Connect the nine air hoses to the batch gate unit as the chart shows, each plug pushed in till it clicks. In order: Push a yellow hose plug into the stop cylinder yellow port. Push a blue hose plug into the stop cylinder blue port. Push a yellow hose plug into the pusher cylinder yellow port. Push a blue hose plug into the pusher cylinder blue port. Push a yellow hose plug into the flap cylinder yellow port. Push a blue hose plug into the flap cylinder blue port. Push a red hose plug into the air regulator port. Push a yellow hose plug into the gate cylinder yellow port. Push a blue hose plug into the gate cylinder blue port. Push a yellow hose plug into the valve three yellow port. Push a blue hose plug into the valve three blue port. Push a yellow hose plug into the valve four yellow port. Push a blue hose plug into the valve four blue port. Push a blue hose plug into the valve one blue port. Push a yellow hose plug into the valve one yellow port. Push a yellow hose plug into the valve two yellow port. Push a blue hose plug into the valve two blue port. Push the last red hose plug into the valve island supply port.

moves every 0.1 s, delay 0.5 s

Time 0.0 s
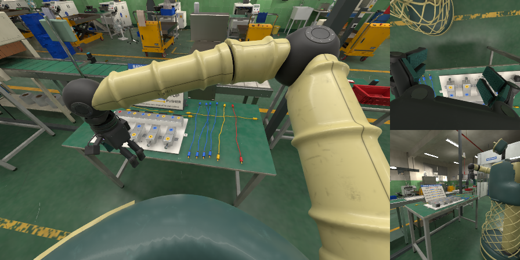C547 R437602320500600501413500549112e556528333 E530547

hold
R500498500
R500492500e500492500
R500484500e500483500
R500478499e500478500
R500474499e500477499
R500476500e500479499
R500480500e500482500
R500482500e500482501
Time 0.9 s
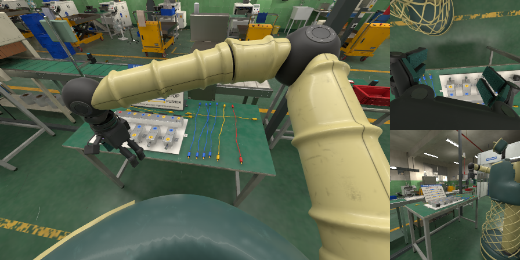C547 R437602320500600501413500549112e556527332 E530547

R500480500e500479500
R500479500e500479500
R500480500e500480500
R500484500e500481501
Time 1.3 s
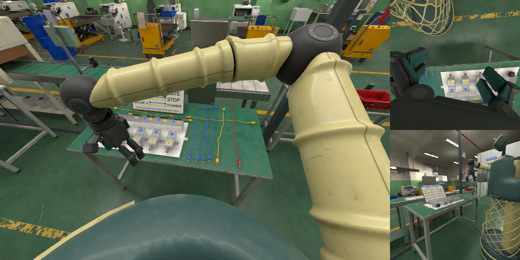C547 R437600320500600501413500549112e556527332 E530547

R500489500e499485501
hold
hold
hold
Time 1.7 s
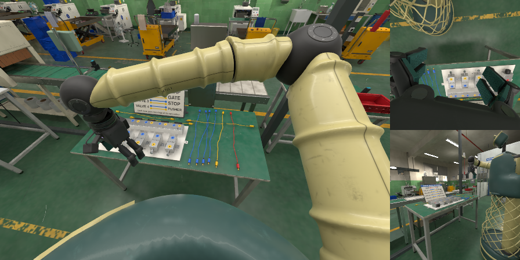C547 R437600320500600501413500549112e556527332 E530547

hold
hold
B500500501
B499500506
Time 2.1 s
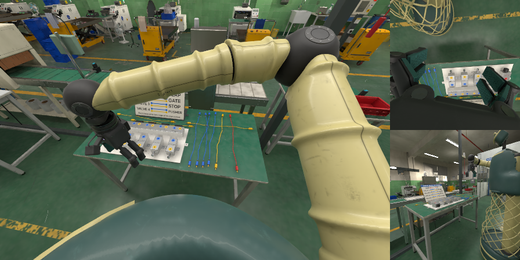C547 R437602320500600501413500549112e556528333 E530547

B499500514
B498500523
R499500499 B497500531
B496500539
B495500547
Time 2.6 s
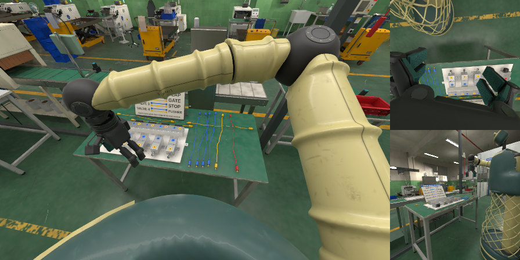C547 R437602320500600501413500549112e555528333 E530547

R499500500 B494500554
B494500560
B494500566
B493500571
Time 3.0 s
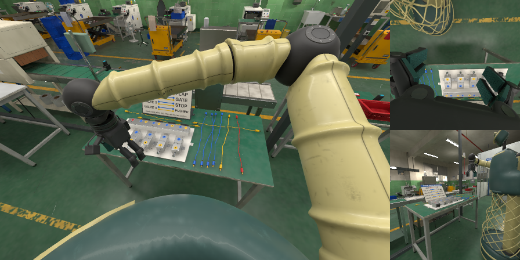C547 R437602319500600501413500549112e554528333 E530547

B492499574
R499499499 B492499577
B492499579
B492499580
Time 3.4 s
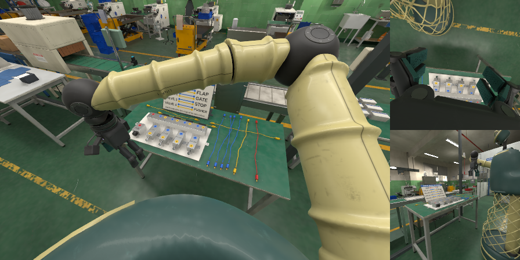C547 R437602320500600501413500549112e552528334 E530547

B492499581
R500500499 B492499580
B492499577
B492499574
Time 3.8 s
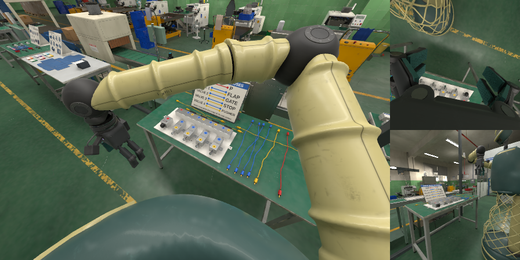C547 R437602320500600501413500549112e552528334 E530547

B493499571
B494499567
B494499561
B494500554
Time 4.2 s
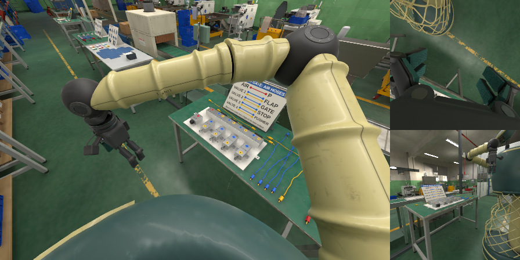C547 R437602319500600501413500549112e552528334 E530547

B495500548
R501500500 B496500541
B497500533
B498500525
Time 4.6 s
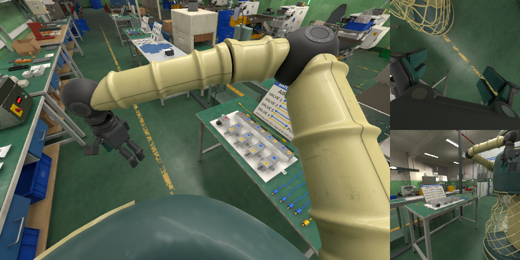C547 R437602319500600501413500549112e553528333 E530547

R501499500 B499500516
B500500507
B506500502
R501500500 B518500501
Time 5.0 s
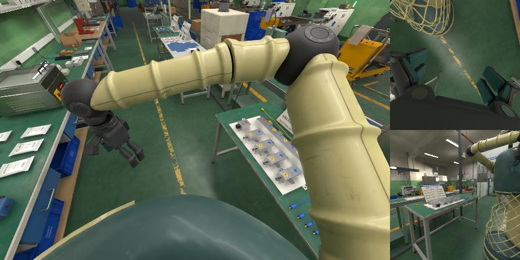C547 R437602320500600501413500549112e554528333 E530547

B532500502
B544500504
B552500504
B555500504
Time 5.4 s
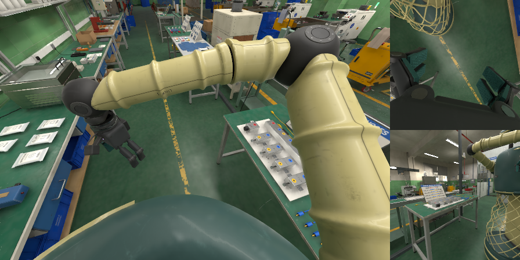C547 R437602320500600501413500549112e556528333 E530547

B554500505
B548500504
B537500503
B523500502
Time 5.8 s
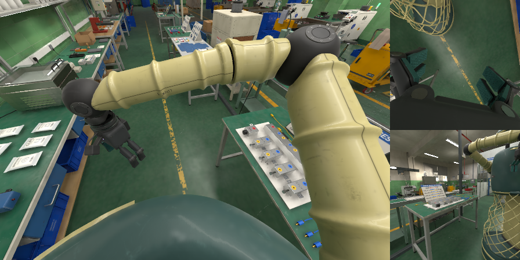C547 R437602320500600501413500549112e557528335 E530547

B509500499
B500500490
B497500475
B494500460
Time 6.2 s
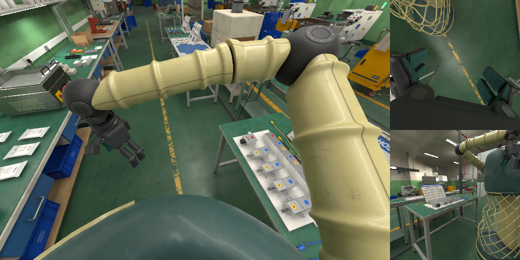C547 R437602319500600500413500549112e556528333 E530547

R503500501 B492500448
B491500439
R500499499 B489501432
B489501428
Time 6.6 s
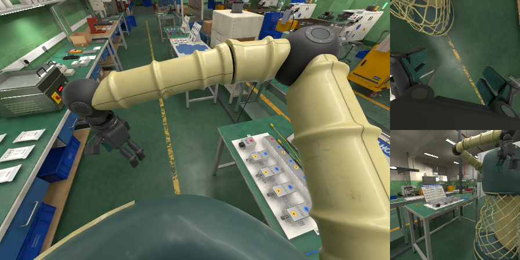C547 R437602320500600501413500549112e558528332 E530547

B489501428
B490501431
B491500438
B492500447
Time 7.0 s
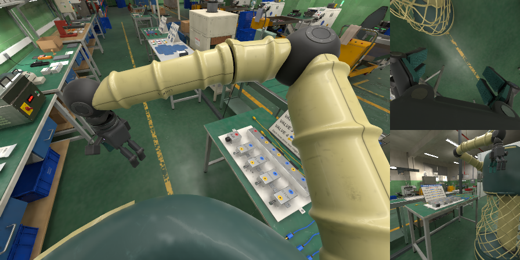C547 R438602320500600501413500549112e559528330 E530547

B493500457
B495500471
R499500500 B498500486
R498500500
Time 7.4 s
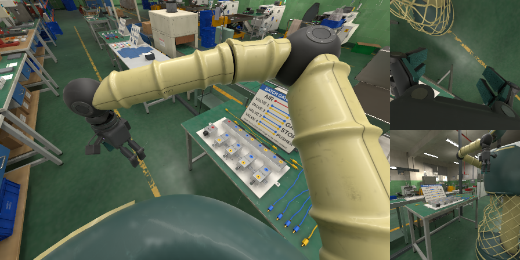C547 R438602320500600501413500549112e558528331 E530547

hold
hold
R501500499
hold
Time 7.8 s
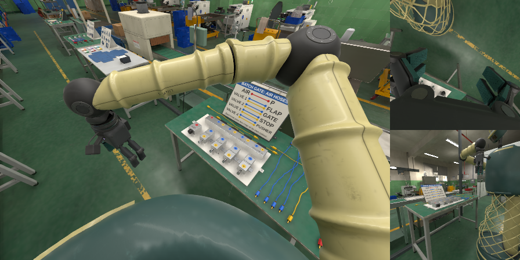C547 R438602320500600501413500549112e556528333 E530547

hold
hold
hold
hold
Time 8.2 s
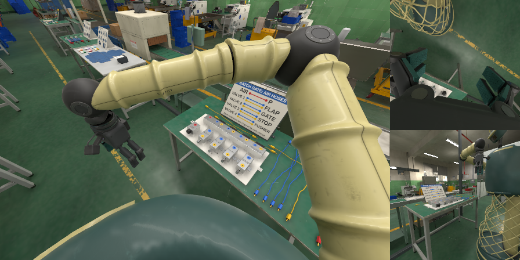C547 R437602320500600501413500549112e556528333 E530547

E488500
E463501
E434502
E417502
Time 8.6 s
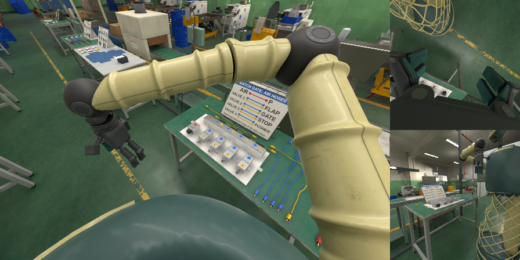C547 R437602320500600501413500549112e556528333 E530547

E421502
E446502
hold
hold
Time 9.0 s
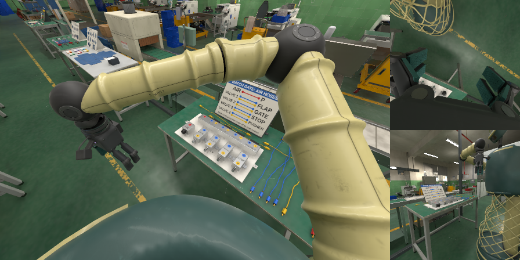C547 R427602311500600501407500538112e543528339 E522548

hold
hold
hold
hold
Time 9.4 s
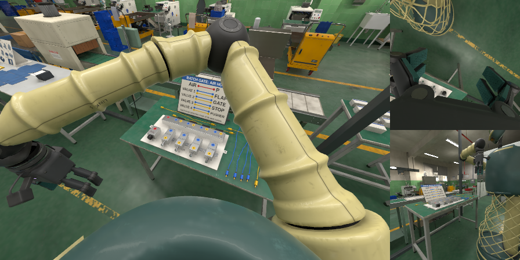C548 R409602289500600501401500511112e513527347 E507548

R510501505498505500460
R522502512497510500460
R532502519495514501460
R538502522494516502460
R540503523494518502462
R540503523494518502500
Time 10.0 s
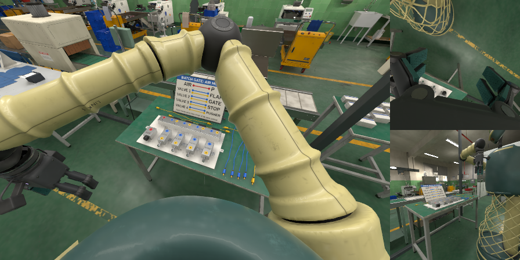C548 R409602288500600500401500511112e514528348 E506548

R541503523494518502500
R541504523494518502500
R541504523495518503500
R541503523495518503500
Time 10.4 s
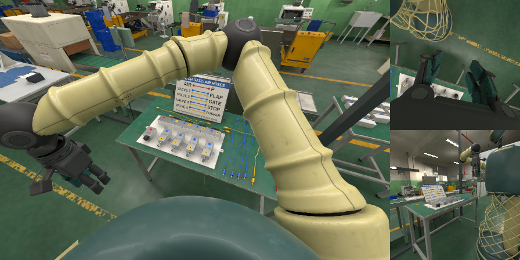C548 R423603297497600493406499533055e535530355 E506548

R541503523495518504500
R542504524495518504500
R542504524496518504500
R542503524496518505500
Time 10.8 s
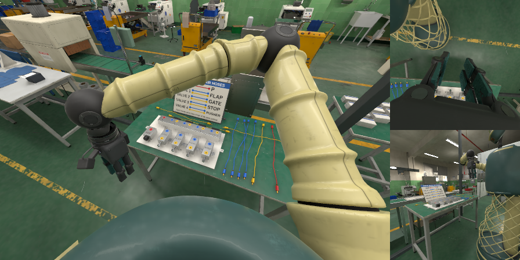C548 R441605307489598486419500558036e563534357 E506548

R542503523497517505500e566517478
R543504523497517505500e564518474
R543504524497518505500e562516469
R543504524498518505500e560515465
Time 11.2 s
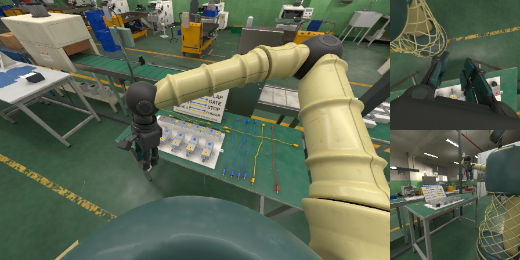C548 R460606318478596483438500579036e593540353 E506548

R543504523499518505500e557515462
R543504522499518506500
R543504523499518506500
R543505524500518506500
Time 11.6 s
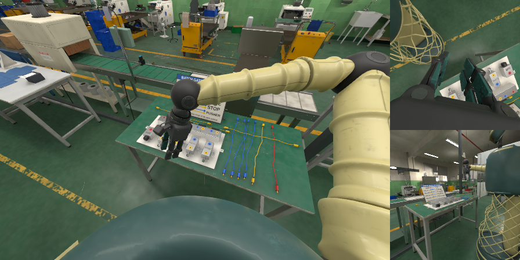C548 R479608328466593486461500592036e622548342 E506548

R542506524500518506500
R542507524500518506500
R541508525501518505500e533517456
R541509525502518505500e530518456
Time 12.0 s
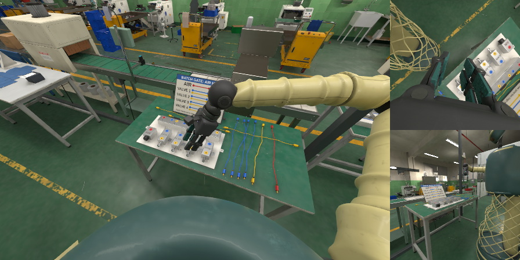C548 R499610339454589495489500599036e646554323 E506548

R541509525502518506500
R538509523502517505500
R523505514502511503500
R506501504
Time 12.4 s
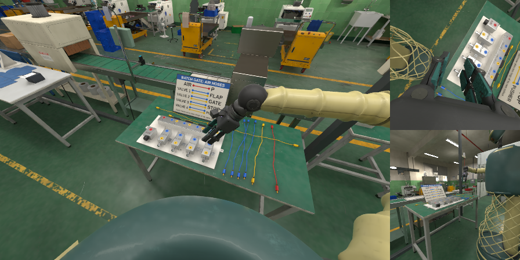C548 R518613350446584508516501599036e664562303 E506548

hold
hold
hold
R500500500
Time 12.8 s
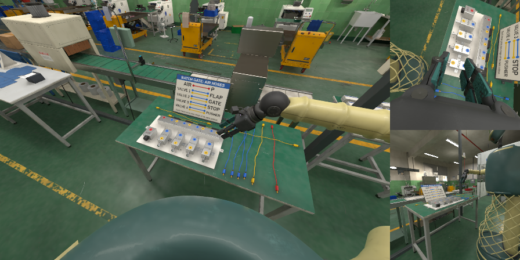C548 R535617360444579524541501591036e672567287 E506548

R509503507501504501500
R524507517502511503500
R536511523503516505500
R540513525503518505500
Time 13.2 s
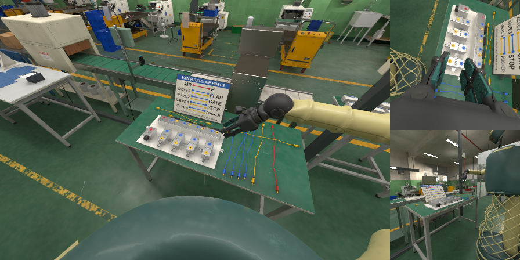C548 R536617361444579526542500591036e673567287 E506548

R539514527504519505500
R538514527505519505500e507514476
R537515526505518504500
R537516527505519504500
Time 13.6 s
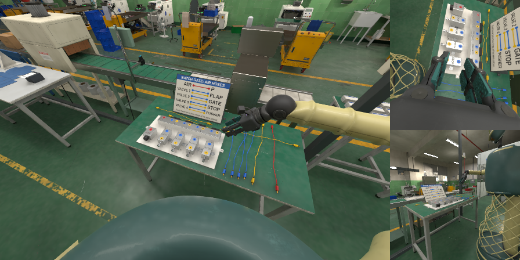C548 R543619366445576533552500586036e676569279 E506548

R537517528506519504500
R536517528506519503500
R535516527506519502500
R535516527506519502500
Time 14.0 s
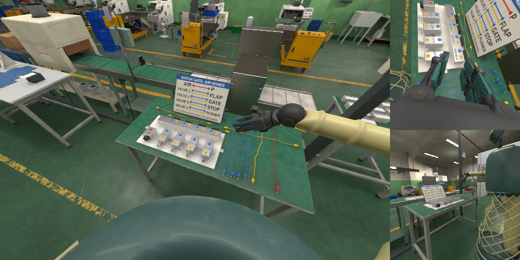C548 R560626377451570552573500568036e680575268 E506548

R535517527506519502500
R535517527507519501500e498517505
R535517527507519501500e497520507
R534517527507519501500
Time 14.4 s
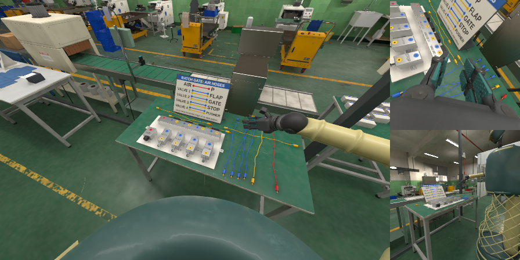C548 R576633390464563569589500545036e680579265 E506548

R534517527507519500500
R534517527507519499500
R533517528507519499500
R533518528507519499500
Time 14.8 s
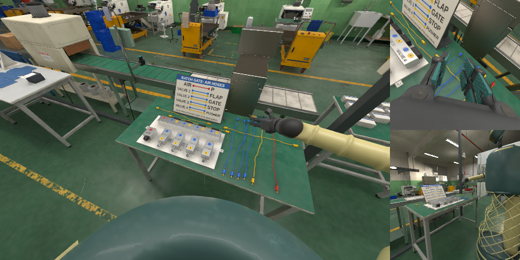C548 R592640401484555582598500519036e680585267 E506548

R532521528507519498500
R531526529506518498500
R528534528505516498500e483529527
R523542525504512498500
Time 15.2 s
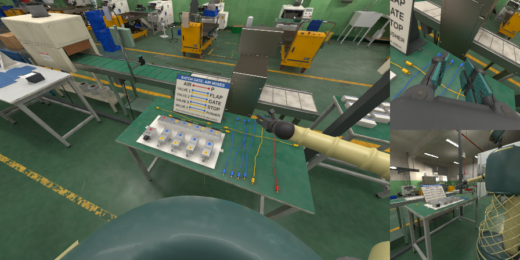C548 R608648413508546588600500491036e677592274 E506548

R515541519503508498500
R508531513
R502519506
R499508501500501500500
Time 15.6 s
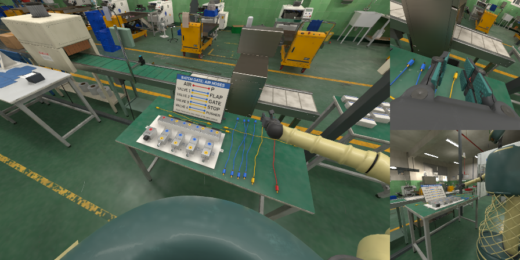C548 R622658426532538587594500465036e671602285 E506548

hold
hold
hold
hold
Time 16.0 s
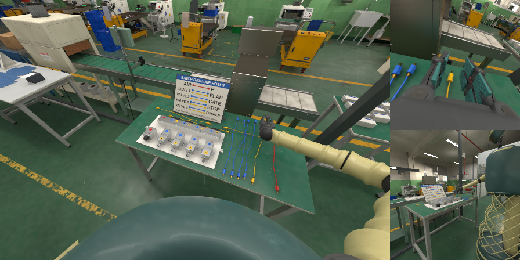C548 R629674433541534585590500457036e666610291 E506548

R498499500
hold
hold
hold
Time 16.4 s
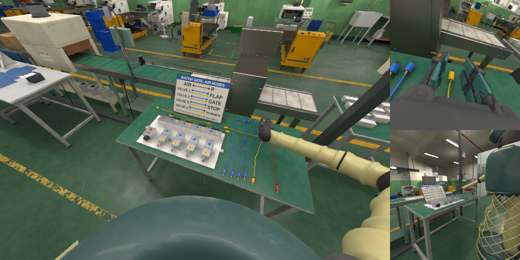C548 R628675433541534584590500456036e665610291 E506548

R502504502500500500494
R504510504
R504515504
R504517504
R503514503
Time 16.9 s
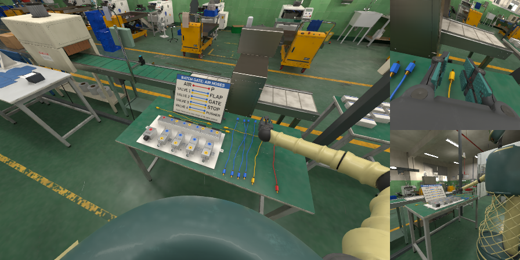C548 R628675434541534584590500456036e665610292 E506548

R502510502
R500507500
R499504499
R499502500
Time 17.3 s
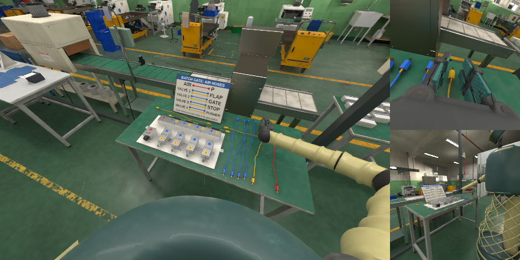C548 R630682435541534584590500456030e664612293 E506548

hold
hold
R499500500
R499500499500500500470
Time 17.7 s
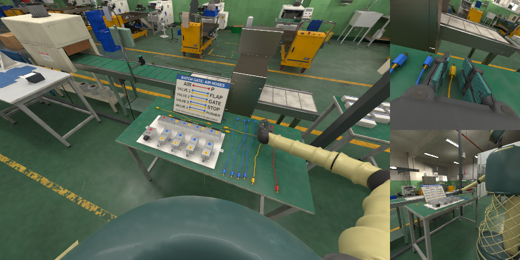C548 R631685436541534585590500456030e663614294 E506548

hold
hold
hold
R499498500
R499486500
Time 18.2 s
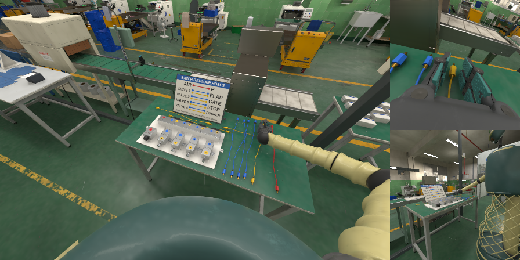C548 R631685436541534584590500456030e663614294 E506548

R498472497499500501500
R494461489496500502500e512481488
R490456480494500503500
R484459471491499504500
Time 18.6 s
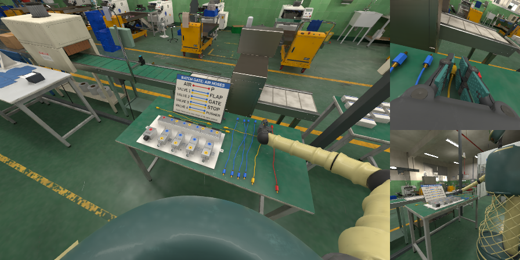C548 R631685436541534584590500456015e663614294 E506548

R480465465488499505500
R478469462487499506500
R480472464487499506500
R488482477
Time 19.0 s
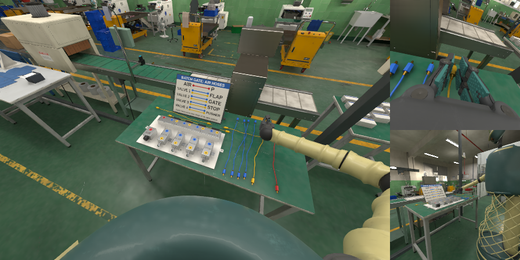C548 R628670431540540583590500456015e668606289 E506548

R495494492497500501500
hold
R500501501
hold
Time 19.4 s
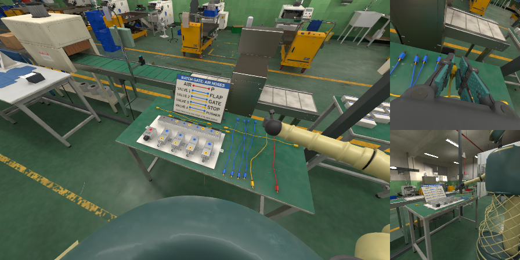C548 R620656415535556575591500458015e674595281 E506548

hold
hold
R500500500
hold
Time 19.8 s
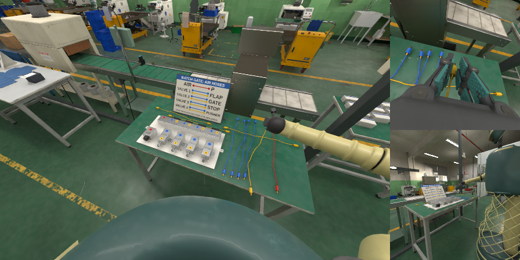C548 R619655413534559573591500458015e674594281 E506548

R500499499
hold
hold
R490487483494500503500e503494494
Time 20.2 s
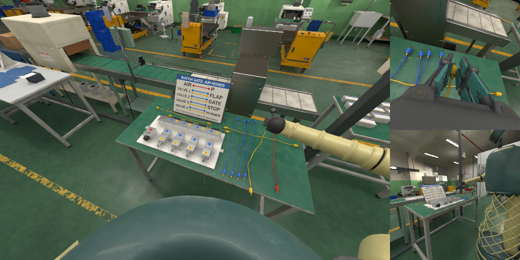C548 R619655413534559573591500458015e674594281 E506548

R481474466488499506500e507488486
R477468459486499506500e507483487
R477468460486499506500e505481491
R477470461486499506500e504484492
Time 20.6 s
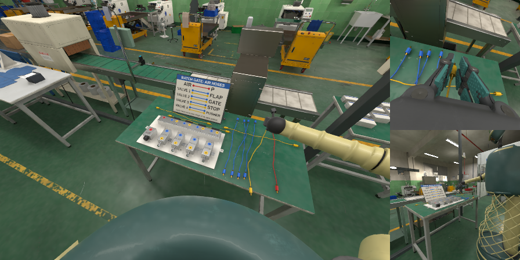C548 R619654413534559573591500458015e674594281 E506548

R478471460485499506500
R477470459485499507500
R476469460485499507500
R476470460485499506500
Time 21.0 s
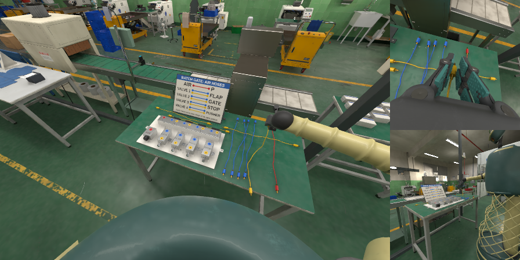C548 R610642397528574562591500459015e677587275 E506548

R477470460484499506500
R477471459484499506500e498491505
R477471459484499506500
R476471459484499506500
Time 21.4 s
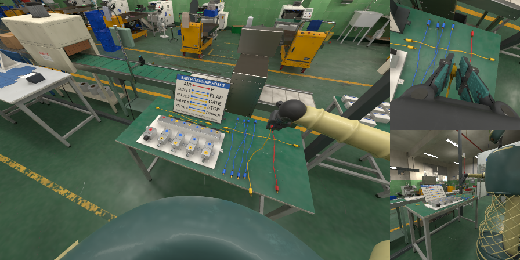C548 R601629379519587545592501460015e678580272 E506548

R476471459484499506500
R474473459484499506500
R471476459483499507500e496494513
R468480460483499507500e493496518
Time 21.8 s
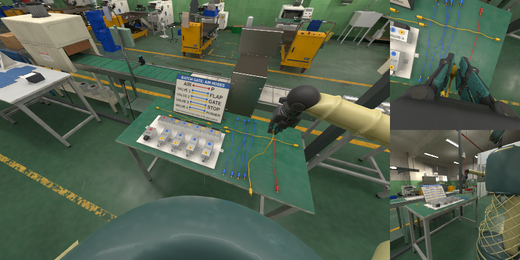C548 R591616361510596525592500461015e678576273 E506548

R464485462483499507500e491495522
R459492465483499506500e490498528
R455500469483499506500
R453511478485499506500
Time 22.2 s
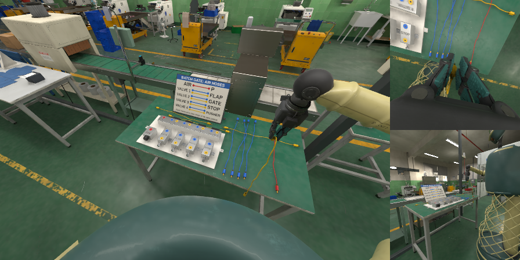C548 R580605343501600503593500463015e677571276 E506548

R453520486488500505500e480511540
R455527494491500504500e479516540
R457532501494500503500
R460536507496500503500e476521536
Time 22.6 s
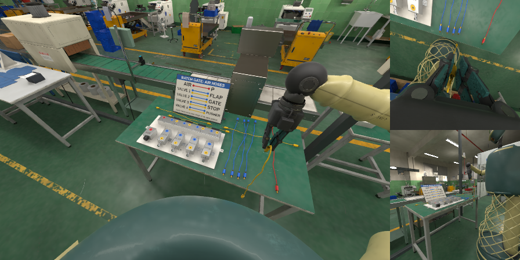C548 R563602327492597479593499464015e672570288 E506548

R463538510497500502500e477524533
R464539512e475524532
R465539513499501501500e475524529
R465539513499501502500e474524526
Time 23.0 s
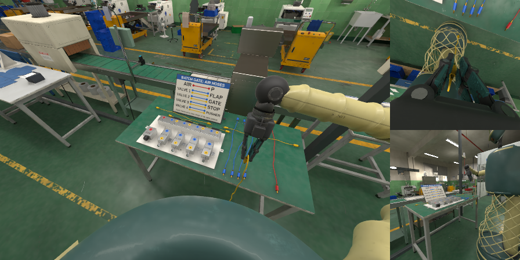C548 R543613324488593465594499465015e663575306 E506548

R465540515e473524525
R469539520500500501500e471522524
R474537526e474521520
R484531536502500500500e481517514
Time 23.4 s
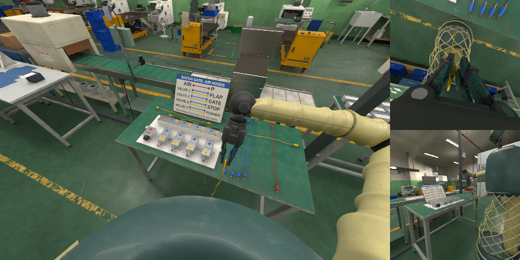C548 R528630329486591461594499465015e651586320 E506548

R496525544504501499500e488509509
R508517549505501499500e495502504
R514511550505500499500
R512512546505500499500
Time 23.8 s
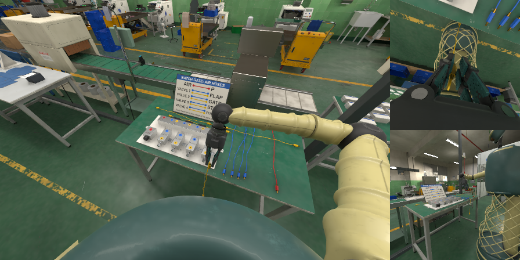C548 R515647338486590459594499465015e639596330 E506548

R506516539504500499500
R500517526503500499500e491505506
R496514514e491508505
R496507506
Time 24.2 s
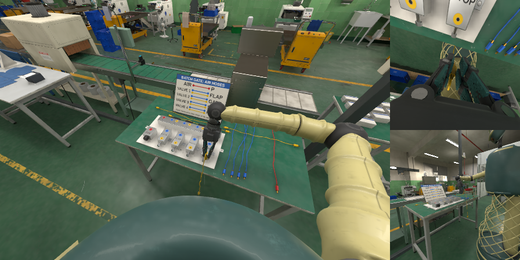C548 R517655358486592464593500464015e635598333 E506548

R498502502
hold
hold
hold
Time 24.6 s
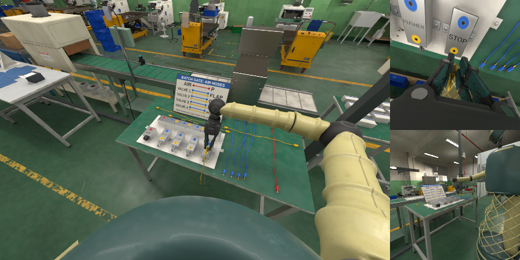C548 R517662370488594467594500465015e632599335 E506548

hold
hold
hold
hold
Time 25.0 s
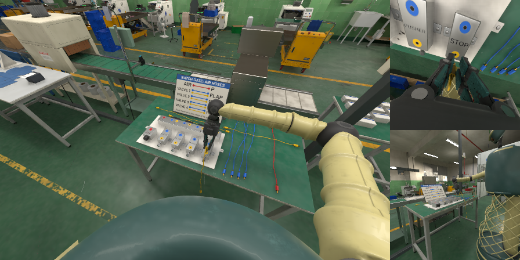C548 R517663371488594468593500464015e631600336 E506548

hold
hold
hold
hold
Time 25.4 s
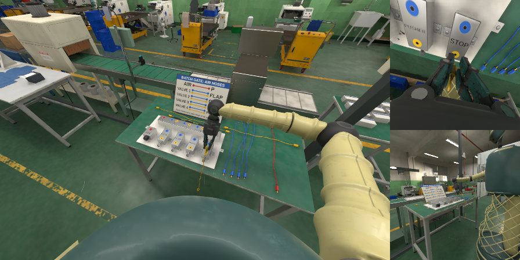C548 R517663371488594468593500464015e631600336 E506548

hold
hold
hold
hold
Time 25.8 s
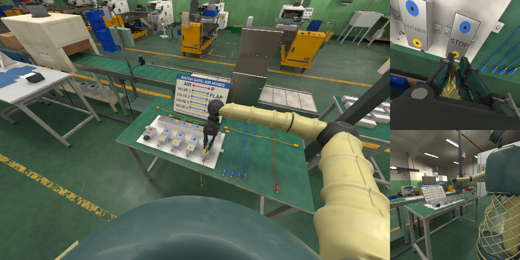C548 R517663371488594468593500464015e631600336 E506548

hold
hold
hold
hold
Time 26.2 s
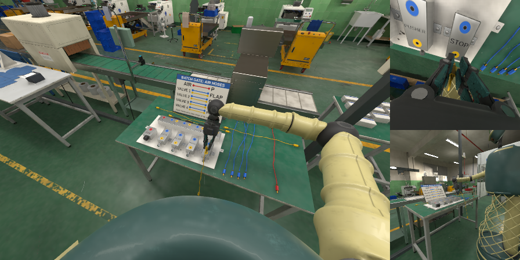C548 R517663371488594468593500464015e631600336 E506548

hold
hold
hold
hold
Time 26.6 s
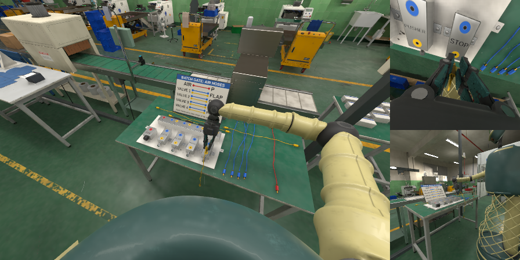C548 R517663371488594468593500464015e631600336 E506548

hold
hold
hold
hold
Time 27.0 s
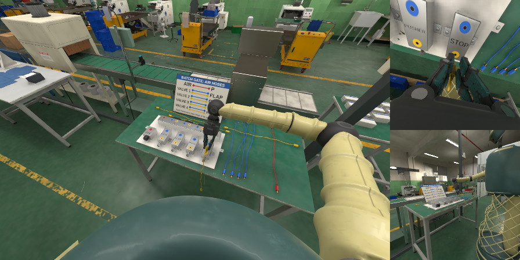C548 R517663371488594468593500464015e631600336 E506548

hold
hold
hold
hold
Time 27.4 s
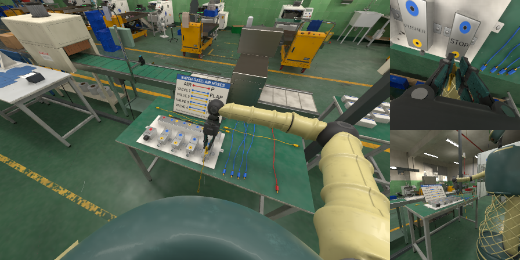C548 R517663371488594468593500464015e631600336 E506548

hold
hold
R500509505
R500517509
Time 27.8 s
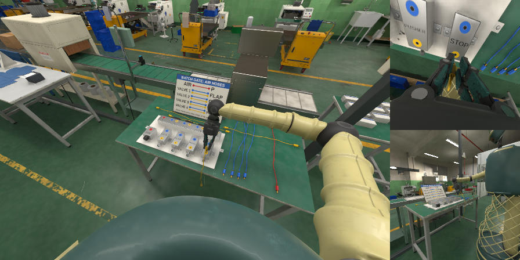C548 R517663371488594468593500464015e631600336 E506548

R500515507
R500510502
R500508499
R499508499
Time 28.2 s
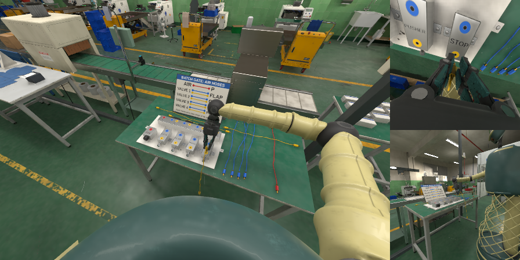C548 R517664372488594468593500464015e631600336 E506548

R499509500
R500511500
R500511500e499509498
R499512500
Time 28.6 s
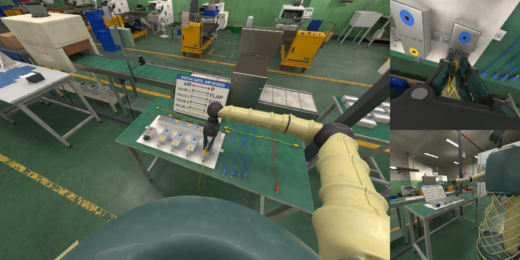C548 R517670373488594468593500464015e630602336 E506548

R499512500
hold
hold
hold
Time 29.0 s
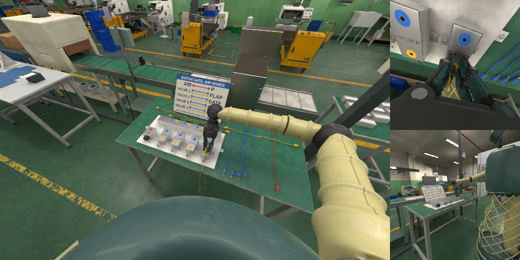C548 R517672374487593467594500465015e630604336 E506548

R500503500
R500499500
R499498500
hold
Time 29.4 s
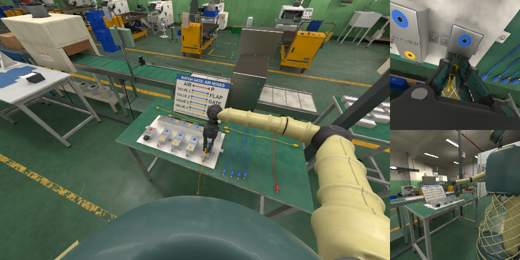C548 R517673374487594467594500465015e629605336 E506548

hold
hold
R500498501500500500512
hold
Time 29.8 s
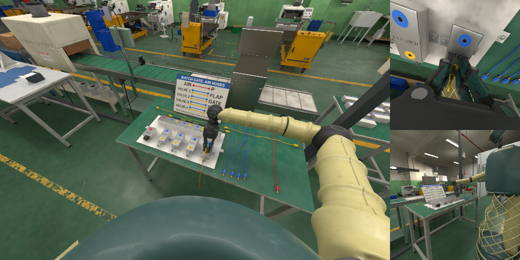C548 R517673373488594468593500464015e630604336 E506548

hold
hold
R500496501
R501487503
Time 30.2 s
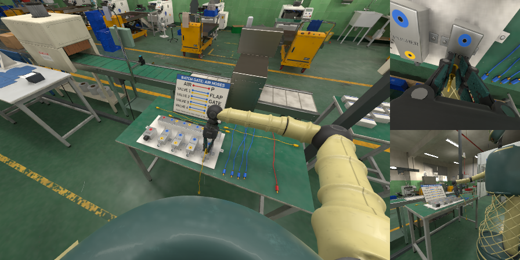C548 R517672373488594468594500465018e630604336 E506548

R502476505
R502468505e502486502
R501463504e502485502
R500461501e502484502
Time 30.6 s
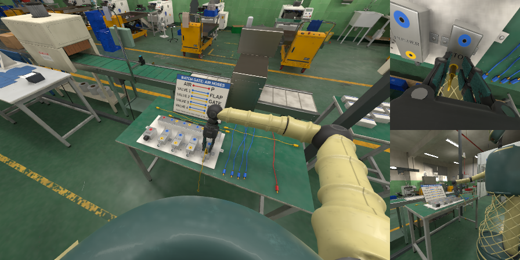C548 R517672374488594468594500465027e630603336 E506548

R499465499
R499474499
R500484499
hold
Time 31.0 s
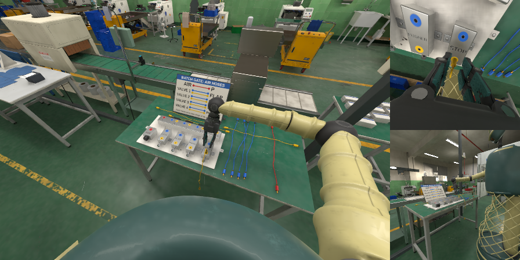C548 R518658376488594468593500464027e631597337 E506548

R500499500
hold
hold
hold
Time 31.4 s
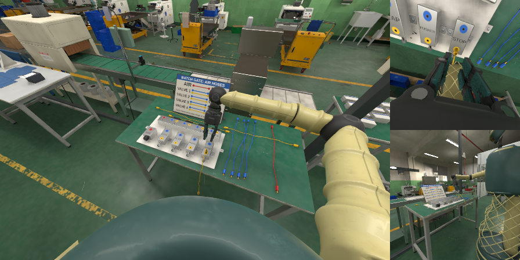C548 R518646375488594468593500465027e631591337 E506548

hold
hold
hold
hold
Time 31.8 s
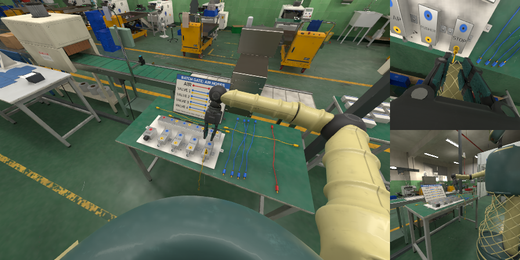C548 R518646375488594468593500464027e631591337 E506548

hold
hold
hold
hold
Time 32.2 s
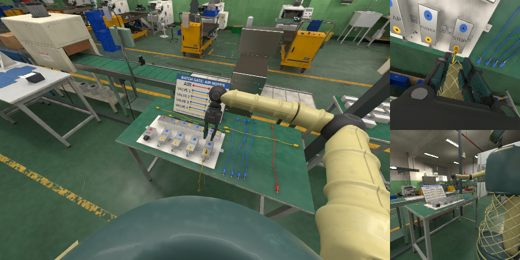C548 R518646375488594468593500464027e631591337 E506548

hold
hold
hold
R508498507504500498509
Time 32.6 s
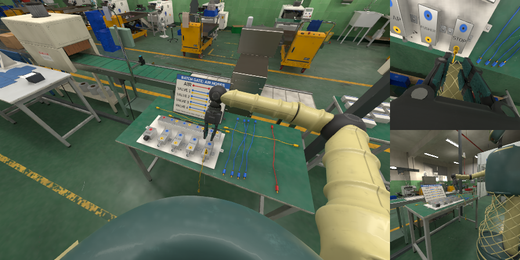C548 R518646375488594468593500464027e631591337 E506548

R517497515509500496500
R525495521514500495500
R530495525517500494500e515488489
R531495527517500493500
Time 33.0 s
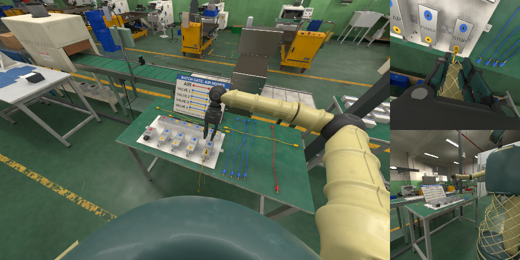C548 R518646375488594468593500464027e631591337 E506548

R531496527517500493500
R531497527518500493500
R531497526518500493500
R532498526518500493500e515495486
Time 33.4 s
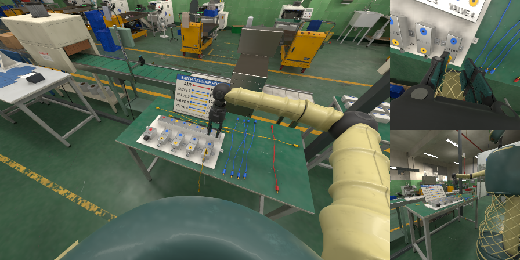C548 R528644384495599486593500464036e637586334 E506548

R531500526518500493500e514500486
R530502526518500493500
R530503525518500493500
R530505524518500493500
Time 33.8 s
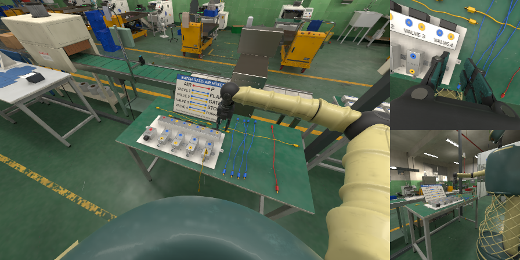C548 R542643396505599512593500464036e643581329 E506548

R529505524518500493500
R530508524518500493500
R529510524518500493500
R529512524518500493500e510515487
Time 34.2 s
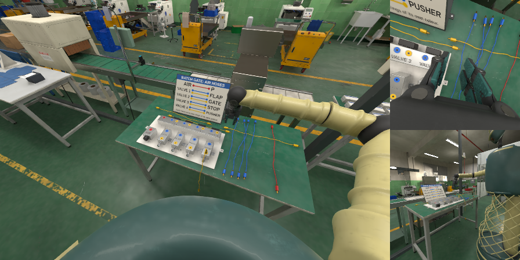C548 R556644408515591538593500464036e649581323 E506548

R528514524518500493500e508519488
R528516524519500494500
R529517524519500493500
R529524524518500493500
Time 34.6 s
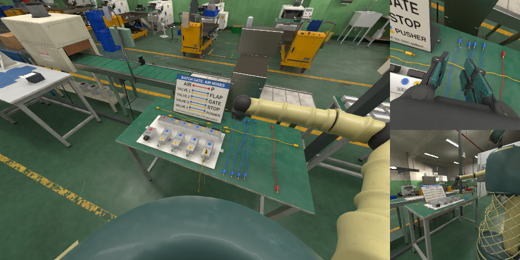C548 R570647419524576560593500464036e654583317 E506548

R527531526517500494500
R523539524513500495500
R517543520509500496500
R510536514506500498500
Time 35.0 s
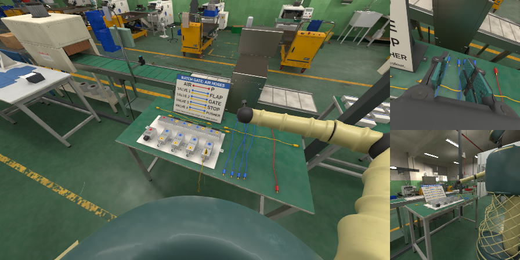C548 R583653430530555578593500464036e656591313 E506548

R504526508
R501514503
hold
hold
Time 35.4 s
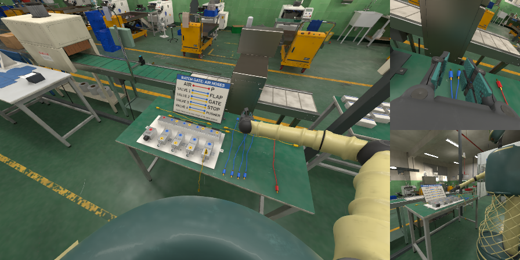C548 R593669440534536587593500464036e653601313 E506548

hold
R501504503500497500490
R502509506500494500500
R504514508500492500500
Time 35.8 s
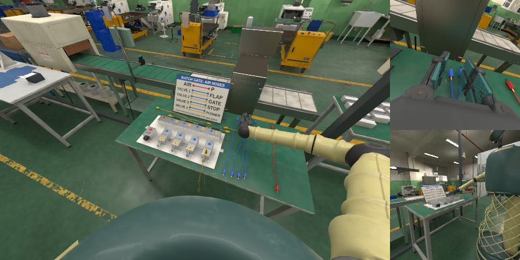C548 R594676443534534588593500464036e651605315 E506548

R504515509500492500500
R503513506500494500500
R501510503500496500500
R500507500
R500504500
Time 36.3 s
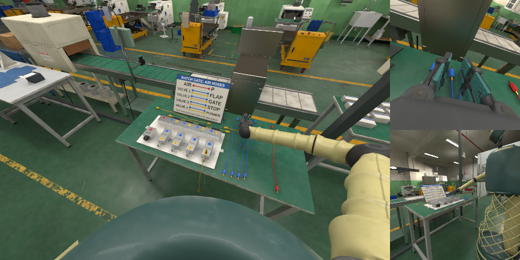C548 R595679445529534589595500469026e652606314 E506548

hold
hold
R500500500500500500474
hold
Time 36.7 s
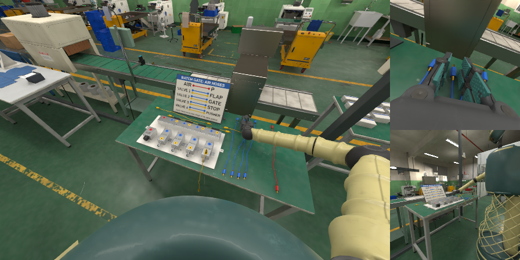C548 R596684447522534591597500477026e652607313 E506548

hold
R499500500
R499498500
R499486499
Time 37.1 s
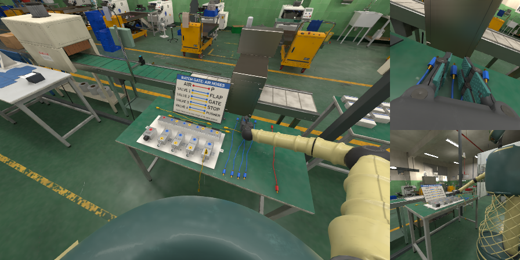C548 R596685447522534591597500477025e652608314 E506548

R498471497499500500500
R494460488496501501500e513477492
R489456478492501502500e515473489
R484459468489501503500
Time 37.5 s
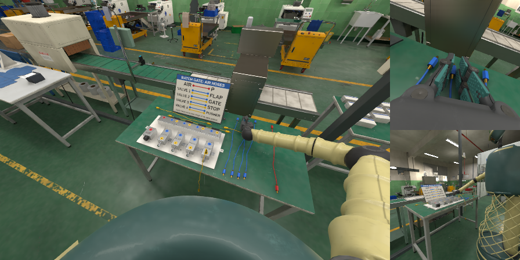C548 R596685447522534591597500477015e652608313 E506548

R481464462486501503500
R480468459485501503500
R481472461485501504500
R488483476
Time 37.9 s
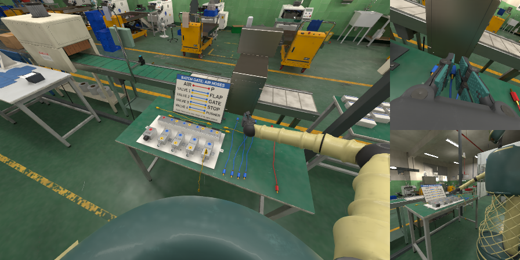C548 R594669442522540589597500476015e657598310 E506548

R495494492496500501500
hold
hold
hold
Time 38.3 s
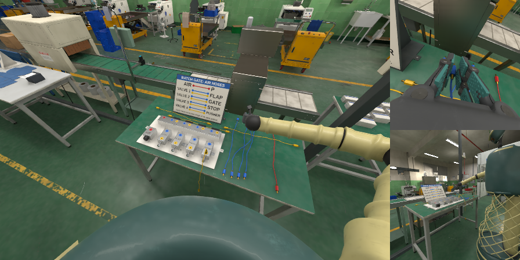C548 R586655424520558579597500475015e662586305 E506548

hold
R491487482494501501500
R483474464487502503500
R479467456485501504500
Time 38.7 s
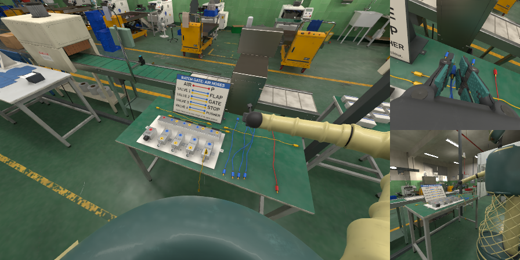C548 R585654422520561577597500475015e662584305 E506548

R478467456484501504500e504481496
R479469458483502504500
R480470458483502504500
R479469457484501505500
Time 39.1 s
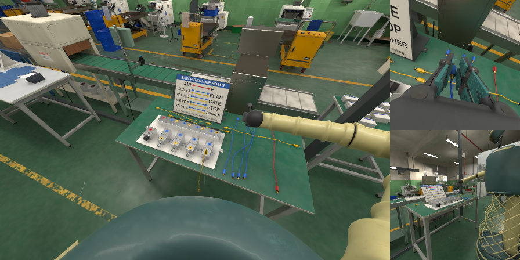C548 R581648415519568571596500473015e663580304 E506548

R479469456483501505500
R479469456483501505500e498484501
R479470457483502505500e498486502
R479470456483502505500e495484504
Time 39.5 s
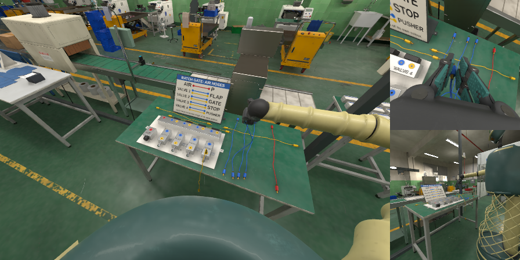C548 R573635396516583553596500471015e665571302 E506548

R478469456483501505500e496485504
R477471455482501505500
R476473455482501505500
R473477456482501506500
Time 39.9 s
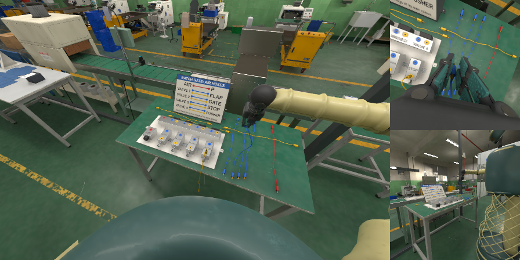C548 R564621376510594532595501469015e665564302 E506548

R469481456481502507500e490494513
R464488458481502507500e486499519
R459497462481501506500e482502526
R455509471483501506500e478507531
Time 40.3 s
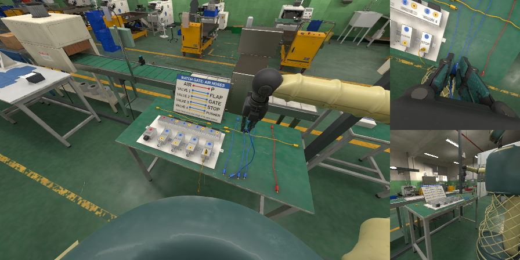C548 R554609357503600508595500468015e663557304 E506548

R453521480486501506500e475514534
R455530491489501505500e473520535
R458536500493501503500e470522535
R461540506496501502500e471523532
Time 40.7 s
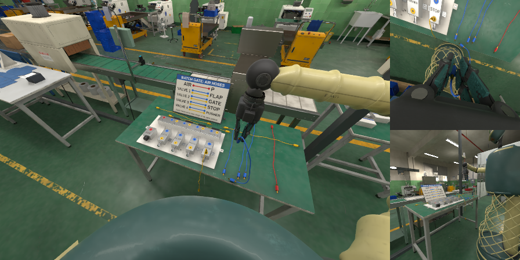C548 R539604339493598481594500466015e657555312 E506548

R463541510497500502500e472523529
R465542512498500502500e470525527
R465543513499500502500e470526525
R466543514499501501500
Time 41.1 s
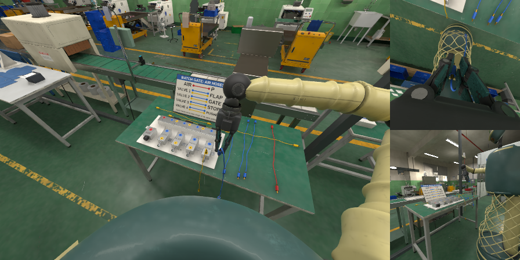C548 R520616334488593465593499465015e644562327 E506548

R468542517499501501500
R474539527e474526516
R483535536
R496527544502500500500
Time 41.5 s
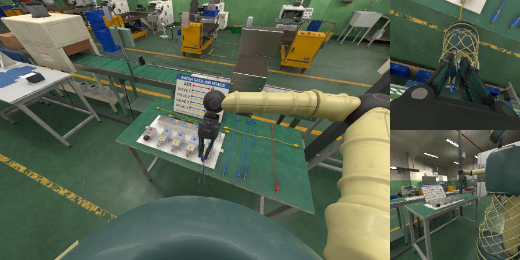C548 R505635339486591461594499465015e630573339 E506548

R507518550504500500500
R514510553505501499500e498502501
R518506553504501499500e498501501
R519505553504500499500e498500501
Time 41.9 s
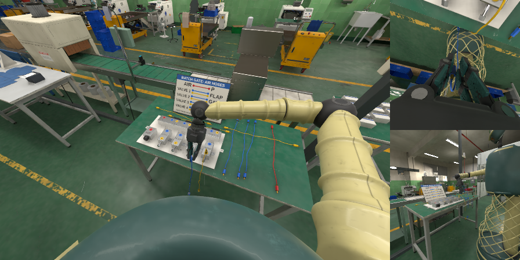C548 R494652350485590459594499465015e619583347 E506548

R520505551504500499500
R525508540503500498500
R531510527503500499500
R535511510
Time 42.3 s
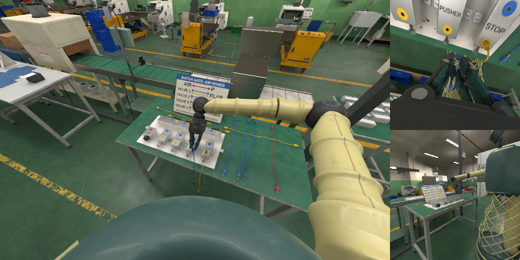C548 R499657372486592463593500464015e617584348 E506548

R535512497
R527510493
R518506495500500499500e513504491
R508503498
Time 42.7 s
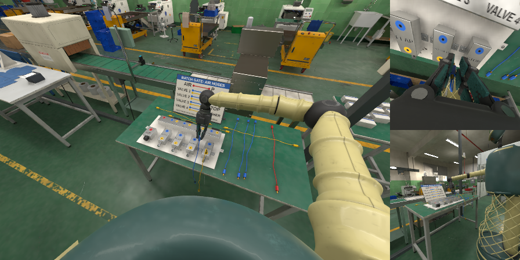C548 R511661390487594467593500464015e618584347 E506548

hold
hold
hold
hold
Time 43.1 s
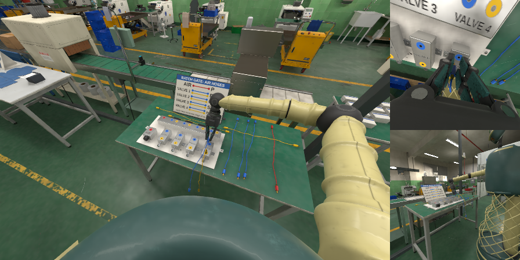C548 R523665388488594468593500464015e627585341 E506548

hold
hold
hold
hold
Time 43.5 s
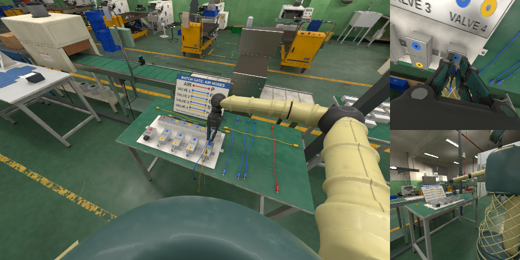C548 R523665388488594468593500464015e627585341 E506548

hold
hold
hold
hold
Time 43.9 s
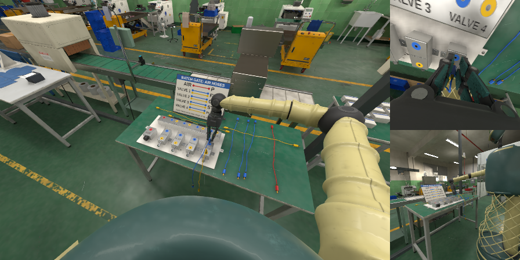C548 R523665388488594468593500464015e627585341 E506548

hold
hold
hold
hold
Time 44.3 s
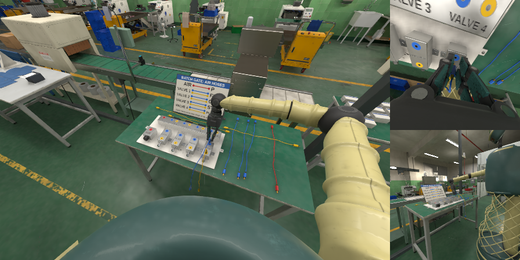C548 R523665388488594468593500464015e627585341 E506548

hold
hold
hold
hold
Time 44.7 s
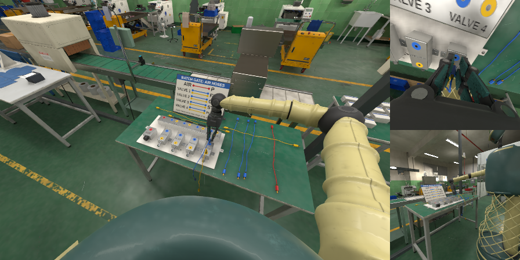C548 R523665388488594468593500464015e627585341 E506548

hold
hold
hold
hold
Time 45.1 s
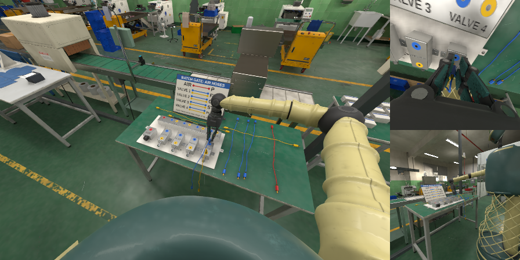C548 R523665388488594468593500464015e627585341 E506548

hold
hold
hold
hold
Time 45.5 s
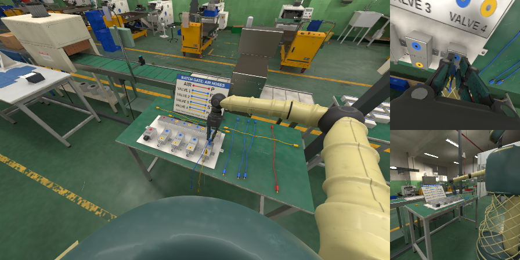C548 R523665388488594468593500464015e627585341 E506548

hold
hold
hold
R502504503499500500500
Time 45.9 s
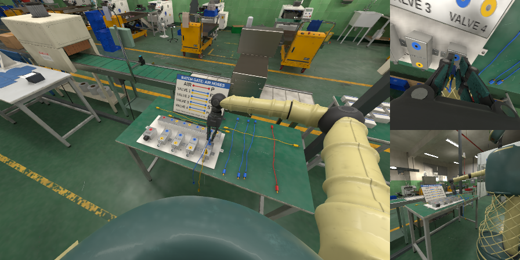C548 R523665388488594468593500464015e627585341 E506548

R503508506497500500500
R501509504
R500508501
R500508499
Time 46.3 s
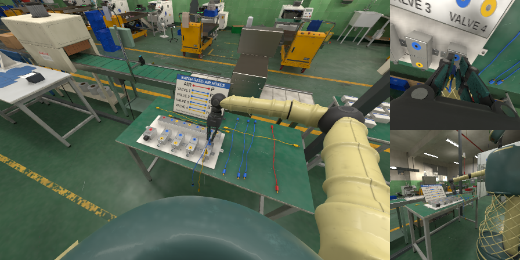C548 R523665388488594468593500464015e627585341 E506548

R500508499
R500509500
R500511500
R500512500
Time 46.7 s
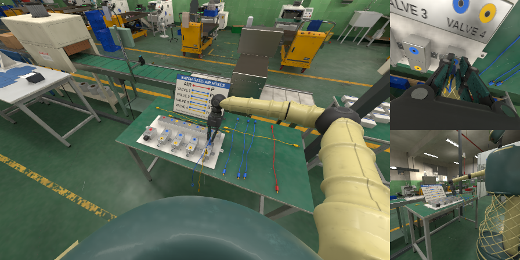C548 R524669390488593465593499464015e626587342 E506548

R500512500501500499500
R500512500
hold
hold
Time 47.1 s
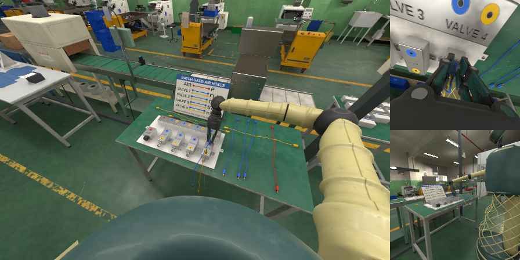C548 R524672390488593465593499464015e625589342 E506548

hold
R501502500
R501498500
hold
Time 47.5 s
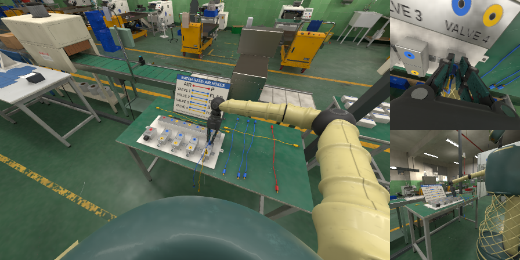C548 R524673390488593464594499465015e625589343 E506548

R501497500
hold
hold
hold
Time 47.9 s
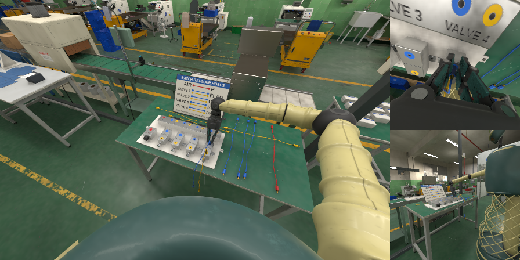C548 R524673390488593465593499464015e625589342 E506548

R500499500500500500500
hold
hold
hold
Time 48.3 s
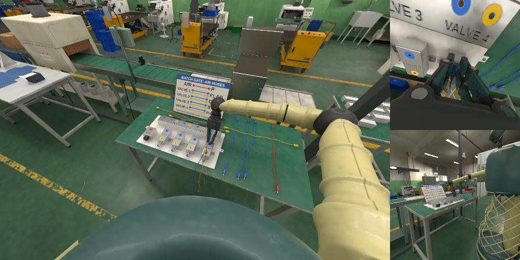C548 R524673390488593466593499464015e626589342 E506548

R500500500500500500512
hold
hold
hold
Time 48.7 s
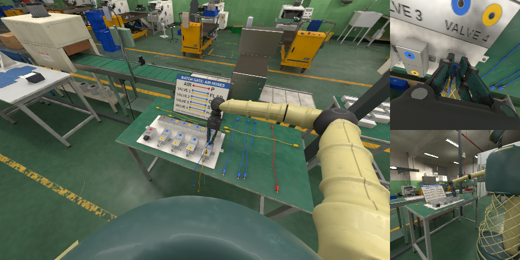C548 R524673390488593466593499464015e626589342 E506548

R500497500
R501488502
R503477505500500501500
R503469506
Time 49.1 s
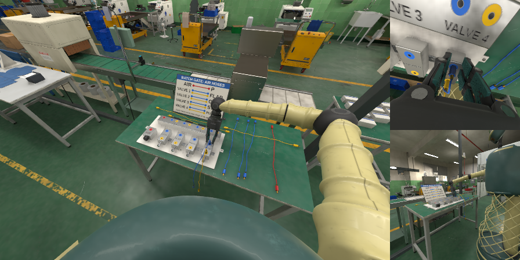C548 R524673390488593466593499464027e626589342 E506548

R502464505
R500461503e503483499
R499463500e504485498
R499471499e502487499
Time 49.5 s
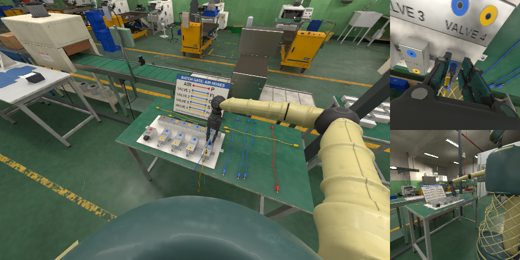C548 R525667391487593466593500464027e626586342 E506548

R499480499e501490500
R500490500
R500499499
hold
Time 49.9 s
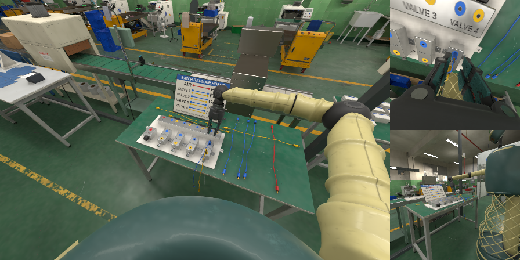C548 R525651392487593466593500464027e628578341 E506548

hold
R493499506503496499509
R487498512507492498500
R480497516510489497500
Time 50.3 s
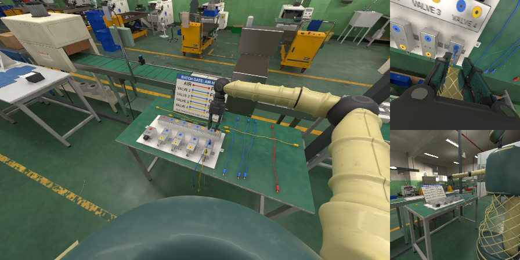C548 R525645392487593466593500464027e628575341 E506548

R477496519512487497500
R476496520513487497500e476491514
R477497520513487498500e480494511
R477497520514486499500e481493510
R476497519514486499500e482493509
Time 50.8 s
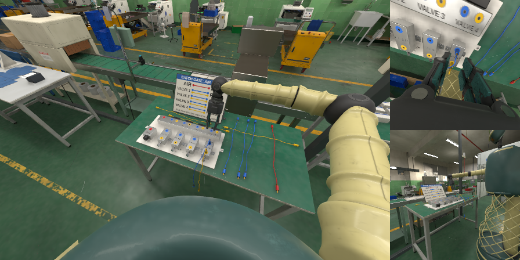C548 R521645396491595471596500472036e622572345 E506548

R476496519514486500500e485493507
R477497518513486501500e487496506
R478497518513486502500e489498505
R478498518514486503500e491499504
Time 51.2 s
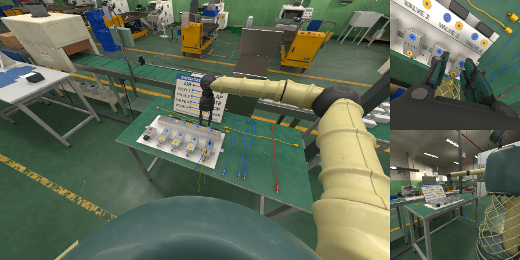C548 R511643405499599489600500492036e613569350 E506548

R478498518514486503500e493501503
R478496518513486504500e496503502
R478497517513486505500e499507501
R479498517513487506500e501507500
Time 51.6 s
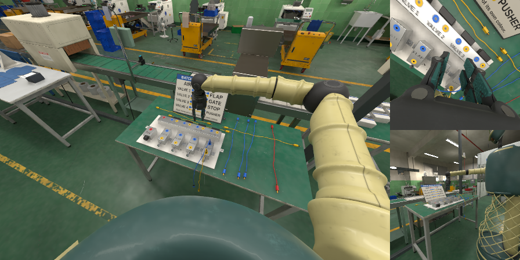C548 R501642413499600508599500513036e606568353 E506548

R480499517512486506500e501510500
R480498518512486507500e503510499
R480498518512486508500
R481498517512486508500
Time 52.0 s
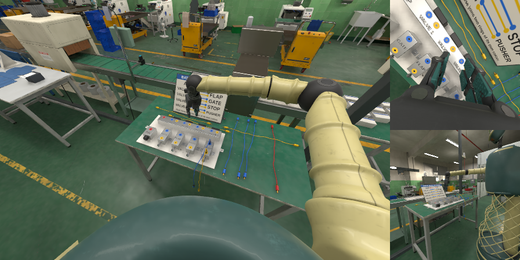C548 R491641421491596526594500534036e604569354 E506548

R482498517511486508500
R482498519511487509500
R482499519510486510500
R483499518509486511500
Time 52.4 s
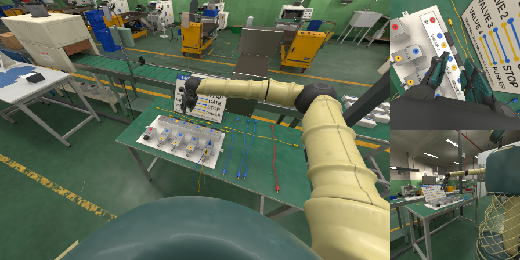C548 R482640429475589539585500553036e603572354 E506548

R483498519509486511500
R483499519509486511500
R483500519508486512500e493531500
R484500520507487512500e490540499
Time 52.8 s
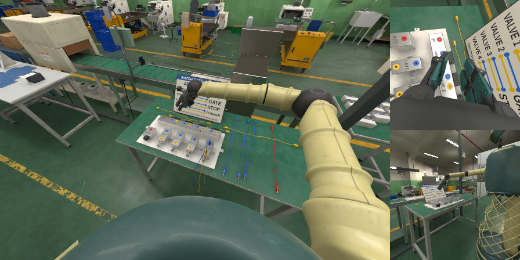C548 R473639437456578545572500570036e603579354 E506548

R484502520507487512500
R484505520506487513500
R486515522505488513500
R487527523505488512500
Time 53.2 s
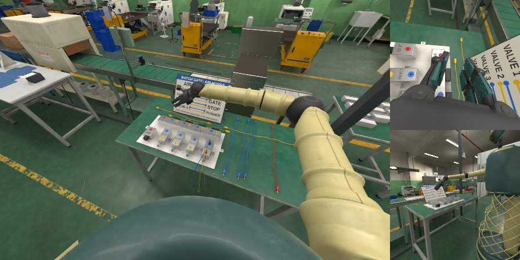C548 R466639445436564542555500584036e601589354 E506548

R490540520504490510500
R493549516503494508500
R497553511502497505500
R500554507
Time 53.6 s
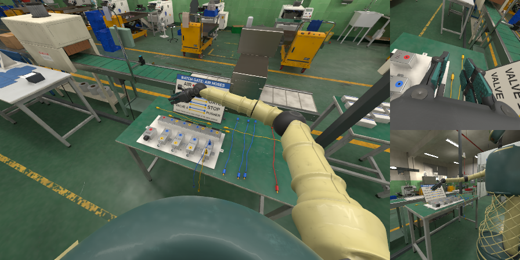C548 R458640454418548532536500593036e591612353 E506548

R501545505
R501532503
R501517501500500500500
hold
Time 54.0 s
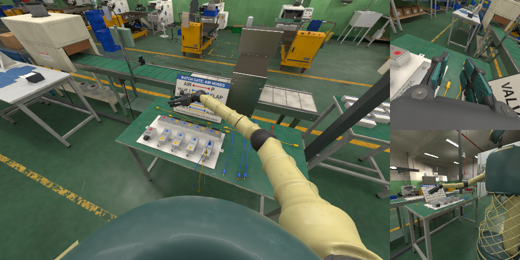C548 R455659462409535522523500597036e572633349 E506548

hold
hold
R496504501500501500494
R491510502
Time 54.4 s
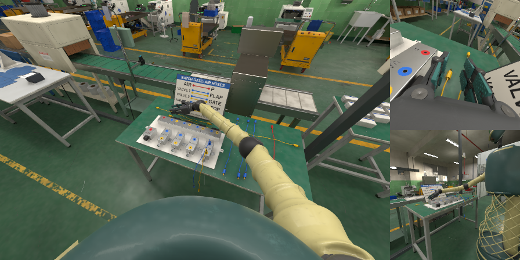C548 R455676464408534521522500597036e565639347 E506548

R487515501500500500500
R487516502
R491514501
R496511500
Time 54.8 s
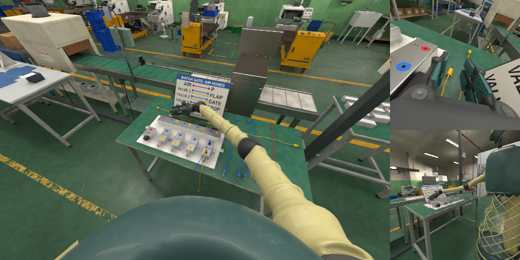C548 R455677464408534521523500597036e564639347 E506548

R499508500
R500505500
R499502500
hold
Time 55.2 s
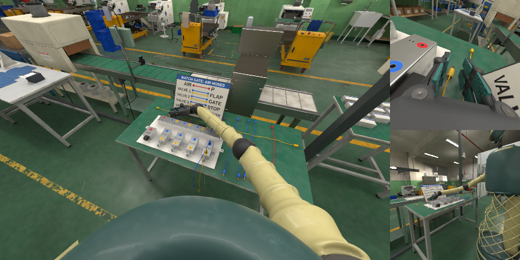C548 R450683464408534521522500597030e555640347 E506548

hold
R499502500500500500490
R499502500500500500490
R499502500500500500490
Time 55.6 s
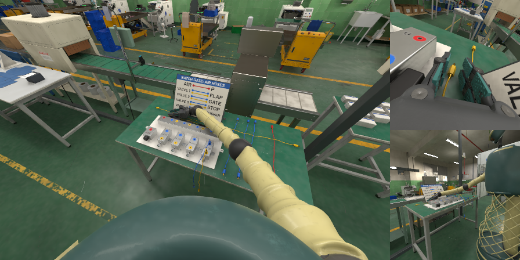C548 R449686465408534521523500597030e553640347 E506548

R499501500500500499490
R499501500500500499490
R500502500500500500490
R500501500500500500492
R500501500500500500493
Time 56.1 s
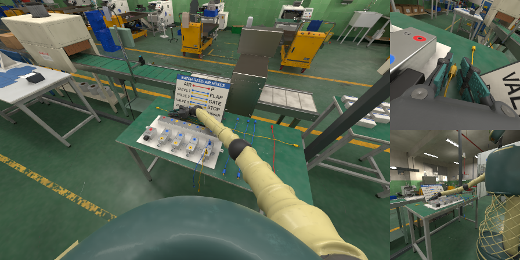C548 R449686465408534521523500597020e553640347 E506548

R500494499500500500493
R500481499
R504464498499501498500
R509453494498504495500
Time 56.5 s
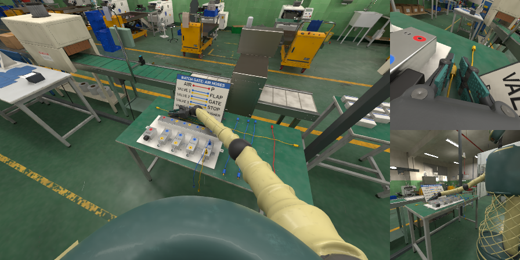C548 R449686465408534521523500597015e553640347 E506548

R514449489498506493500
R518451485497508491500
R520455483496509489500
R520457483495509489500
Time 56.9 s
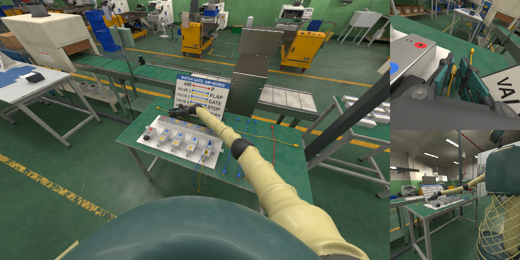C548 R450678464409535522524500597015e560638348 E506548

R520458484494510489500
R521457484493510488500
R519462487494509489500
R512478493496505494500
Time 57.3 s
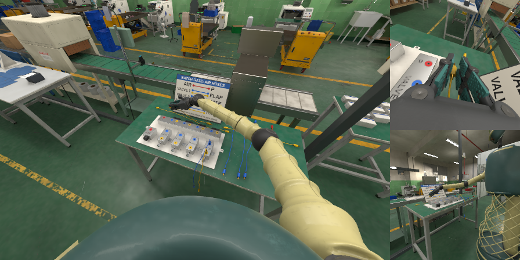C548 R457657459418548532536499593015e586619352 E506548

R503494498498502498500
R500501502
hold
hold
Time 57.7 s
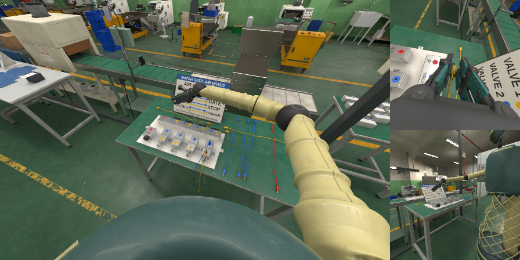C548 R466639452433562540550500586015e599588356 E506548

hold
R499499500
hold
R499499499
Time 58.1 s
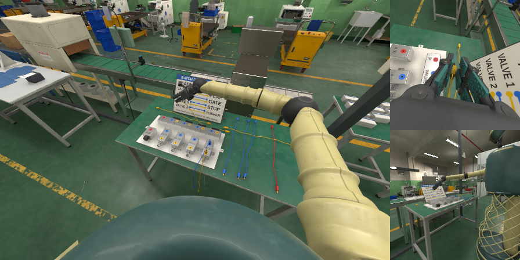C548 R467637452434564540552500585015e599586355 E506548

hold
hold
R509480494497504495500
R519460487494510490500
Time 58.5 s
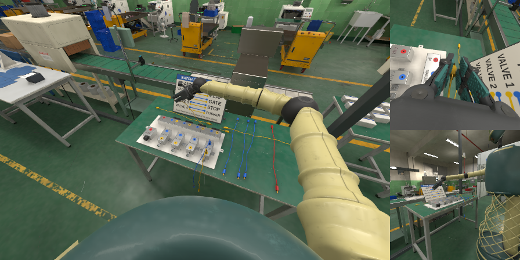C548 R467637452434564540552500585015e599586356 E506548

R524450483492512488500
R523452483491512488500
R523453487490512489500
R523453488489512489500
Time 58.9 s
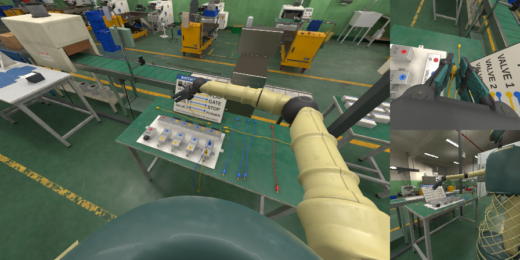C548 R468634450437566540554501584015e600581355 E506548

R523452487488512489500
R523452485488513490500
R522455484488513491500
R520458483488513491500
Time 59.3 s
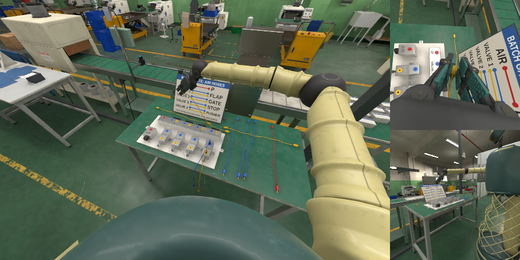C548 R479613444456580542569500573015e603557353 E506548

R517460481488513491500
R514462478488513492500
R512465474487513493500
R510469472487514494500
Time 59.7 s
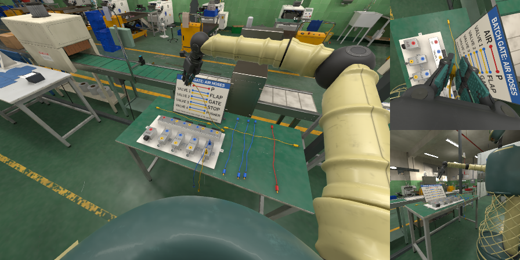C548 R489592438475591534582501558015e602538350 E506548

R507472469487514495500
R504475464487514496500e495484494
R500479459487514496500
R496484455487515497500
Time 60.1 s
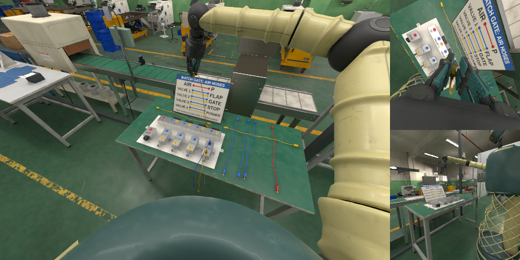C548 R496575428491598520591500541015e598525346 E506548

R491488451487515498500
R488493448488514499500
R486497447488513499500
R484501447489513500500e504496496
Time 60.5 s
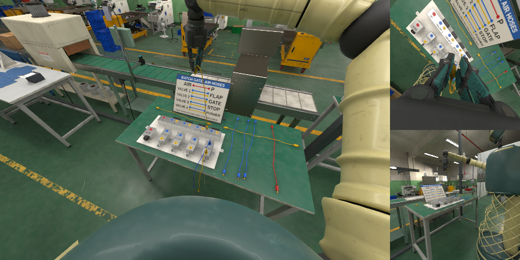C548 R498564413499600503598500520015e597517342 E506548

R483506447490513501500e506499497
R484510448490512501500e508500497
R485516450491511502500e508502498
R486523452492511502500e509505499
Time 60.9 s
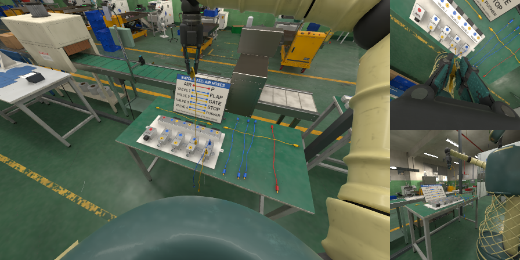C548 R493561391500599487600500498015e597511339 E506548

R489532458493510502500e509510501
R491539464494508502500e508514504
R494545471495507502500e507517507
R496549478496505501500e505519509
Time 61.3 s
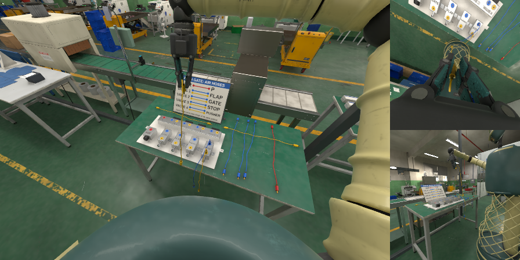C548 R486566368495597475598500480015e600511337 E506548

R497552485498503501500e502521510
R499554490499502501500e500523511
R500553495e500523511
R501553497e498522511
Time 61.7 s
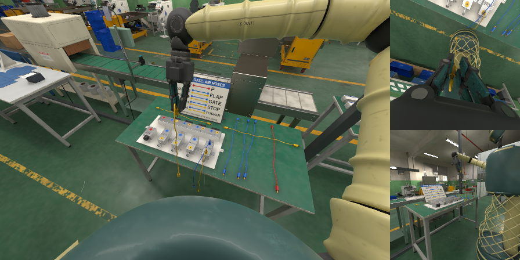C548 R482582352489594468595500468015e604515339 E506548

R502554498501501500500e497523511
R502553499e496524511
R502553500501500500500e495524511
R503553501e494525511
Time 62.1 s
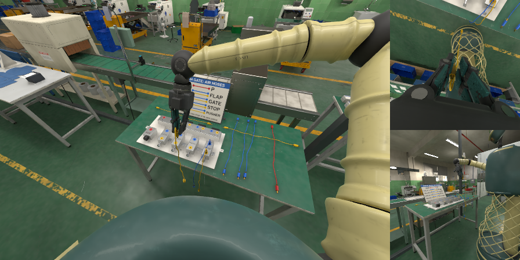C548 R482606348487593466594500465015e604525343 E506548

R504552505501500500500e496526510
R507549512e498527508
R511542525e501525506
R515532536501500500500e505521503
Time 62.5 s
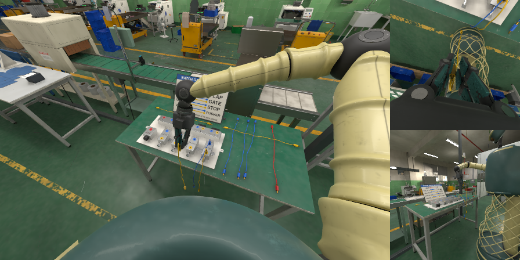C548 R483630347487593467593500464015e602536349 E506548

R518520544e506517501
R518512547e506514500
R513511545e501513502
R506514539e493513505
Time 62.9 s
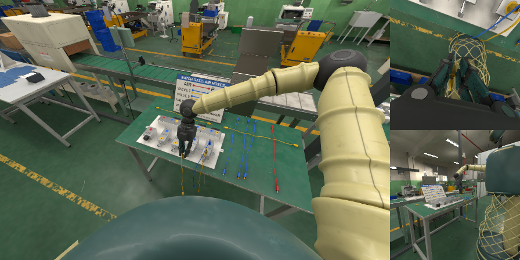C548 R486652353487593467594500465015e601548353 E506548

R499515526e490512506
R495513513e491510505
R496507505
hold
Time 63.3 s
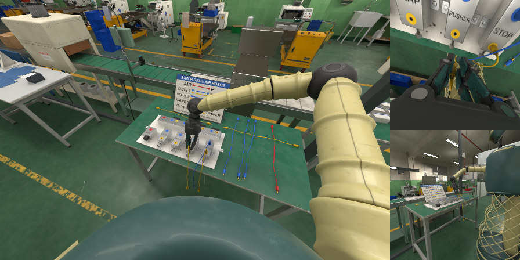C548 R493659373487594467594500465015e603556353 E506548

hold
hold
hold
hold
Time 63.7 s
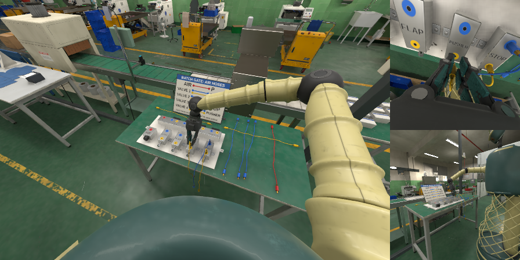C548 R493665381488594467594500465015e599560355 E506548

R500500500
hold
hold
hold
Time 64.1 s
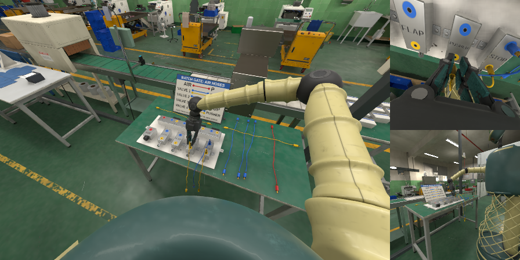C548 R492665381488594468594500465015e599560355 E506548

hold
hold
hold
hold
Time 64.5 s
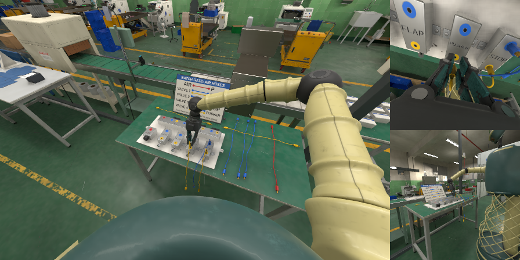C548 R492665381488594468594500465015e599560355 E506548

hold
hold
hold
hold
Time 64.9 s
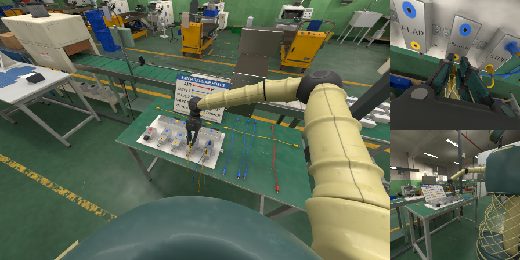C548 R492665381488594468594500465015e599560355 E506548

hold
hold
hold
hold
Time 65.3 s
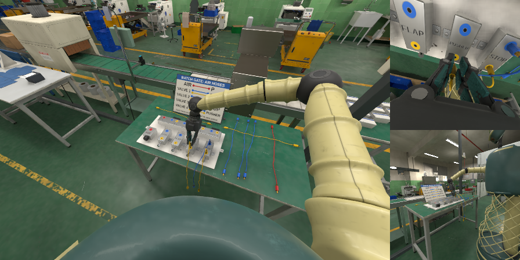C548 R492665381488594468594500465015e599560355 E506548

hold
hold
hold
hold
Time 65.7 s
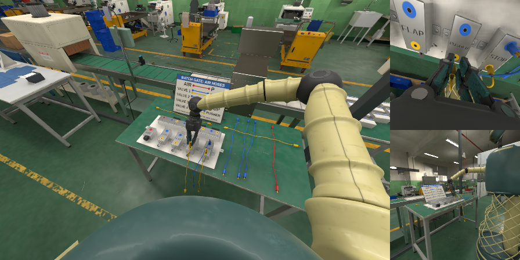C548 R492665381488594468594500465015e599560355 E506548

hold
hold
hold
hold
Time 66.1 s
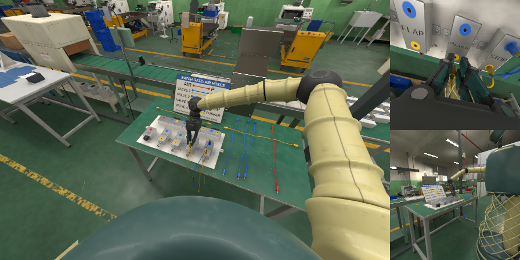C548 R492665381488594468594500465015e599560355 E506548

hold
hold
hold
hold
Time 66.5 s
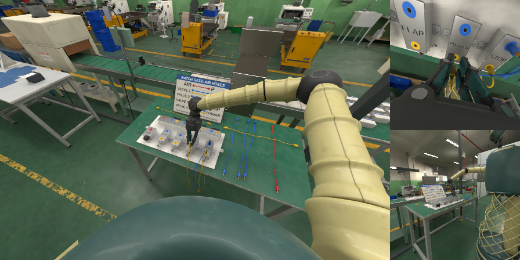C548 R492665381488594468594500465015e599560355 E506548

hold
hold
hold
hold
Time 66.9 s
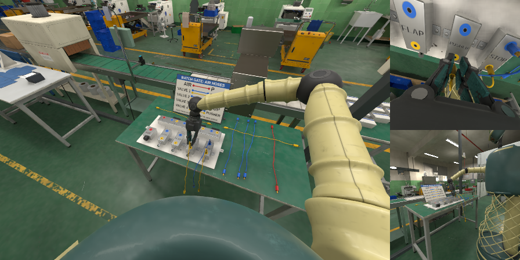C548 R492665381488594468594500465015e599560355 E506548

hold
hold
hold
hold
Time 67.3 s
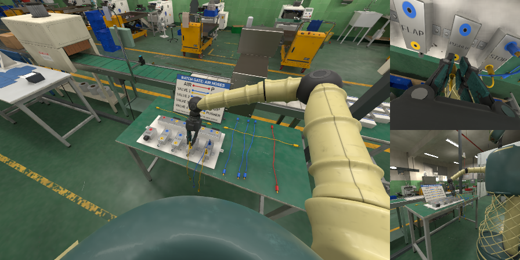C548 R492665381488594468594500465015e599560355 E506548

hold
hold
hold
hold
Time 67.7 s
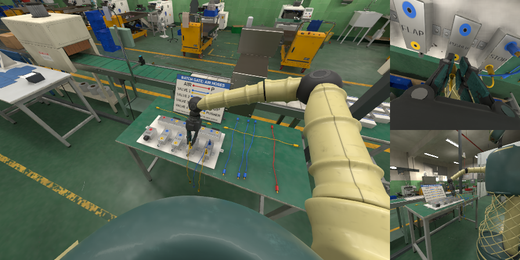C548 R492665381488594468594500465015e599560355 E506548

hold
hold
hold
hold
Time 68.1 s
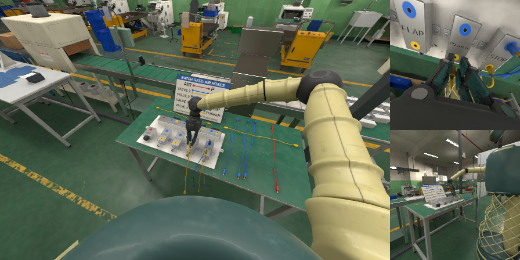C548 R492665381488594468594500465015e599560355 E506548

hold
hold
hold
hold
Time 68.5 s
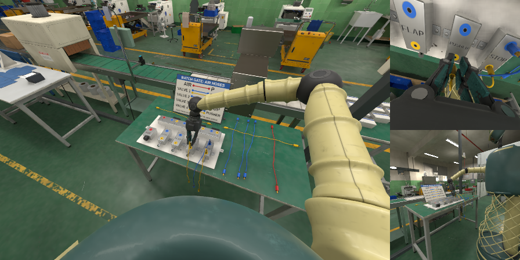C548 R492665381488594468594500465015e599560355 E506548

hold
hold
hold
hold
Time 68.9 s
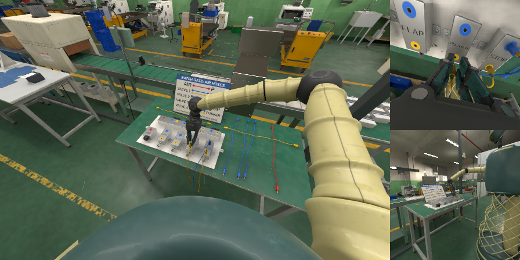C548 R492665381488594468594500465015e599560355 E506548

hold
hold
R500504504500500499500
R501508507
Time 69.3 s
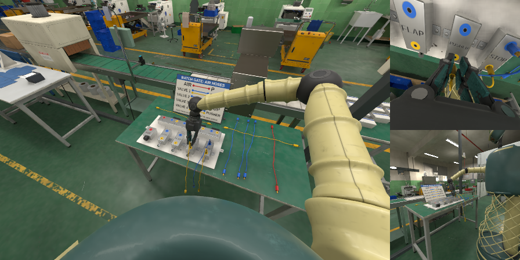C548 R492665381488594468594500465015e599560355 E506548

R500509505
R500508501
R500508499500500500500
R500508500
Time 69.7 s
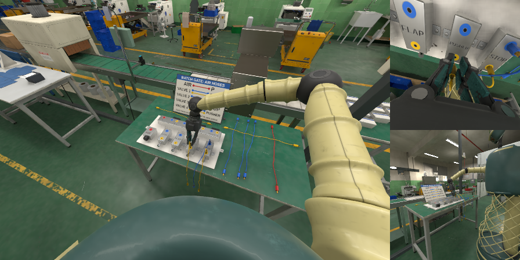C548 R493666382488594468594500465015e599561356 E506548

R500509501
R500511500
R500511500
R500512500
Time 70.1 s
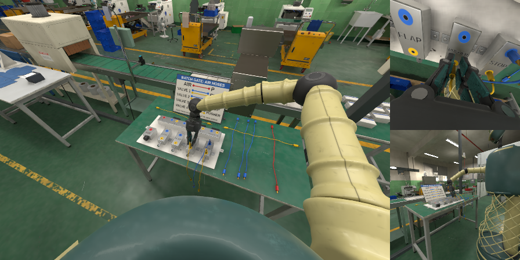C548 R493670383489594467594499465015e597563356 E506548

R500512500
hold
hold
hold
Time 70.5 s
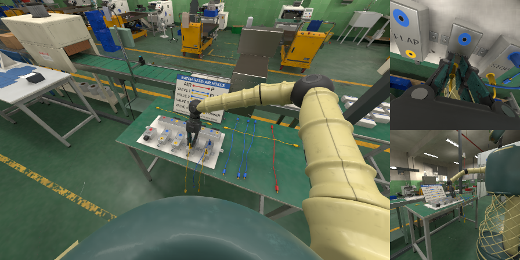C548 R493672383488593466594499465015e597565357 E506548

R500503500
R500499500
R500498500
hold
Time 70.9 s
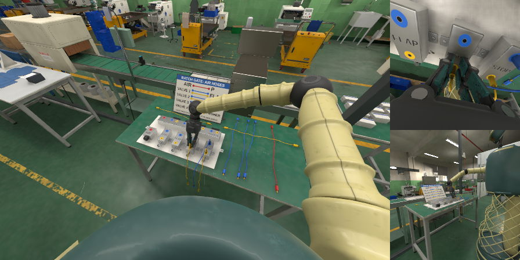C548 R493673383488594467594499465015e597565357 E506548

hold
hold
R500498500500500500512
hold
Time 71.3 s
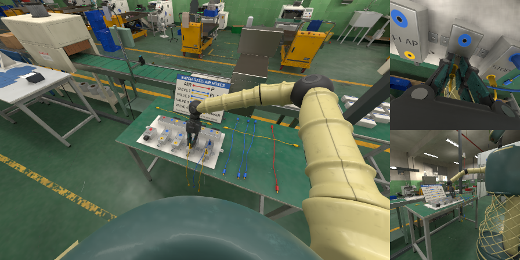C548 R493672383488594467594499465015e597565356 E506548

hold
R500501500
R500497501
R501488503
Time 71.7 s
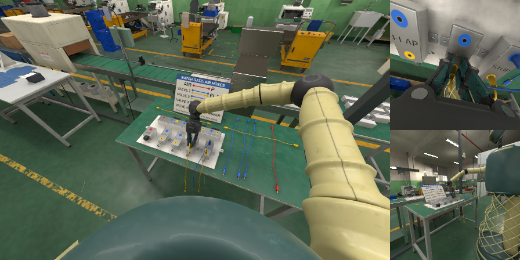C548 R493672383488594468594499465020e597564356 E506548

R502477505500500501500
R502468505
R502463504
R501461502
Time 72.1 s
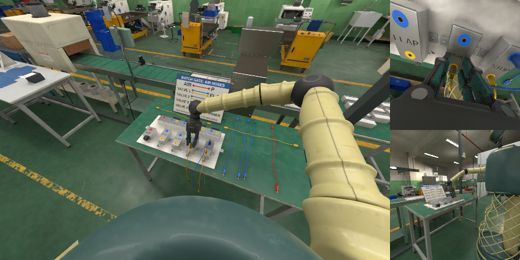C548 R493672383488594467594499465027e597564356 E506548

R499465500
R499473499
R500483499
R500493499
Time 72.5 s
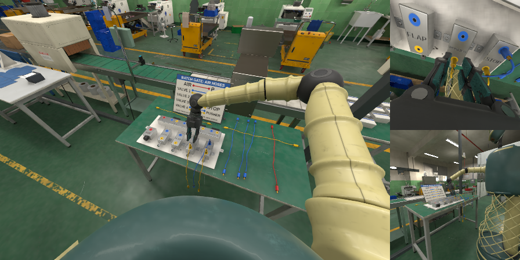C548 R494659385487594468593500465027e600557354 E506548

hold
R499500500
hold
hold
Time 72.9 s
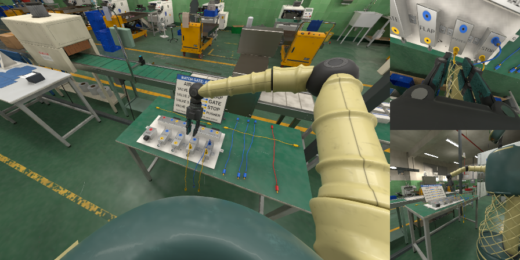C548 R494646385488594468593500464027e601550353 E506548

hold
hold
hold
hold
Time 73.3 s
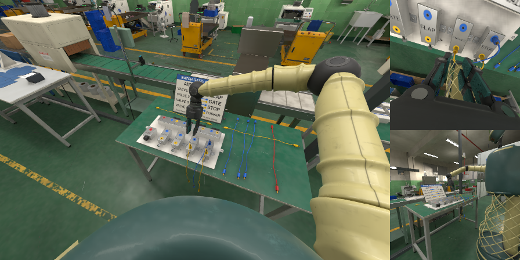C548 R494646385488594467593500465027e601550353 E506548

hold
hold
hold
hold
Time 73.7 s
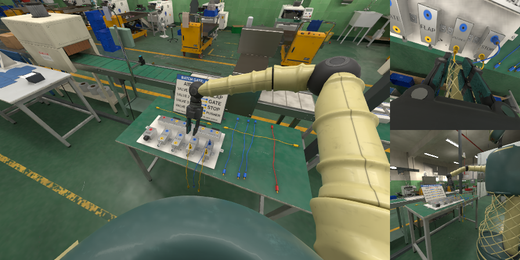C548 R494646385488594467593500465027e601550353 E506548

hold
hold
hold
hold
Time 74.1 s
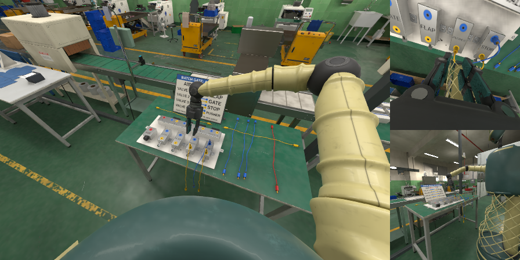C548 R494646385488594467593500465027e601550353 E506548

hold
hold
hold
hold
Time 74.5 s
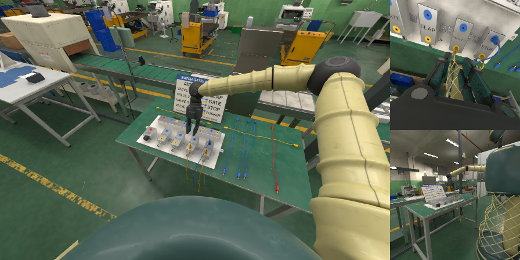C548 R494646385488594467593500465027e601550353 E506548

hold
hold
hold
hold
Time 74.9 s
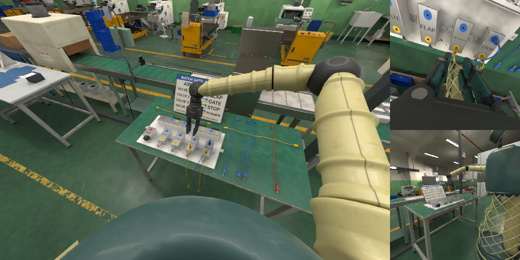C548 R494646385488594467593500465027e601550353 E506548

hold
hold
hold
hold
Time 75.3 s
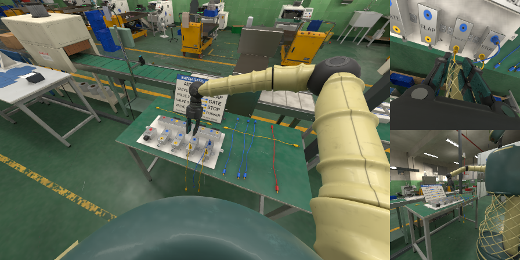C548 R494646385488594467593500465027e601550353 E506548

hold
hold
hold
hold
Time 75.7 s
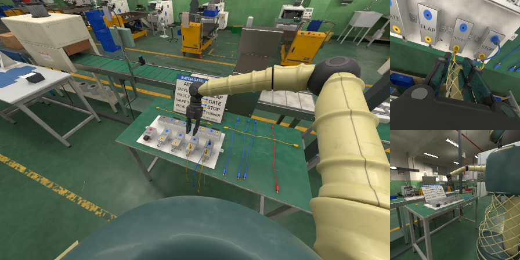C548 R494646385488594467593500465027e601550353 E506548

hold
hold
hold
hold
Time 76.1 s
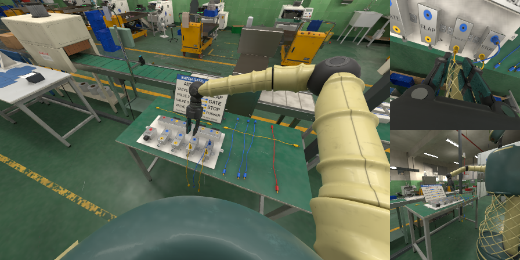C548 R494646385488594467593500465027e601550353 E506548

hold
hold
hold
hold
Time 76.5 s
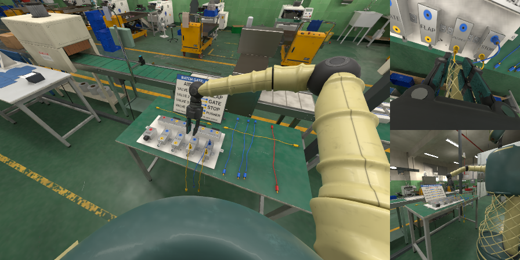C548 R494646385488594467593500465027e601550353 E506548

hold
hold
hold
hold
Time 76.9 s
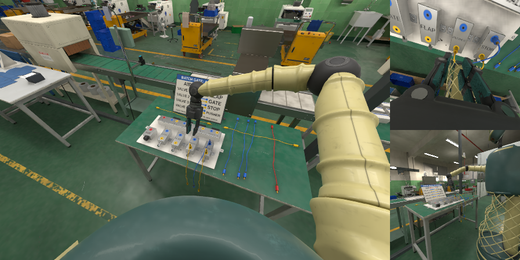C548 R494646385488594467593500465027e601550353 E506548

hold
hold
hold
hold
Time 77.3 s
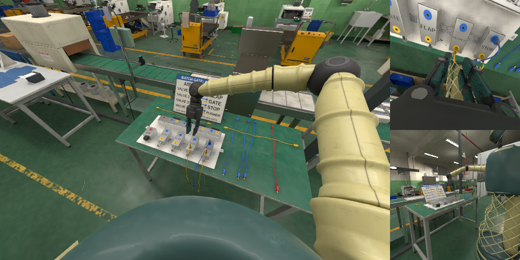C548 R494646385488594467593500465027e601550353 E506548

hold
hold
hold
hold
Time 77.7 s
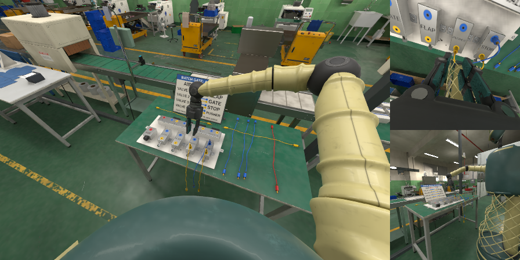C548 R494646385488594467593500465027e601550353 E506548

hold
hold
hold
hold
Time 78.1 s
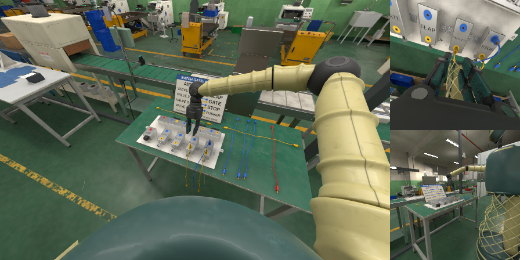C548 R494646385488594467593500465027e601550353 E506548

hold
hold
hold
hold
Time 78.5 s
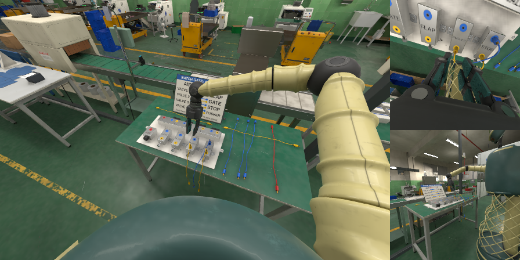C548 R494646385488594467593500465027e601550353 E506548

hold
hold
hold
hold
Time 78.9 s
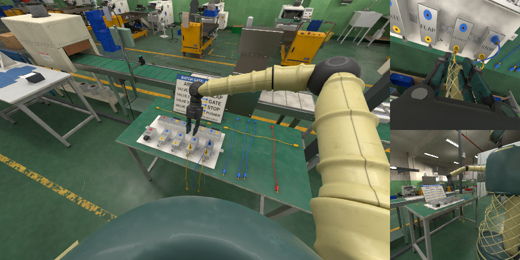C548 R494646385488594467593500465027e601550353 E506548

hold
hold
hold
hold
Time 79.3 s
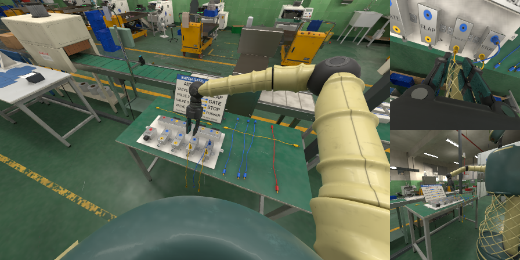C548 R494646385488594467593500465027e601550353 E506548

hold
hold
hold
hold
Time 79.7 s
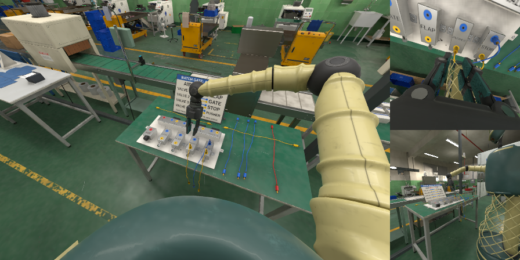C548 R494646385488594467593500465027e601550353 E506548

hold
hold
hold
hold
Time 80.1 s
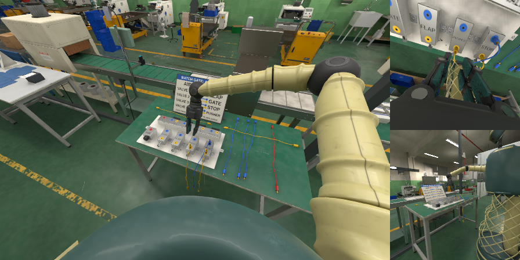C548 R494646385488594467593500465027e601550353 E506548

hold
hold
hold
hold
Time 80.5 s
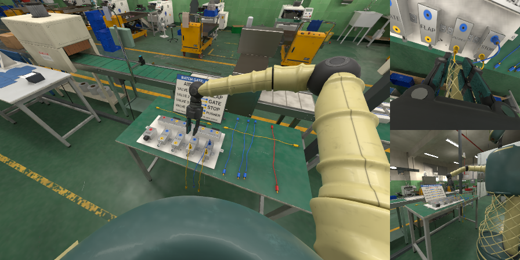C548 R494646385488594467593500465027e601550353 E506548

hold
hold
hold
hold
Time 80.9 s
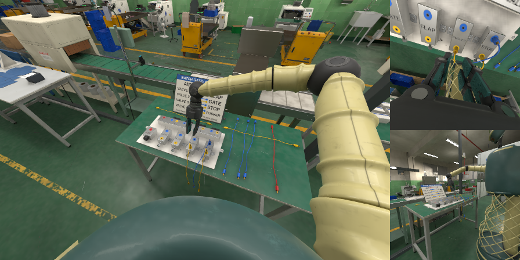C548 R494646385488594467593500465027e601550353 E506548

hold
hold
hold
hold
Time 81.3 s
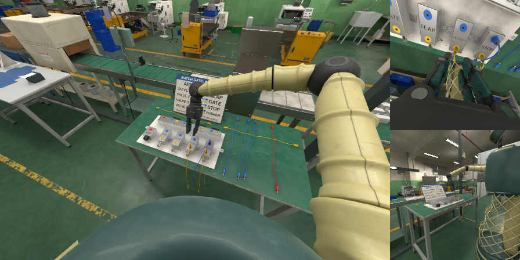C548 R494646385488594467593500465027e601550353 E506548

hold
hold
hold
hold
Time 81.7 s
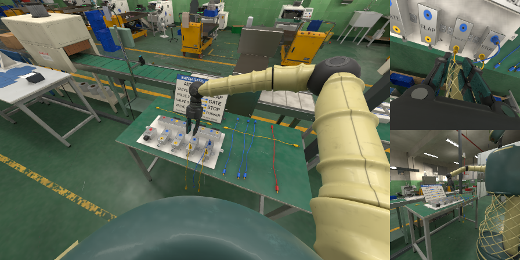C548 R494646385488594467593500465027e601550353 E506548

hold
hold
hold
hold
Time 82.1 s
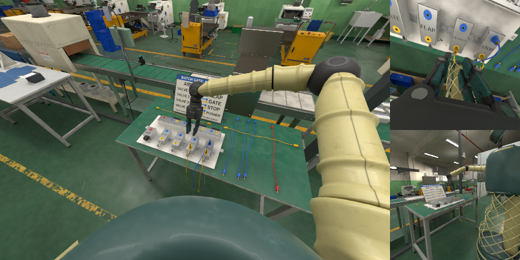C548 R494646385488594467593500465027e601550353 E506548

hold
hold
hold
hold
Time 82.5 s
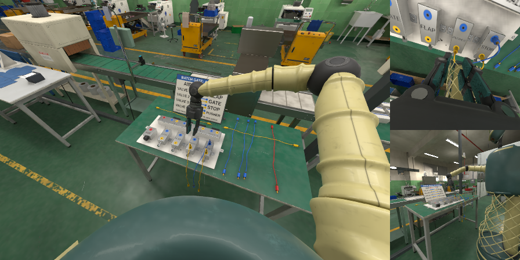C548 R494646385488594467593500465027e601550353 E506548

hold
hold
hold
hold
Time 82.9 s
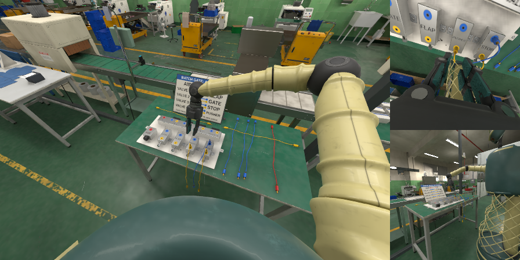C548 R494646385488594467593500465027e601550353 E506548

hold
R513498505505500498509e509495495
R528497511509500496500
R541495516513501495500
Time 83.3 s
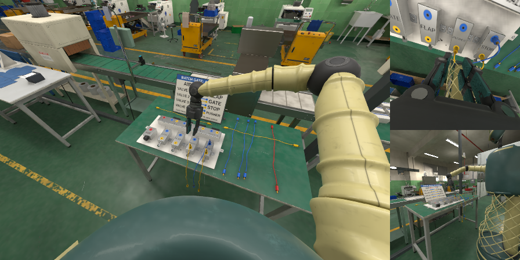C548 R494646385488594467593500465027e601550353 E506548

R548495519516501494500
R550494521517501493500
R551495521518500493500
R552496521518500492500
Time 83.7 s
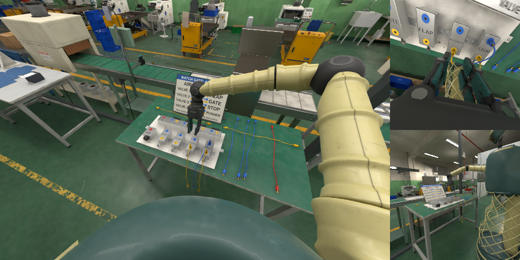C548 R500645387490596474593500465036e605547350 E506548

R553497520518501492500e524485479
R552499521518501492500
R552501521518501492500
R551502521518500492500
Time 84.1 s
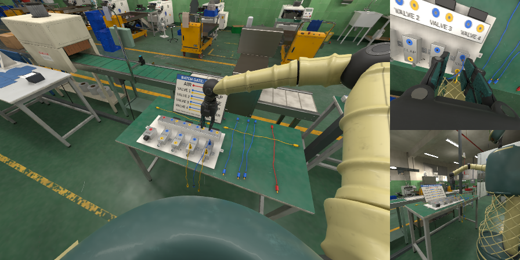C548 R522643396499600499593501463036e617536341 E506548

R550503520518500492500
R551505521518501492500e522505484
R550507521518501492500e522512486
R550510521518501492500
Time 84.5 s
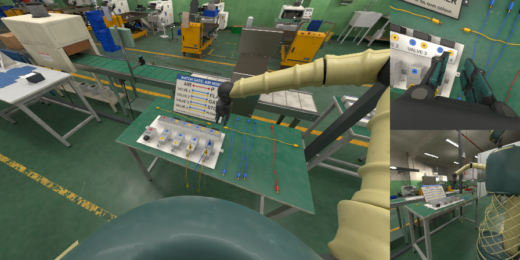C548 R545643406510596526593500462036e627531332 E506548

R549511521518501492500
R549513521519501492500
R548516521519501492500
R548518521518501492500
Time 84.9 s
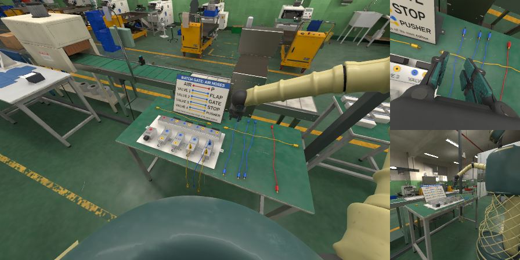C548 R567645415521584550592500462036e637533325 E506548

R547520521518500492500
R545525522517500493500
R541530521515501494500
R533537520512501494500
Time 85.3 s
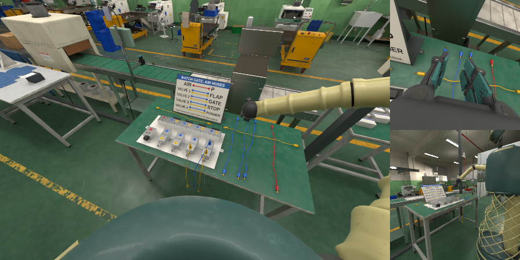C548 R589650425530565570592500461036e645542321 E506548

R524542518509500496500
R514537513505500498500
R507526508502500499500
R501513503
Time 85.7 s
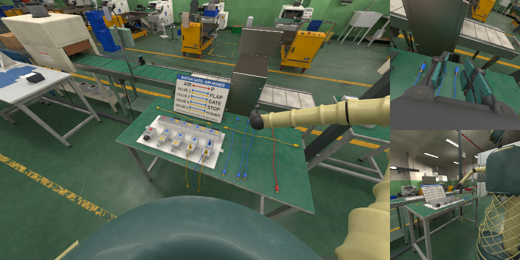C548 R608661434536543583592500460036e650558320 E506548

R499504500
hold
hold
R502506505500500500494
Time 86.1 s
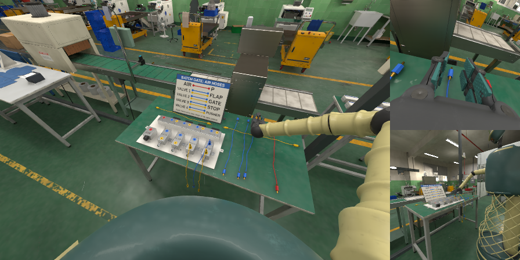C548 R616676440538535586592500460036e647571324 E506548

R504512510
R504515511
R503514509
R501511504
R500506501
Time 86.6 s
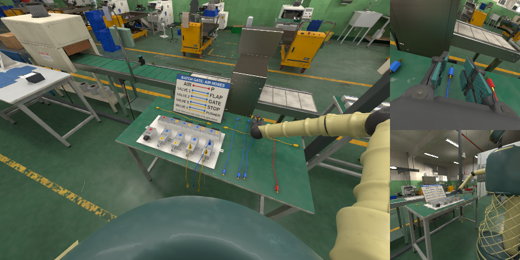C548 R616677441538535586592500460036e647573325 E506548

R499502500
hold
R499501500500500500500
hold
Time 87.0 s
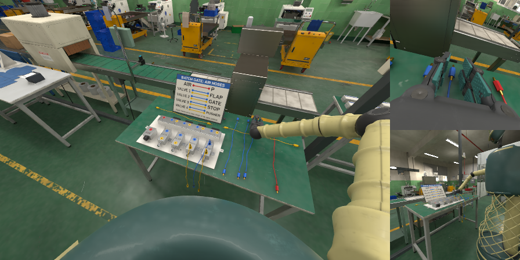C548 R618684445538535586592500460030e644577328 E506548

hold
R499501499
R499501499500500500470
hold
hold
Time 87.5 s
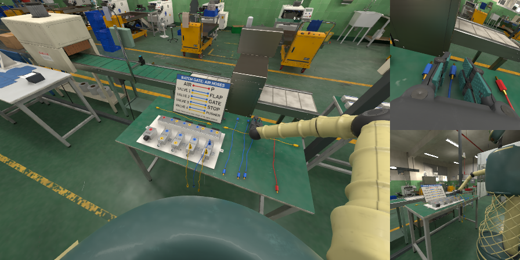C548 R618685445538534586592500460030e644578328 E506548

hold
R500499499
R499487498
R498472496499500501500
R494459489496500502500e511466488
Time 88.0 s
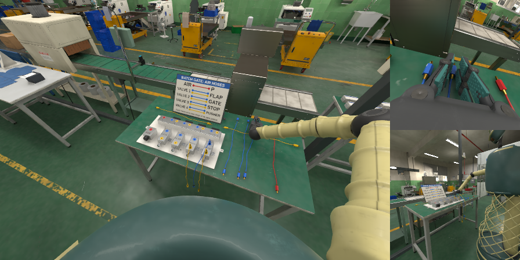C548 R618685445538534586591500460015e644578328 E506548

R488455479493500503500e513457483
R483459469490500504500
R480466461487500505500
R479469459486499506500
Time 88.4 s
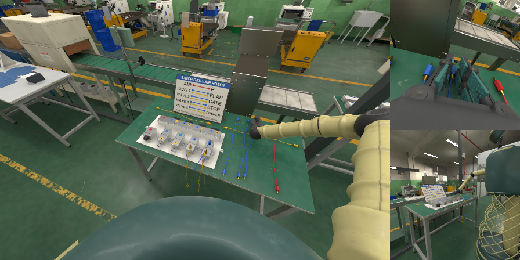C548 R617679444538535586592500460015e646574326 E506548

R480472461487499506500
R487483476492500503500
R495495493
R499501501
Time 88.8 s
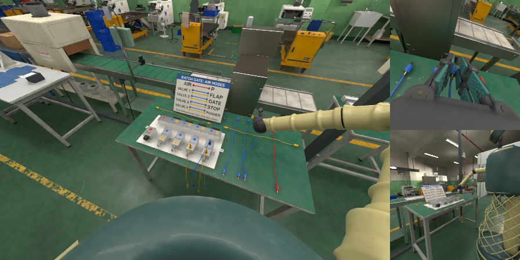C548 R611661431535549580592500460015e652555317 E506548

hold
hold
R499498499500500500500
hold
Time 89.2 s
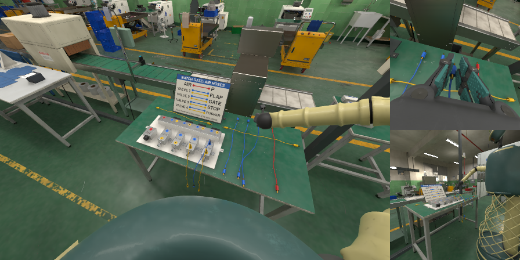C548 R605654421532560574592500461015e655546311 E506548

hold
R495492489496500502500
R485479471490500504500
R478471459487500505500
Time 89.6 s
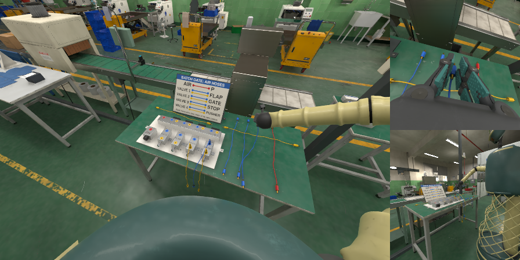C548 R605654421532560574592500461015e655546311 E506548

R476469457486500506500
R477470458485499506500
R478471458484499506500
R478471457484500506500
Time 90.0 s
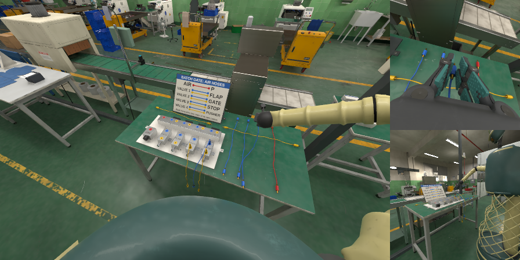C548 R602650415530565570592500461015e656541307 E506548

R477470456484500506500
R476470457484500506500
R477471457484500507500
R477471457484499507500
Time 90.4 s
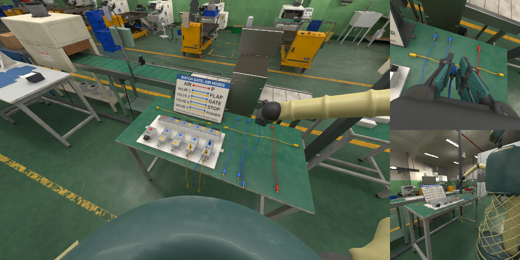C548 R593637396522581555592500462015e658528297 E506548

R477471456484499506500
R476472456484499506500
R474472457483500506500
R472474457483500506500
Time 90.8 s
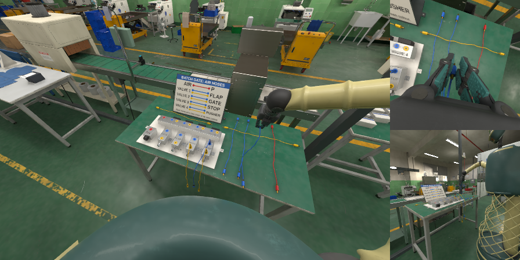C548 R584624377514592535592500462015e659519287 E506548

R469477458483499507500e497494500
R464482460483499507500e494494508
R459487463483499507500e487491517
R454494469484500506500e481490526
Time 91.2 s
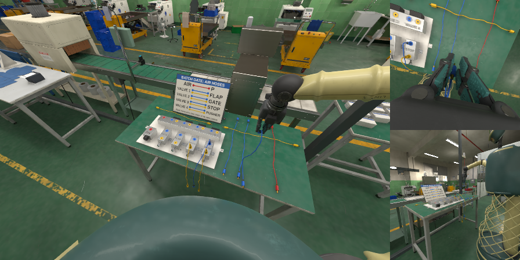C548 R573611358505599513593500463015e659513280 E506548

R449501476485500506500e475492535
R447508483487500505500e470495543
R447515491490500505500
R448520498492500504500
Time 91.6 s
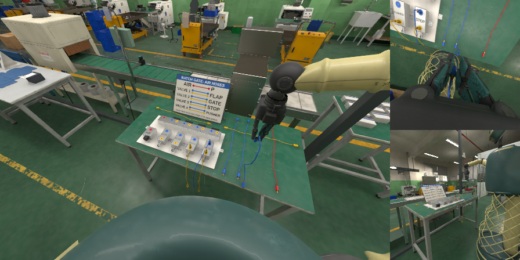C548 R558604341496599490593500464015e655510283 E506548

R450524503493500503500
R451527507495500503500
R453529511497500503500
R455530514498501502500
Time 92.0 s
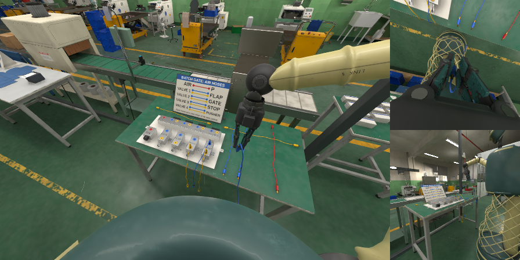C548 R536606333490595472593499464015e642506301 E506548

R455531515499501502500
R455531516
R456531517499500501500
R456531516
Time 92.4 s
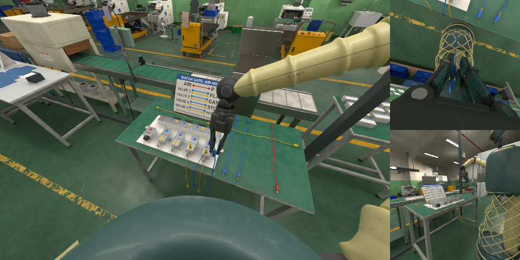C548 R515618336488592464594499465015e623509323 E506548

R456532516499501502500
R457532517
R458532519
R463530526
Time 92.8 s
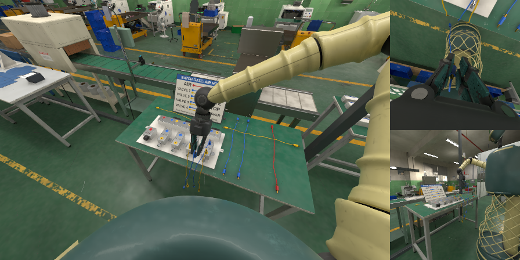C548 R495631343487591461594499465015e603516340 E506548

R471528536
R485523544
R500517550502500500500
R511510553504500499500
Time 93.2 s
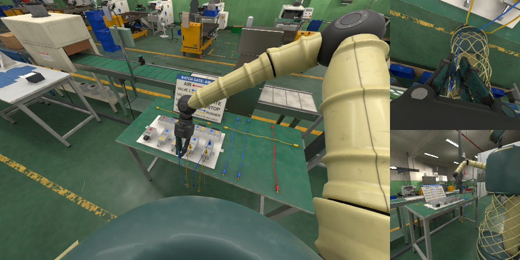C548 R477645350485591460594499465015e584528352 E506548

R516507552504500499500
R519505552504500499500
R520506552504501499500
R524507544504501499500
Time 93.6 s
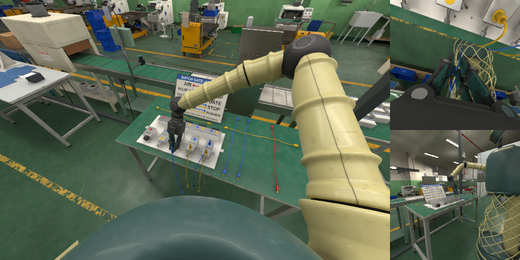C548 R470655369486591461594500465015e575540357 E506548

R529509532503500499500
R533511516502500499500
R535513501
R531511494
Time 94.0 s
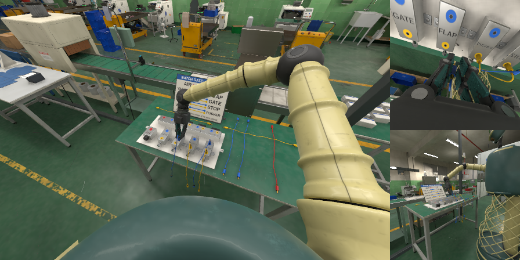C548 R478658392487593465593500464015e576545359 E506548

R523507494
R512504496
R504502498
hold
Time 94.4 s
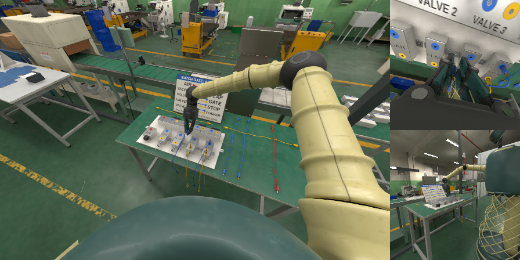C548 R492663400488594468593500464015e584548358 E506548

hold
hold
hold
hold
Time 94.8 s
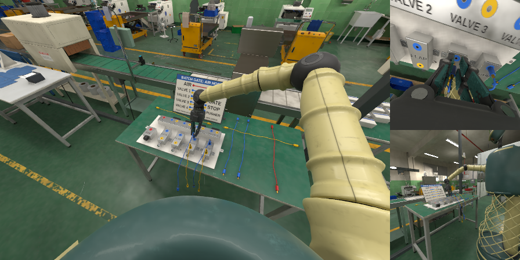C548 R498665398488594468593500464015e589548357 E506548

hold
hold
hold
hold
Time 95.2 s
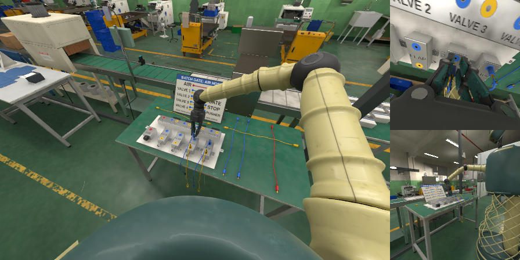C548 R499665398488594468593500464015e589548357 E506548

hold
hold
hold
hold
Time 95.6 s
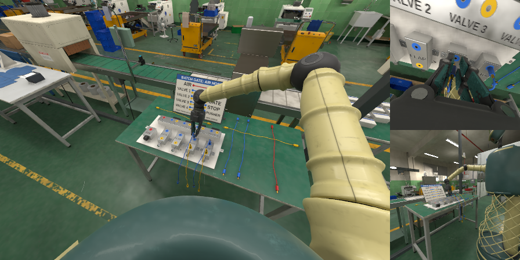C548 R499665398488594468593500464015e589548357 E506548

hold
hold
hold
hold
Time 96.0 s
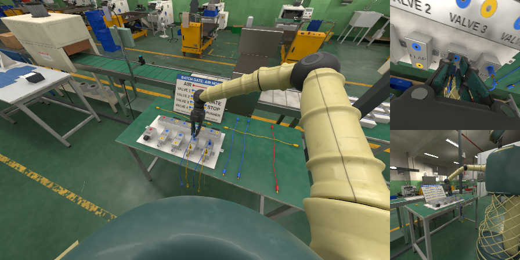C548 R499665398488594468593500464015e589548357 E506548

hold
hold
hold
hold
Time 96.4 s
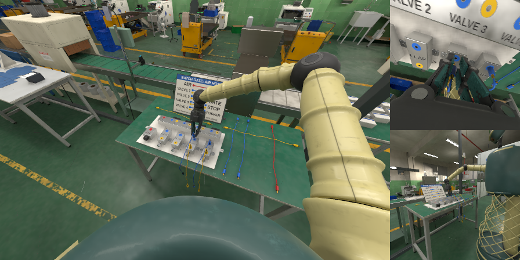C548 R499665398488594468593500464015e589548357 E506548

hold
hold
hold
hold
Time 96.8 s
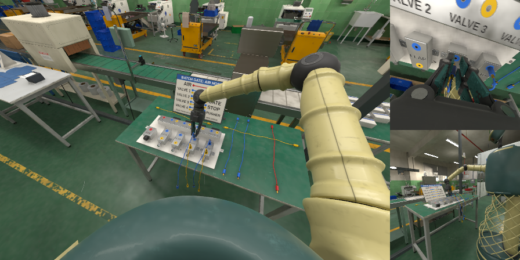C548 R499665398488594468593500464015e589548357 E506548

hold
R501503502
R502507504500500501500
R502508503
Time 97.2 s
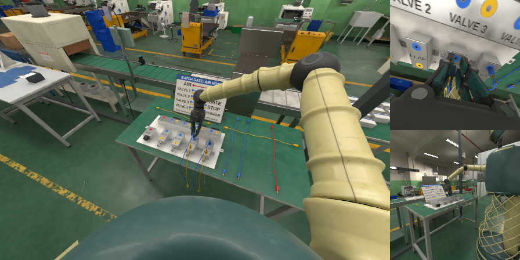C548 R499665398488594468593500464015e589548357 E506548

R501507502
R500508501501500500500
R499509500
R500509500
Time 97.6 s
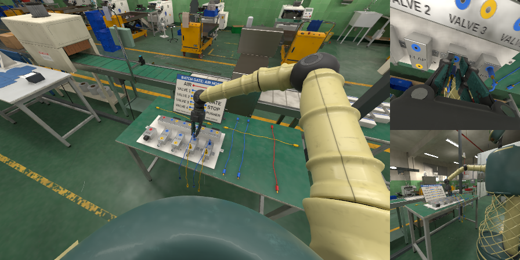C548 R499667399487594468593500464015e589550357 E506548

R500511500
R500511500
R500512500
R500512500
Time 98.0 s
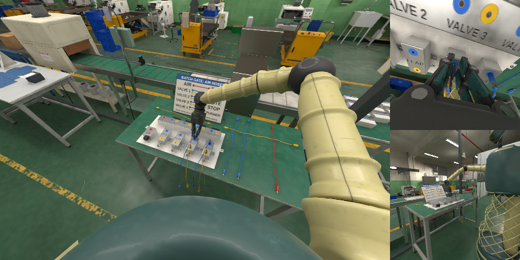C548 R499670400487594468593501464015e589552358 E506548

hold
hold
hold
R500503500
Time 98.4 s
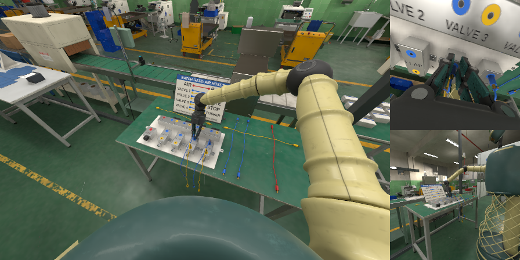C548 R499672400486594468593501464015e589554358 E506548

R500498500
hold
hold
hold
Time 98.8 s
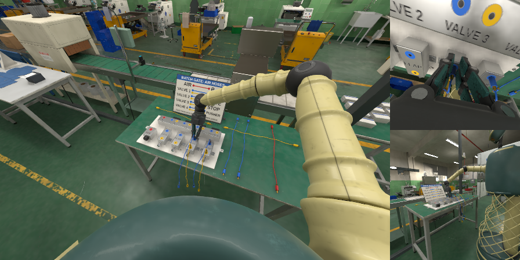C548 R499672400486594467593501464015e589555358 E506548

R500498500500500500512
hold
hold
hold
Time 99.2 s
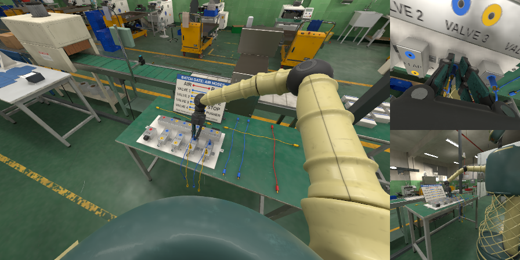C548 R499672399487594468593501464015e589553358 E506548

R499498501
R500490503
R502480504500500499500
R502471505
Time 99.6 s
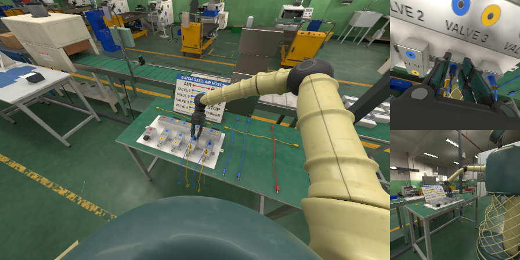C548 R499672399487594469593501464027e589553358 E506548

R502464505
R501461503
R500463500
R499471499
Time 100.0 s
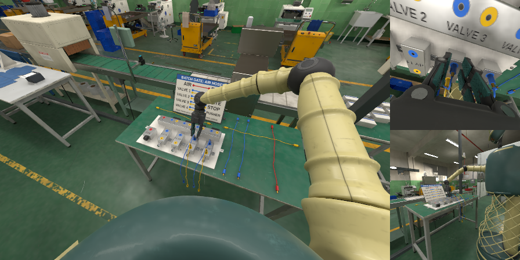C548 R500667401487594469593501464027e589550357 E506548

R499480499
R499490499
hold
hold
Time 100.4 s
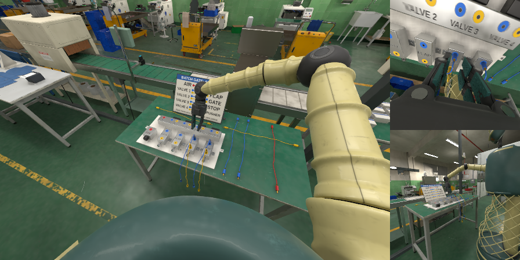C548 R500651402487594469593501464027e591541354 E506548

hold
hold
hold
hold
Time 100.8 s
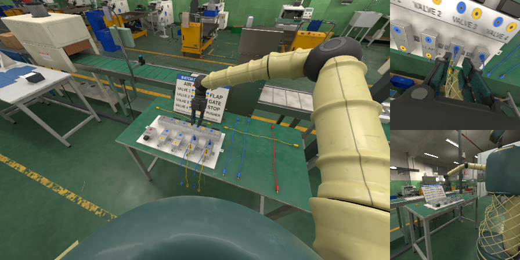C548 R500646402488594469593500464027e592538353 E506548

hold
hold
hold
hold
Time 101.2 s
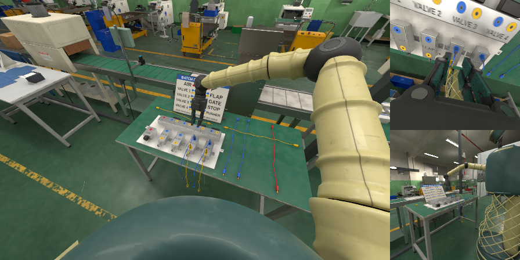C548 R500646402488594468593500464027e592538353 E506548

hold
hold
hold
hold
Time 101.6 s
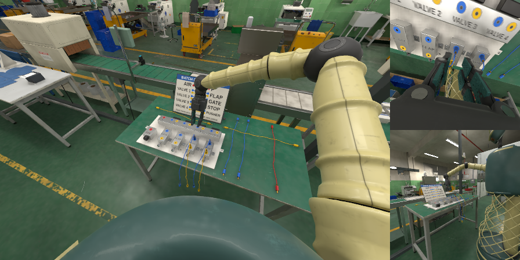C548 R500646402488594468593500464027e592538353 E506548

hold
hold
hold
hold
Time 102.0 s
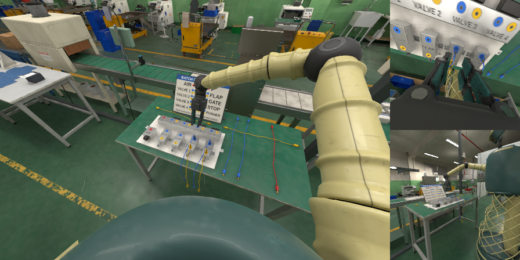C548 R500646402488594468593500464027e592538353 E506548

hold
hold
hold
hold
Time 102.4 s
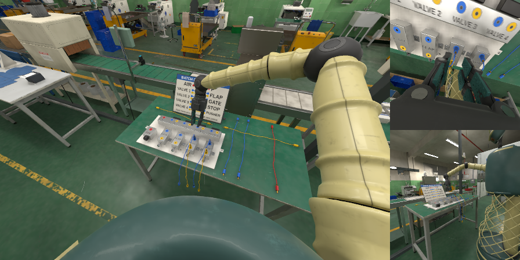C548 R500646402488594468593500464027e592538353 E506548

hold
hold
hold
hold
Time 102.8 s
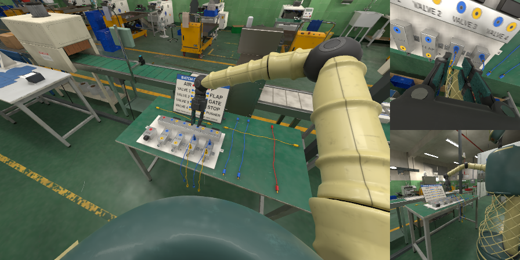C548 R500646402488594468593500464027e592538353 E506548

hold
hold
hold
hold
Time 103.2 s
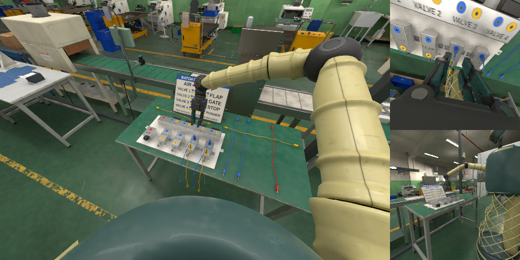C548 R500646402488594468593500464027e592538353 E506548

hold
hold
hold
hold
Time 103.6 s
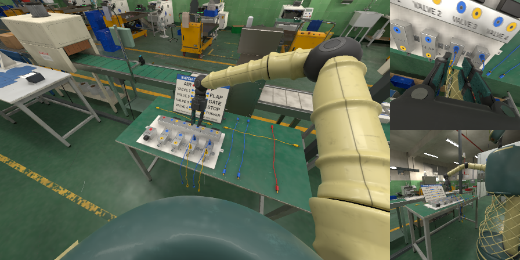C548 R500646402488594468593500464027e592538353 E506548

hold
hold
hold
hold
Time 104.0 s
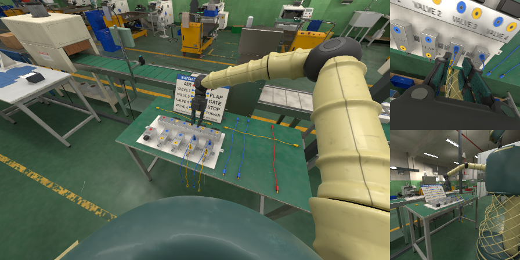C548 R500646402488594468593500464027e592538353 E506548

hold
hold
hold
hold
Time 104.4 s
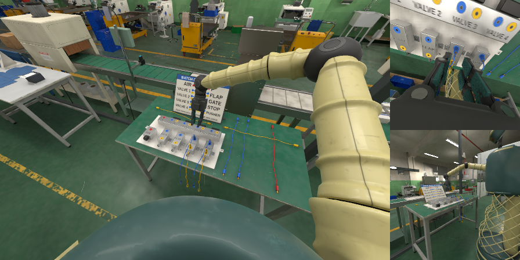C548 R500646402488594468593500464027e592538353 E506548

hold
hold
hold
R502499500500500500509
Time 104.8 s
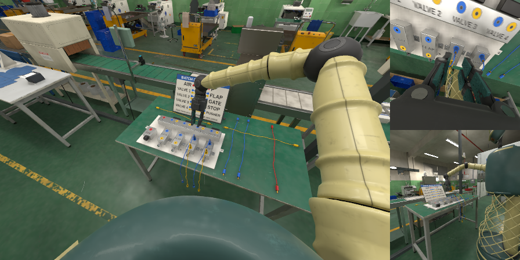C548 R500646402488594468593500464027e592538353 E506548

R513498501503503498500
R527498502506507497500
R540496502509510496500
R549496502511512494500
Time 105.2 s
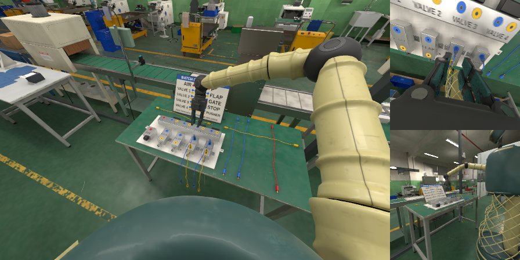C548 R500646402488594468593500464027e592538353 E506548

R551496502512513493500
R551497501511513492500e518467476
R551498501511513492500e512468478
R550499500511513491500
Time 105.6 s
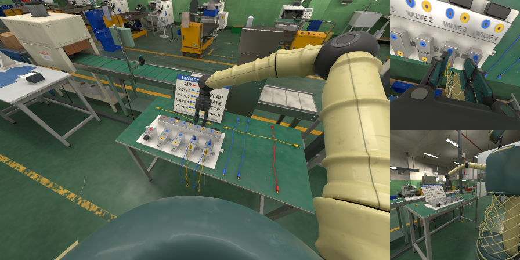C548 R511645402489597477590500456036e599532348 E506548

R550499498510513490500
R549499498509513490500
R549500498509513489500
R549502497509513488500
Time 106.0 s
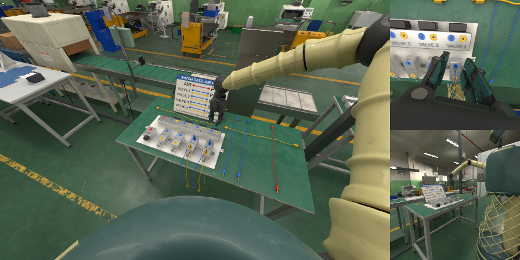C548 R534644403497600497579500439036e609518338 E506548

R548502496508513488500
R547502495507513488500
R547504495507513487500
R547505494506513487500
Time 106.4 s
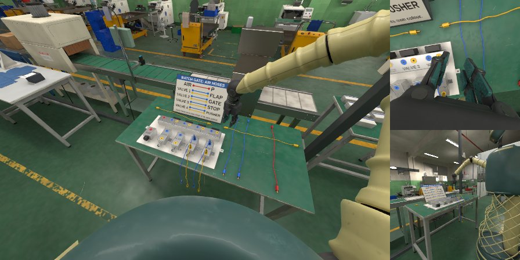C548 R556644403512599511565501424036e609506330 E506548

R547505494505513486500
R547505494505513486500
R546507493504513486500
R546507492504513486500
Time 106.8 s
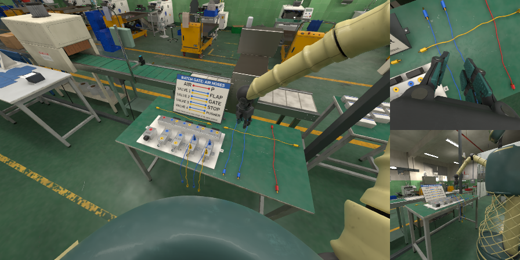C548 R578645401531593518549501413036e603499327 E506548

R545508493503513485500
R545508493502513485500
R545508493502513485500
R545509493501513485500
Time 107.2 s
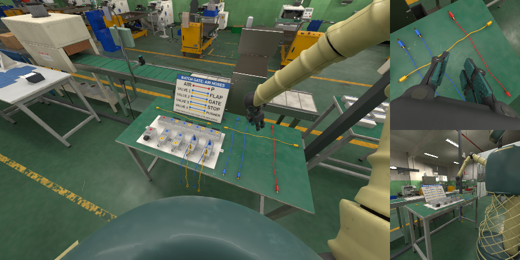C548 R599648398551584517531500405036e597498330 E506548

R545509494500513485500
R545509495500513485500
R544510495499513486500
R544511495498513486500
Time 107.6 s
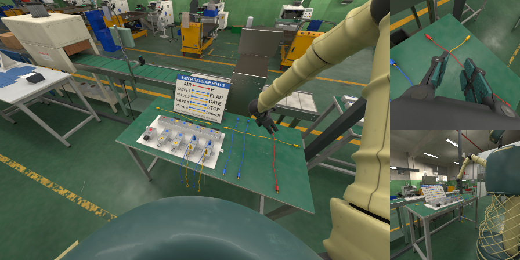C548 R619651394570571508511500401036e592503336 E506548

R545517497498513486500
R543524500497512486500
R536534504497510489500
R528541507498507492500
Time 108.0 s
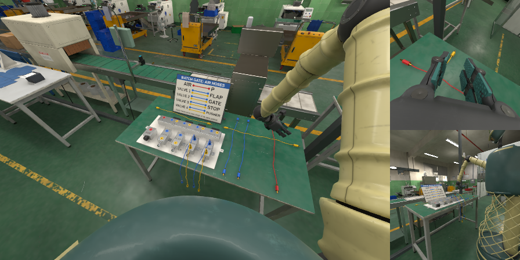C548 R639655392583555493491500400036e590515344 E506548

R516536507499503495500
R506526506
R499513504
R498504501
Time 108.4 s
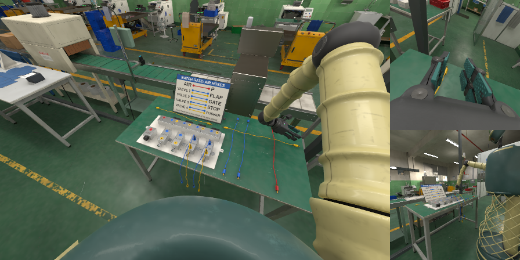C548 R658665392589538475473500404036e593536352 E506548

R499500500500500500500
hold
R500501500500500500494
R503504499
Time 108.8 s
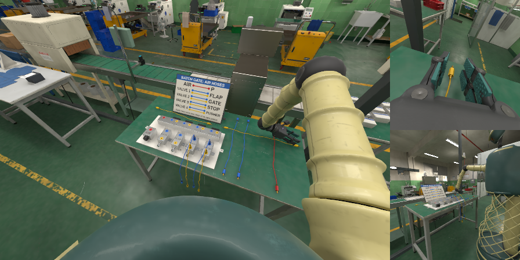C548 R663677394590534472470500405036e593551356 E506548

R507507497
R511510495500501500500
R512512495
R508511496
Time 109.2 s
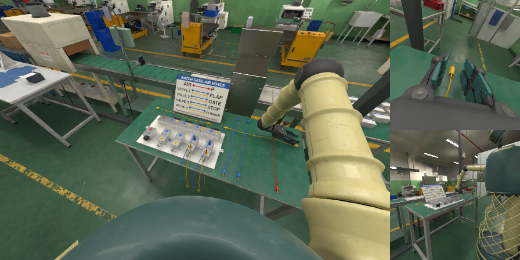C548 R663677394590534472470500405035e593552356 E506548

R504509498
R501506499500500500500
R500504500
hold
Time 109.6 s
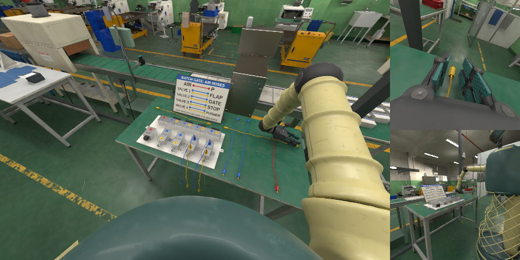C548 R667682393589534471469500405030e596556356 E506548

hold
R499502500
R499501500500500500471
hold
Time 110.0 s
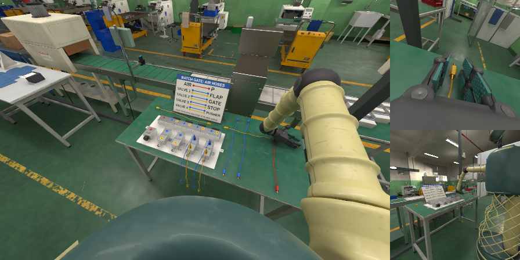C548 R669685392589534471469500405030e597559356 E506548

hold
R499501499
R499499499500500501500
R498487499
R497472500500499501500
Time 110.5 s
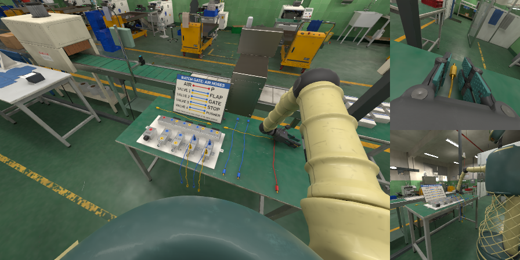C548 R668685392590533471469501405015e597559356 E506548

R492458502501497504500e497454492
R485451503502495507500
R477450505503493510500
R472454506503491513500
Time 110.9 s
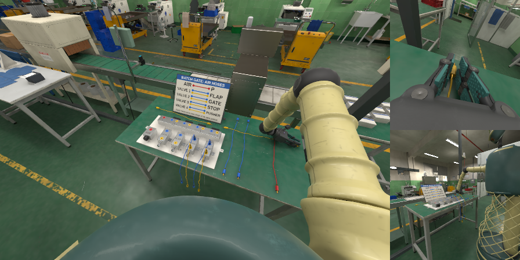C548 R668683392589534471469500405015e596557355 E506548

R471457507502489514500
R471458508502488514500
R471458508501489515500
R471458509501489515500
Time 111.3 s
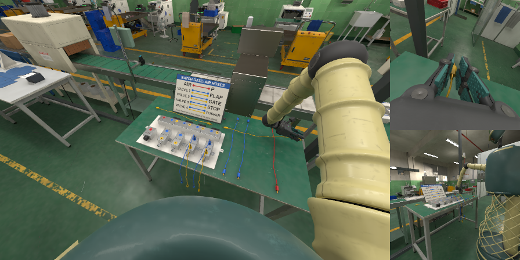C548 R662663394588544480477500403015e596532349 E506548

R472459510500488515500
R473459510499488516500
R473459510499489516500
R475463510499489514500
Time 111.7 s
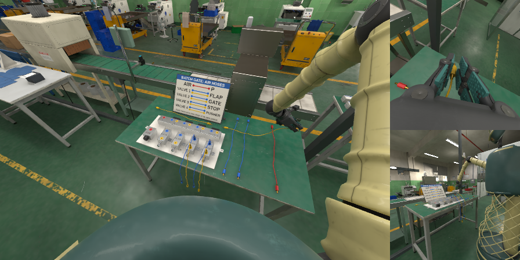C548 R649644397578562495494500400015e601507335 E506548

R484477507499493508500
hold
hold
hold
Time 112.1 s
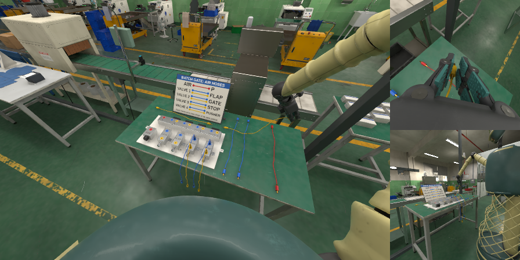C548 R637626401562578508512500401015e611492317 E506548

R500499500500500501500
hold
hold
hold
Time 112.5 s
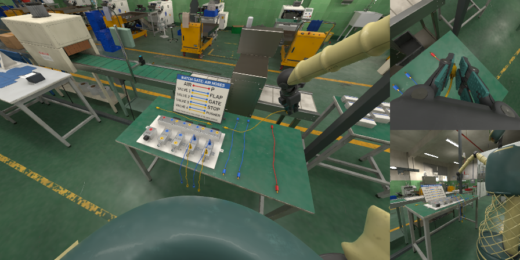C548 R633621402555583510518500402015e615489311 E506548

R488483505498495506500
R476466509497490512500
R472459508497488514500
R472462508496488514500
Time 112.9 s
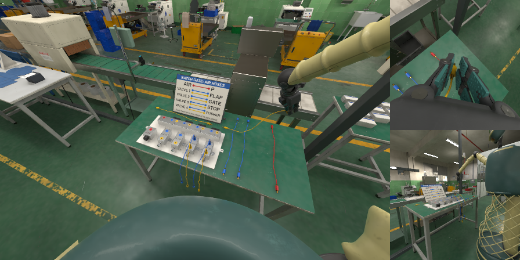C548 R633620403555583510518500402015e615489311 E506548

R471464506495488514500
R469467503494487514500
R467469496494487514500
R465471490493487513500
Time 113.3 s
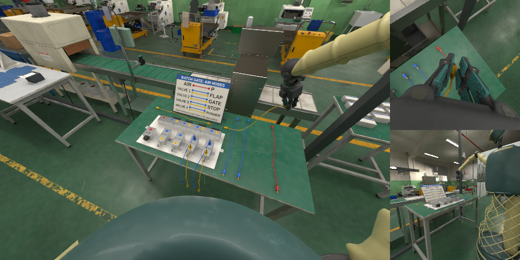C548 R625609406542590513530500405015e623488303 E506548

R462476483492487512500
R459480476492487512500
R459485468492487511500
R460490462493488509500
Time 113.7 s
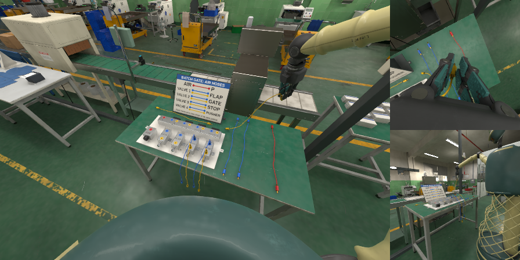C548 R611595406520597511548500412015e632490294 E506548

R462495459493489507500
R464499457493490506500
R465502455494491506500
R466502454495491505500
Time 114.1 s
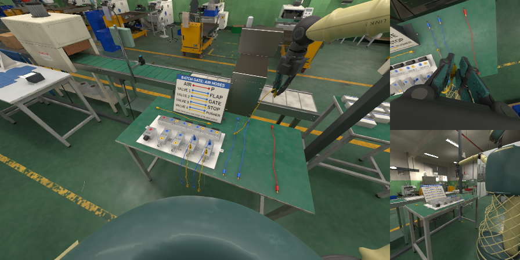C548 R595586396503600502564500423015e638492289 E506548

R467503455494491505500
R465504456494491504500
R463507458494491504500
R461509460494492504500
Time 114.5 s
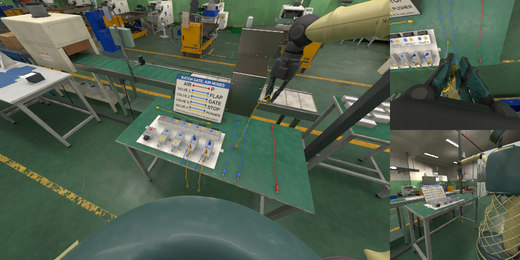C548 R579585377494600493575500434015e642492283 E506548

R459511464494493504500
R457514467494493504500
R455517472494493503500
R454520476494493503500
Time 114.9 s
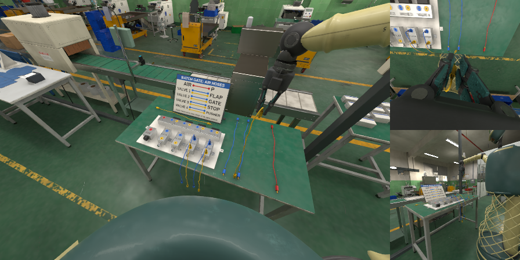C548 R564587358490598485584500445015e643491280 E506548

R453522480495494503500
R453524485496496503500
R452527491496497503500
R453529496496497502500
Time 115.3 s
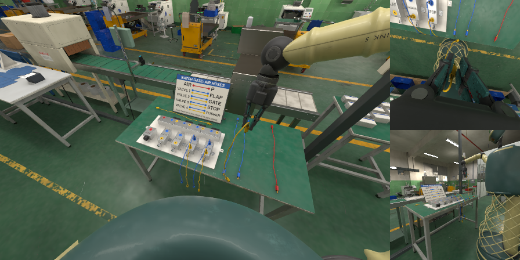C548 R545593344488596476589499455015e636489287 E506548

R454530501497498502500
R454531504498499502500
R456532508498499502500
R457533512498500502500
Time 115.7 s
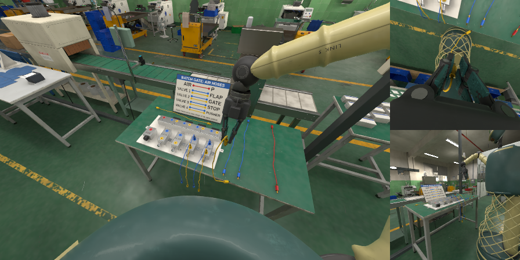C548 R525604338488594469592499462015e622489305 E506548

R458533515
R458533515499500501500
R458533515499500501500
R459534515
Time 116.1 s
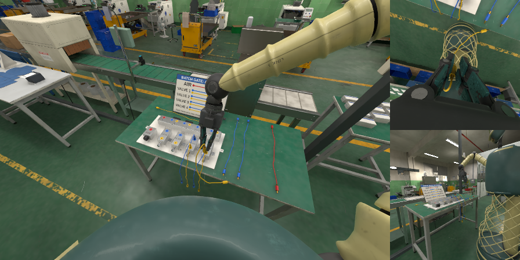C548 R505617339487592464594499465015e604495324 E506548

R459534515499501501500e467536530
R459533517e473544530
R462533522500500502500e472541525
R468533527e470535520
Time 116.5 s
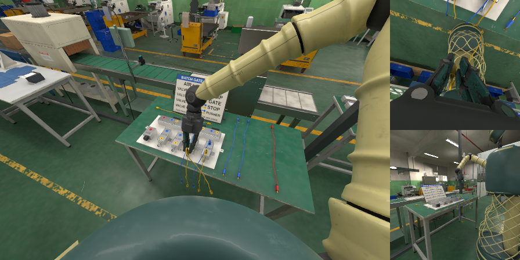C548 R487632346486591461594499465015e585506340 E506548

R479529536502501500500e476530515
R491523545504501499500e485523510
R505516550505500499500e493516506
R515511550505500499500
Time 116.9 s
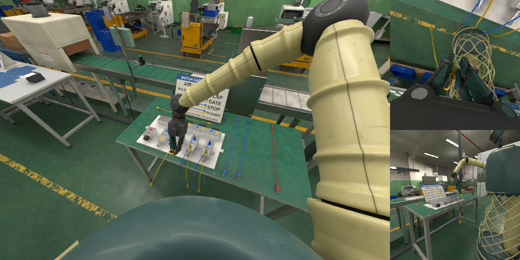C548 R469647354485590460594499465015e571523352 E506548

R513513546504500499500
R507516540504500498500
R500517527
R496514514
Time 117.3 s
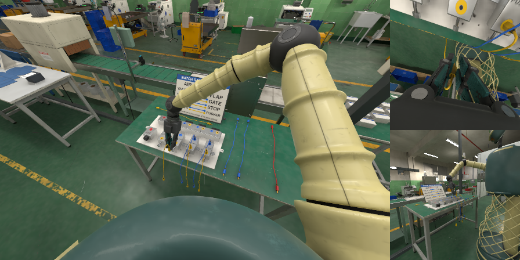C548 R465657372486592463594500465015e564534357 E506548

R497509504
R499502501
hold
hold
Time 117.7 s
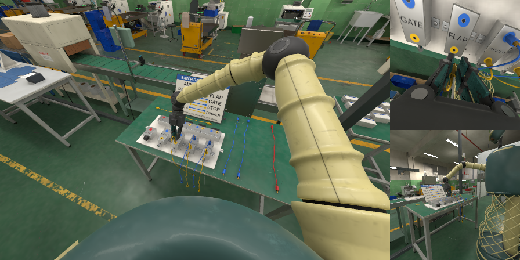C548 R468663389488594467594500465015e562541359 E506548

hold
hold
hold
hold
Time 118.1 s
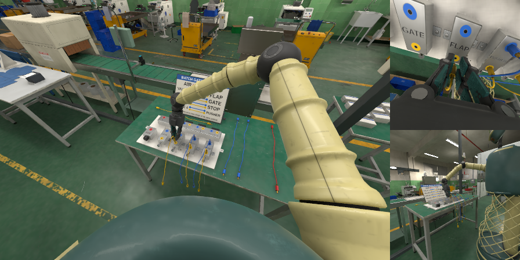C548 R467665391488594468594500465015e560543360 E506548

hold
hold
hold
hold
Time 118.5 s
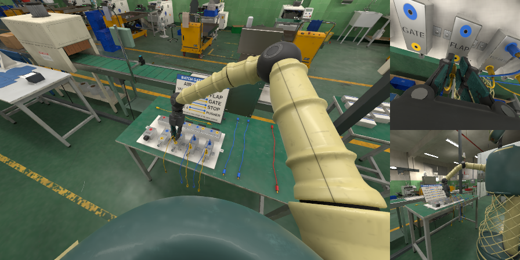C548 R468665391488594468594500465015e560543360 E506548

hold
hold
hold
hold
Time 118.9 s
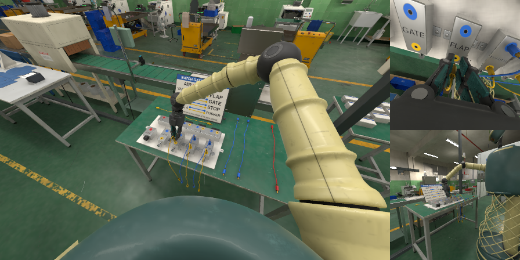C548 R468665391488594468594500465015e560543360 E506548

hold
hold
hold
hold
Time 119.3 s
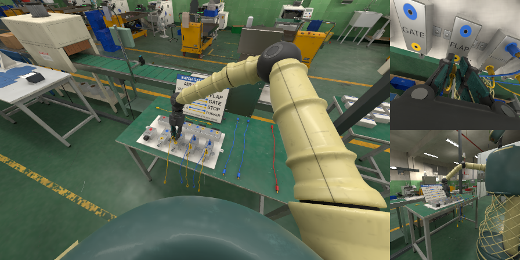C548 R468665391488594468594500465015e560543360 E506548

hold
hold
hold
hold
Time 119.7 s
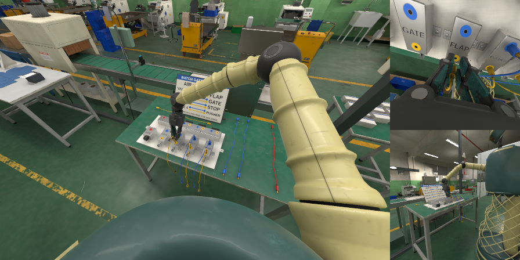C548 R468665391488594468594500465015e560543360 E506548

hold
hold
R500501500
R501504502500500501500
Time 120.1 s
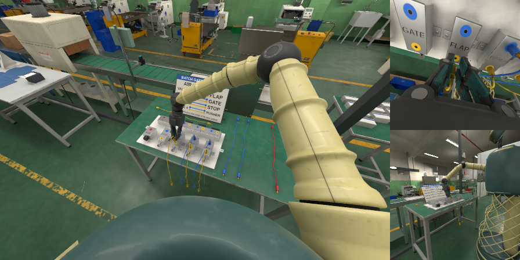C548 R468665391488594468594500465015e560543360 E506548

R502506504499500502500
R502507504
R501508502
R500508500
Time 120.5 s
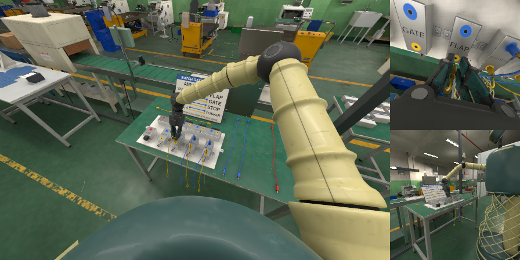C548 R468665391488594468594500465015e560543360 E506548

R500508499
R500509500
R500511500
R500512500
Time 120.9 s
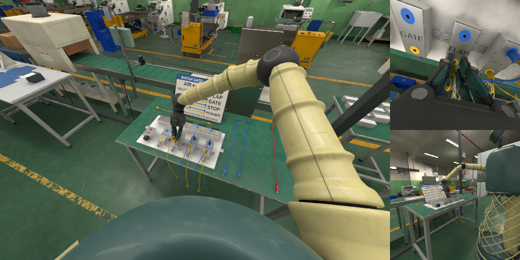C548 R468668392486593467594501465015e561547361 E506548

R500512499
R500512499
hold
hold
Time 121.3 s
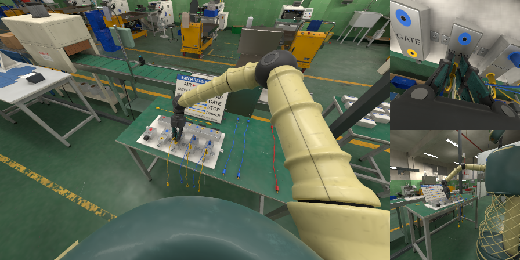C548 R468671393486593466594501465015e561549362 E506548

hold
R500503500
R500499499
hold
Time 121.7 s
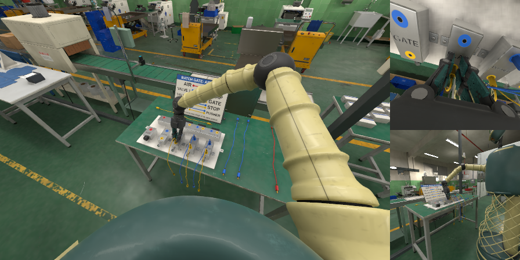C548 R468672393487593467594501465015e561550362 E506548

R500498500
hold
hold
hold
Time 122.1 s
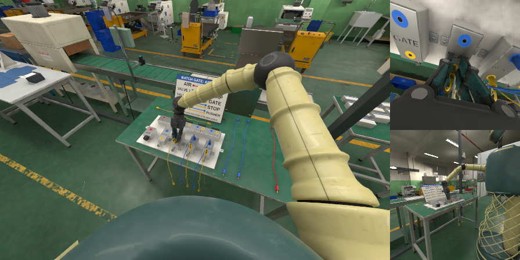C548 R468672392487593467594501465015e561549361 E506548

R500498500500500500512
hold
hold
hold
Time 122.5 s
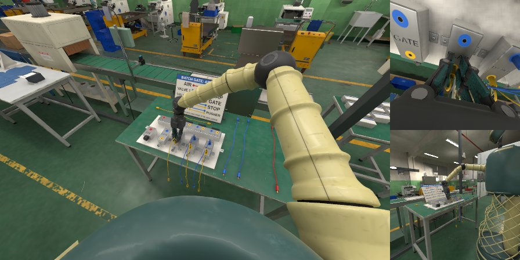C548 R468672392487594467594501465015e561549361 E506548

hold
hold
R500497501
R501487503500500499500
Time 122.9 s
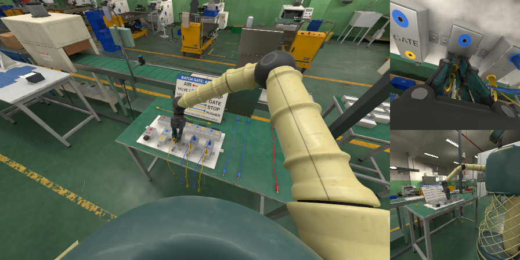C548 R468672392487594468594501465017e561549361 E506548

R502476505e501483496
R502467505e503479495
R502463504e505478494
R501462502e505479494
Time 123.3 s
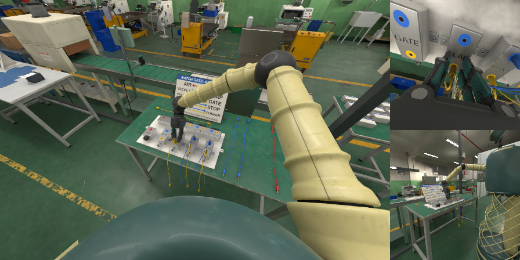C548 R468671392487594467594501465027e561549361 E506548

R499465499499500500500e504480494
R499473498
R500484499
hold
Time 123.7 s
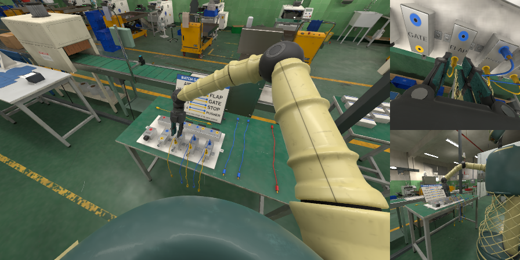C548 R469658395487594468593500464027e563540359 E506548

hold
R499500500
hold
hold
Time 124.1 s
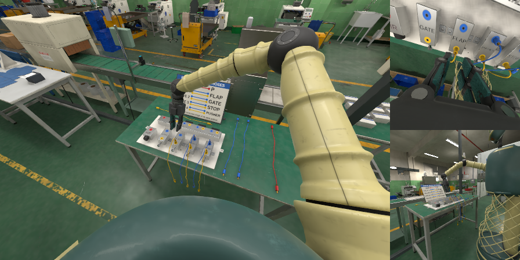C548 R469646394487594467593500464027e565533357 E506548

hold
hold
hold
hold
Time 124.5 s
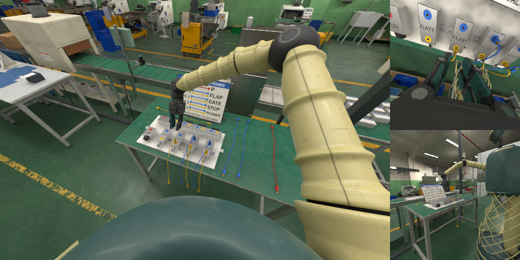C548 R469646394487594467593500464027e564533357 E506548

hold
hold
hold
hold
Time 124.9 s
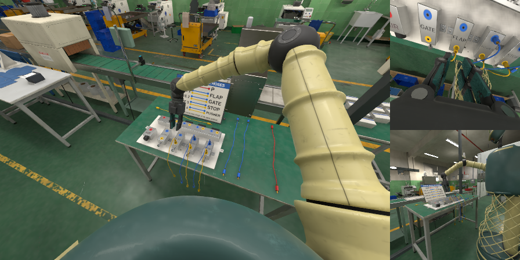C548 R469646394487593467593500464027e564533357 E506548

hold
hold
hold
hold
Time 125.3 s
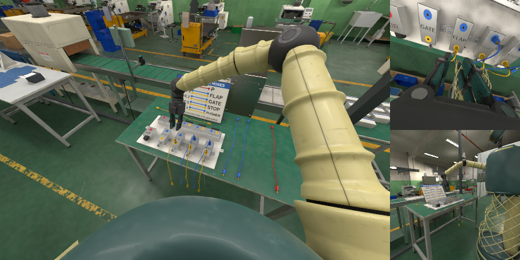C548 R469646394487593467593500464027e564533357 E506548

hold
hold
hold
hold
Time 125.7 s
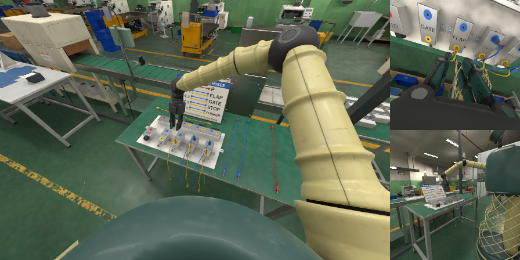C548 R469646394487593467593500464027e564533357 E506548

hold
hold
hold
hold
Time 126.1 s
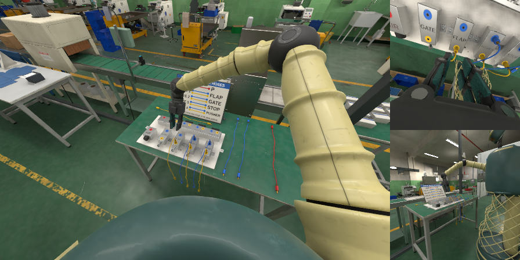C548 R469646394487593467593500464027e564533357 E506548

hold
hold
hold
hold
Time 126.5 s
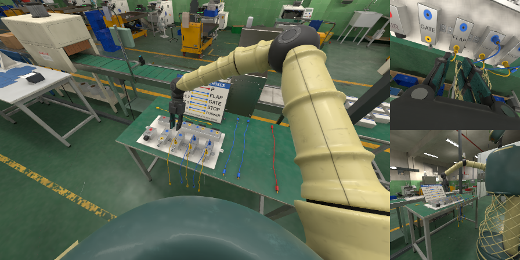C548 R469646394487593467593500464027e564533357 E506548

hold
hold
hold
hold
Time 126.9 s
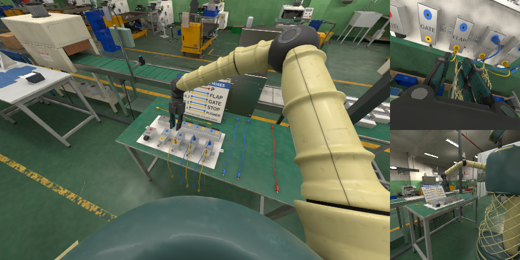C548 R469646394487593467593500464027e564533357 E506548

hold
hold
hold
hold
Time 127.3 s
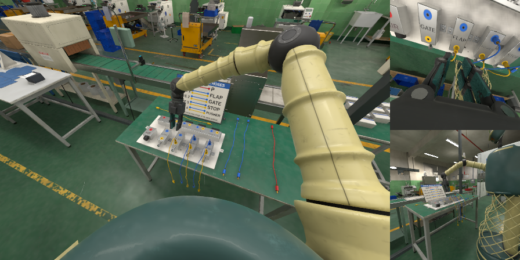C548 R469646394487593467593500464027e564533357 E506548

hold
hold
hold
hold
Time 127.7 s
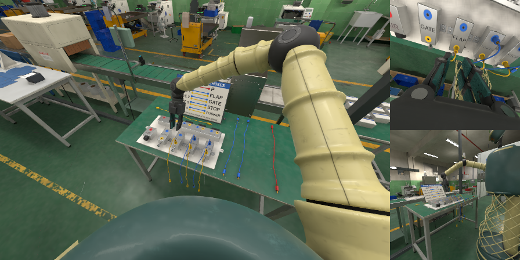C548 R469646394487593467593500464027e564533357 E506548

hold
hold
hold
hold
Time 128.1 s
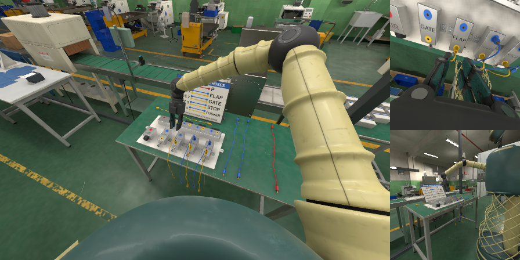C548 R469646394487593467593500464027e564533357 E506548

hold
hold
hold
hold
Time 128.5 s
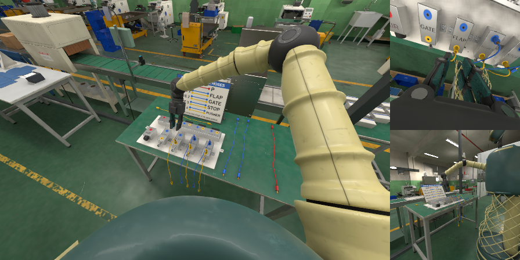C548 R469646394487593467593500464027e564533357 E506548

hold
hold
hold
hold
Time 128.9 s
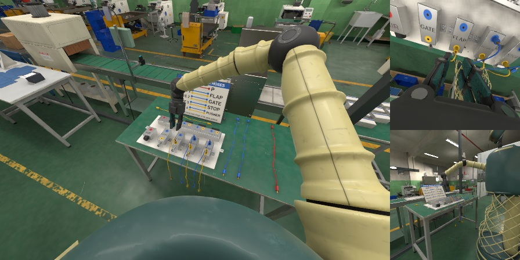C548 R469646394487593467593500464027e564533357 E506548

hold
hold
hold
hold
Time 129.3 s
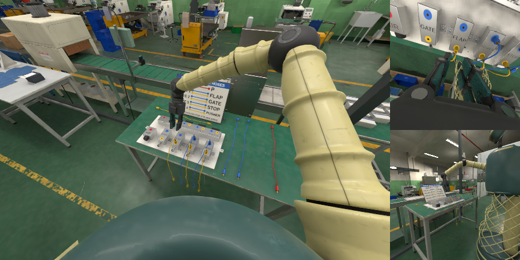C548 R469646394487593467593500464027e564533357 E506548

hold
hold
hold
hold
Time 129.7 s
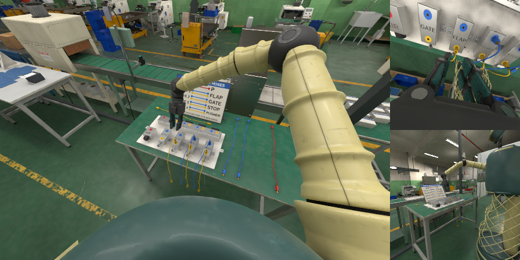C548 R469646394487593467593500464027e564533357 E506548

hold
hold
hold
hold
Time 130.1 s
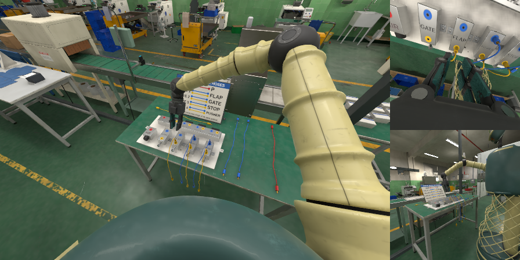C548 R469646394487593467593500464027e564533357 E506548

hold
hold
hold
hold
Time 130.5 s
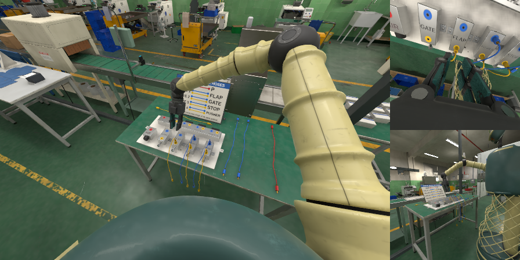C548 R469646394487593467593500464027e564533357 E506548

hold
hold
hold
hold
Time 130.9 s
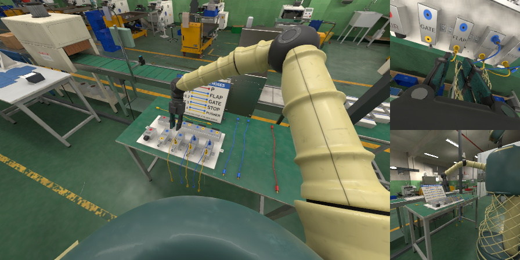C548 R469646394487593467593500464027e564533357 E506548

hold
Re509512503
Re518523505
Re520529506
Re519529505
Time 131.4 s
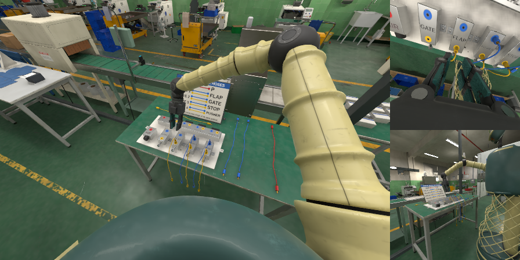C548 R469646394487593467593500464027e564533357 E506548

Re517531505
Re516531504
R500500500e515531503
Re514531502
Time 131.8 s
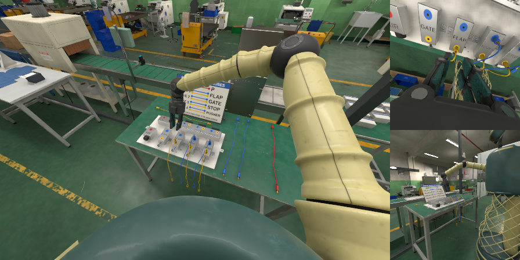C548 R469646394487594467593500464027e570541358 E506548

hold
Re501508501
hold
hold
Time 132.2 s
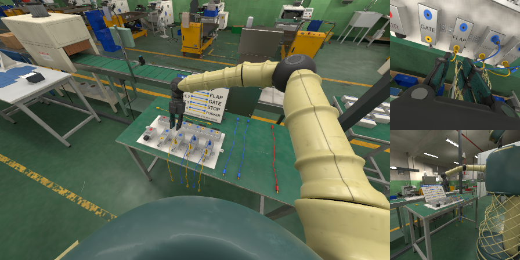C548 R469646394487594467593500464027e578554360 E506548

hold
R514499502504500499509
R529497505509500497500
R543495507512500495500
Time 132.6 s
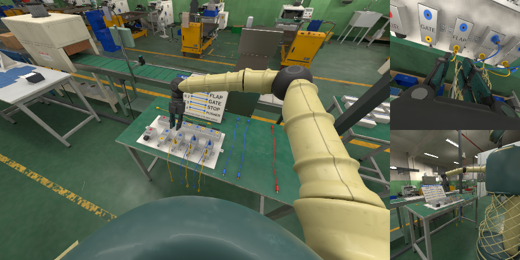C548 R469646394487593467593500464027e580560361 E506548

R551495508514500494500
R553495509516500494500
R553495508516500494500e537474480
R554495508515500494500e534477480
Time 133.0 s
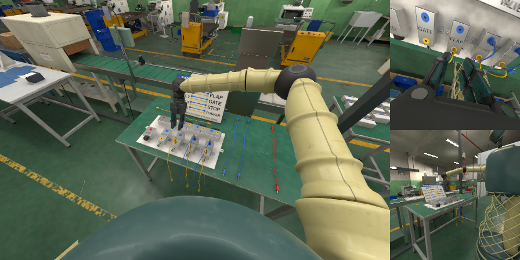C548 R475645396489596473593500464036e585556359 E506548

R554495509515500493500e533478479
R554496509516500493500e532480478
R553498509516500493500e532483477
R553498510516500493500
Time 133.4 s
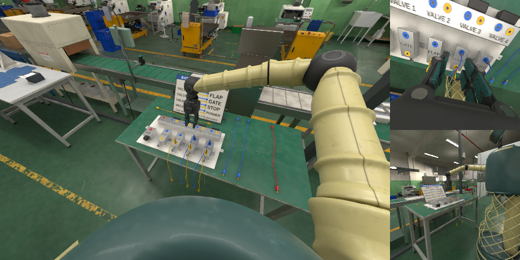C548 R498643400498600496593501464036e601544351 E506548

R554499511516500493500
R553501513517500493500
R553503514517500493500
R552504515517500493500e527506482
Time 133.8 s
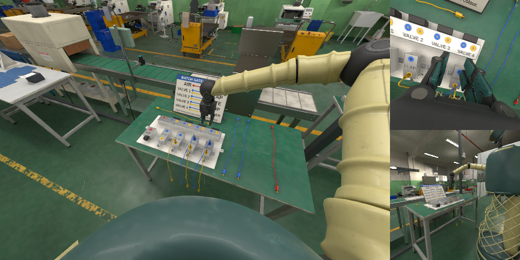C548 R522642404507598520593501464036e615535342 E506548

R551506517517501493500
R551510520517501493500
R549512522517500493500
R547514524518500493500
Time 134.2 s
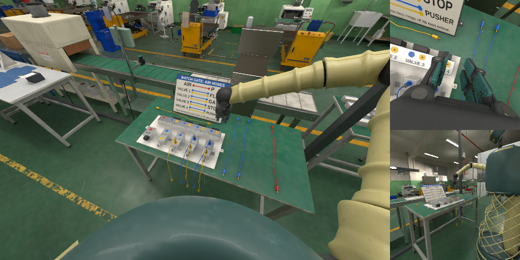C548 R546642410516588544594501465036e628532332 E506548

R545517526518500493500
R544519527517501493500
R542522528516501493500
R538527528515500494500
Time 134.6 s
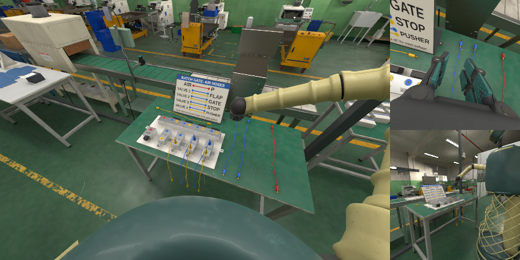C548 R569646418524573565594501465036e639538325 E506548

R535532527514500494500
R529538524511500495500
R522542521508500497500
R513536515505500499500
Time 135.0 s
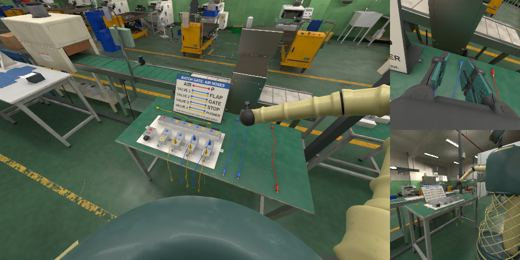C548 R588654430531552580593500464036e645551324 E506548

R505526509
R501514504
hold
hold
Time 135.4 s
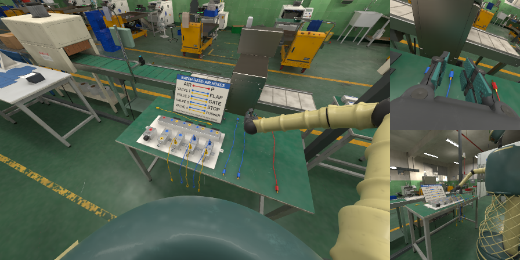C548 R601670441533536587593500465036e644567327 E506548

hold
R501505505500500499494
R503512509
R503516509500501500500
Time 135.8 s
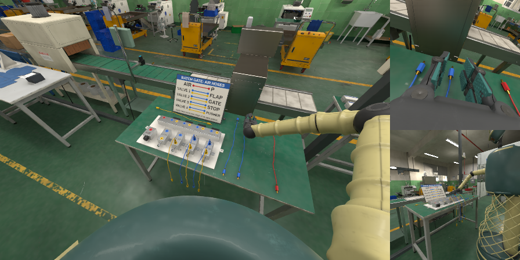C548 R603677443533534588594500465036e643573329 E506548

R503515507
R502511504
R500507501
hold
hold
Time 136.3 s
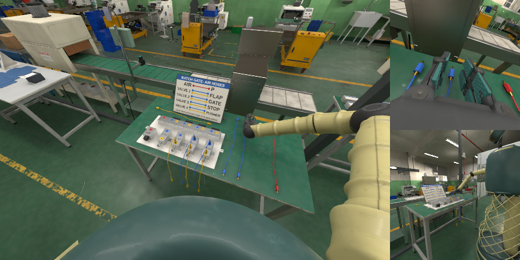C548 R604680446533534588593500465030e640577331 E506548

R500500500500500500470
hold
hold
R499500500
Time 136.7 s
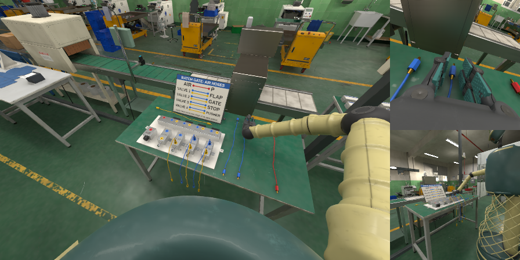C548 R604685447534534588593500464030e639579333 E506548

R499498500
R499486499
R498471497499500501500
R494460488496500502500e511464489
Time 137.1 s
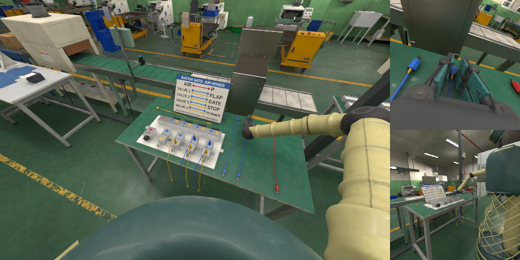C548 R605685447534534588593500464015e639579333 E506548

R489455478493500503500
R484459468490500504500
R482465462487500504500
R480469458486500505500
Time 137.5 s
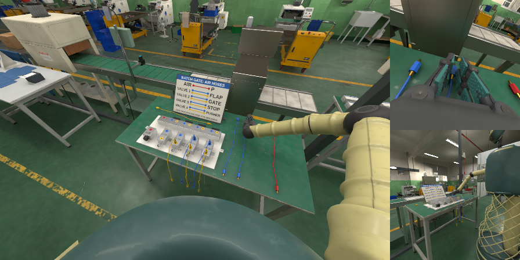C548 R604679446534535587593500464015e641575331 E506548

R480470458485500506500
R479470458485500505500
R480471460486500505500
R488482475490500503500
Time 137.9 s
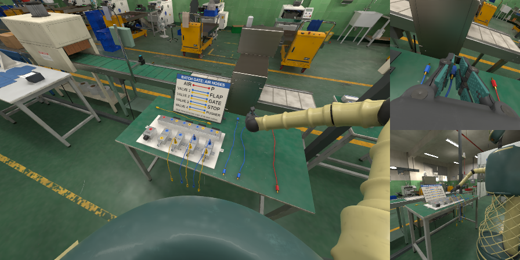C548 R598661434531548582593500464015e647556323 E506548

R496495492
hold
R500501501
hold
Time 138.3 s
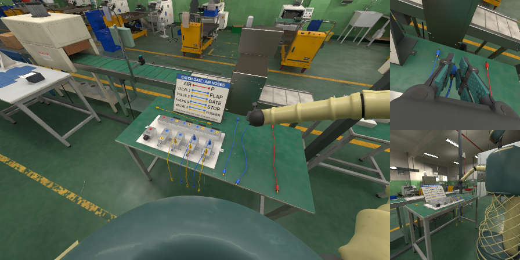C548 R589647415526566570593501464015e651541313 E506548

hold
R491487482494500503500
R483474464488500505500
R479468456485500505500
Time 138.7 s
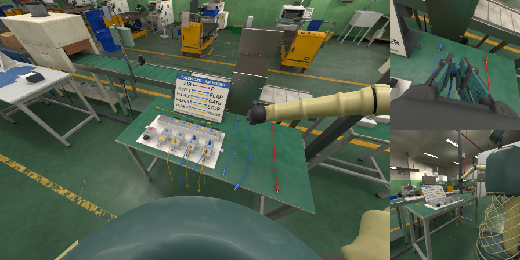C548 R589646413526569567593500464015e651538312 E506548

R478469455484500505500
R478470457484500506500
R479471458484500506500
R479470456484500506500
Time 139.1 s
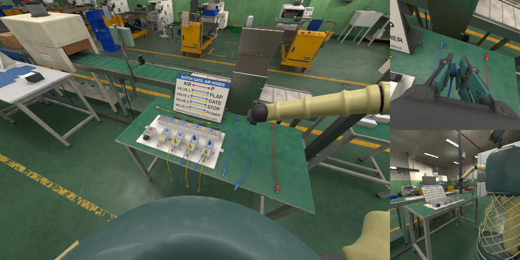C548 R585641405523575562594501465015e652533307 E506548

R478470455484500506500
R478471456483500506500
R478471457483500506500
R477472456483500506500
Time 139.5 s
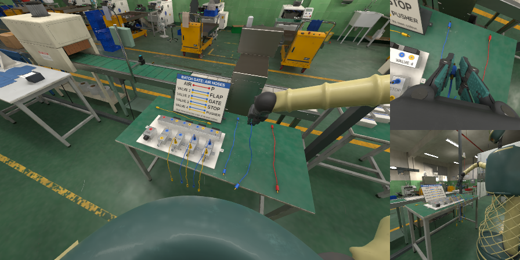C548 R576628387516589543594500465015e653521299 E506548

R475473456483500506500e501493494
R471476457482500506500
R467479459482500506500
R461484463483500506500
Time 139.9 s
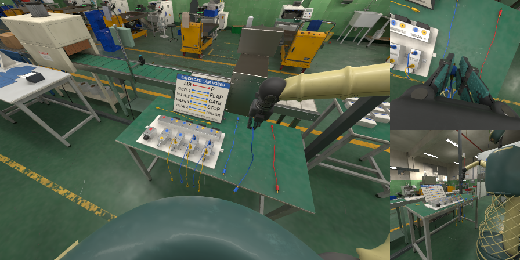C548 R567615367507597521593501465015e654514291 E506548

R455489468484500506500
R450497475485500506500
R447504482486500506500e471499540
R447511490489500505500e467503544
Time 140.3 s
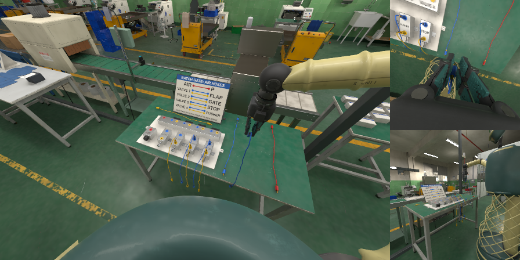C548 R555605348499600497593500464015e653511290 E506548

R447516497492500504500e462505546
R447520503494500503500
R449523507495501503500
R451525512496501502500
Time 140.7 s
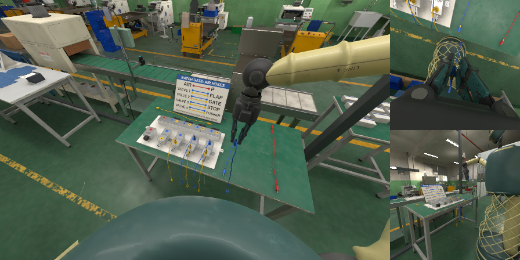C548 R534603337491597476593500465015e641507303 E506548

R453526515498500502500
R453527516499500502500
R454528516
R454528517499501501500
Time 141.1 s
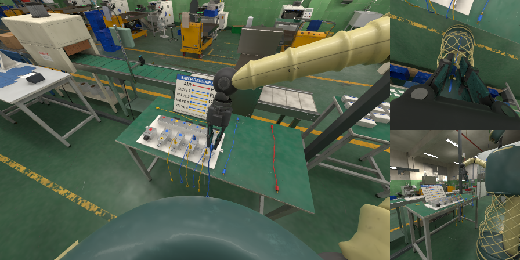C548 R511611338488593466594499465015e623509323 E506548

R454528518
R454528518500500501500
R454528517500500501500
R454528517499500501500
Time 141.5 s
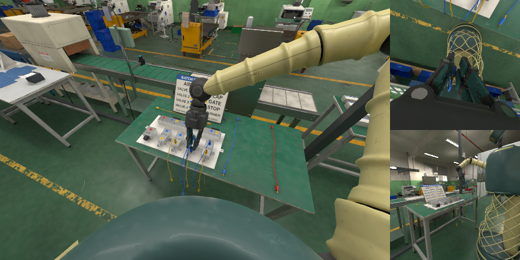C548 R491623344487592463594499465015e602515339 E506548

R454528517
R455529519500501501500
R457528522
R465526530
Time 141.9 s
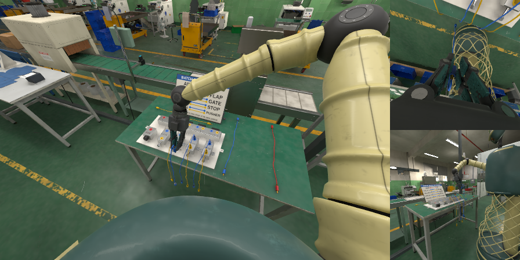C548 R471635352486591461594499465015e582525351 E506548

R475524539
R490519548502500500500
R504513552504500500500
R514508553504500500500
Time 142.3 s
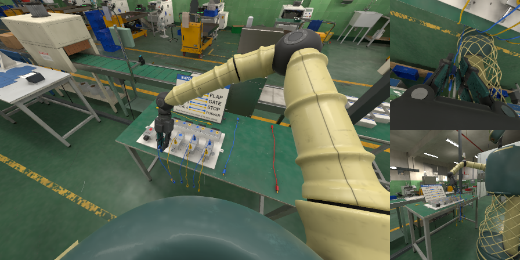C548 R452647361486590460594499465015e563538359 E506548

R518506552504500499500
R520506552504500498500
R520506550504500498500
R525508539503500499500
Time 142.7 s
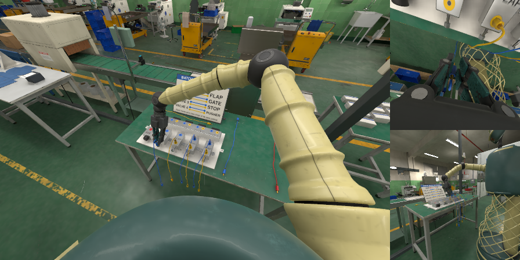C548 R446656380486591462594500465015e555550361 E506548

R532510526503500499500
R536511510
R534512497
R526510493
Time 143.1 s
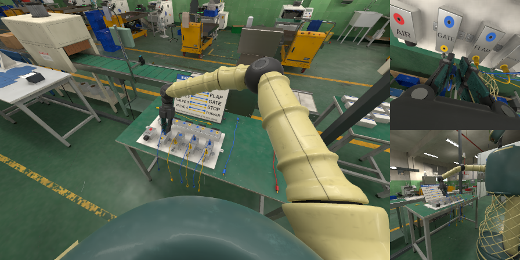C548 R455658403487593466594500465015e554555363 E506548

R518506495
R509503498
R503501499
hold
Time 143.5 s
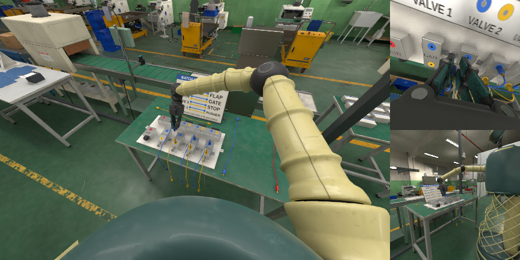C548 R469663409488594469594500465015e564557363 E506548

hold
hold
hold
hold
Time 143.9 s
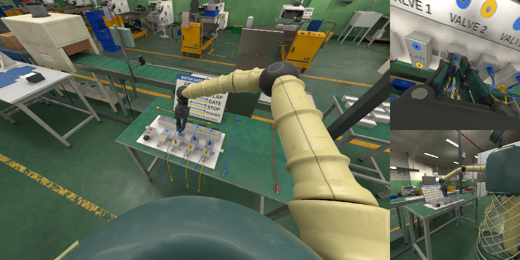C548 R474665407488594468594500465015e568557362 E506548

hold
hold
hold
hold
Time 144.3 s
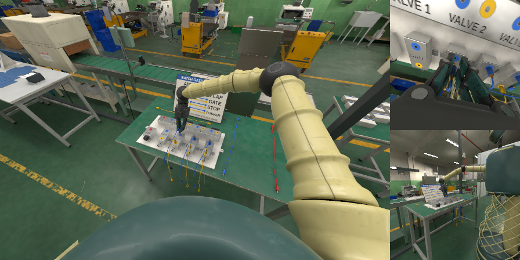C548 R474665408488594468594500465015e568557362 E506548

hold
hold
hold
hold
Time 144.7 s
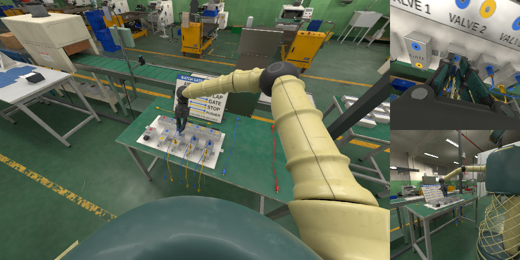C548 R474665408488594468594500465015e568557362 E506548

hold
hold
hold
hold
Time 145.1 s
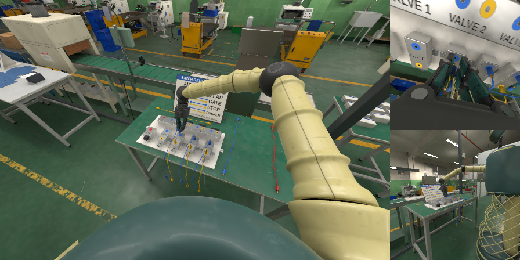C548 R474665408488594468594500465015e568557362 E506548

hold
hold
hold
hold
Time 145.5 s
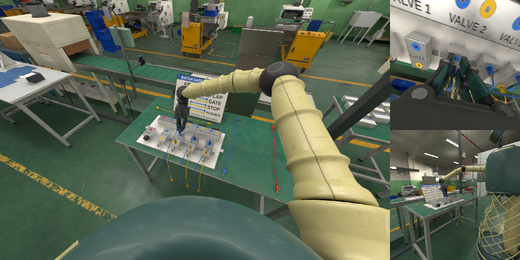C548 R474665408488594468594500465015e568557362 E506548

hold
hold
hold
R500504502499500501500
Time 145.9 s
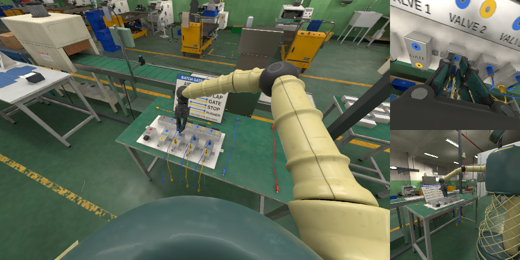C548 R474665408488594468594500465015e568557362 E506548

R501508503
R501509502499500501500
R500508501
R500508500501500500500
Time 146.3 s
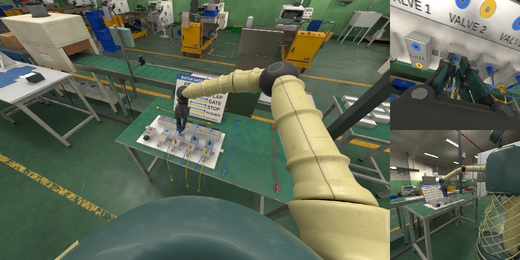C548 R474665408488594468594500465015e568557362 E506548

R500508500
R500508500
R500511500501500500500
R500512500
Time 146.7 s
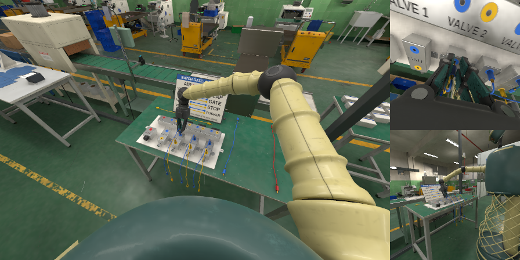C548 R475668408487593467594501465015e568561363 E506548

R500512500
R500512500
hold
hold
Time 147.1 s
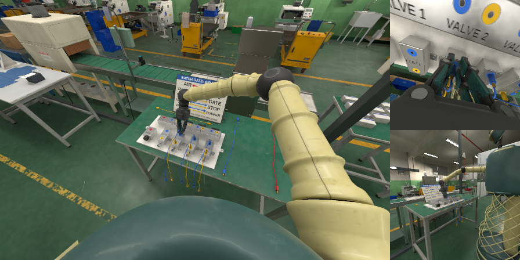C548 R475671409487594468594501465015e568562363 E506548

hold
R499502500
R499498500
R500497500
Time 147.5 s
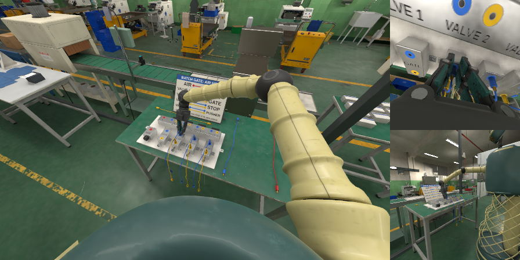C548 R475673409486593467594501465015e567564363 E506548

hold
hold
hold
R500500500
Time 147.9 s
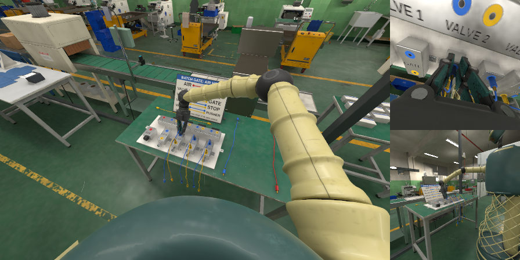C548 R475672409487594468594501465015e567563363 E506548

hold
hold
hold
R500500500500500500512
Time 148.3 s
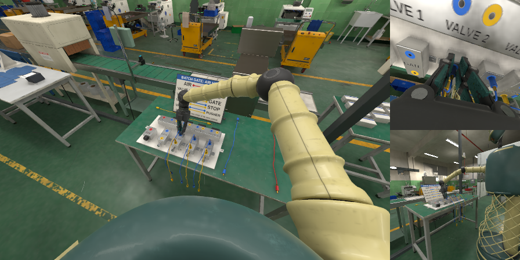C548 R475672409487594469594501465015e568562363 E506548

hold
hold
hold
R500497500
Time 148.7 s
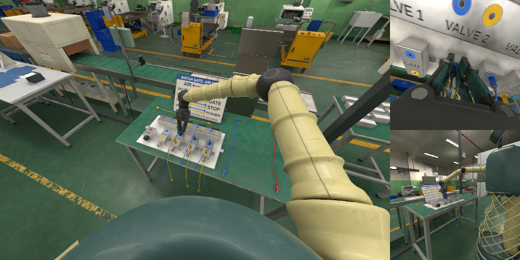C548 R475672409487594468594501465015e568563363 E506548

R501488502500500499500
R501477505
R501468506
R502463505
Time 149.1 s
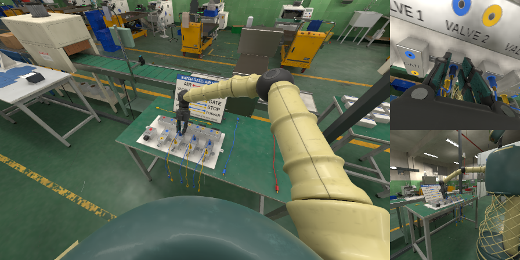C548 R475672409487594468594501465027e568563363 E506548

R501461502
R500463500
R500471498
R499481499
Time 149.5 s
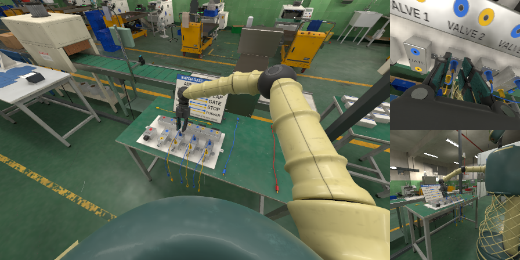C548 R475663411488594469594501465027e568557362 E506548

R499491500
hold
hold
hold
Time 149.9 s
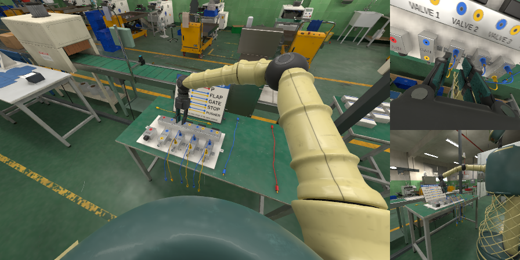C548 R476648411487594469594501465027e571548360 E506548

hold
hold
hold
hold
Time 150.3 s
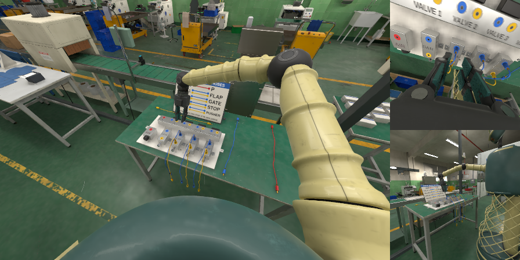C548 R475646411488594468594501465027e571547360 E506548

hold
hold
hold
hold
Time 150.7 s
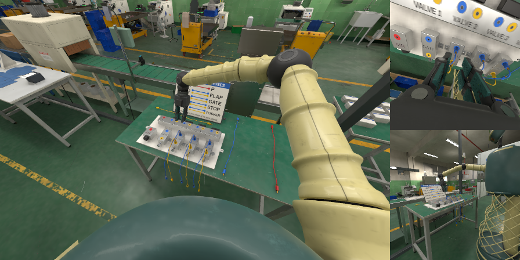C548 R475646411488594468594501465027e571547360 E506548

hold
hold
hold
hold
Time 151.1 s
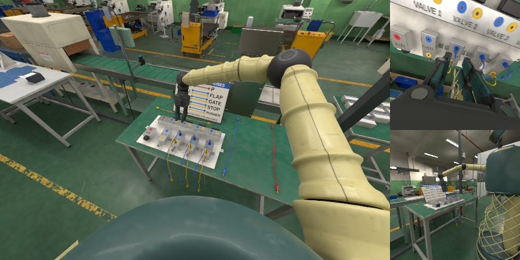C548 R475646411488594468594501465027e571547360 E506548

hold
hold
hold
hold
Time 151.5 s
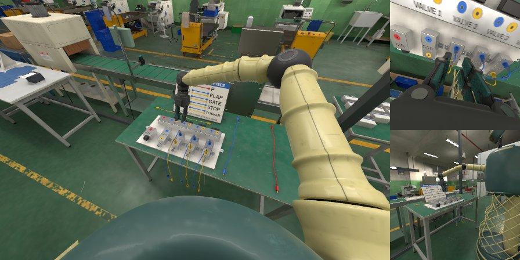C548 R475646411488594468594501465027e571547360 E506548

hold
hold
hold
Re502505501
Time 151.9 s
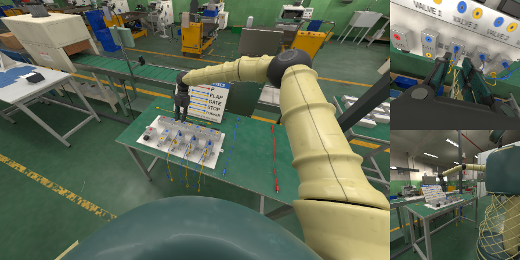C548 R475646411488594468594501465027e571547360 E506548

Re508515502
Re513526503
Re514531503
R500500500e514533502
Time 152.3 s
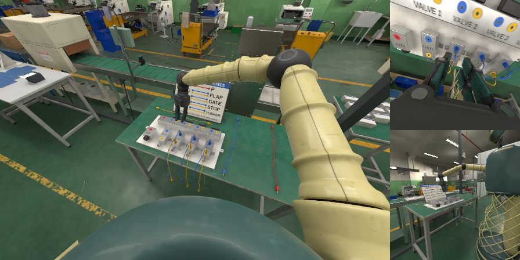C548 R475646411488594468594501465027e571547360 E506548

R499499499e511533502
Re509531501
Re508532500
hold
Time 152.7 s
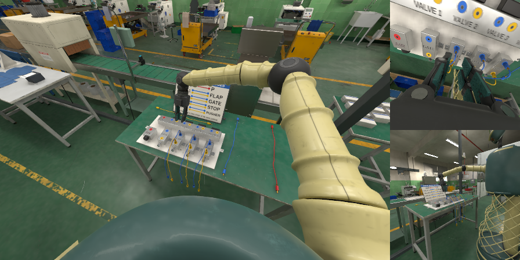C548 R475645411488594468594500465027e575557361 E506548

hold
Re503545499
Re504561497
R502502501e501548496
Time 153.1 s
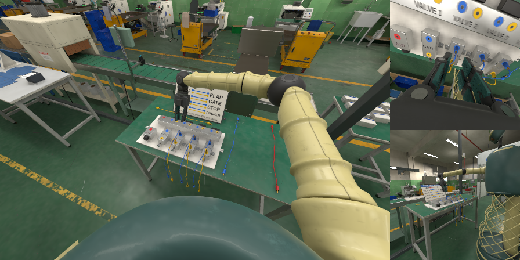C548 R475645411488594468594500465027e580571361 E506548

Re497532497
R499500499
hold
hold
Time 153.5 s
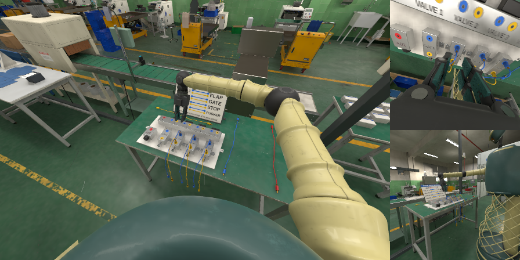C548 R475646411488594468594500465027e582586361 E506548

hold
hold
hold
R513499501503500498509
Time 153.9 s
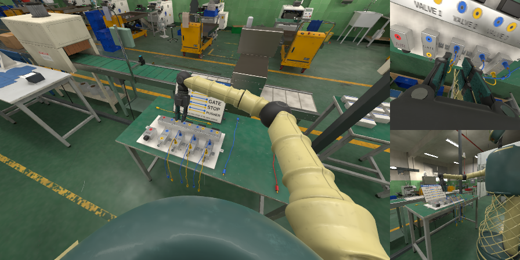C548 R476645411488594468593500464027e581594360 E506548

R529498503507500497500e525495495
R544496504511499496500e540491490
R552495504513499495500e546488487
R554494504513499495500e548487484
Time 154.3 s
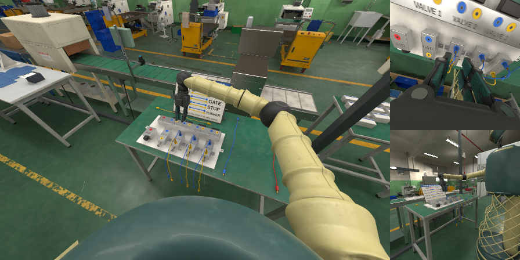C548 R476645411488594468593500464027e581594360 E506548

R554496504513499495500e547488482
R554497504513499495500e546487480
R555496504514500495500e546489477
R555496504514500494500e543490476
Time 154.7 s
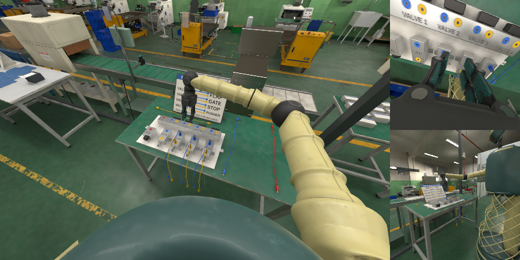C548 R493644413494598483594500465036e597590356 E506548

R554497503513499494500e540492475
R554499504513499495500e542494471
R555500504514499495500e541495469
R555501503514499495500e538498468
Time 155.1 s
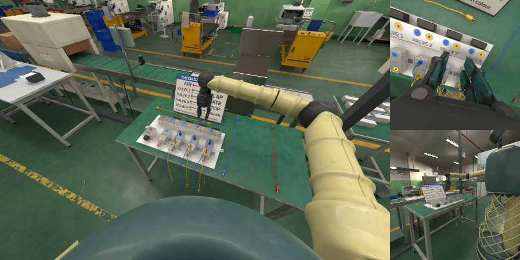C548 R517642415501600504594501466036e618585347 E506548

R554501502514500495500e537499466
R553503502514500495500e535500465
R554504503514499495500e535502462
R554505503514499495500e533503461
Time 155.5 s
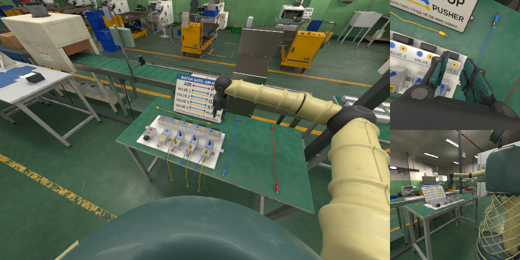C548 R542642416509596525595500468036e636582334 E506548

R554507502514499495500e530506460
R554507503514500495500
R553508502514500496500
R552511502514499496500
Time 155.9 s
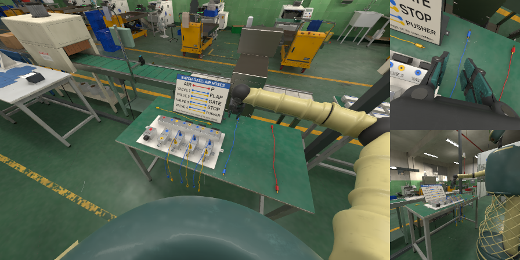C548 R566643418515588545595500469036e653582319 E506548

R553511502514499495500
R553512502515499495500e518513461
R553512503515500496500
R553514503514500496500
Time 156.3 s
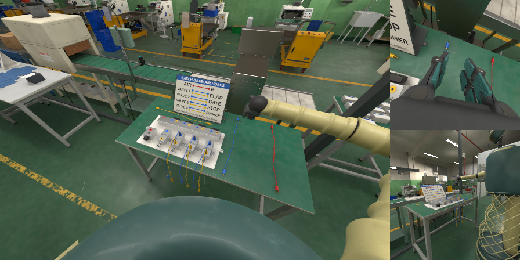C548 R590647419520575563595500470036e665585301 E506548

R552515503514499496500
R549520504514499496500
R546525506513500496500
R538535508510500497500
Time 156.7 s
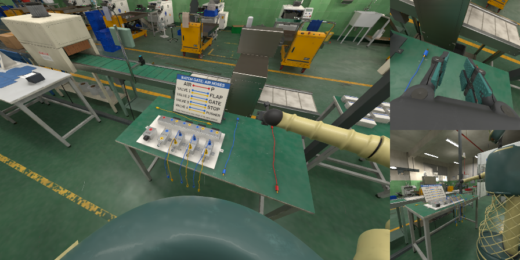C548 R614651420524559577596500471036e673588285 E506548

R530541510507500498500
R517536510504500499500
R506526507502500500500e494517507
R501513503
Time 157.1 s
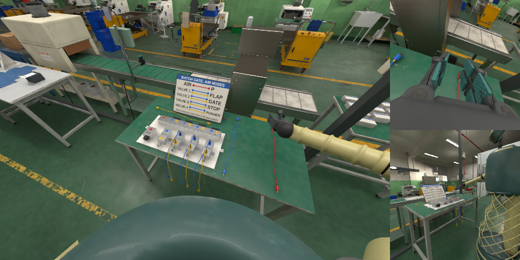C548 R636660422526541588596500472036e676593275 E506548

R499504501
hold
hold
R499500500
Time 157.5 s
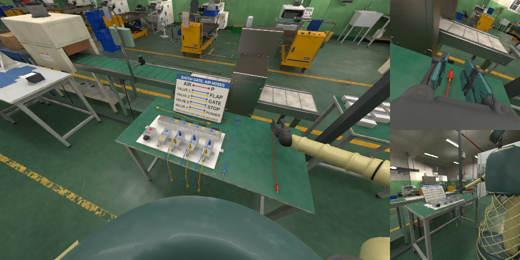C548 R645675426526534590596500473036e674601276 E506548

hold
R500502502500500500494
R501506505
R502511507
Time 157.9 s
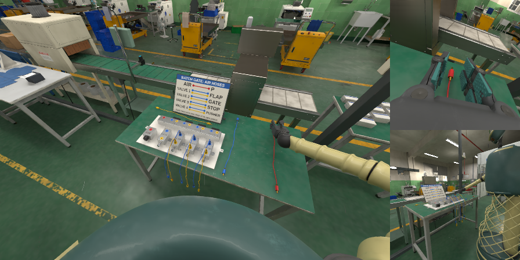C548 R645676426526534590596500472036e674602277 E506548

R504514509
R503514507
R501512504
R500508501
R500505500
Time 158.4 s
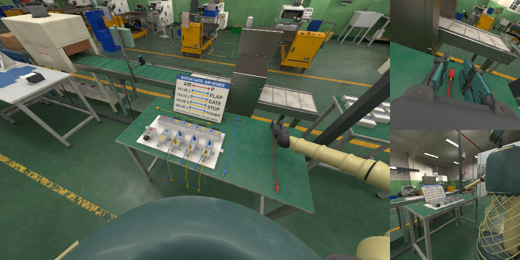C548 R645678428526534590596500472030e673603279 E506548

R499503500
hold
hold
R499501500500500500470
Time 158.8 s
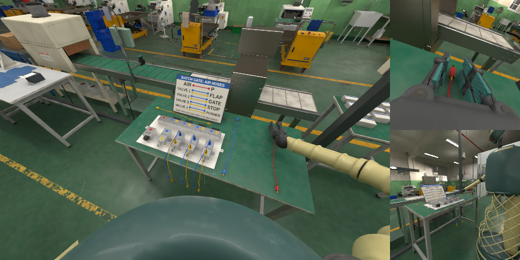C548 R647684431526534590596500472030e671606281 E506548

hold
hold
hold
R499497501497499501500
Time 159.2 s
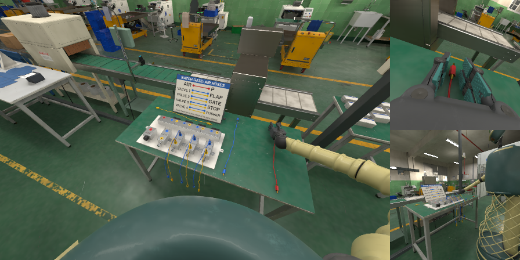C548 R647685431526534590596500472030e671607281 E506548

R499490502493499502500
R500481503489500504500
R500476504484500505500
R500473504482500505500
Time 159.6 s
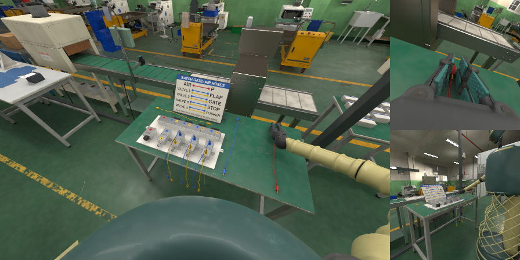C548 R647685431527534590596499472015e671607281 E506548

R500473503482500505500e501466510
R497472497482500505500
R492469484482501505500
R486466471482502505500
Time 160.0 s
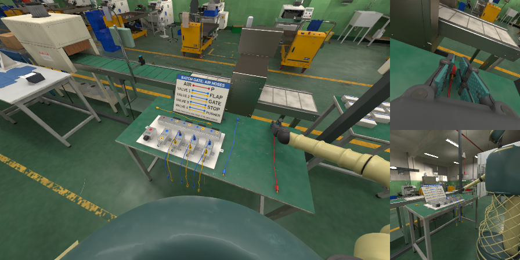C548 R647679432524549584596500473015e672597283 E506548

R482468462484502505500
R481470458486502504500
R481471456486502504500
R481471456486502504500e507491480
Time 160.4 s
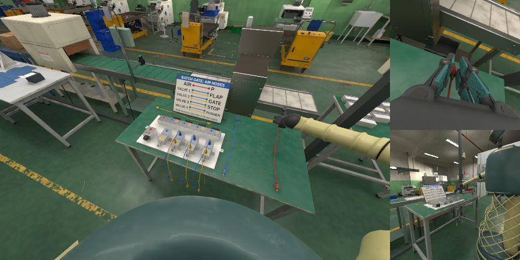C548 R646666429520570568596500472015e673582285 E506548

R481471456486502504500
R481471456486502504500
R481471456487502505500
R480471455487502505500
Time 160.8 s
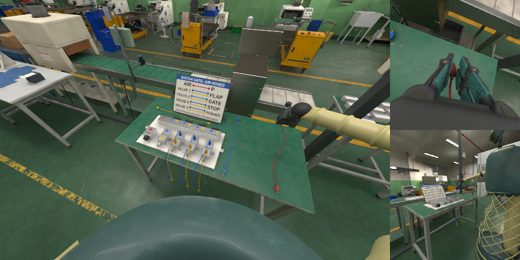C548 R638653412517584552595500469015e677574276 E506548

R481471455486502505500
R481472455485503505500
R481473455486503505500
R481472455486502505500
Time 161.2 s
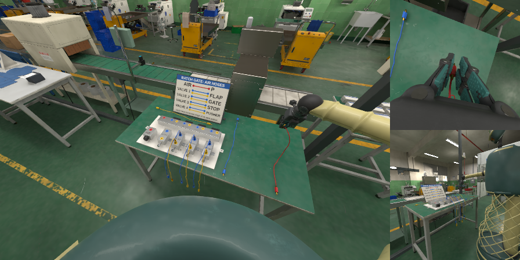C548 R630641392512593535594500466015e680571268 E506548

R482472454486502505500e502500489
R482472454486502505500e502501489
R481473454486502505500
R484477462488502504500
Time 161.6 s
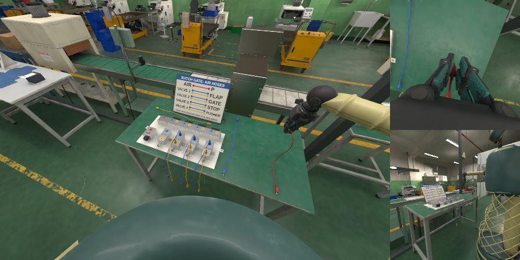C548 R622629372506599516593501463015e681567261 E506548

R491488479493501503500
hold
hold
hold
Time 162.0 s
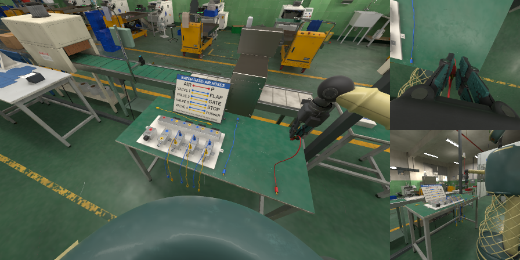C548 R614616352498600497592500460015e682567255 E506548

hold
hold
R489489481494501502500
R479479462489503504500
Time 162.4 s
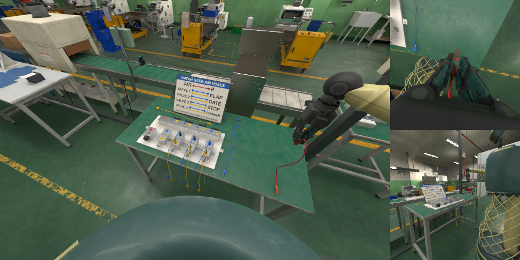C548 R612614347495599491591500459015e682566254 E506548

R471476457488503505500
R465478459487502506500
R460483465487503506500
R455488471488503506500
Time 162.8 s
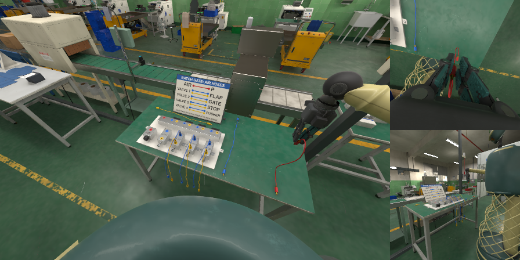C548 R610612344494599487591500458015e682566253 E506548

R451492478490503506500
R447497485492503505500e493491531
R445502493494503504500e489491540
R444506499495503503500e487490545
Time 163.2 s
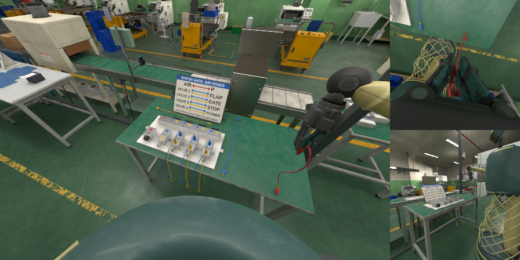C548 R596603327486595471589499454015e682564253 E506548

R445509505497503503500e483491549
R447512510498503502500
R448514513
R448515516500502501500
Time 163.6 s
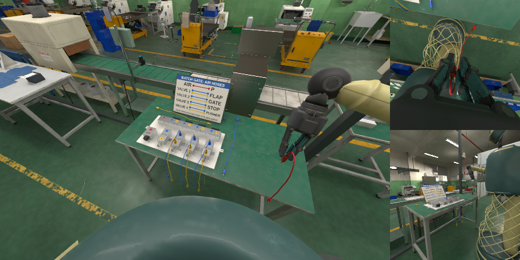C548 R573601320479590461587499451015e679559267 E506548

R449516518501503501500e471496551
R450516518e468500550
R450517519501502501500e465499549
R450517519501502501500e462499547
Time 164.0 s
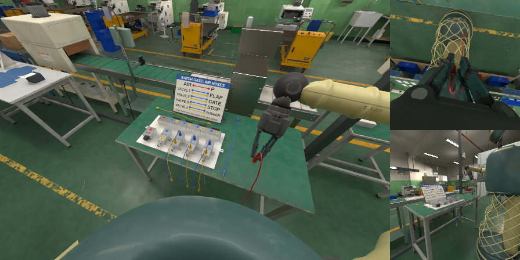C548 R550606323476588458586499449015e669554291 E506548

R449516519501503501500e462501544
R449516518e460502542
R450517518502502500500e458503540
R450517519502502500500e457504537
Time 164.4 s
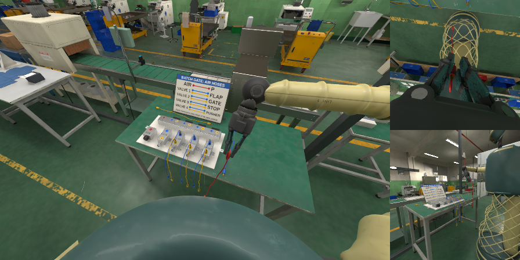C548 R528613331475588459584499447015e654552314 E506548

R450517519501502500500e455505535
R450517519501502500500e456506532
R450516519501503501500e454507529
R450517518e455508526
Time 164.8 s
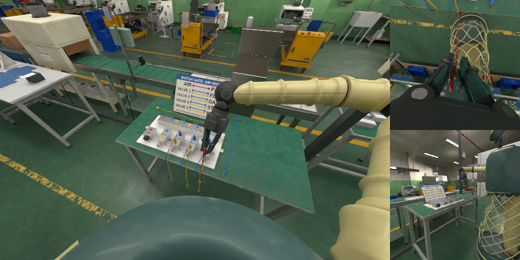C548 R506621339475588460583499444015e636553333 E506548

R450517518502502500500e454507524
R449517519502502500500e453508522
R449516519501502500500e452511520
R450516519501502500500e453511517
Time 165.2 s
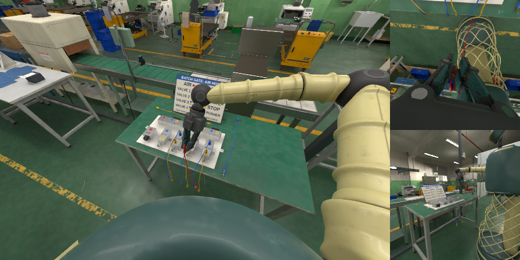C548 R484628347474588461582499442015e616556347 E506548

R450517519502502501500e451512515
R449517518502502501500e450513513
R449517518501503500500e451512510
R450518518501503500500e449514508
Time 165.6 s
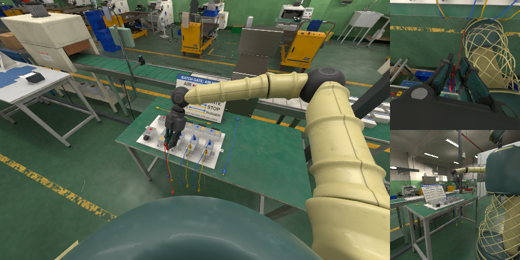C548 R463636355474589462580499440015e594560357 E506548

R450517519e449515506
R451516520502502500500e451513503
R452517522
R455517526502502500500
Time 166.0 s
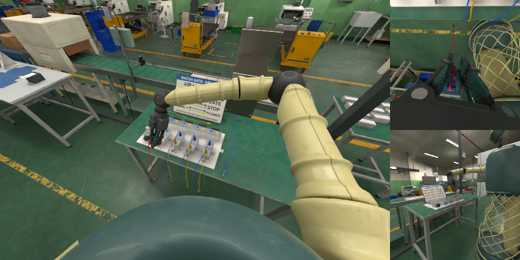C548 R441643363473589464579499438015e572565363 E506548

R466515537503502500500
R479515545504502499500
R495511551504502499500
R508509553504501498500
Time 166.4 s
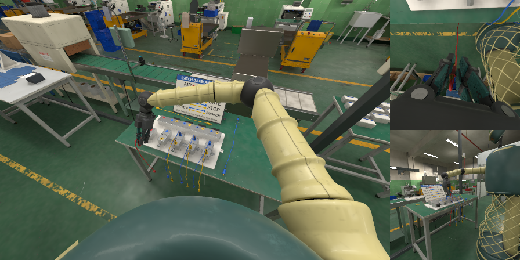C548 R420650372473590465577498437015e549572364 E506548

R516507554504500498500
R518506552504500498500
R519510546504501498500
R518514538503501498500
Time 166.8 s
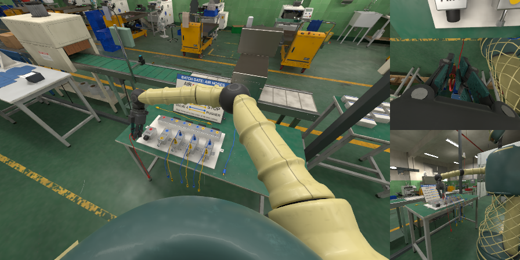C548 R410656390474591468576499435015e533578362 E506548

R514516525502500498500
R509515512
R504509503
R502502500501500500500
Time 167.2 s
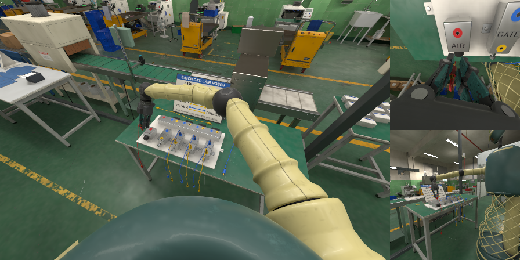C548 R417659412477593472576500435015e528581361 E506548

R501500500
hold
hold
hold
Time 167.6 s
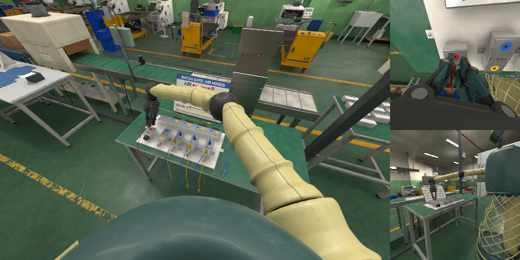C548 R422665419478594474576499435015e526585361 E506548

hold
hold
hold
hold
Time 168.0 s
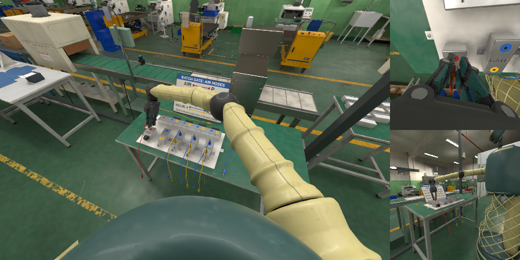C548 R422665419478594474576500435015e527585361 E506548

hold
hold
hold
hold
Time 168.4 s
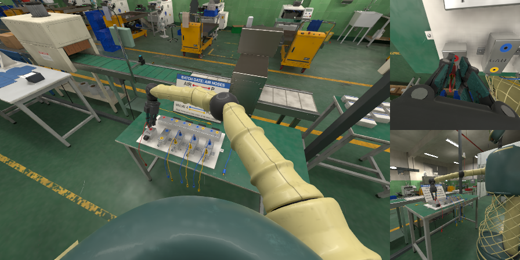C548 R422665419478594474576500435015e527585361 E506548

hold
hold
hold
hold
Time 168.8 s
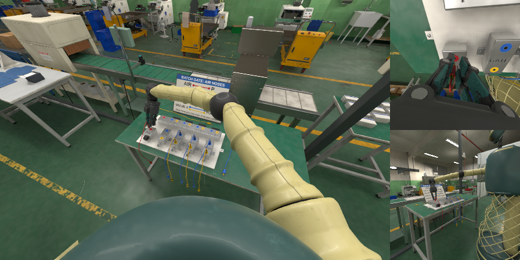C548 R422665419478594474576500435015e527585361 E506548

hold
hold
hold
hold
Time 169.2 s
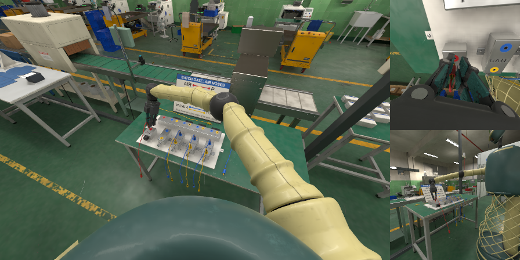C548 R422665419478594474576500435015e527585361 E506548

hold
hold
hold
hold
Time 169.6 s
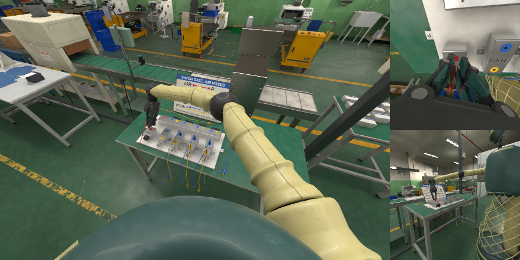C548 R422665419478594474576500435015e527585361 E506548

hold
hold
hold
hold
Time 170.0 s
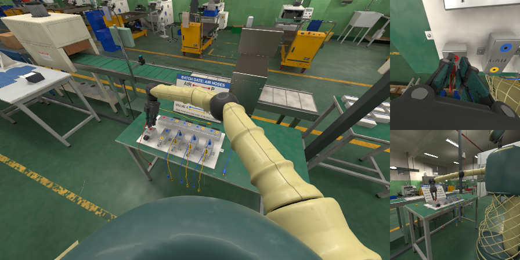C548 R422665419478594474576500435015e527585361 E506548

hold
hold
hold
hold
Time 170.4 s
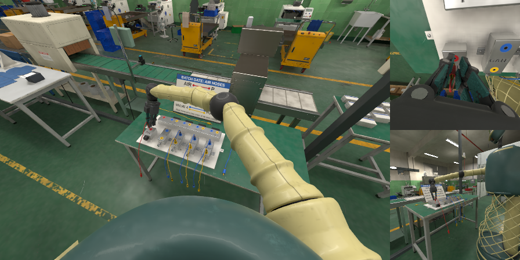C548 R422665419478594474576500435015e527585361 E506548

hold
hold
hold
hold
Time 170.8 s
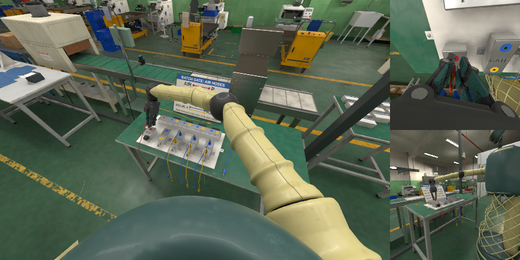C548 R422665419478594474576500435015e527585361 E506548

hold
hold
hold
hold
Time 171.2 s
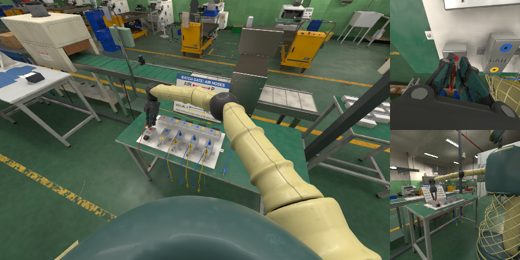C548 R422665419478594474576500435015e527585361 E506548

hold
hold
hold
hold
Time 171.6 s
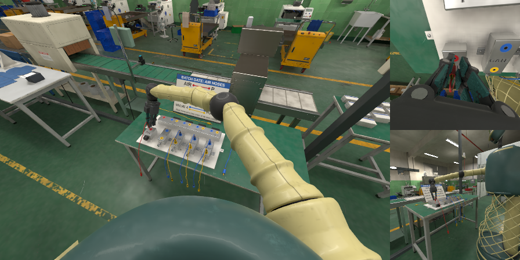C548 R422665419478594474576500435015e527585361 E506548

hold
hold
hold
hold
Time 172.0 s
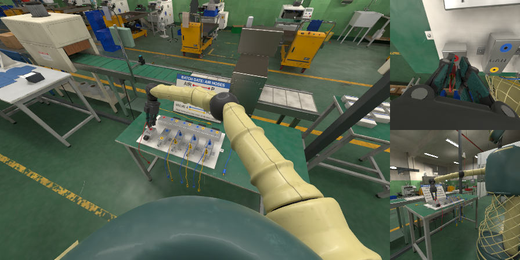C548 R422665419478594474576500435015e527585361 E506548

hold
hold
R501502503
R503505505499500500500
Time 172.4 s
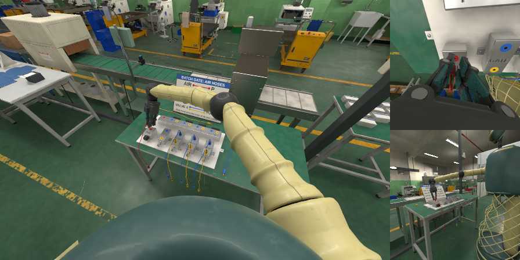C548 R422665419478594474576500435015e527585361 E506548

R502507504
R500507502
R499507500
R500508500
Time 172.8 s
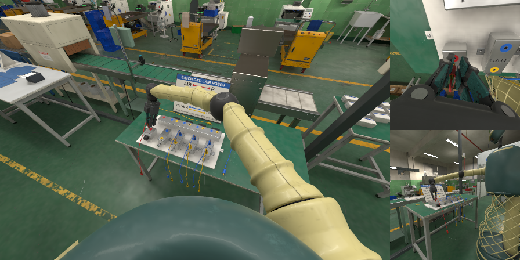C548 R422666419478594474576500435015e526585361 E506548

R501509500
R501511500
R500512500
R500512500
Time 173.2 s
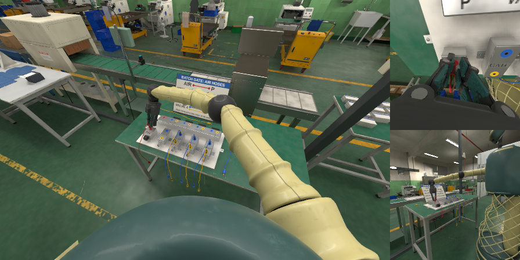C548 R422669420478594473576499435015e525588360 E506548

R500512500
hold
hold
hold
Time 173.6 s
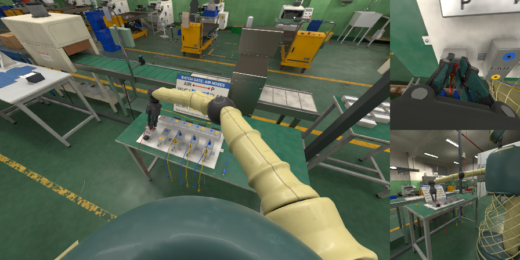C548 R422671421477593473576499435015e524590360 E506548

R500502500
R500498500
R500497500
hold
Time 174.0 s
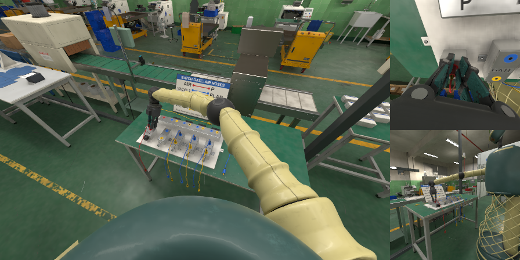C548 R422672421477593473576499435015e524590360 E506548

hold
hold
R500499500500500500500
hold
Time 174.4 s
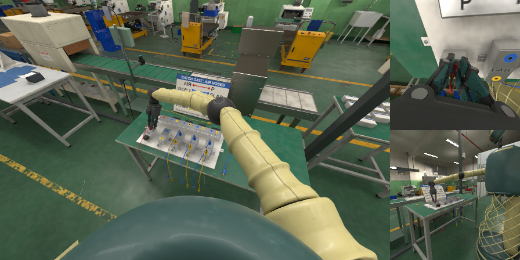C548 R423672420478594473576499435015e524589360 E506548

hold
hold
R500500500
hold
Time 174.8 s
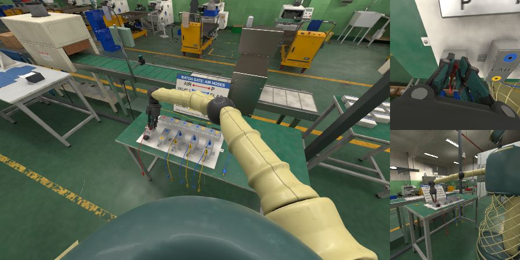C548 R422672420479594474576499435015e524589360 E506548

hold
hold
R500500500500500500512
hold
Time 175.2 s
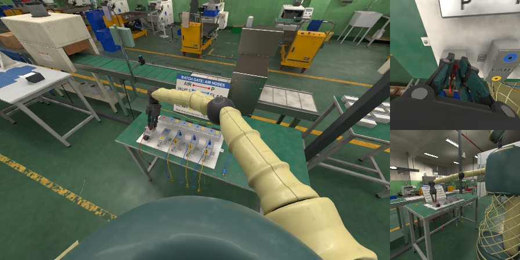C548 R422672420479594473576499435015e524589360 E506548

hold
hold
R501497500
R503488502
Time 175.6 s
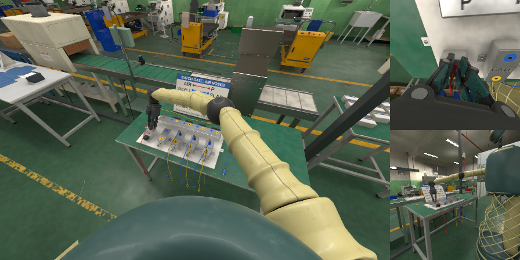C548 R422672420479594473576499435016e524589360 E506548

R504477504501500501500
R504468504
R503463504
R501461502
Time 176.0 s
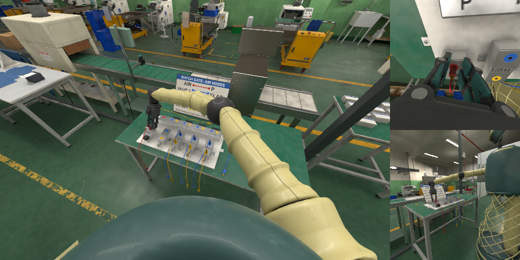C548 R423672420479594473576499435027e524589360 E506548

R500463500
R500471499
R499480499499500500500
R499491499
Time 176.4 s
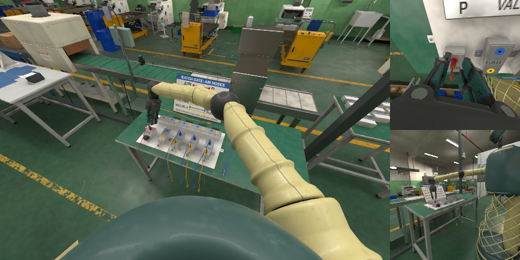C548 R424659422478594475576500435027e528582361 E506548

hold
hold
hold
hold
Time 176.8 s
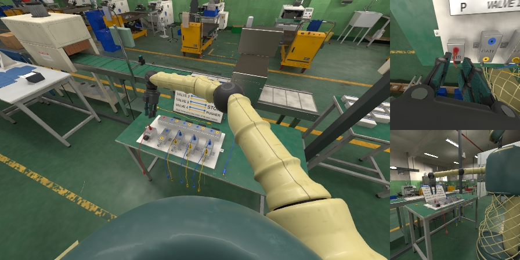C548 R424646422478594474576500435027e529574362 E506548

hold
hold
hold
hold
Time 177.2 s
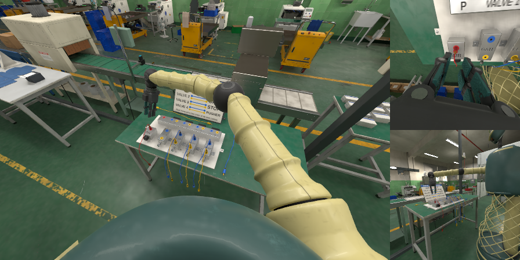C548 R424645422478594474576500435027e529574362 E506548

hold
hold
hold
hold
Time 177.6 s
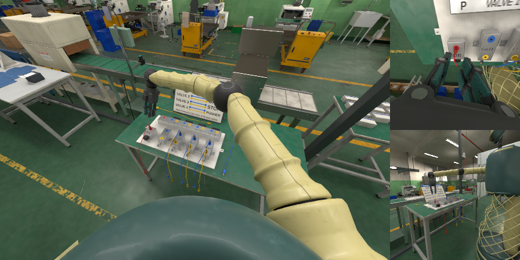C548 R424645422478594474576500435027e529574362 E506548

hold
hold
hold
hold
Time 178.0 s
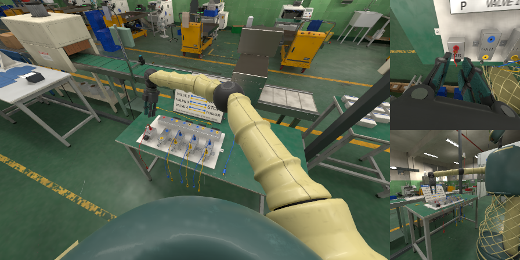C548 R424645422478594474576500435027e529574362 E506548

hold
hold
hold
hold
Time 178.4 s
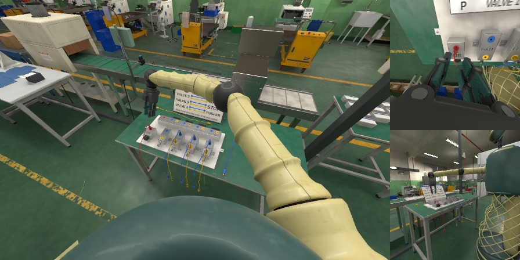C548 R424645422478594474576500435027e529574362 E506548

hold
hold
hold
hold
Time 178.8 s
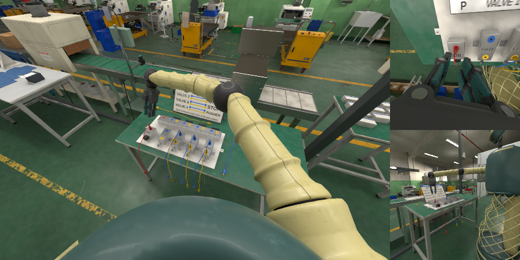C548 R424645422478594474576500435027e529574362 E506548

hold
hold
hold
hold
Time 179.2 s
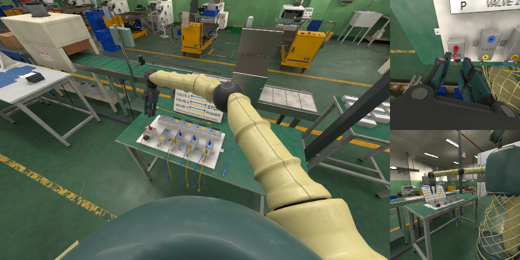C548 R424645422478594474576500435027e529574362 E506548

hold
hold
hold
hold
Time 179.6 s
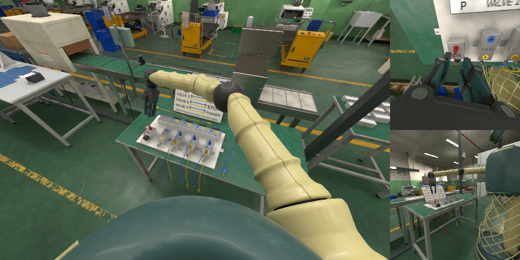C548 R424645422478594474576500435027e529574362 E506548

hold
hold
hold
hold
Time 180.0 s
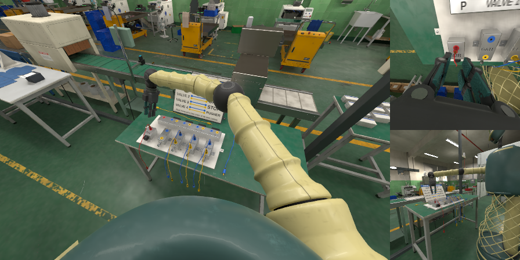C548 R424645422478594474576500435027e529574362 E506548

hold
hold
hold
hold
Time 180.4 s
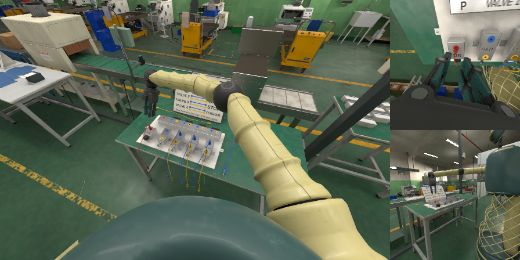C548 R424645422478594474576500435027e529574362 E506548

hold
hold
hold
hold
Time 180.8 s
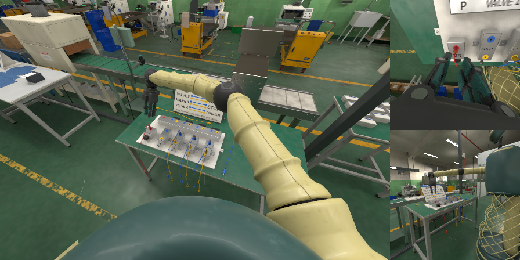C548 R424645422478594474576500435027e529574362 E506548

hold
hold
hold
hold
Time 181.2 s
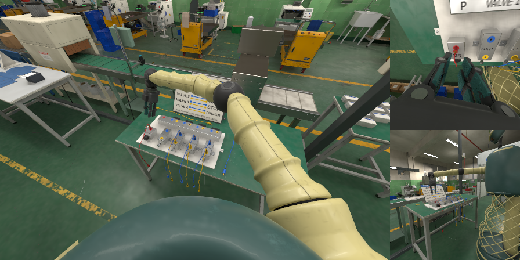C548 R424645422478594474576500435027e529574362 E506548

hold
hold
hold
hold
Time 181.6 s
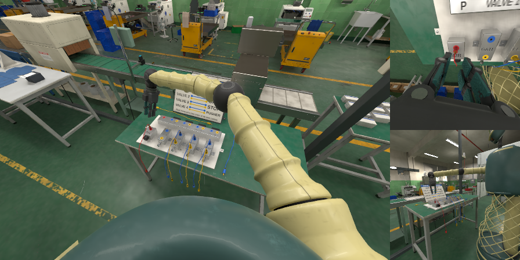C548 R424645422478594474576500435027e529574362 E506548

hold
hold
hold
hold
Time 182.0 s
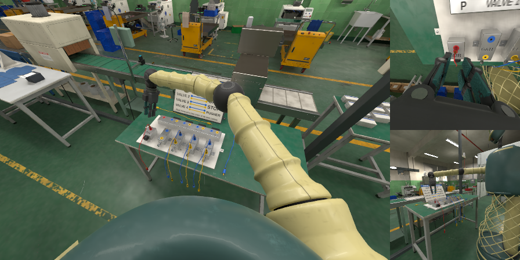C548 R424645422478594474576500435027e529574362 E506548

hold
hold
hold
B500500502
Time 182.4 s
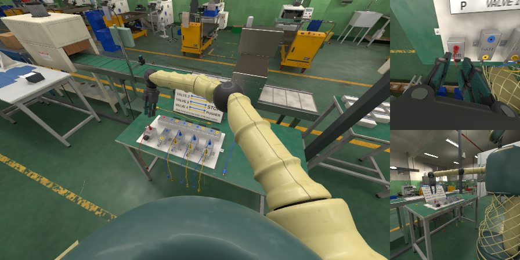C548 R424645422478594474576500435027e529574362 E506548

B499500507
B498500515
B496500523
R498499499 B495500530
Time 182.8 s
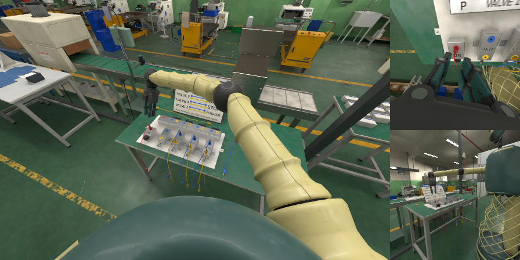C548 R424645422478594474576500435027e529574362 E506548

R498499499 B495500537
B494500544
B492500550
R499500499 B491500556
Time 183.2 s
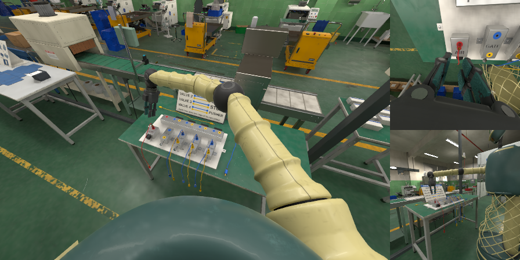C548 R424645422477594474576500435027e529574362 E506548

B491499561
R499500499 B490499566
B489499570
B489499574
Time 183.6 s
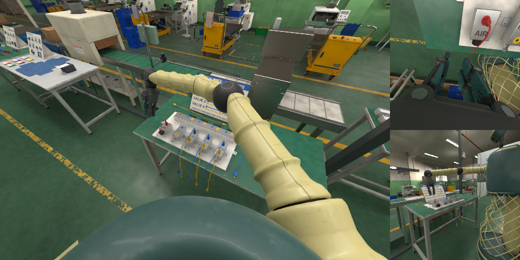C548 R424645422478594474576500435027e529574361 E506548

R499499499 B489499577
B488499579
B487499580
R500499499 B488499581
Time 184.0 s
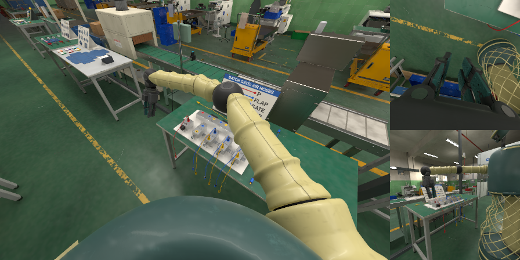C548 R423645422478594474576500435027e528574361 E506548

B488499582
B487499582
B488499580
B488499578
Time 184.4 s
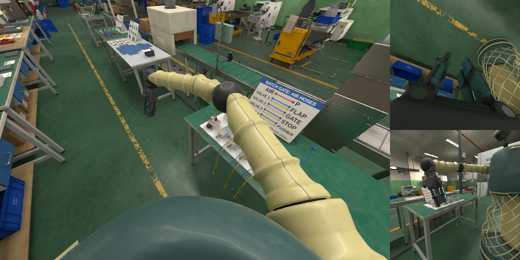C548 R423646422478594473576500435027e528574361 E506548

B488499576
B489499573
B490499569
B490499565
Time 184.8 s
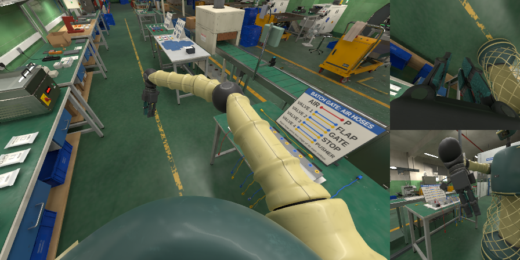C548 R423645422478594474576500435027e528574362 E506548

R501499500 B491499560
R501499500 B492499554
B493499548
R501500500 B494499542
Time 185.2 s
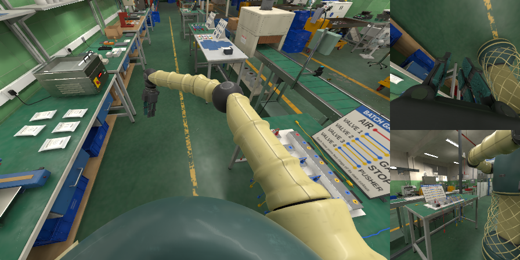C548 R423645422478594474576500435027e528574361 E506548

R502500500 B495499535
B496499528
B497499521
B498500513
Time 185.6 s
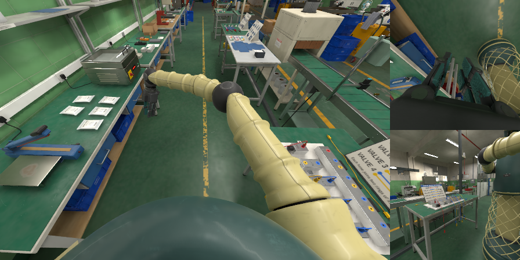C548 R423645422478594474576500435027e528574362 E506548

R501500500 B499500506
B503500502
B509500502
B516500504
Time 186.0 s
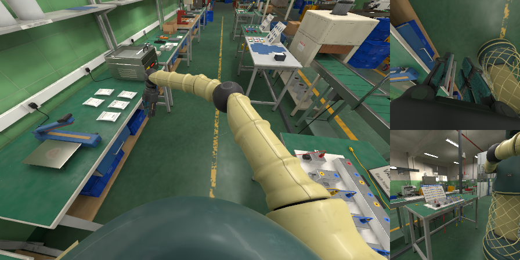C548 R424645422478594474576500435027e529574362 E506548

R500501502 B524500506
B532500508
B538500510
B543500511
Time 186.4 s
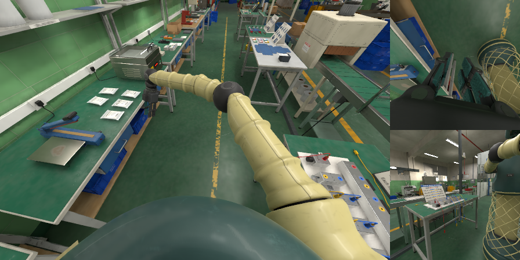C548 R424645422478594474576500435027e529574362 E506548

B549500512
B554501513
B557501513
B559501511
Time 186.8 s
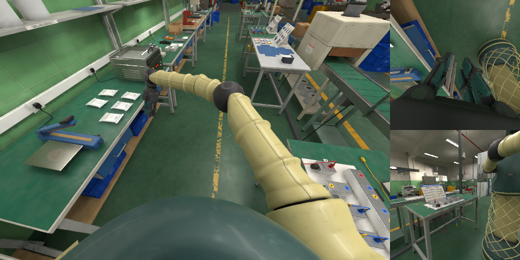C548 R424645422478594474576500435027e529574362 E506548

B560501512
B561501512
B561501511
B560501511
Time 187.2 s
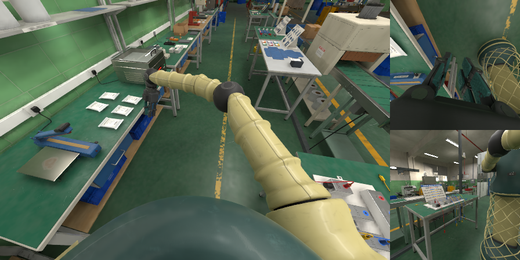C548 R424645422478594474576500435027e529574362 E506548

B557501511
B553501510
B549500508
B544500507
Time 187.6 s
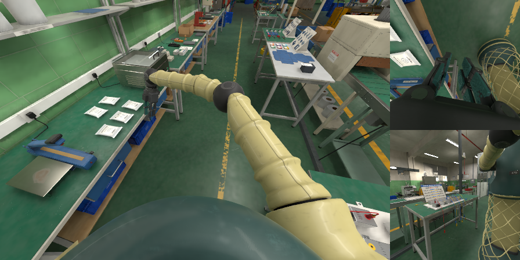C548 R424645422478594474576500435027e529574362 E506548

B538500509
B532500507
B525500505
B517500504
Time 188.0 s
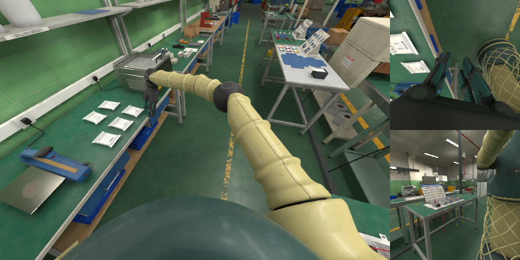C548 R424645422478594474576500435027e529574361 E506548

B509500502
B503500498
B500500492
B499500485
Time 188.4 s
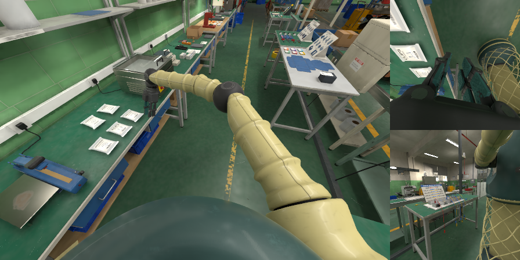C548 R424645422478594474576500435027e529574361 E506548

B499500477
R502500500 B500500470
B500500463
B499500456
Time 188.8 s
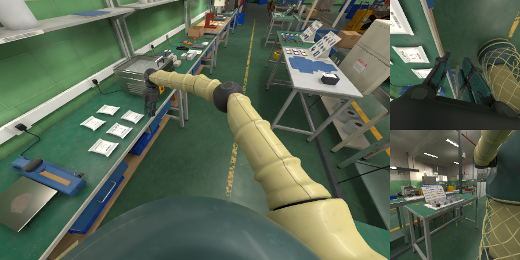C548 R424645422478594474576500435027e529574362 E506548

R501499500 B499500450
R501499500 B500500444
B500500438
B500500433
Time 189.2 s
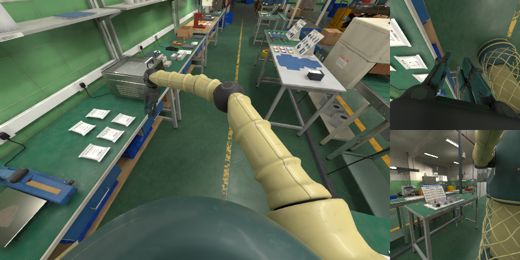C548 R424645422478594474576500435027e529574362 E506548

B500500429
R501499499 B500500426
B500500423
B500500420
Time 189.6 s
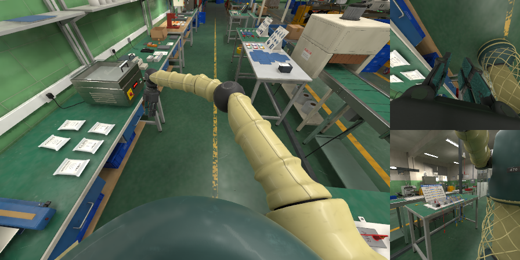C548 R425645422478594474576500435027e530574362 E506548

B500500419
B500500418
R500500500 B500500418
B500500419
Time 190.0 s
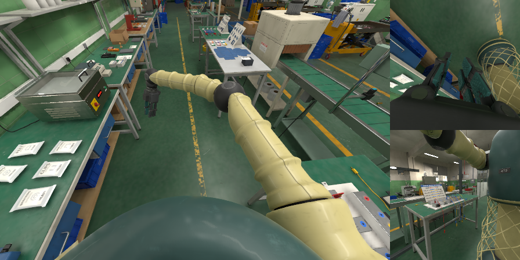C548 R425645422478594474576500435027e530574362 E506548

B500500421
B500500423
B499500426
B499500429
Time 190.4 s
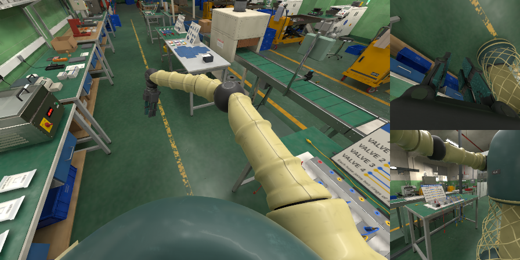C548 R425645422478594474576500435027e530574362 E506548

R499499499 B500500434
B500500439
B500500444
B500500450
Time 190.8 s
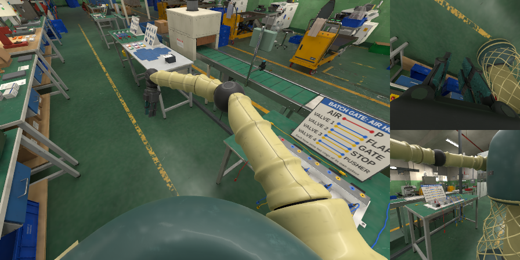C548 R425645422478594474576500435027e530574362 E506548

R499499499 B500500457
B500500463
B500500470
R499500499 B500500478
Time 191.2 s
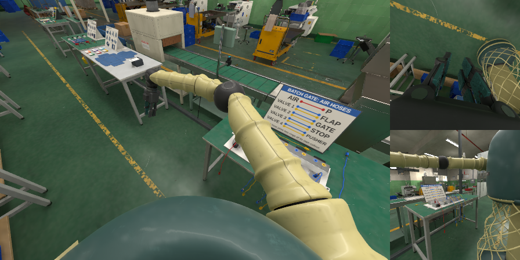C548 R425645422478594474576500435027e530574362 E506548

R498500499 B500500486
hold
hold
hold
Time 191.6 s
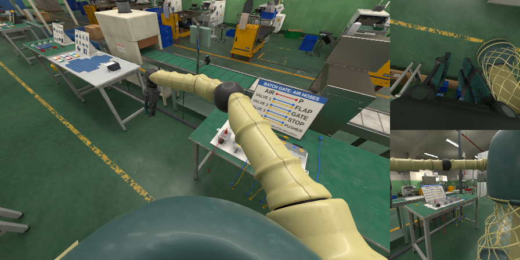C548 R425645422477594474576500435027e529574362 E506548

R500500500
hold
hold
R511499501501496499509
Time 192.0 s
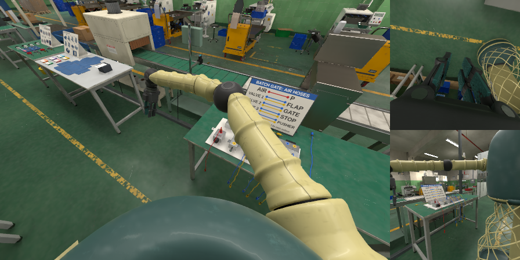C548 R424645422478594474576500435027e529574362 E506548

R523497503503491498500
R534496505504487498500
R540496505504484497500
R541496505505482497500
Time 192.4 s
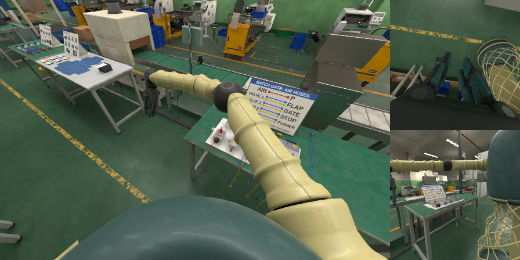C548 R424645422478594474576500435027e529574362 E506548

R541495505506482497500
R542495504505483497500
R542495504505483498500
R541495504505483499500
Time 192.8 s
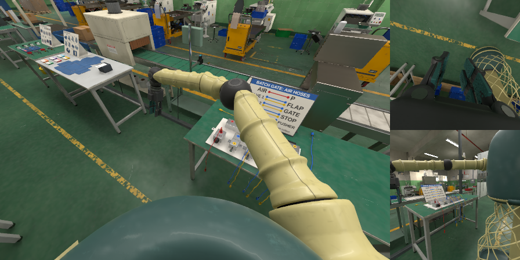C548 R438644424486596476587500450036e538570363 E506548

R541495503505483499500
R541496502506483499500
R541495503506483499500
R542495503506483500500
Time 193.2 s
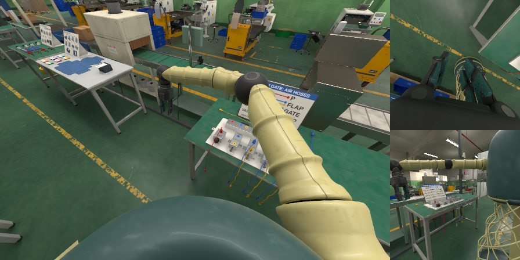C548 R456642426495598482597500475036e552565364 E506548

R542496502506483500500
R542496503507483501500
R541496505507484501500
R541497507508484502500
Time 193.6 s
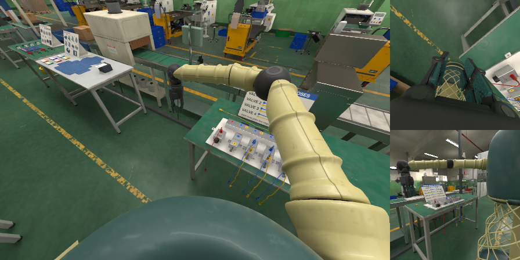C548 R474640428500600490600500501036e569560362 E506548

R541498508509485503500
R541498510510486504500
R540498512510487506500
R538498514511488507500
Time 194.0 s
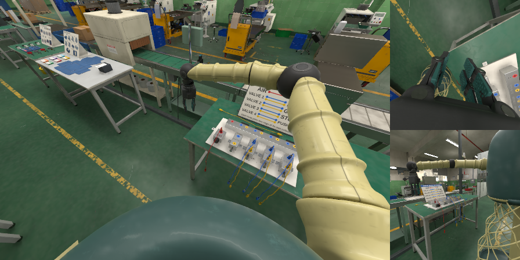C548 R493638429500600501596500527036e587556358 E506548

R537500516512489507500e544514479
R535501518513490508500
R533502520513491510500
R531502522513493511500
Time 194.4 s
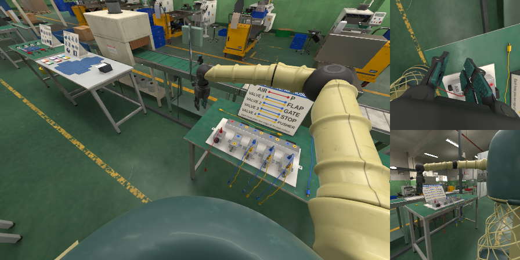C548 R511638434492599515588500548036e607556351 E506548

R529504523514494511500
R526504525514495512500
R524505526514497512500
R522506527514498513500
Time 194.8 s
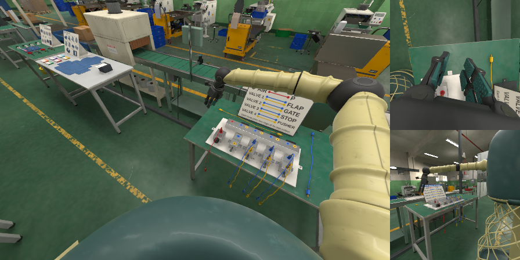C548 R527638442476592531579500561036e625563342 E506548

R522507527514498513500
R522508527514498513500
R521509527513498513500
R520514525512498512500e501545491
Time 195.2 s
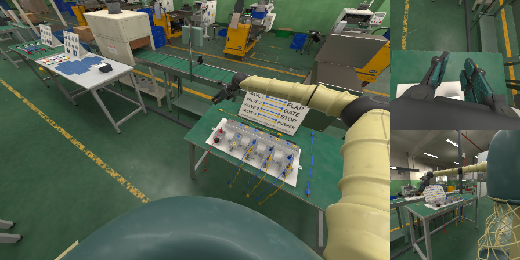C548 R539640453459579546574500568036e637574334 E506548

R518518523511499511500e496543494
R516523521510499510500e490550496
R515532520509499509500
R513541519507500508500
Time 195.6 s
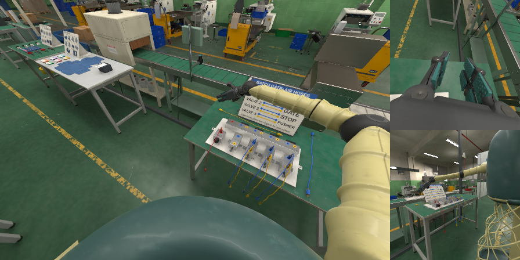C548 R549643465443559557571500571036e641590329 E506548

R510548515505500506500
R507548511504500504500
R504539506
R499526503
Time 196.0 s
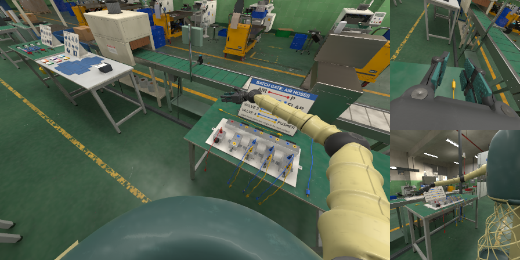C548 R557653474434542563569499573036e637612327 E506548

R498513501
hold
hold
R499499500
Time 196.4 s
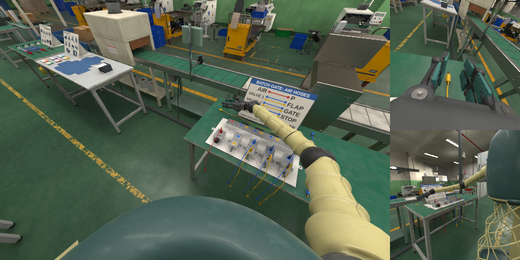C548 R561673479431535564568500573036e626632326 E506548

R498501501500500500494
R496505502
R494509503
R492513505
R490515505
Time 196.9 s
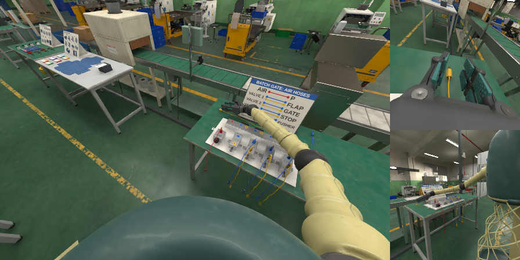C548 R561676479432534564569500573036e624634327 E506548

R493514504
R497510502500500500500
R500507500
R500504500
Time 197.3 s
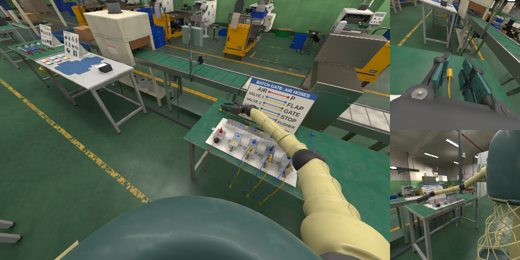C548 R559679481432534564568500573030e620636328 E506548

R499502500
hold
hold
hold
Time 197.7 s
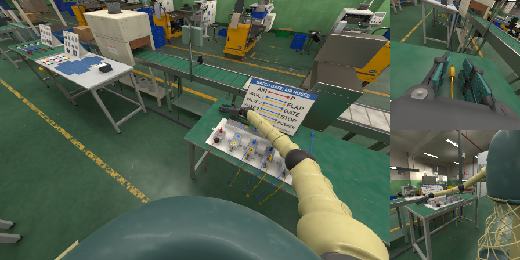C548 R557685482431534564568500573030e616638329 E506548

R500501499500500500490
R500501499500500500490
R500501499499500500490
R500501500499500500481
hold
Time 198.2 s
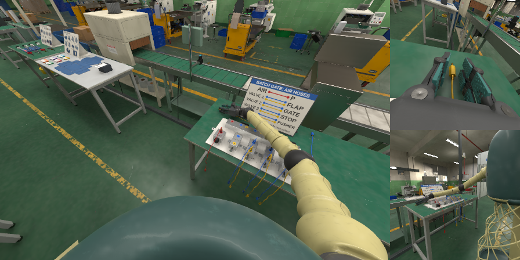C548 R557685482431534564568500573030e616639329 E506548

hold
R499499500
R500487499
R501471498499500499500
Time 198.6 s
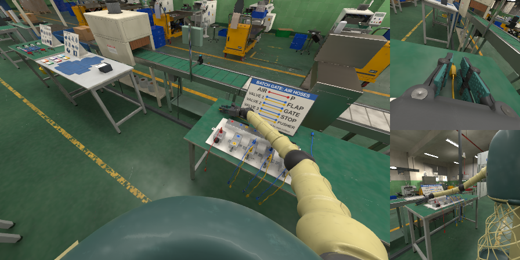C548 R557685482431534564568500573015e616639329 E506548

R506457494498500497500
R509450488496501496500e541452496
R515450481494502494500e546440495
R519453476492502492500e544434492
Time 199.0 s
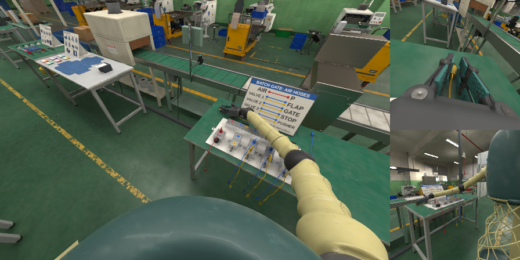C548 R557684481431534564568500573015e617638329 E506548

R520454474490502491500e538432490
R521455474490503491500e531432491
R523455475490503491500e526438487
R521458476490503492500
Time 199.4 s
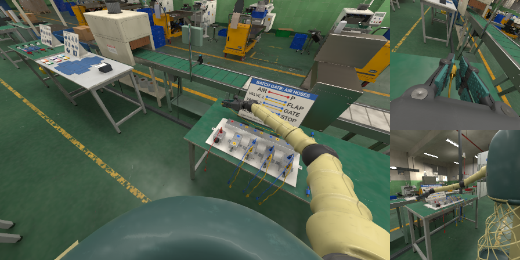C548 R561664477436542564571500571015e634618327 E506548

R513473485493502495500
hold
hold
R498500502
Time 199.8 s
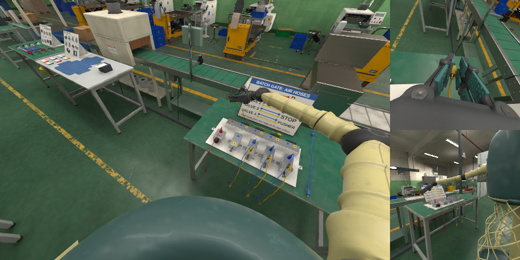C548 R571644466445557561574499567015e649590322 E506548

R498498500
hold
hold
R501497498499500499500
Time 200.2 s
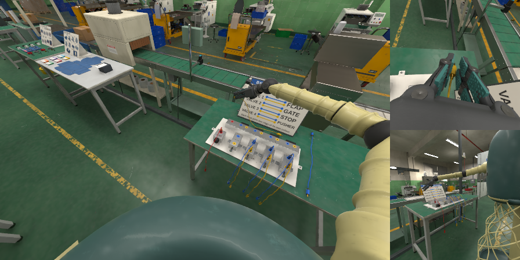C548 R574637462449563558575500566015e652582320 E506548

R509481489496501496500
R517463480492503493500
R521453475490504492500
R520453474489503491500
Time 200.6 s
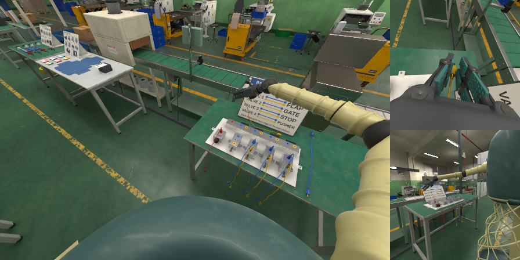C548 R574637462449563558575500566015e651582320 E506548

R521454476488503491500
R522454477488504492500
R522454475488504492500
R523453474488504492500
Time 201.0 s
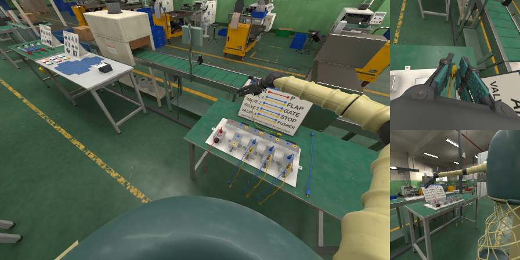C548 R580624455457572554578500562015e655570316 E506548

R522453474488505492500
R519454474487505492500
R515455471486506491500e495473495
R511456467486508491500
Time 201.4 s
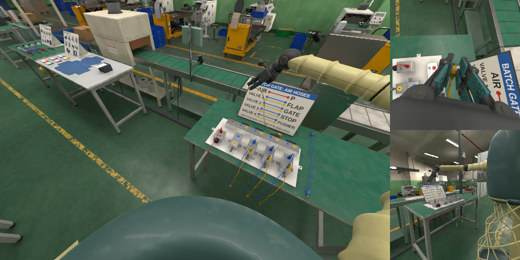C548 R590604444469585543582500558015e657555310 E506548

R505459464486510492500
R499462462485512493500
R493468461485513494500
R487474462486514495500
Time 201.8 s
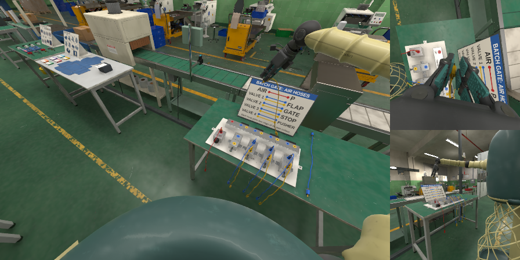C548 R599584432483594529586500551015e657543306 E506548

R482480462487515496500
R478484461487516497500
R473489461488516498500e495489499
R469493461489516499500
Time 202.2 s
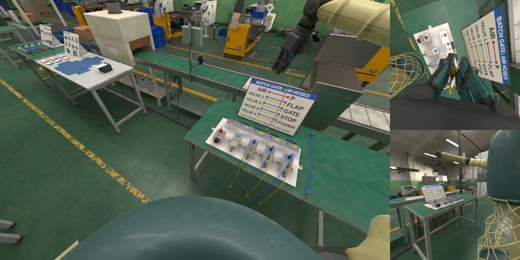C548 R599568416496599512594500535015e655531303 E506548

R467497462490517500500
R465499462490518501500
R463503461490518501500
R463506461491517501500
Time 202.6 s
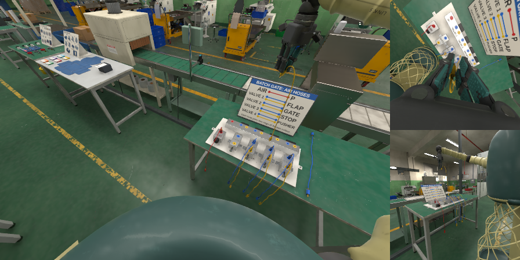C548 R590561399501600495599500512015e653524302 E506548

R464512462491517502500e503501497
R465519463492518503500
R468529465493516504500
R472536469494514504500
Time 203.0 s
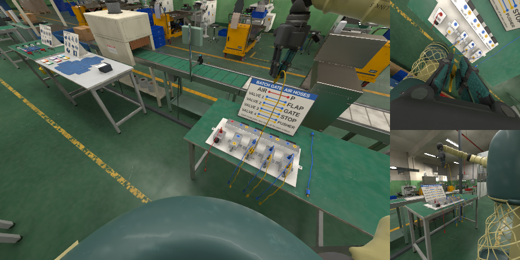C548 R575561383498598482599500485015e651520300 E506548

R476543475495512503500
R481548481496509502500e507518504
R486552487497506502500e506522507
R490554492499504502500e505521507
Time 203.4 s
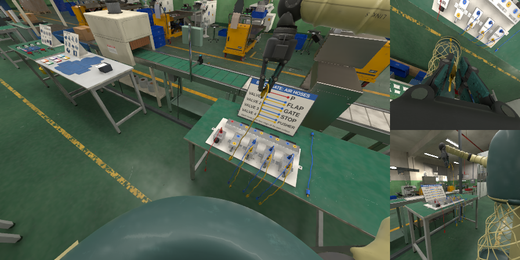C548 R561570366489596473592500461015e653521299 E506548

R494555496500503501500e503519508
R496555499e501520511
R497556500e500521512
R497556501501500500500e499521513
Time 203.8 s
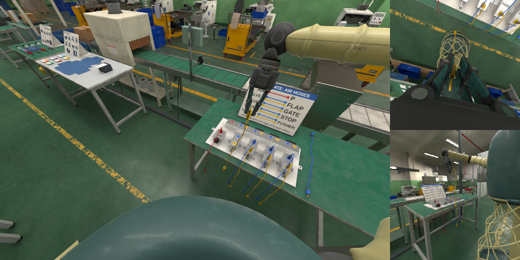C548 R552591358483594469586499449015e656528300 E506548

R498555501e498520513
R499554502e497521514
R501554506502500500500e496522514
R505552513e495522514
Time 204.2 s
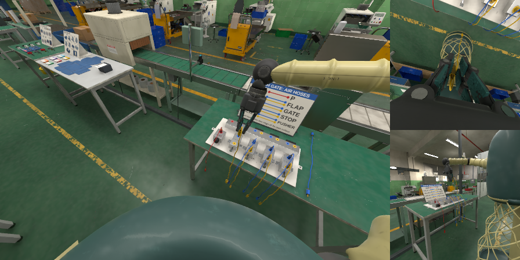C548 R551615357481593469585500447015e656536305 E506548

R512545523e495521513
R519536533e496519511
R524523540e496514509
R526513544e495511509
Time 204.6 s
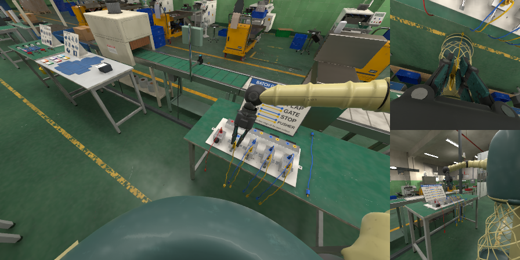C548 R550640358482594470585500447015e654546312 E506548

R522511543
R515514539501500499500
R506515527
R498513515
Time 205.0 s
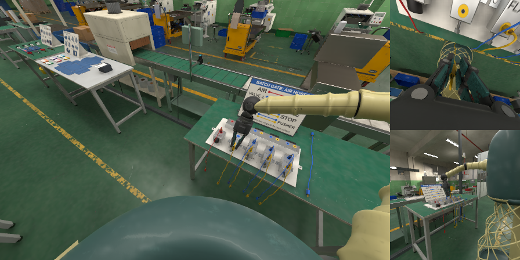C548 R558656372481594470585500447015e652554317 E506548

R497507506
hold
hold
hold
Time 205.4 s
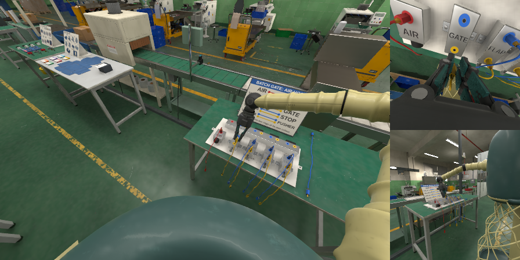C548 R565663388482594470585500447015e648558322 E506548

hold
hold
hold
hold
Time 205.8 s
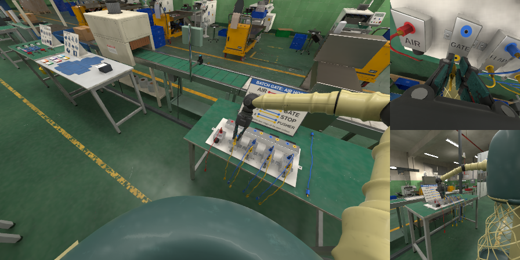C548 R564665389482594471585500447015e647559324 E506548

hold
hold
hold
hold
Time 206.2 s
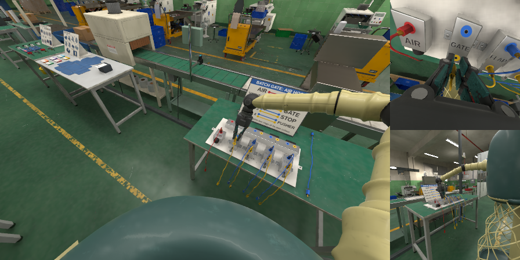C548 R564664389482594471585500447015e647559324 E506548

hold
hold
hold
hold
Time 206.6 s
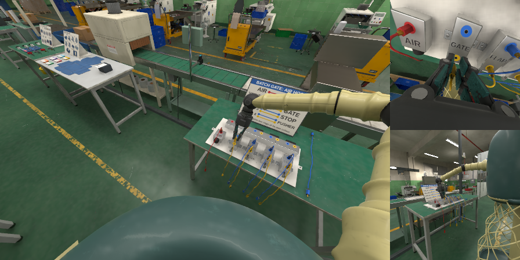C548 R564664389482594471585500447015e647559324 E506548

hold
hold
hold
hold
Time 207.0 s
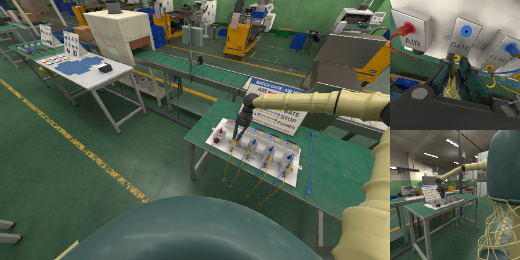C548 R564664389482594471585500447015e647559324 E506548

hold
hold
hold
hold
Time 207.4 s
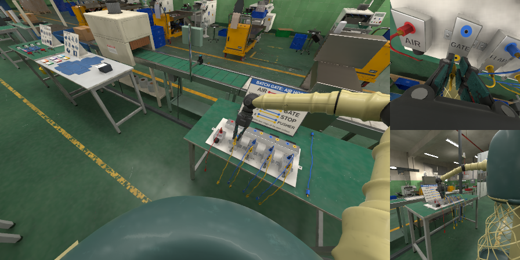C548 R564664389482594471585500447015e647559324 E506548

hold
hold
hold
hold
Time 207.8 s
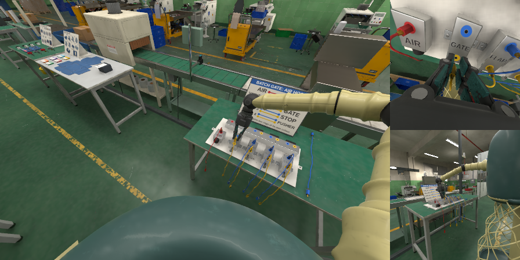C548 R564664389482594471585500447015e647559324 E506548

hold
hold
hold
hold
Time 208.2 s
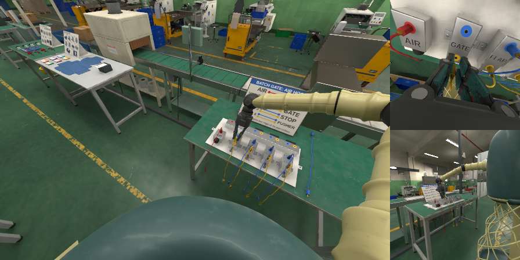C548 R564664389482594471585500447015e647559324 E506548

hold
hold
hold
hold
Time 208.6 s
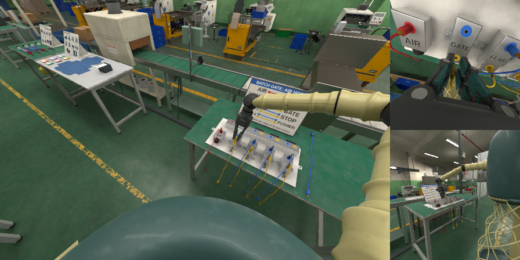C548 R564664389482594471585500447015e647559324 E506548

hold
hold
hold
hold
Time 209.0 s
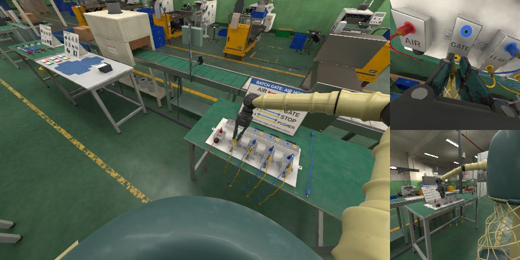C548 R564664389482594471585500447015e647559324 E506548

hold
hold
R502505502499500501500
R504509504498500502500
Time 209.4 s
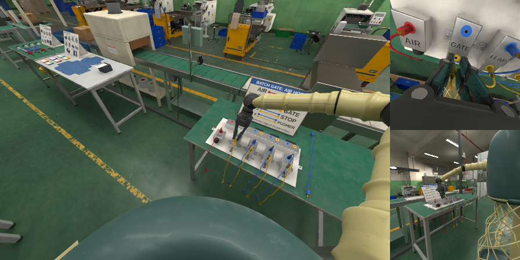C548 R564664389482594471585500447015e647559324 E506548

R503510503
R500509501
R499508500
R499507500
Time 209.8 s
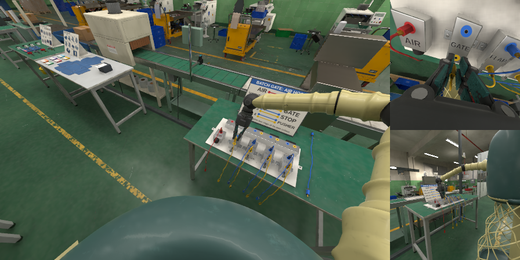C548 R565665390481594470585500447015e647560324 E506548

R500508500
R500511500
R500512500
R500512500
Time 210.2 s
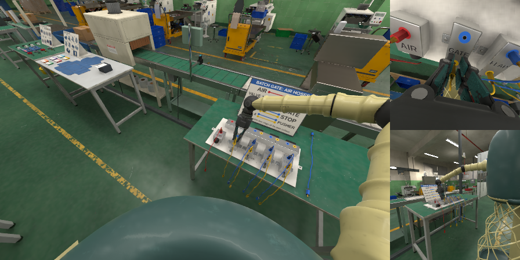C548 R566669391480593469585500447015e646563325 E506548

R500512499
hold
hold
hold
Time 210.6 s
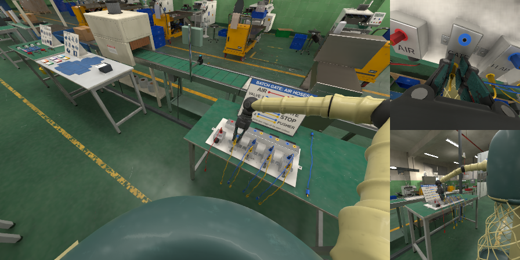C548 R566672391480593468585501448015e645564327 E506548

R500503500
R500499500
R500498500
hold
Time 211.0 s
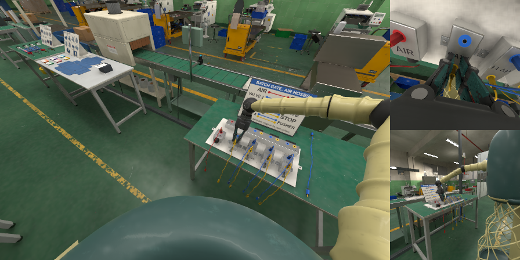C548 R566672391480593469585500447015e645564327 E506548

hold
R501498500
R500500500
hold
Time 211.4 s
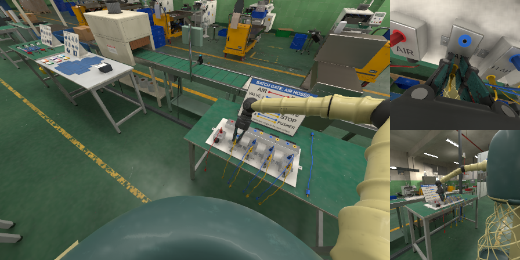C548 R566672390481593469585500447015e645564326 E506548

hold
hold
hold
hold
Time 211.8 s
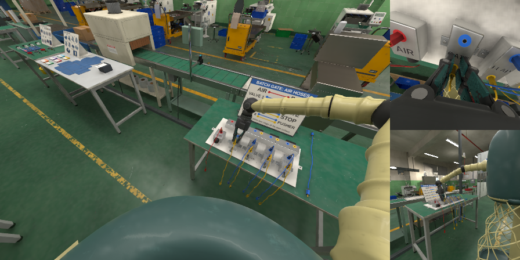C548 R566672390480593469585501447015e646564326 E506548

hold
hold
R500500500500500500512
hold
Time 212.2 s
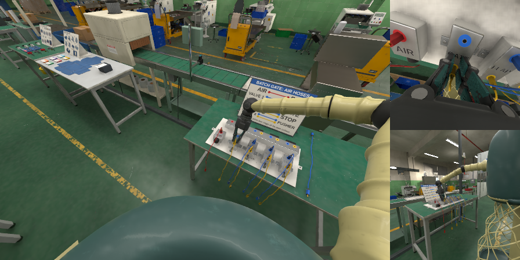C548 R566672391480593469585501447015e646564326 E506548

hold
hold
hold
R500494501
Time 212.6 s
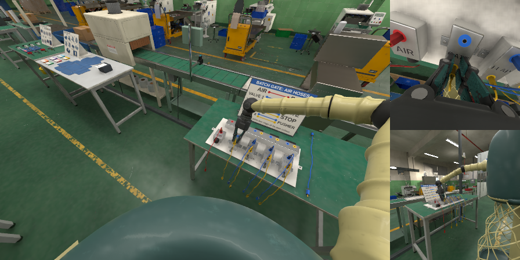C548 R566672391480593469585501447019e646564326 E506548

R502483503
R504472505
R504465506499500499500
R501461504
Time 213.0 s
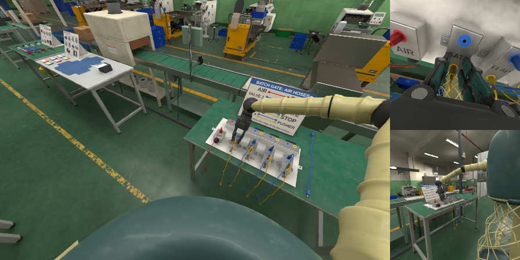C548 R566672391480593469585501447027e646564326 E506548

R499461501
R499467499500500500500
R499475498
R499485499
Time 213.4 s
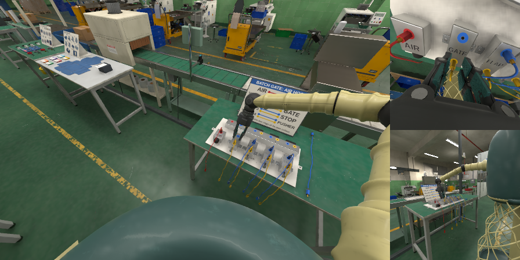C548 R567661393480593469585500447027e646559324 E506548

hold
hold
hold
hold
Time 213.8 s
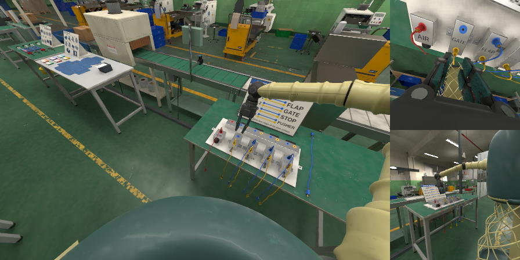C548 R567647393481593469585500447027e648551321 E506548

hold
hold
hold
hold
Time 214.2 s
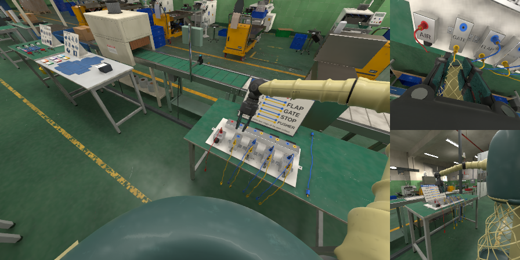C548 R567646393481593469585500447027e648551321 E506548

hold
hold
hold
hold
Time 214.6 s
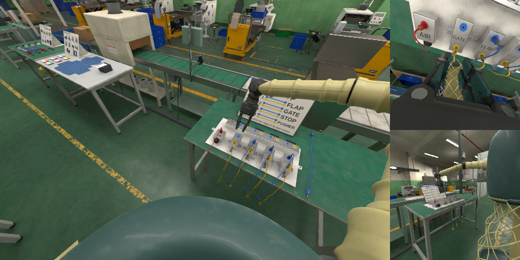C548 R567646393481593469585500447027e648551321 E506548

hold
hold
hold
hold
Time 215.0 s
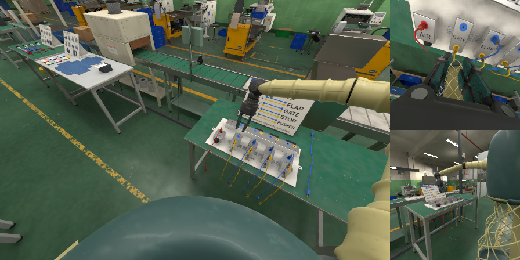C548 R567646393481593469585500447027e648551321 E506548

hold
hold
hold
Re502504499
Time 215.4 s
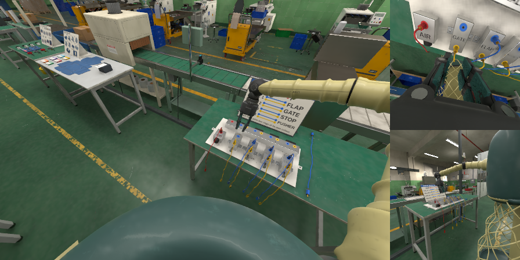C548 R567646393481593469585500447027e648551321 E506548

Re505513498
Re507520497
Re508524496
Re507526497
Re506525497
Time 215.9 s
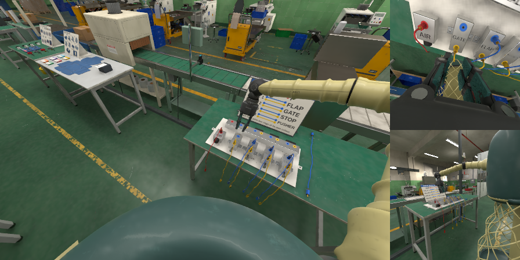C548 R567646393481593469585500447027e648552321 E506548

Re506525496
Re505525496
Re503525498
hold
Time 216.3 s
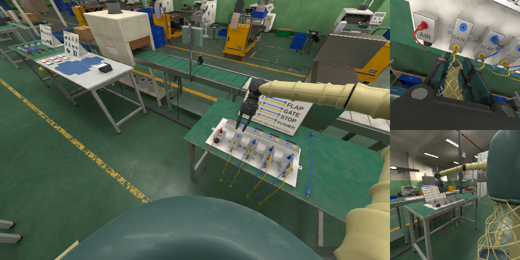C548 R567646393481593469585500447027e651561320 E506548

R500499500
hold
hold
hold
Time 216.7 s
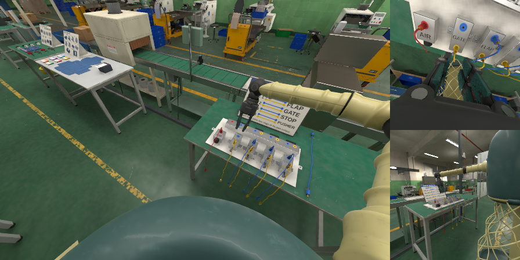C548 R567645393481593469585500447027e653571318 E506548

hold
R499499500
hold
hold
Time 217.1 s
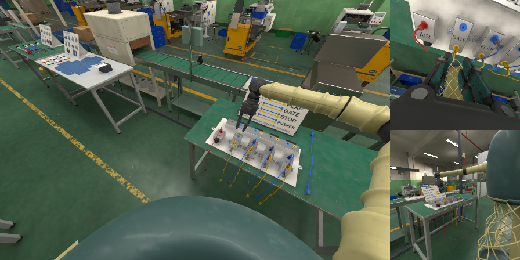C548 R567645392481593469585500447027e653573318 E506548

hold
R500500500
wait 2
R513498498504500498509
R529497495507500495500
R542496492510500494500
R550496492512499493500e527495461
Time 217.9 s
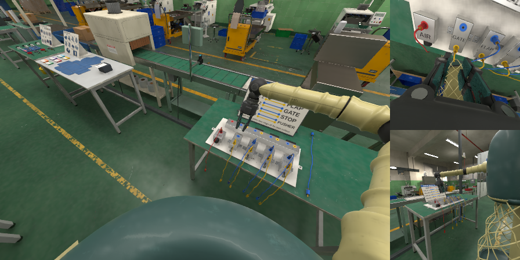C548 R567645393481593469585500447027e653573318 E506548

R553495492513499492500e526496459
R553495491513500491500e526496455
R552496491513500491500e524498454
R552496491513500491500e521500455
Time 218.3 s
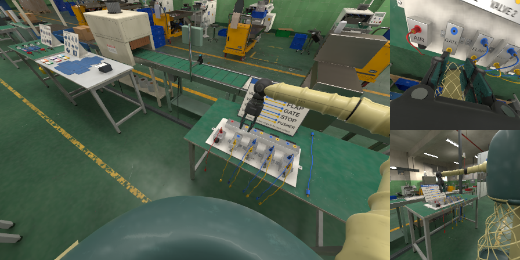C548 R579644391486597478585500447036e660570310 E506548

R553495491513500491500e520500452
R553496490513499492500e518503451
R552497490513499492500
R553497491514500491500
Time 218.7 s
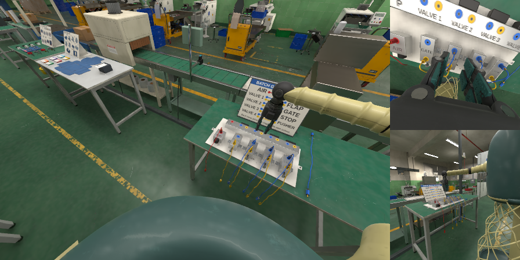C548 R602643387498600498585500448036e671569290 E506548

R553498492514500491500
R553498492514500491500
R553500494514500491500
R553501497515500491500
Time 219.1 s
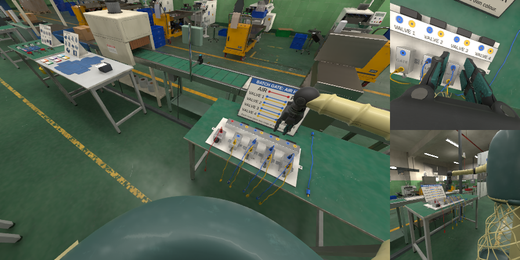C548 R626641383510598518586501448036e679570269 E506548

R553503500515500491500
R553505502515500490500
R553508507516500490500
R551511512517499490500
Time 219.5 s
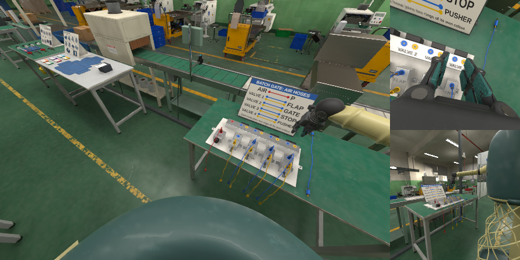C548 R650640380523590538586500449036e683573248 E506548

R548514519516499490500
R544518524516500491500
R539522530515500492500
R535524533514500492500
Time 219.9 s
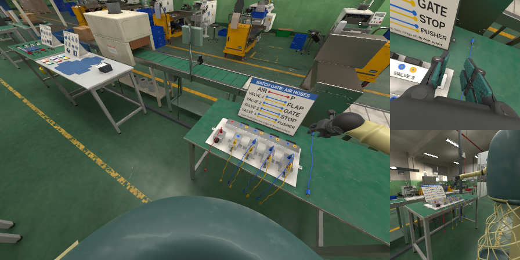C548 R674642381534575557586500449036e684576234 E506548

R531528532513500492500e497510536
R527533530512500493500e496514538
R522539527509500495500e494519540
R516542523506500496500
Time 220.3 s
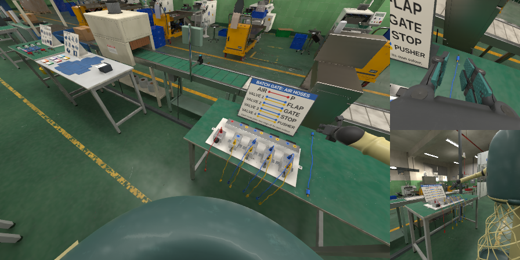C548 R694650391542555572586500450036e684577238 E506548

R509537515
R503526509502500499500
R500512504
R497503501
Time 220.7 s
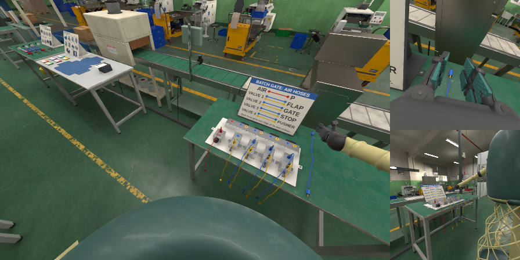C548 R706664405546538580587500450036e681583254 E506548

hold
hold
hold
hold
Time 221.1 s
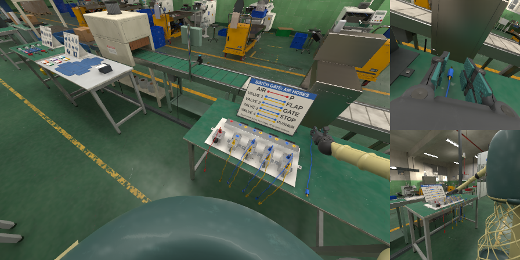C548 R708677409547534582587500450036e677589263 E506548

R497498501
hold
hold
hold
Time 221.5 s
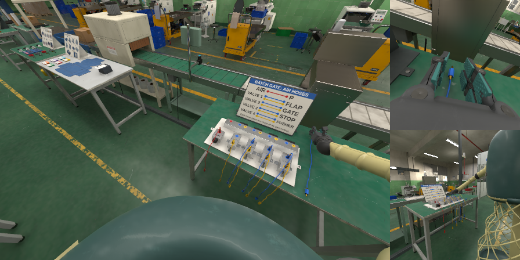C548 R707677409547534582587500450036e676589263 E506548

R502507503500500500494
R506513507
R506517508
R505517506
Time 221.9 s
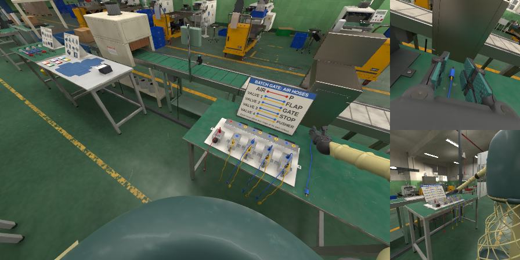C548 R707677410547534582587500450036e676589263 E506548

R504513502
R502508501
hold
hold
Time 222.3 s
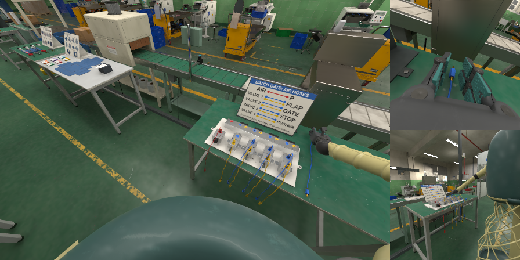C548 R710681412547534582587500450030e677591267 E506548

hold
hold
R500501499500500500470
hold
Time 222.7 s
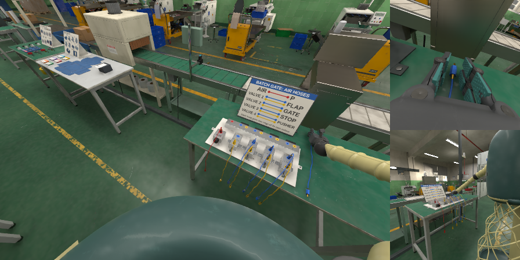C548 R713685413547534582587500450030e678593269 E506548

hold
hold
hold
hold
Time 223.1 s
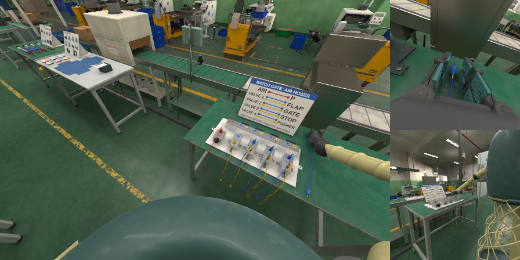C548 R713685413547533582587500450029e678593269 E506548

R498493500
R498479500499500501500
R496464494498500502500
R489454484495500503500
R483454474492500504500
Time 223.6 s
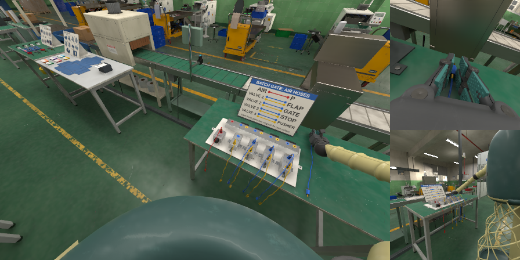C548 R713685413547533582587500450015e678593269 E506548

R477460466489500506500
R474465462487500507500
R473466461486500508500
R472467461486500508500
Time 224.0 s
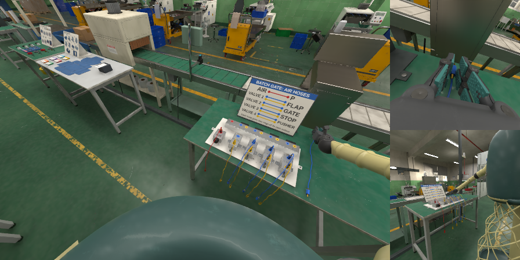C548 R710672409546538580586500450015e679585261 E506548

R472468461486499508500
R472468461486499508500
R472469461486500508500
R478476470489500507500
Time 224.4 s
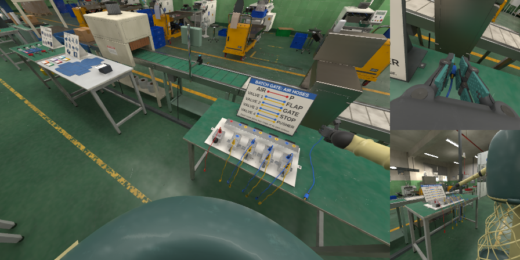C548 R699656393542556571586500449015e680577241 E506548

R489489486494500503500
hold
hold
hold
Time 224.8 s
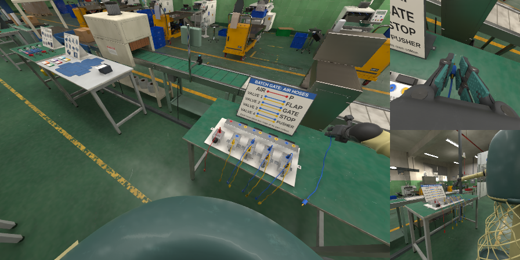C548 R687643375534574558586500449015e680578225 E506548

hold
hold
R503502499
R505503499
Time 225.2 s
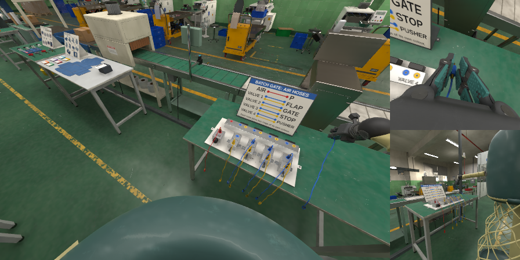C548 R686640372532578554586500449015e681579222 E506548

hold
R502501499
hold
hold
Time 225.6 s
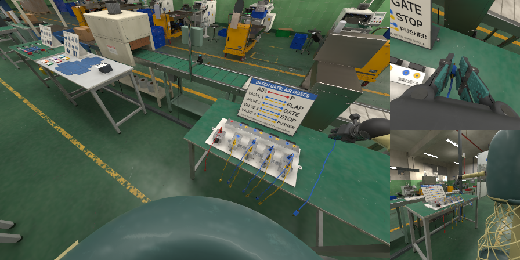C548 R689639371532578554586500449015e683579222 E506548

hold
hold
R487485483494500504500
R476472465488500507500
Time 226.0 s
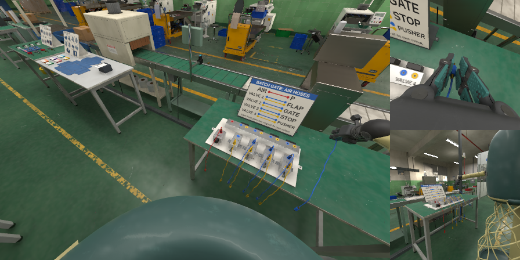C548 R690640371532578554586500449015e683579221 E506548

R472466458486500508500e498501482
R472468459485500508500
R472470460484500509500
R472469460484501509500
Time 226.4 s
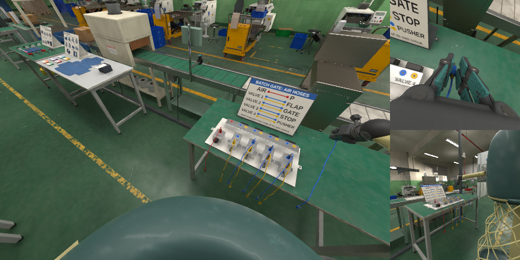C548 R687639368530580551586500449015e681579219 E506548

R472469458484501509500
R473470458484500509500
R472472459484500509500
R470474460484500509500
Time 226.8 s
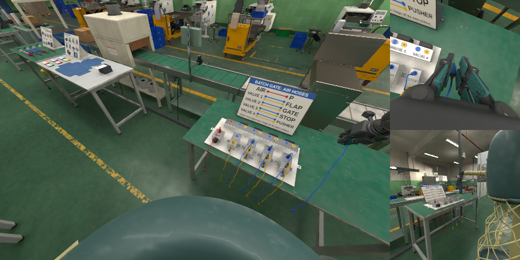C548 R674625350519592534586501449015e678580213 E506548

R466477462483500510500
R462481465483501510500
R457486471484501510500
R452492478484500510500
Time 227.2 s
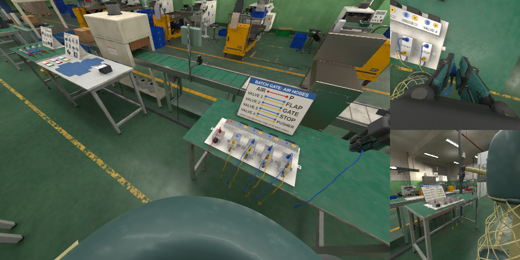C548 R663612332507599513585500448015e679581210 E506548

R449500487486500509500
R448507496488501508500
R448512505491501506500
R448515512494500505500
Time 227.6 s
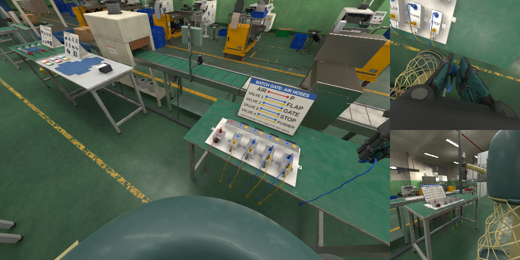C548 R648602316494599490585500448015e681580211 E506548

R449518517496500504500
R450520521497501503500
R452522524498501502500
R455524526e497492549
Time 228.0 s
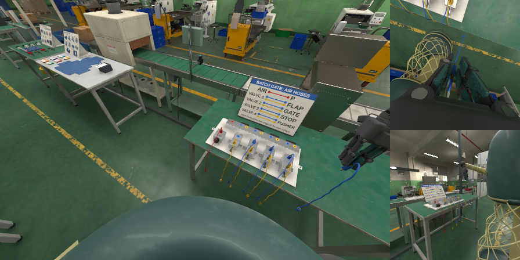C548 R626605314484595473585499447015e683576223 E506548

R457525527499501502500e494497552
R457524527
R457524527
R456524527500500501500
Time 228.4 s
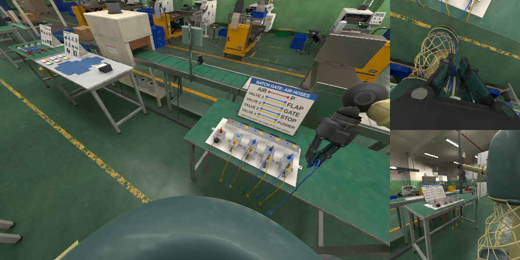C548 R605613323481593468585499448015e684569242 E506548

R456524527
R456524527500501501500
R457525527500501501500e479505551
R457524527500501501500e477509550
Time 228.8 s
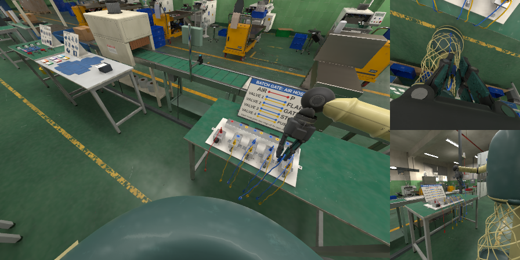C548 R586624334480592466585499447015e680567266 E506548

R456524527500501501500
R456525527500500501500
R457526528500500501500
R460525532500501501500
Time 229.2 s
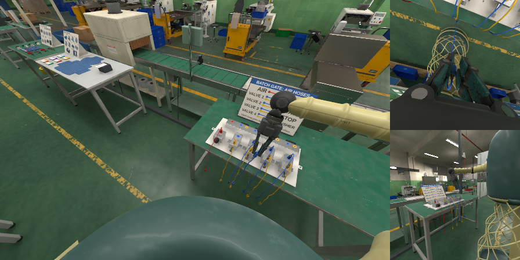C548 R567635346479591465585499447015e671567290 E506548

R469524538e470515538
R481521545
R498517549503500500500
R512511551504500499500
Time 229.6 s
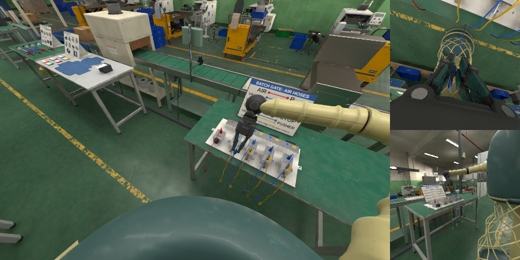C548 R548647358478591463585499448015e658572312 E506548

R522508550504501498500e490502510
R528506549504500498500
R530505549504500498500
R531504546504500498500
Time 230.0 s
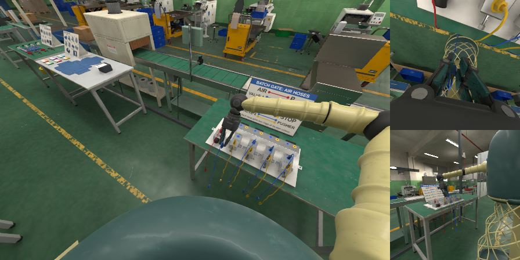C548 R540656376478591464585500447015e646576326 E506548

R533507534503500498500
R536510521503500498500
R537512504
R534512491
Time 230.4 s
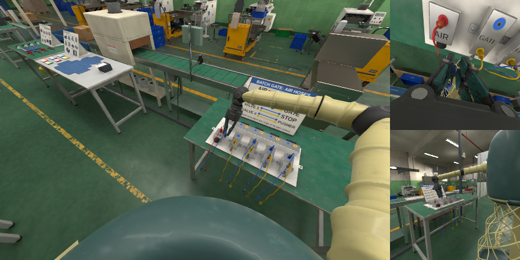C548 R551657398480592468585500447015e642575330 E506548

R525510488
R517506492e512508487
R508503496e507507492
hold
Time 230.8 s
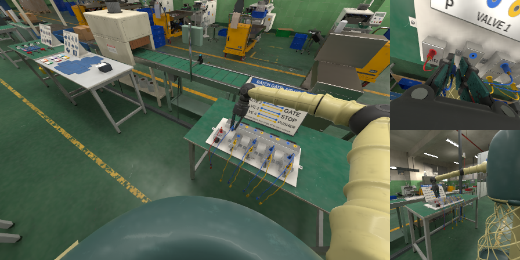C548 R567661407482594471585500447015e643576328 E506548

hold
hold
hold
hold
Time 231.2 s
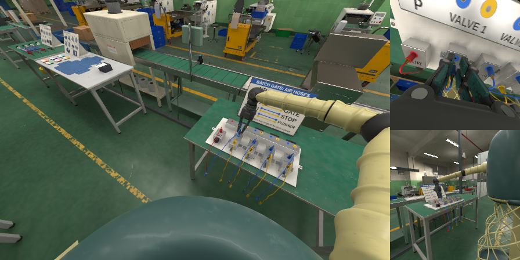C548 R575665404482594471585500447015e649579323 E506548

R498499500
R497498500
hold
hold
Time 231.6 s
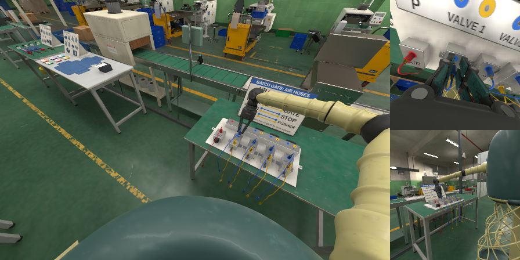C548 R575665404482594471585500447015e649578323 E506548

R500500500
hold
hold
hold
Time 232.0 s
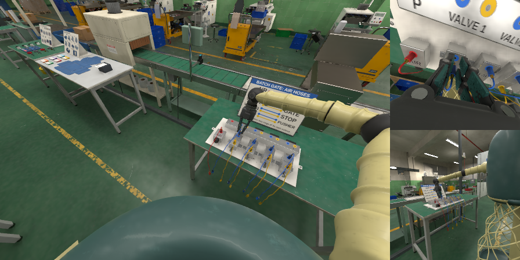C548 R574664404482594471585500447015e649578323 E506548

hold
hold
hold
hold
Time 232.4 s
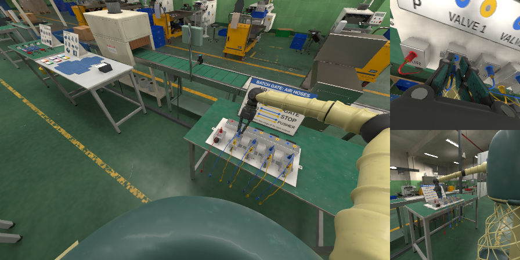C548 R575665404482594471585500447015e648578323 E506548

hold
hold
hold
hold
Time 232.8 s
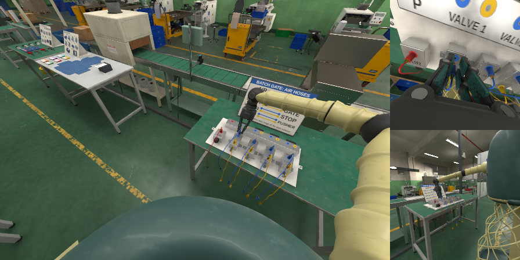C548 R575665404482594471585500447015e648578323 E506548

hold
hold
hold
hold
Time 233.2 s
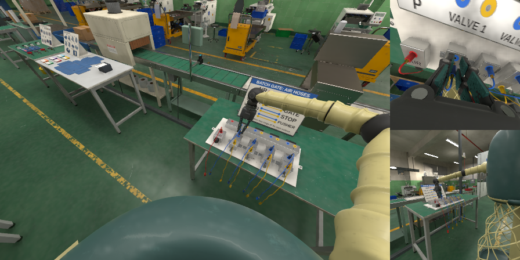C548 R575665404482594471585500447015e648578323 E506548

hold
hold
hold
hold
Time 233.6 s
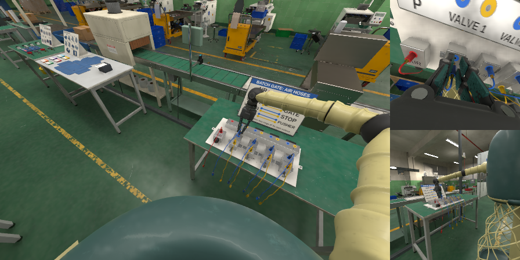C548 R575665404482594471585500447015e648578323 E506548

hold
hold
hold
hold
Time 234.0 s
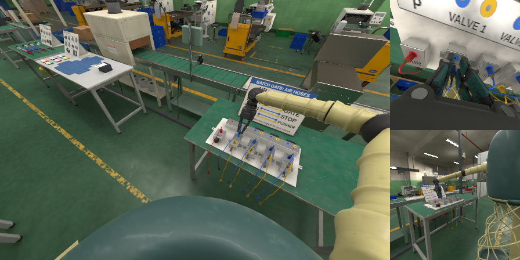C548 R575665404482594471585500447015e648578323 E506548

hold
hold
hold
hold
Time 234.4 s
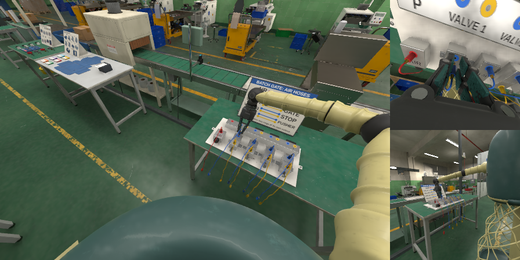C548 R575665404482594471585500447015e648578323 E506548

hold
R501502503501500500500
R502506506502500500500
R501508504
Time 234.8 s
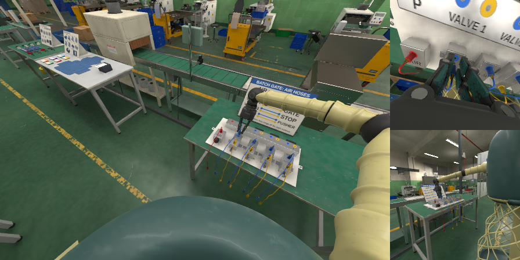C548 R575665404482594471585500447015e648578323 E506548

R500507501
R500507500
R500508500
R500509500
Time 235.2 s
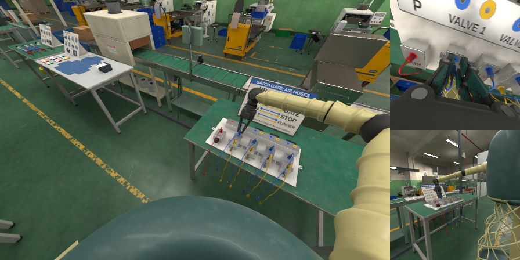C548 R575666405482594472585501447015e648579324 E506548

R499511500501501500500
R499512500
R500513500
hold
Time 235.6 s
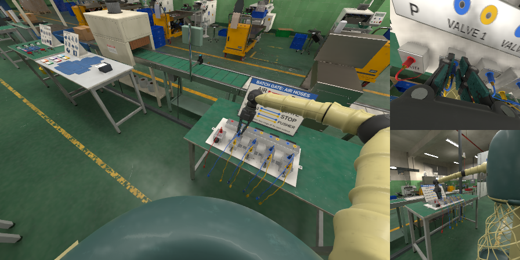C548 R575669406482594472585501448015e648580324 E506548

R500508500
hold
hold
hold
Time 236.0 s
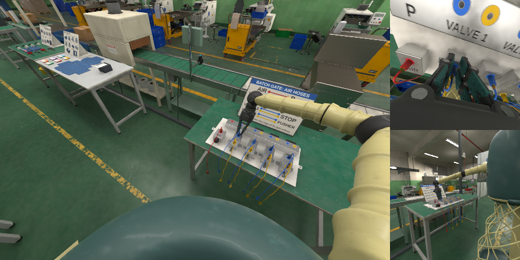C548 R575672406481594472585502447015e647582325 E506548

R500503500
R500499500
R500498500
hold
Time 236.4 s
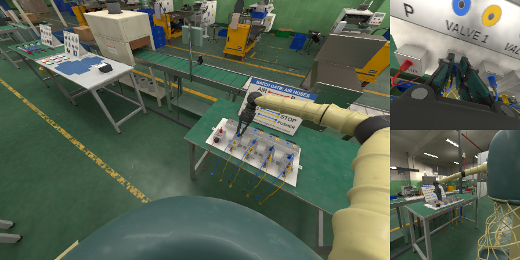C548 R575672406481594472585501447015e647582325 E506548

hold
hold
R499498500500500500512
hold
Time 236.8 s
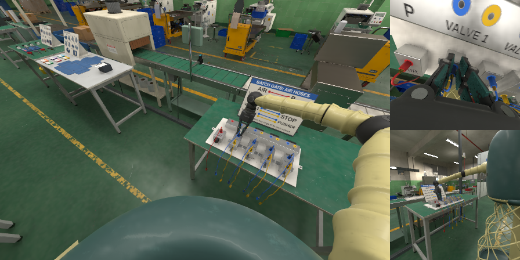C548 R575671405481594473585501447015e648581324 E506548

hold
hold
R500496501
R502487503499500499500
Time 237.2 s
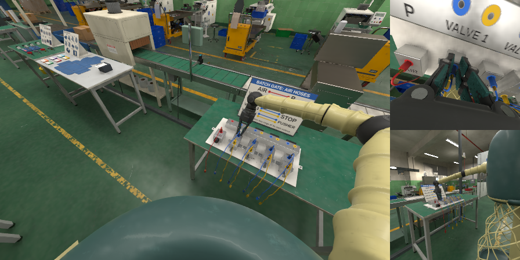C548 R575671405481595473585502447015e648581324 E506548

R503476505
R502467505
R501462503e503486498
R500461500e503487497
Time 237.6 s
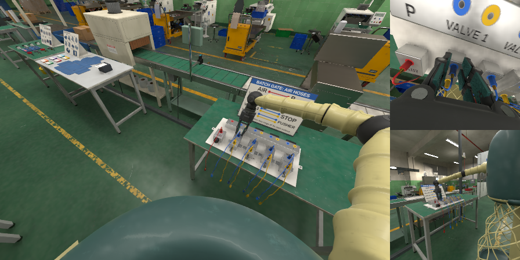C548 R575670406481595473585502447027e648580324 E506548

R500465499
R499474499
R499484499
R499493500
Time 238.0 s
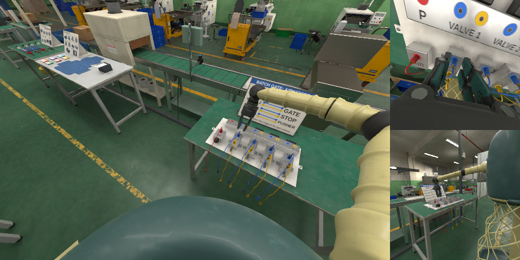C548 R576657407482595473585501447027e648575324 E506548

hold
hold
hold
hold
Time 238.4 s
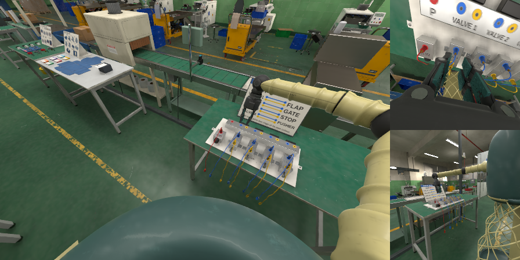C548 R576646407482595473585501447027e649570322 E506548

hold
hold
hold
hold
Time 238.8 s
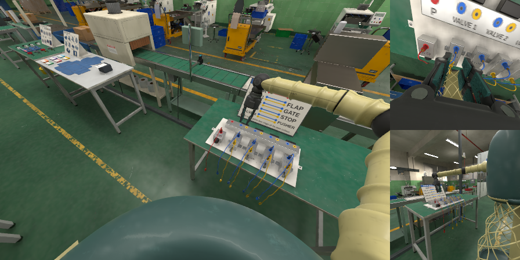C548 R576646407482594472585500447027e649570323 E506548

hold
hold
hold
hold
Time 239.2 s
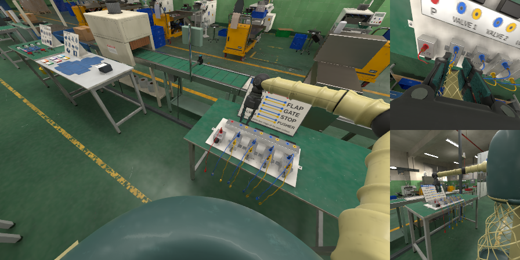C548 R576646407482594472585500447027e649570323 E506548

hold
hold
hold
hold
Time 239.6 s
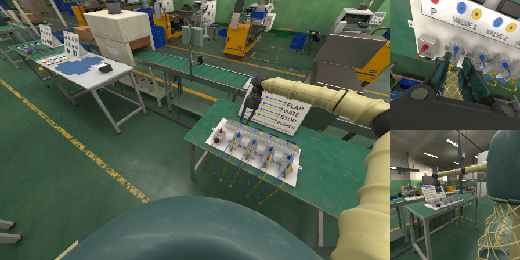C548 R576646407482594472585500447027e649570323 E506548

hold
hold
hold
hold
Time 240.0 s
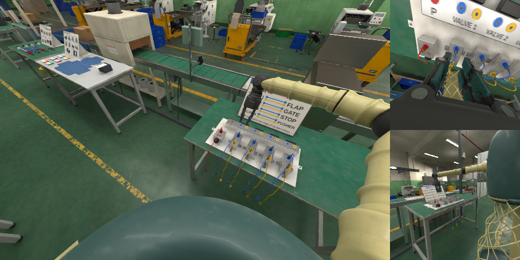C548 R576646407482594472585500447027e649570323 E506548

hold
hold
hold
hold
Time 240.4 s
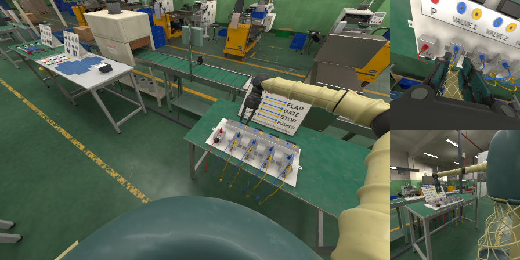C548 R576646407482594472585501447027e649570323 E506548

hold
hold
hold
hold
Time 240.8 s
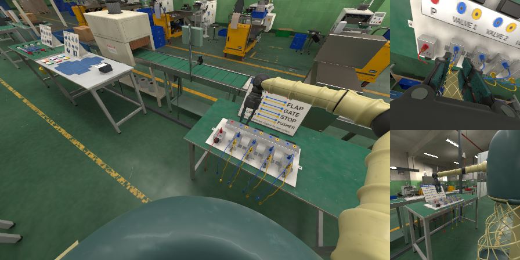C548 R576646407482594472585501447027e649570323 E506548

hold
hold
hold
hold
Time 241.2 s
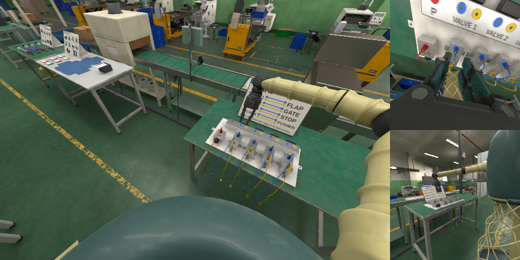C548 R576646407482594472585501447027e649570323 E506548

hold
hold
hold
hold
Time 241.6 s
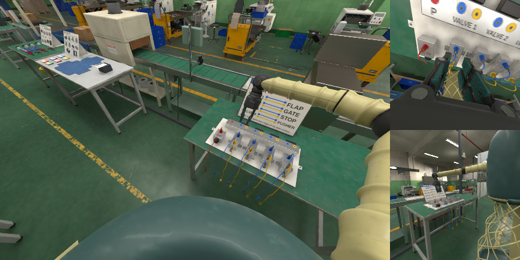C548 R576646407482594472585500447027e649570323 E506548

hold
hold
R503499486499496500517
R506498470498493501500
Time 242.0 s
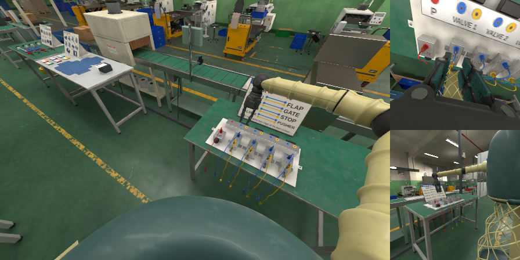C548 R576646407482594472585500447027e649570323 E506548

R510497457497491501500
R512496449496488502500e523501471
R512496446496487502500e523501469
R512497445495488501500e521501470
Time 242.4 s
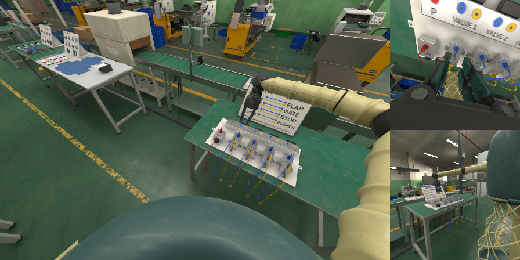C548 R577646405483594471586500449033e650570321 E506548

R512496445495487501500e521501468
R512497445495487502500e519501468
R512497445494487501500e517502470
R512496445494487500500
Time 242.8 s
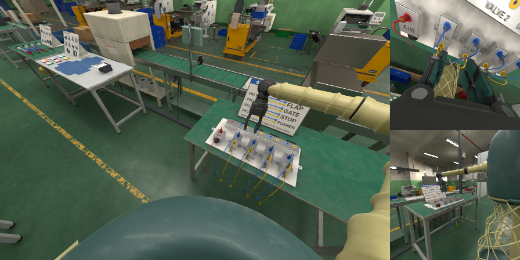C548 R582644384486593465593500464044e660569309 E506548

R512497446495487500500
R511499445495487500500
R512499445494486500500e513505469
R512503446494484500500
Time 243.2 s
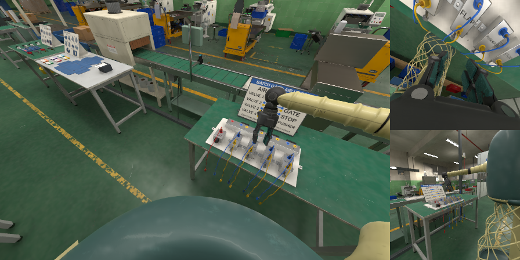C548 R587643360492590456598500482044e669570295 E506548

R511508449495482500500
R509512454495482499500
R508517460496481499500
R507521468497481499500
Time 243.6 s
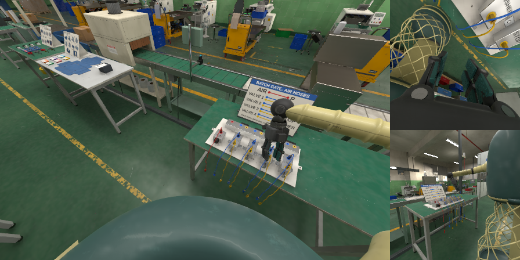C548 R593643336501587450600500502044e675571281 E506548

R506525475497481499500
R504528481498481499500
R503530486499481499500e497513508
R502533490500481499500e496515511
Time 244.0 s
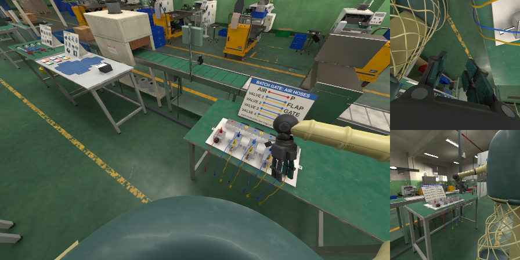C548 R597648315516583447595500530044e679573272 E506548

R502536496500481500500e494515515
R501537500500481500500
R501538501501481500500
R501538502501481501500
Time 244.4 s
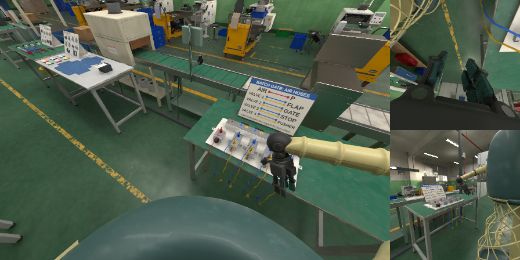C548 R600661306533581452583500556044e678577273 E506548

R501538502501481501500
R501539502501481500500e493516515
R500539502501481500500e492519514
R500539502500481501500
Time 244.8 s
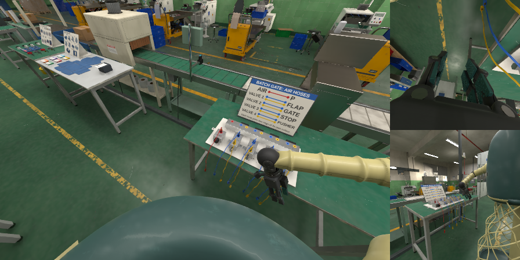C548 R601678305546581463563500578044e675584281 E506548

R501538502500481501500
R501538502501481501500
R501539501501481501500e491517510
R501539502501481501500e491518509
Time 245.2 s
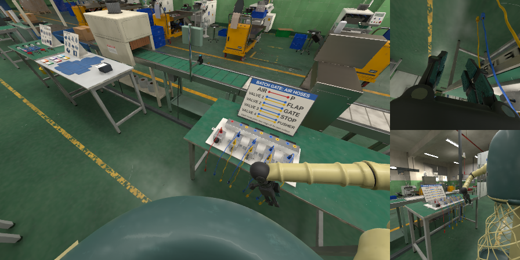C548 R602695306554581478538500593044e671591288 E506548

R501539502501481501500e490516511
R501538502501481501500e490516510
R500538502500481501500e490516510
R501539502500481500500e490517510
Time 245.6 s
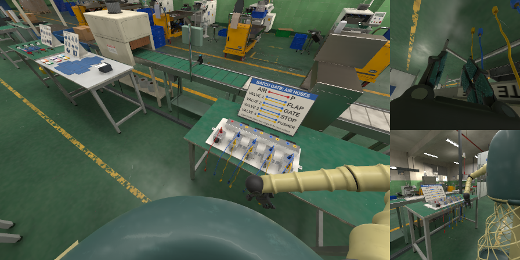C548 R602713307558581494509500600044e667598295 E506548

R501539503501481500500
R501539501500481501500
R501538501500481501500
R500537501500481501500e489517507
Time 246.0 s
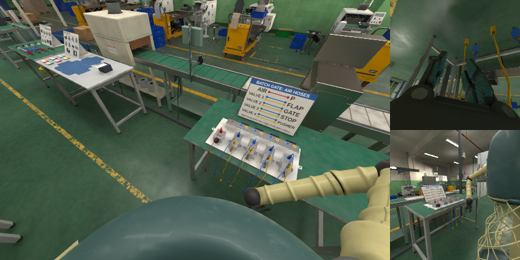C548 R603731308557582511480500598044e662606300 E506548

R500529502500485501500
R501519501500490501500
R500509500
hold
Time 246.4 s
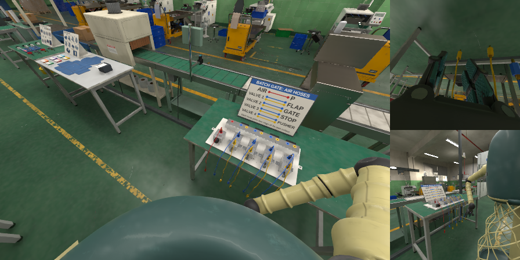C548 R603748309551581527452500588044e655614306 E506548

R500500500500500500500
hold
hold
hold
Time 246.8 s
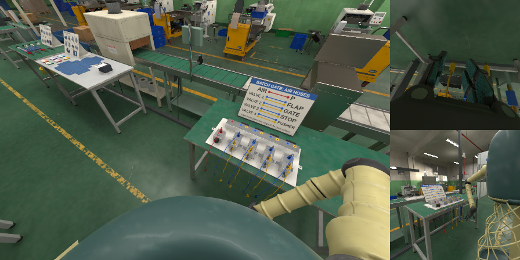C548 R603758310545582535439500579044e652618307 E506548

hold
hold
hold
hold
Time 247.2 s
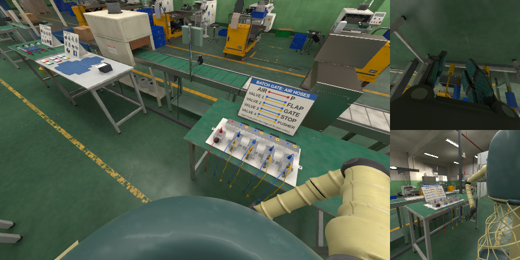C548 R603758310545582535439500579044e652618307 E506548

hold
hold
hold
hold
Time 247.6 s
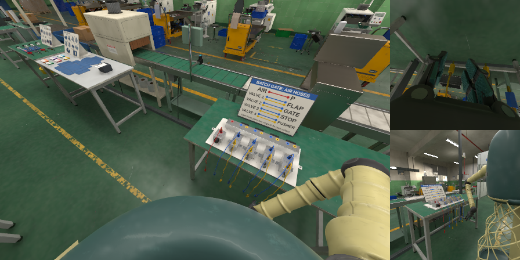C548 R603758310545582535439500579044e652618307 E506548

hold
hold
hold
hold
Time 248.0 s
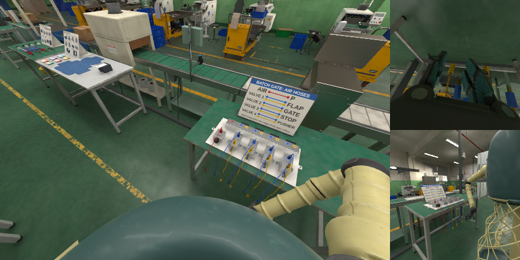C548 R604758310545582535439500579044e652618307 E506548

hold
hold
hold
hold
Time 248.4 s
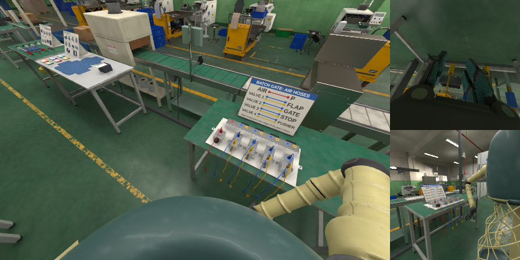C548 R604758310545582535439500579044e652618307 E506548

hold
hold
hold
R508501506
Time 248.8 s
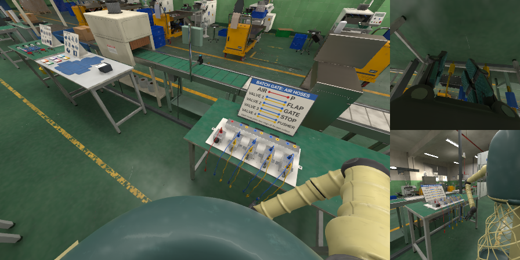C548 R604758310545582535439500579044e652618307 E506548

R516503512500500500486
R520503515
R521502516
R517501513
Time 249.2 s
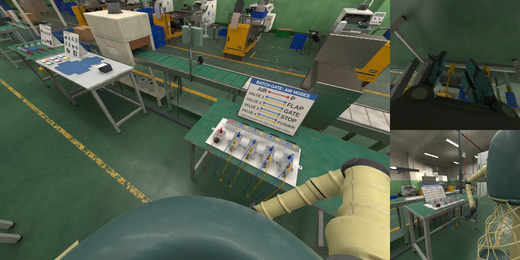C548 R604758310545582535439500579044e652618307 E506548

R510500508e505496495
R505499504
hold
hold
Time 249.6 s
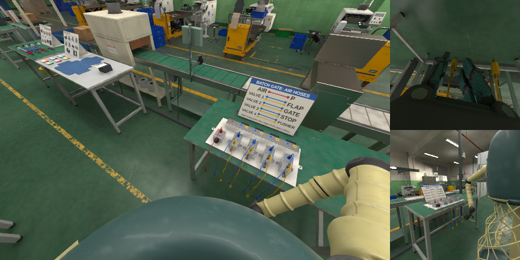C548 R612759316545582535439500579030e655614306 E506548

R499500500
hold
hold
hold
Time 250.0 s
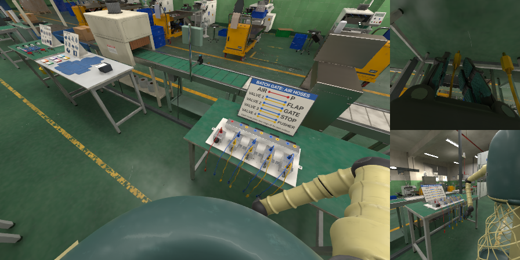C548 R615759318545582535439500579030e656613305 E506548

hold
hold
R500500500500500500470
hold
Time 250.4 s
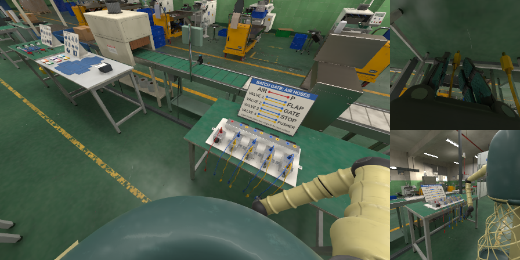C548 R615759318545582535439500579030e656613305 E506548

hold
hold
R498496498
R492486493
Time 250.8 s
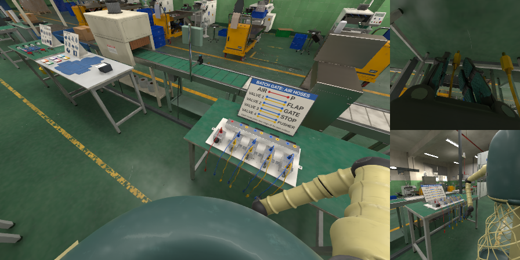C548 R615759318545582535439500579025e656613305 E506548

R486474488
R483462485500503500500
R484460486500505500500e509486492
R490476492
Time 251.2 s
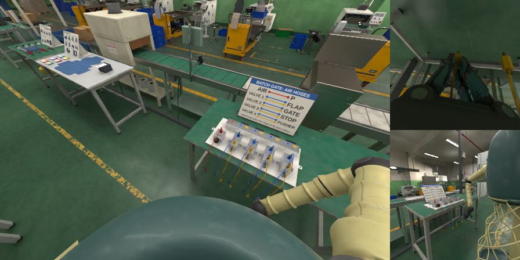C548 R614759318545582535439500579013e656612305 E506548

hold
hold
hold
hold
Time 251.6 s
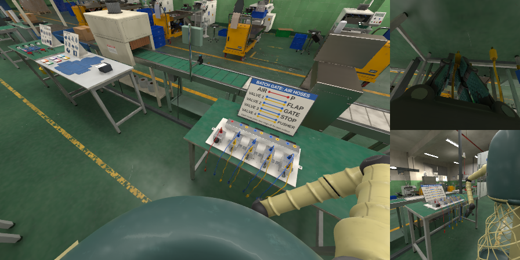C548 R608744312546582534441500581013e660606303 E506548

hold
R498481499500508500500
R497462498499516501500
R497456498499519501500e515477485
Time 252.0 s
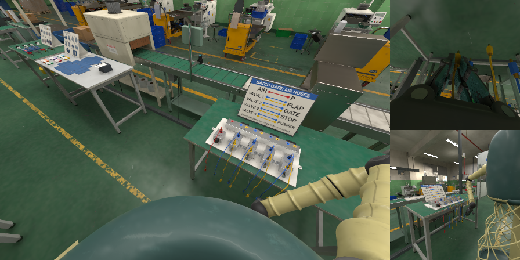C548 R607743312546582533442500581013e660606303 E506548

R498458499499519500500e513481485
R499459500499519500500e512481486
R500460501500520500500e512481486
R499459501500520500500e510483486
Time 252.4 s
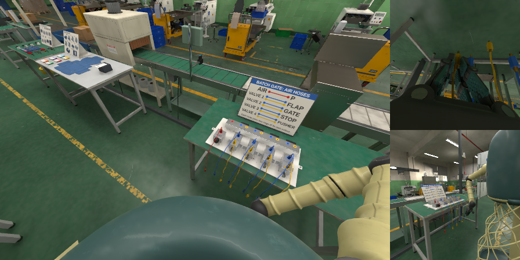C548 R606734311549583527452499588013e663601300 E506548

R499459500499519500500
R499459500499519501500
R499460500500519501500
R499459500500520500500
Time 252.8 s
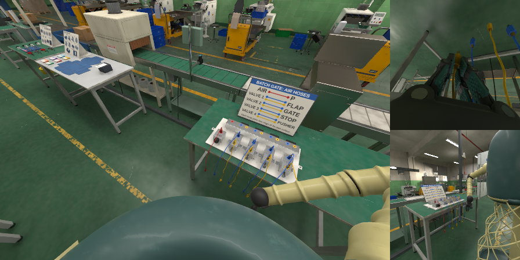C548 R606717311553584512479499598013e668593293 E506548

R499459500499520500500e508486484
R499459500499519501500e507487482
R499460500500519501500e506487483
R499460500500520500500e506488484
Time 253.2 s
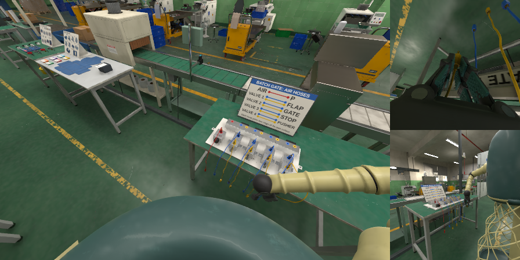C548 R605699311553585496508499600013e673585286 E506548

R499459499500520500500
R498459499500519501500
R498459499500519501500
R498460500500519500500
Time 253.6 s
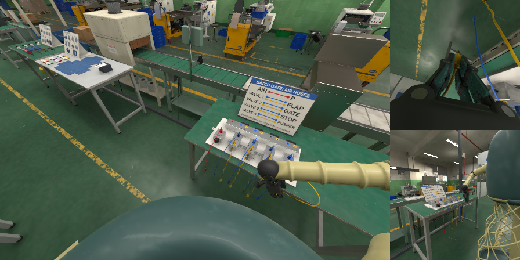C548 R605681311548586482536500593013e676578278 E506548

R498460501500519500500
R500461503500520500500
R501464506500520500500
R502467511500519500500
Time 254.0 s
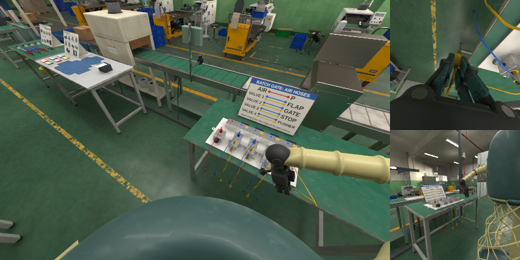C548 R604662311539587470562500579013e679573270 E506548

R504469516499519500500
R506472522499520500500
R509476528500520500500e500497501
R512482536500519500500
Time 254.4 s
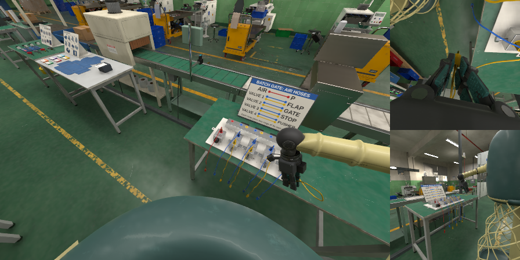C548 R604646312528588461582499557013e681568263 E506548

R515487542500518500500
R517492548500517499500
R518497551499515499500
R518502551499513499500
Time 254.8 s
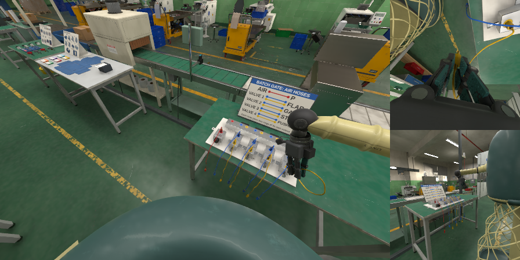C548 R607634321515588454595500530013e681566262 E506548

R519506551500512500500e491499528
R519507551500511500500e490501529
R519508550500511499500e488499531
R519509551500511499500e486501534
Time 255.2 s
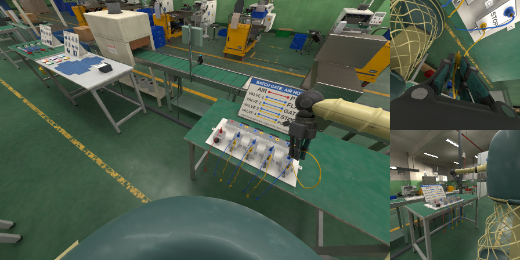C548 R615630342502587450600500504013e678563271 E506548

R518511549500510500500
R517516544500509500500
R515524537499509499500
R512530529499507499500
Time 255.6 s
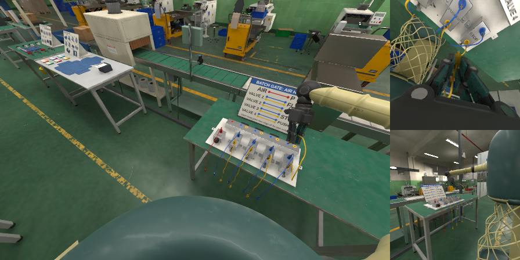C548 R623633364492586449599500486013e673562284 E506548

R509535521499506500500
R506539514498505500500
R504539509498503500500
R503532505499502500500
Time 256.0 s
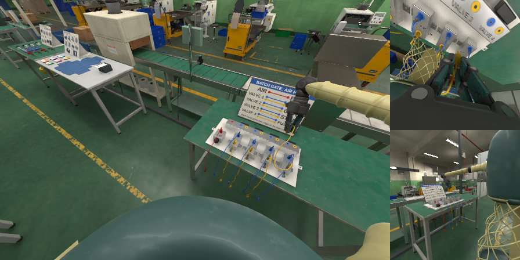C548 R631640384484584449596500471013e666565299 E506548

R501522503
R500510501500501500500
R499503499
hold
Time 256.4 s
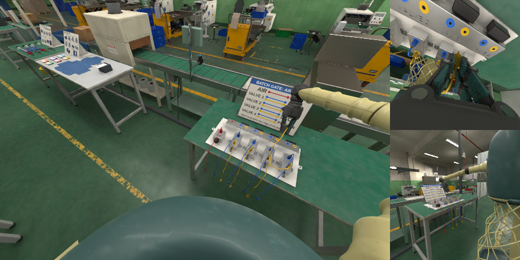C548 R634657391480582447593500464013e661572308 E506548

hold
R503503502501500500500
R505508504502500500500
R503509503
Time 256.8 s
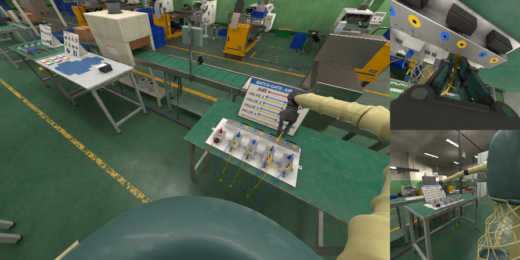C548 R635663392479582447593500462013e659574310 E506548

R500508501
R499508500
R499508499501500500500e501508499
R499508499
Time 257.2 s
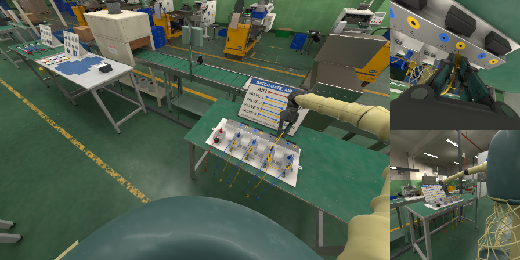C548 R636664393478583448593500462013e659575310 E506548

R500510500
R500510500
R500512500
R500512500
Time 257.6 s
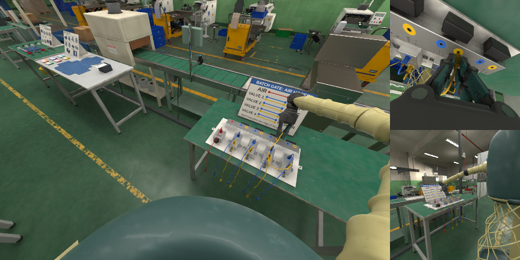C548 R636668393479583448593501462013e659577311 E506548

hold
hold
hold
R500502500
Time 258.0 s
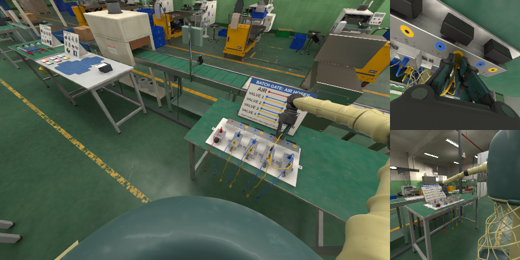C548 R637669394479583449593501462013e659578312 E506548

R500498500
R500497500
hold
hold
R499499500
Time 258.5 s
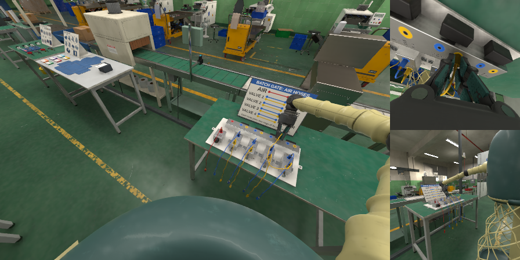C548 R636670393479583449593501462013e659578312 E506548

hold
hold
hold
R499499499500500500514
hold
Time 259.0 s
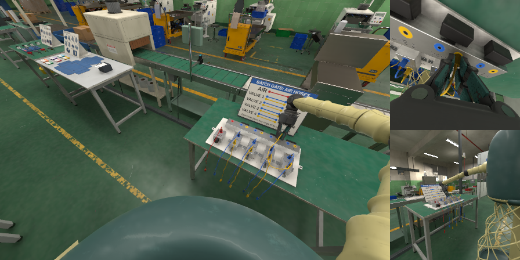C548 R636670393478583449593501462013e659578311 E506548

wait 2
R500495502
R502484507499500499500
R504471510
R503461510
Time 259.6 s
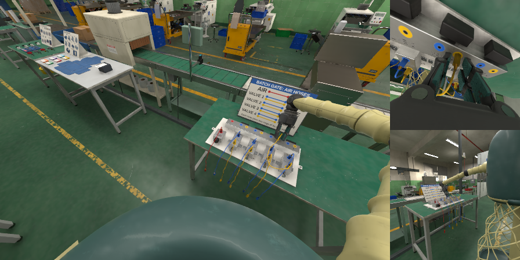C548 R636670393478583449593501462027e659578311 E506548

R502455506
R501453502
R499457498
R498467498
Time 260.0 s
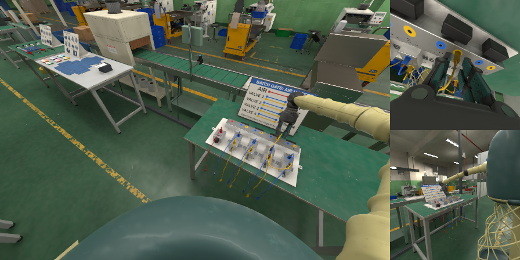C548 R637663395479583448593500462027e658575312 E506548

R499479499
R499490500
hold
hold
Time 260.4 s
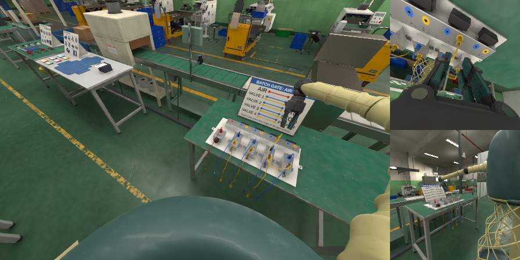C548 R638643397479583449593500462027e659566310 E506548

R499500499
R497500495500499500517
R491500484500496500500e509503486
R484500471500494500500e514501479
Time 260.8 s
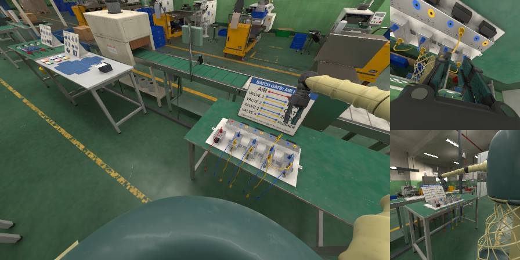C548 R638638397479583449593500462027e660564309 E506548

R479500460500492500500e517498472
R476499454499490500500
R474500452499490500500
R474500452499490501500
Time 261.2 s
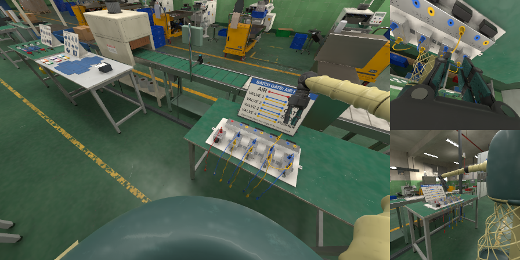C548 R636638393480583448594500465039e661564306 E506548

R475500452499490501500
R475500452498490501500e511505477
R474500452498490501500
R474501452499490500500
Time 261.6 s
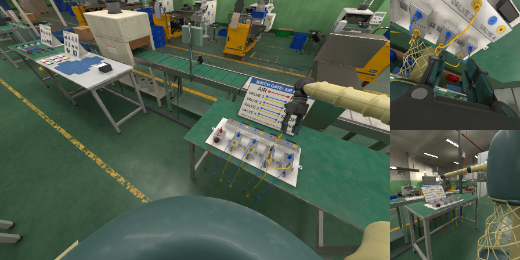C548 R626638374489583446598499478044e669563294 E506548

R474502452499490500500
R474502453498489501500
R475505453498487501500
R476509454499486500500e503507492
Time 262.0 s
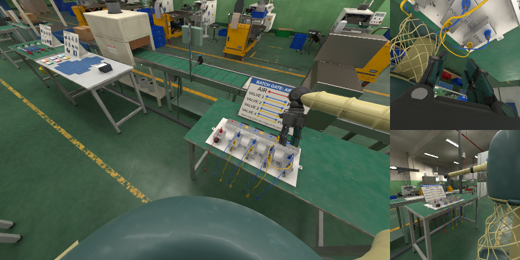C548 R615639353497582444600500494044e674565283 E506548

R477514457499484500500
R479518461499482500500
R482521468499482500500
R486523475499482500500
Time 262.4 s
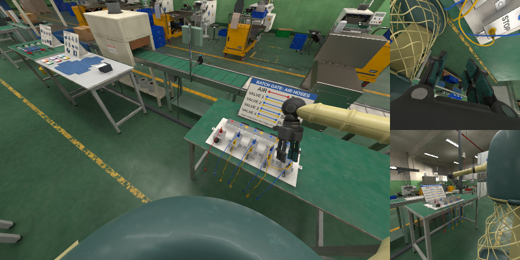C548 R604641332507582443599500512044e677565277 E506548

R490525482499482501500
R493528487499482501500
R495530492500482500500e493514519
R497530495500482500500
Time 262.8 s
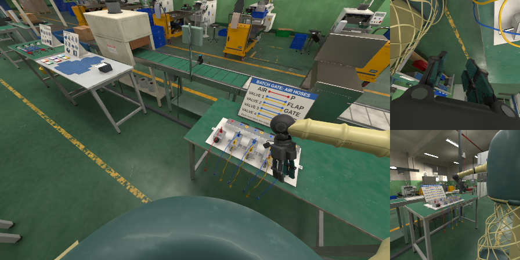C548 R596648315523582447593499537044e676567279 E506548

R499531498500481501500
R500532501501481501500
R500533501501482500500
R500532502501482500500
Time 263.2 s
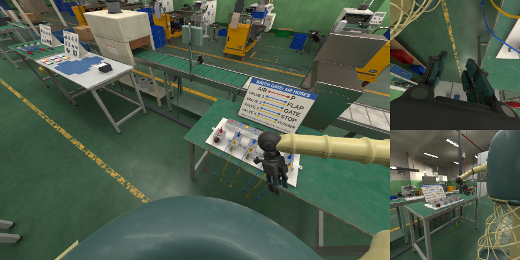C548 R592660309537581454578500562044e673571287 E506548

R501532502501482501500e491514514
R501532501501482501500e492515512
R501533501501481501500e490516513
R500533502500481500500e491516514
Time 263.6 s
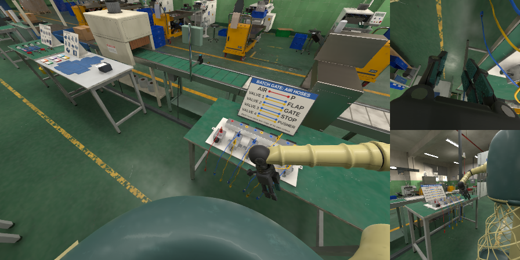C548 R592675309548581466558500582044e668577296 E506548

R500532502500482500500
R501532502501482501500
R501533501501481501500
R500533501501481501500
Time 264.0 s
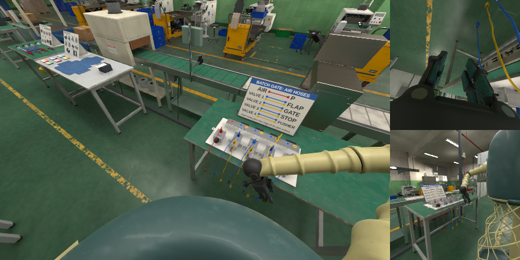C548 R593690310555581481532500595044e664584303 E506548

R500533501500482501500e491516509
R501532502500482501500e491515508
R501532501500482501500e490514509
R500532502501481501500e489515509
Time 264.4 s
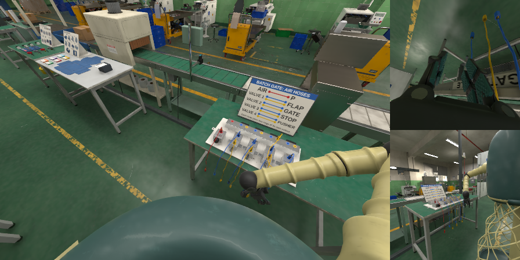C548 R594705311558581497504500600044e659590309 E506548

R500533501500481500500e489516509
R501532502500482500500
R501532501500482501500
R500530501500483501500
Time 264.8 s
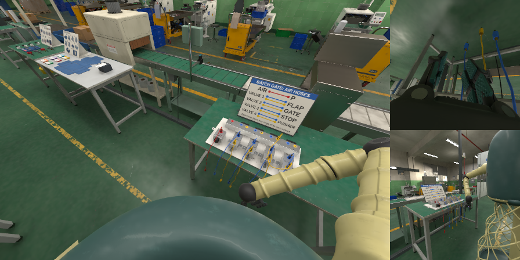C548 R594720312556582513476500597044e654597314 E506548

R500523500500487501500
R500514500500492501500
hold
R499501500500499500500
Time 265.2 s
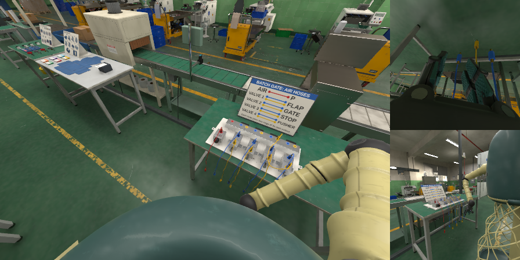C548 R594735313550582529450500587044e649604319 E506548

hold
R500499500
hold
R500500500
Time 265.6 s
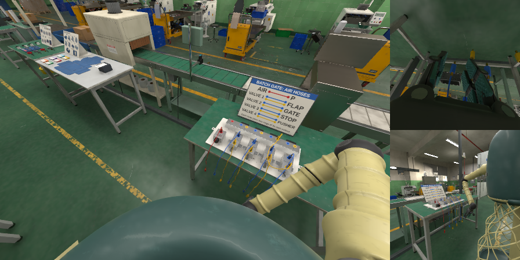C548 R595742313545582535439500579044e646607321 E506548

R504501503
R509502508500500500486
R514503512
R517503515e509491493
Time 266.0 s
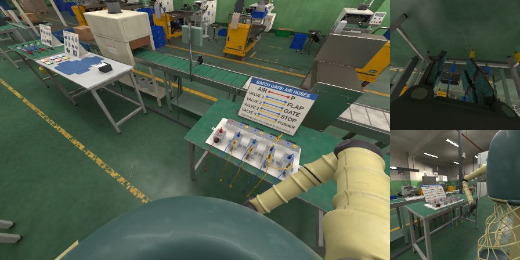C548 R595742313545582535438500579044e646607321 E506548

R516502514
R514501512
R510500509
R507499506
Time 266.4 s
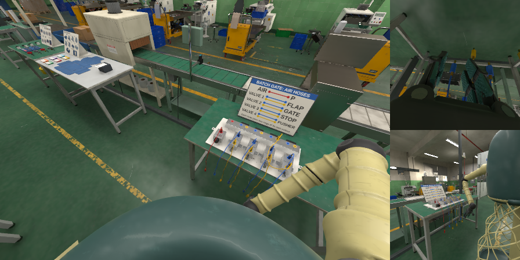C548 R598743316545582535438500579030e647605320 E506548

R504499503
hold
hold
R500500500500500500470
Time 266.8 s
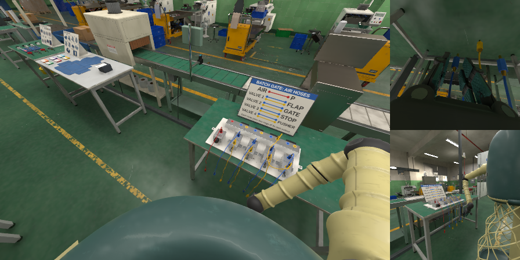C548 R604743321545582535438500579030e650601318 E506548

hold
hold
hold
R497495498
R492484493
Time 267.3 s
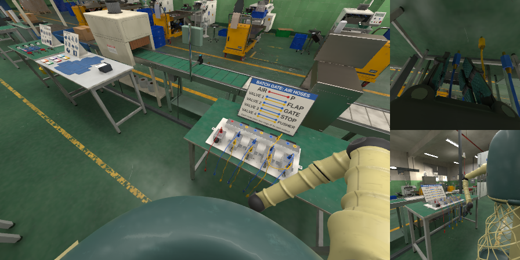C548 R606743322545582535438500579030e650600318 E506548

R487472488500501500500
R483460486500504500500e507484496
R484461488500505499500e506487496
R492478494500503499500e502493499
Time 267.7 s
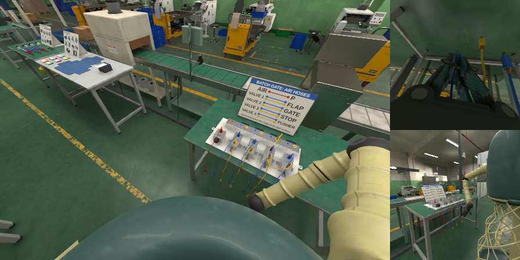C548 R606743322545582535438500579013e651600318 E506548

hold
hold
R499500500
hold
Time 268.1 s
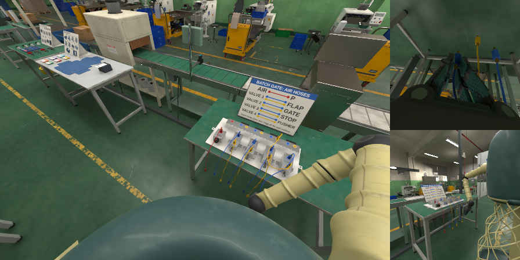C548 R600729317546582534441500581013e653594316 E506548

hold
R498483500500508500500
R497466499500516500500
R497461499500519499500e511482490
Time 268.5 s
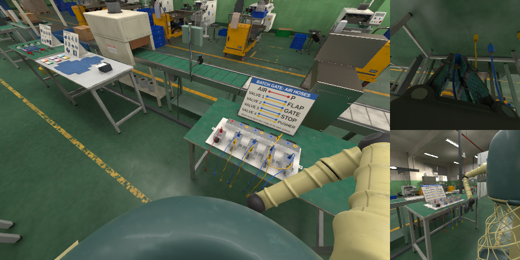C548 R598726316547582533442500582013e653593316 E506548

R498464500500520499500e509487489
R498466500500520499500e510486490
R499465501500519499500e509485490
R498464500500519499500e508484491
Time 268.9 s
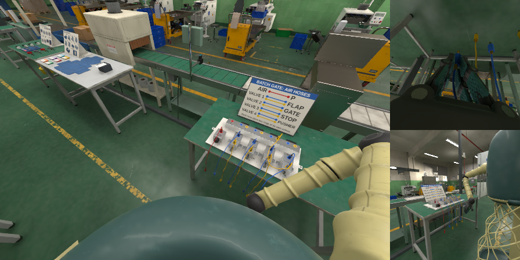C548 R598721316549582529449500586013e655589314 E506548

R498464500500519499500e509485489
R498465500500519499500
R498466501500520499500
R499465501499520499500
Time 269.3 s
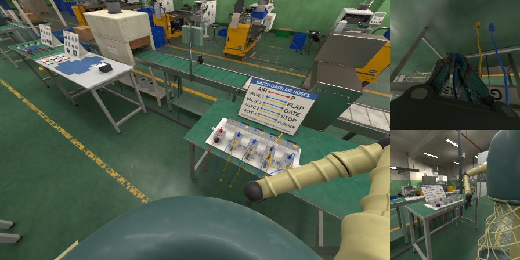C548 R597705316556582514477500597013e660583309 E506548

R499464501499519500500
R498465500500519500500e508488485
R498465500500519499500
R499465500499520499500
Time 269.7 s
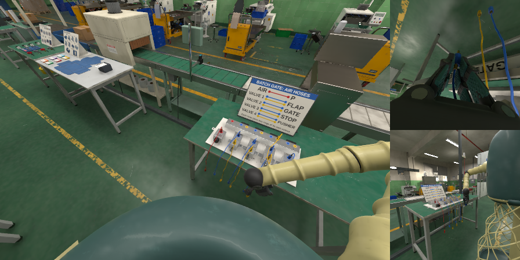C548 R596690316558582498505499600013e663576305 E506548

R498465501499520499500
R498465501499519499500
R498465500499519499500e502476491
R498465500499520500500e503475488
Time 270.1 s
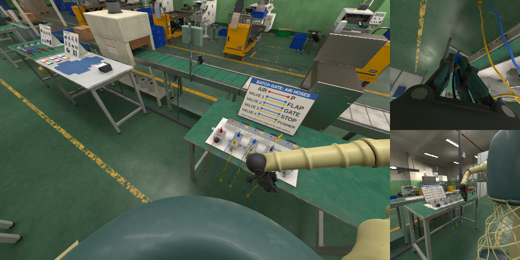C548 R596674316554582481533499594013e667569298 E506548

R499465502499520500500e505483484
R500466504499519499500e506490484
R501469507499519499500
R503472512499519500500
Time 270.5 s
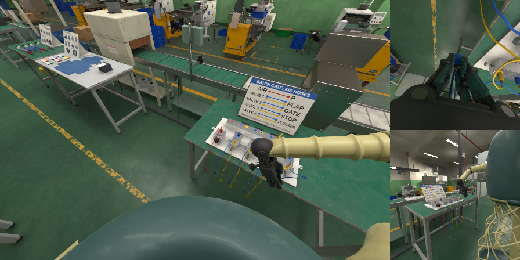C548 R595659316547582466559499581013e669561293 E506548

R505473517499519500500
R507477522500519499500
R509481528500519499500
R512484536500519500500
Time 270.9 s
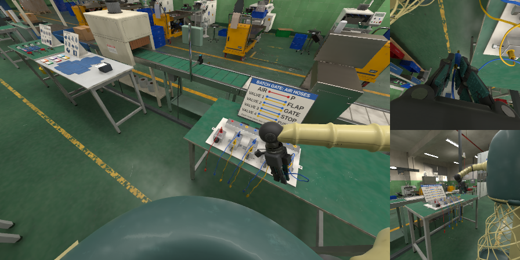C548 R595644317535581454580500560013e672556286 E506548

R515489542500519500500e498499505
R518494546500517500500e496500510
R519499549500515500500e493499516
R519503550501513499500e491499520
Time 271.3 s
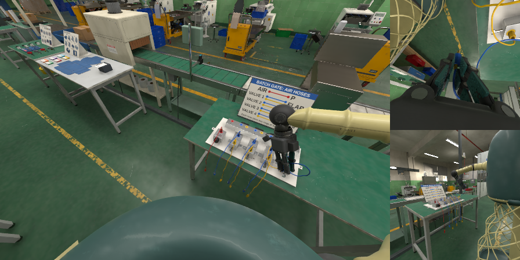C548 R597633326520581445594500534013e673553282 E506548

R519506550501511499500e489498523
R519508550501511499500e488502525
R519508551501511499500
R519509550501511500500
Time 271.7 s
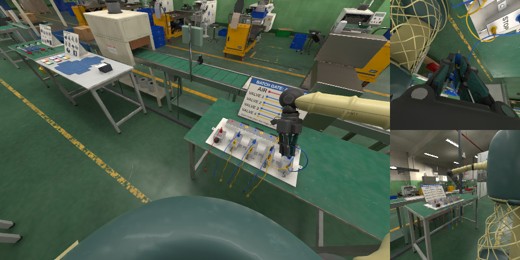C548 R605629345504581441600501507013e671552286 E506548

R518511549501510499500
R517517543501509499500
R514524537502509499500
R511531528502508499500
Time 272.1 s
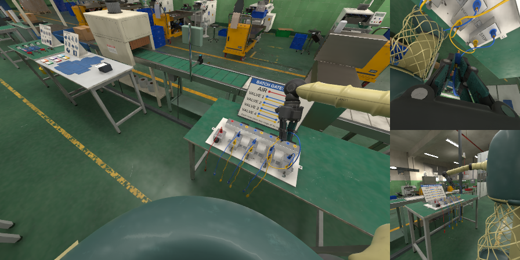C548 R614631367493581441599500488013e665553297 E506548

R509536520501506499500
R506539513501504499500
R504540509502503499500
R502532504501502499500
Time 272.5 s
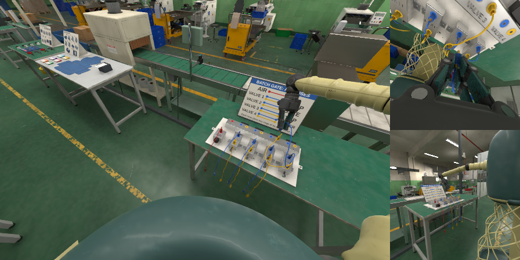C548 R622637387484581443596500473013e658556310 E506548

R501522501501501500500
R500511501501501500500
hold
R499500499
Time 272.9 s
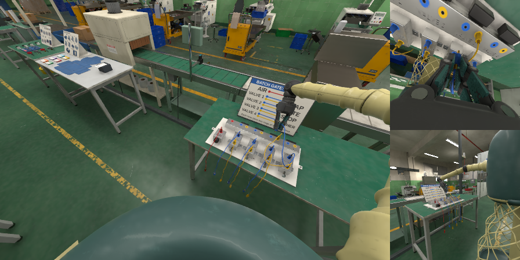C548 R625653396479581446593500464013e654564317 E506548

R499500499
hold
hold
R502504503
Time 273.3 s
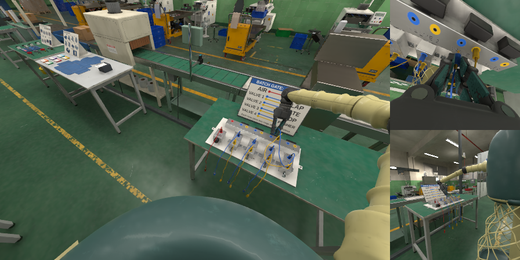C548 R626661397478582447593500462013e653567318 E506548

R504508507
R502509505
R500508502e499507501
R499507499
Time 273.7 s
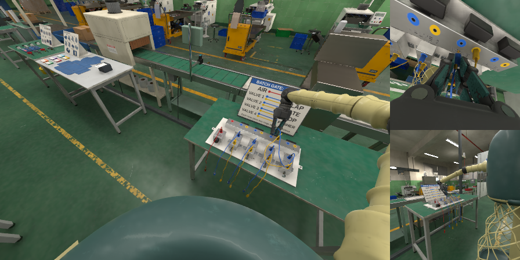C548 R626662397478582447593500462013e653567318 E506548

R499508499
R499508500
R499510500
R500511500
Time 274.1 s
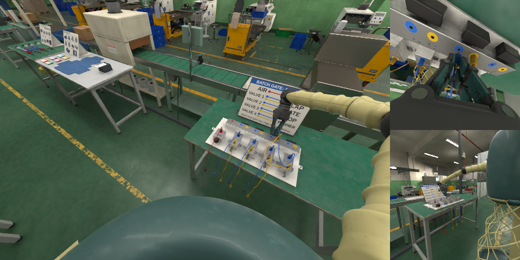C548 R627665399478582447593500462013e651569320 E506548

R500512500
R500512500
hold
hold
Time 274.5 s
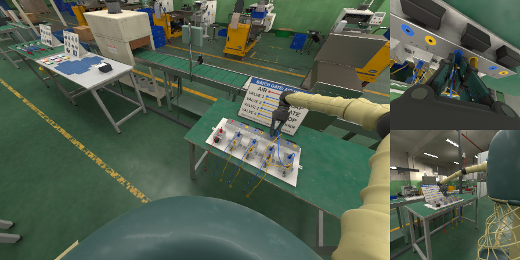C548 R627668399479582447593500462013e651571321 E506548

R500503500
R500498500
R500497500
hold
hold
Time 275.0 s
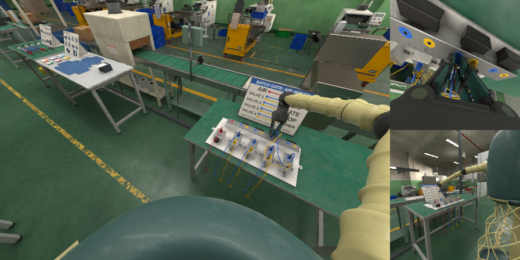C548 R628669399478582447593500462013e651572322 E506548

R499499499
hold
hold
hold
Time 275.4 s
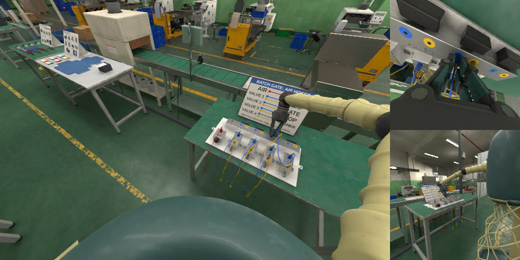C548 R627669399478582447593500462013e651571320 E506548

R499499500500500500500
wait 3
R499499499500500500514
hold
hold
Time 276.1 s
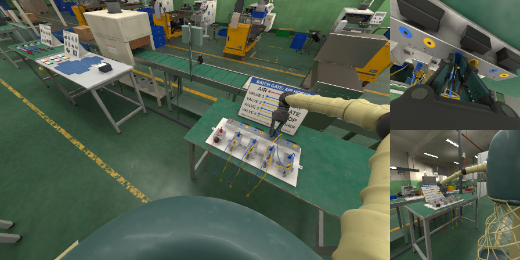C548 R627669399478582447593500462013e651571320 E506548

hold
R500497502
R502487506
R504474510
R503463510
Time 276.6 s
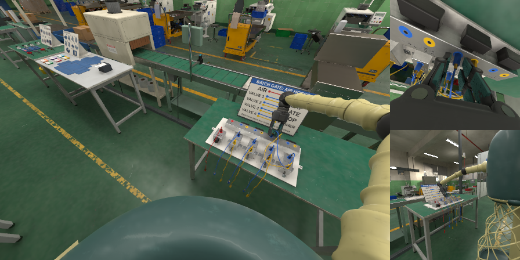C548 R627669399478582447593500462027e651571320 E506548

R502456508
R501452503
R499454499
R498464498
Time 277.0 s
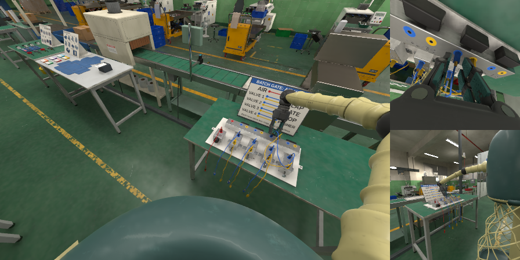C548 R628663401478582447593500462027e650569321 E506548

R498476498
R499489499
hold
hold
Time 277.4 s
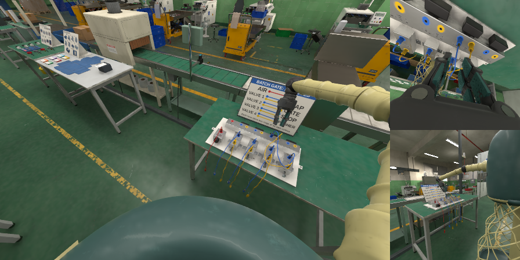C548 R629643403478582448593500462027e652560319 E506548

hold
R492500488499497500517
R485500474499494500500
R479499463500492500500
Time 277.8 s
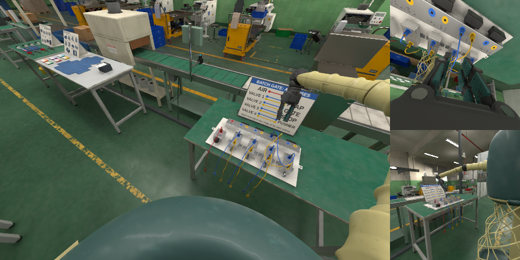C548 R629637402478582448593500462027e652557317 E506548

R475499456500491500500
R473500453500490500500e518496473
R473501453499490500500e516500476
R474501453499490500500
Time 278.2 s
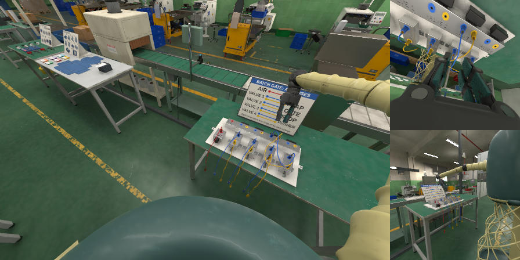C548 R626638397481582446594500467043e655556314 E506548

R473501453499490501500
R473500452499490501500
R473500452499490500500
R473501453499490500500e507502487
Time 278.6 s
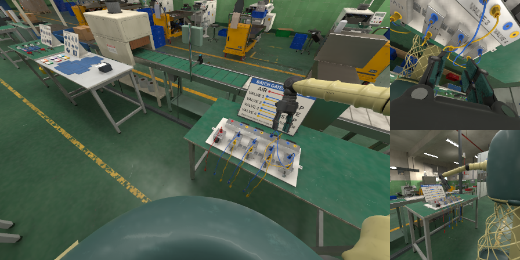C548 R615638377490582444598499481044e662554303 E506548

R473502454499489501500e507504488
R474506453499488501500
R474509454499487500500
R475514457499484500500
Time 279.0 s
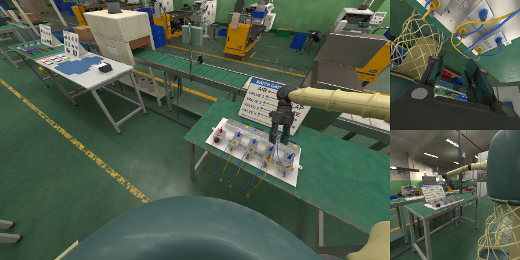C548 R603638356499582443600499497044e667552295 E506548

R477519461499482500500
R481523467499482501500e494509515
R485526473499482501500
R489529480500482500500
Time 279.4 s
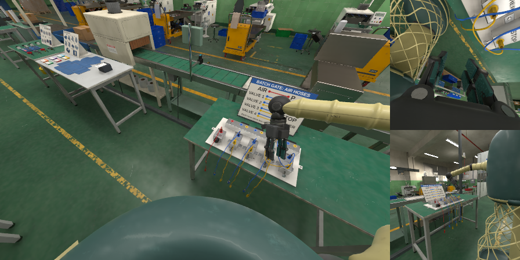C548 R592641336510582443599499515044e669553292 E506548

R491531486500482500500
R493533491500482501500
R496535494500482501500e488517522
R500536498500482500500
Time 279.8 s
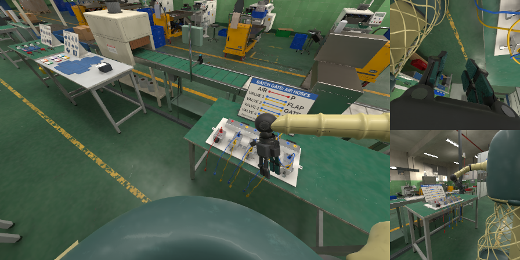C548 R584651321525581447591500542044e665556299 E506548

R501537500501482500500
R500537502501482501500
R500537502501482501500
R501537502501481501500e485520518
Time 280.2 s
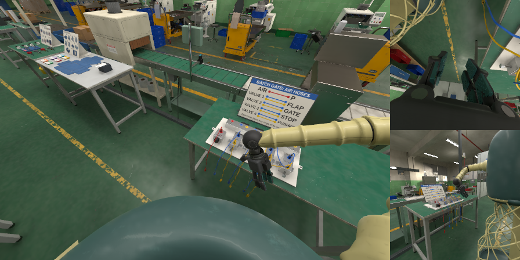C548 R581666317539581456575500566044e659562310 E506548

R501538502501481501500e485522517
R501538502501482500500
R501537502501482500500
R501537502500481501500e485523513
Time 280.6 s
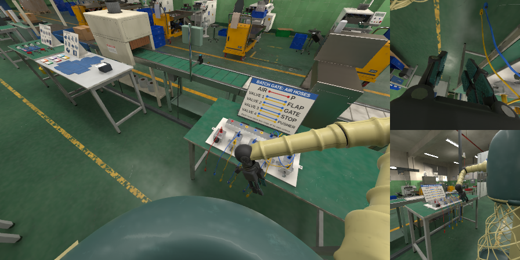C548 R582683317549581468554500584044e652569320 E506548

R501537502500481501500
R501537501501482501500
R500537502501482501500
R500538502500482501500
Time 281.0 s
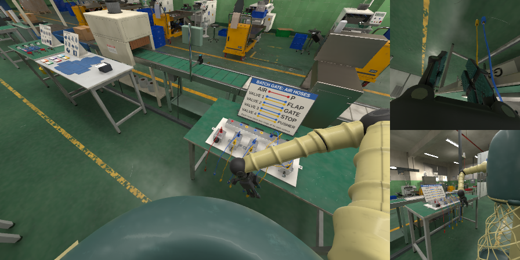C548 R582700318556581484528500596044e644579328 E506548

R501538502500481501500e484524508
R502537502501481500500
R501537501501482501500
R500538502500482501500
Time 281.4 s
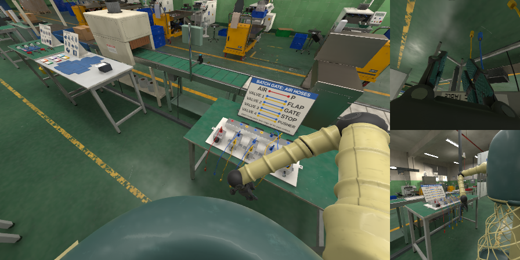C548 R583716319558581500500500600044e636588334 E506548

R501537502500481501500
R501537501500481501500
R501536501500482501500e485524502
R501528502500486500500e490520500
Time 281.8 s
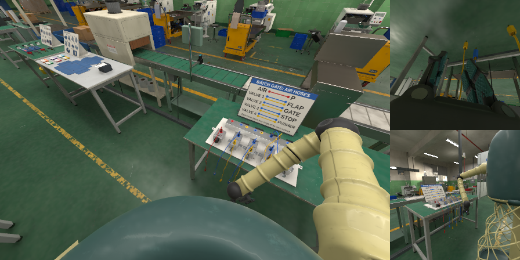C548 R583734320556581516472500596044e628599338 E506548

R500519501500491500500e493513500
R500509500500495501500e496506500
hold
R500500500
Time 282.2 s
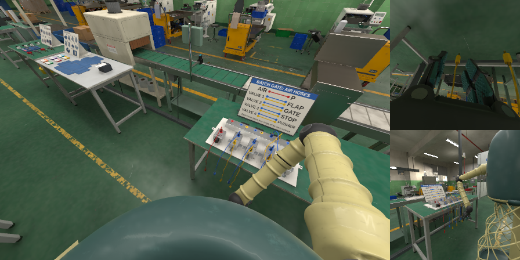C548 R584751321548582531446500584044e620609341 E506548

hold
R501500501
R505501504
R510502509500500500486
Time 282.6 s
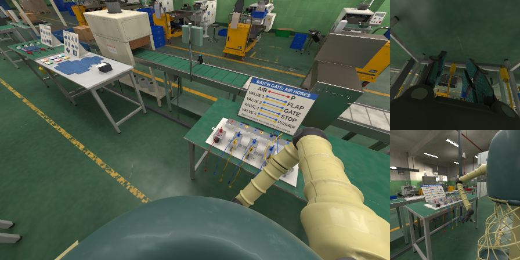C548 R584756321545582535438500578044e618613341 E506548

R514504513
R517505515
R517503514
R514500512
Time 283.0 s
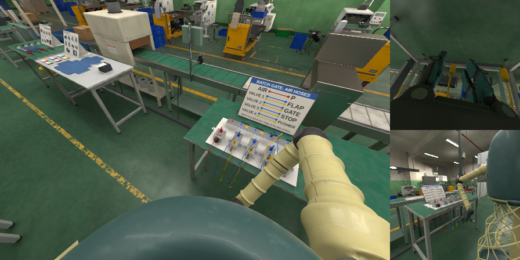C548 R585756322545582535438500579044e619612341 E506548

R509499508
R506500505
hold
hold
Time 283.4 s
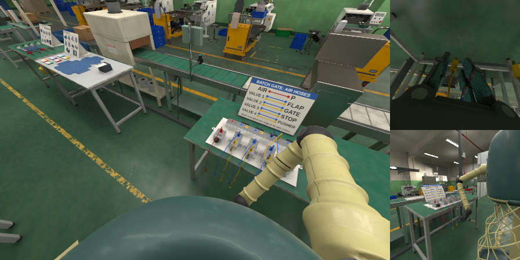C548 R592758328545582535438500579030e621609340 E506548

hold
hold
hold
hold
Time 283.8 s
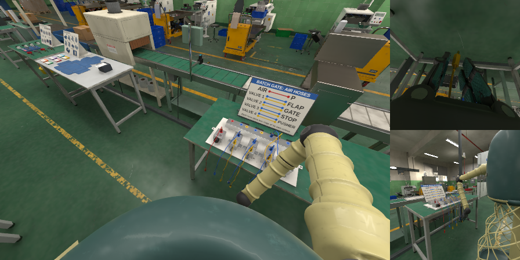C548 R595758331545582535438500579030e623607340 E506548

hold
hold
R500500500500500500470
hold
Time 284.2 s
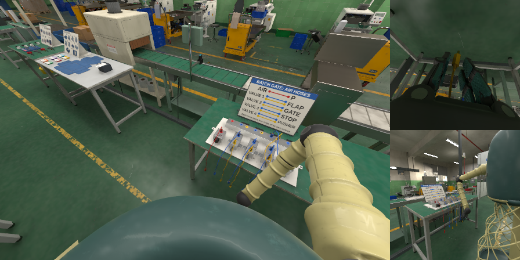C548 R595758331545582535438500579030e623607340 E506548

hold
R500499500
hold
R496492496
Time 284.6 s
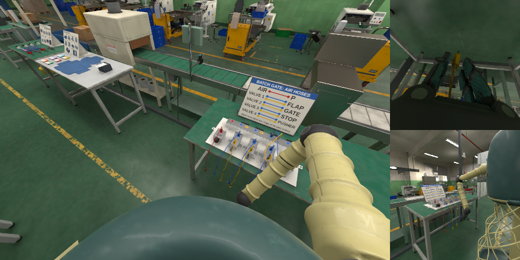C548 R595758331545582535438500579029e623607340 E506548

R490482491
R485469486501502499500e503486502
R482459483500504499500e505482501
R485466487500504500500
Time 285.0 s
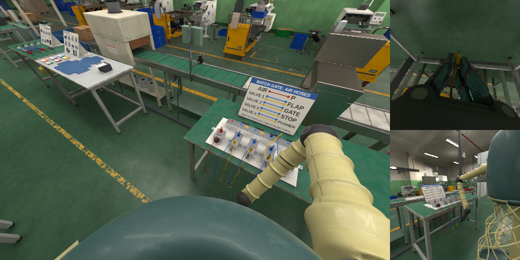C548 R595758331545582535438500579014e623607340 E506548

R493485495
R499497499
R500500500
hold
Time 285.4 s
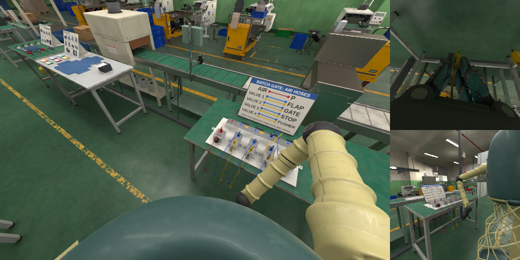C548 R589746325546582534440500580014e624601340 E506548

hold
R500497500500502500500
R499481499500508500500
R498463497500515499500
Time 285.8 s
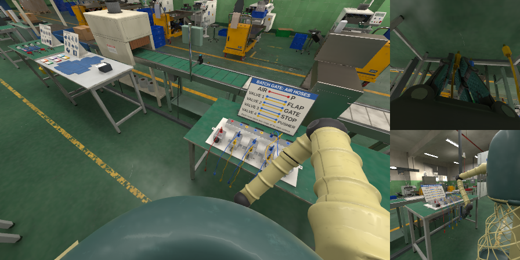C548 R587742323546582534442500581014e624599340 E506548

R498457497500519499500
R499458498500519499500
R501459499500519499500e521473488
R501459499500520500500
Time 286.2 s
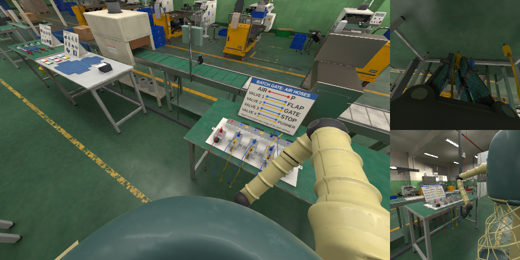C548 R587738323548582531446499584014e626597340 E506548

R501460498500520500500
R500460499499519499500
R500459500499519499500
R500459499500520499500e518476483
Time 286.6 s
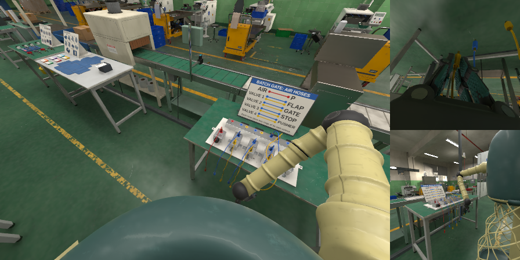C548 R587720322555582517472499596014e634585336 E506548

R501459498500520499500e519479480
R501459499499520499500e518478480
R500459499499520499500
R500460499499519499500
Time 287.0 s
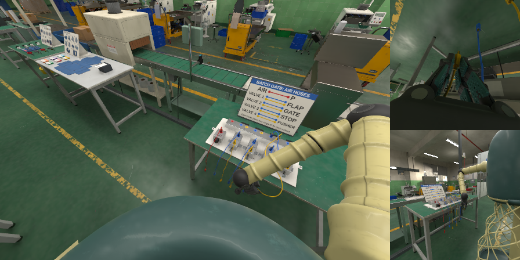C548 R587702322557582500501500600014e642573330 E506548

R501459499499519499500
R501459499499520499500e515481477
R500459499500520500500e516483474
R501460499500520500500e516483473
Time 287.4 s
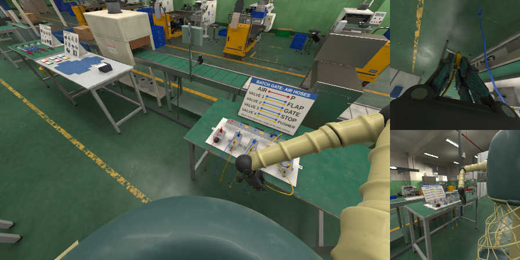C548 R587684321555582483531500595014e650563321 E506548

R501460500499520499500e514484475
R501460500499519499500e513486475
R503461502499519499500e514488473
R507464504499520499500
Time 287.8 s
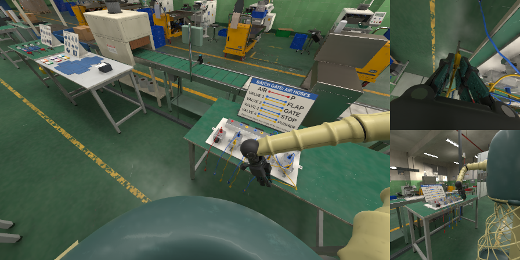C548 R588666321548582468557500582014e657553310 E506548

R511467508499520500500
R515470512499519500500
R520473515499519499500
R525477520499519499500
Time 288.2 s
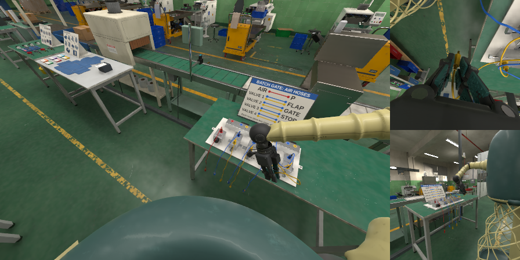C548 R589649321536582455578500562014e664547298 E506548

R532482526500519500500
R537488530500519500500
R540494532500517499500e507508487
R542499534500514499500
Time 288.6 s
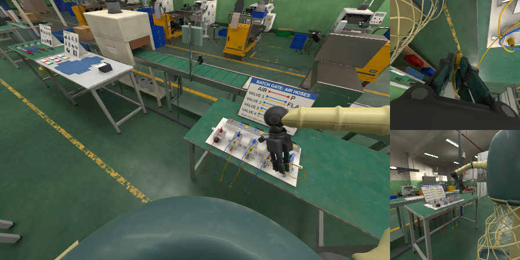C548 R595635326521581446593500537014e670545286 E506548

R542503535500512499500
R541505535501511499500
R541507535501510499500
R542507535501510499500
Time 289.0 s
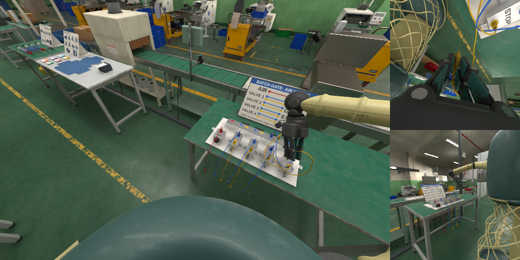C548 R611629338505581442600501509014e673547277 E506548

R542508535501511499500
R541510534501511499500
R537517531501509499500
R531524527501508499500
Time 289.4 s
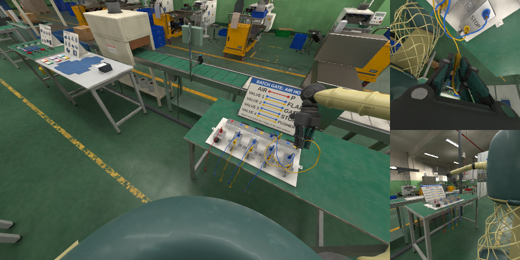C548 R630631354494581442600501491014e673548280 E506548

R523530521501507498500e494516519
R516535516501506499500
R510539511501505499500
R505540508501504499500
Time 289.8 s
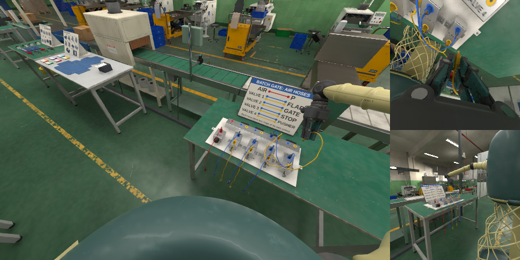C548 R648636368484581444597501474014e670550288 E506548

R502533505501502499500
R501522503501501499500
R500510501
hold
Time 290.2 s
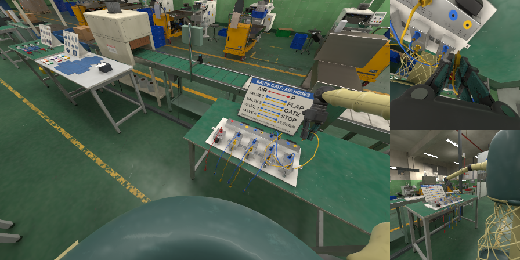C548 R656651376479581446594500465014e667557296 E506548

hold
R499500500
R499500500
hold
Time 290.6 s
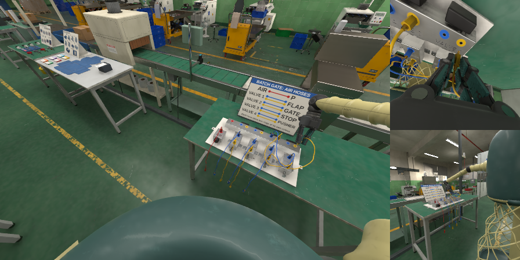C548 R657661377479582447593500462014e665561300 E506548

hold
R501504503
R502509505
R501510504
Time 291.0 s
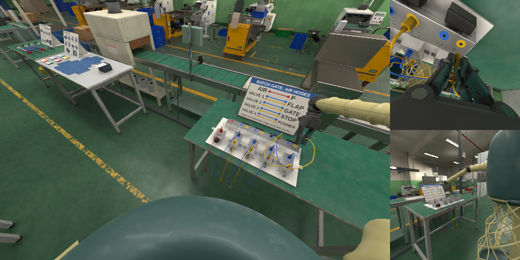C548 R657661377479582447593500463014e665561300 E506548

R500507502
R499507500501500500500
R499508499
R499508499
R499510500
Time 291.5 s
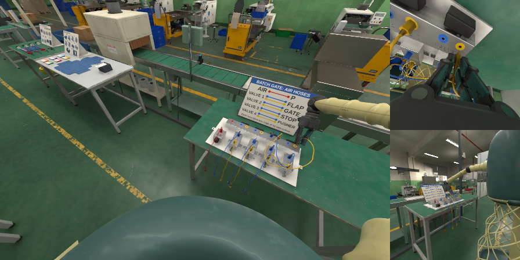C548 R658664379479582446593500463014e664563302 E506548

R499511500
R499512500
hold
R499507500
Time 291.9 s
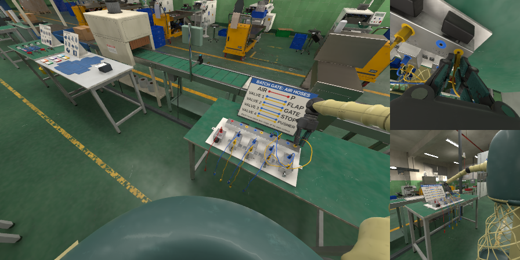C548 R658667379479582447593500463014e664565304 E506548

hold
hold
R499503500
R499499500
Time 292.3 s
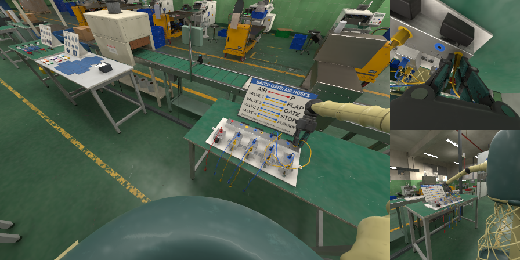C548 R658669380479582447593500463014e664566305 E506548

R499498500
hold
hold
R498498500500500500513
hold
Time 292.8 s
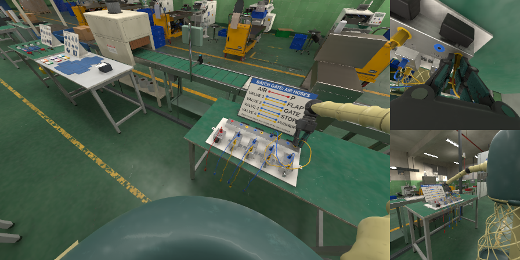C548 R658669379479582447593500463014e663565304 E506548

R499498500
hold
R501493503
R503483508
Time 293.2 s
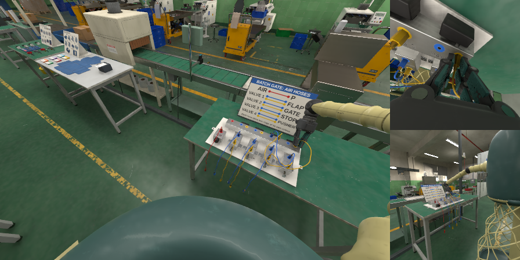C548 R658669379479582447593500463016e663565303 E506548

R503471510
R502460509
R501454506
R500452501
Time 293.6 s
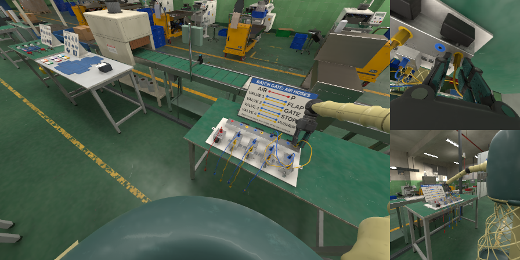C548 R658668379479582447593500463027e663565304 E506548

R499458498
R499469498
R498482499
R498493499
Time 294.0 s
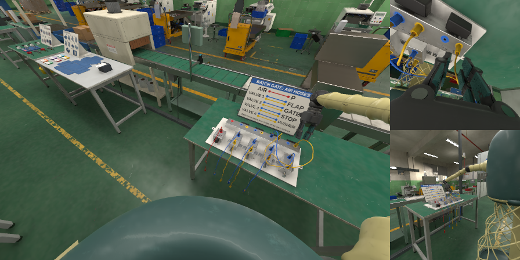C548 R660652383479582447593500463027e663558303 E506548

hold
hold
hold
R499499500
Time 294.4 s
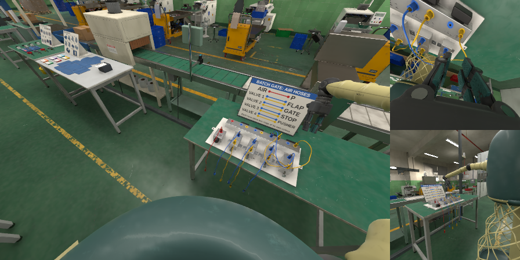C548 R659638383479582447593500463027e664552299 E506548

R493499496500498500517
R483500488501495500500
R472500479501491499500
R463499473501488499500
R457499470502487500500
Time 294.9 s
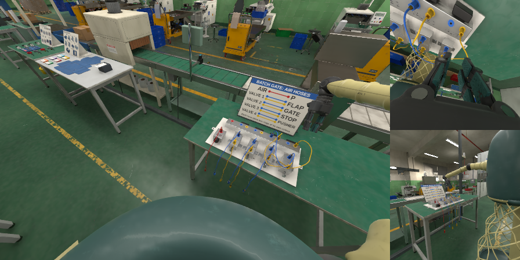C548 R659638383479582447593500463027e664552299 E506548

R456499468502487500500e509498481
R457500468501486500500e508500483
R457500469501486500500
R457500469501487501500
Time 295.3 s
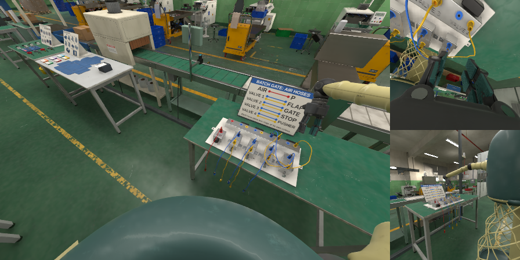C548 R648638375486583446597499475044e667550293 E506548

R456500468501487501500
R457500468501486501500
R457501468501486501500
R457501469501486501500
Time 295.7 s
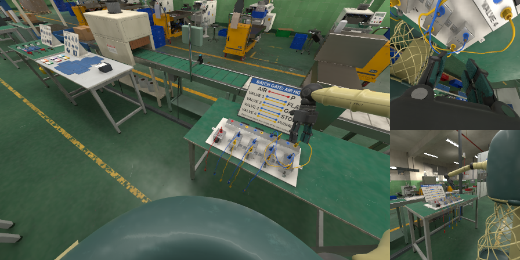C548 R629639361499585447600499496044e670549286 E506548

R457502469501486501500
R457504470501485501500e493497514
R458508471501483501500e491499519
R463513473501483501500
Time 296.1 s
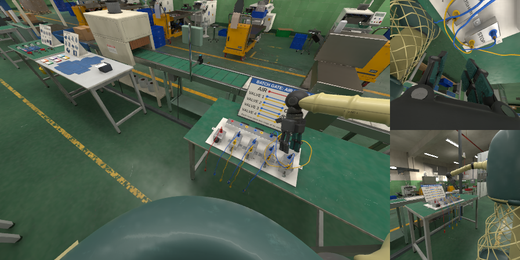C548 R611639347510586450598499518044e671547284 E506548

R467516476500483501500
R471519480500482501500
R475523484500482501500
R480526487500482500500
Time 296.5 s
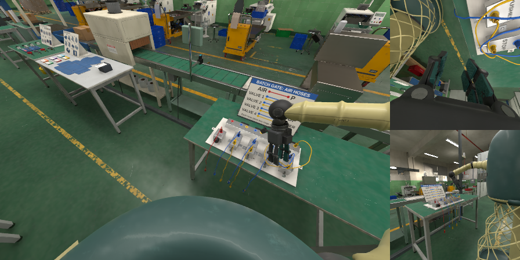C548 R592641333521587455591499541044e667545291 E506548

R485528490499482500500
R488530493499482500500e482514530
R491533496500482500500e484519527
R495535498500482500500
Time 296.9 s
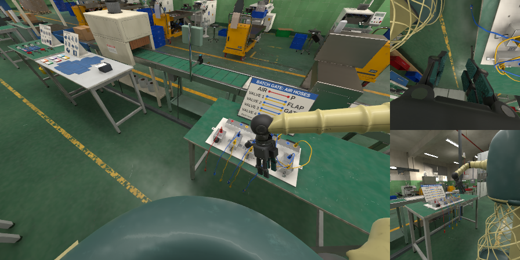C548 R579650324532587463576499565044e660545304 E506548

R498537500500482500500
R499538502500482500500
R500539502500482499500
R501539502500482499500e481524521
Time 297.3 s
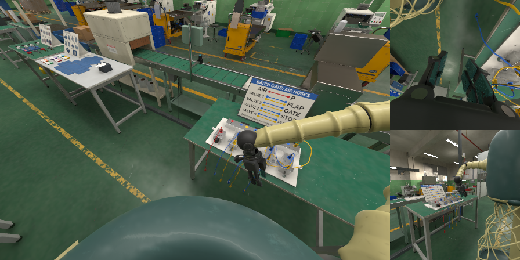C548 R574663321542586473555500583044e650551318 E506548

R500539503500482499500e481525520
R500539502500482499500e482526518
R500539502500481499500
R500539502501481499500
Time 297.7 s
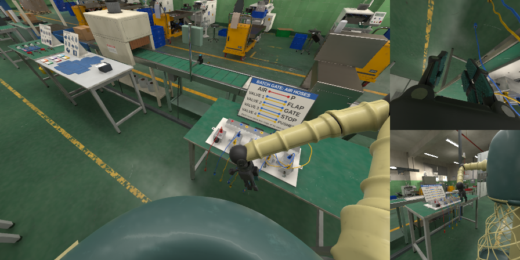C548 R573681321549586484530500595044e641559329 E506548

R500538502501482500500
R500539502501482500500
R500539502501482499500e480528512
R500539502501482499500e481529510
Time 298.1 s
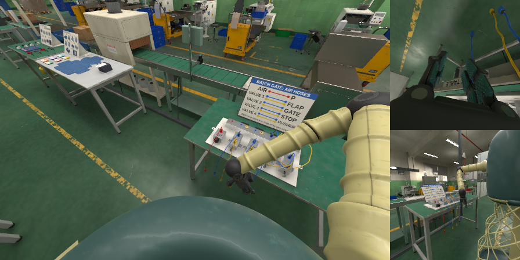C548 R574698322554584498502501600044e632570338 E506548

R500539502500482499500e479529509
R500539501501482499500e480529508
R500539501501481499500e481529506
R500534501501484500500e483525504
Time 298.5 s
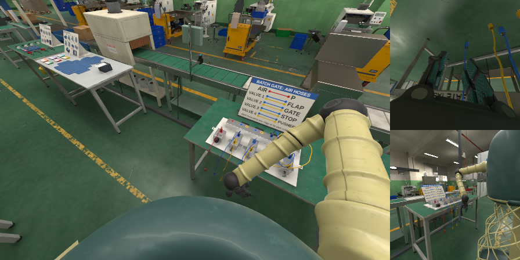C548 R574716324553583514475500597044e623582344 E506548

R500525501501488500500e487518503
R500515500500493500500
R500506500500497500500
hold
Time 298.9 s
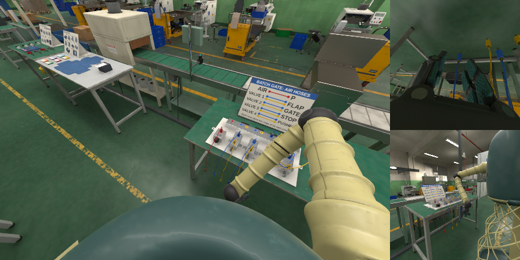C548 R574734324549582529448500586044e613596348 E506548

hold
R505500504
R510502510500500500486
R515504514
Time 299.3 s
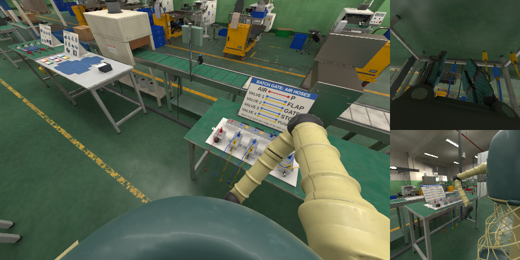C548 R574742325545582536438500579044e609601349 E506548

R517504515
R516502514
R513500511
R510500508
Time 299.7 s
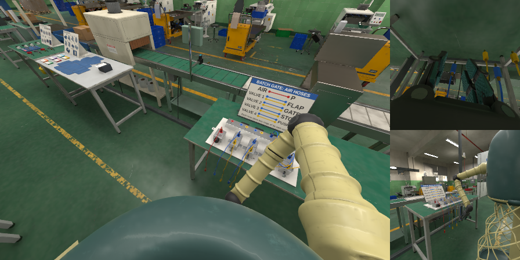C548 R576742327545582536438500579039e611600349 E506548

R507500506
hold
hold
hold
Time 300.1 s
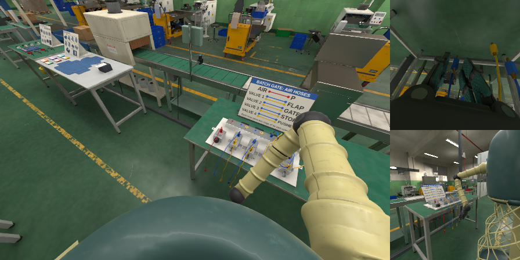C548 R583743333545582536438500579030e614596348 E506548

R500499500500500500470
hold
R500500500
hold
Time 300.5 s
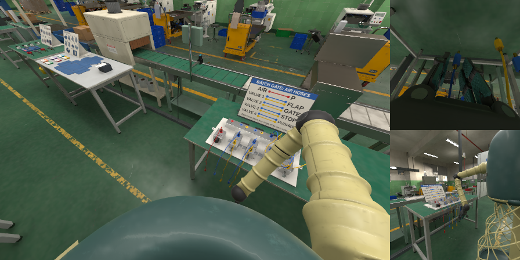C548 R585743334545582536438500579030e615595347 E506548

hold
hold
R496493497
R491482492
R486470489500502500500e502485501
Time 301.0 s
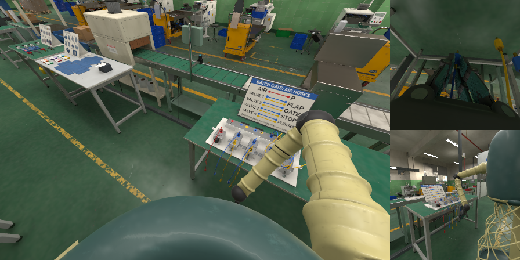C548 R585743334545582536438500579013e615595347 E506548

R484459486500504500500e503478501
R487454488499508500500e508471499
R493453493499514500500
R498455496499518501500
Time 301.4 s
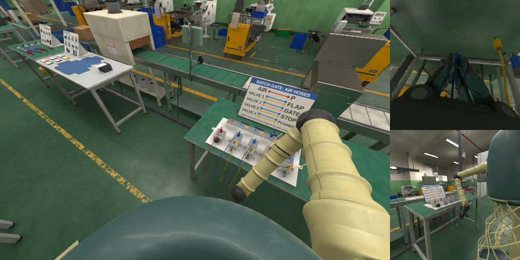C548 R583740333545582536438500579013e615593348 E506548

R500457498499519501500
R501458499499519501500
R501458499499519501500e521468484
R502458499500519500500e522472482
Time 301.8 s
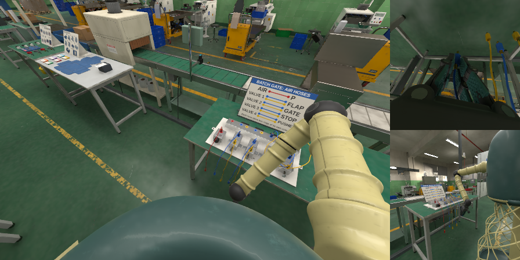C548 R578720328548582529449500586013e619581347 E506548

R502459499500519500500
R501459500500519501500
R501458499499519501500
R501458498499520501500
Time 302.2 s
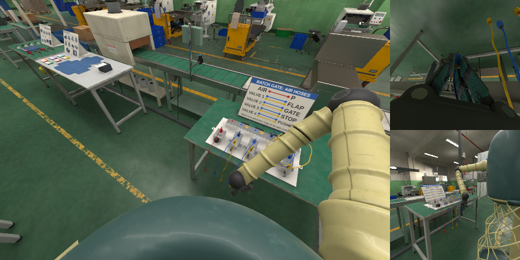C548 R578701327552584514475500597013e628566341 E506548

R501458499500520501500e521475474
R502458499500519501500e521478472
R502459498500519501500e518478473
R501459499500519501500e517478473
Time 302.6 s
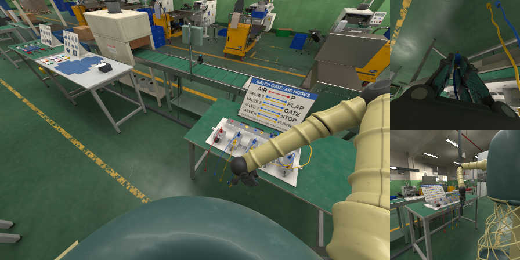C548 R579683326553585499503500600013e637553332 E506548

R501459499500519501500e517480471
R503460500500519501500e517483470
R505463502500519500500e517485471
R508466505500520500500
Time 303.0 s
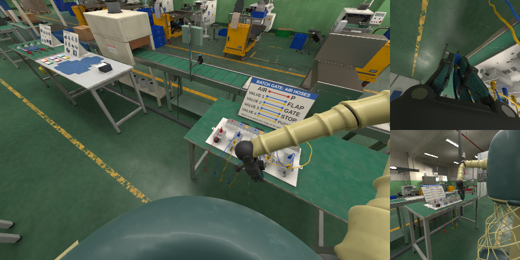C548 R580665326548586485531499595013e646542320 E506548

R511470508499520500500
R513473511500519500500
R516476513500519500500
R520480516500519500500
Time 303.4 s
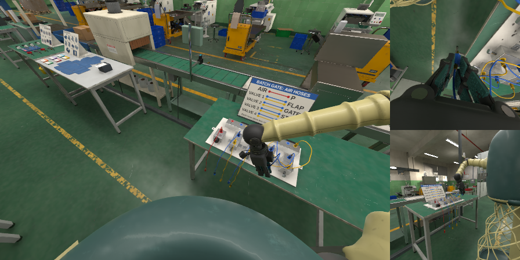C548 R581647326540587473557499582013e654534307 E506548

R524484519500518500500
R527488522500518499500e511506482
R529491525499519499500e510508486
R533495528499518499500
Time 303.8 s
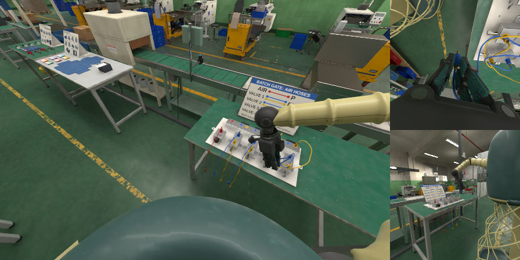C548 R587635330530588462578500562013e661531294 E506548

R537499531499518499500
R538502533500517499500
R539505534500516499500
R540507533499516499500
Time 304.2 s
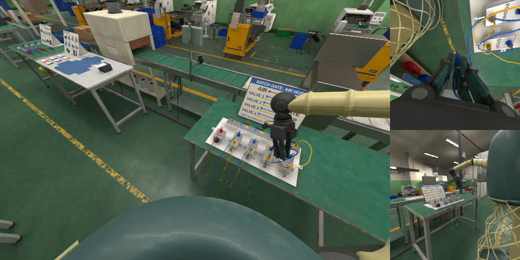C548 R599629339517587455593501537013e666534285 E506548

R540508534499516499500
R539508535500516499500
R539509534500516499500
R536513531499515500500
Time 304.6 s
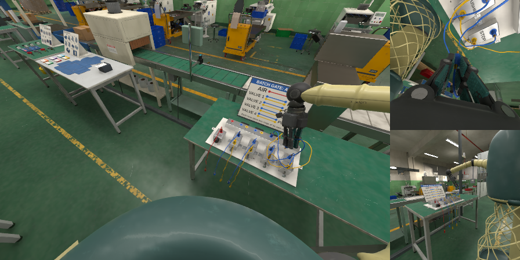C548 R616630354505587450599501511013e668536284 E506548

R531520528499513500500e495517520
R525528523499511499500
R517533518498508500500
R511536514498506500500
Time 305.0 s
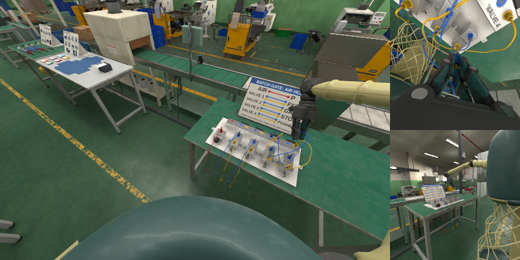C548 R634634369492586449599500485013e666540290 E506548

R506539510499504500500
R503536506499503500500
R501527504499502500500
R500516502
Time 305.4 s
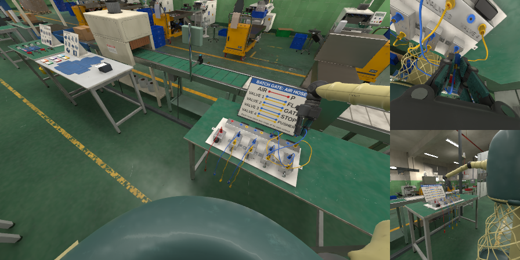C548 R646645379482584448595500468013e663547299 E506548

R499506500
R499500500500500500500
R499499500
hold
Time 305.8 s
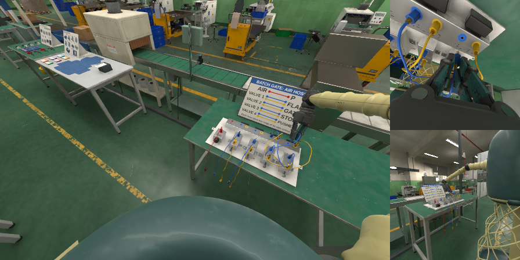C548 R648660383478582447593500462013e660555307 E506548

hold
R502503504
R504507508
R502509506
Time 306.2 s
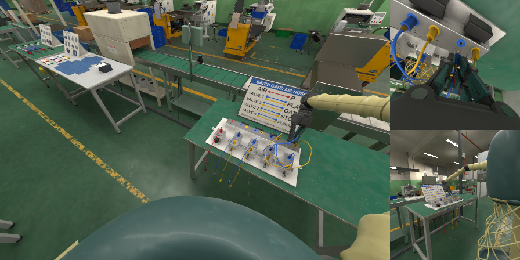C548 R648661383478582447593500462013e659556308 E506548

R500508502
R499507500
R499507499
R499508499
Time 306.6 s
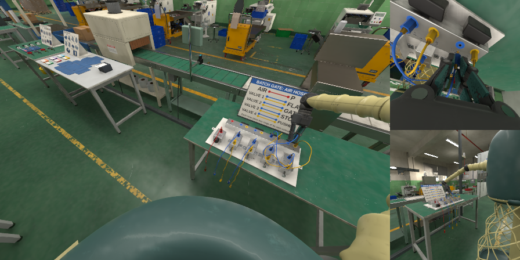C548 R650663385478582447593500462013e658558310 E506548

R499511499
R499511499
R499513499
hold
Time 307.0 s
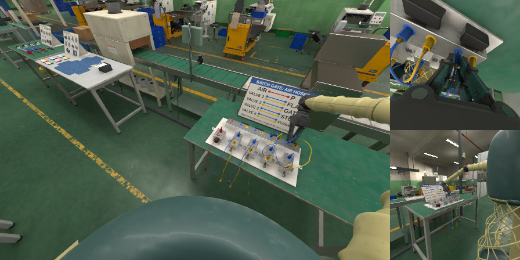C548 R650666386479582447593500462013e657560312 E506548

R500511499
hold
hold
R500503500
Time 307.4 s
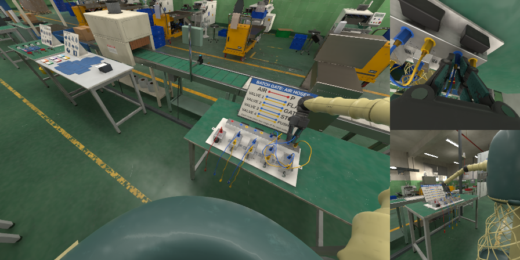C548 R650668386479582447593500462013e657561313 E506548

R500499500
R500498500
hold
hold
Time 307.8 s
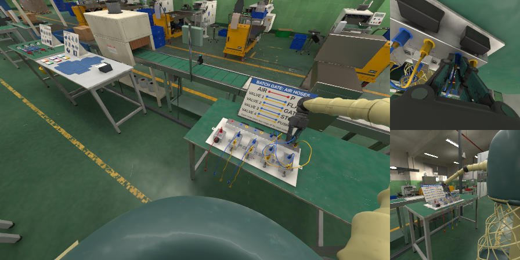C548 R650669386479582447593500463013e657561313 E506548

R500498500500500500514
hold
hold
hold
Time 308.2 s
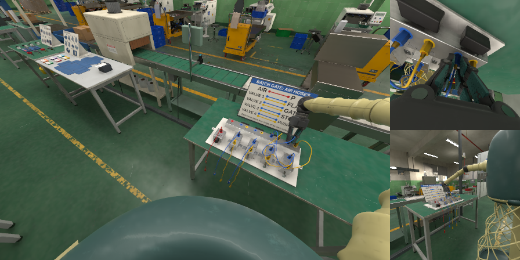C548 R650669385478582447593500463013e657561312 E506548

R500493503
R502483507
R503471510
R503460509
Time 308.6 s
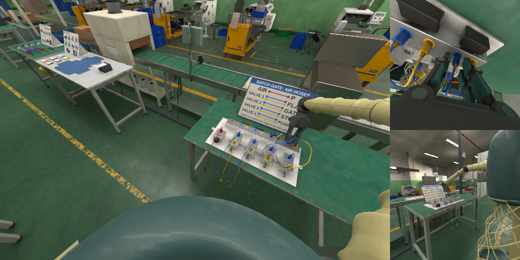C548 R650668385478582447593500462027e657561312 E506548

R502454506
R500452501
R498458498
R498469498
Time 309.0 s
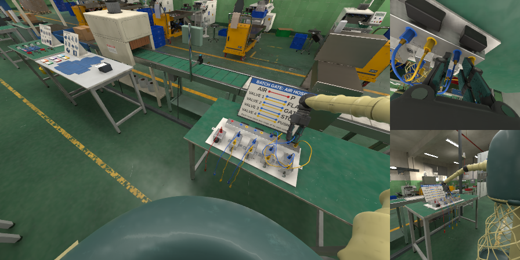C548 R651661388478582447593500462027e656558312 E506548

R499482499
R499493499
hold
R499500500
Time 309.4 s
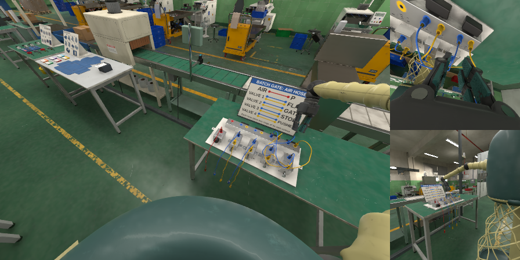C548 R651642389478582447593500462027e658549308 E506548

hold
R492499497501498500517
R481500490501495499500
R468500482501491499500
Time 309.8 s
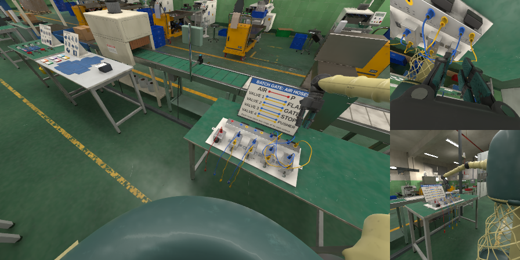C548 R651637389478582447593500462027e658547307 E506548

R457499477501489500500
R452499475501488500500
R451500474501487500500
R451501474501487500500
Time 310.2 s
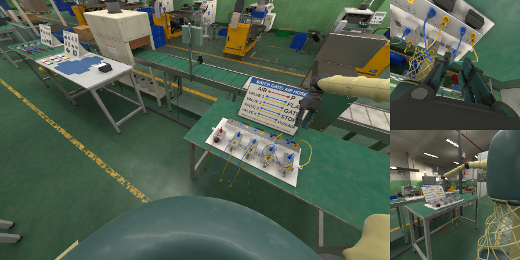C548 R647637387481582447594500466044e658546305 E506548

R452500475502487500500
R451500474502487500500
R451500474501487501500
R451500474501487501500e493494507
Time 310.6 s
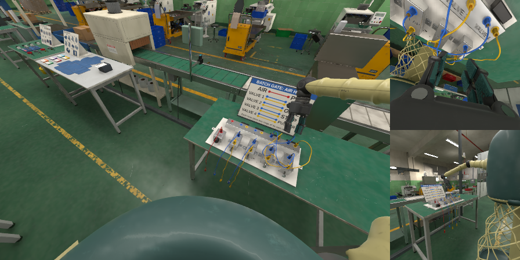C548 R628638376492584446599500484044e660541301 E506548

R451501475501487501500e492495509
R452501474501487501500e489495513
R452501474501487501500
R451502475501486501500
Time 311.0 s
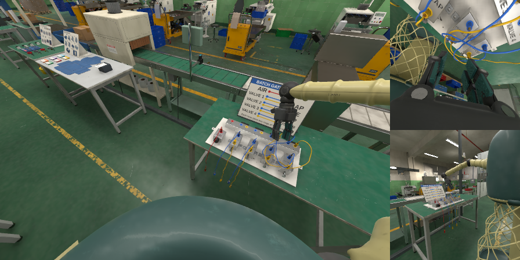C548 R607638365503585448600499505044e658536302 E506548

R451505475501485501500
R453509476501484501500
R456514478501483501500
R462518480500482501500e471504532
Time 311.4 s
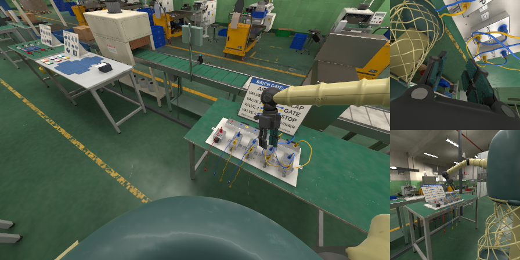C548 R585639354513586451597499525044e653533307 E506548

R467521484500481501500e471509532
R473525487500481501500
R478528490500482501500
R483531493500482500500
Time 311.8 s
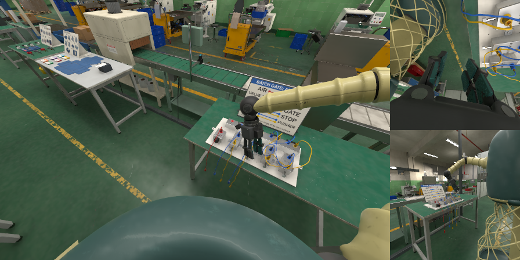C548 R565643343524587458587499549044e642530319 E506548

R488534496499481500500
R492536498499481500500
R496537499500482499500
R499539501500482499500e479525519
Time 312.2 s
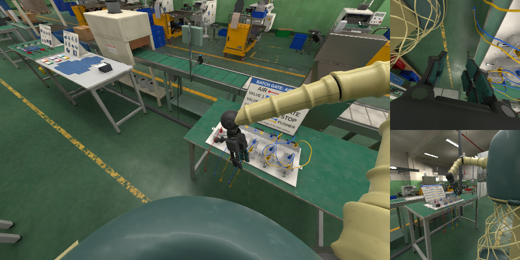C548 R553654337535587466570500572044e628534333 E506548

R500540502500481500500
R500541503500481500500
R500540503500481499500
R500540502501481499500
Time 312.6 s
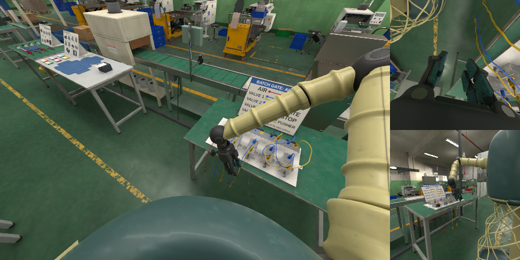C548 R549670336545586477546500589044e615542344 E506548

R500540502501481499500
R501541502500481499500e478529512
R501541502500481499500e479532510
R500540502501481499500
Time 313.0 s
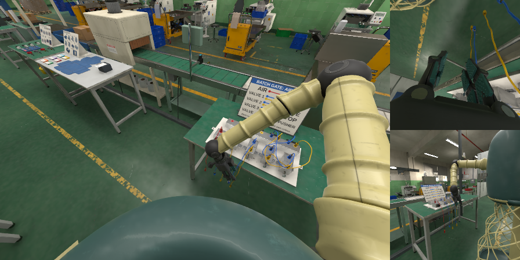C548 R549688337551585490519501598044e604554352 E506548

R500540502501481499500
R500541501501481499500
R500541502501481499500
R500540502501481500500
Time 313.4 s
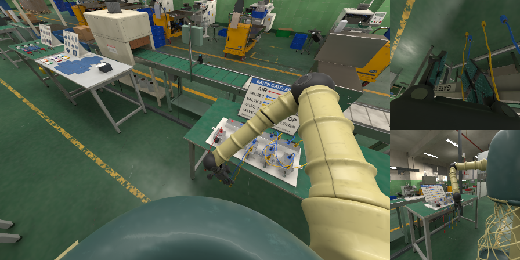C548 R549706338554584505490501599044e594567358 E506548

R501540501501482500500
R501535500501484499500
R500526501501488499500e489524499
R500515501501493500500
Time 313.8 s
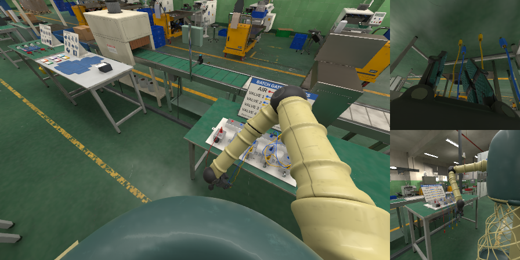C548 R550725339552583521462501592044e583580361 E506548

R500506500
R500500500500499501500
hold
hold
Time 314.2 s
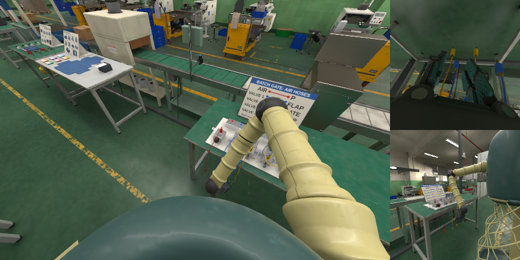C548 R550740340547582534441500581044e575593361 E506548

R505502505
R510503510500500500486
R514504514
R516504516
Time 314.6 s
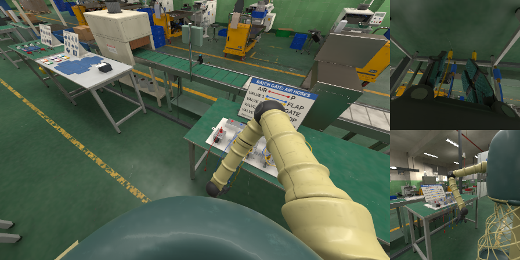C548 R550741340545582535438500579044e575594361 E506548

R516503515
R513501512
R510500508
R507500505
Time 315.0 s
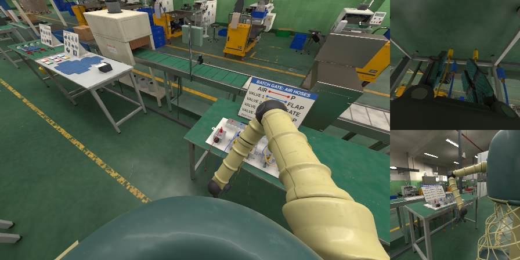C548 R554743344545582535438500579032e578593361 E506548

hold
hold
hold
hold
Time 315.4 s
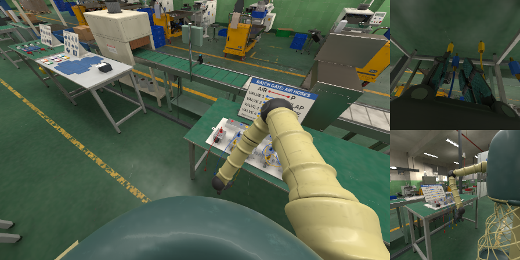C548 R560743349545582535438500579030e581590360 E506548

hold
hold
hold
hold
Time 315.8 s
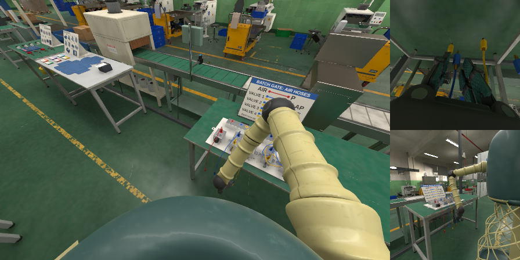C548 R561743350545582535438500579030e582590360 E506548

hold
hold
hold
hold
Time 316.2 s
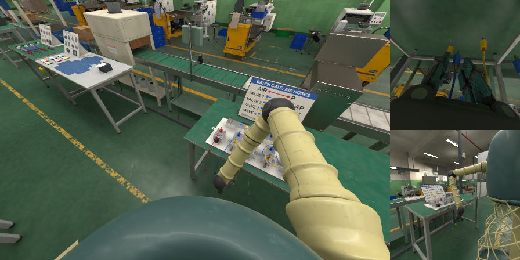C548 R560743350545582535438500579030e582590360 E506548

hold
hold
hold
R500500500500500500470
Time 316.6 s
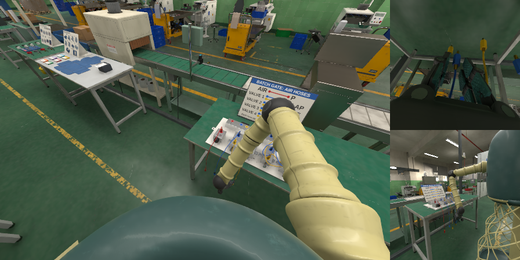C548 R560743350545582535438500579030e582590360 E506548

hold
hold
hold
hold
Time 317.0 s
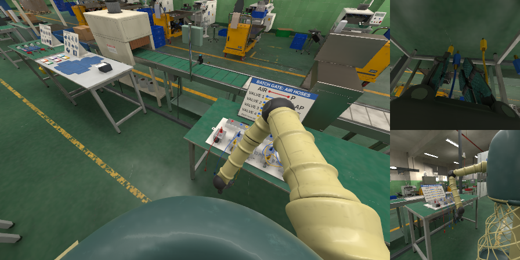C548 R560743350545582535438500579030e582590360 E506548

R496492497
R491481492
R486468489500502499500
R483458486500504499500
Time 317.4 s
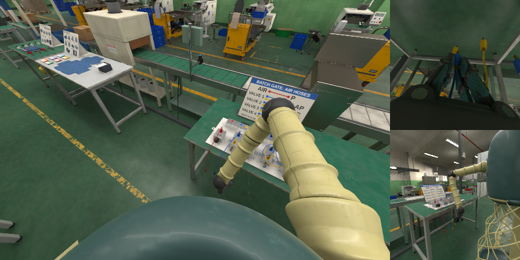C548 R560744350545582535438500579015e582590360 E506548

R486454489500509500500e504466501
R492454495499514501500
R497456499499517501500
R498457500499519501500
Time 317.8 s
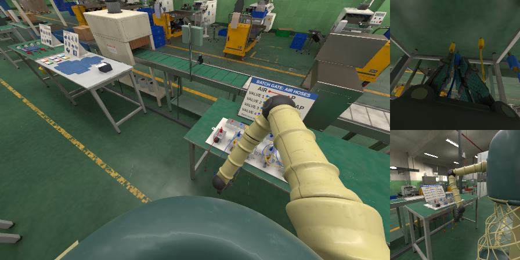C548 R557736347545582535439500579015e581585361 E506548

R498458500499519501500e521469491
R499459501499519501500
R500459501499519501500
R499458501499519501500
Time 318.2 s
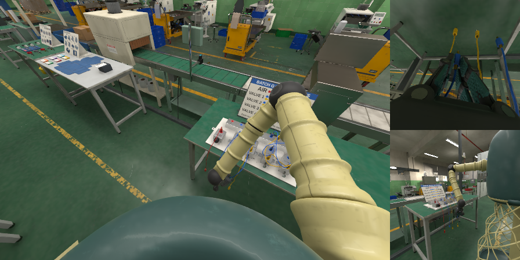C548 R553716344550583526455499589015e585569360 E506548

R498458501499519501500
R498458500500519500500e522473486
R499459500500519500500e522475485
R499459501500519501500
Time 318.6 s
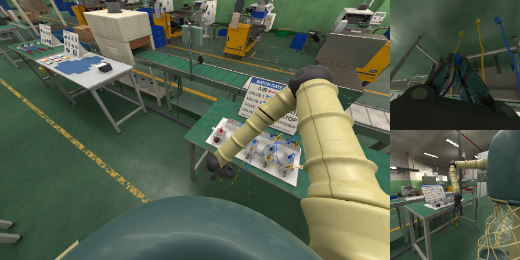C548 R552697344553584510482499598015e594554356 E506548

R499459501500519501500
R499458500500519501500
R499459500500519501500
R499459501500520501500
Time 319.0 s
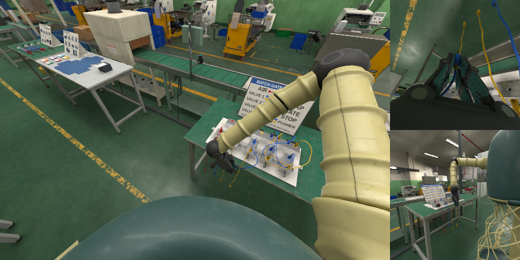C548 R552679344552585495510499599015e604542350 E506548

R499461503500520501500
R500463506500519501500e520485480
R502466509499519501500
R504469512500519500500
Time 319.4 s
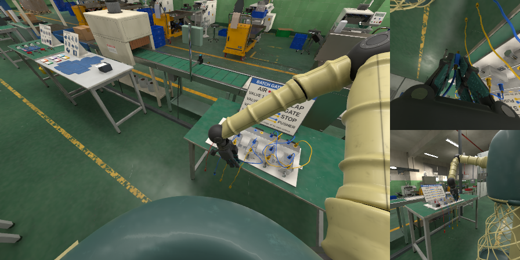C548 R551660343547586482538499593015e613530341 E506548

R505473516500519500500
R505477520500519500500
R507481524500518500500
R510484527500518500500
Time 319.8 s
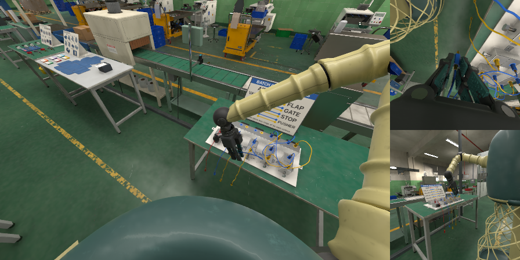C548 R551644346538587470563500578015e622522332 E506548

R511488531500519500500
R512491535500519499500
R514495540499518499500
R516499544499518500500
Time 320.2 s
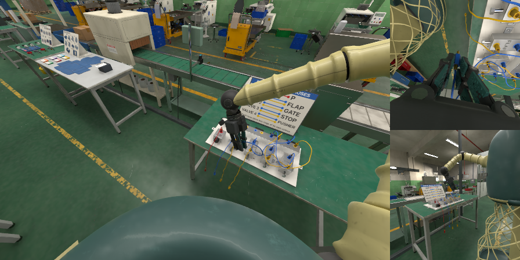C548 R554633354527588460582500557015e627519326 E506548

R517503547500517500500
R518505548500517499500e497517512
R518507548499517499500
R518508549500517500500
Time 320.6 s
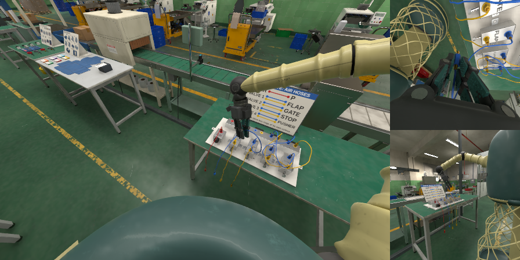C548 R560629370515587453595500531015e629521326 E506548

R519509550500517500500
R519510549499516499500
R517515544499515499500
R514522538499513500500
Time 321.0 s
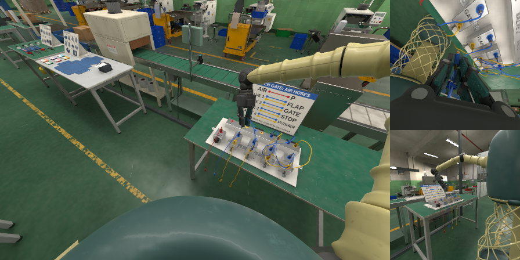C548 R568631391502586449600500504015e627528331 E506548

R512528530499511500500
R509533522499508500500
R506537515499506500500
R504540510498504501500
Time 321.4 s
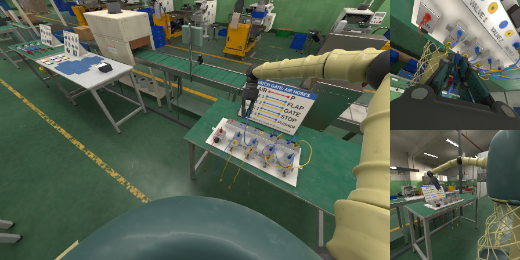C548 R576635412489585448598500479015e622539339 E506548

R502535506498503501500
R501526504499502500500
R500514502
R499505500
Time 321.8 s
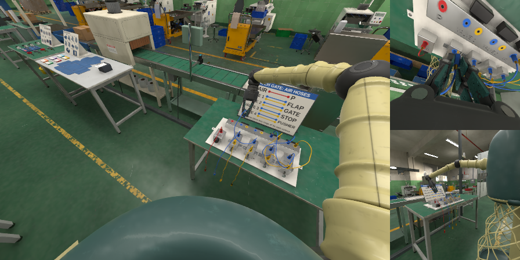C548 R581649423481583448594500466015e617552345 E506548

hold
hold
hold
hold
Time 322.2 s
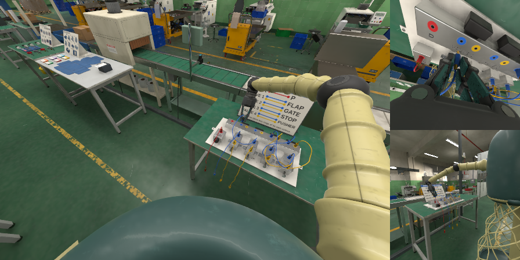C548 R582661425479582447593500463015e614562348 E506548

hold
hold
hold
hold
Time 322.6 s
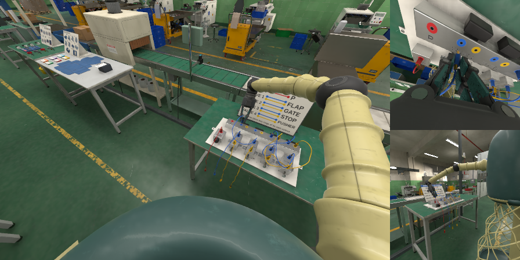C548 R582661425479582447593500463015e614562349 E506548

hold
hold
hold
hold
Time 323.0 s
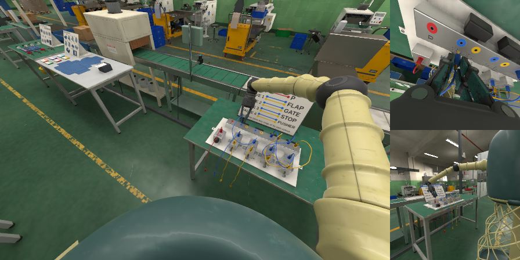C548 R582661425479582447593500463015e614562349 E506548

R502505504501500499500
R504509507
R503510505501500499500
R501508502
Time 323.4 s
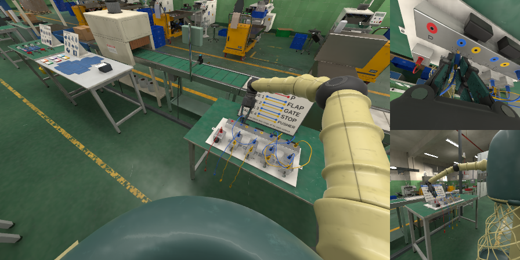C548 R582661425479582447593500463015e614562349 E506548

R500507500
R499508500
R499509500
R500511500
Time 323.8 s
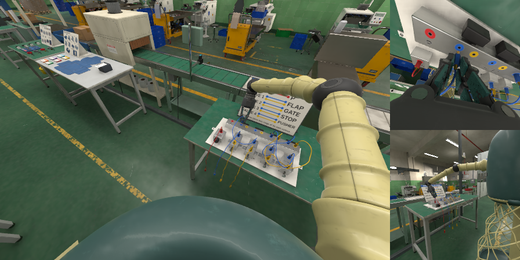C548 R583664427480583448593499463015e613565349 E506548

R500511500
R500512499
R500512499
hold
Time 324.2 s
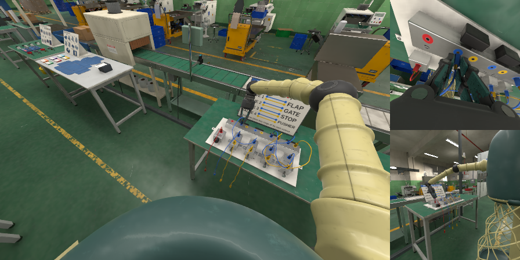C548 R583667427480583448593499463015e612567351 E506548

hold
R500503500
R500499500
R500498500
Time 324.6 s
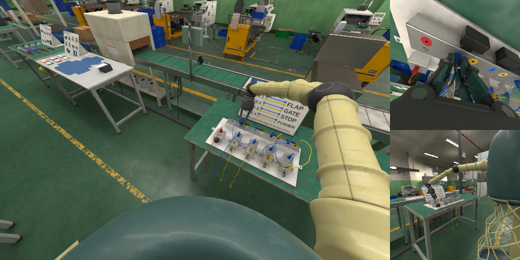C548 R583669428480583448593499463015e612569351 E506548

hold
hold
R500498500500500499512
hold
R500498500500500500500
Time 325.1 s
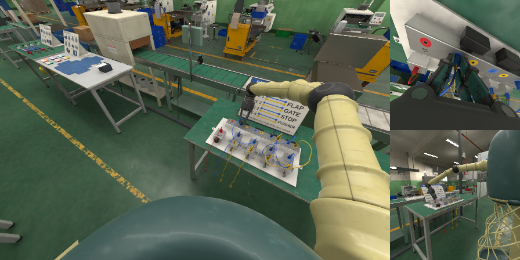C548 R583669427480583448593499463014e612568350 E506548

hold
R500494502
R502483507500500501500
R503471510
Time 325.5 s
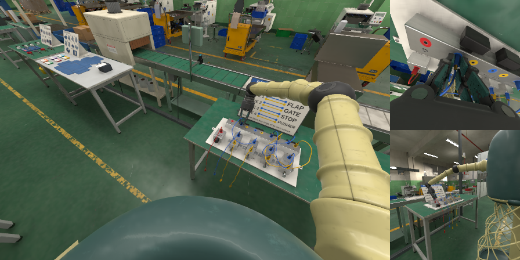C548 R583669427480583448593499463026e612568350 E506548

R503461509
R502455505
R500452501
R499458498
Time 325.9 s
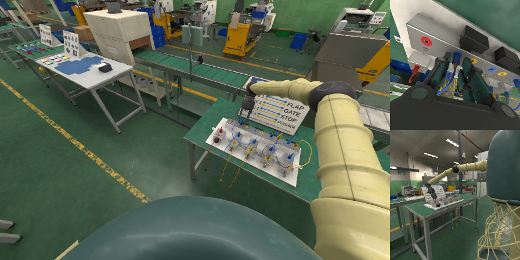C548 R583665428480583448593500463027e612567350 E506548

R499469498
R499482499
hold
R500499500
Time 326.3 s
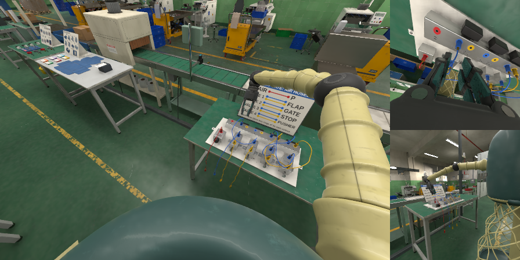C548 R584647431479583448593500463027e613557349 E506548

hold
hold
R495500486501496500517e506488495
R490500471501492500500
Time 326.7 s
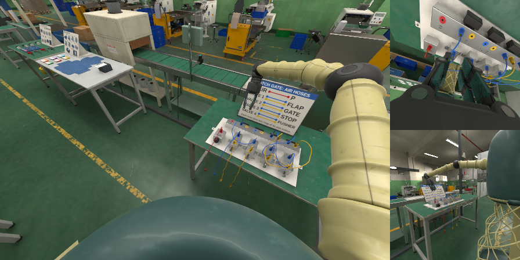C548 R584638431479583448593500462027e614552347 E506548

R486499458501489499500
R484499450501486499500
R483500447501485500500
R483500448501485500500
R483500448501485500500
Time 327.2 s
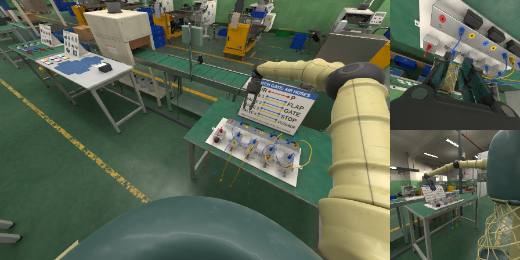C548 R583638426481583448594500467041e617547344 E506548

R483500447501485500500
R483500446501485500500
R483500447501485501500
R483501448501485501500
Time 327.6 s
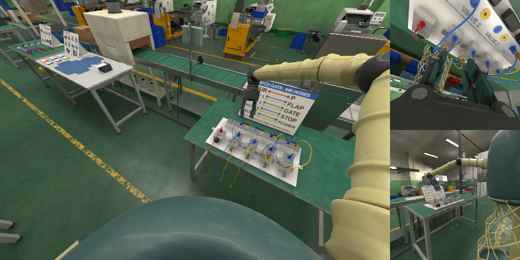C548 R576638405493585447599500487044e626536336 E506548

R483502447501484500500
R484505448501483500500
R484509450500482501500
R486513454500482501500
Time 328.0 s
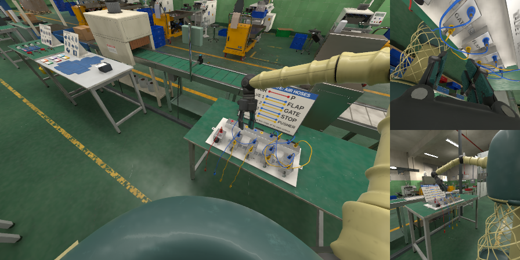C548 R569638382506586449599499510044e631529328 E506548

R488518459500482500500
R489522465500481500500
R490525471499481501500
R493529477499481500500e485515519
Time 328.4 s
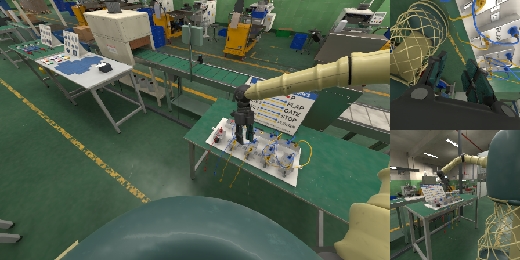C548 R562640359518587454594499535044e632524325 E506548

R495532482500481500500
R496536487500482500500
R497538491500482500500
R498541495499481499500
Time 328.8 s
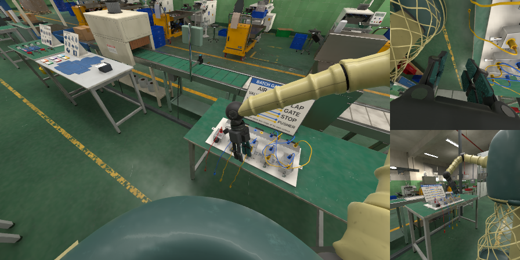C548 R557649342530587462580499560044e627525330 E506548

R500544499499481499500
R501546502500481499500
R501546503500481500500e477533520
R500546503500481499500e477535519
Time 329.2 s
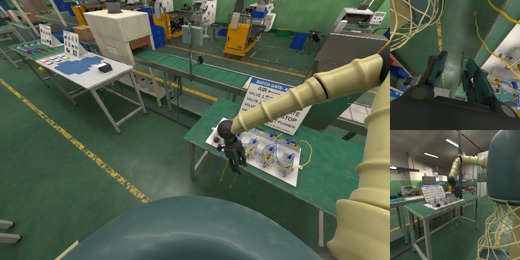C548 R555664335540587471559500581044e618534340 E506548

R501547503501481499500
R501547503501481499500
R500546503501481499500
R500546503500481499500
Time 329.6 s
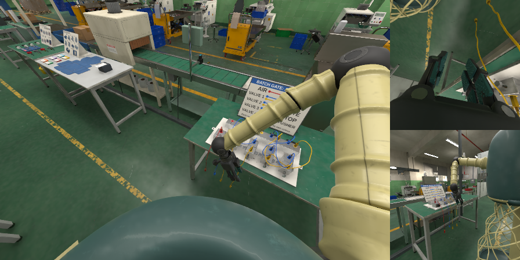C548 R555684334549586483533500594044e606547350 E506548

R501547503500481499500
R501547502501481500500
R501547502501481500500e478539505
R501547503501481499500e480540503
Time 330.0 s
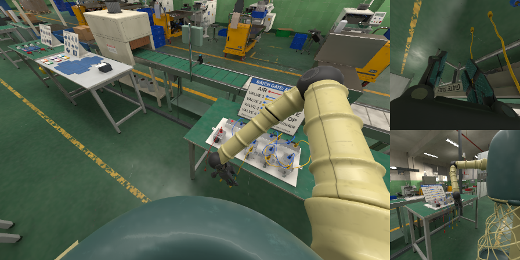C548 R555706336553584497505500600044e593563358 E506548

R501547503501482499500
R501546502501481499500
R501545502502482499500
R500535502501485500500
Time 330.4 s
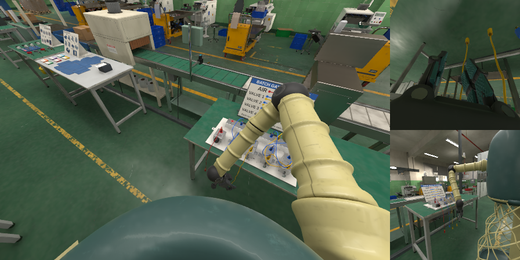C548 R556727337553584513476501597044e582580361 E506548

R500524501501490500500
R500512500501495500500
hold
hold
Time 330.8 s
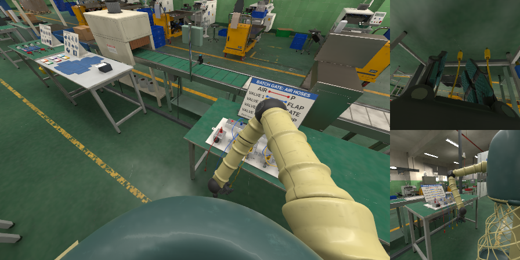C548 R556748338549582528449501586044e572598361 E506548

R507501507
R515502514500500500486
R519502518
R519502517
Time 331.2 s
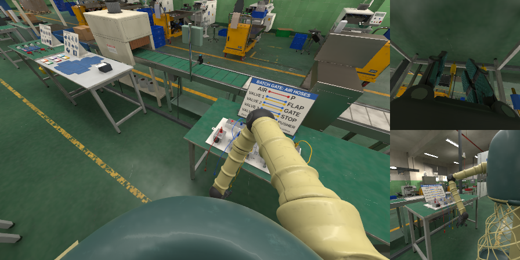C548 R556757338546582536438500579044e569604360 E506548

R516500514
R511499508
R505499504
hold
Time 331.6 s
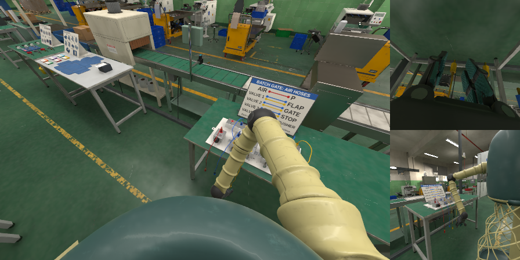C548 R560758343545582536438500579030e572602360 E506548

hold
hold
R500500499500500500470
hold
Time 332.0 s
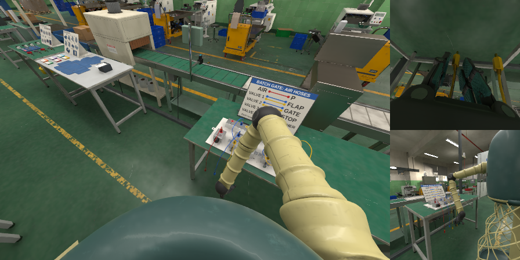C548 R566758348545582536438500579030e575600360 E506548

hold
hold
R496494498
R491483493
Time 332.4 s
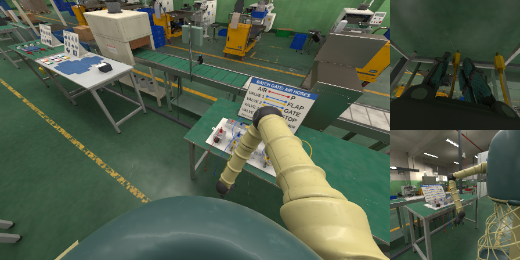C548 R566758348545582536438500579028e575600360 E506548

R486470488500501500500
R484459486500504500500
R486452488499508500500e505465503
R491450494499513500500e513460501
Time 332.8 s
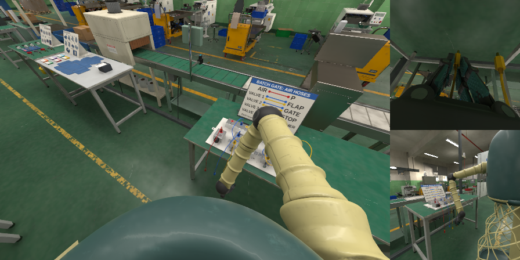C548 R566757347545582536438500579015e575600360 E506548

R497451498499517501500e515457499
R499452499499519501500
R499453500499519501500
R499453501499519501500
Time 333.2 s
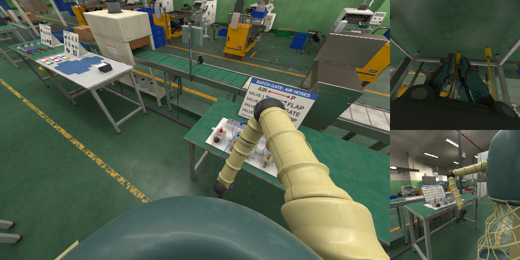C548 R559740342547582533443500582015e575587362 E506548

R500453501499519501500e524461489
R500453500500519500500e525461488
R499453500500519501500
R499452500499519501500
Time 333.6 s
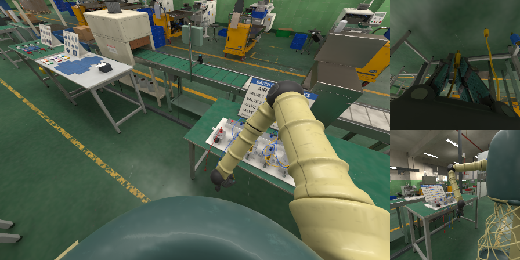C548 R558719341552584519467500594015e583568361 E506548

R499453500499520501500
R499453500500520501500
R499453500500519501500
R499453500500519501500e526470477
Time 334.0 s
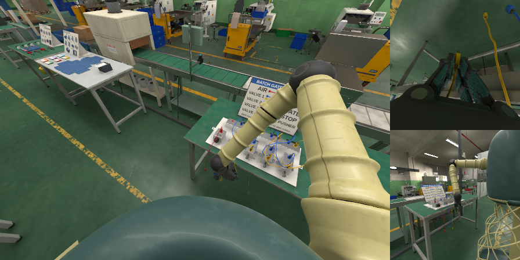C548 R558698341553585504494499600015e593550355 E506548

R499453500500519501500
R499453500499519501500
R500455501499519501500
R501457504500520500500
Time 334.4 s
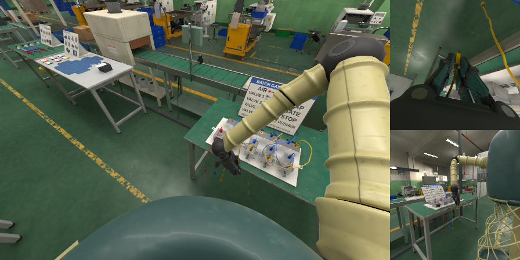C548 R557677341550586489523499597015e604533347 E506548

R502461507500520500500
R503465511500519500500
R505469515500519500500
R506472518500519500500
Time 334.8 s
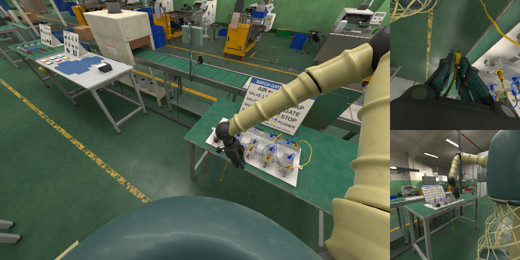C548 R557656341543587476549500587015e615521336 E506548

R508476522500519500500
R510480526500519500500e514501489
R512484530500518500500
R514488534499518500500
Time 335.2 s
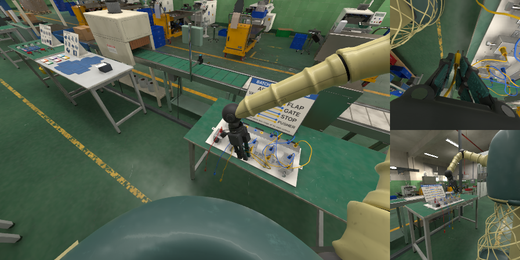C548 R559641345534588465572500569015e623513326 E506548

R515493538499519499500
R517497541499519499500
R519501544500518499500
R520505547500517500500
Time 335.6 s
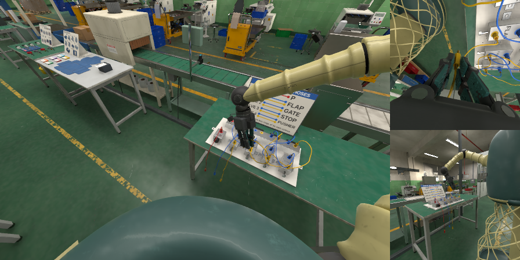C548 R563631356522588457589500546015e629513320 E506548

R520507548500517500500
R520508549499517500500
R520508548499517499500
R520510548500516499500
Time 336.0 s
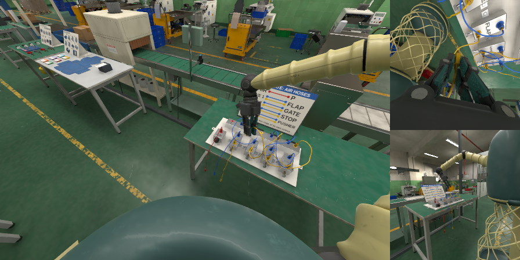C548 R571629374509587451598500518015e630517322 E506548

R519515544500515500500
R517521538499514500500
R513527531499511500500
R509533524499508500500
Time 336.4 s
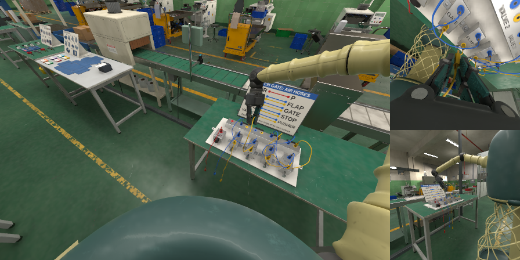C548 R580632396495586448600500491015e627526330 E506548

R507537516498506500500
R504539510498505501500
R503535507499503501500
R502527504499502500500
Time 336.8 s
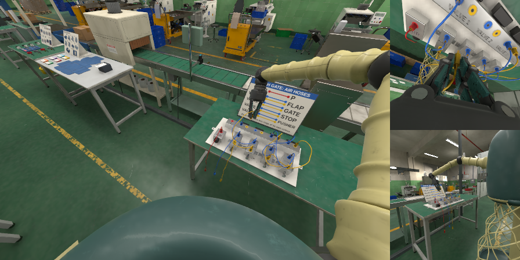C548 R587641413484584449596500471015e623539338 E506548

R500516502
R499506500
hold
hold
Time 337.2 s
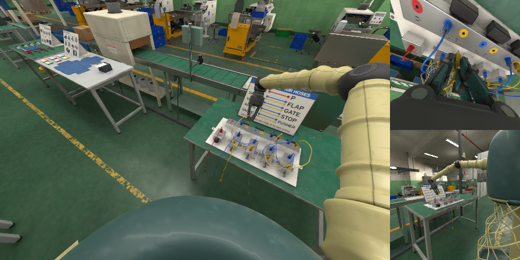C548 R590657419479582447593500463015e620553344 E506548

hold
R501504503501500500500
R502508505502500499500
R501509504
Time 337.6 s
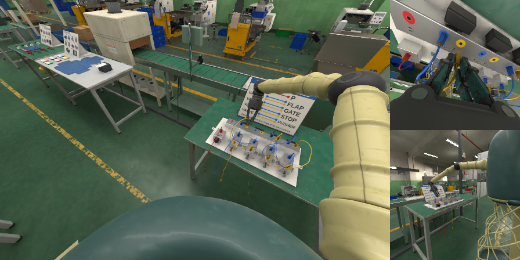C548 R591661419479582447593500463015e619557345 E506548

R500508502
R500508500
R500508499
R499509499
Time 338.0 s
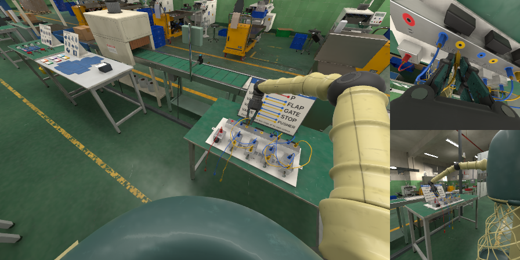C548 R591663421479583448593500463015e618558346 E506548

R499511500
R499511500
R500512500
R500512499
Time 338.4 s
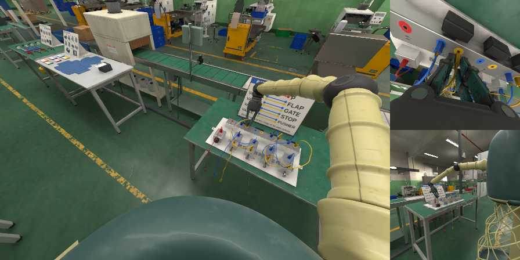C548 R592666421480583448593500463015e618560347 E506548

hold
hold
R500503500
R500499500
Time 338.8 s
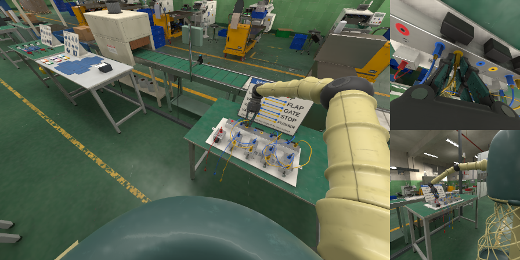C548 R592669422480583448593499463015e617562348 E506548

R500498500
hold
R499498500
hold
R499498500500500500512
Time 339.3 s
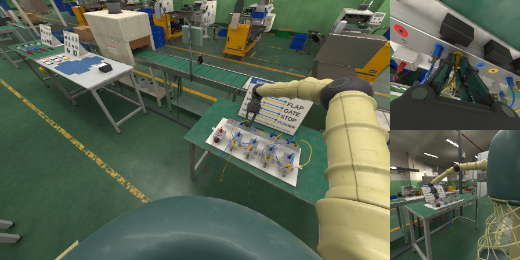C548 R592669421480583448593500463015e617562347 E506548

hold
hold
hold
R500498500
R502489504
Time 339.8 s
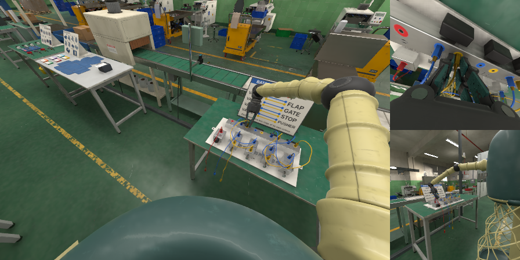C548 R591669421480583448593500463015e617561347 E506548

R504477509
R504465510
R502457508
R501453503e500473495
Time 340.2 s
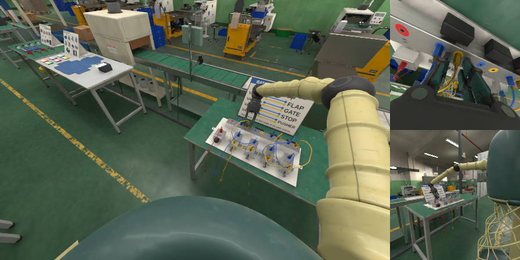C548 R591668421480583448593500463027e617561347 E506548

R499454499
R498464498
R499475498
R500488499
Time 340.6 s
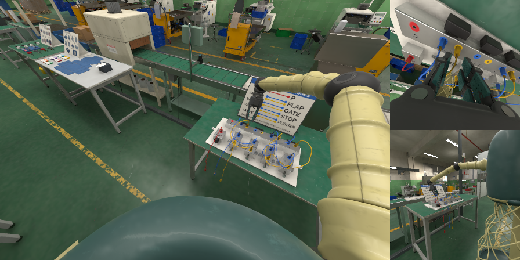C548 R593654425480583449593500463027e617555346 E506548

hold
hold
hold
R491500488500496500517
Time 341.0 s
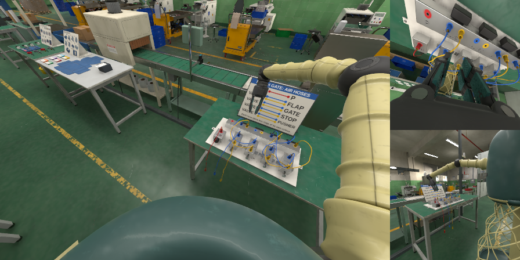C548 R593638425480583449593500463027e618545343 E506548

R482500475501492500500
R475499465502488500500
R471499459502486500500
R468500456501485500500
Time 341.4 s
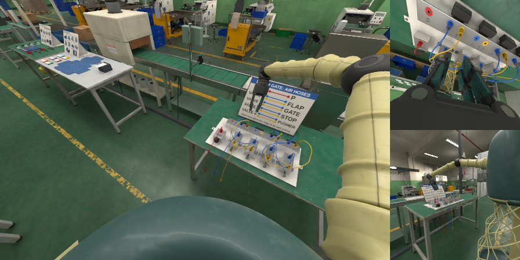C548 R593637424480583449593500463027e618545343 E506548

R468500455501485500500
R469500455501485500500
R469500455501484500500e497479493
R469500456501484500500
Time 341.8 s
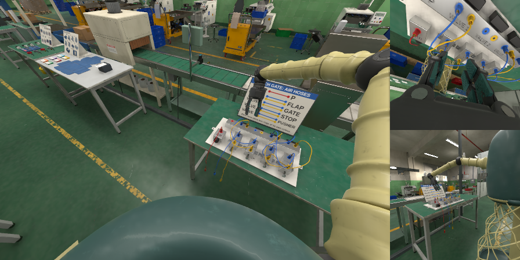C548 R583638410488584448598500479044e622536338 E506548

R468500456501485500500
R469501456501485501500
R470503456501484501500
R470506457501483500500
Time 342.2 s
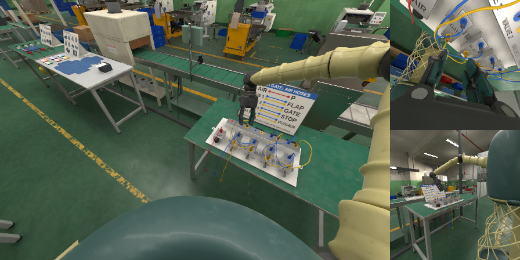C548 R569639390502586448600500503044e623527333 E506548

R471510460501482500500
R474514464500481501500
R478518468500481501500
R482523474500482501500
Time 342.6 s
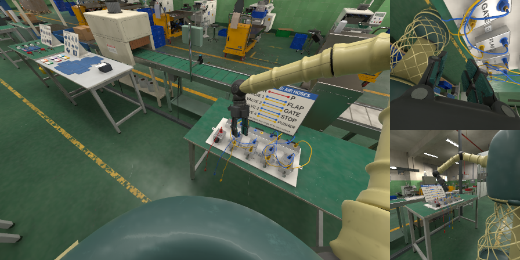C548 R556640371513587452596500527044e620520332 E506548

R484526478500482500500
R487529482499482500500
R489532486499482500500
R492536490500481500500
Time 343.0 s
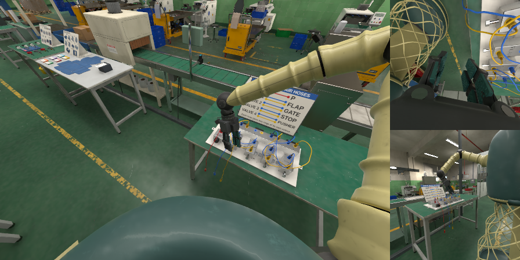C548 R545646355526587459585499553044e611518336 E506548

R495539494500481500500
R498541497499482500500
R499543500500482499500
R501545502500481499500
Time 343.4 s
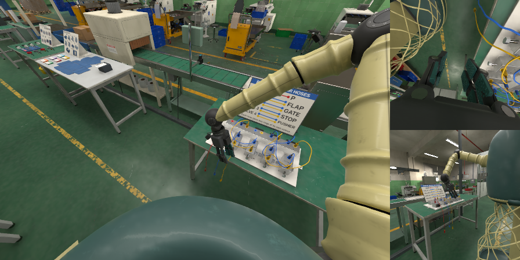C548 R539659346537587467566500575044e600524345 E506548

R501546503500481499500
R501546503500481499500
R500546503500481499500
R501546504501482499500
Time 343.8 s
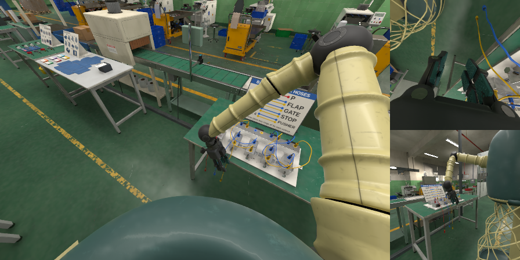C548 R537677345546586478543500590044e587535353 E506548

R501546503501482499500
R501546503501481500500
R501546503501481500500
R501546503501481499500
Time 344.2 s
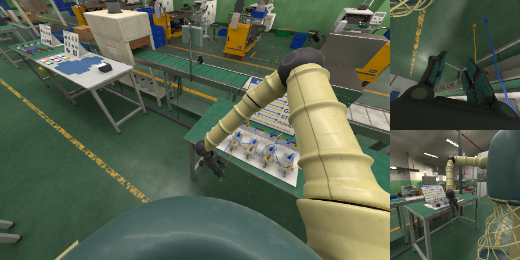C548 R538698346552585492515501599044e574550360 E506548

R501546503501481499500
R500546503501481499500e480542500
R501546502501481499500e480540499
R501546502501481499500e482542497
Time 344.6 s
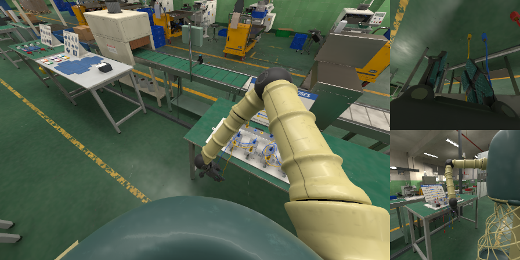C548 R538719348554584507486500599044e563566364 E506548

R501545502501482500500e485539496
R501534503502486500500
R501523501501490500500
R500511500501495500500
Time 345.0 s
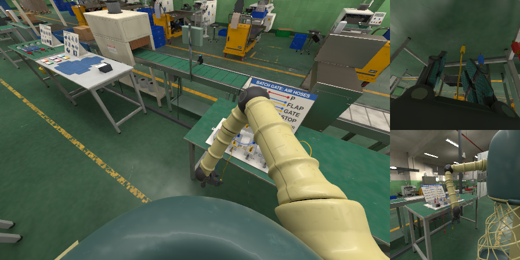C548 R539741349551583523458501591044e552584364 E506548

R500503501
R500500500500500500500
hold
R502500501
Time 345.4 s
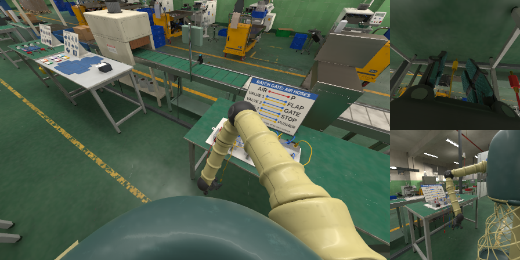C548 R539756350546582534439500579044e547598362 E506548

R508502507
R514504514500500500486
R518504517
R520503518
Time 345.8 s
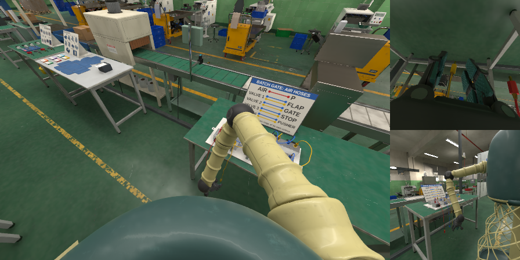C548 R539756350545582535438500579044e546598362 E506548

R516501514
R510500508
R505499504
hold
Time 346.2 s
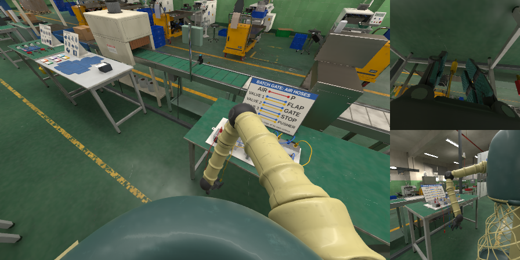C548 R544758355545582535438500579030e550598362 E506548

hold
hold
R500500500500500500470
hold
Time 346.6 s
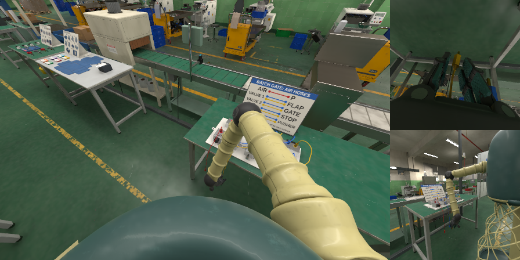C548 R549758359545582535438500579030e553597362 E506548

hold
hold
hold
hold
R496494497
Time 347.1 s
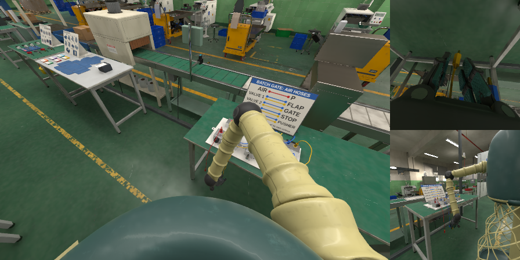C548 R549758359545582535438500579016e553597362 E506548

R490483492
R486470487500501500500
R483459485500504500500
R486453487500508500500
R493450491499513500500
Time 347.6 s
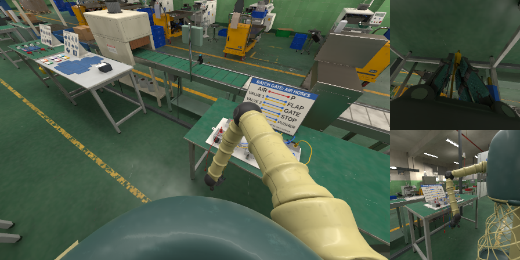C548 R549758359545582535438500579014e553596362 E506548

R498450496499517501500
R500452498499519501500
R502453499499519501500
R502452499499519501500
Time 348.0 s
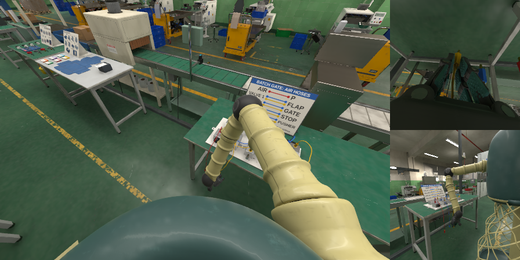C548 R543743354546582534441499581014e551582364 E506548

R501452499499520501500e528459493
R502452499499520501500e529462490
R502453498499519501500e528462488
R501453498499519501500e528463487
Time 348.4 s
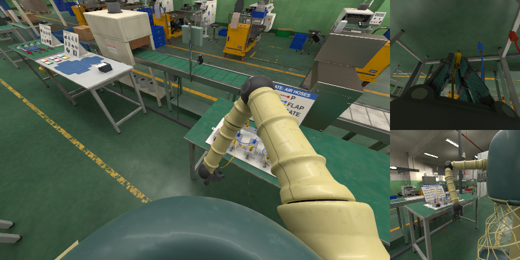C548 R542722351551583521463499593014e559562363 E506548

R501452498499520501500
R502452498500520501500
R502452498500519501500
R501452498500519501500
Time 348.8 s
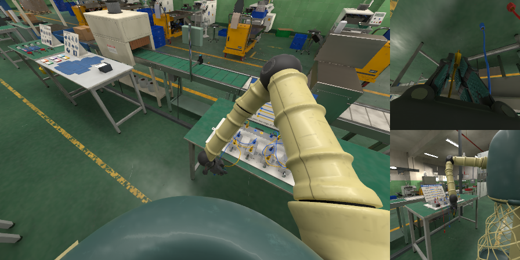C548 R543700351553585505491499600014e571544359 E506548

R501453498499520500500
R501453499499520501500
R503455500500519501500
R505457501500519501500
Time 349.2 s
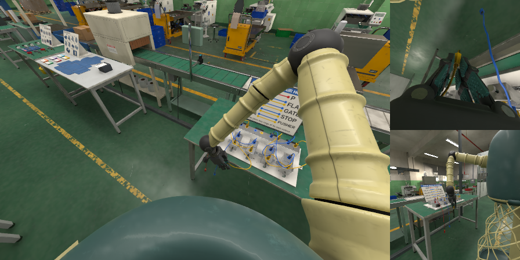C548 R543679350550586490520499598014e583528352 E506548

R508461503500519500500
R510465507500520500500
R513468510500520500500
R517472513500519500500
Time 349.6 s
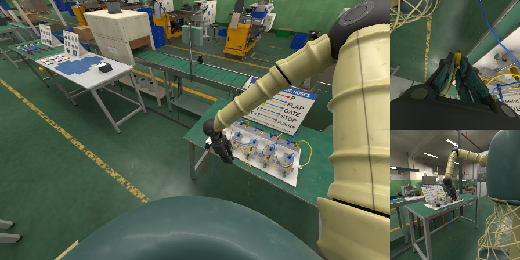C548 R544659349544587477547500588014e596515342 E506548

R521477515499518500500
R523480518499519500500
R527485521500519500500
R530489524500519499500
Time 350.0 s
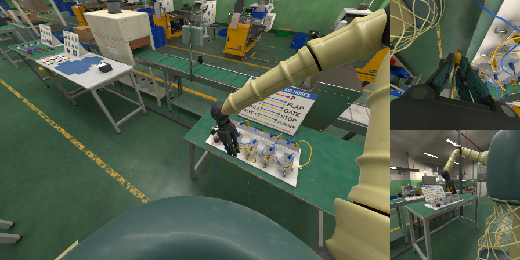C548 R548642351535588466571499571014e608507331 E506548

R534494527499518499500
R537498531499518499500
R540503532499518499500
R540505533500517500500
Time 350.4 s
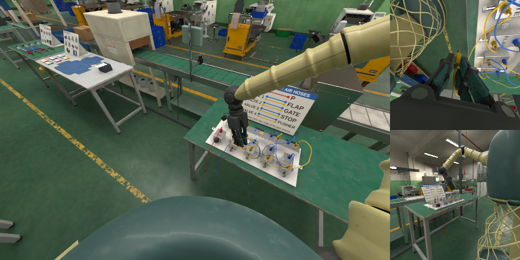C548 R558632358523588457588500547014e619506323 E506548

R540506533500516500500
R540507533499516499500
R540508534499516499500
R540510534499516499500
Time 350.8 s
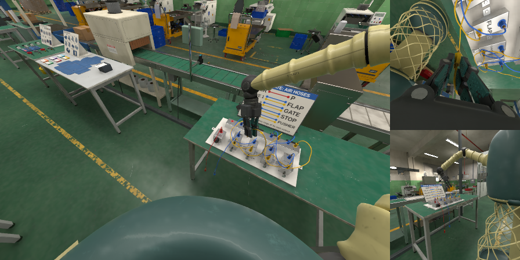C548 R573630371510587451598500520014e627511320 E506548

R537513531499515500500
R532520528499513500500
R525527523499511500500
R517533518499508500500
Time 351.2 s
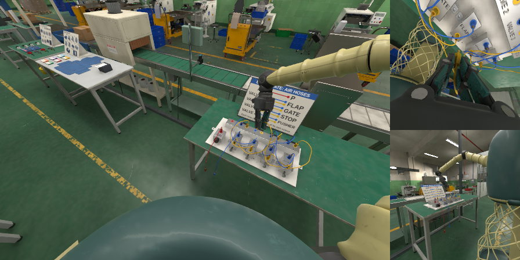C548 R592632386497586449600500494014e633519322 E506548

R511536513498506500500
R506539510498505500500
R503535507499503500500
R501527504499501500500
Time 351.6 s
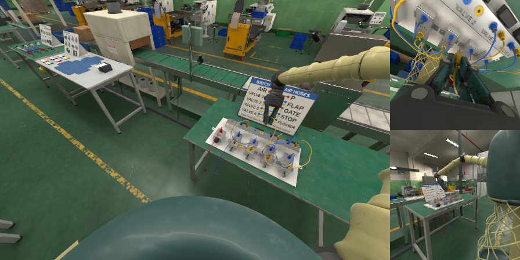C548 R607640399485584449596500473014e634532327 E506548

R499516502500501500500
hold
R499500499500500500500
hold
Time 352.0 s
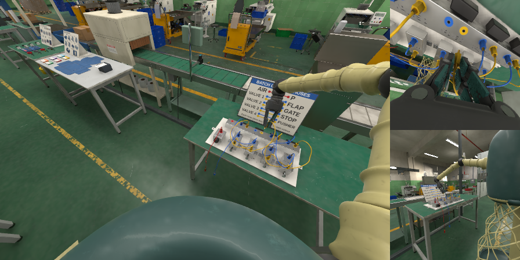C548 R613656404480582447593500464014e632545334 E506548

hold
R500503504
R501507506e500513503
R501508504e503514501
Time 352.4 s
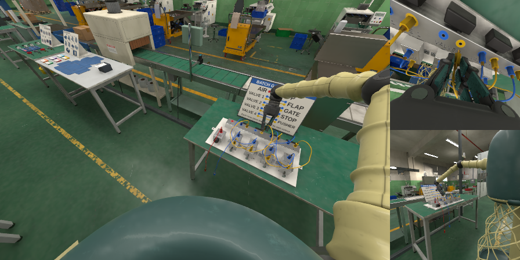C548 R613662405479582447593500462014e631549335 E506548

R500508501e504511499
R500507500
R499508500
R499509500
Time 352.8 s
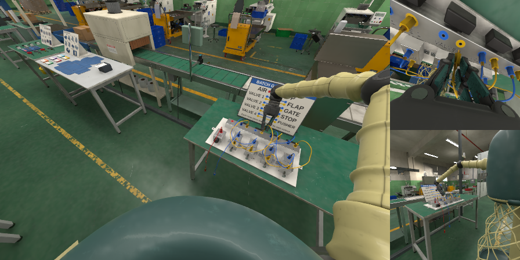C548 R613663406479582447593500463014e631551336 E506548

R499511500
R499511500
R499512499
hold
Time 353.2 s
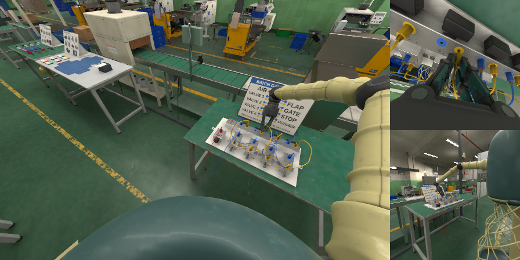C548 R613666407479582447593500463014e632555336 E506548

hold
hold
R499503500
R499499500
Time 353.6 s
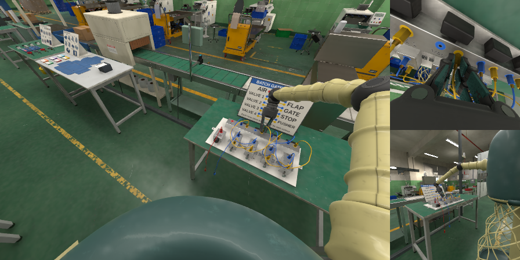C548 R614668408479582447593499463013e632557338 E506548

R499498500
hold
R499498500
hold
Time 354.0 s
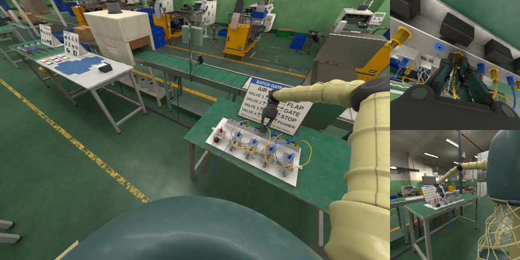C548 R614669407479582447593499463013e632557337 E506548

R499498500500500500514
hold
hold
hold
R500498500
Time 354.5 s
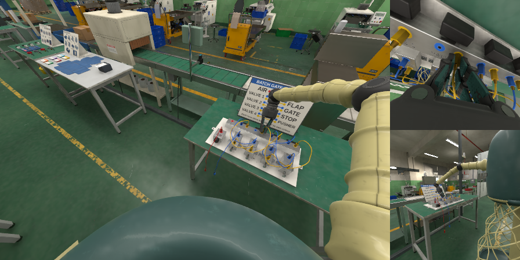C548 R614669407479582447593500463013e632556337 E506548

R502489505
R503477509
R503465510
R503457508
R501453503
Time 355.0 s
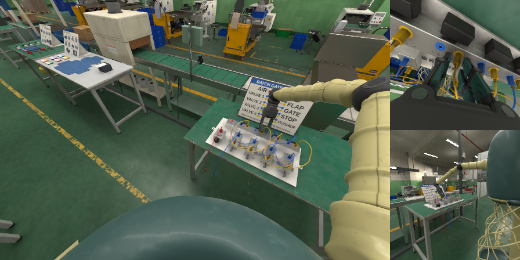C548 R614668407479582447593500463027e632556337 E506548

R499454499
R498463498
R498475499
R499488499
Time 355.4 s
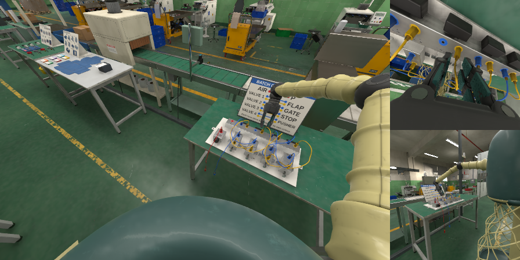C548 R615657411479582447593500462027e631550335 E506548

hold
hold
hold
R487500493501496500517
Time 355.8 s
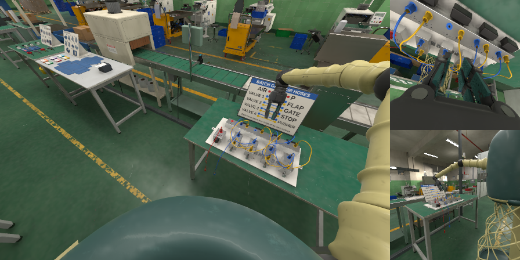C548 R615639411479582447593500462027e633541332 E506548

R475500484501492500500
R464499476501489500500e497479494
R458499472502488499500e496478495
R455500471502487499500e495480495
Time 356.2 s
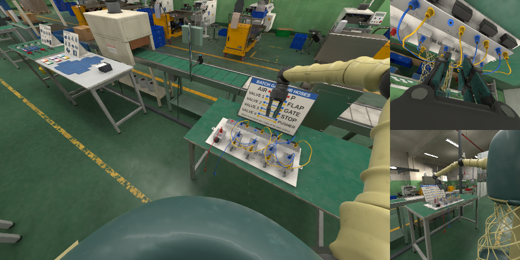C548 R615637411479582447593500462027e633541331 E506548

R456500471501486500500
R456500471501486500500
R455500471501487500500
R455500470501487500500
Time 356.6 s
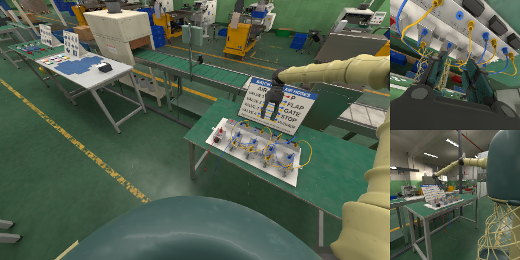C548 R603638403486583446597500475044e632533329 E506548

R455500470501486501500
R456501471502486501500
R456501471502487501500
R456501471501487501500
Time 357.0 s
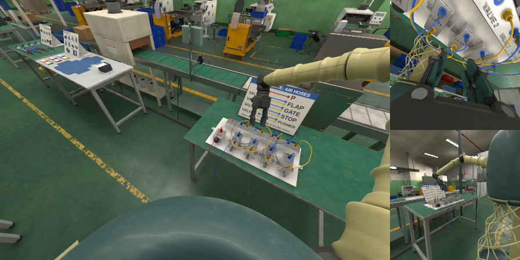C548 R584638390498584447600499496044e628525328 E506548

R456503471501486501500
R457506472501484500500
R459510473501483500500
R462514476501482501500
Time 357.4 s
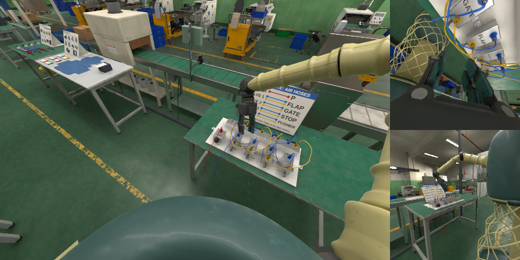C548 R564639377509586450598499517044e621520331 E506548

R467517479500482501500
R472521482500482501500
R477524485500482501500
R482527489500482501500
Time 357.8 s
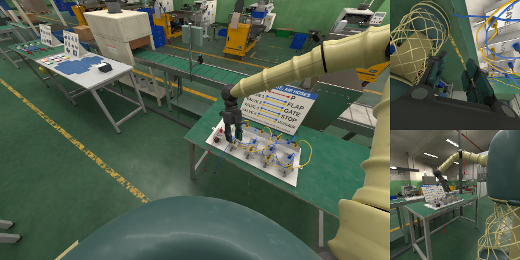C548 R545641364521587455592499540044e609517337 E506548

R485530492500482500500
R489532495500482500500
R493534497499482500500
R497536499499482499500
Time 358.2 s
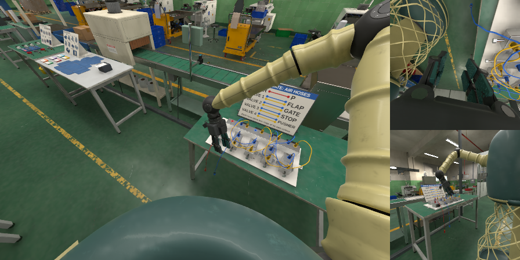C548 R531649355532587463577499564044e595520345 E506548

R499538501500482499500
R500539502500482499500
R500539502500481499500
R500539503500481499500
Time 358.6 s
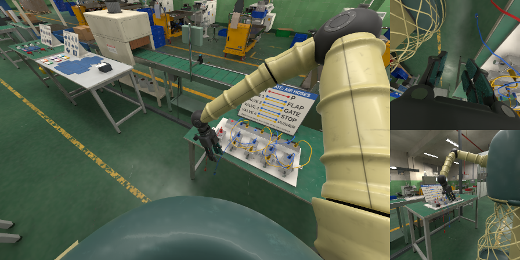C548 R525663352541587472556500583044e583528352 E506548

R501539503501482499500
R501540502501482500500
R501540502500481500500
R501539502501481499500
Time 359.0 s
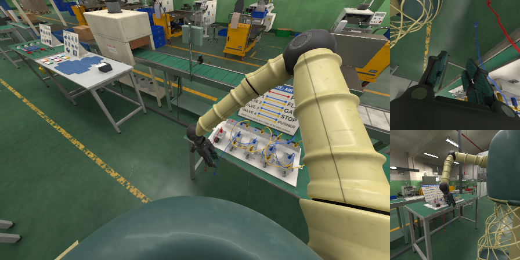C548 R525680353549585484531500595044e571539358 E506548

R500539502501482499500
R500539502501482499500
R501539502501482499500
R500539502501481499500
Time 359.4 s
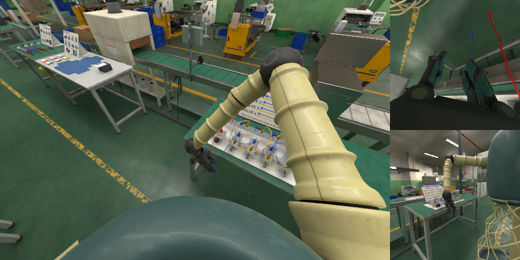C548 R525698354553585498503500600044e560551362 E506548

R500539502501481499500
R501540501501482499500
R501538501501482500500
R501530501501486500500
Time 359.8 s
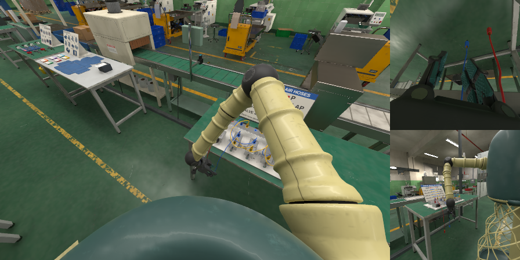C548 R525716355553583514475500597044e549564364 E506548

R501520501501491500500
R500510500501495500500
hold
hold
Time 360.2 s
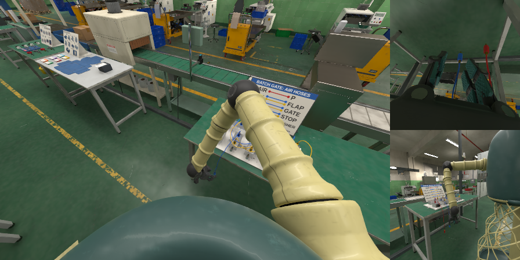C548 R526734356549582529449501586044e541579363 E506548

hold
R506501507
R513503515500500500486
R518504519
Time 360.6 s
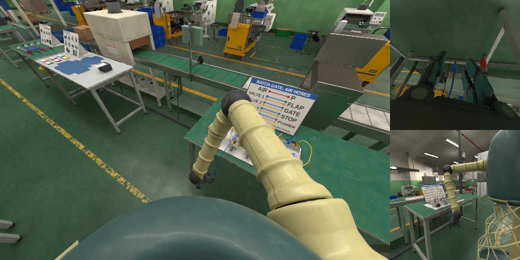C548 R526741356545582536438500579044e538584363 E506548

R520503518
R516501514
R510500509
R505499504
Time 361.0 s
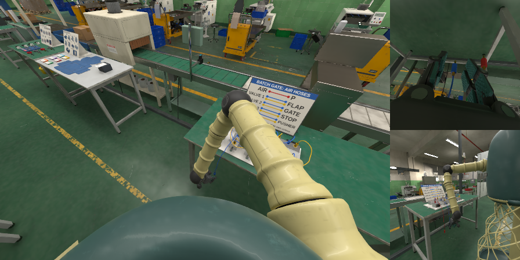C548 R529742359545582536438500579039e540583363 E506548

hold
hold
hold
R500500500500500500470
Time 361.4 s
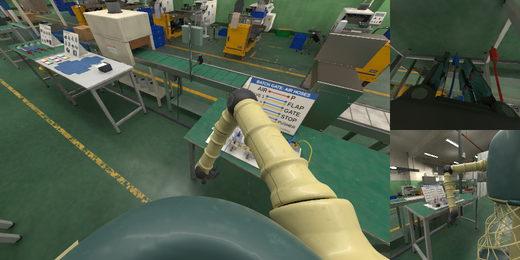C548 R535743366545582536438500579030e545582364 E506548

hold
hold
hold
R497494497
R491482492
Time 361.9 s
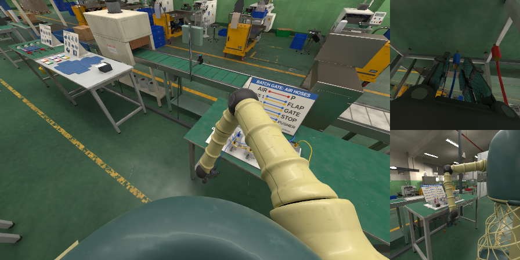C548 R536743366545582536438500579027e545582364 E506548

R486469489500501500500
R484458486499504500500
R487453488499509500500
R493453493499514500500
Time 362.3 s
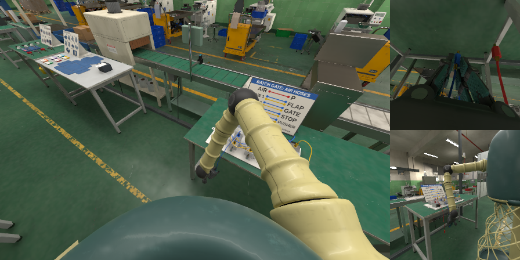C548 R535742365545582536438500579014e545581364 E506548

R498456497499518501500
R501458498499519501500
R502458499499519501500
R502458499499520501500
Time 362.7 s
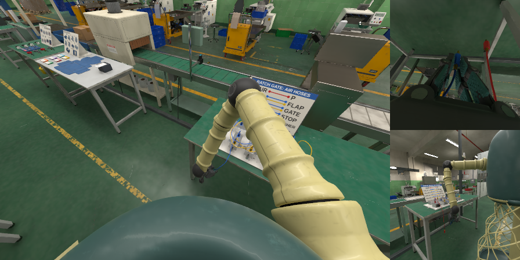C548 R529725360547582532444500583014e544567364 E506548

R502458499499520501500
R502458499499519501500
R502459499500519501500
R502459498500520501500
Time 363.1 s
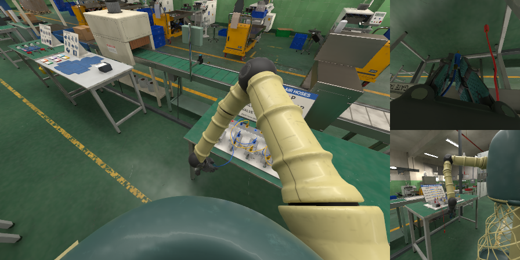C548 R529706359552584518468499595014e551550362 E506548

R501458498499520501500
R501458499499519501500
R502459499500519501500
R502459498500519501500
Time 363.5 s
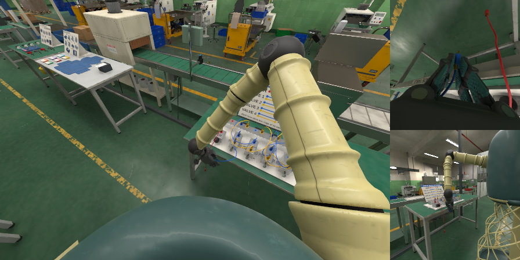C548 R530687358553585503496499600014e562536358 E506548

R502458498500519501500
R502459499500520501500
R504461500499520500500
R506463502499519500500
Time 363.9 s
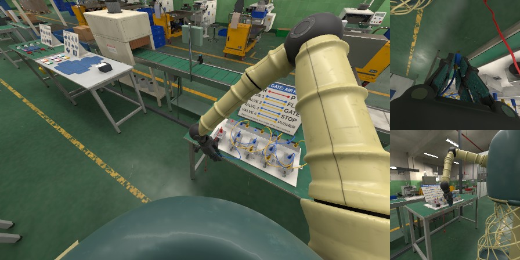C548 R531669357549586488525499597014e574524352 E506548

R509466504500519501500
R512470507500519501500
R516473510500519500500
R519477512500519500500
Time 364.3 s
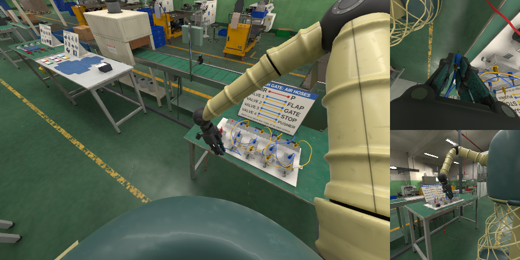C548 R532651357543587475552499586014e585513344 E506548

R522481515500519500500
R525484517500519499500
R529488521499519499500
R532492524499518500500
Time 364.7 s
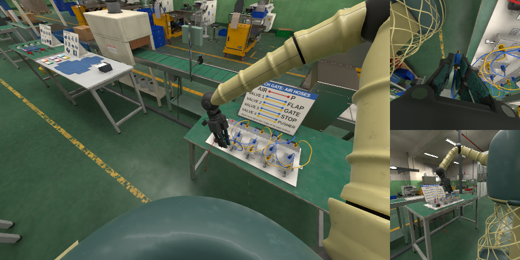C548 R537637360532588464574500567014e597507336 E506548

R536497527500518500500
R540500529500518499500
R541503530499517499500
R542506532499516499500
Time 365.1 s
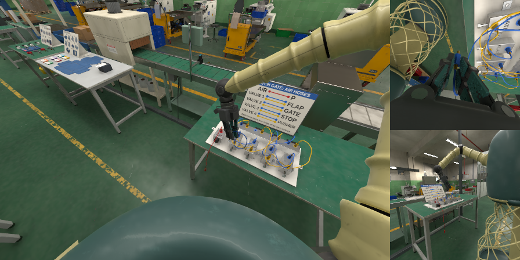C548 R548630367521587456590500543014e609506330 E506548

R542507532499516499500
R542507531499516500500
R542507531500516500500
R542509531499516499500
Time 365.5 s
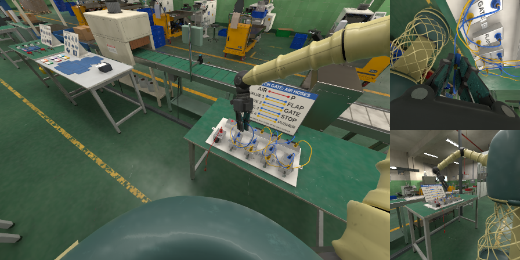C548 R566629380508587451599500516014e619511327 E506548

R538514530499515499500
R532520527499513500500
R526527522499510500500
R519532517498508500500
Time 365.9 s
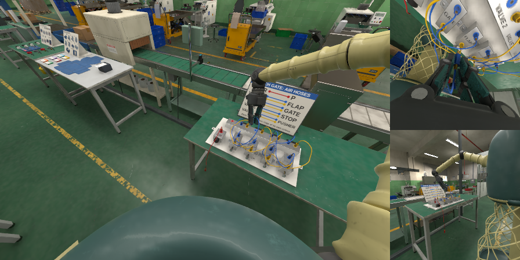C548 R585632394495586449600501491014e625520328 E506548

R511536513498506500500
R506539510498504501500e503540511
R503535506499503501500e504535508
R502527503499502500500e500524506
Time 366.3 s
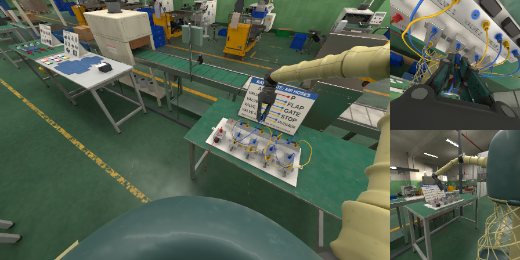C548 R600641406484584449596500471014e627532333 E506548

R499516502500501500500e497512505
Re499505502
R498500500
hold
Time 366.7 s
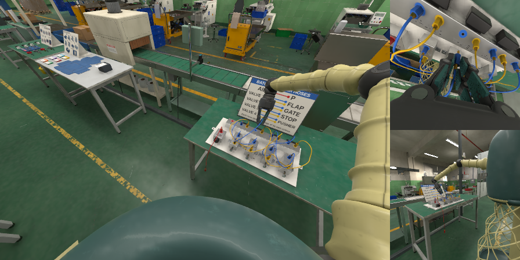C548 R604657411479582447593500464014e628548338 E506548

hold
hold
R501503504
R502507506
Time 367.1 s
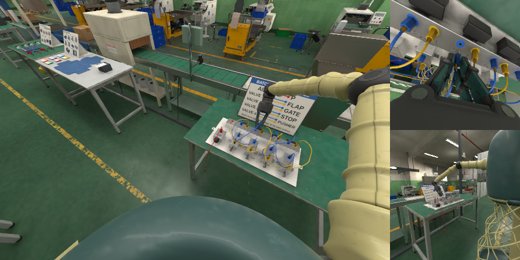C548 R604661411479582447593500463014e627552339 E506548

R501509504
R500509502
R499508500
R499507500
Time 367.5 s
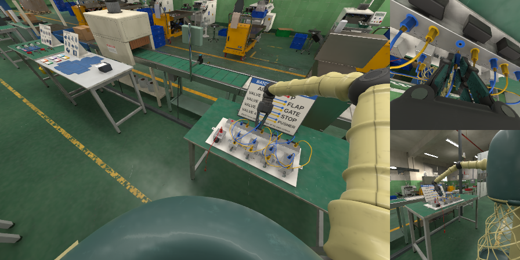C548 R605662412479582447593500463014e627553340 E506548

R499508500
R500510500
R500512500
R500512500
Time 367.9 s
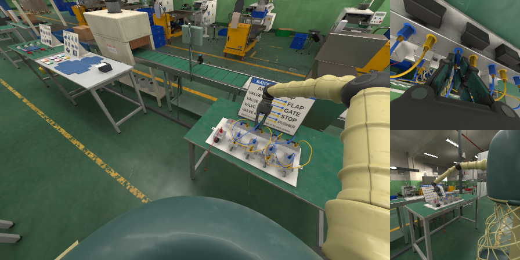C548 R605666413479582447593500463014e625556341 E506548

R500512499
hold
hold
hold
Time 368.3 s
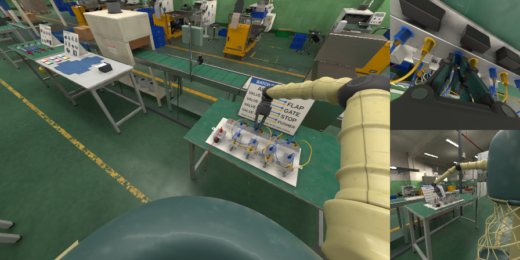C548 R605668414479582447593500463013e625558342 E506548

R500504499
R500498499
R500497500
hold
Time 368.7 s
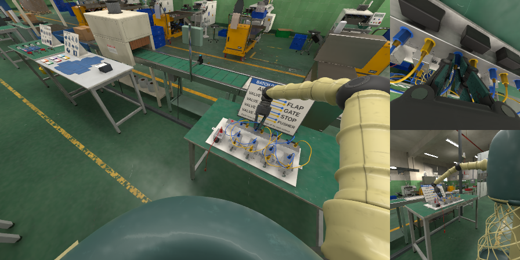C548 R605668414479582447593500463013e625558343 E506548

hold
R500493500
R500490500
R499488499
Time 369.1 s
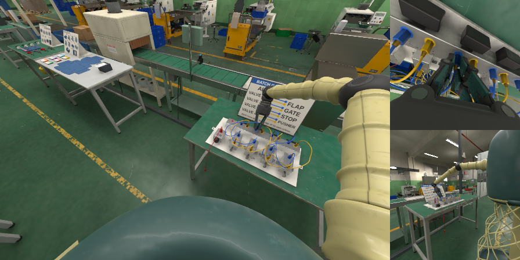C548 R605668413479582447593500463013e625557341 E506548

R498487497
R497489497
R498493497
hold
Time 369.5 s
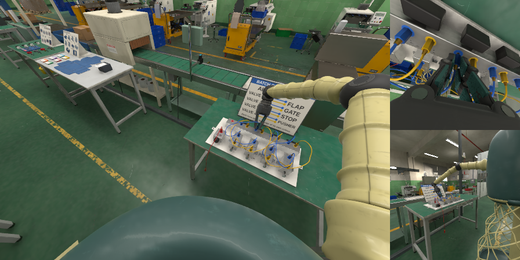C548 R605666413479582447593500463013e626556341 E506548

hold
hold
hold
R499500500
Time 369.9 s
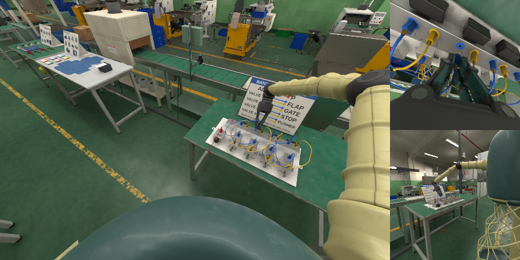C548 R604661412479582447593500463013e627553339 E506548

R500504501501500500500
R501508503503500500500
R501509502
R500508500
R499508500
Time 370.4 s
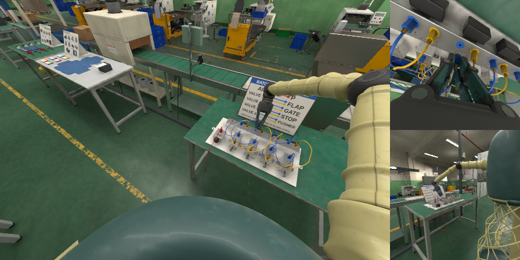C548 R604661412479582447593500463013e627553339 E506548

R499508500
R500509500
R499511499
R499512499
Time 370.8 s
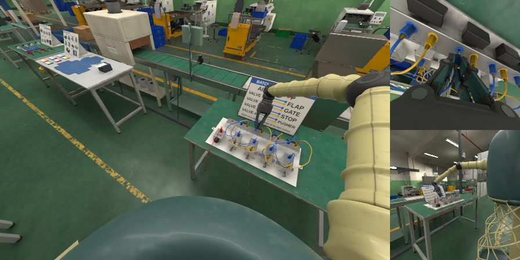C548 R605665413479583449593501463013e627555340 E506548

R499514499
R499514499
hold
hold
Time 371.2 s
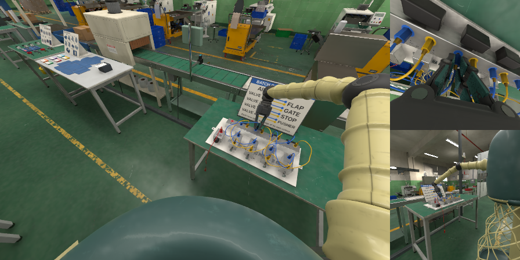C548 R605668413479583449593501463013e627557341 E506548

hold
R499504500
R499499500
R499498500
hold
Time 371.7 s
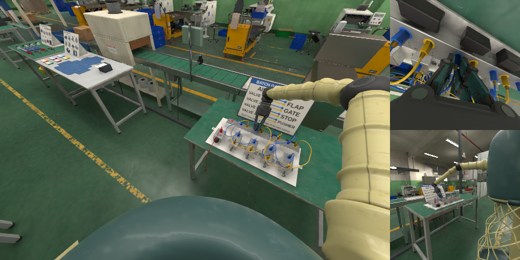C548 R605669414479584449593501463013e627558342 E506548

hold
R499498500500500500514
hold
hold
hold
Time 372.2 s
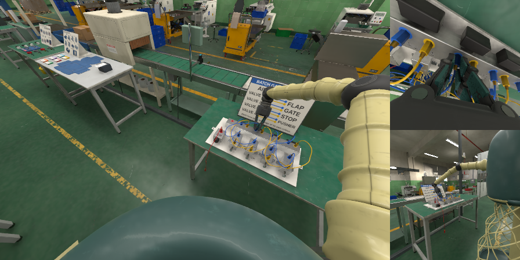C548 R605669413479583449593501463013e627557340 E506548

R501494502
R502483507500500499500
R503471510e494485501
R503460509
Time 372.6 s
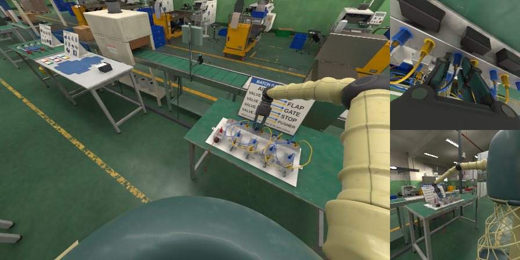C548 R605669413479584449593501463027e627557340 E506548

R502454506
R500452500
R499459498
R498469498
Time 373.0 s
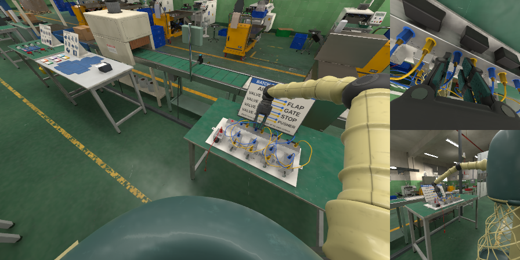C548 R605664415479584449593500463027e625554340 E506548

R498482499
R500493500
R500499500
hold
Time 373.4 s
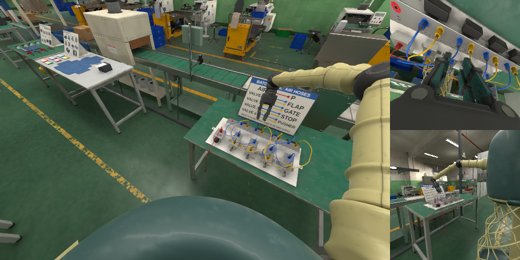C548 R606644417479584450593500463027e627543337 E506548

hold
hold
R487500493500497500517
R474500485500493500500
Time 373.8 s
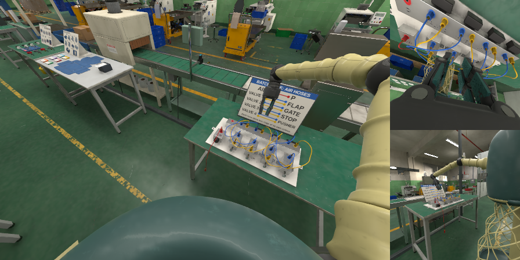C548 R606637416479584449593500463027e627540336 E506548

R462499479501489499500
R455499475501487499500
R452500473501487500500
R453500474501487500500e487481501
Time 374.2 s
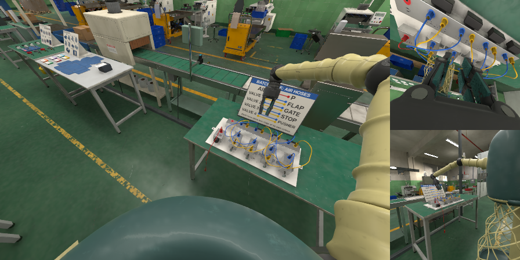C548 R604638415480584449593500464032e627539336 E506548

R453500474501487500500
R452500474501487500500
R452500474501487500500
R453500474501487500500
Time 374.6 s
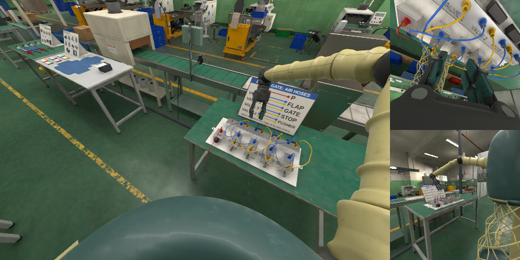C548 R586638405491585447598500482044e625532335 E506548

R453500473501487501500
R453501474501487501500
R453501474501487501500
R453502474501486501500
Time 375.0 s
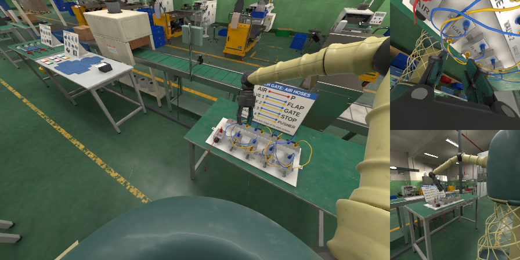C548 R565638393502586448600499503044e617525336 E506548

R454505474501485501500
R454508475501484501500
R458513477500483500500
R462517480500482500500
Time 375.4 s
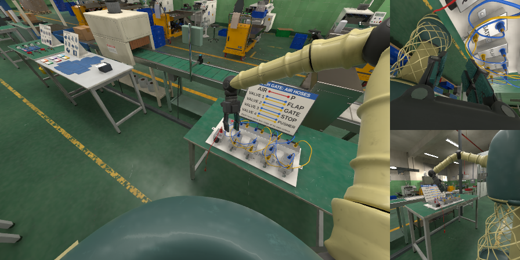C548 R544639382512587451597500523044e607520340 E506548

R467522483500481501500
R473525486500481501500
R479528489500482500500e467512513
R483531492500482500500e468515513
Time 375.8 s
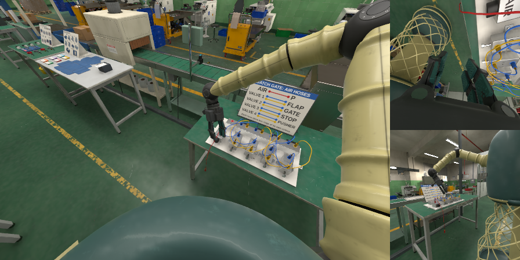C548 R524643371523587457588499547044e592519345 E506548

R487534495500482500500e471519513
R491537497500482500500
R495539499500481500500
R498540501500481499500
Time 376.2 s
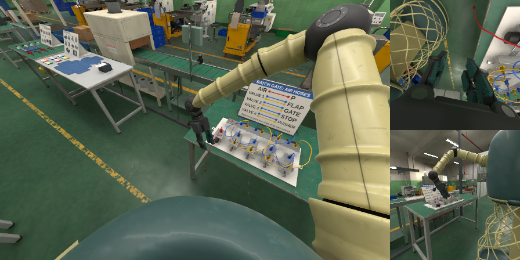C548 R512654364535587465571500570044e576524352 E506548

R500542502500482499500
R500543503500482499500
R501543503500481499500
R501542502500481499500
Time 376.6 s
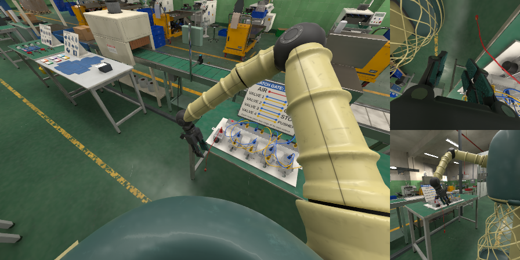C548 R508670363544587476548500588044e564534357 E506548

R501542502501481499500
R501543503501481499500
R501543503501481499500
R501543502501481499500
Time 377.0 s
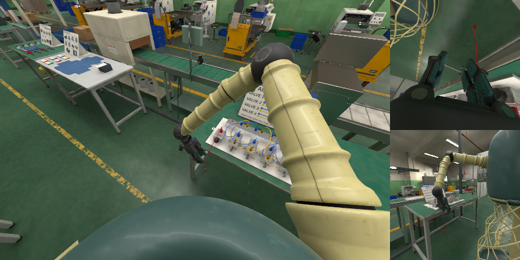C548 R508689364551585488522500598044e553547361 E506548

R501543502501481499500
R501543502501482500500e490536501
R501542502501482500500
R501543502501481499500e496541499
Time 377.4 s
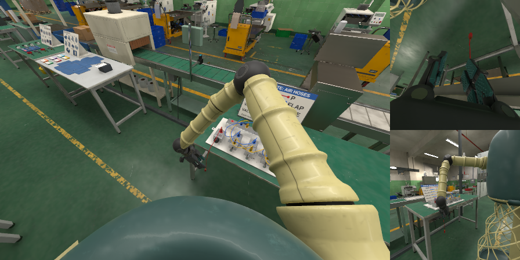C548 R508709365554584504493500600044e543560363 E506548

R500543502501481499500e509547499
R501541502501482500500e508541498
R502533502501485500500e498527497
R501522501501490500500
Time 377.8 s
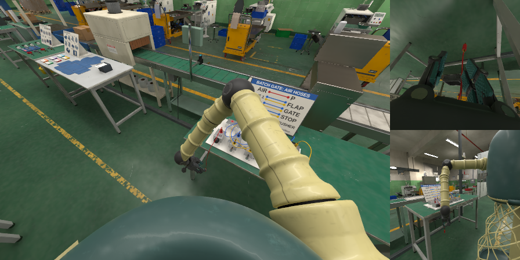C548 R508729366552583519465500594044e536576363 E506548

R500510500501495500500
hold
R501500500
hold
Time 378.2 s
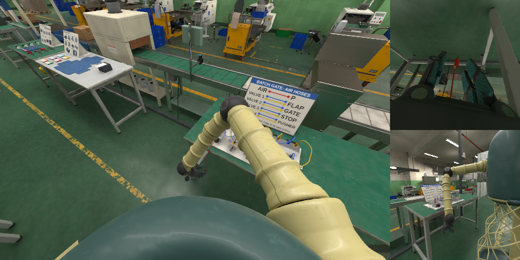C548 R508745367547582533442501581044e537592362 E506548

R501500501
R505501505
R510503510500500500486
R514504514
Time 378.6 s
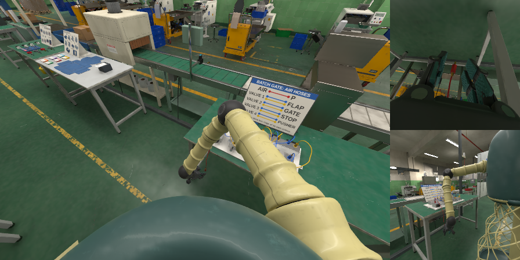C548 R508748367545582535438500579044e536594361 E506548

R516504516
R515503514
R514501511
R510500508
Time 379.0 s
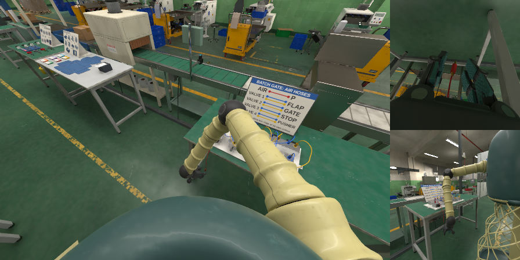C548 R511748369545582535438500579044e538594362 E506548

R506500506
R503499503
hold
hold
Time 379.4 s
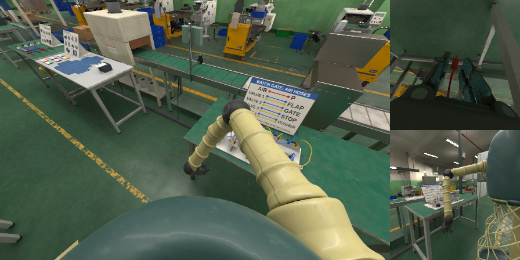C548 R518750375545582535439500579030e542594362 E506548

hold
R500500500500500500470
hold
hold
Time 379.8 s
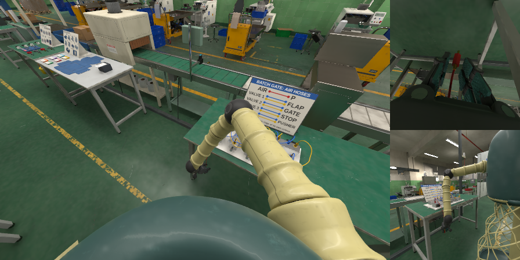C548 R519750377545582535438500579030e543593362 E506548

R500500499
R497494497
R491483493
R486469489500501500500
R484459486500504500500
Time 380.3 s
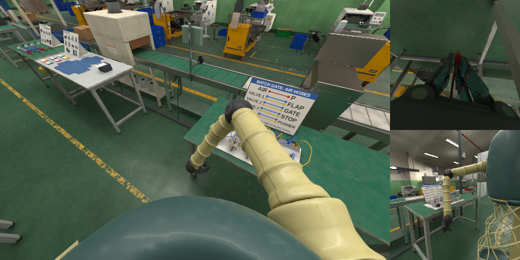C548 R519750377545582535438500579013e543593362 E506548

R486453488500509500500
R492452492499514500500
R498453497499517500500
R500455499499518501500
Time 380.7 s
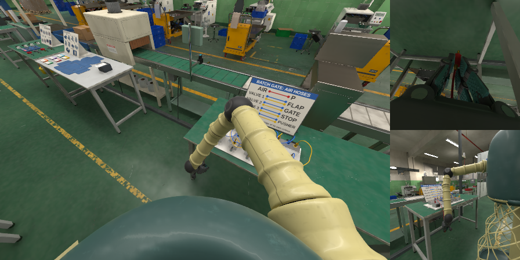C548 R516742374545582535439500579013e542587363 E506548

R501456500499519501500
R501456499499519501500
R500456499499520501500
R501456499499520501500
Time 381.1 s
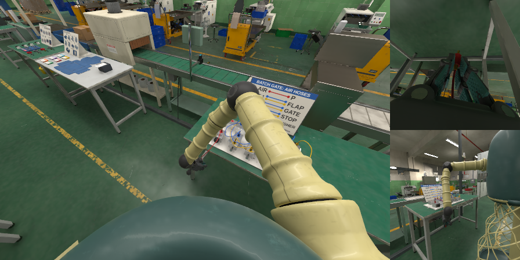C548 R512722370550583526454499589013e545571364 E506548

R501457499499519501500
R501457499499519501500
R501456499499519501500
R500456499500519501500
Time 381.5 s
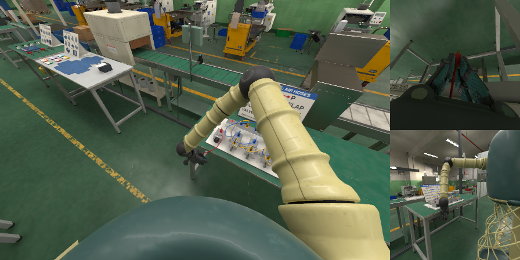C548 R512702370553584511481499598013e554557363 E506548

R501456499500519500500
R501456499500519501500
R500456499500520501500
R500457499499520501500
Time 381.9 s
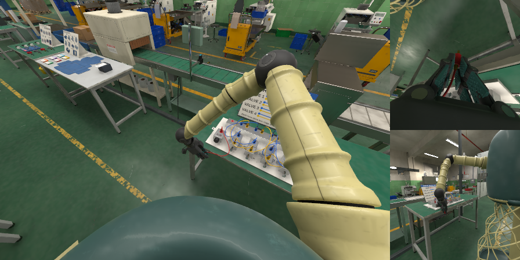C548 R512683369552585496509500600013e563545360 E506548

R501458500499519501500
R503461502500519501500
R505463505500519500500
R508467508500519500500
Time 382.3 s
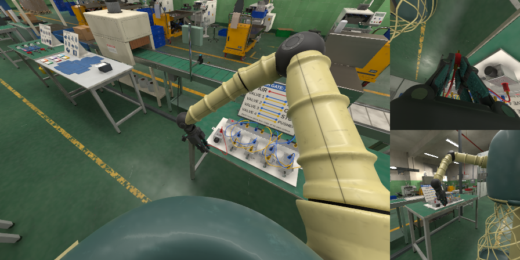C548 R513663369547586482537499593013e573534356 E506548

R510471512500519500500
R513475514500519500500
R515478517500518500500
R517482520500518500500
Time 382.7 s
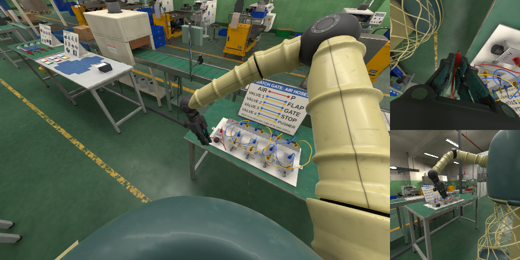C548 R514646369539587470562499579013e582525351 E506548

R520486524500519500500
R523490527499519500500
R526494531499518500500
R528498534500518499500
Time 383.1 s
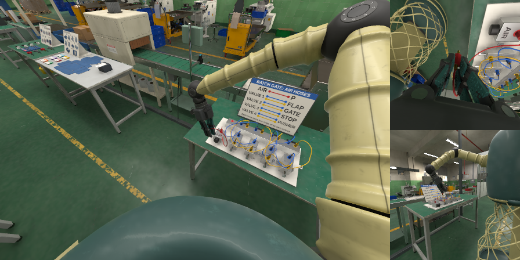C548 R519634375528588461582500558013e591520346 E506548

R530501537500518499500
R532505539499517500500
R534507540499517500500
R534508540499517499500
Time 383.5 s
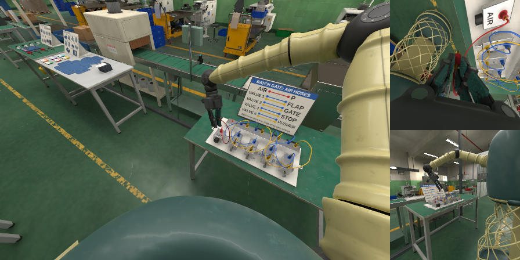C548 R530629387515587454595500532013e599522344 E506548

R533508540499517500500
R532509540500516500500
R530514537500515500500
R526521532499514500500
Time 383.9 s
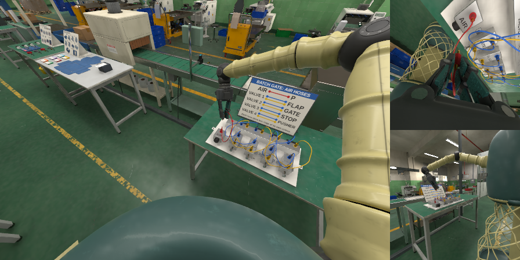C548 R544631405502586450600500505013e605529345 E506548

R521528526498511500500
R515533520498508500500
R509537514498506500500
R505539509498505500500
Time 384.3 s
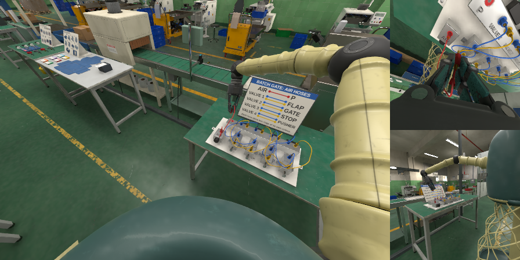C548 R558635422489585449598501480013e606540348 E506548

R502536506499503500500
R501527504499502500500
R500516502
hold
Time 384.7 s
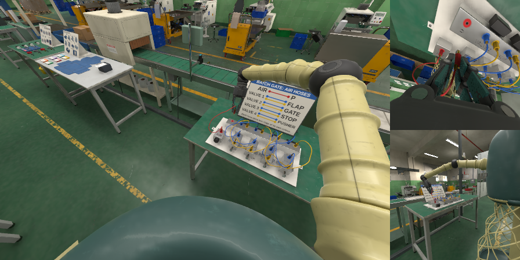C548 R566649432481583448594500466013e603556353 E506548

hold
hold
hold
R500500500
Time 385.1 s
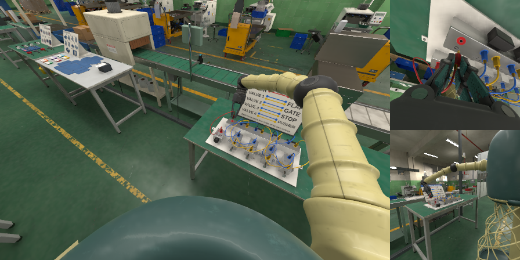C548 R567661434479582447593500462013e599566355 E506548

R501502502
R502507505
R502509506
R501509503
R500509500
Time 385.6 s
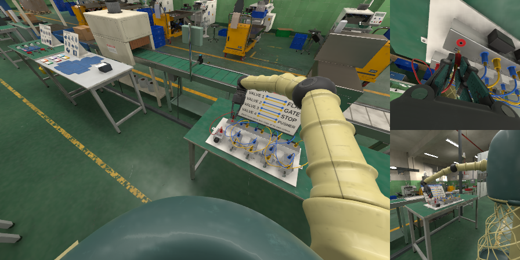C548 R567661434479582447593500463013e599566356 E506548

R500508500
R499508500
R500510500
R500512500
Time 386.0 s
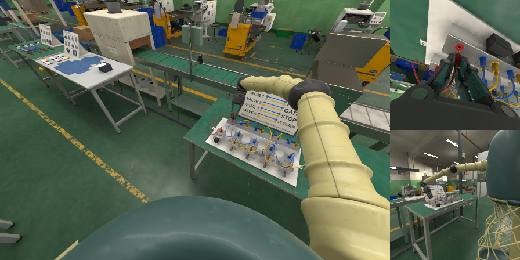C548 R568664436479582447593500462013e597571357 E506548

R500512500
R500513500
hold
hold
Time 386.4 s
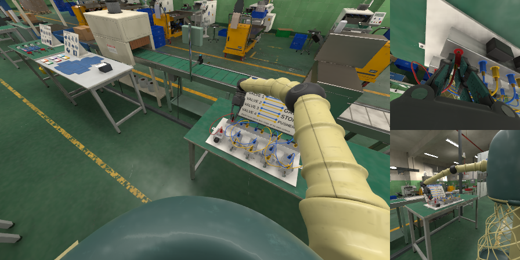C548 R568667436479582447593500463013e596573357 E506548

hold
R500503500
R500499500
R500498500
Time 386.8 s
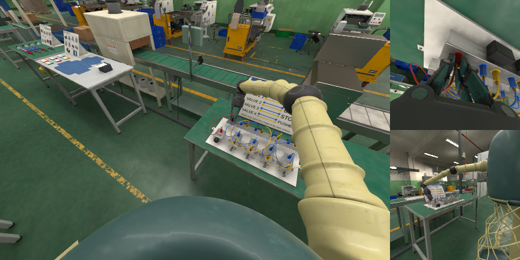C548 R568669436479582447593500463013e596575358 E506548

hold
hold
R500498500500500500514
hold
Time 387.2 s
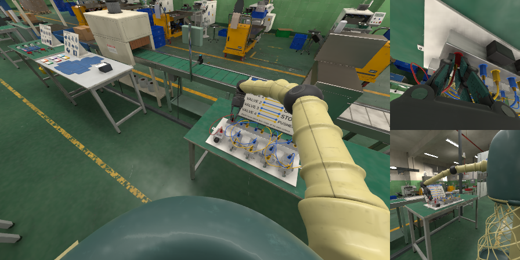C548 R568669436479582447593500463013e596574357 E506548

hold
hold
R500494503
R502483507
R504471510
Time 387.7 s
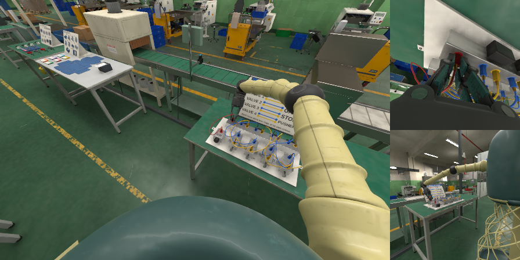C548 R568669436479582447593500463024e596573357 E506548

R503461509
R502454506
R500452501
R499459498e504472496
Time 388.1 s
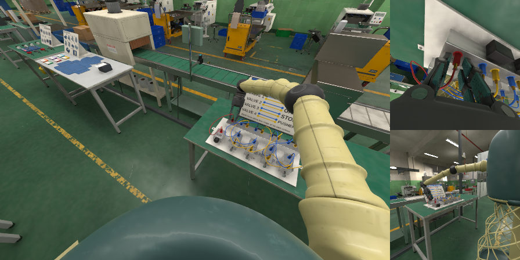C548 R568667437479582447593500463027e596572357 E506548

R499469498
R500482499
R500493500
hold
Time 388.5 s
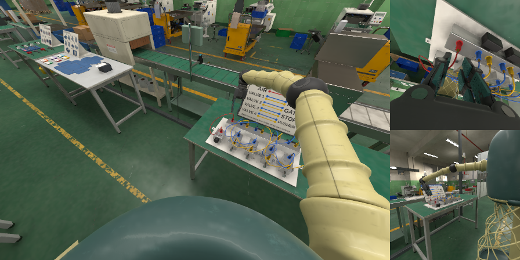C548 R570649440479582447593500462027e597563356 E506548

hold
R499500499
R498493497501500500540
R498481494502500499540
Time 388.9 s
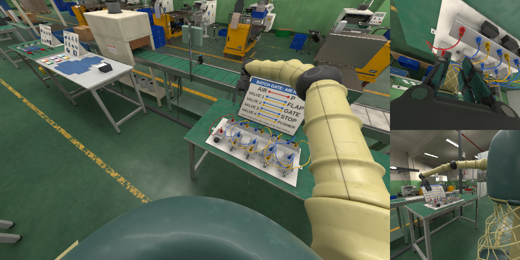C548 R570638439479582447593500462027e598557355 E506548

R498468490504500498540
R496458485505500498540
R493455479506500498538
R490459474506500498500
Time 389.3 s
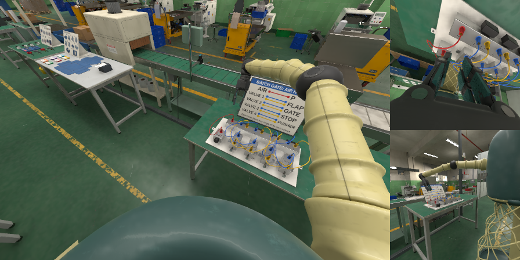C548 R569638439479582447593500462028e598556355 E506548

R487465468506500498500
R485471463506500497500e520456469
R483478459506500497500
R480484456506500498500
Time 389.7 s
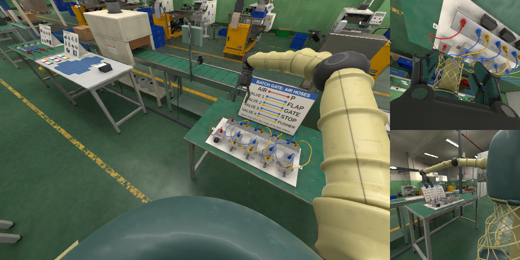C548 R568623434481586452593500463096e607538347 E506548

R480489455505500498500
R481491455505500498500
R480491455505500498500
R479491454505500498500
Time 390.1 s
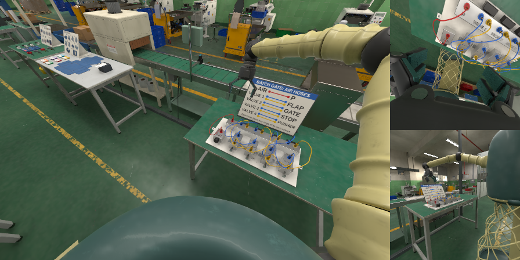C548 R562609419485591462593500463112e616519334 E506548

R482492460504500499500
R487494471502500499500
R492497483501500499500
hold
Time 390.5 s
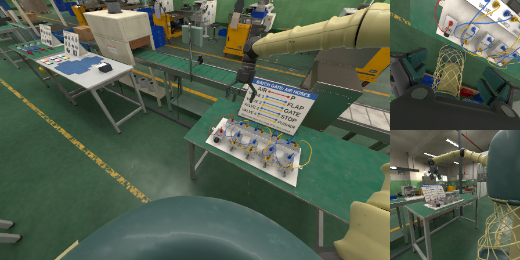C548 R554604399488595470593500463112e623507321 E506548

hold
R500500500
hold
hold
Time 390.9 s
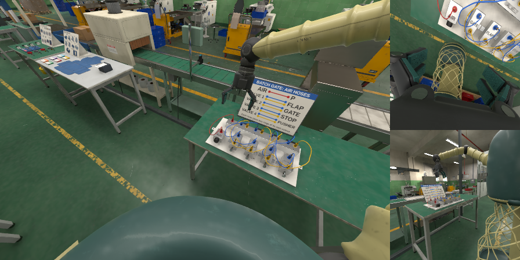C548 R547601384491597476593500463112e625500314 E506548

hold
hold
hold
hold
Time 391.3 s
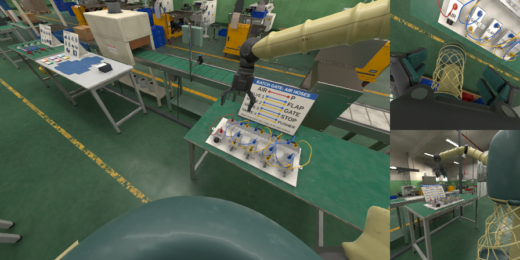C548 R547601383491597476593500463112e625500313 E506548

hold
hold
hold
hold
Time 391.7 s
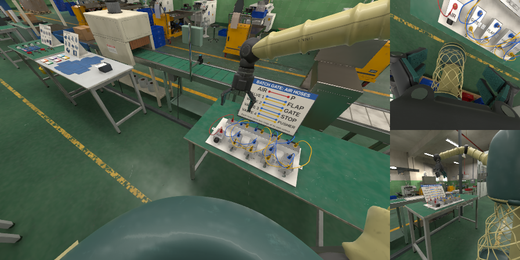C548 R547601383491597476593500463112e625500313 E506548

hold
hold
hold
hold
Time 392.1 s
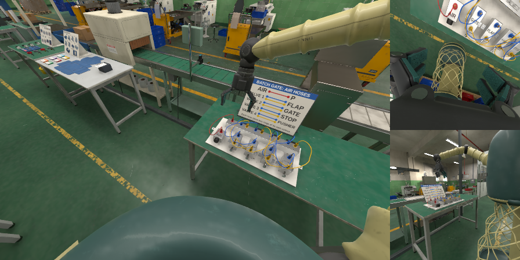C548 R547601383491597476593500463112e625500313 E506548

done
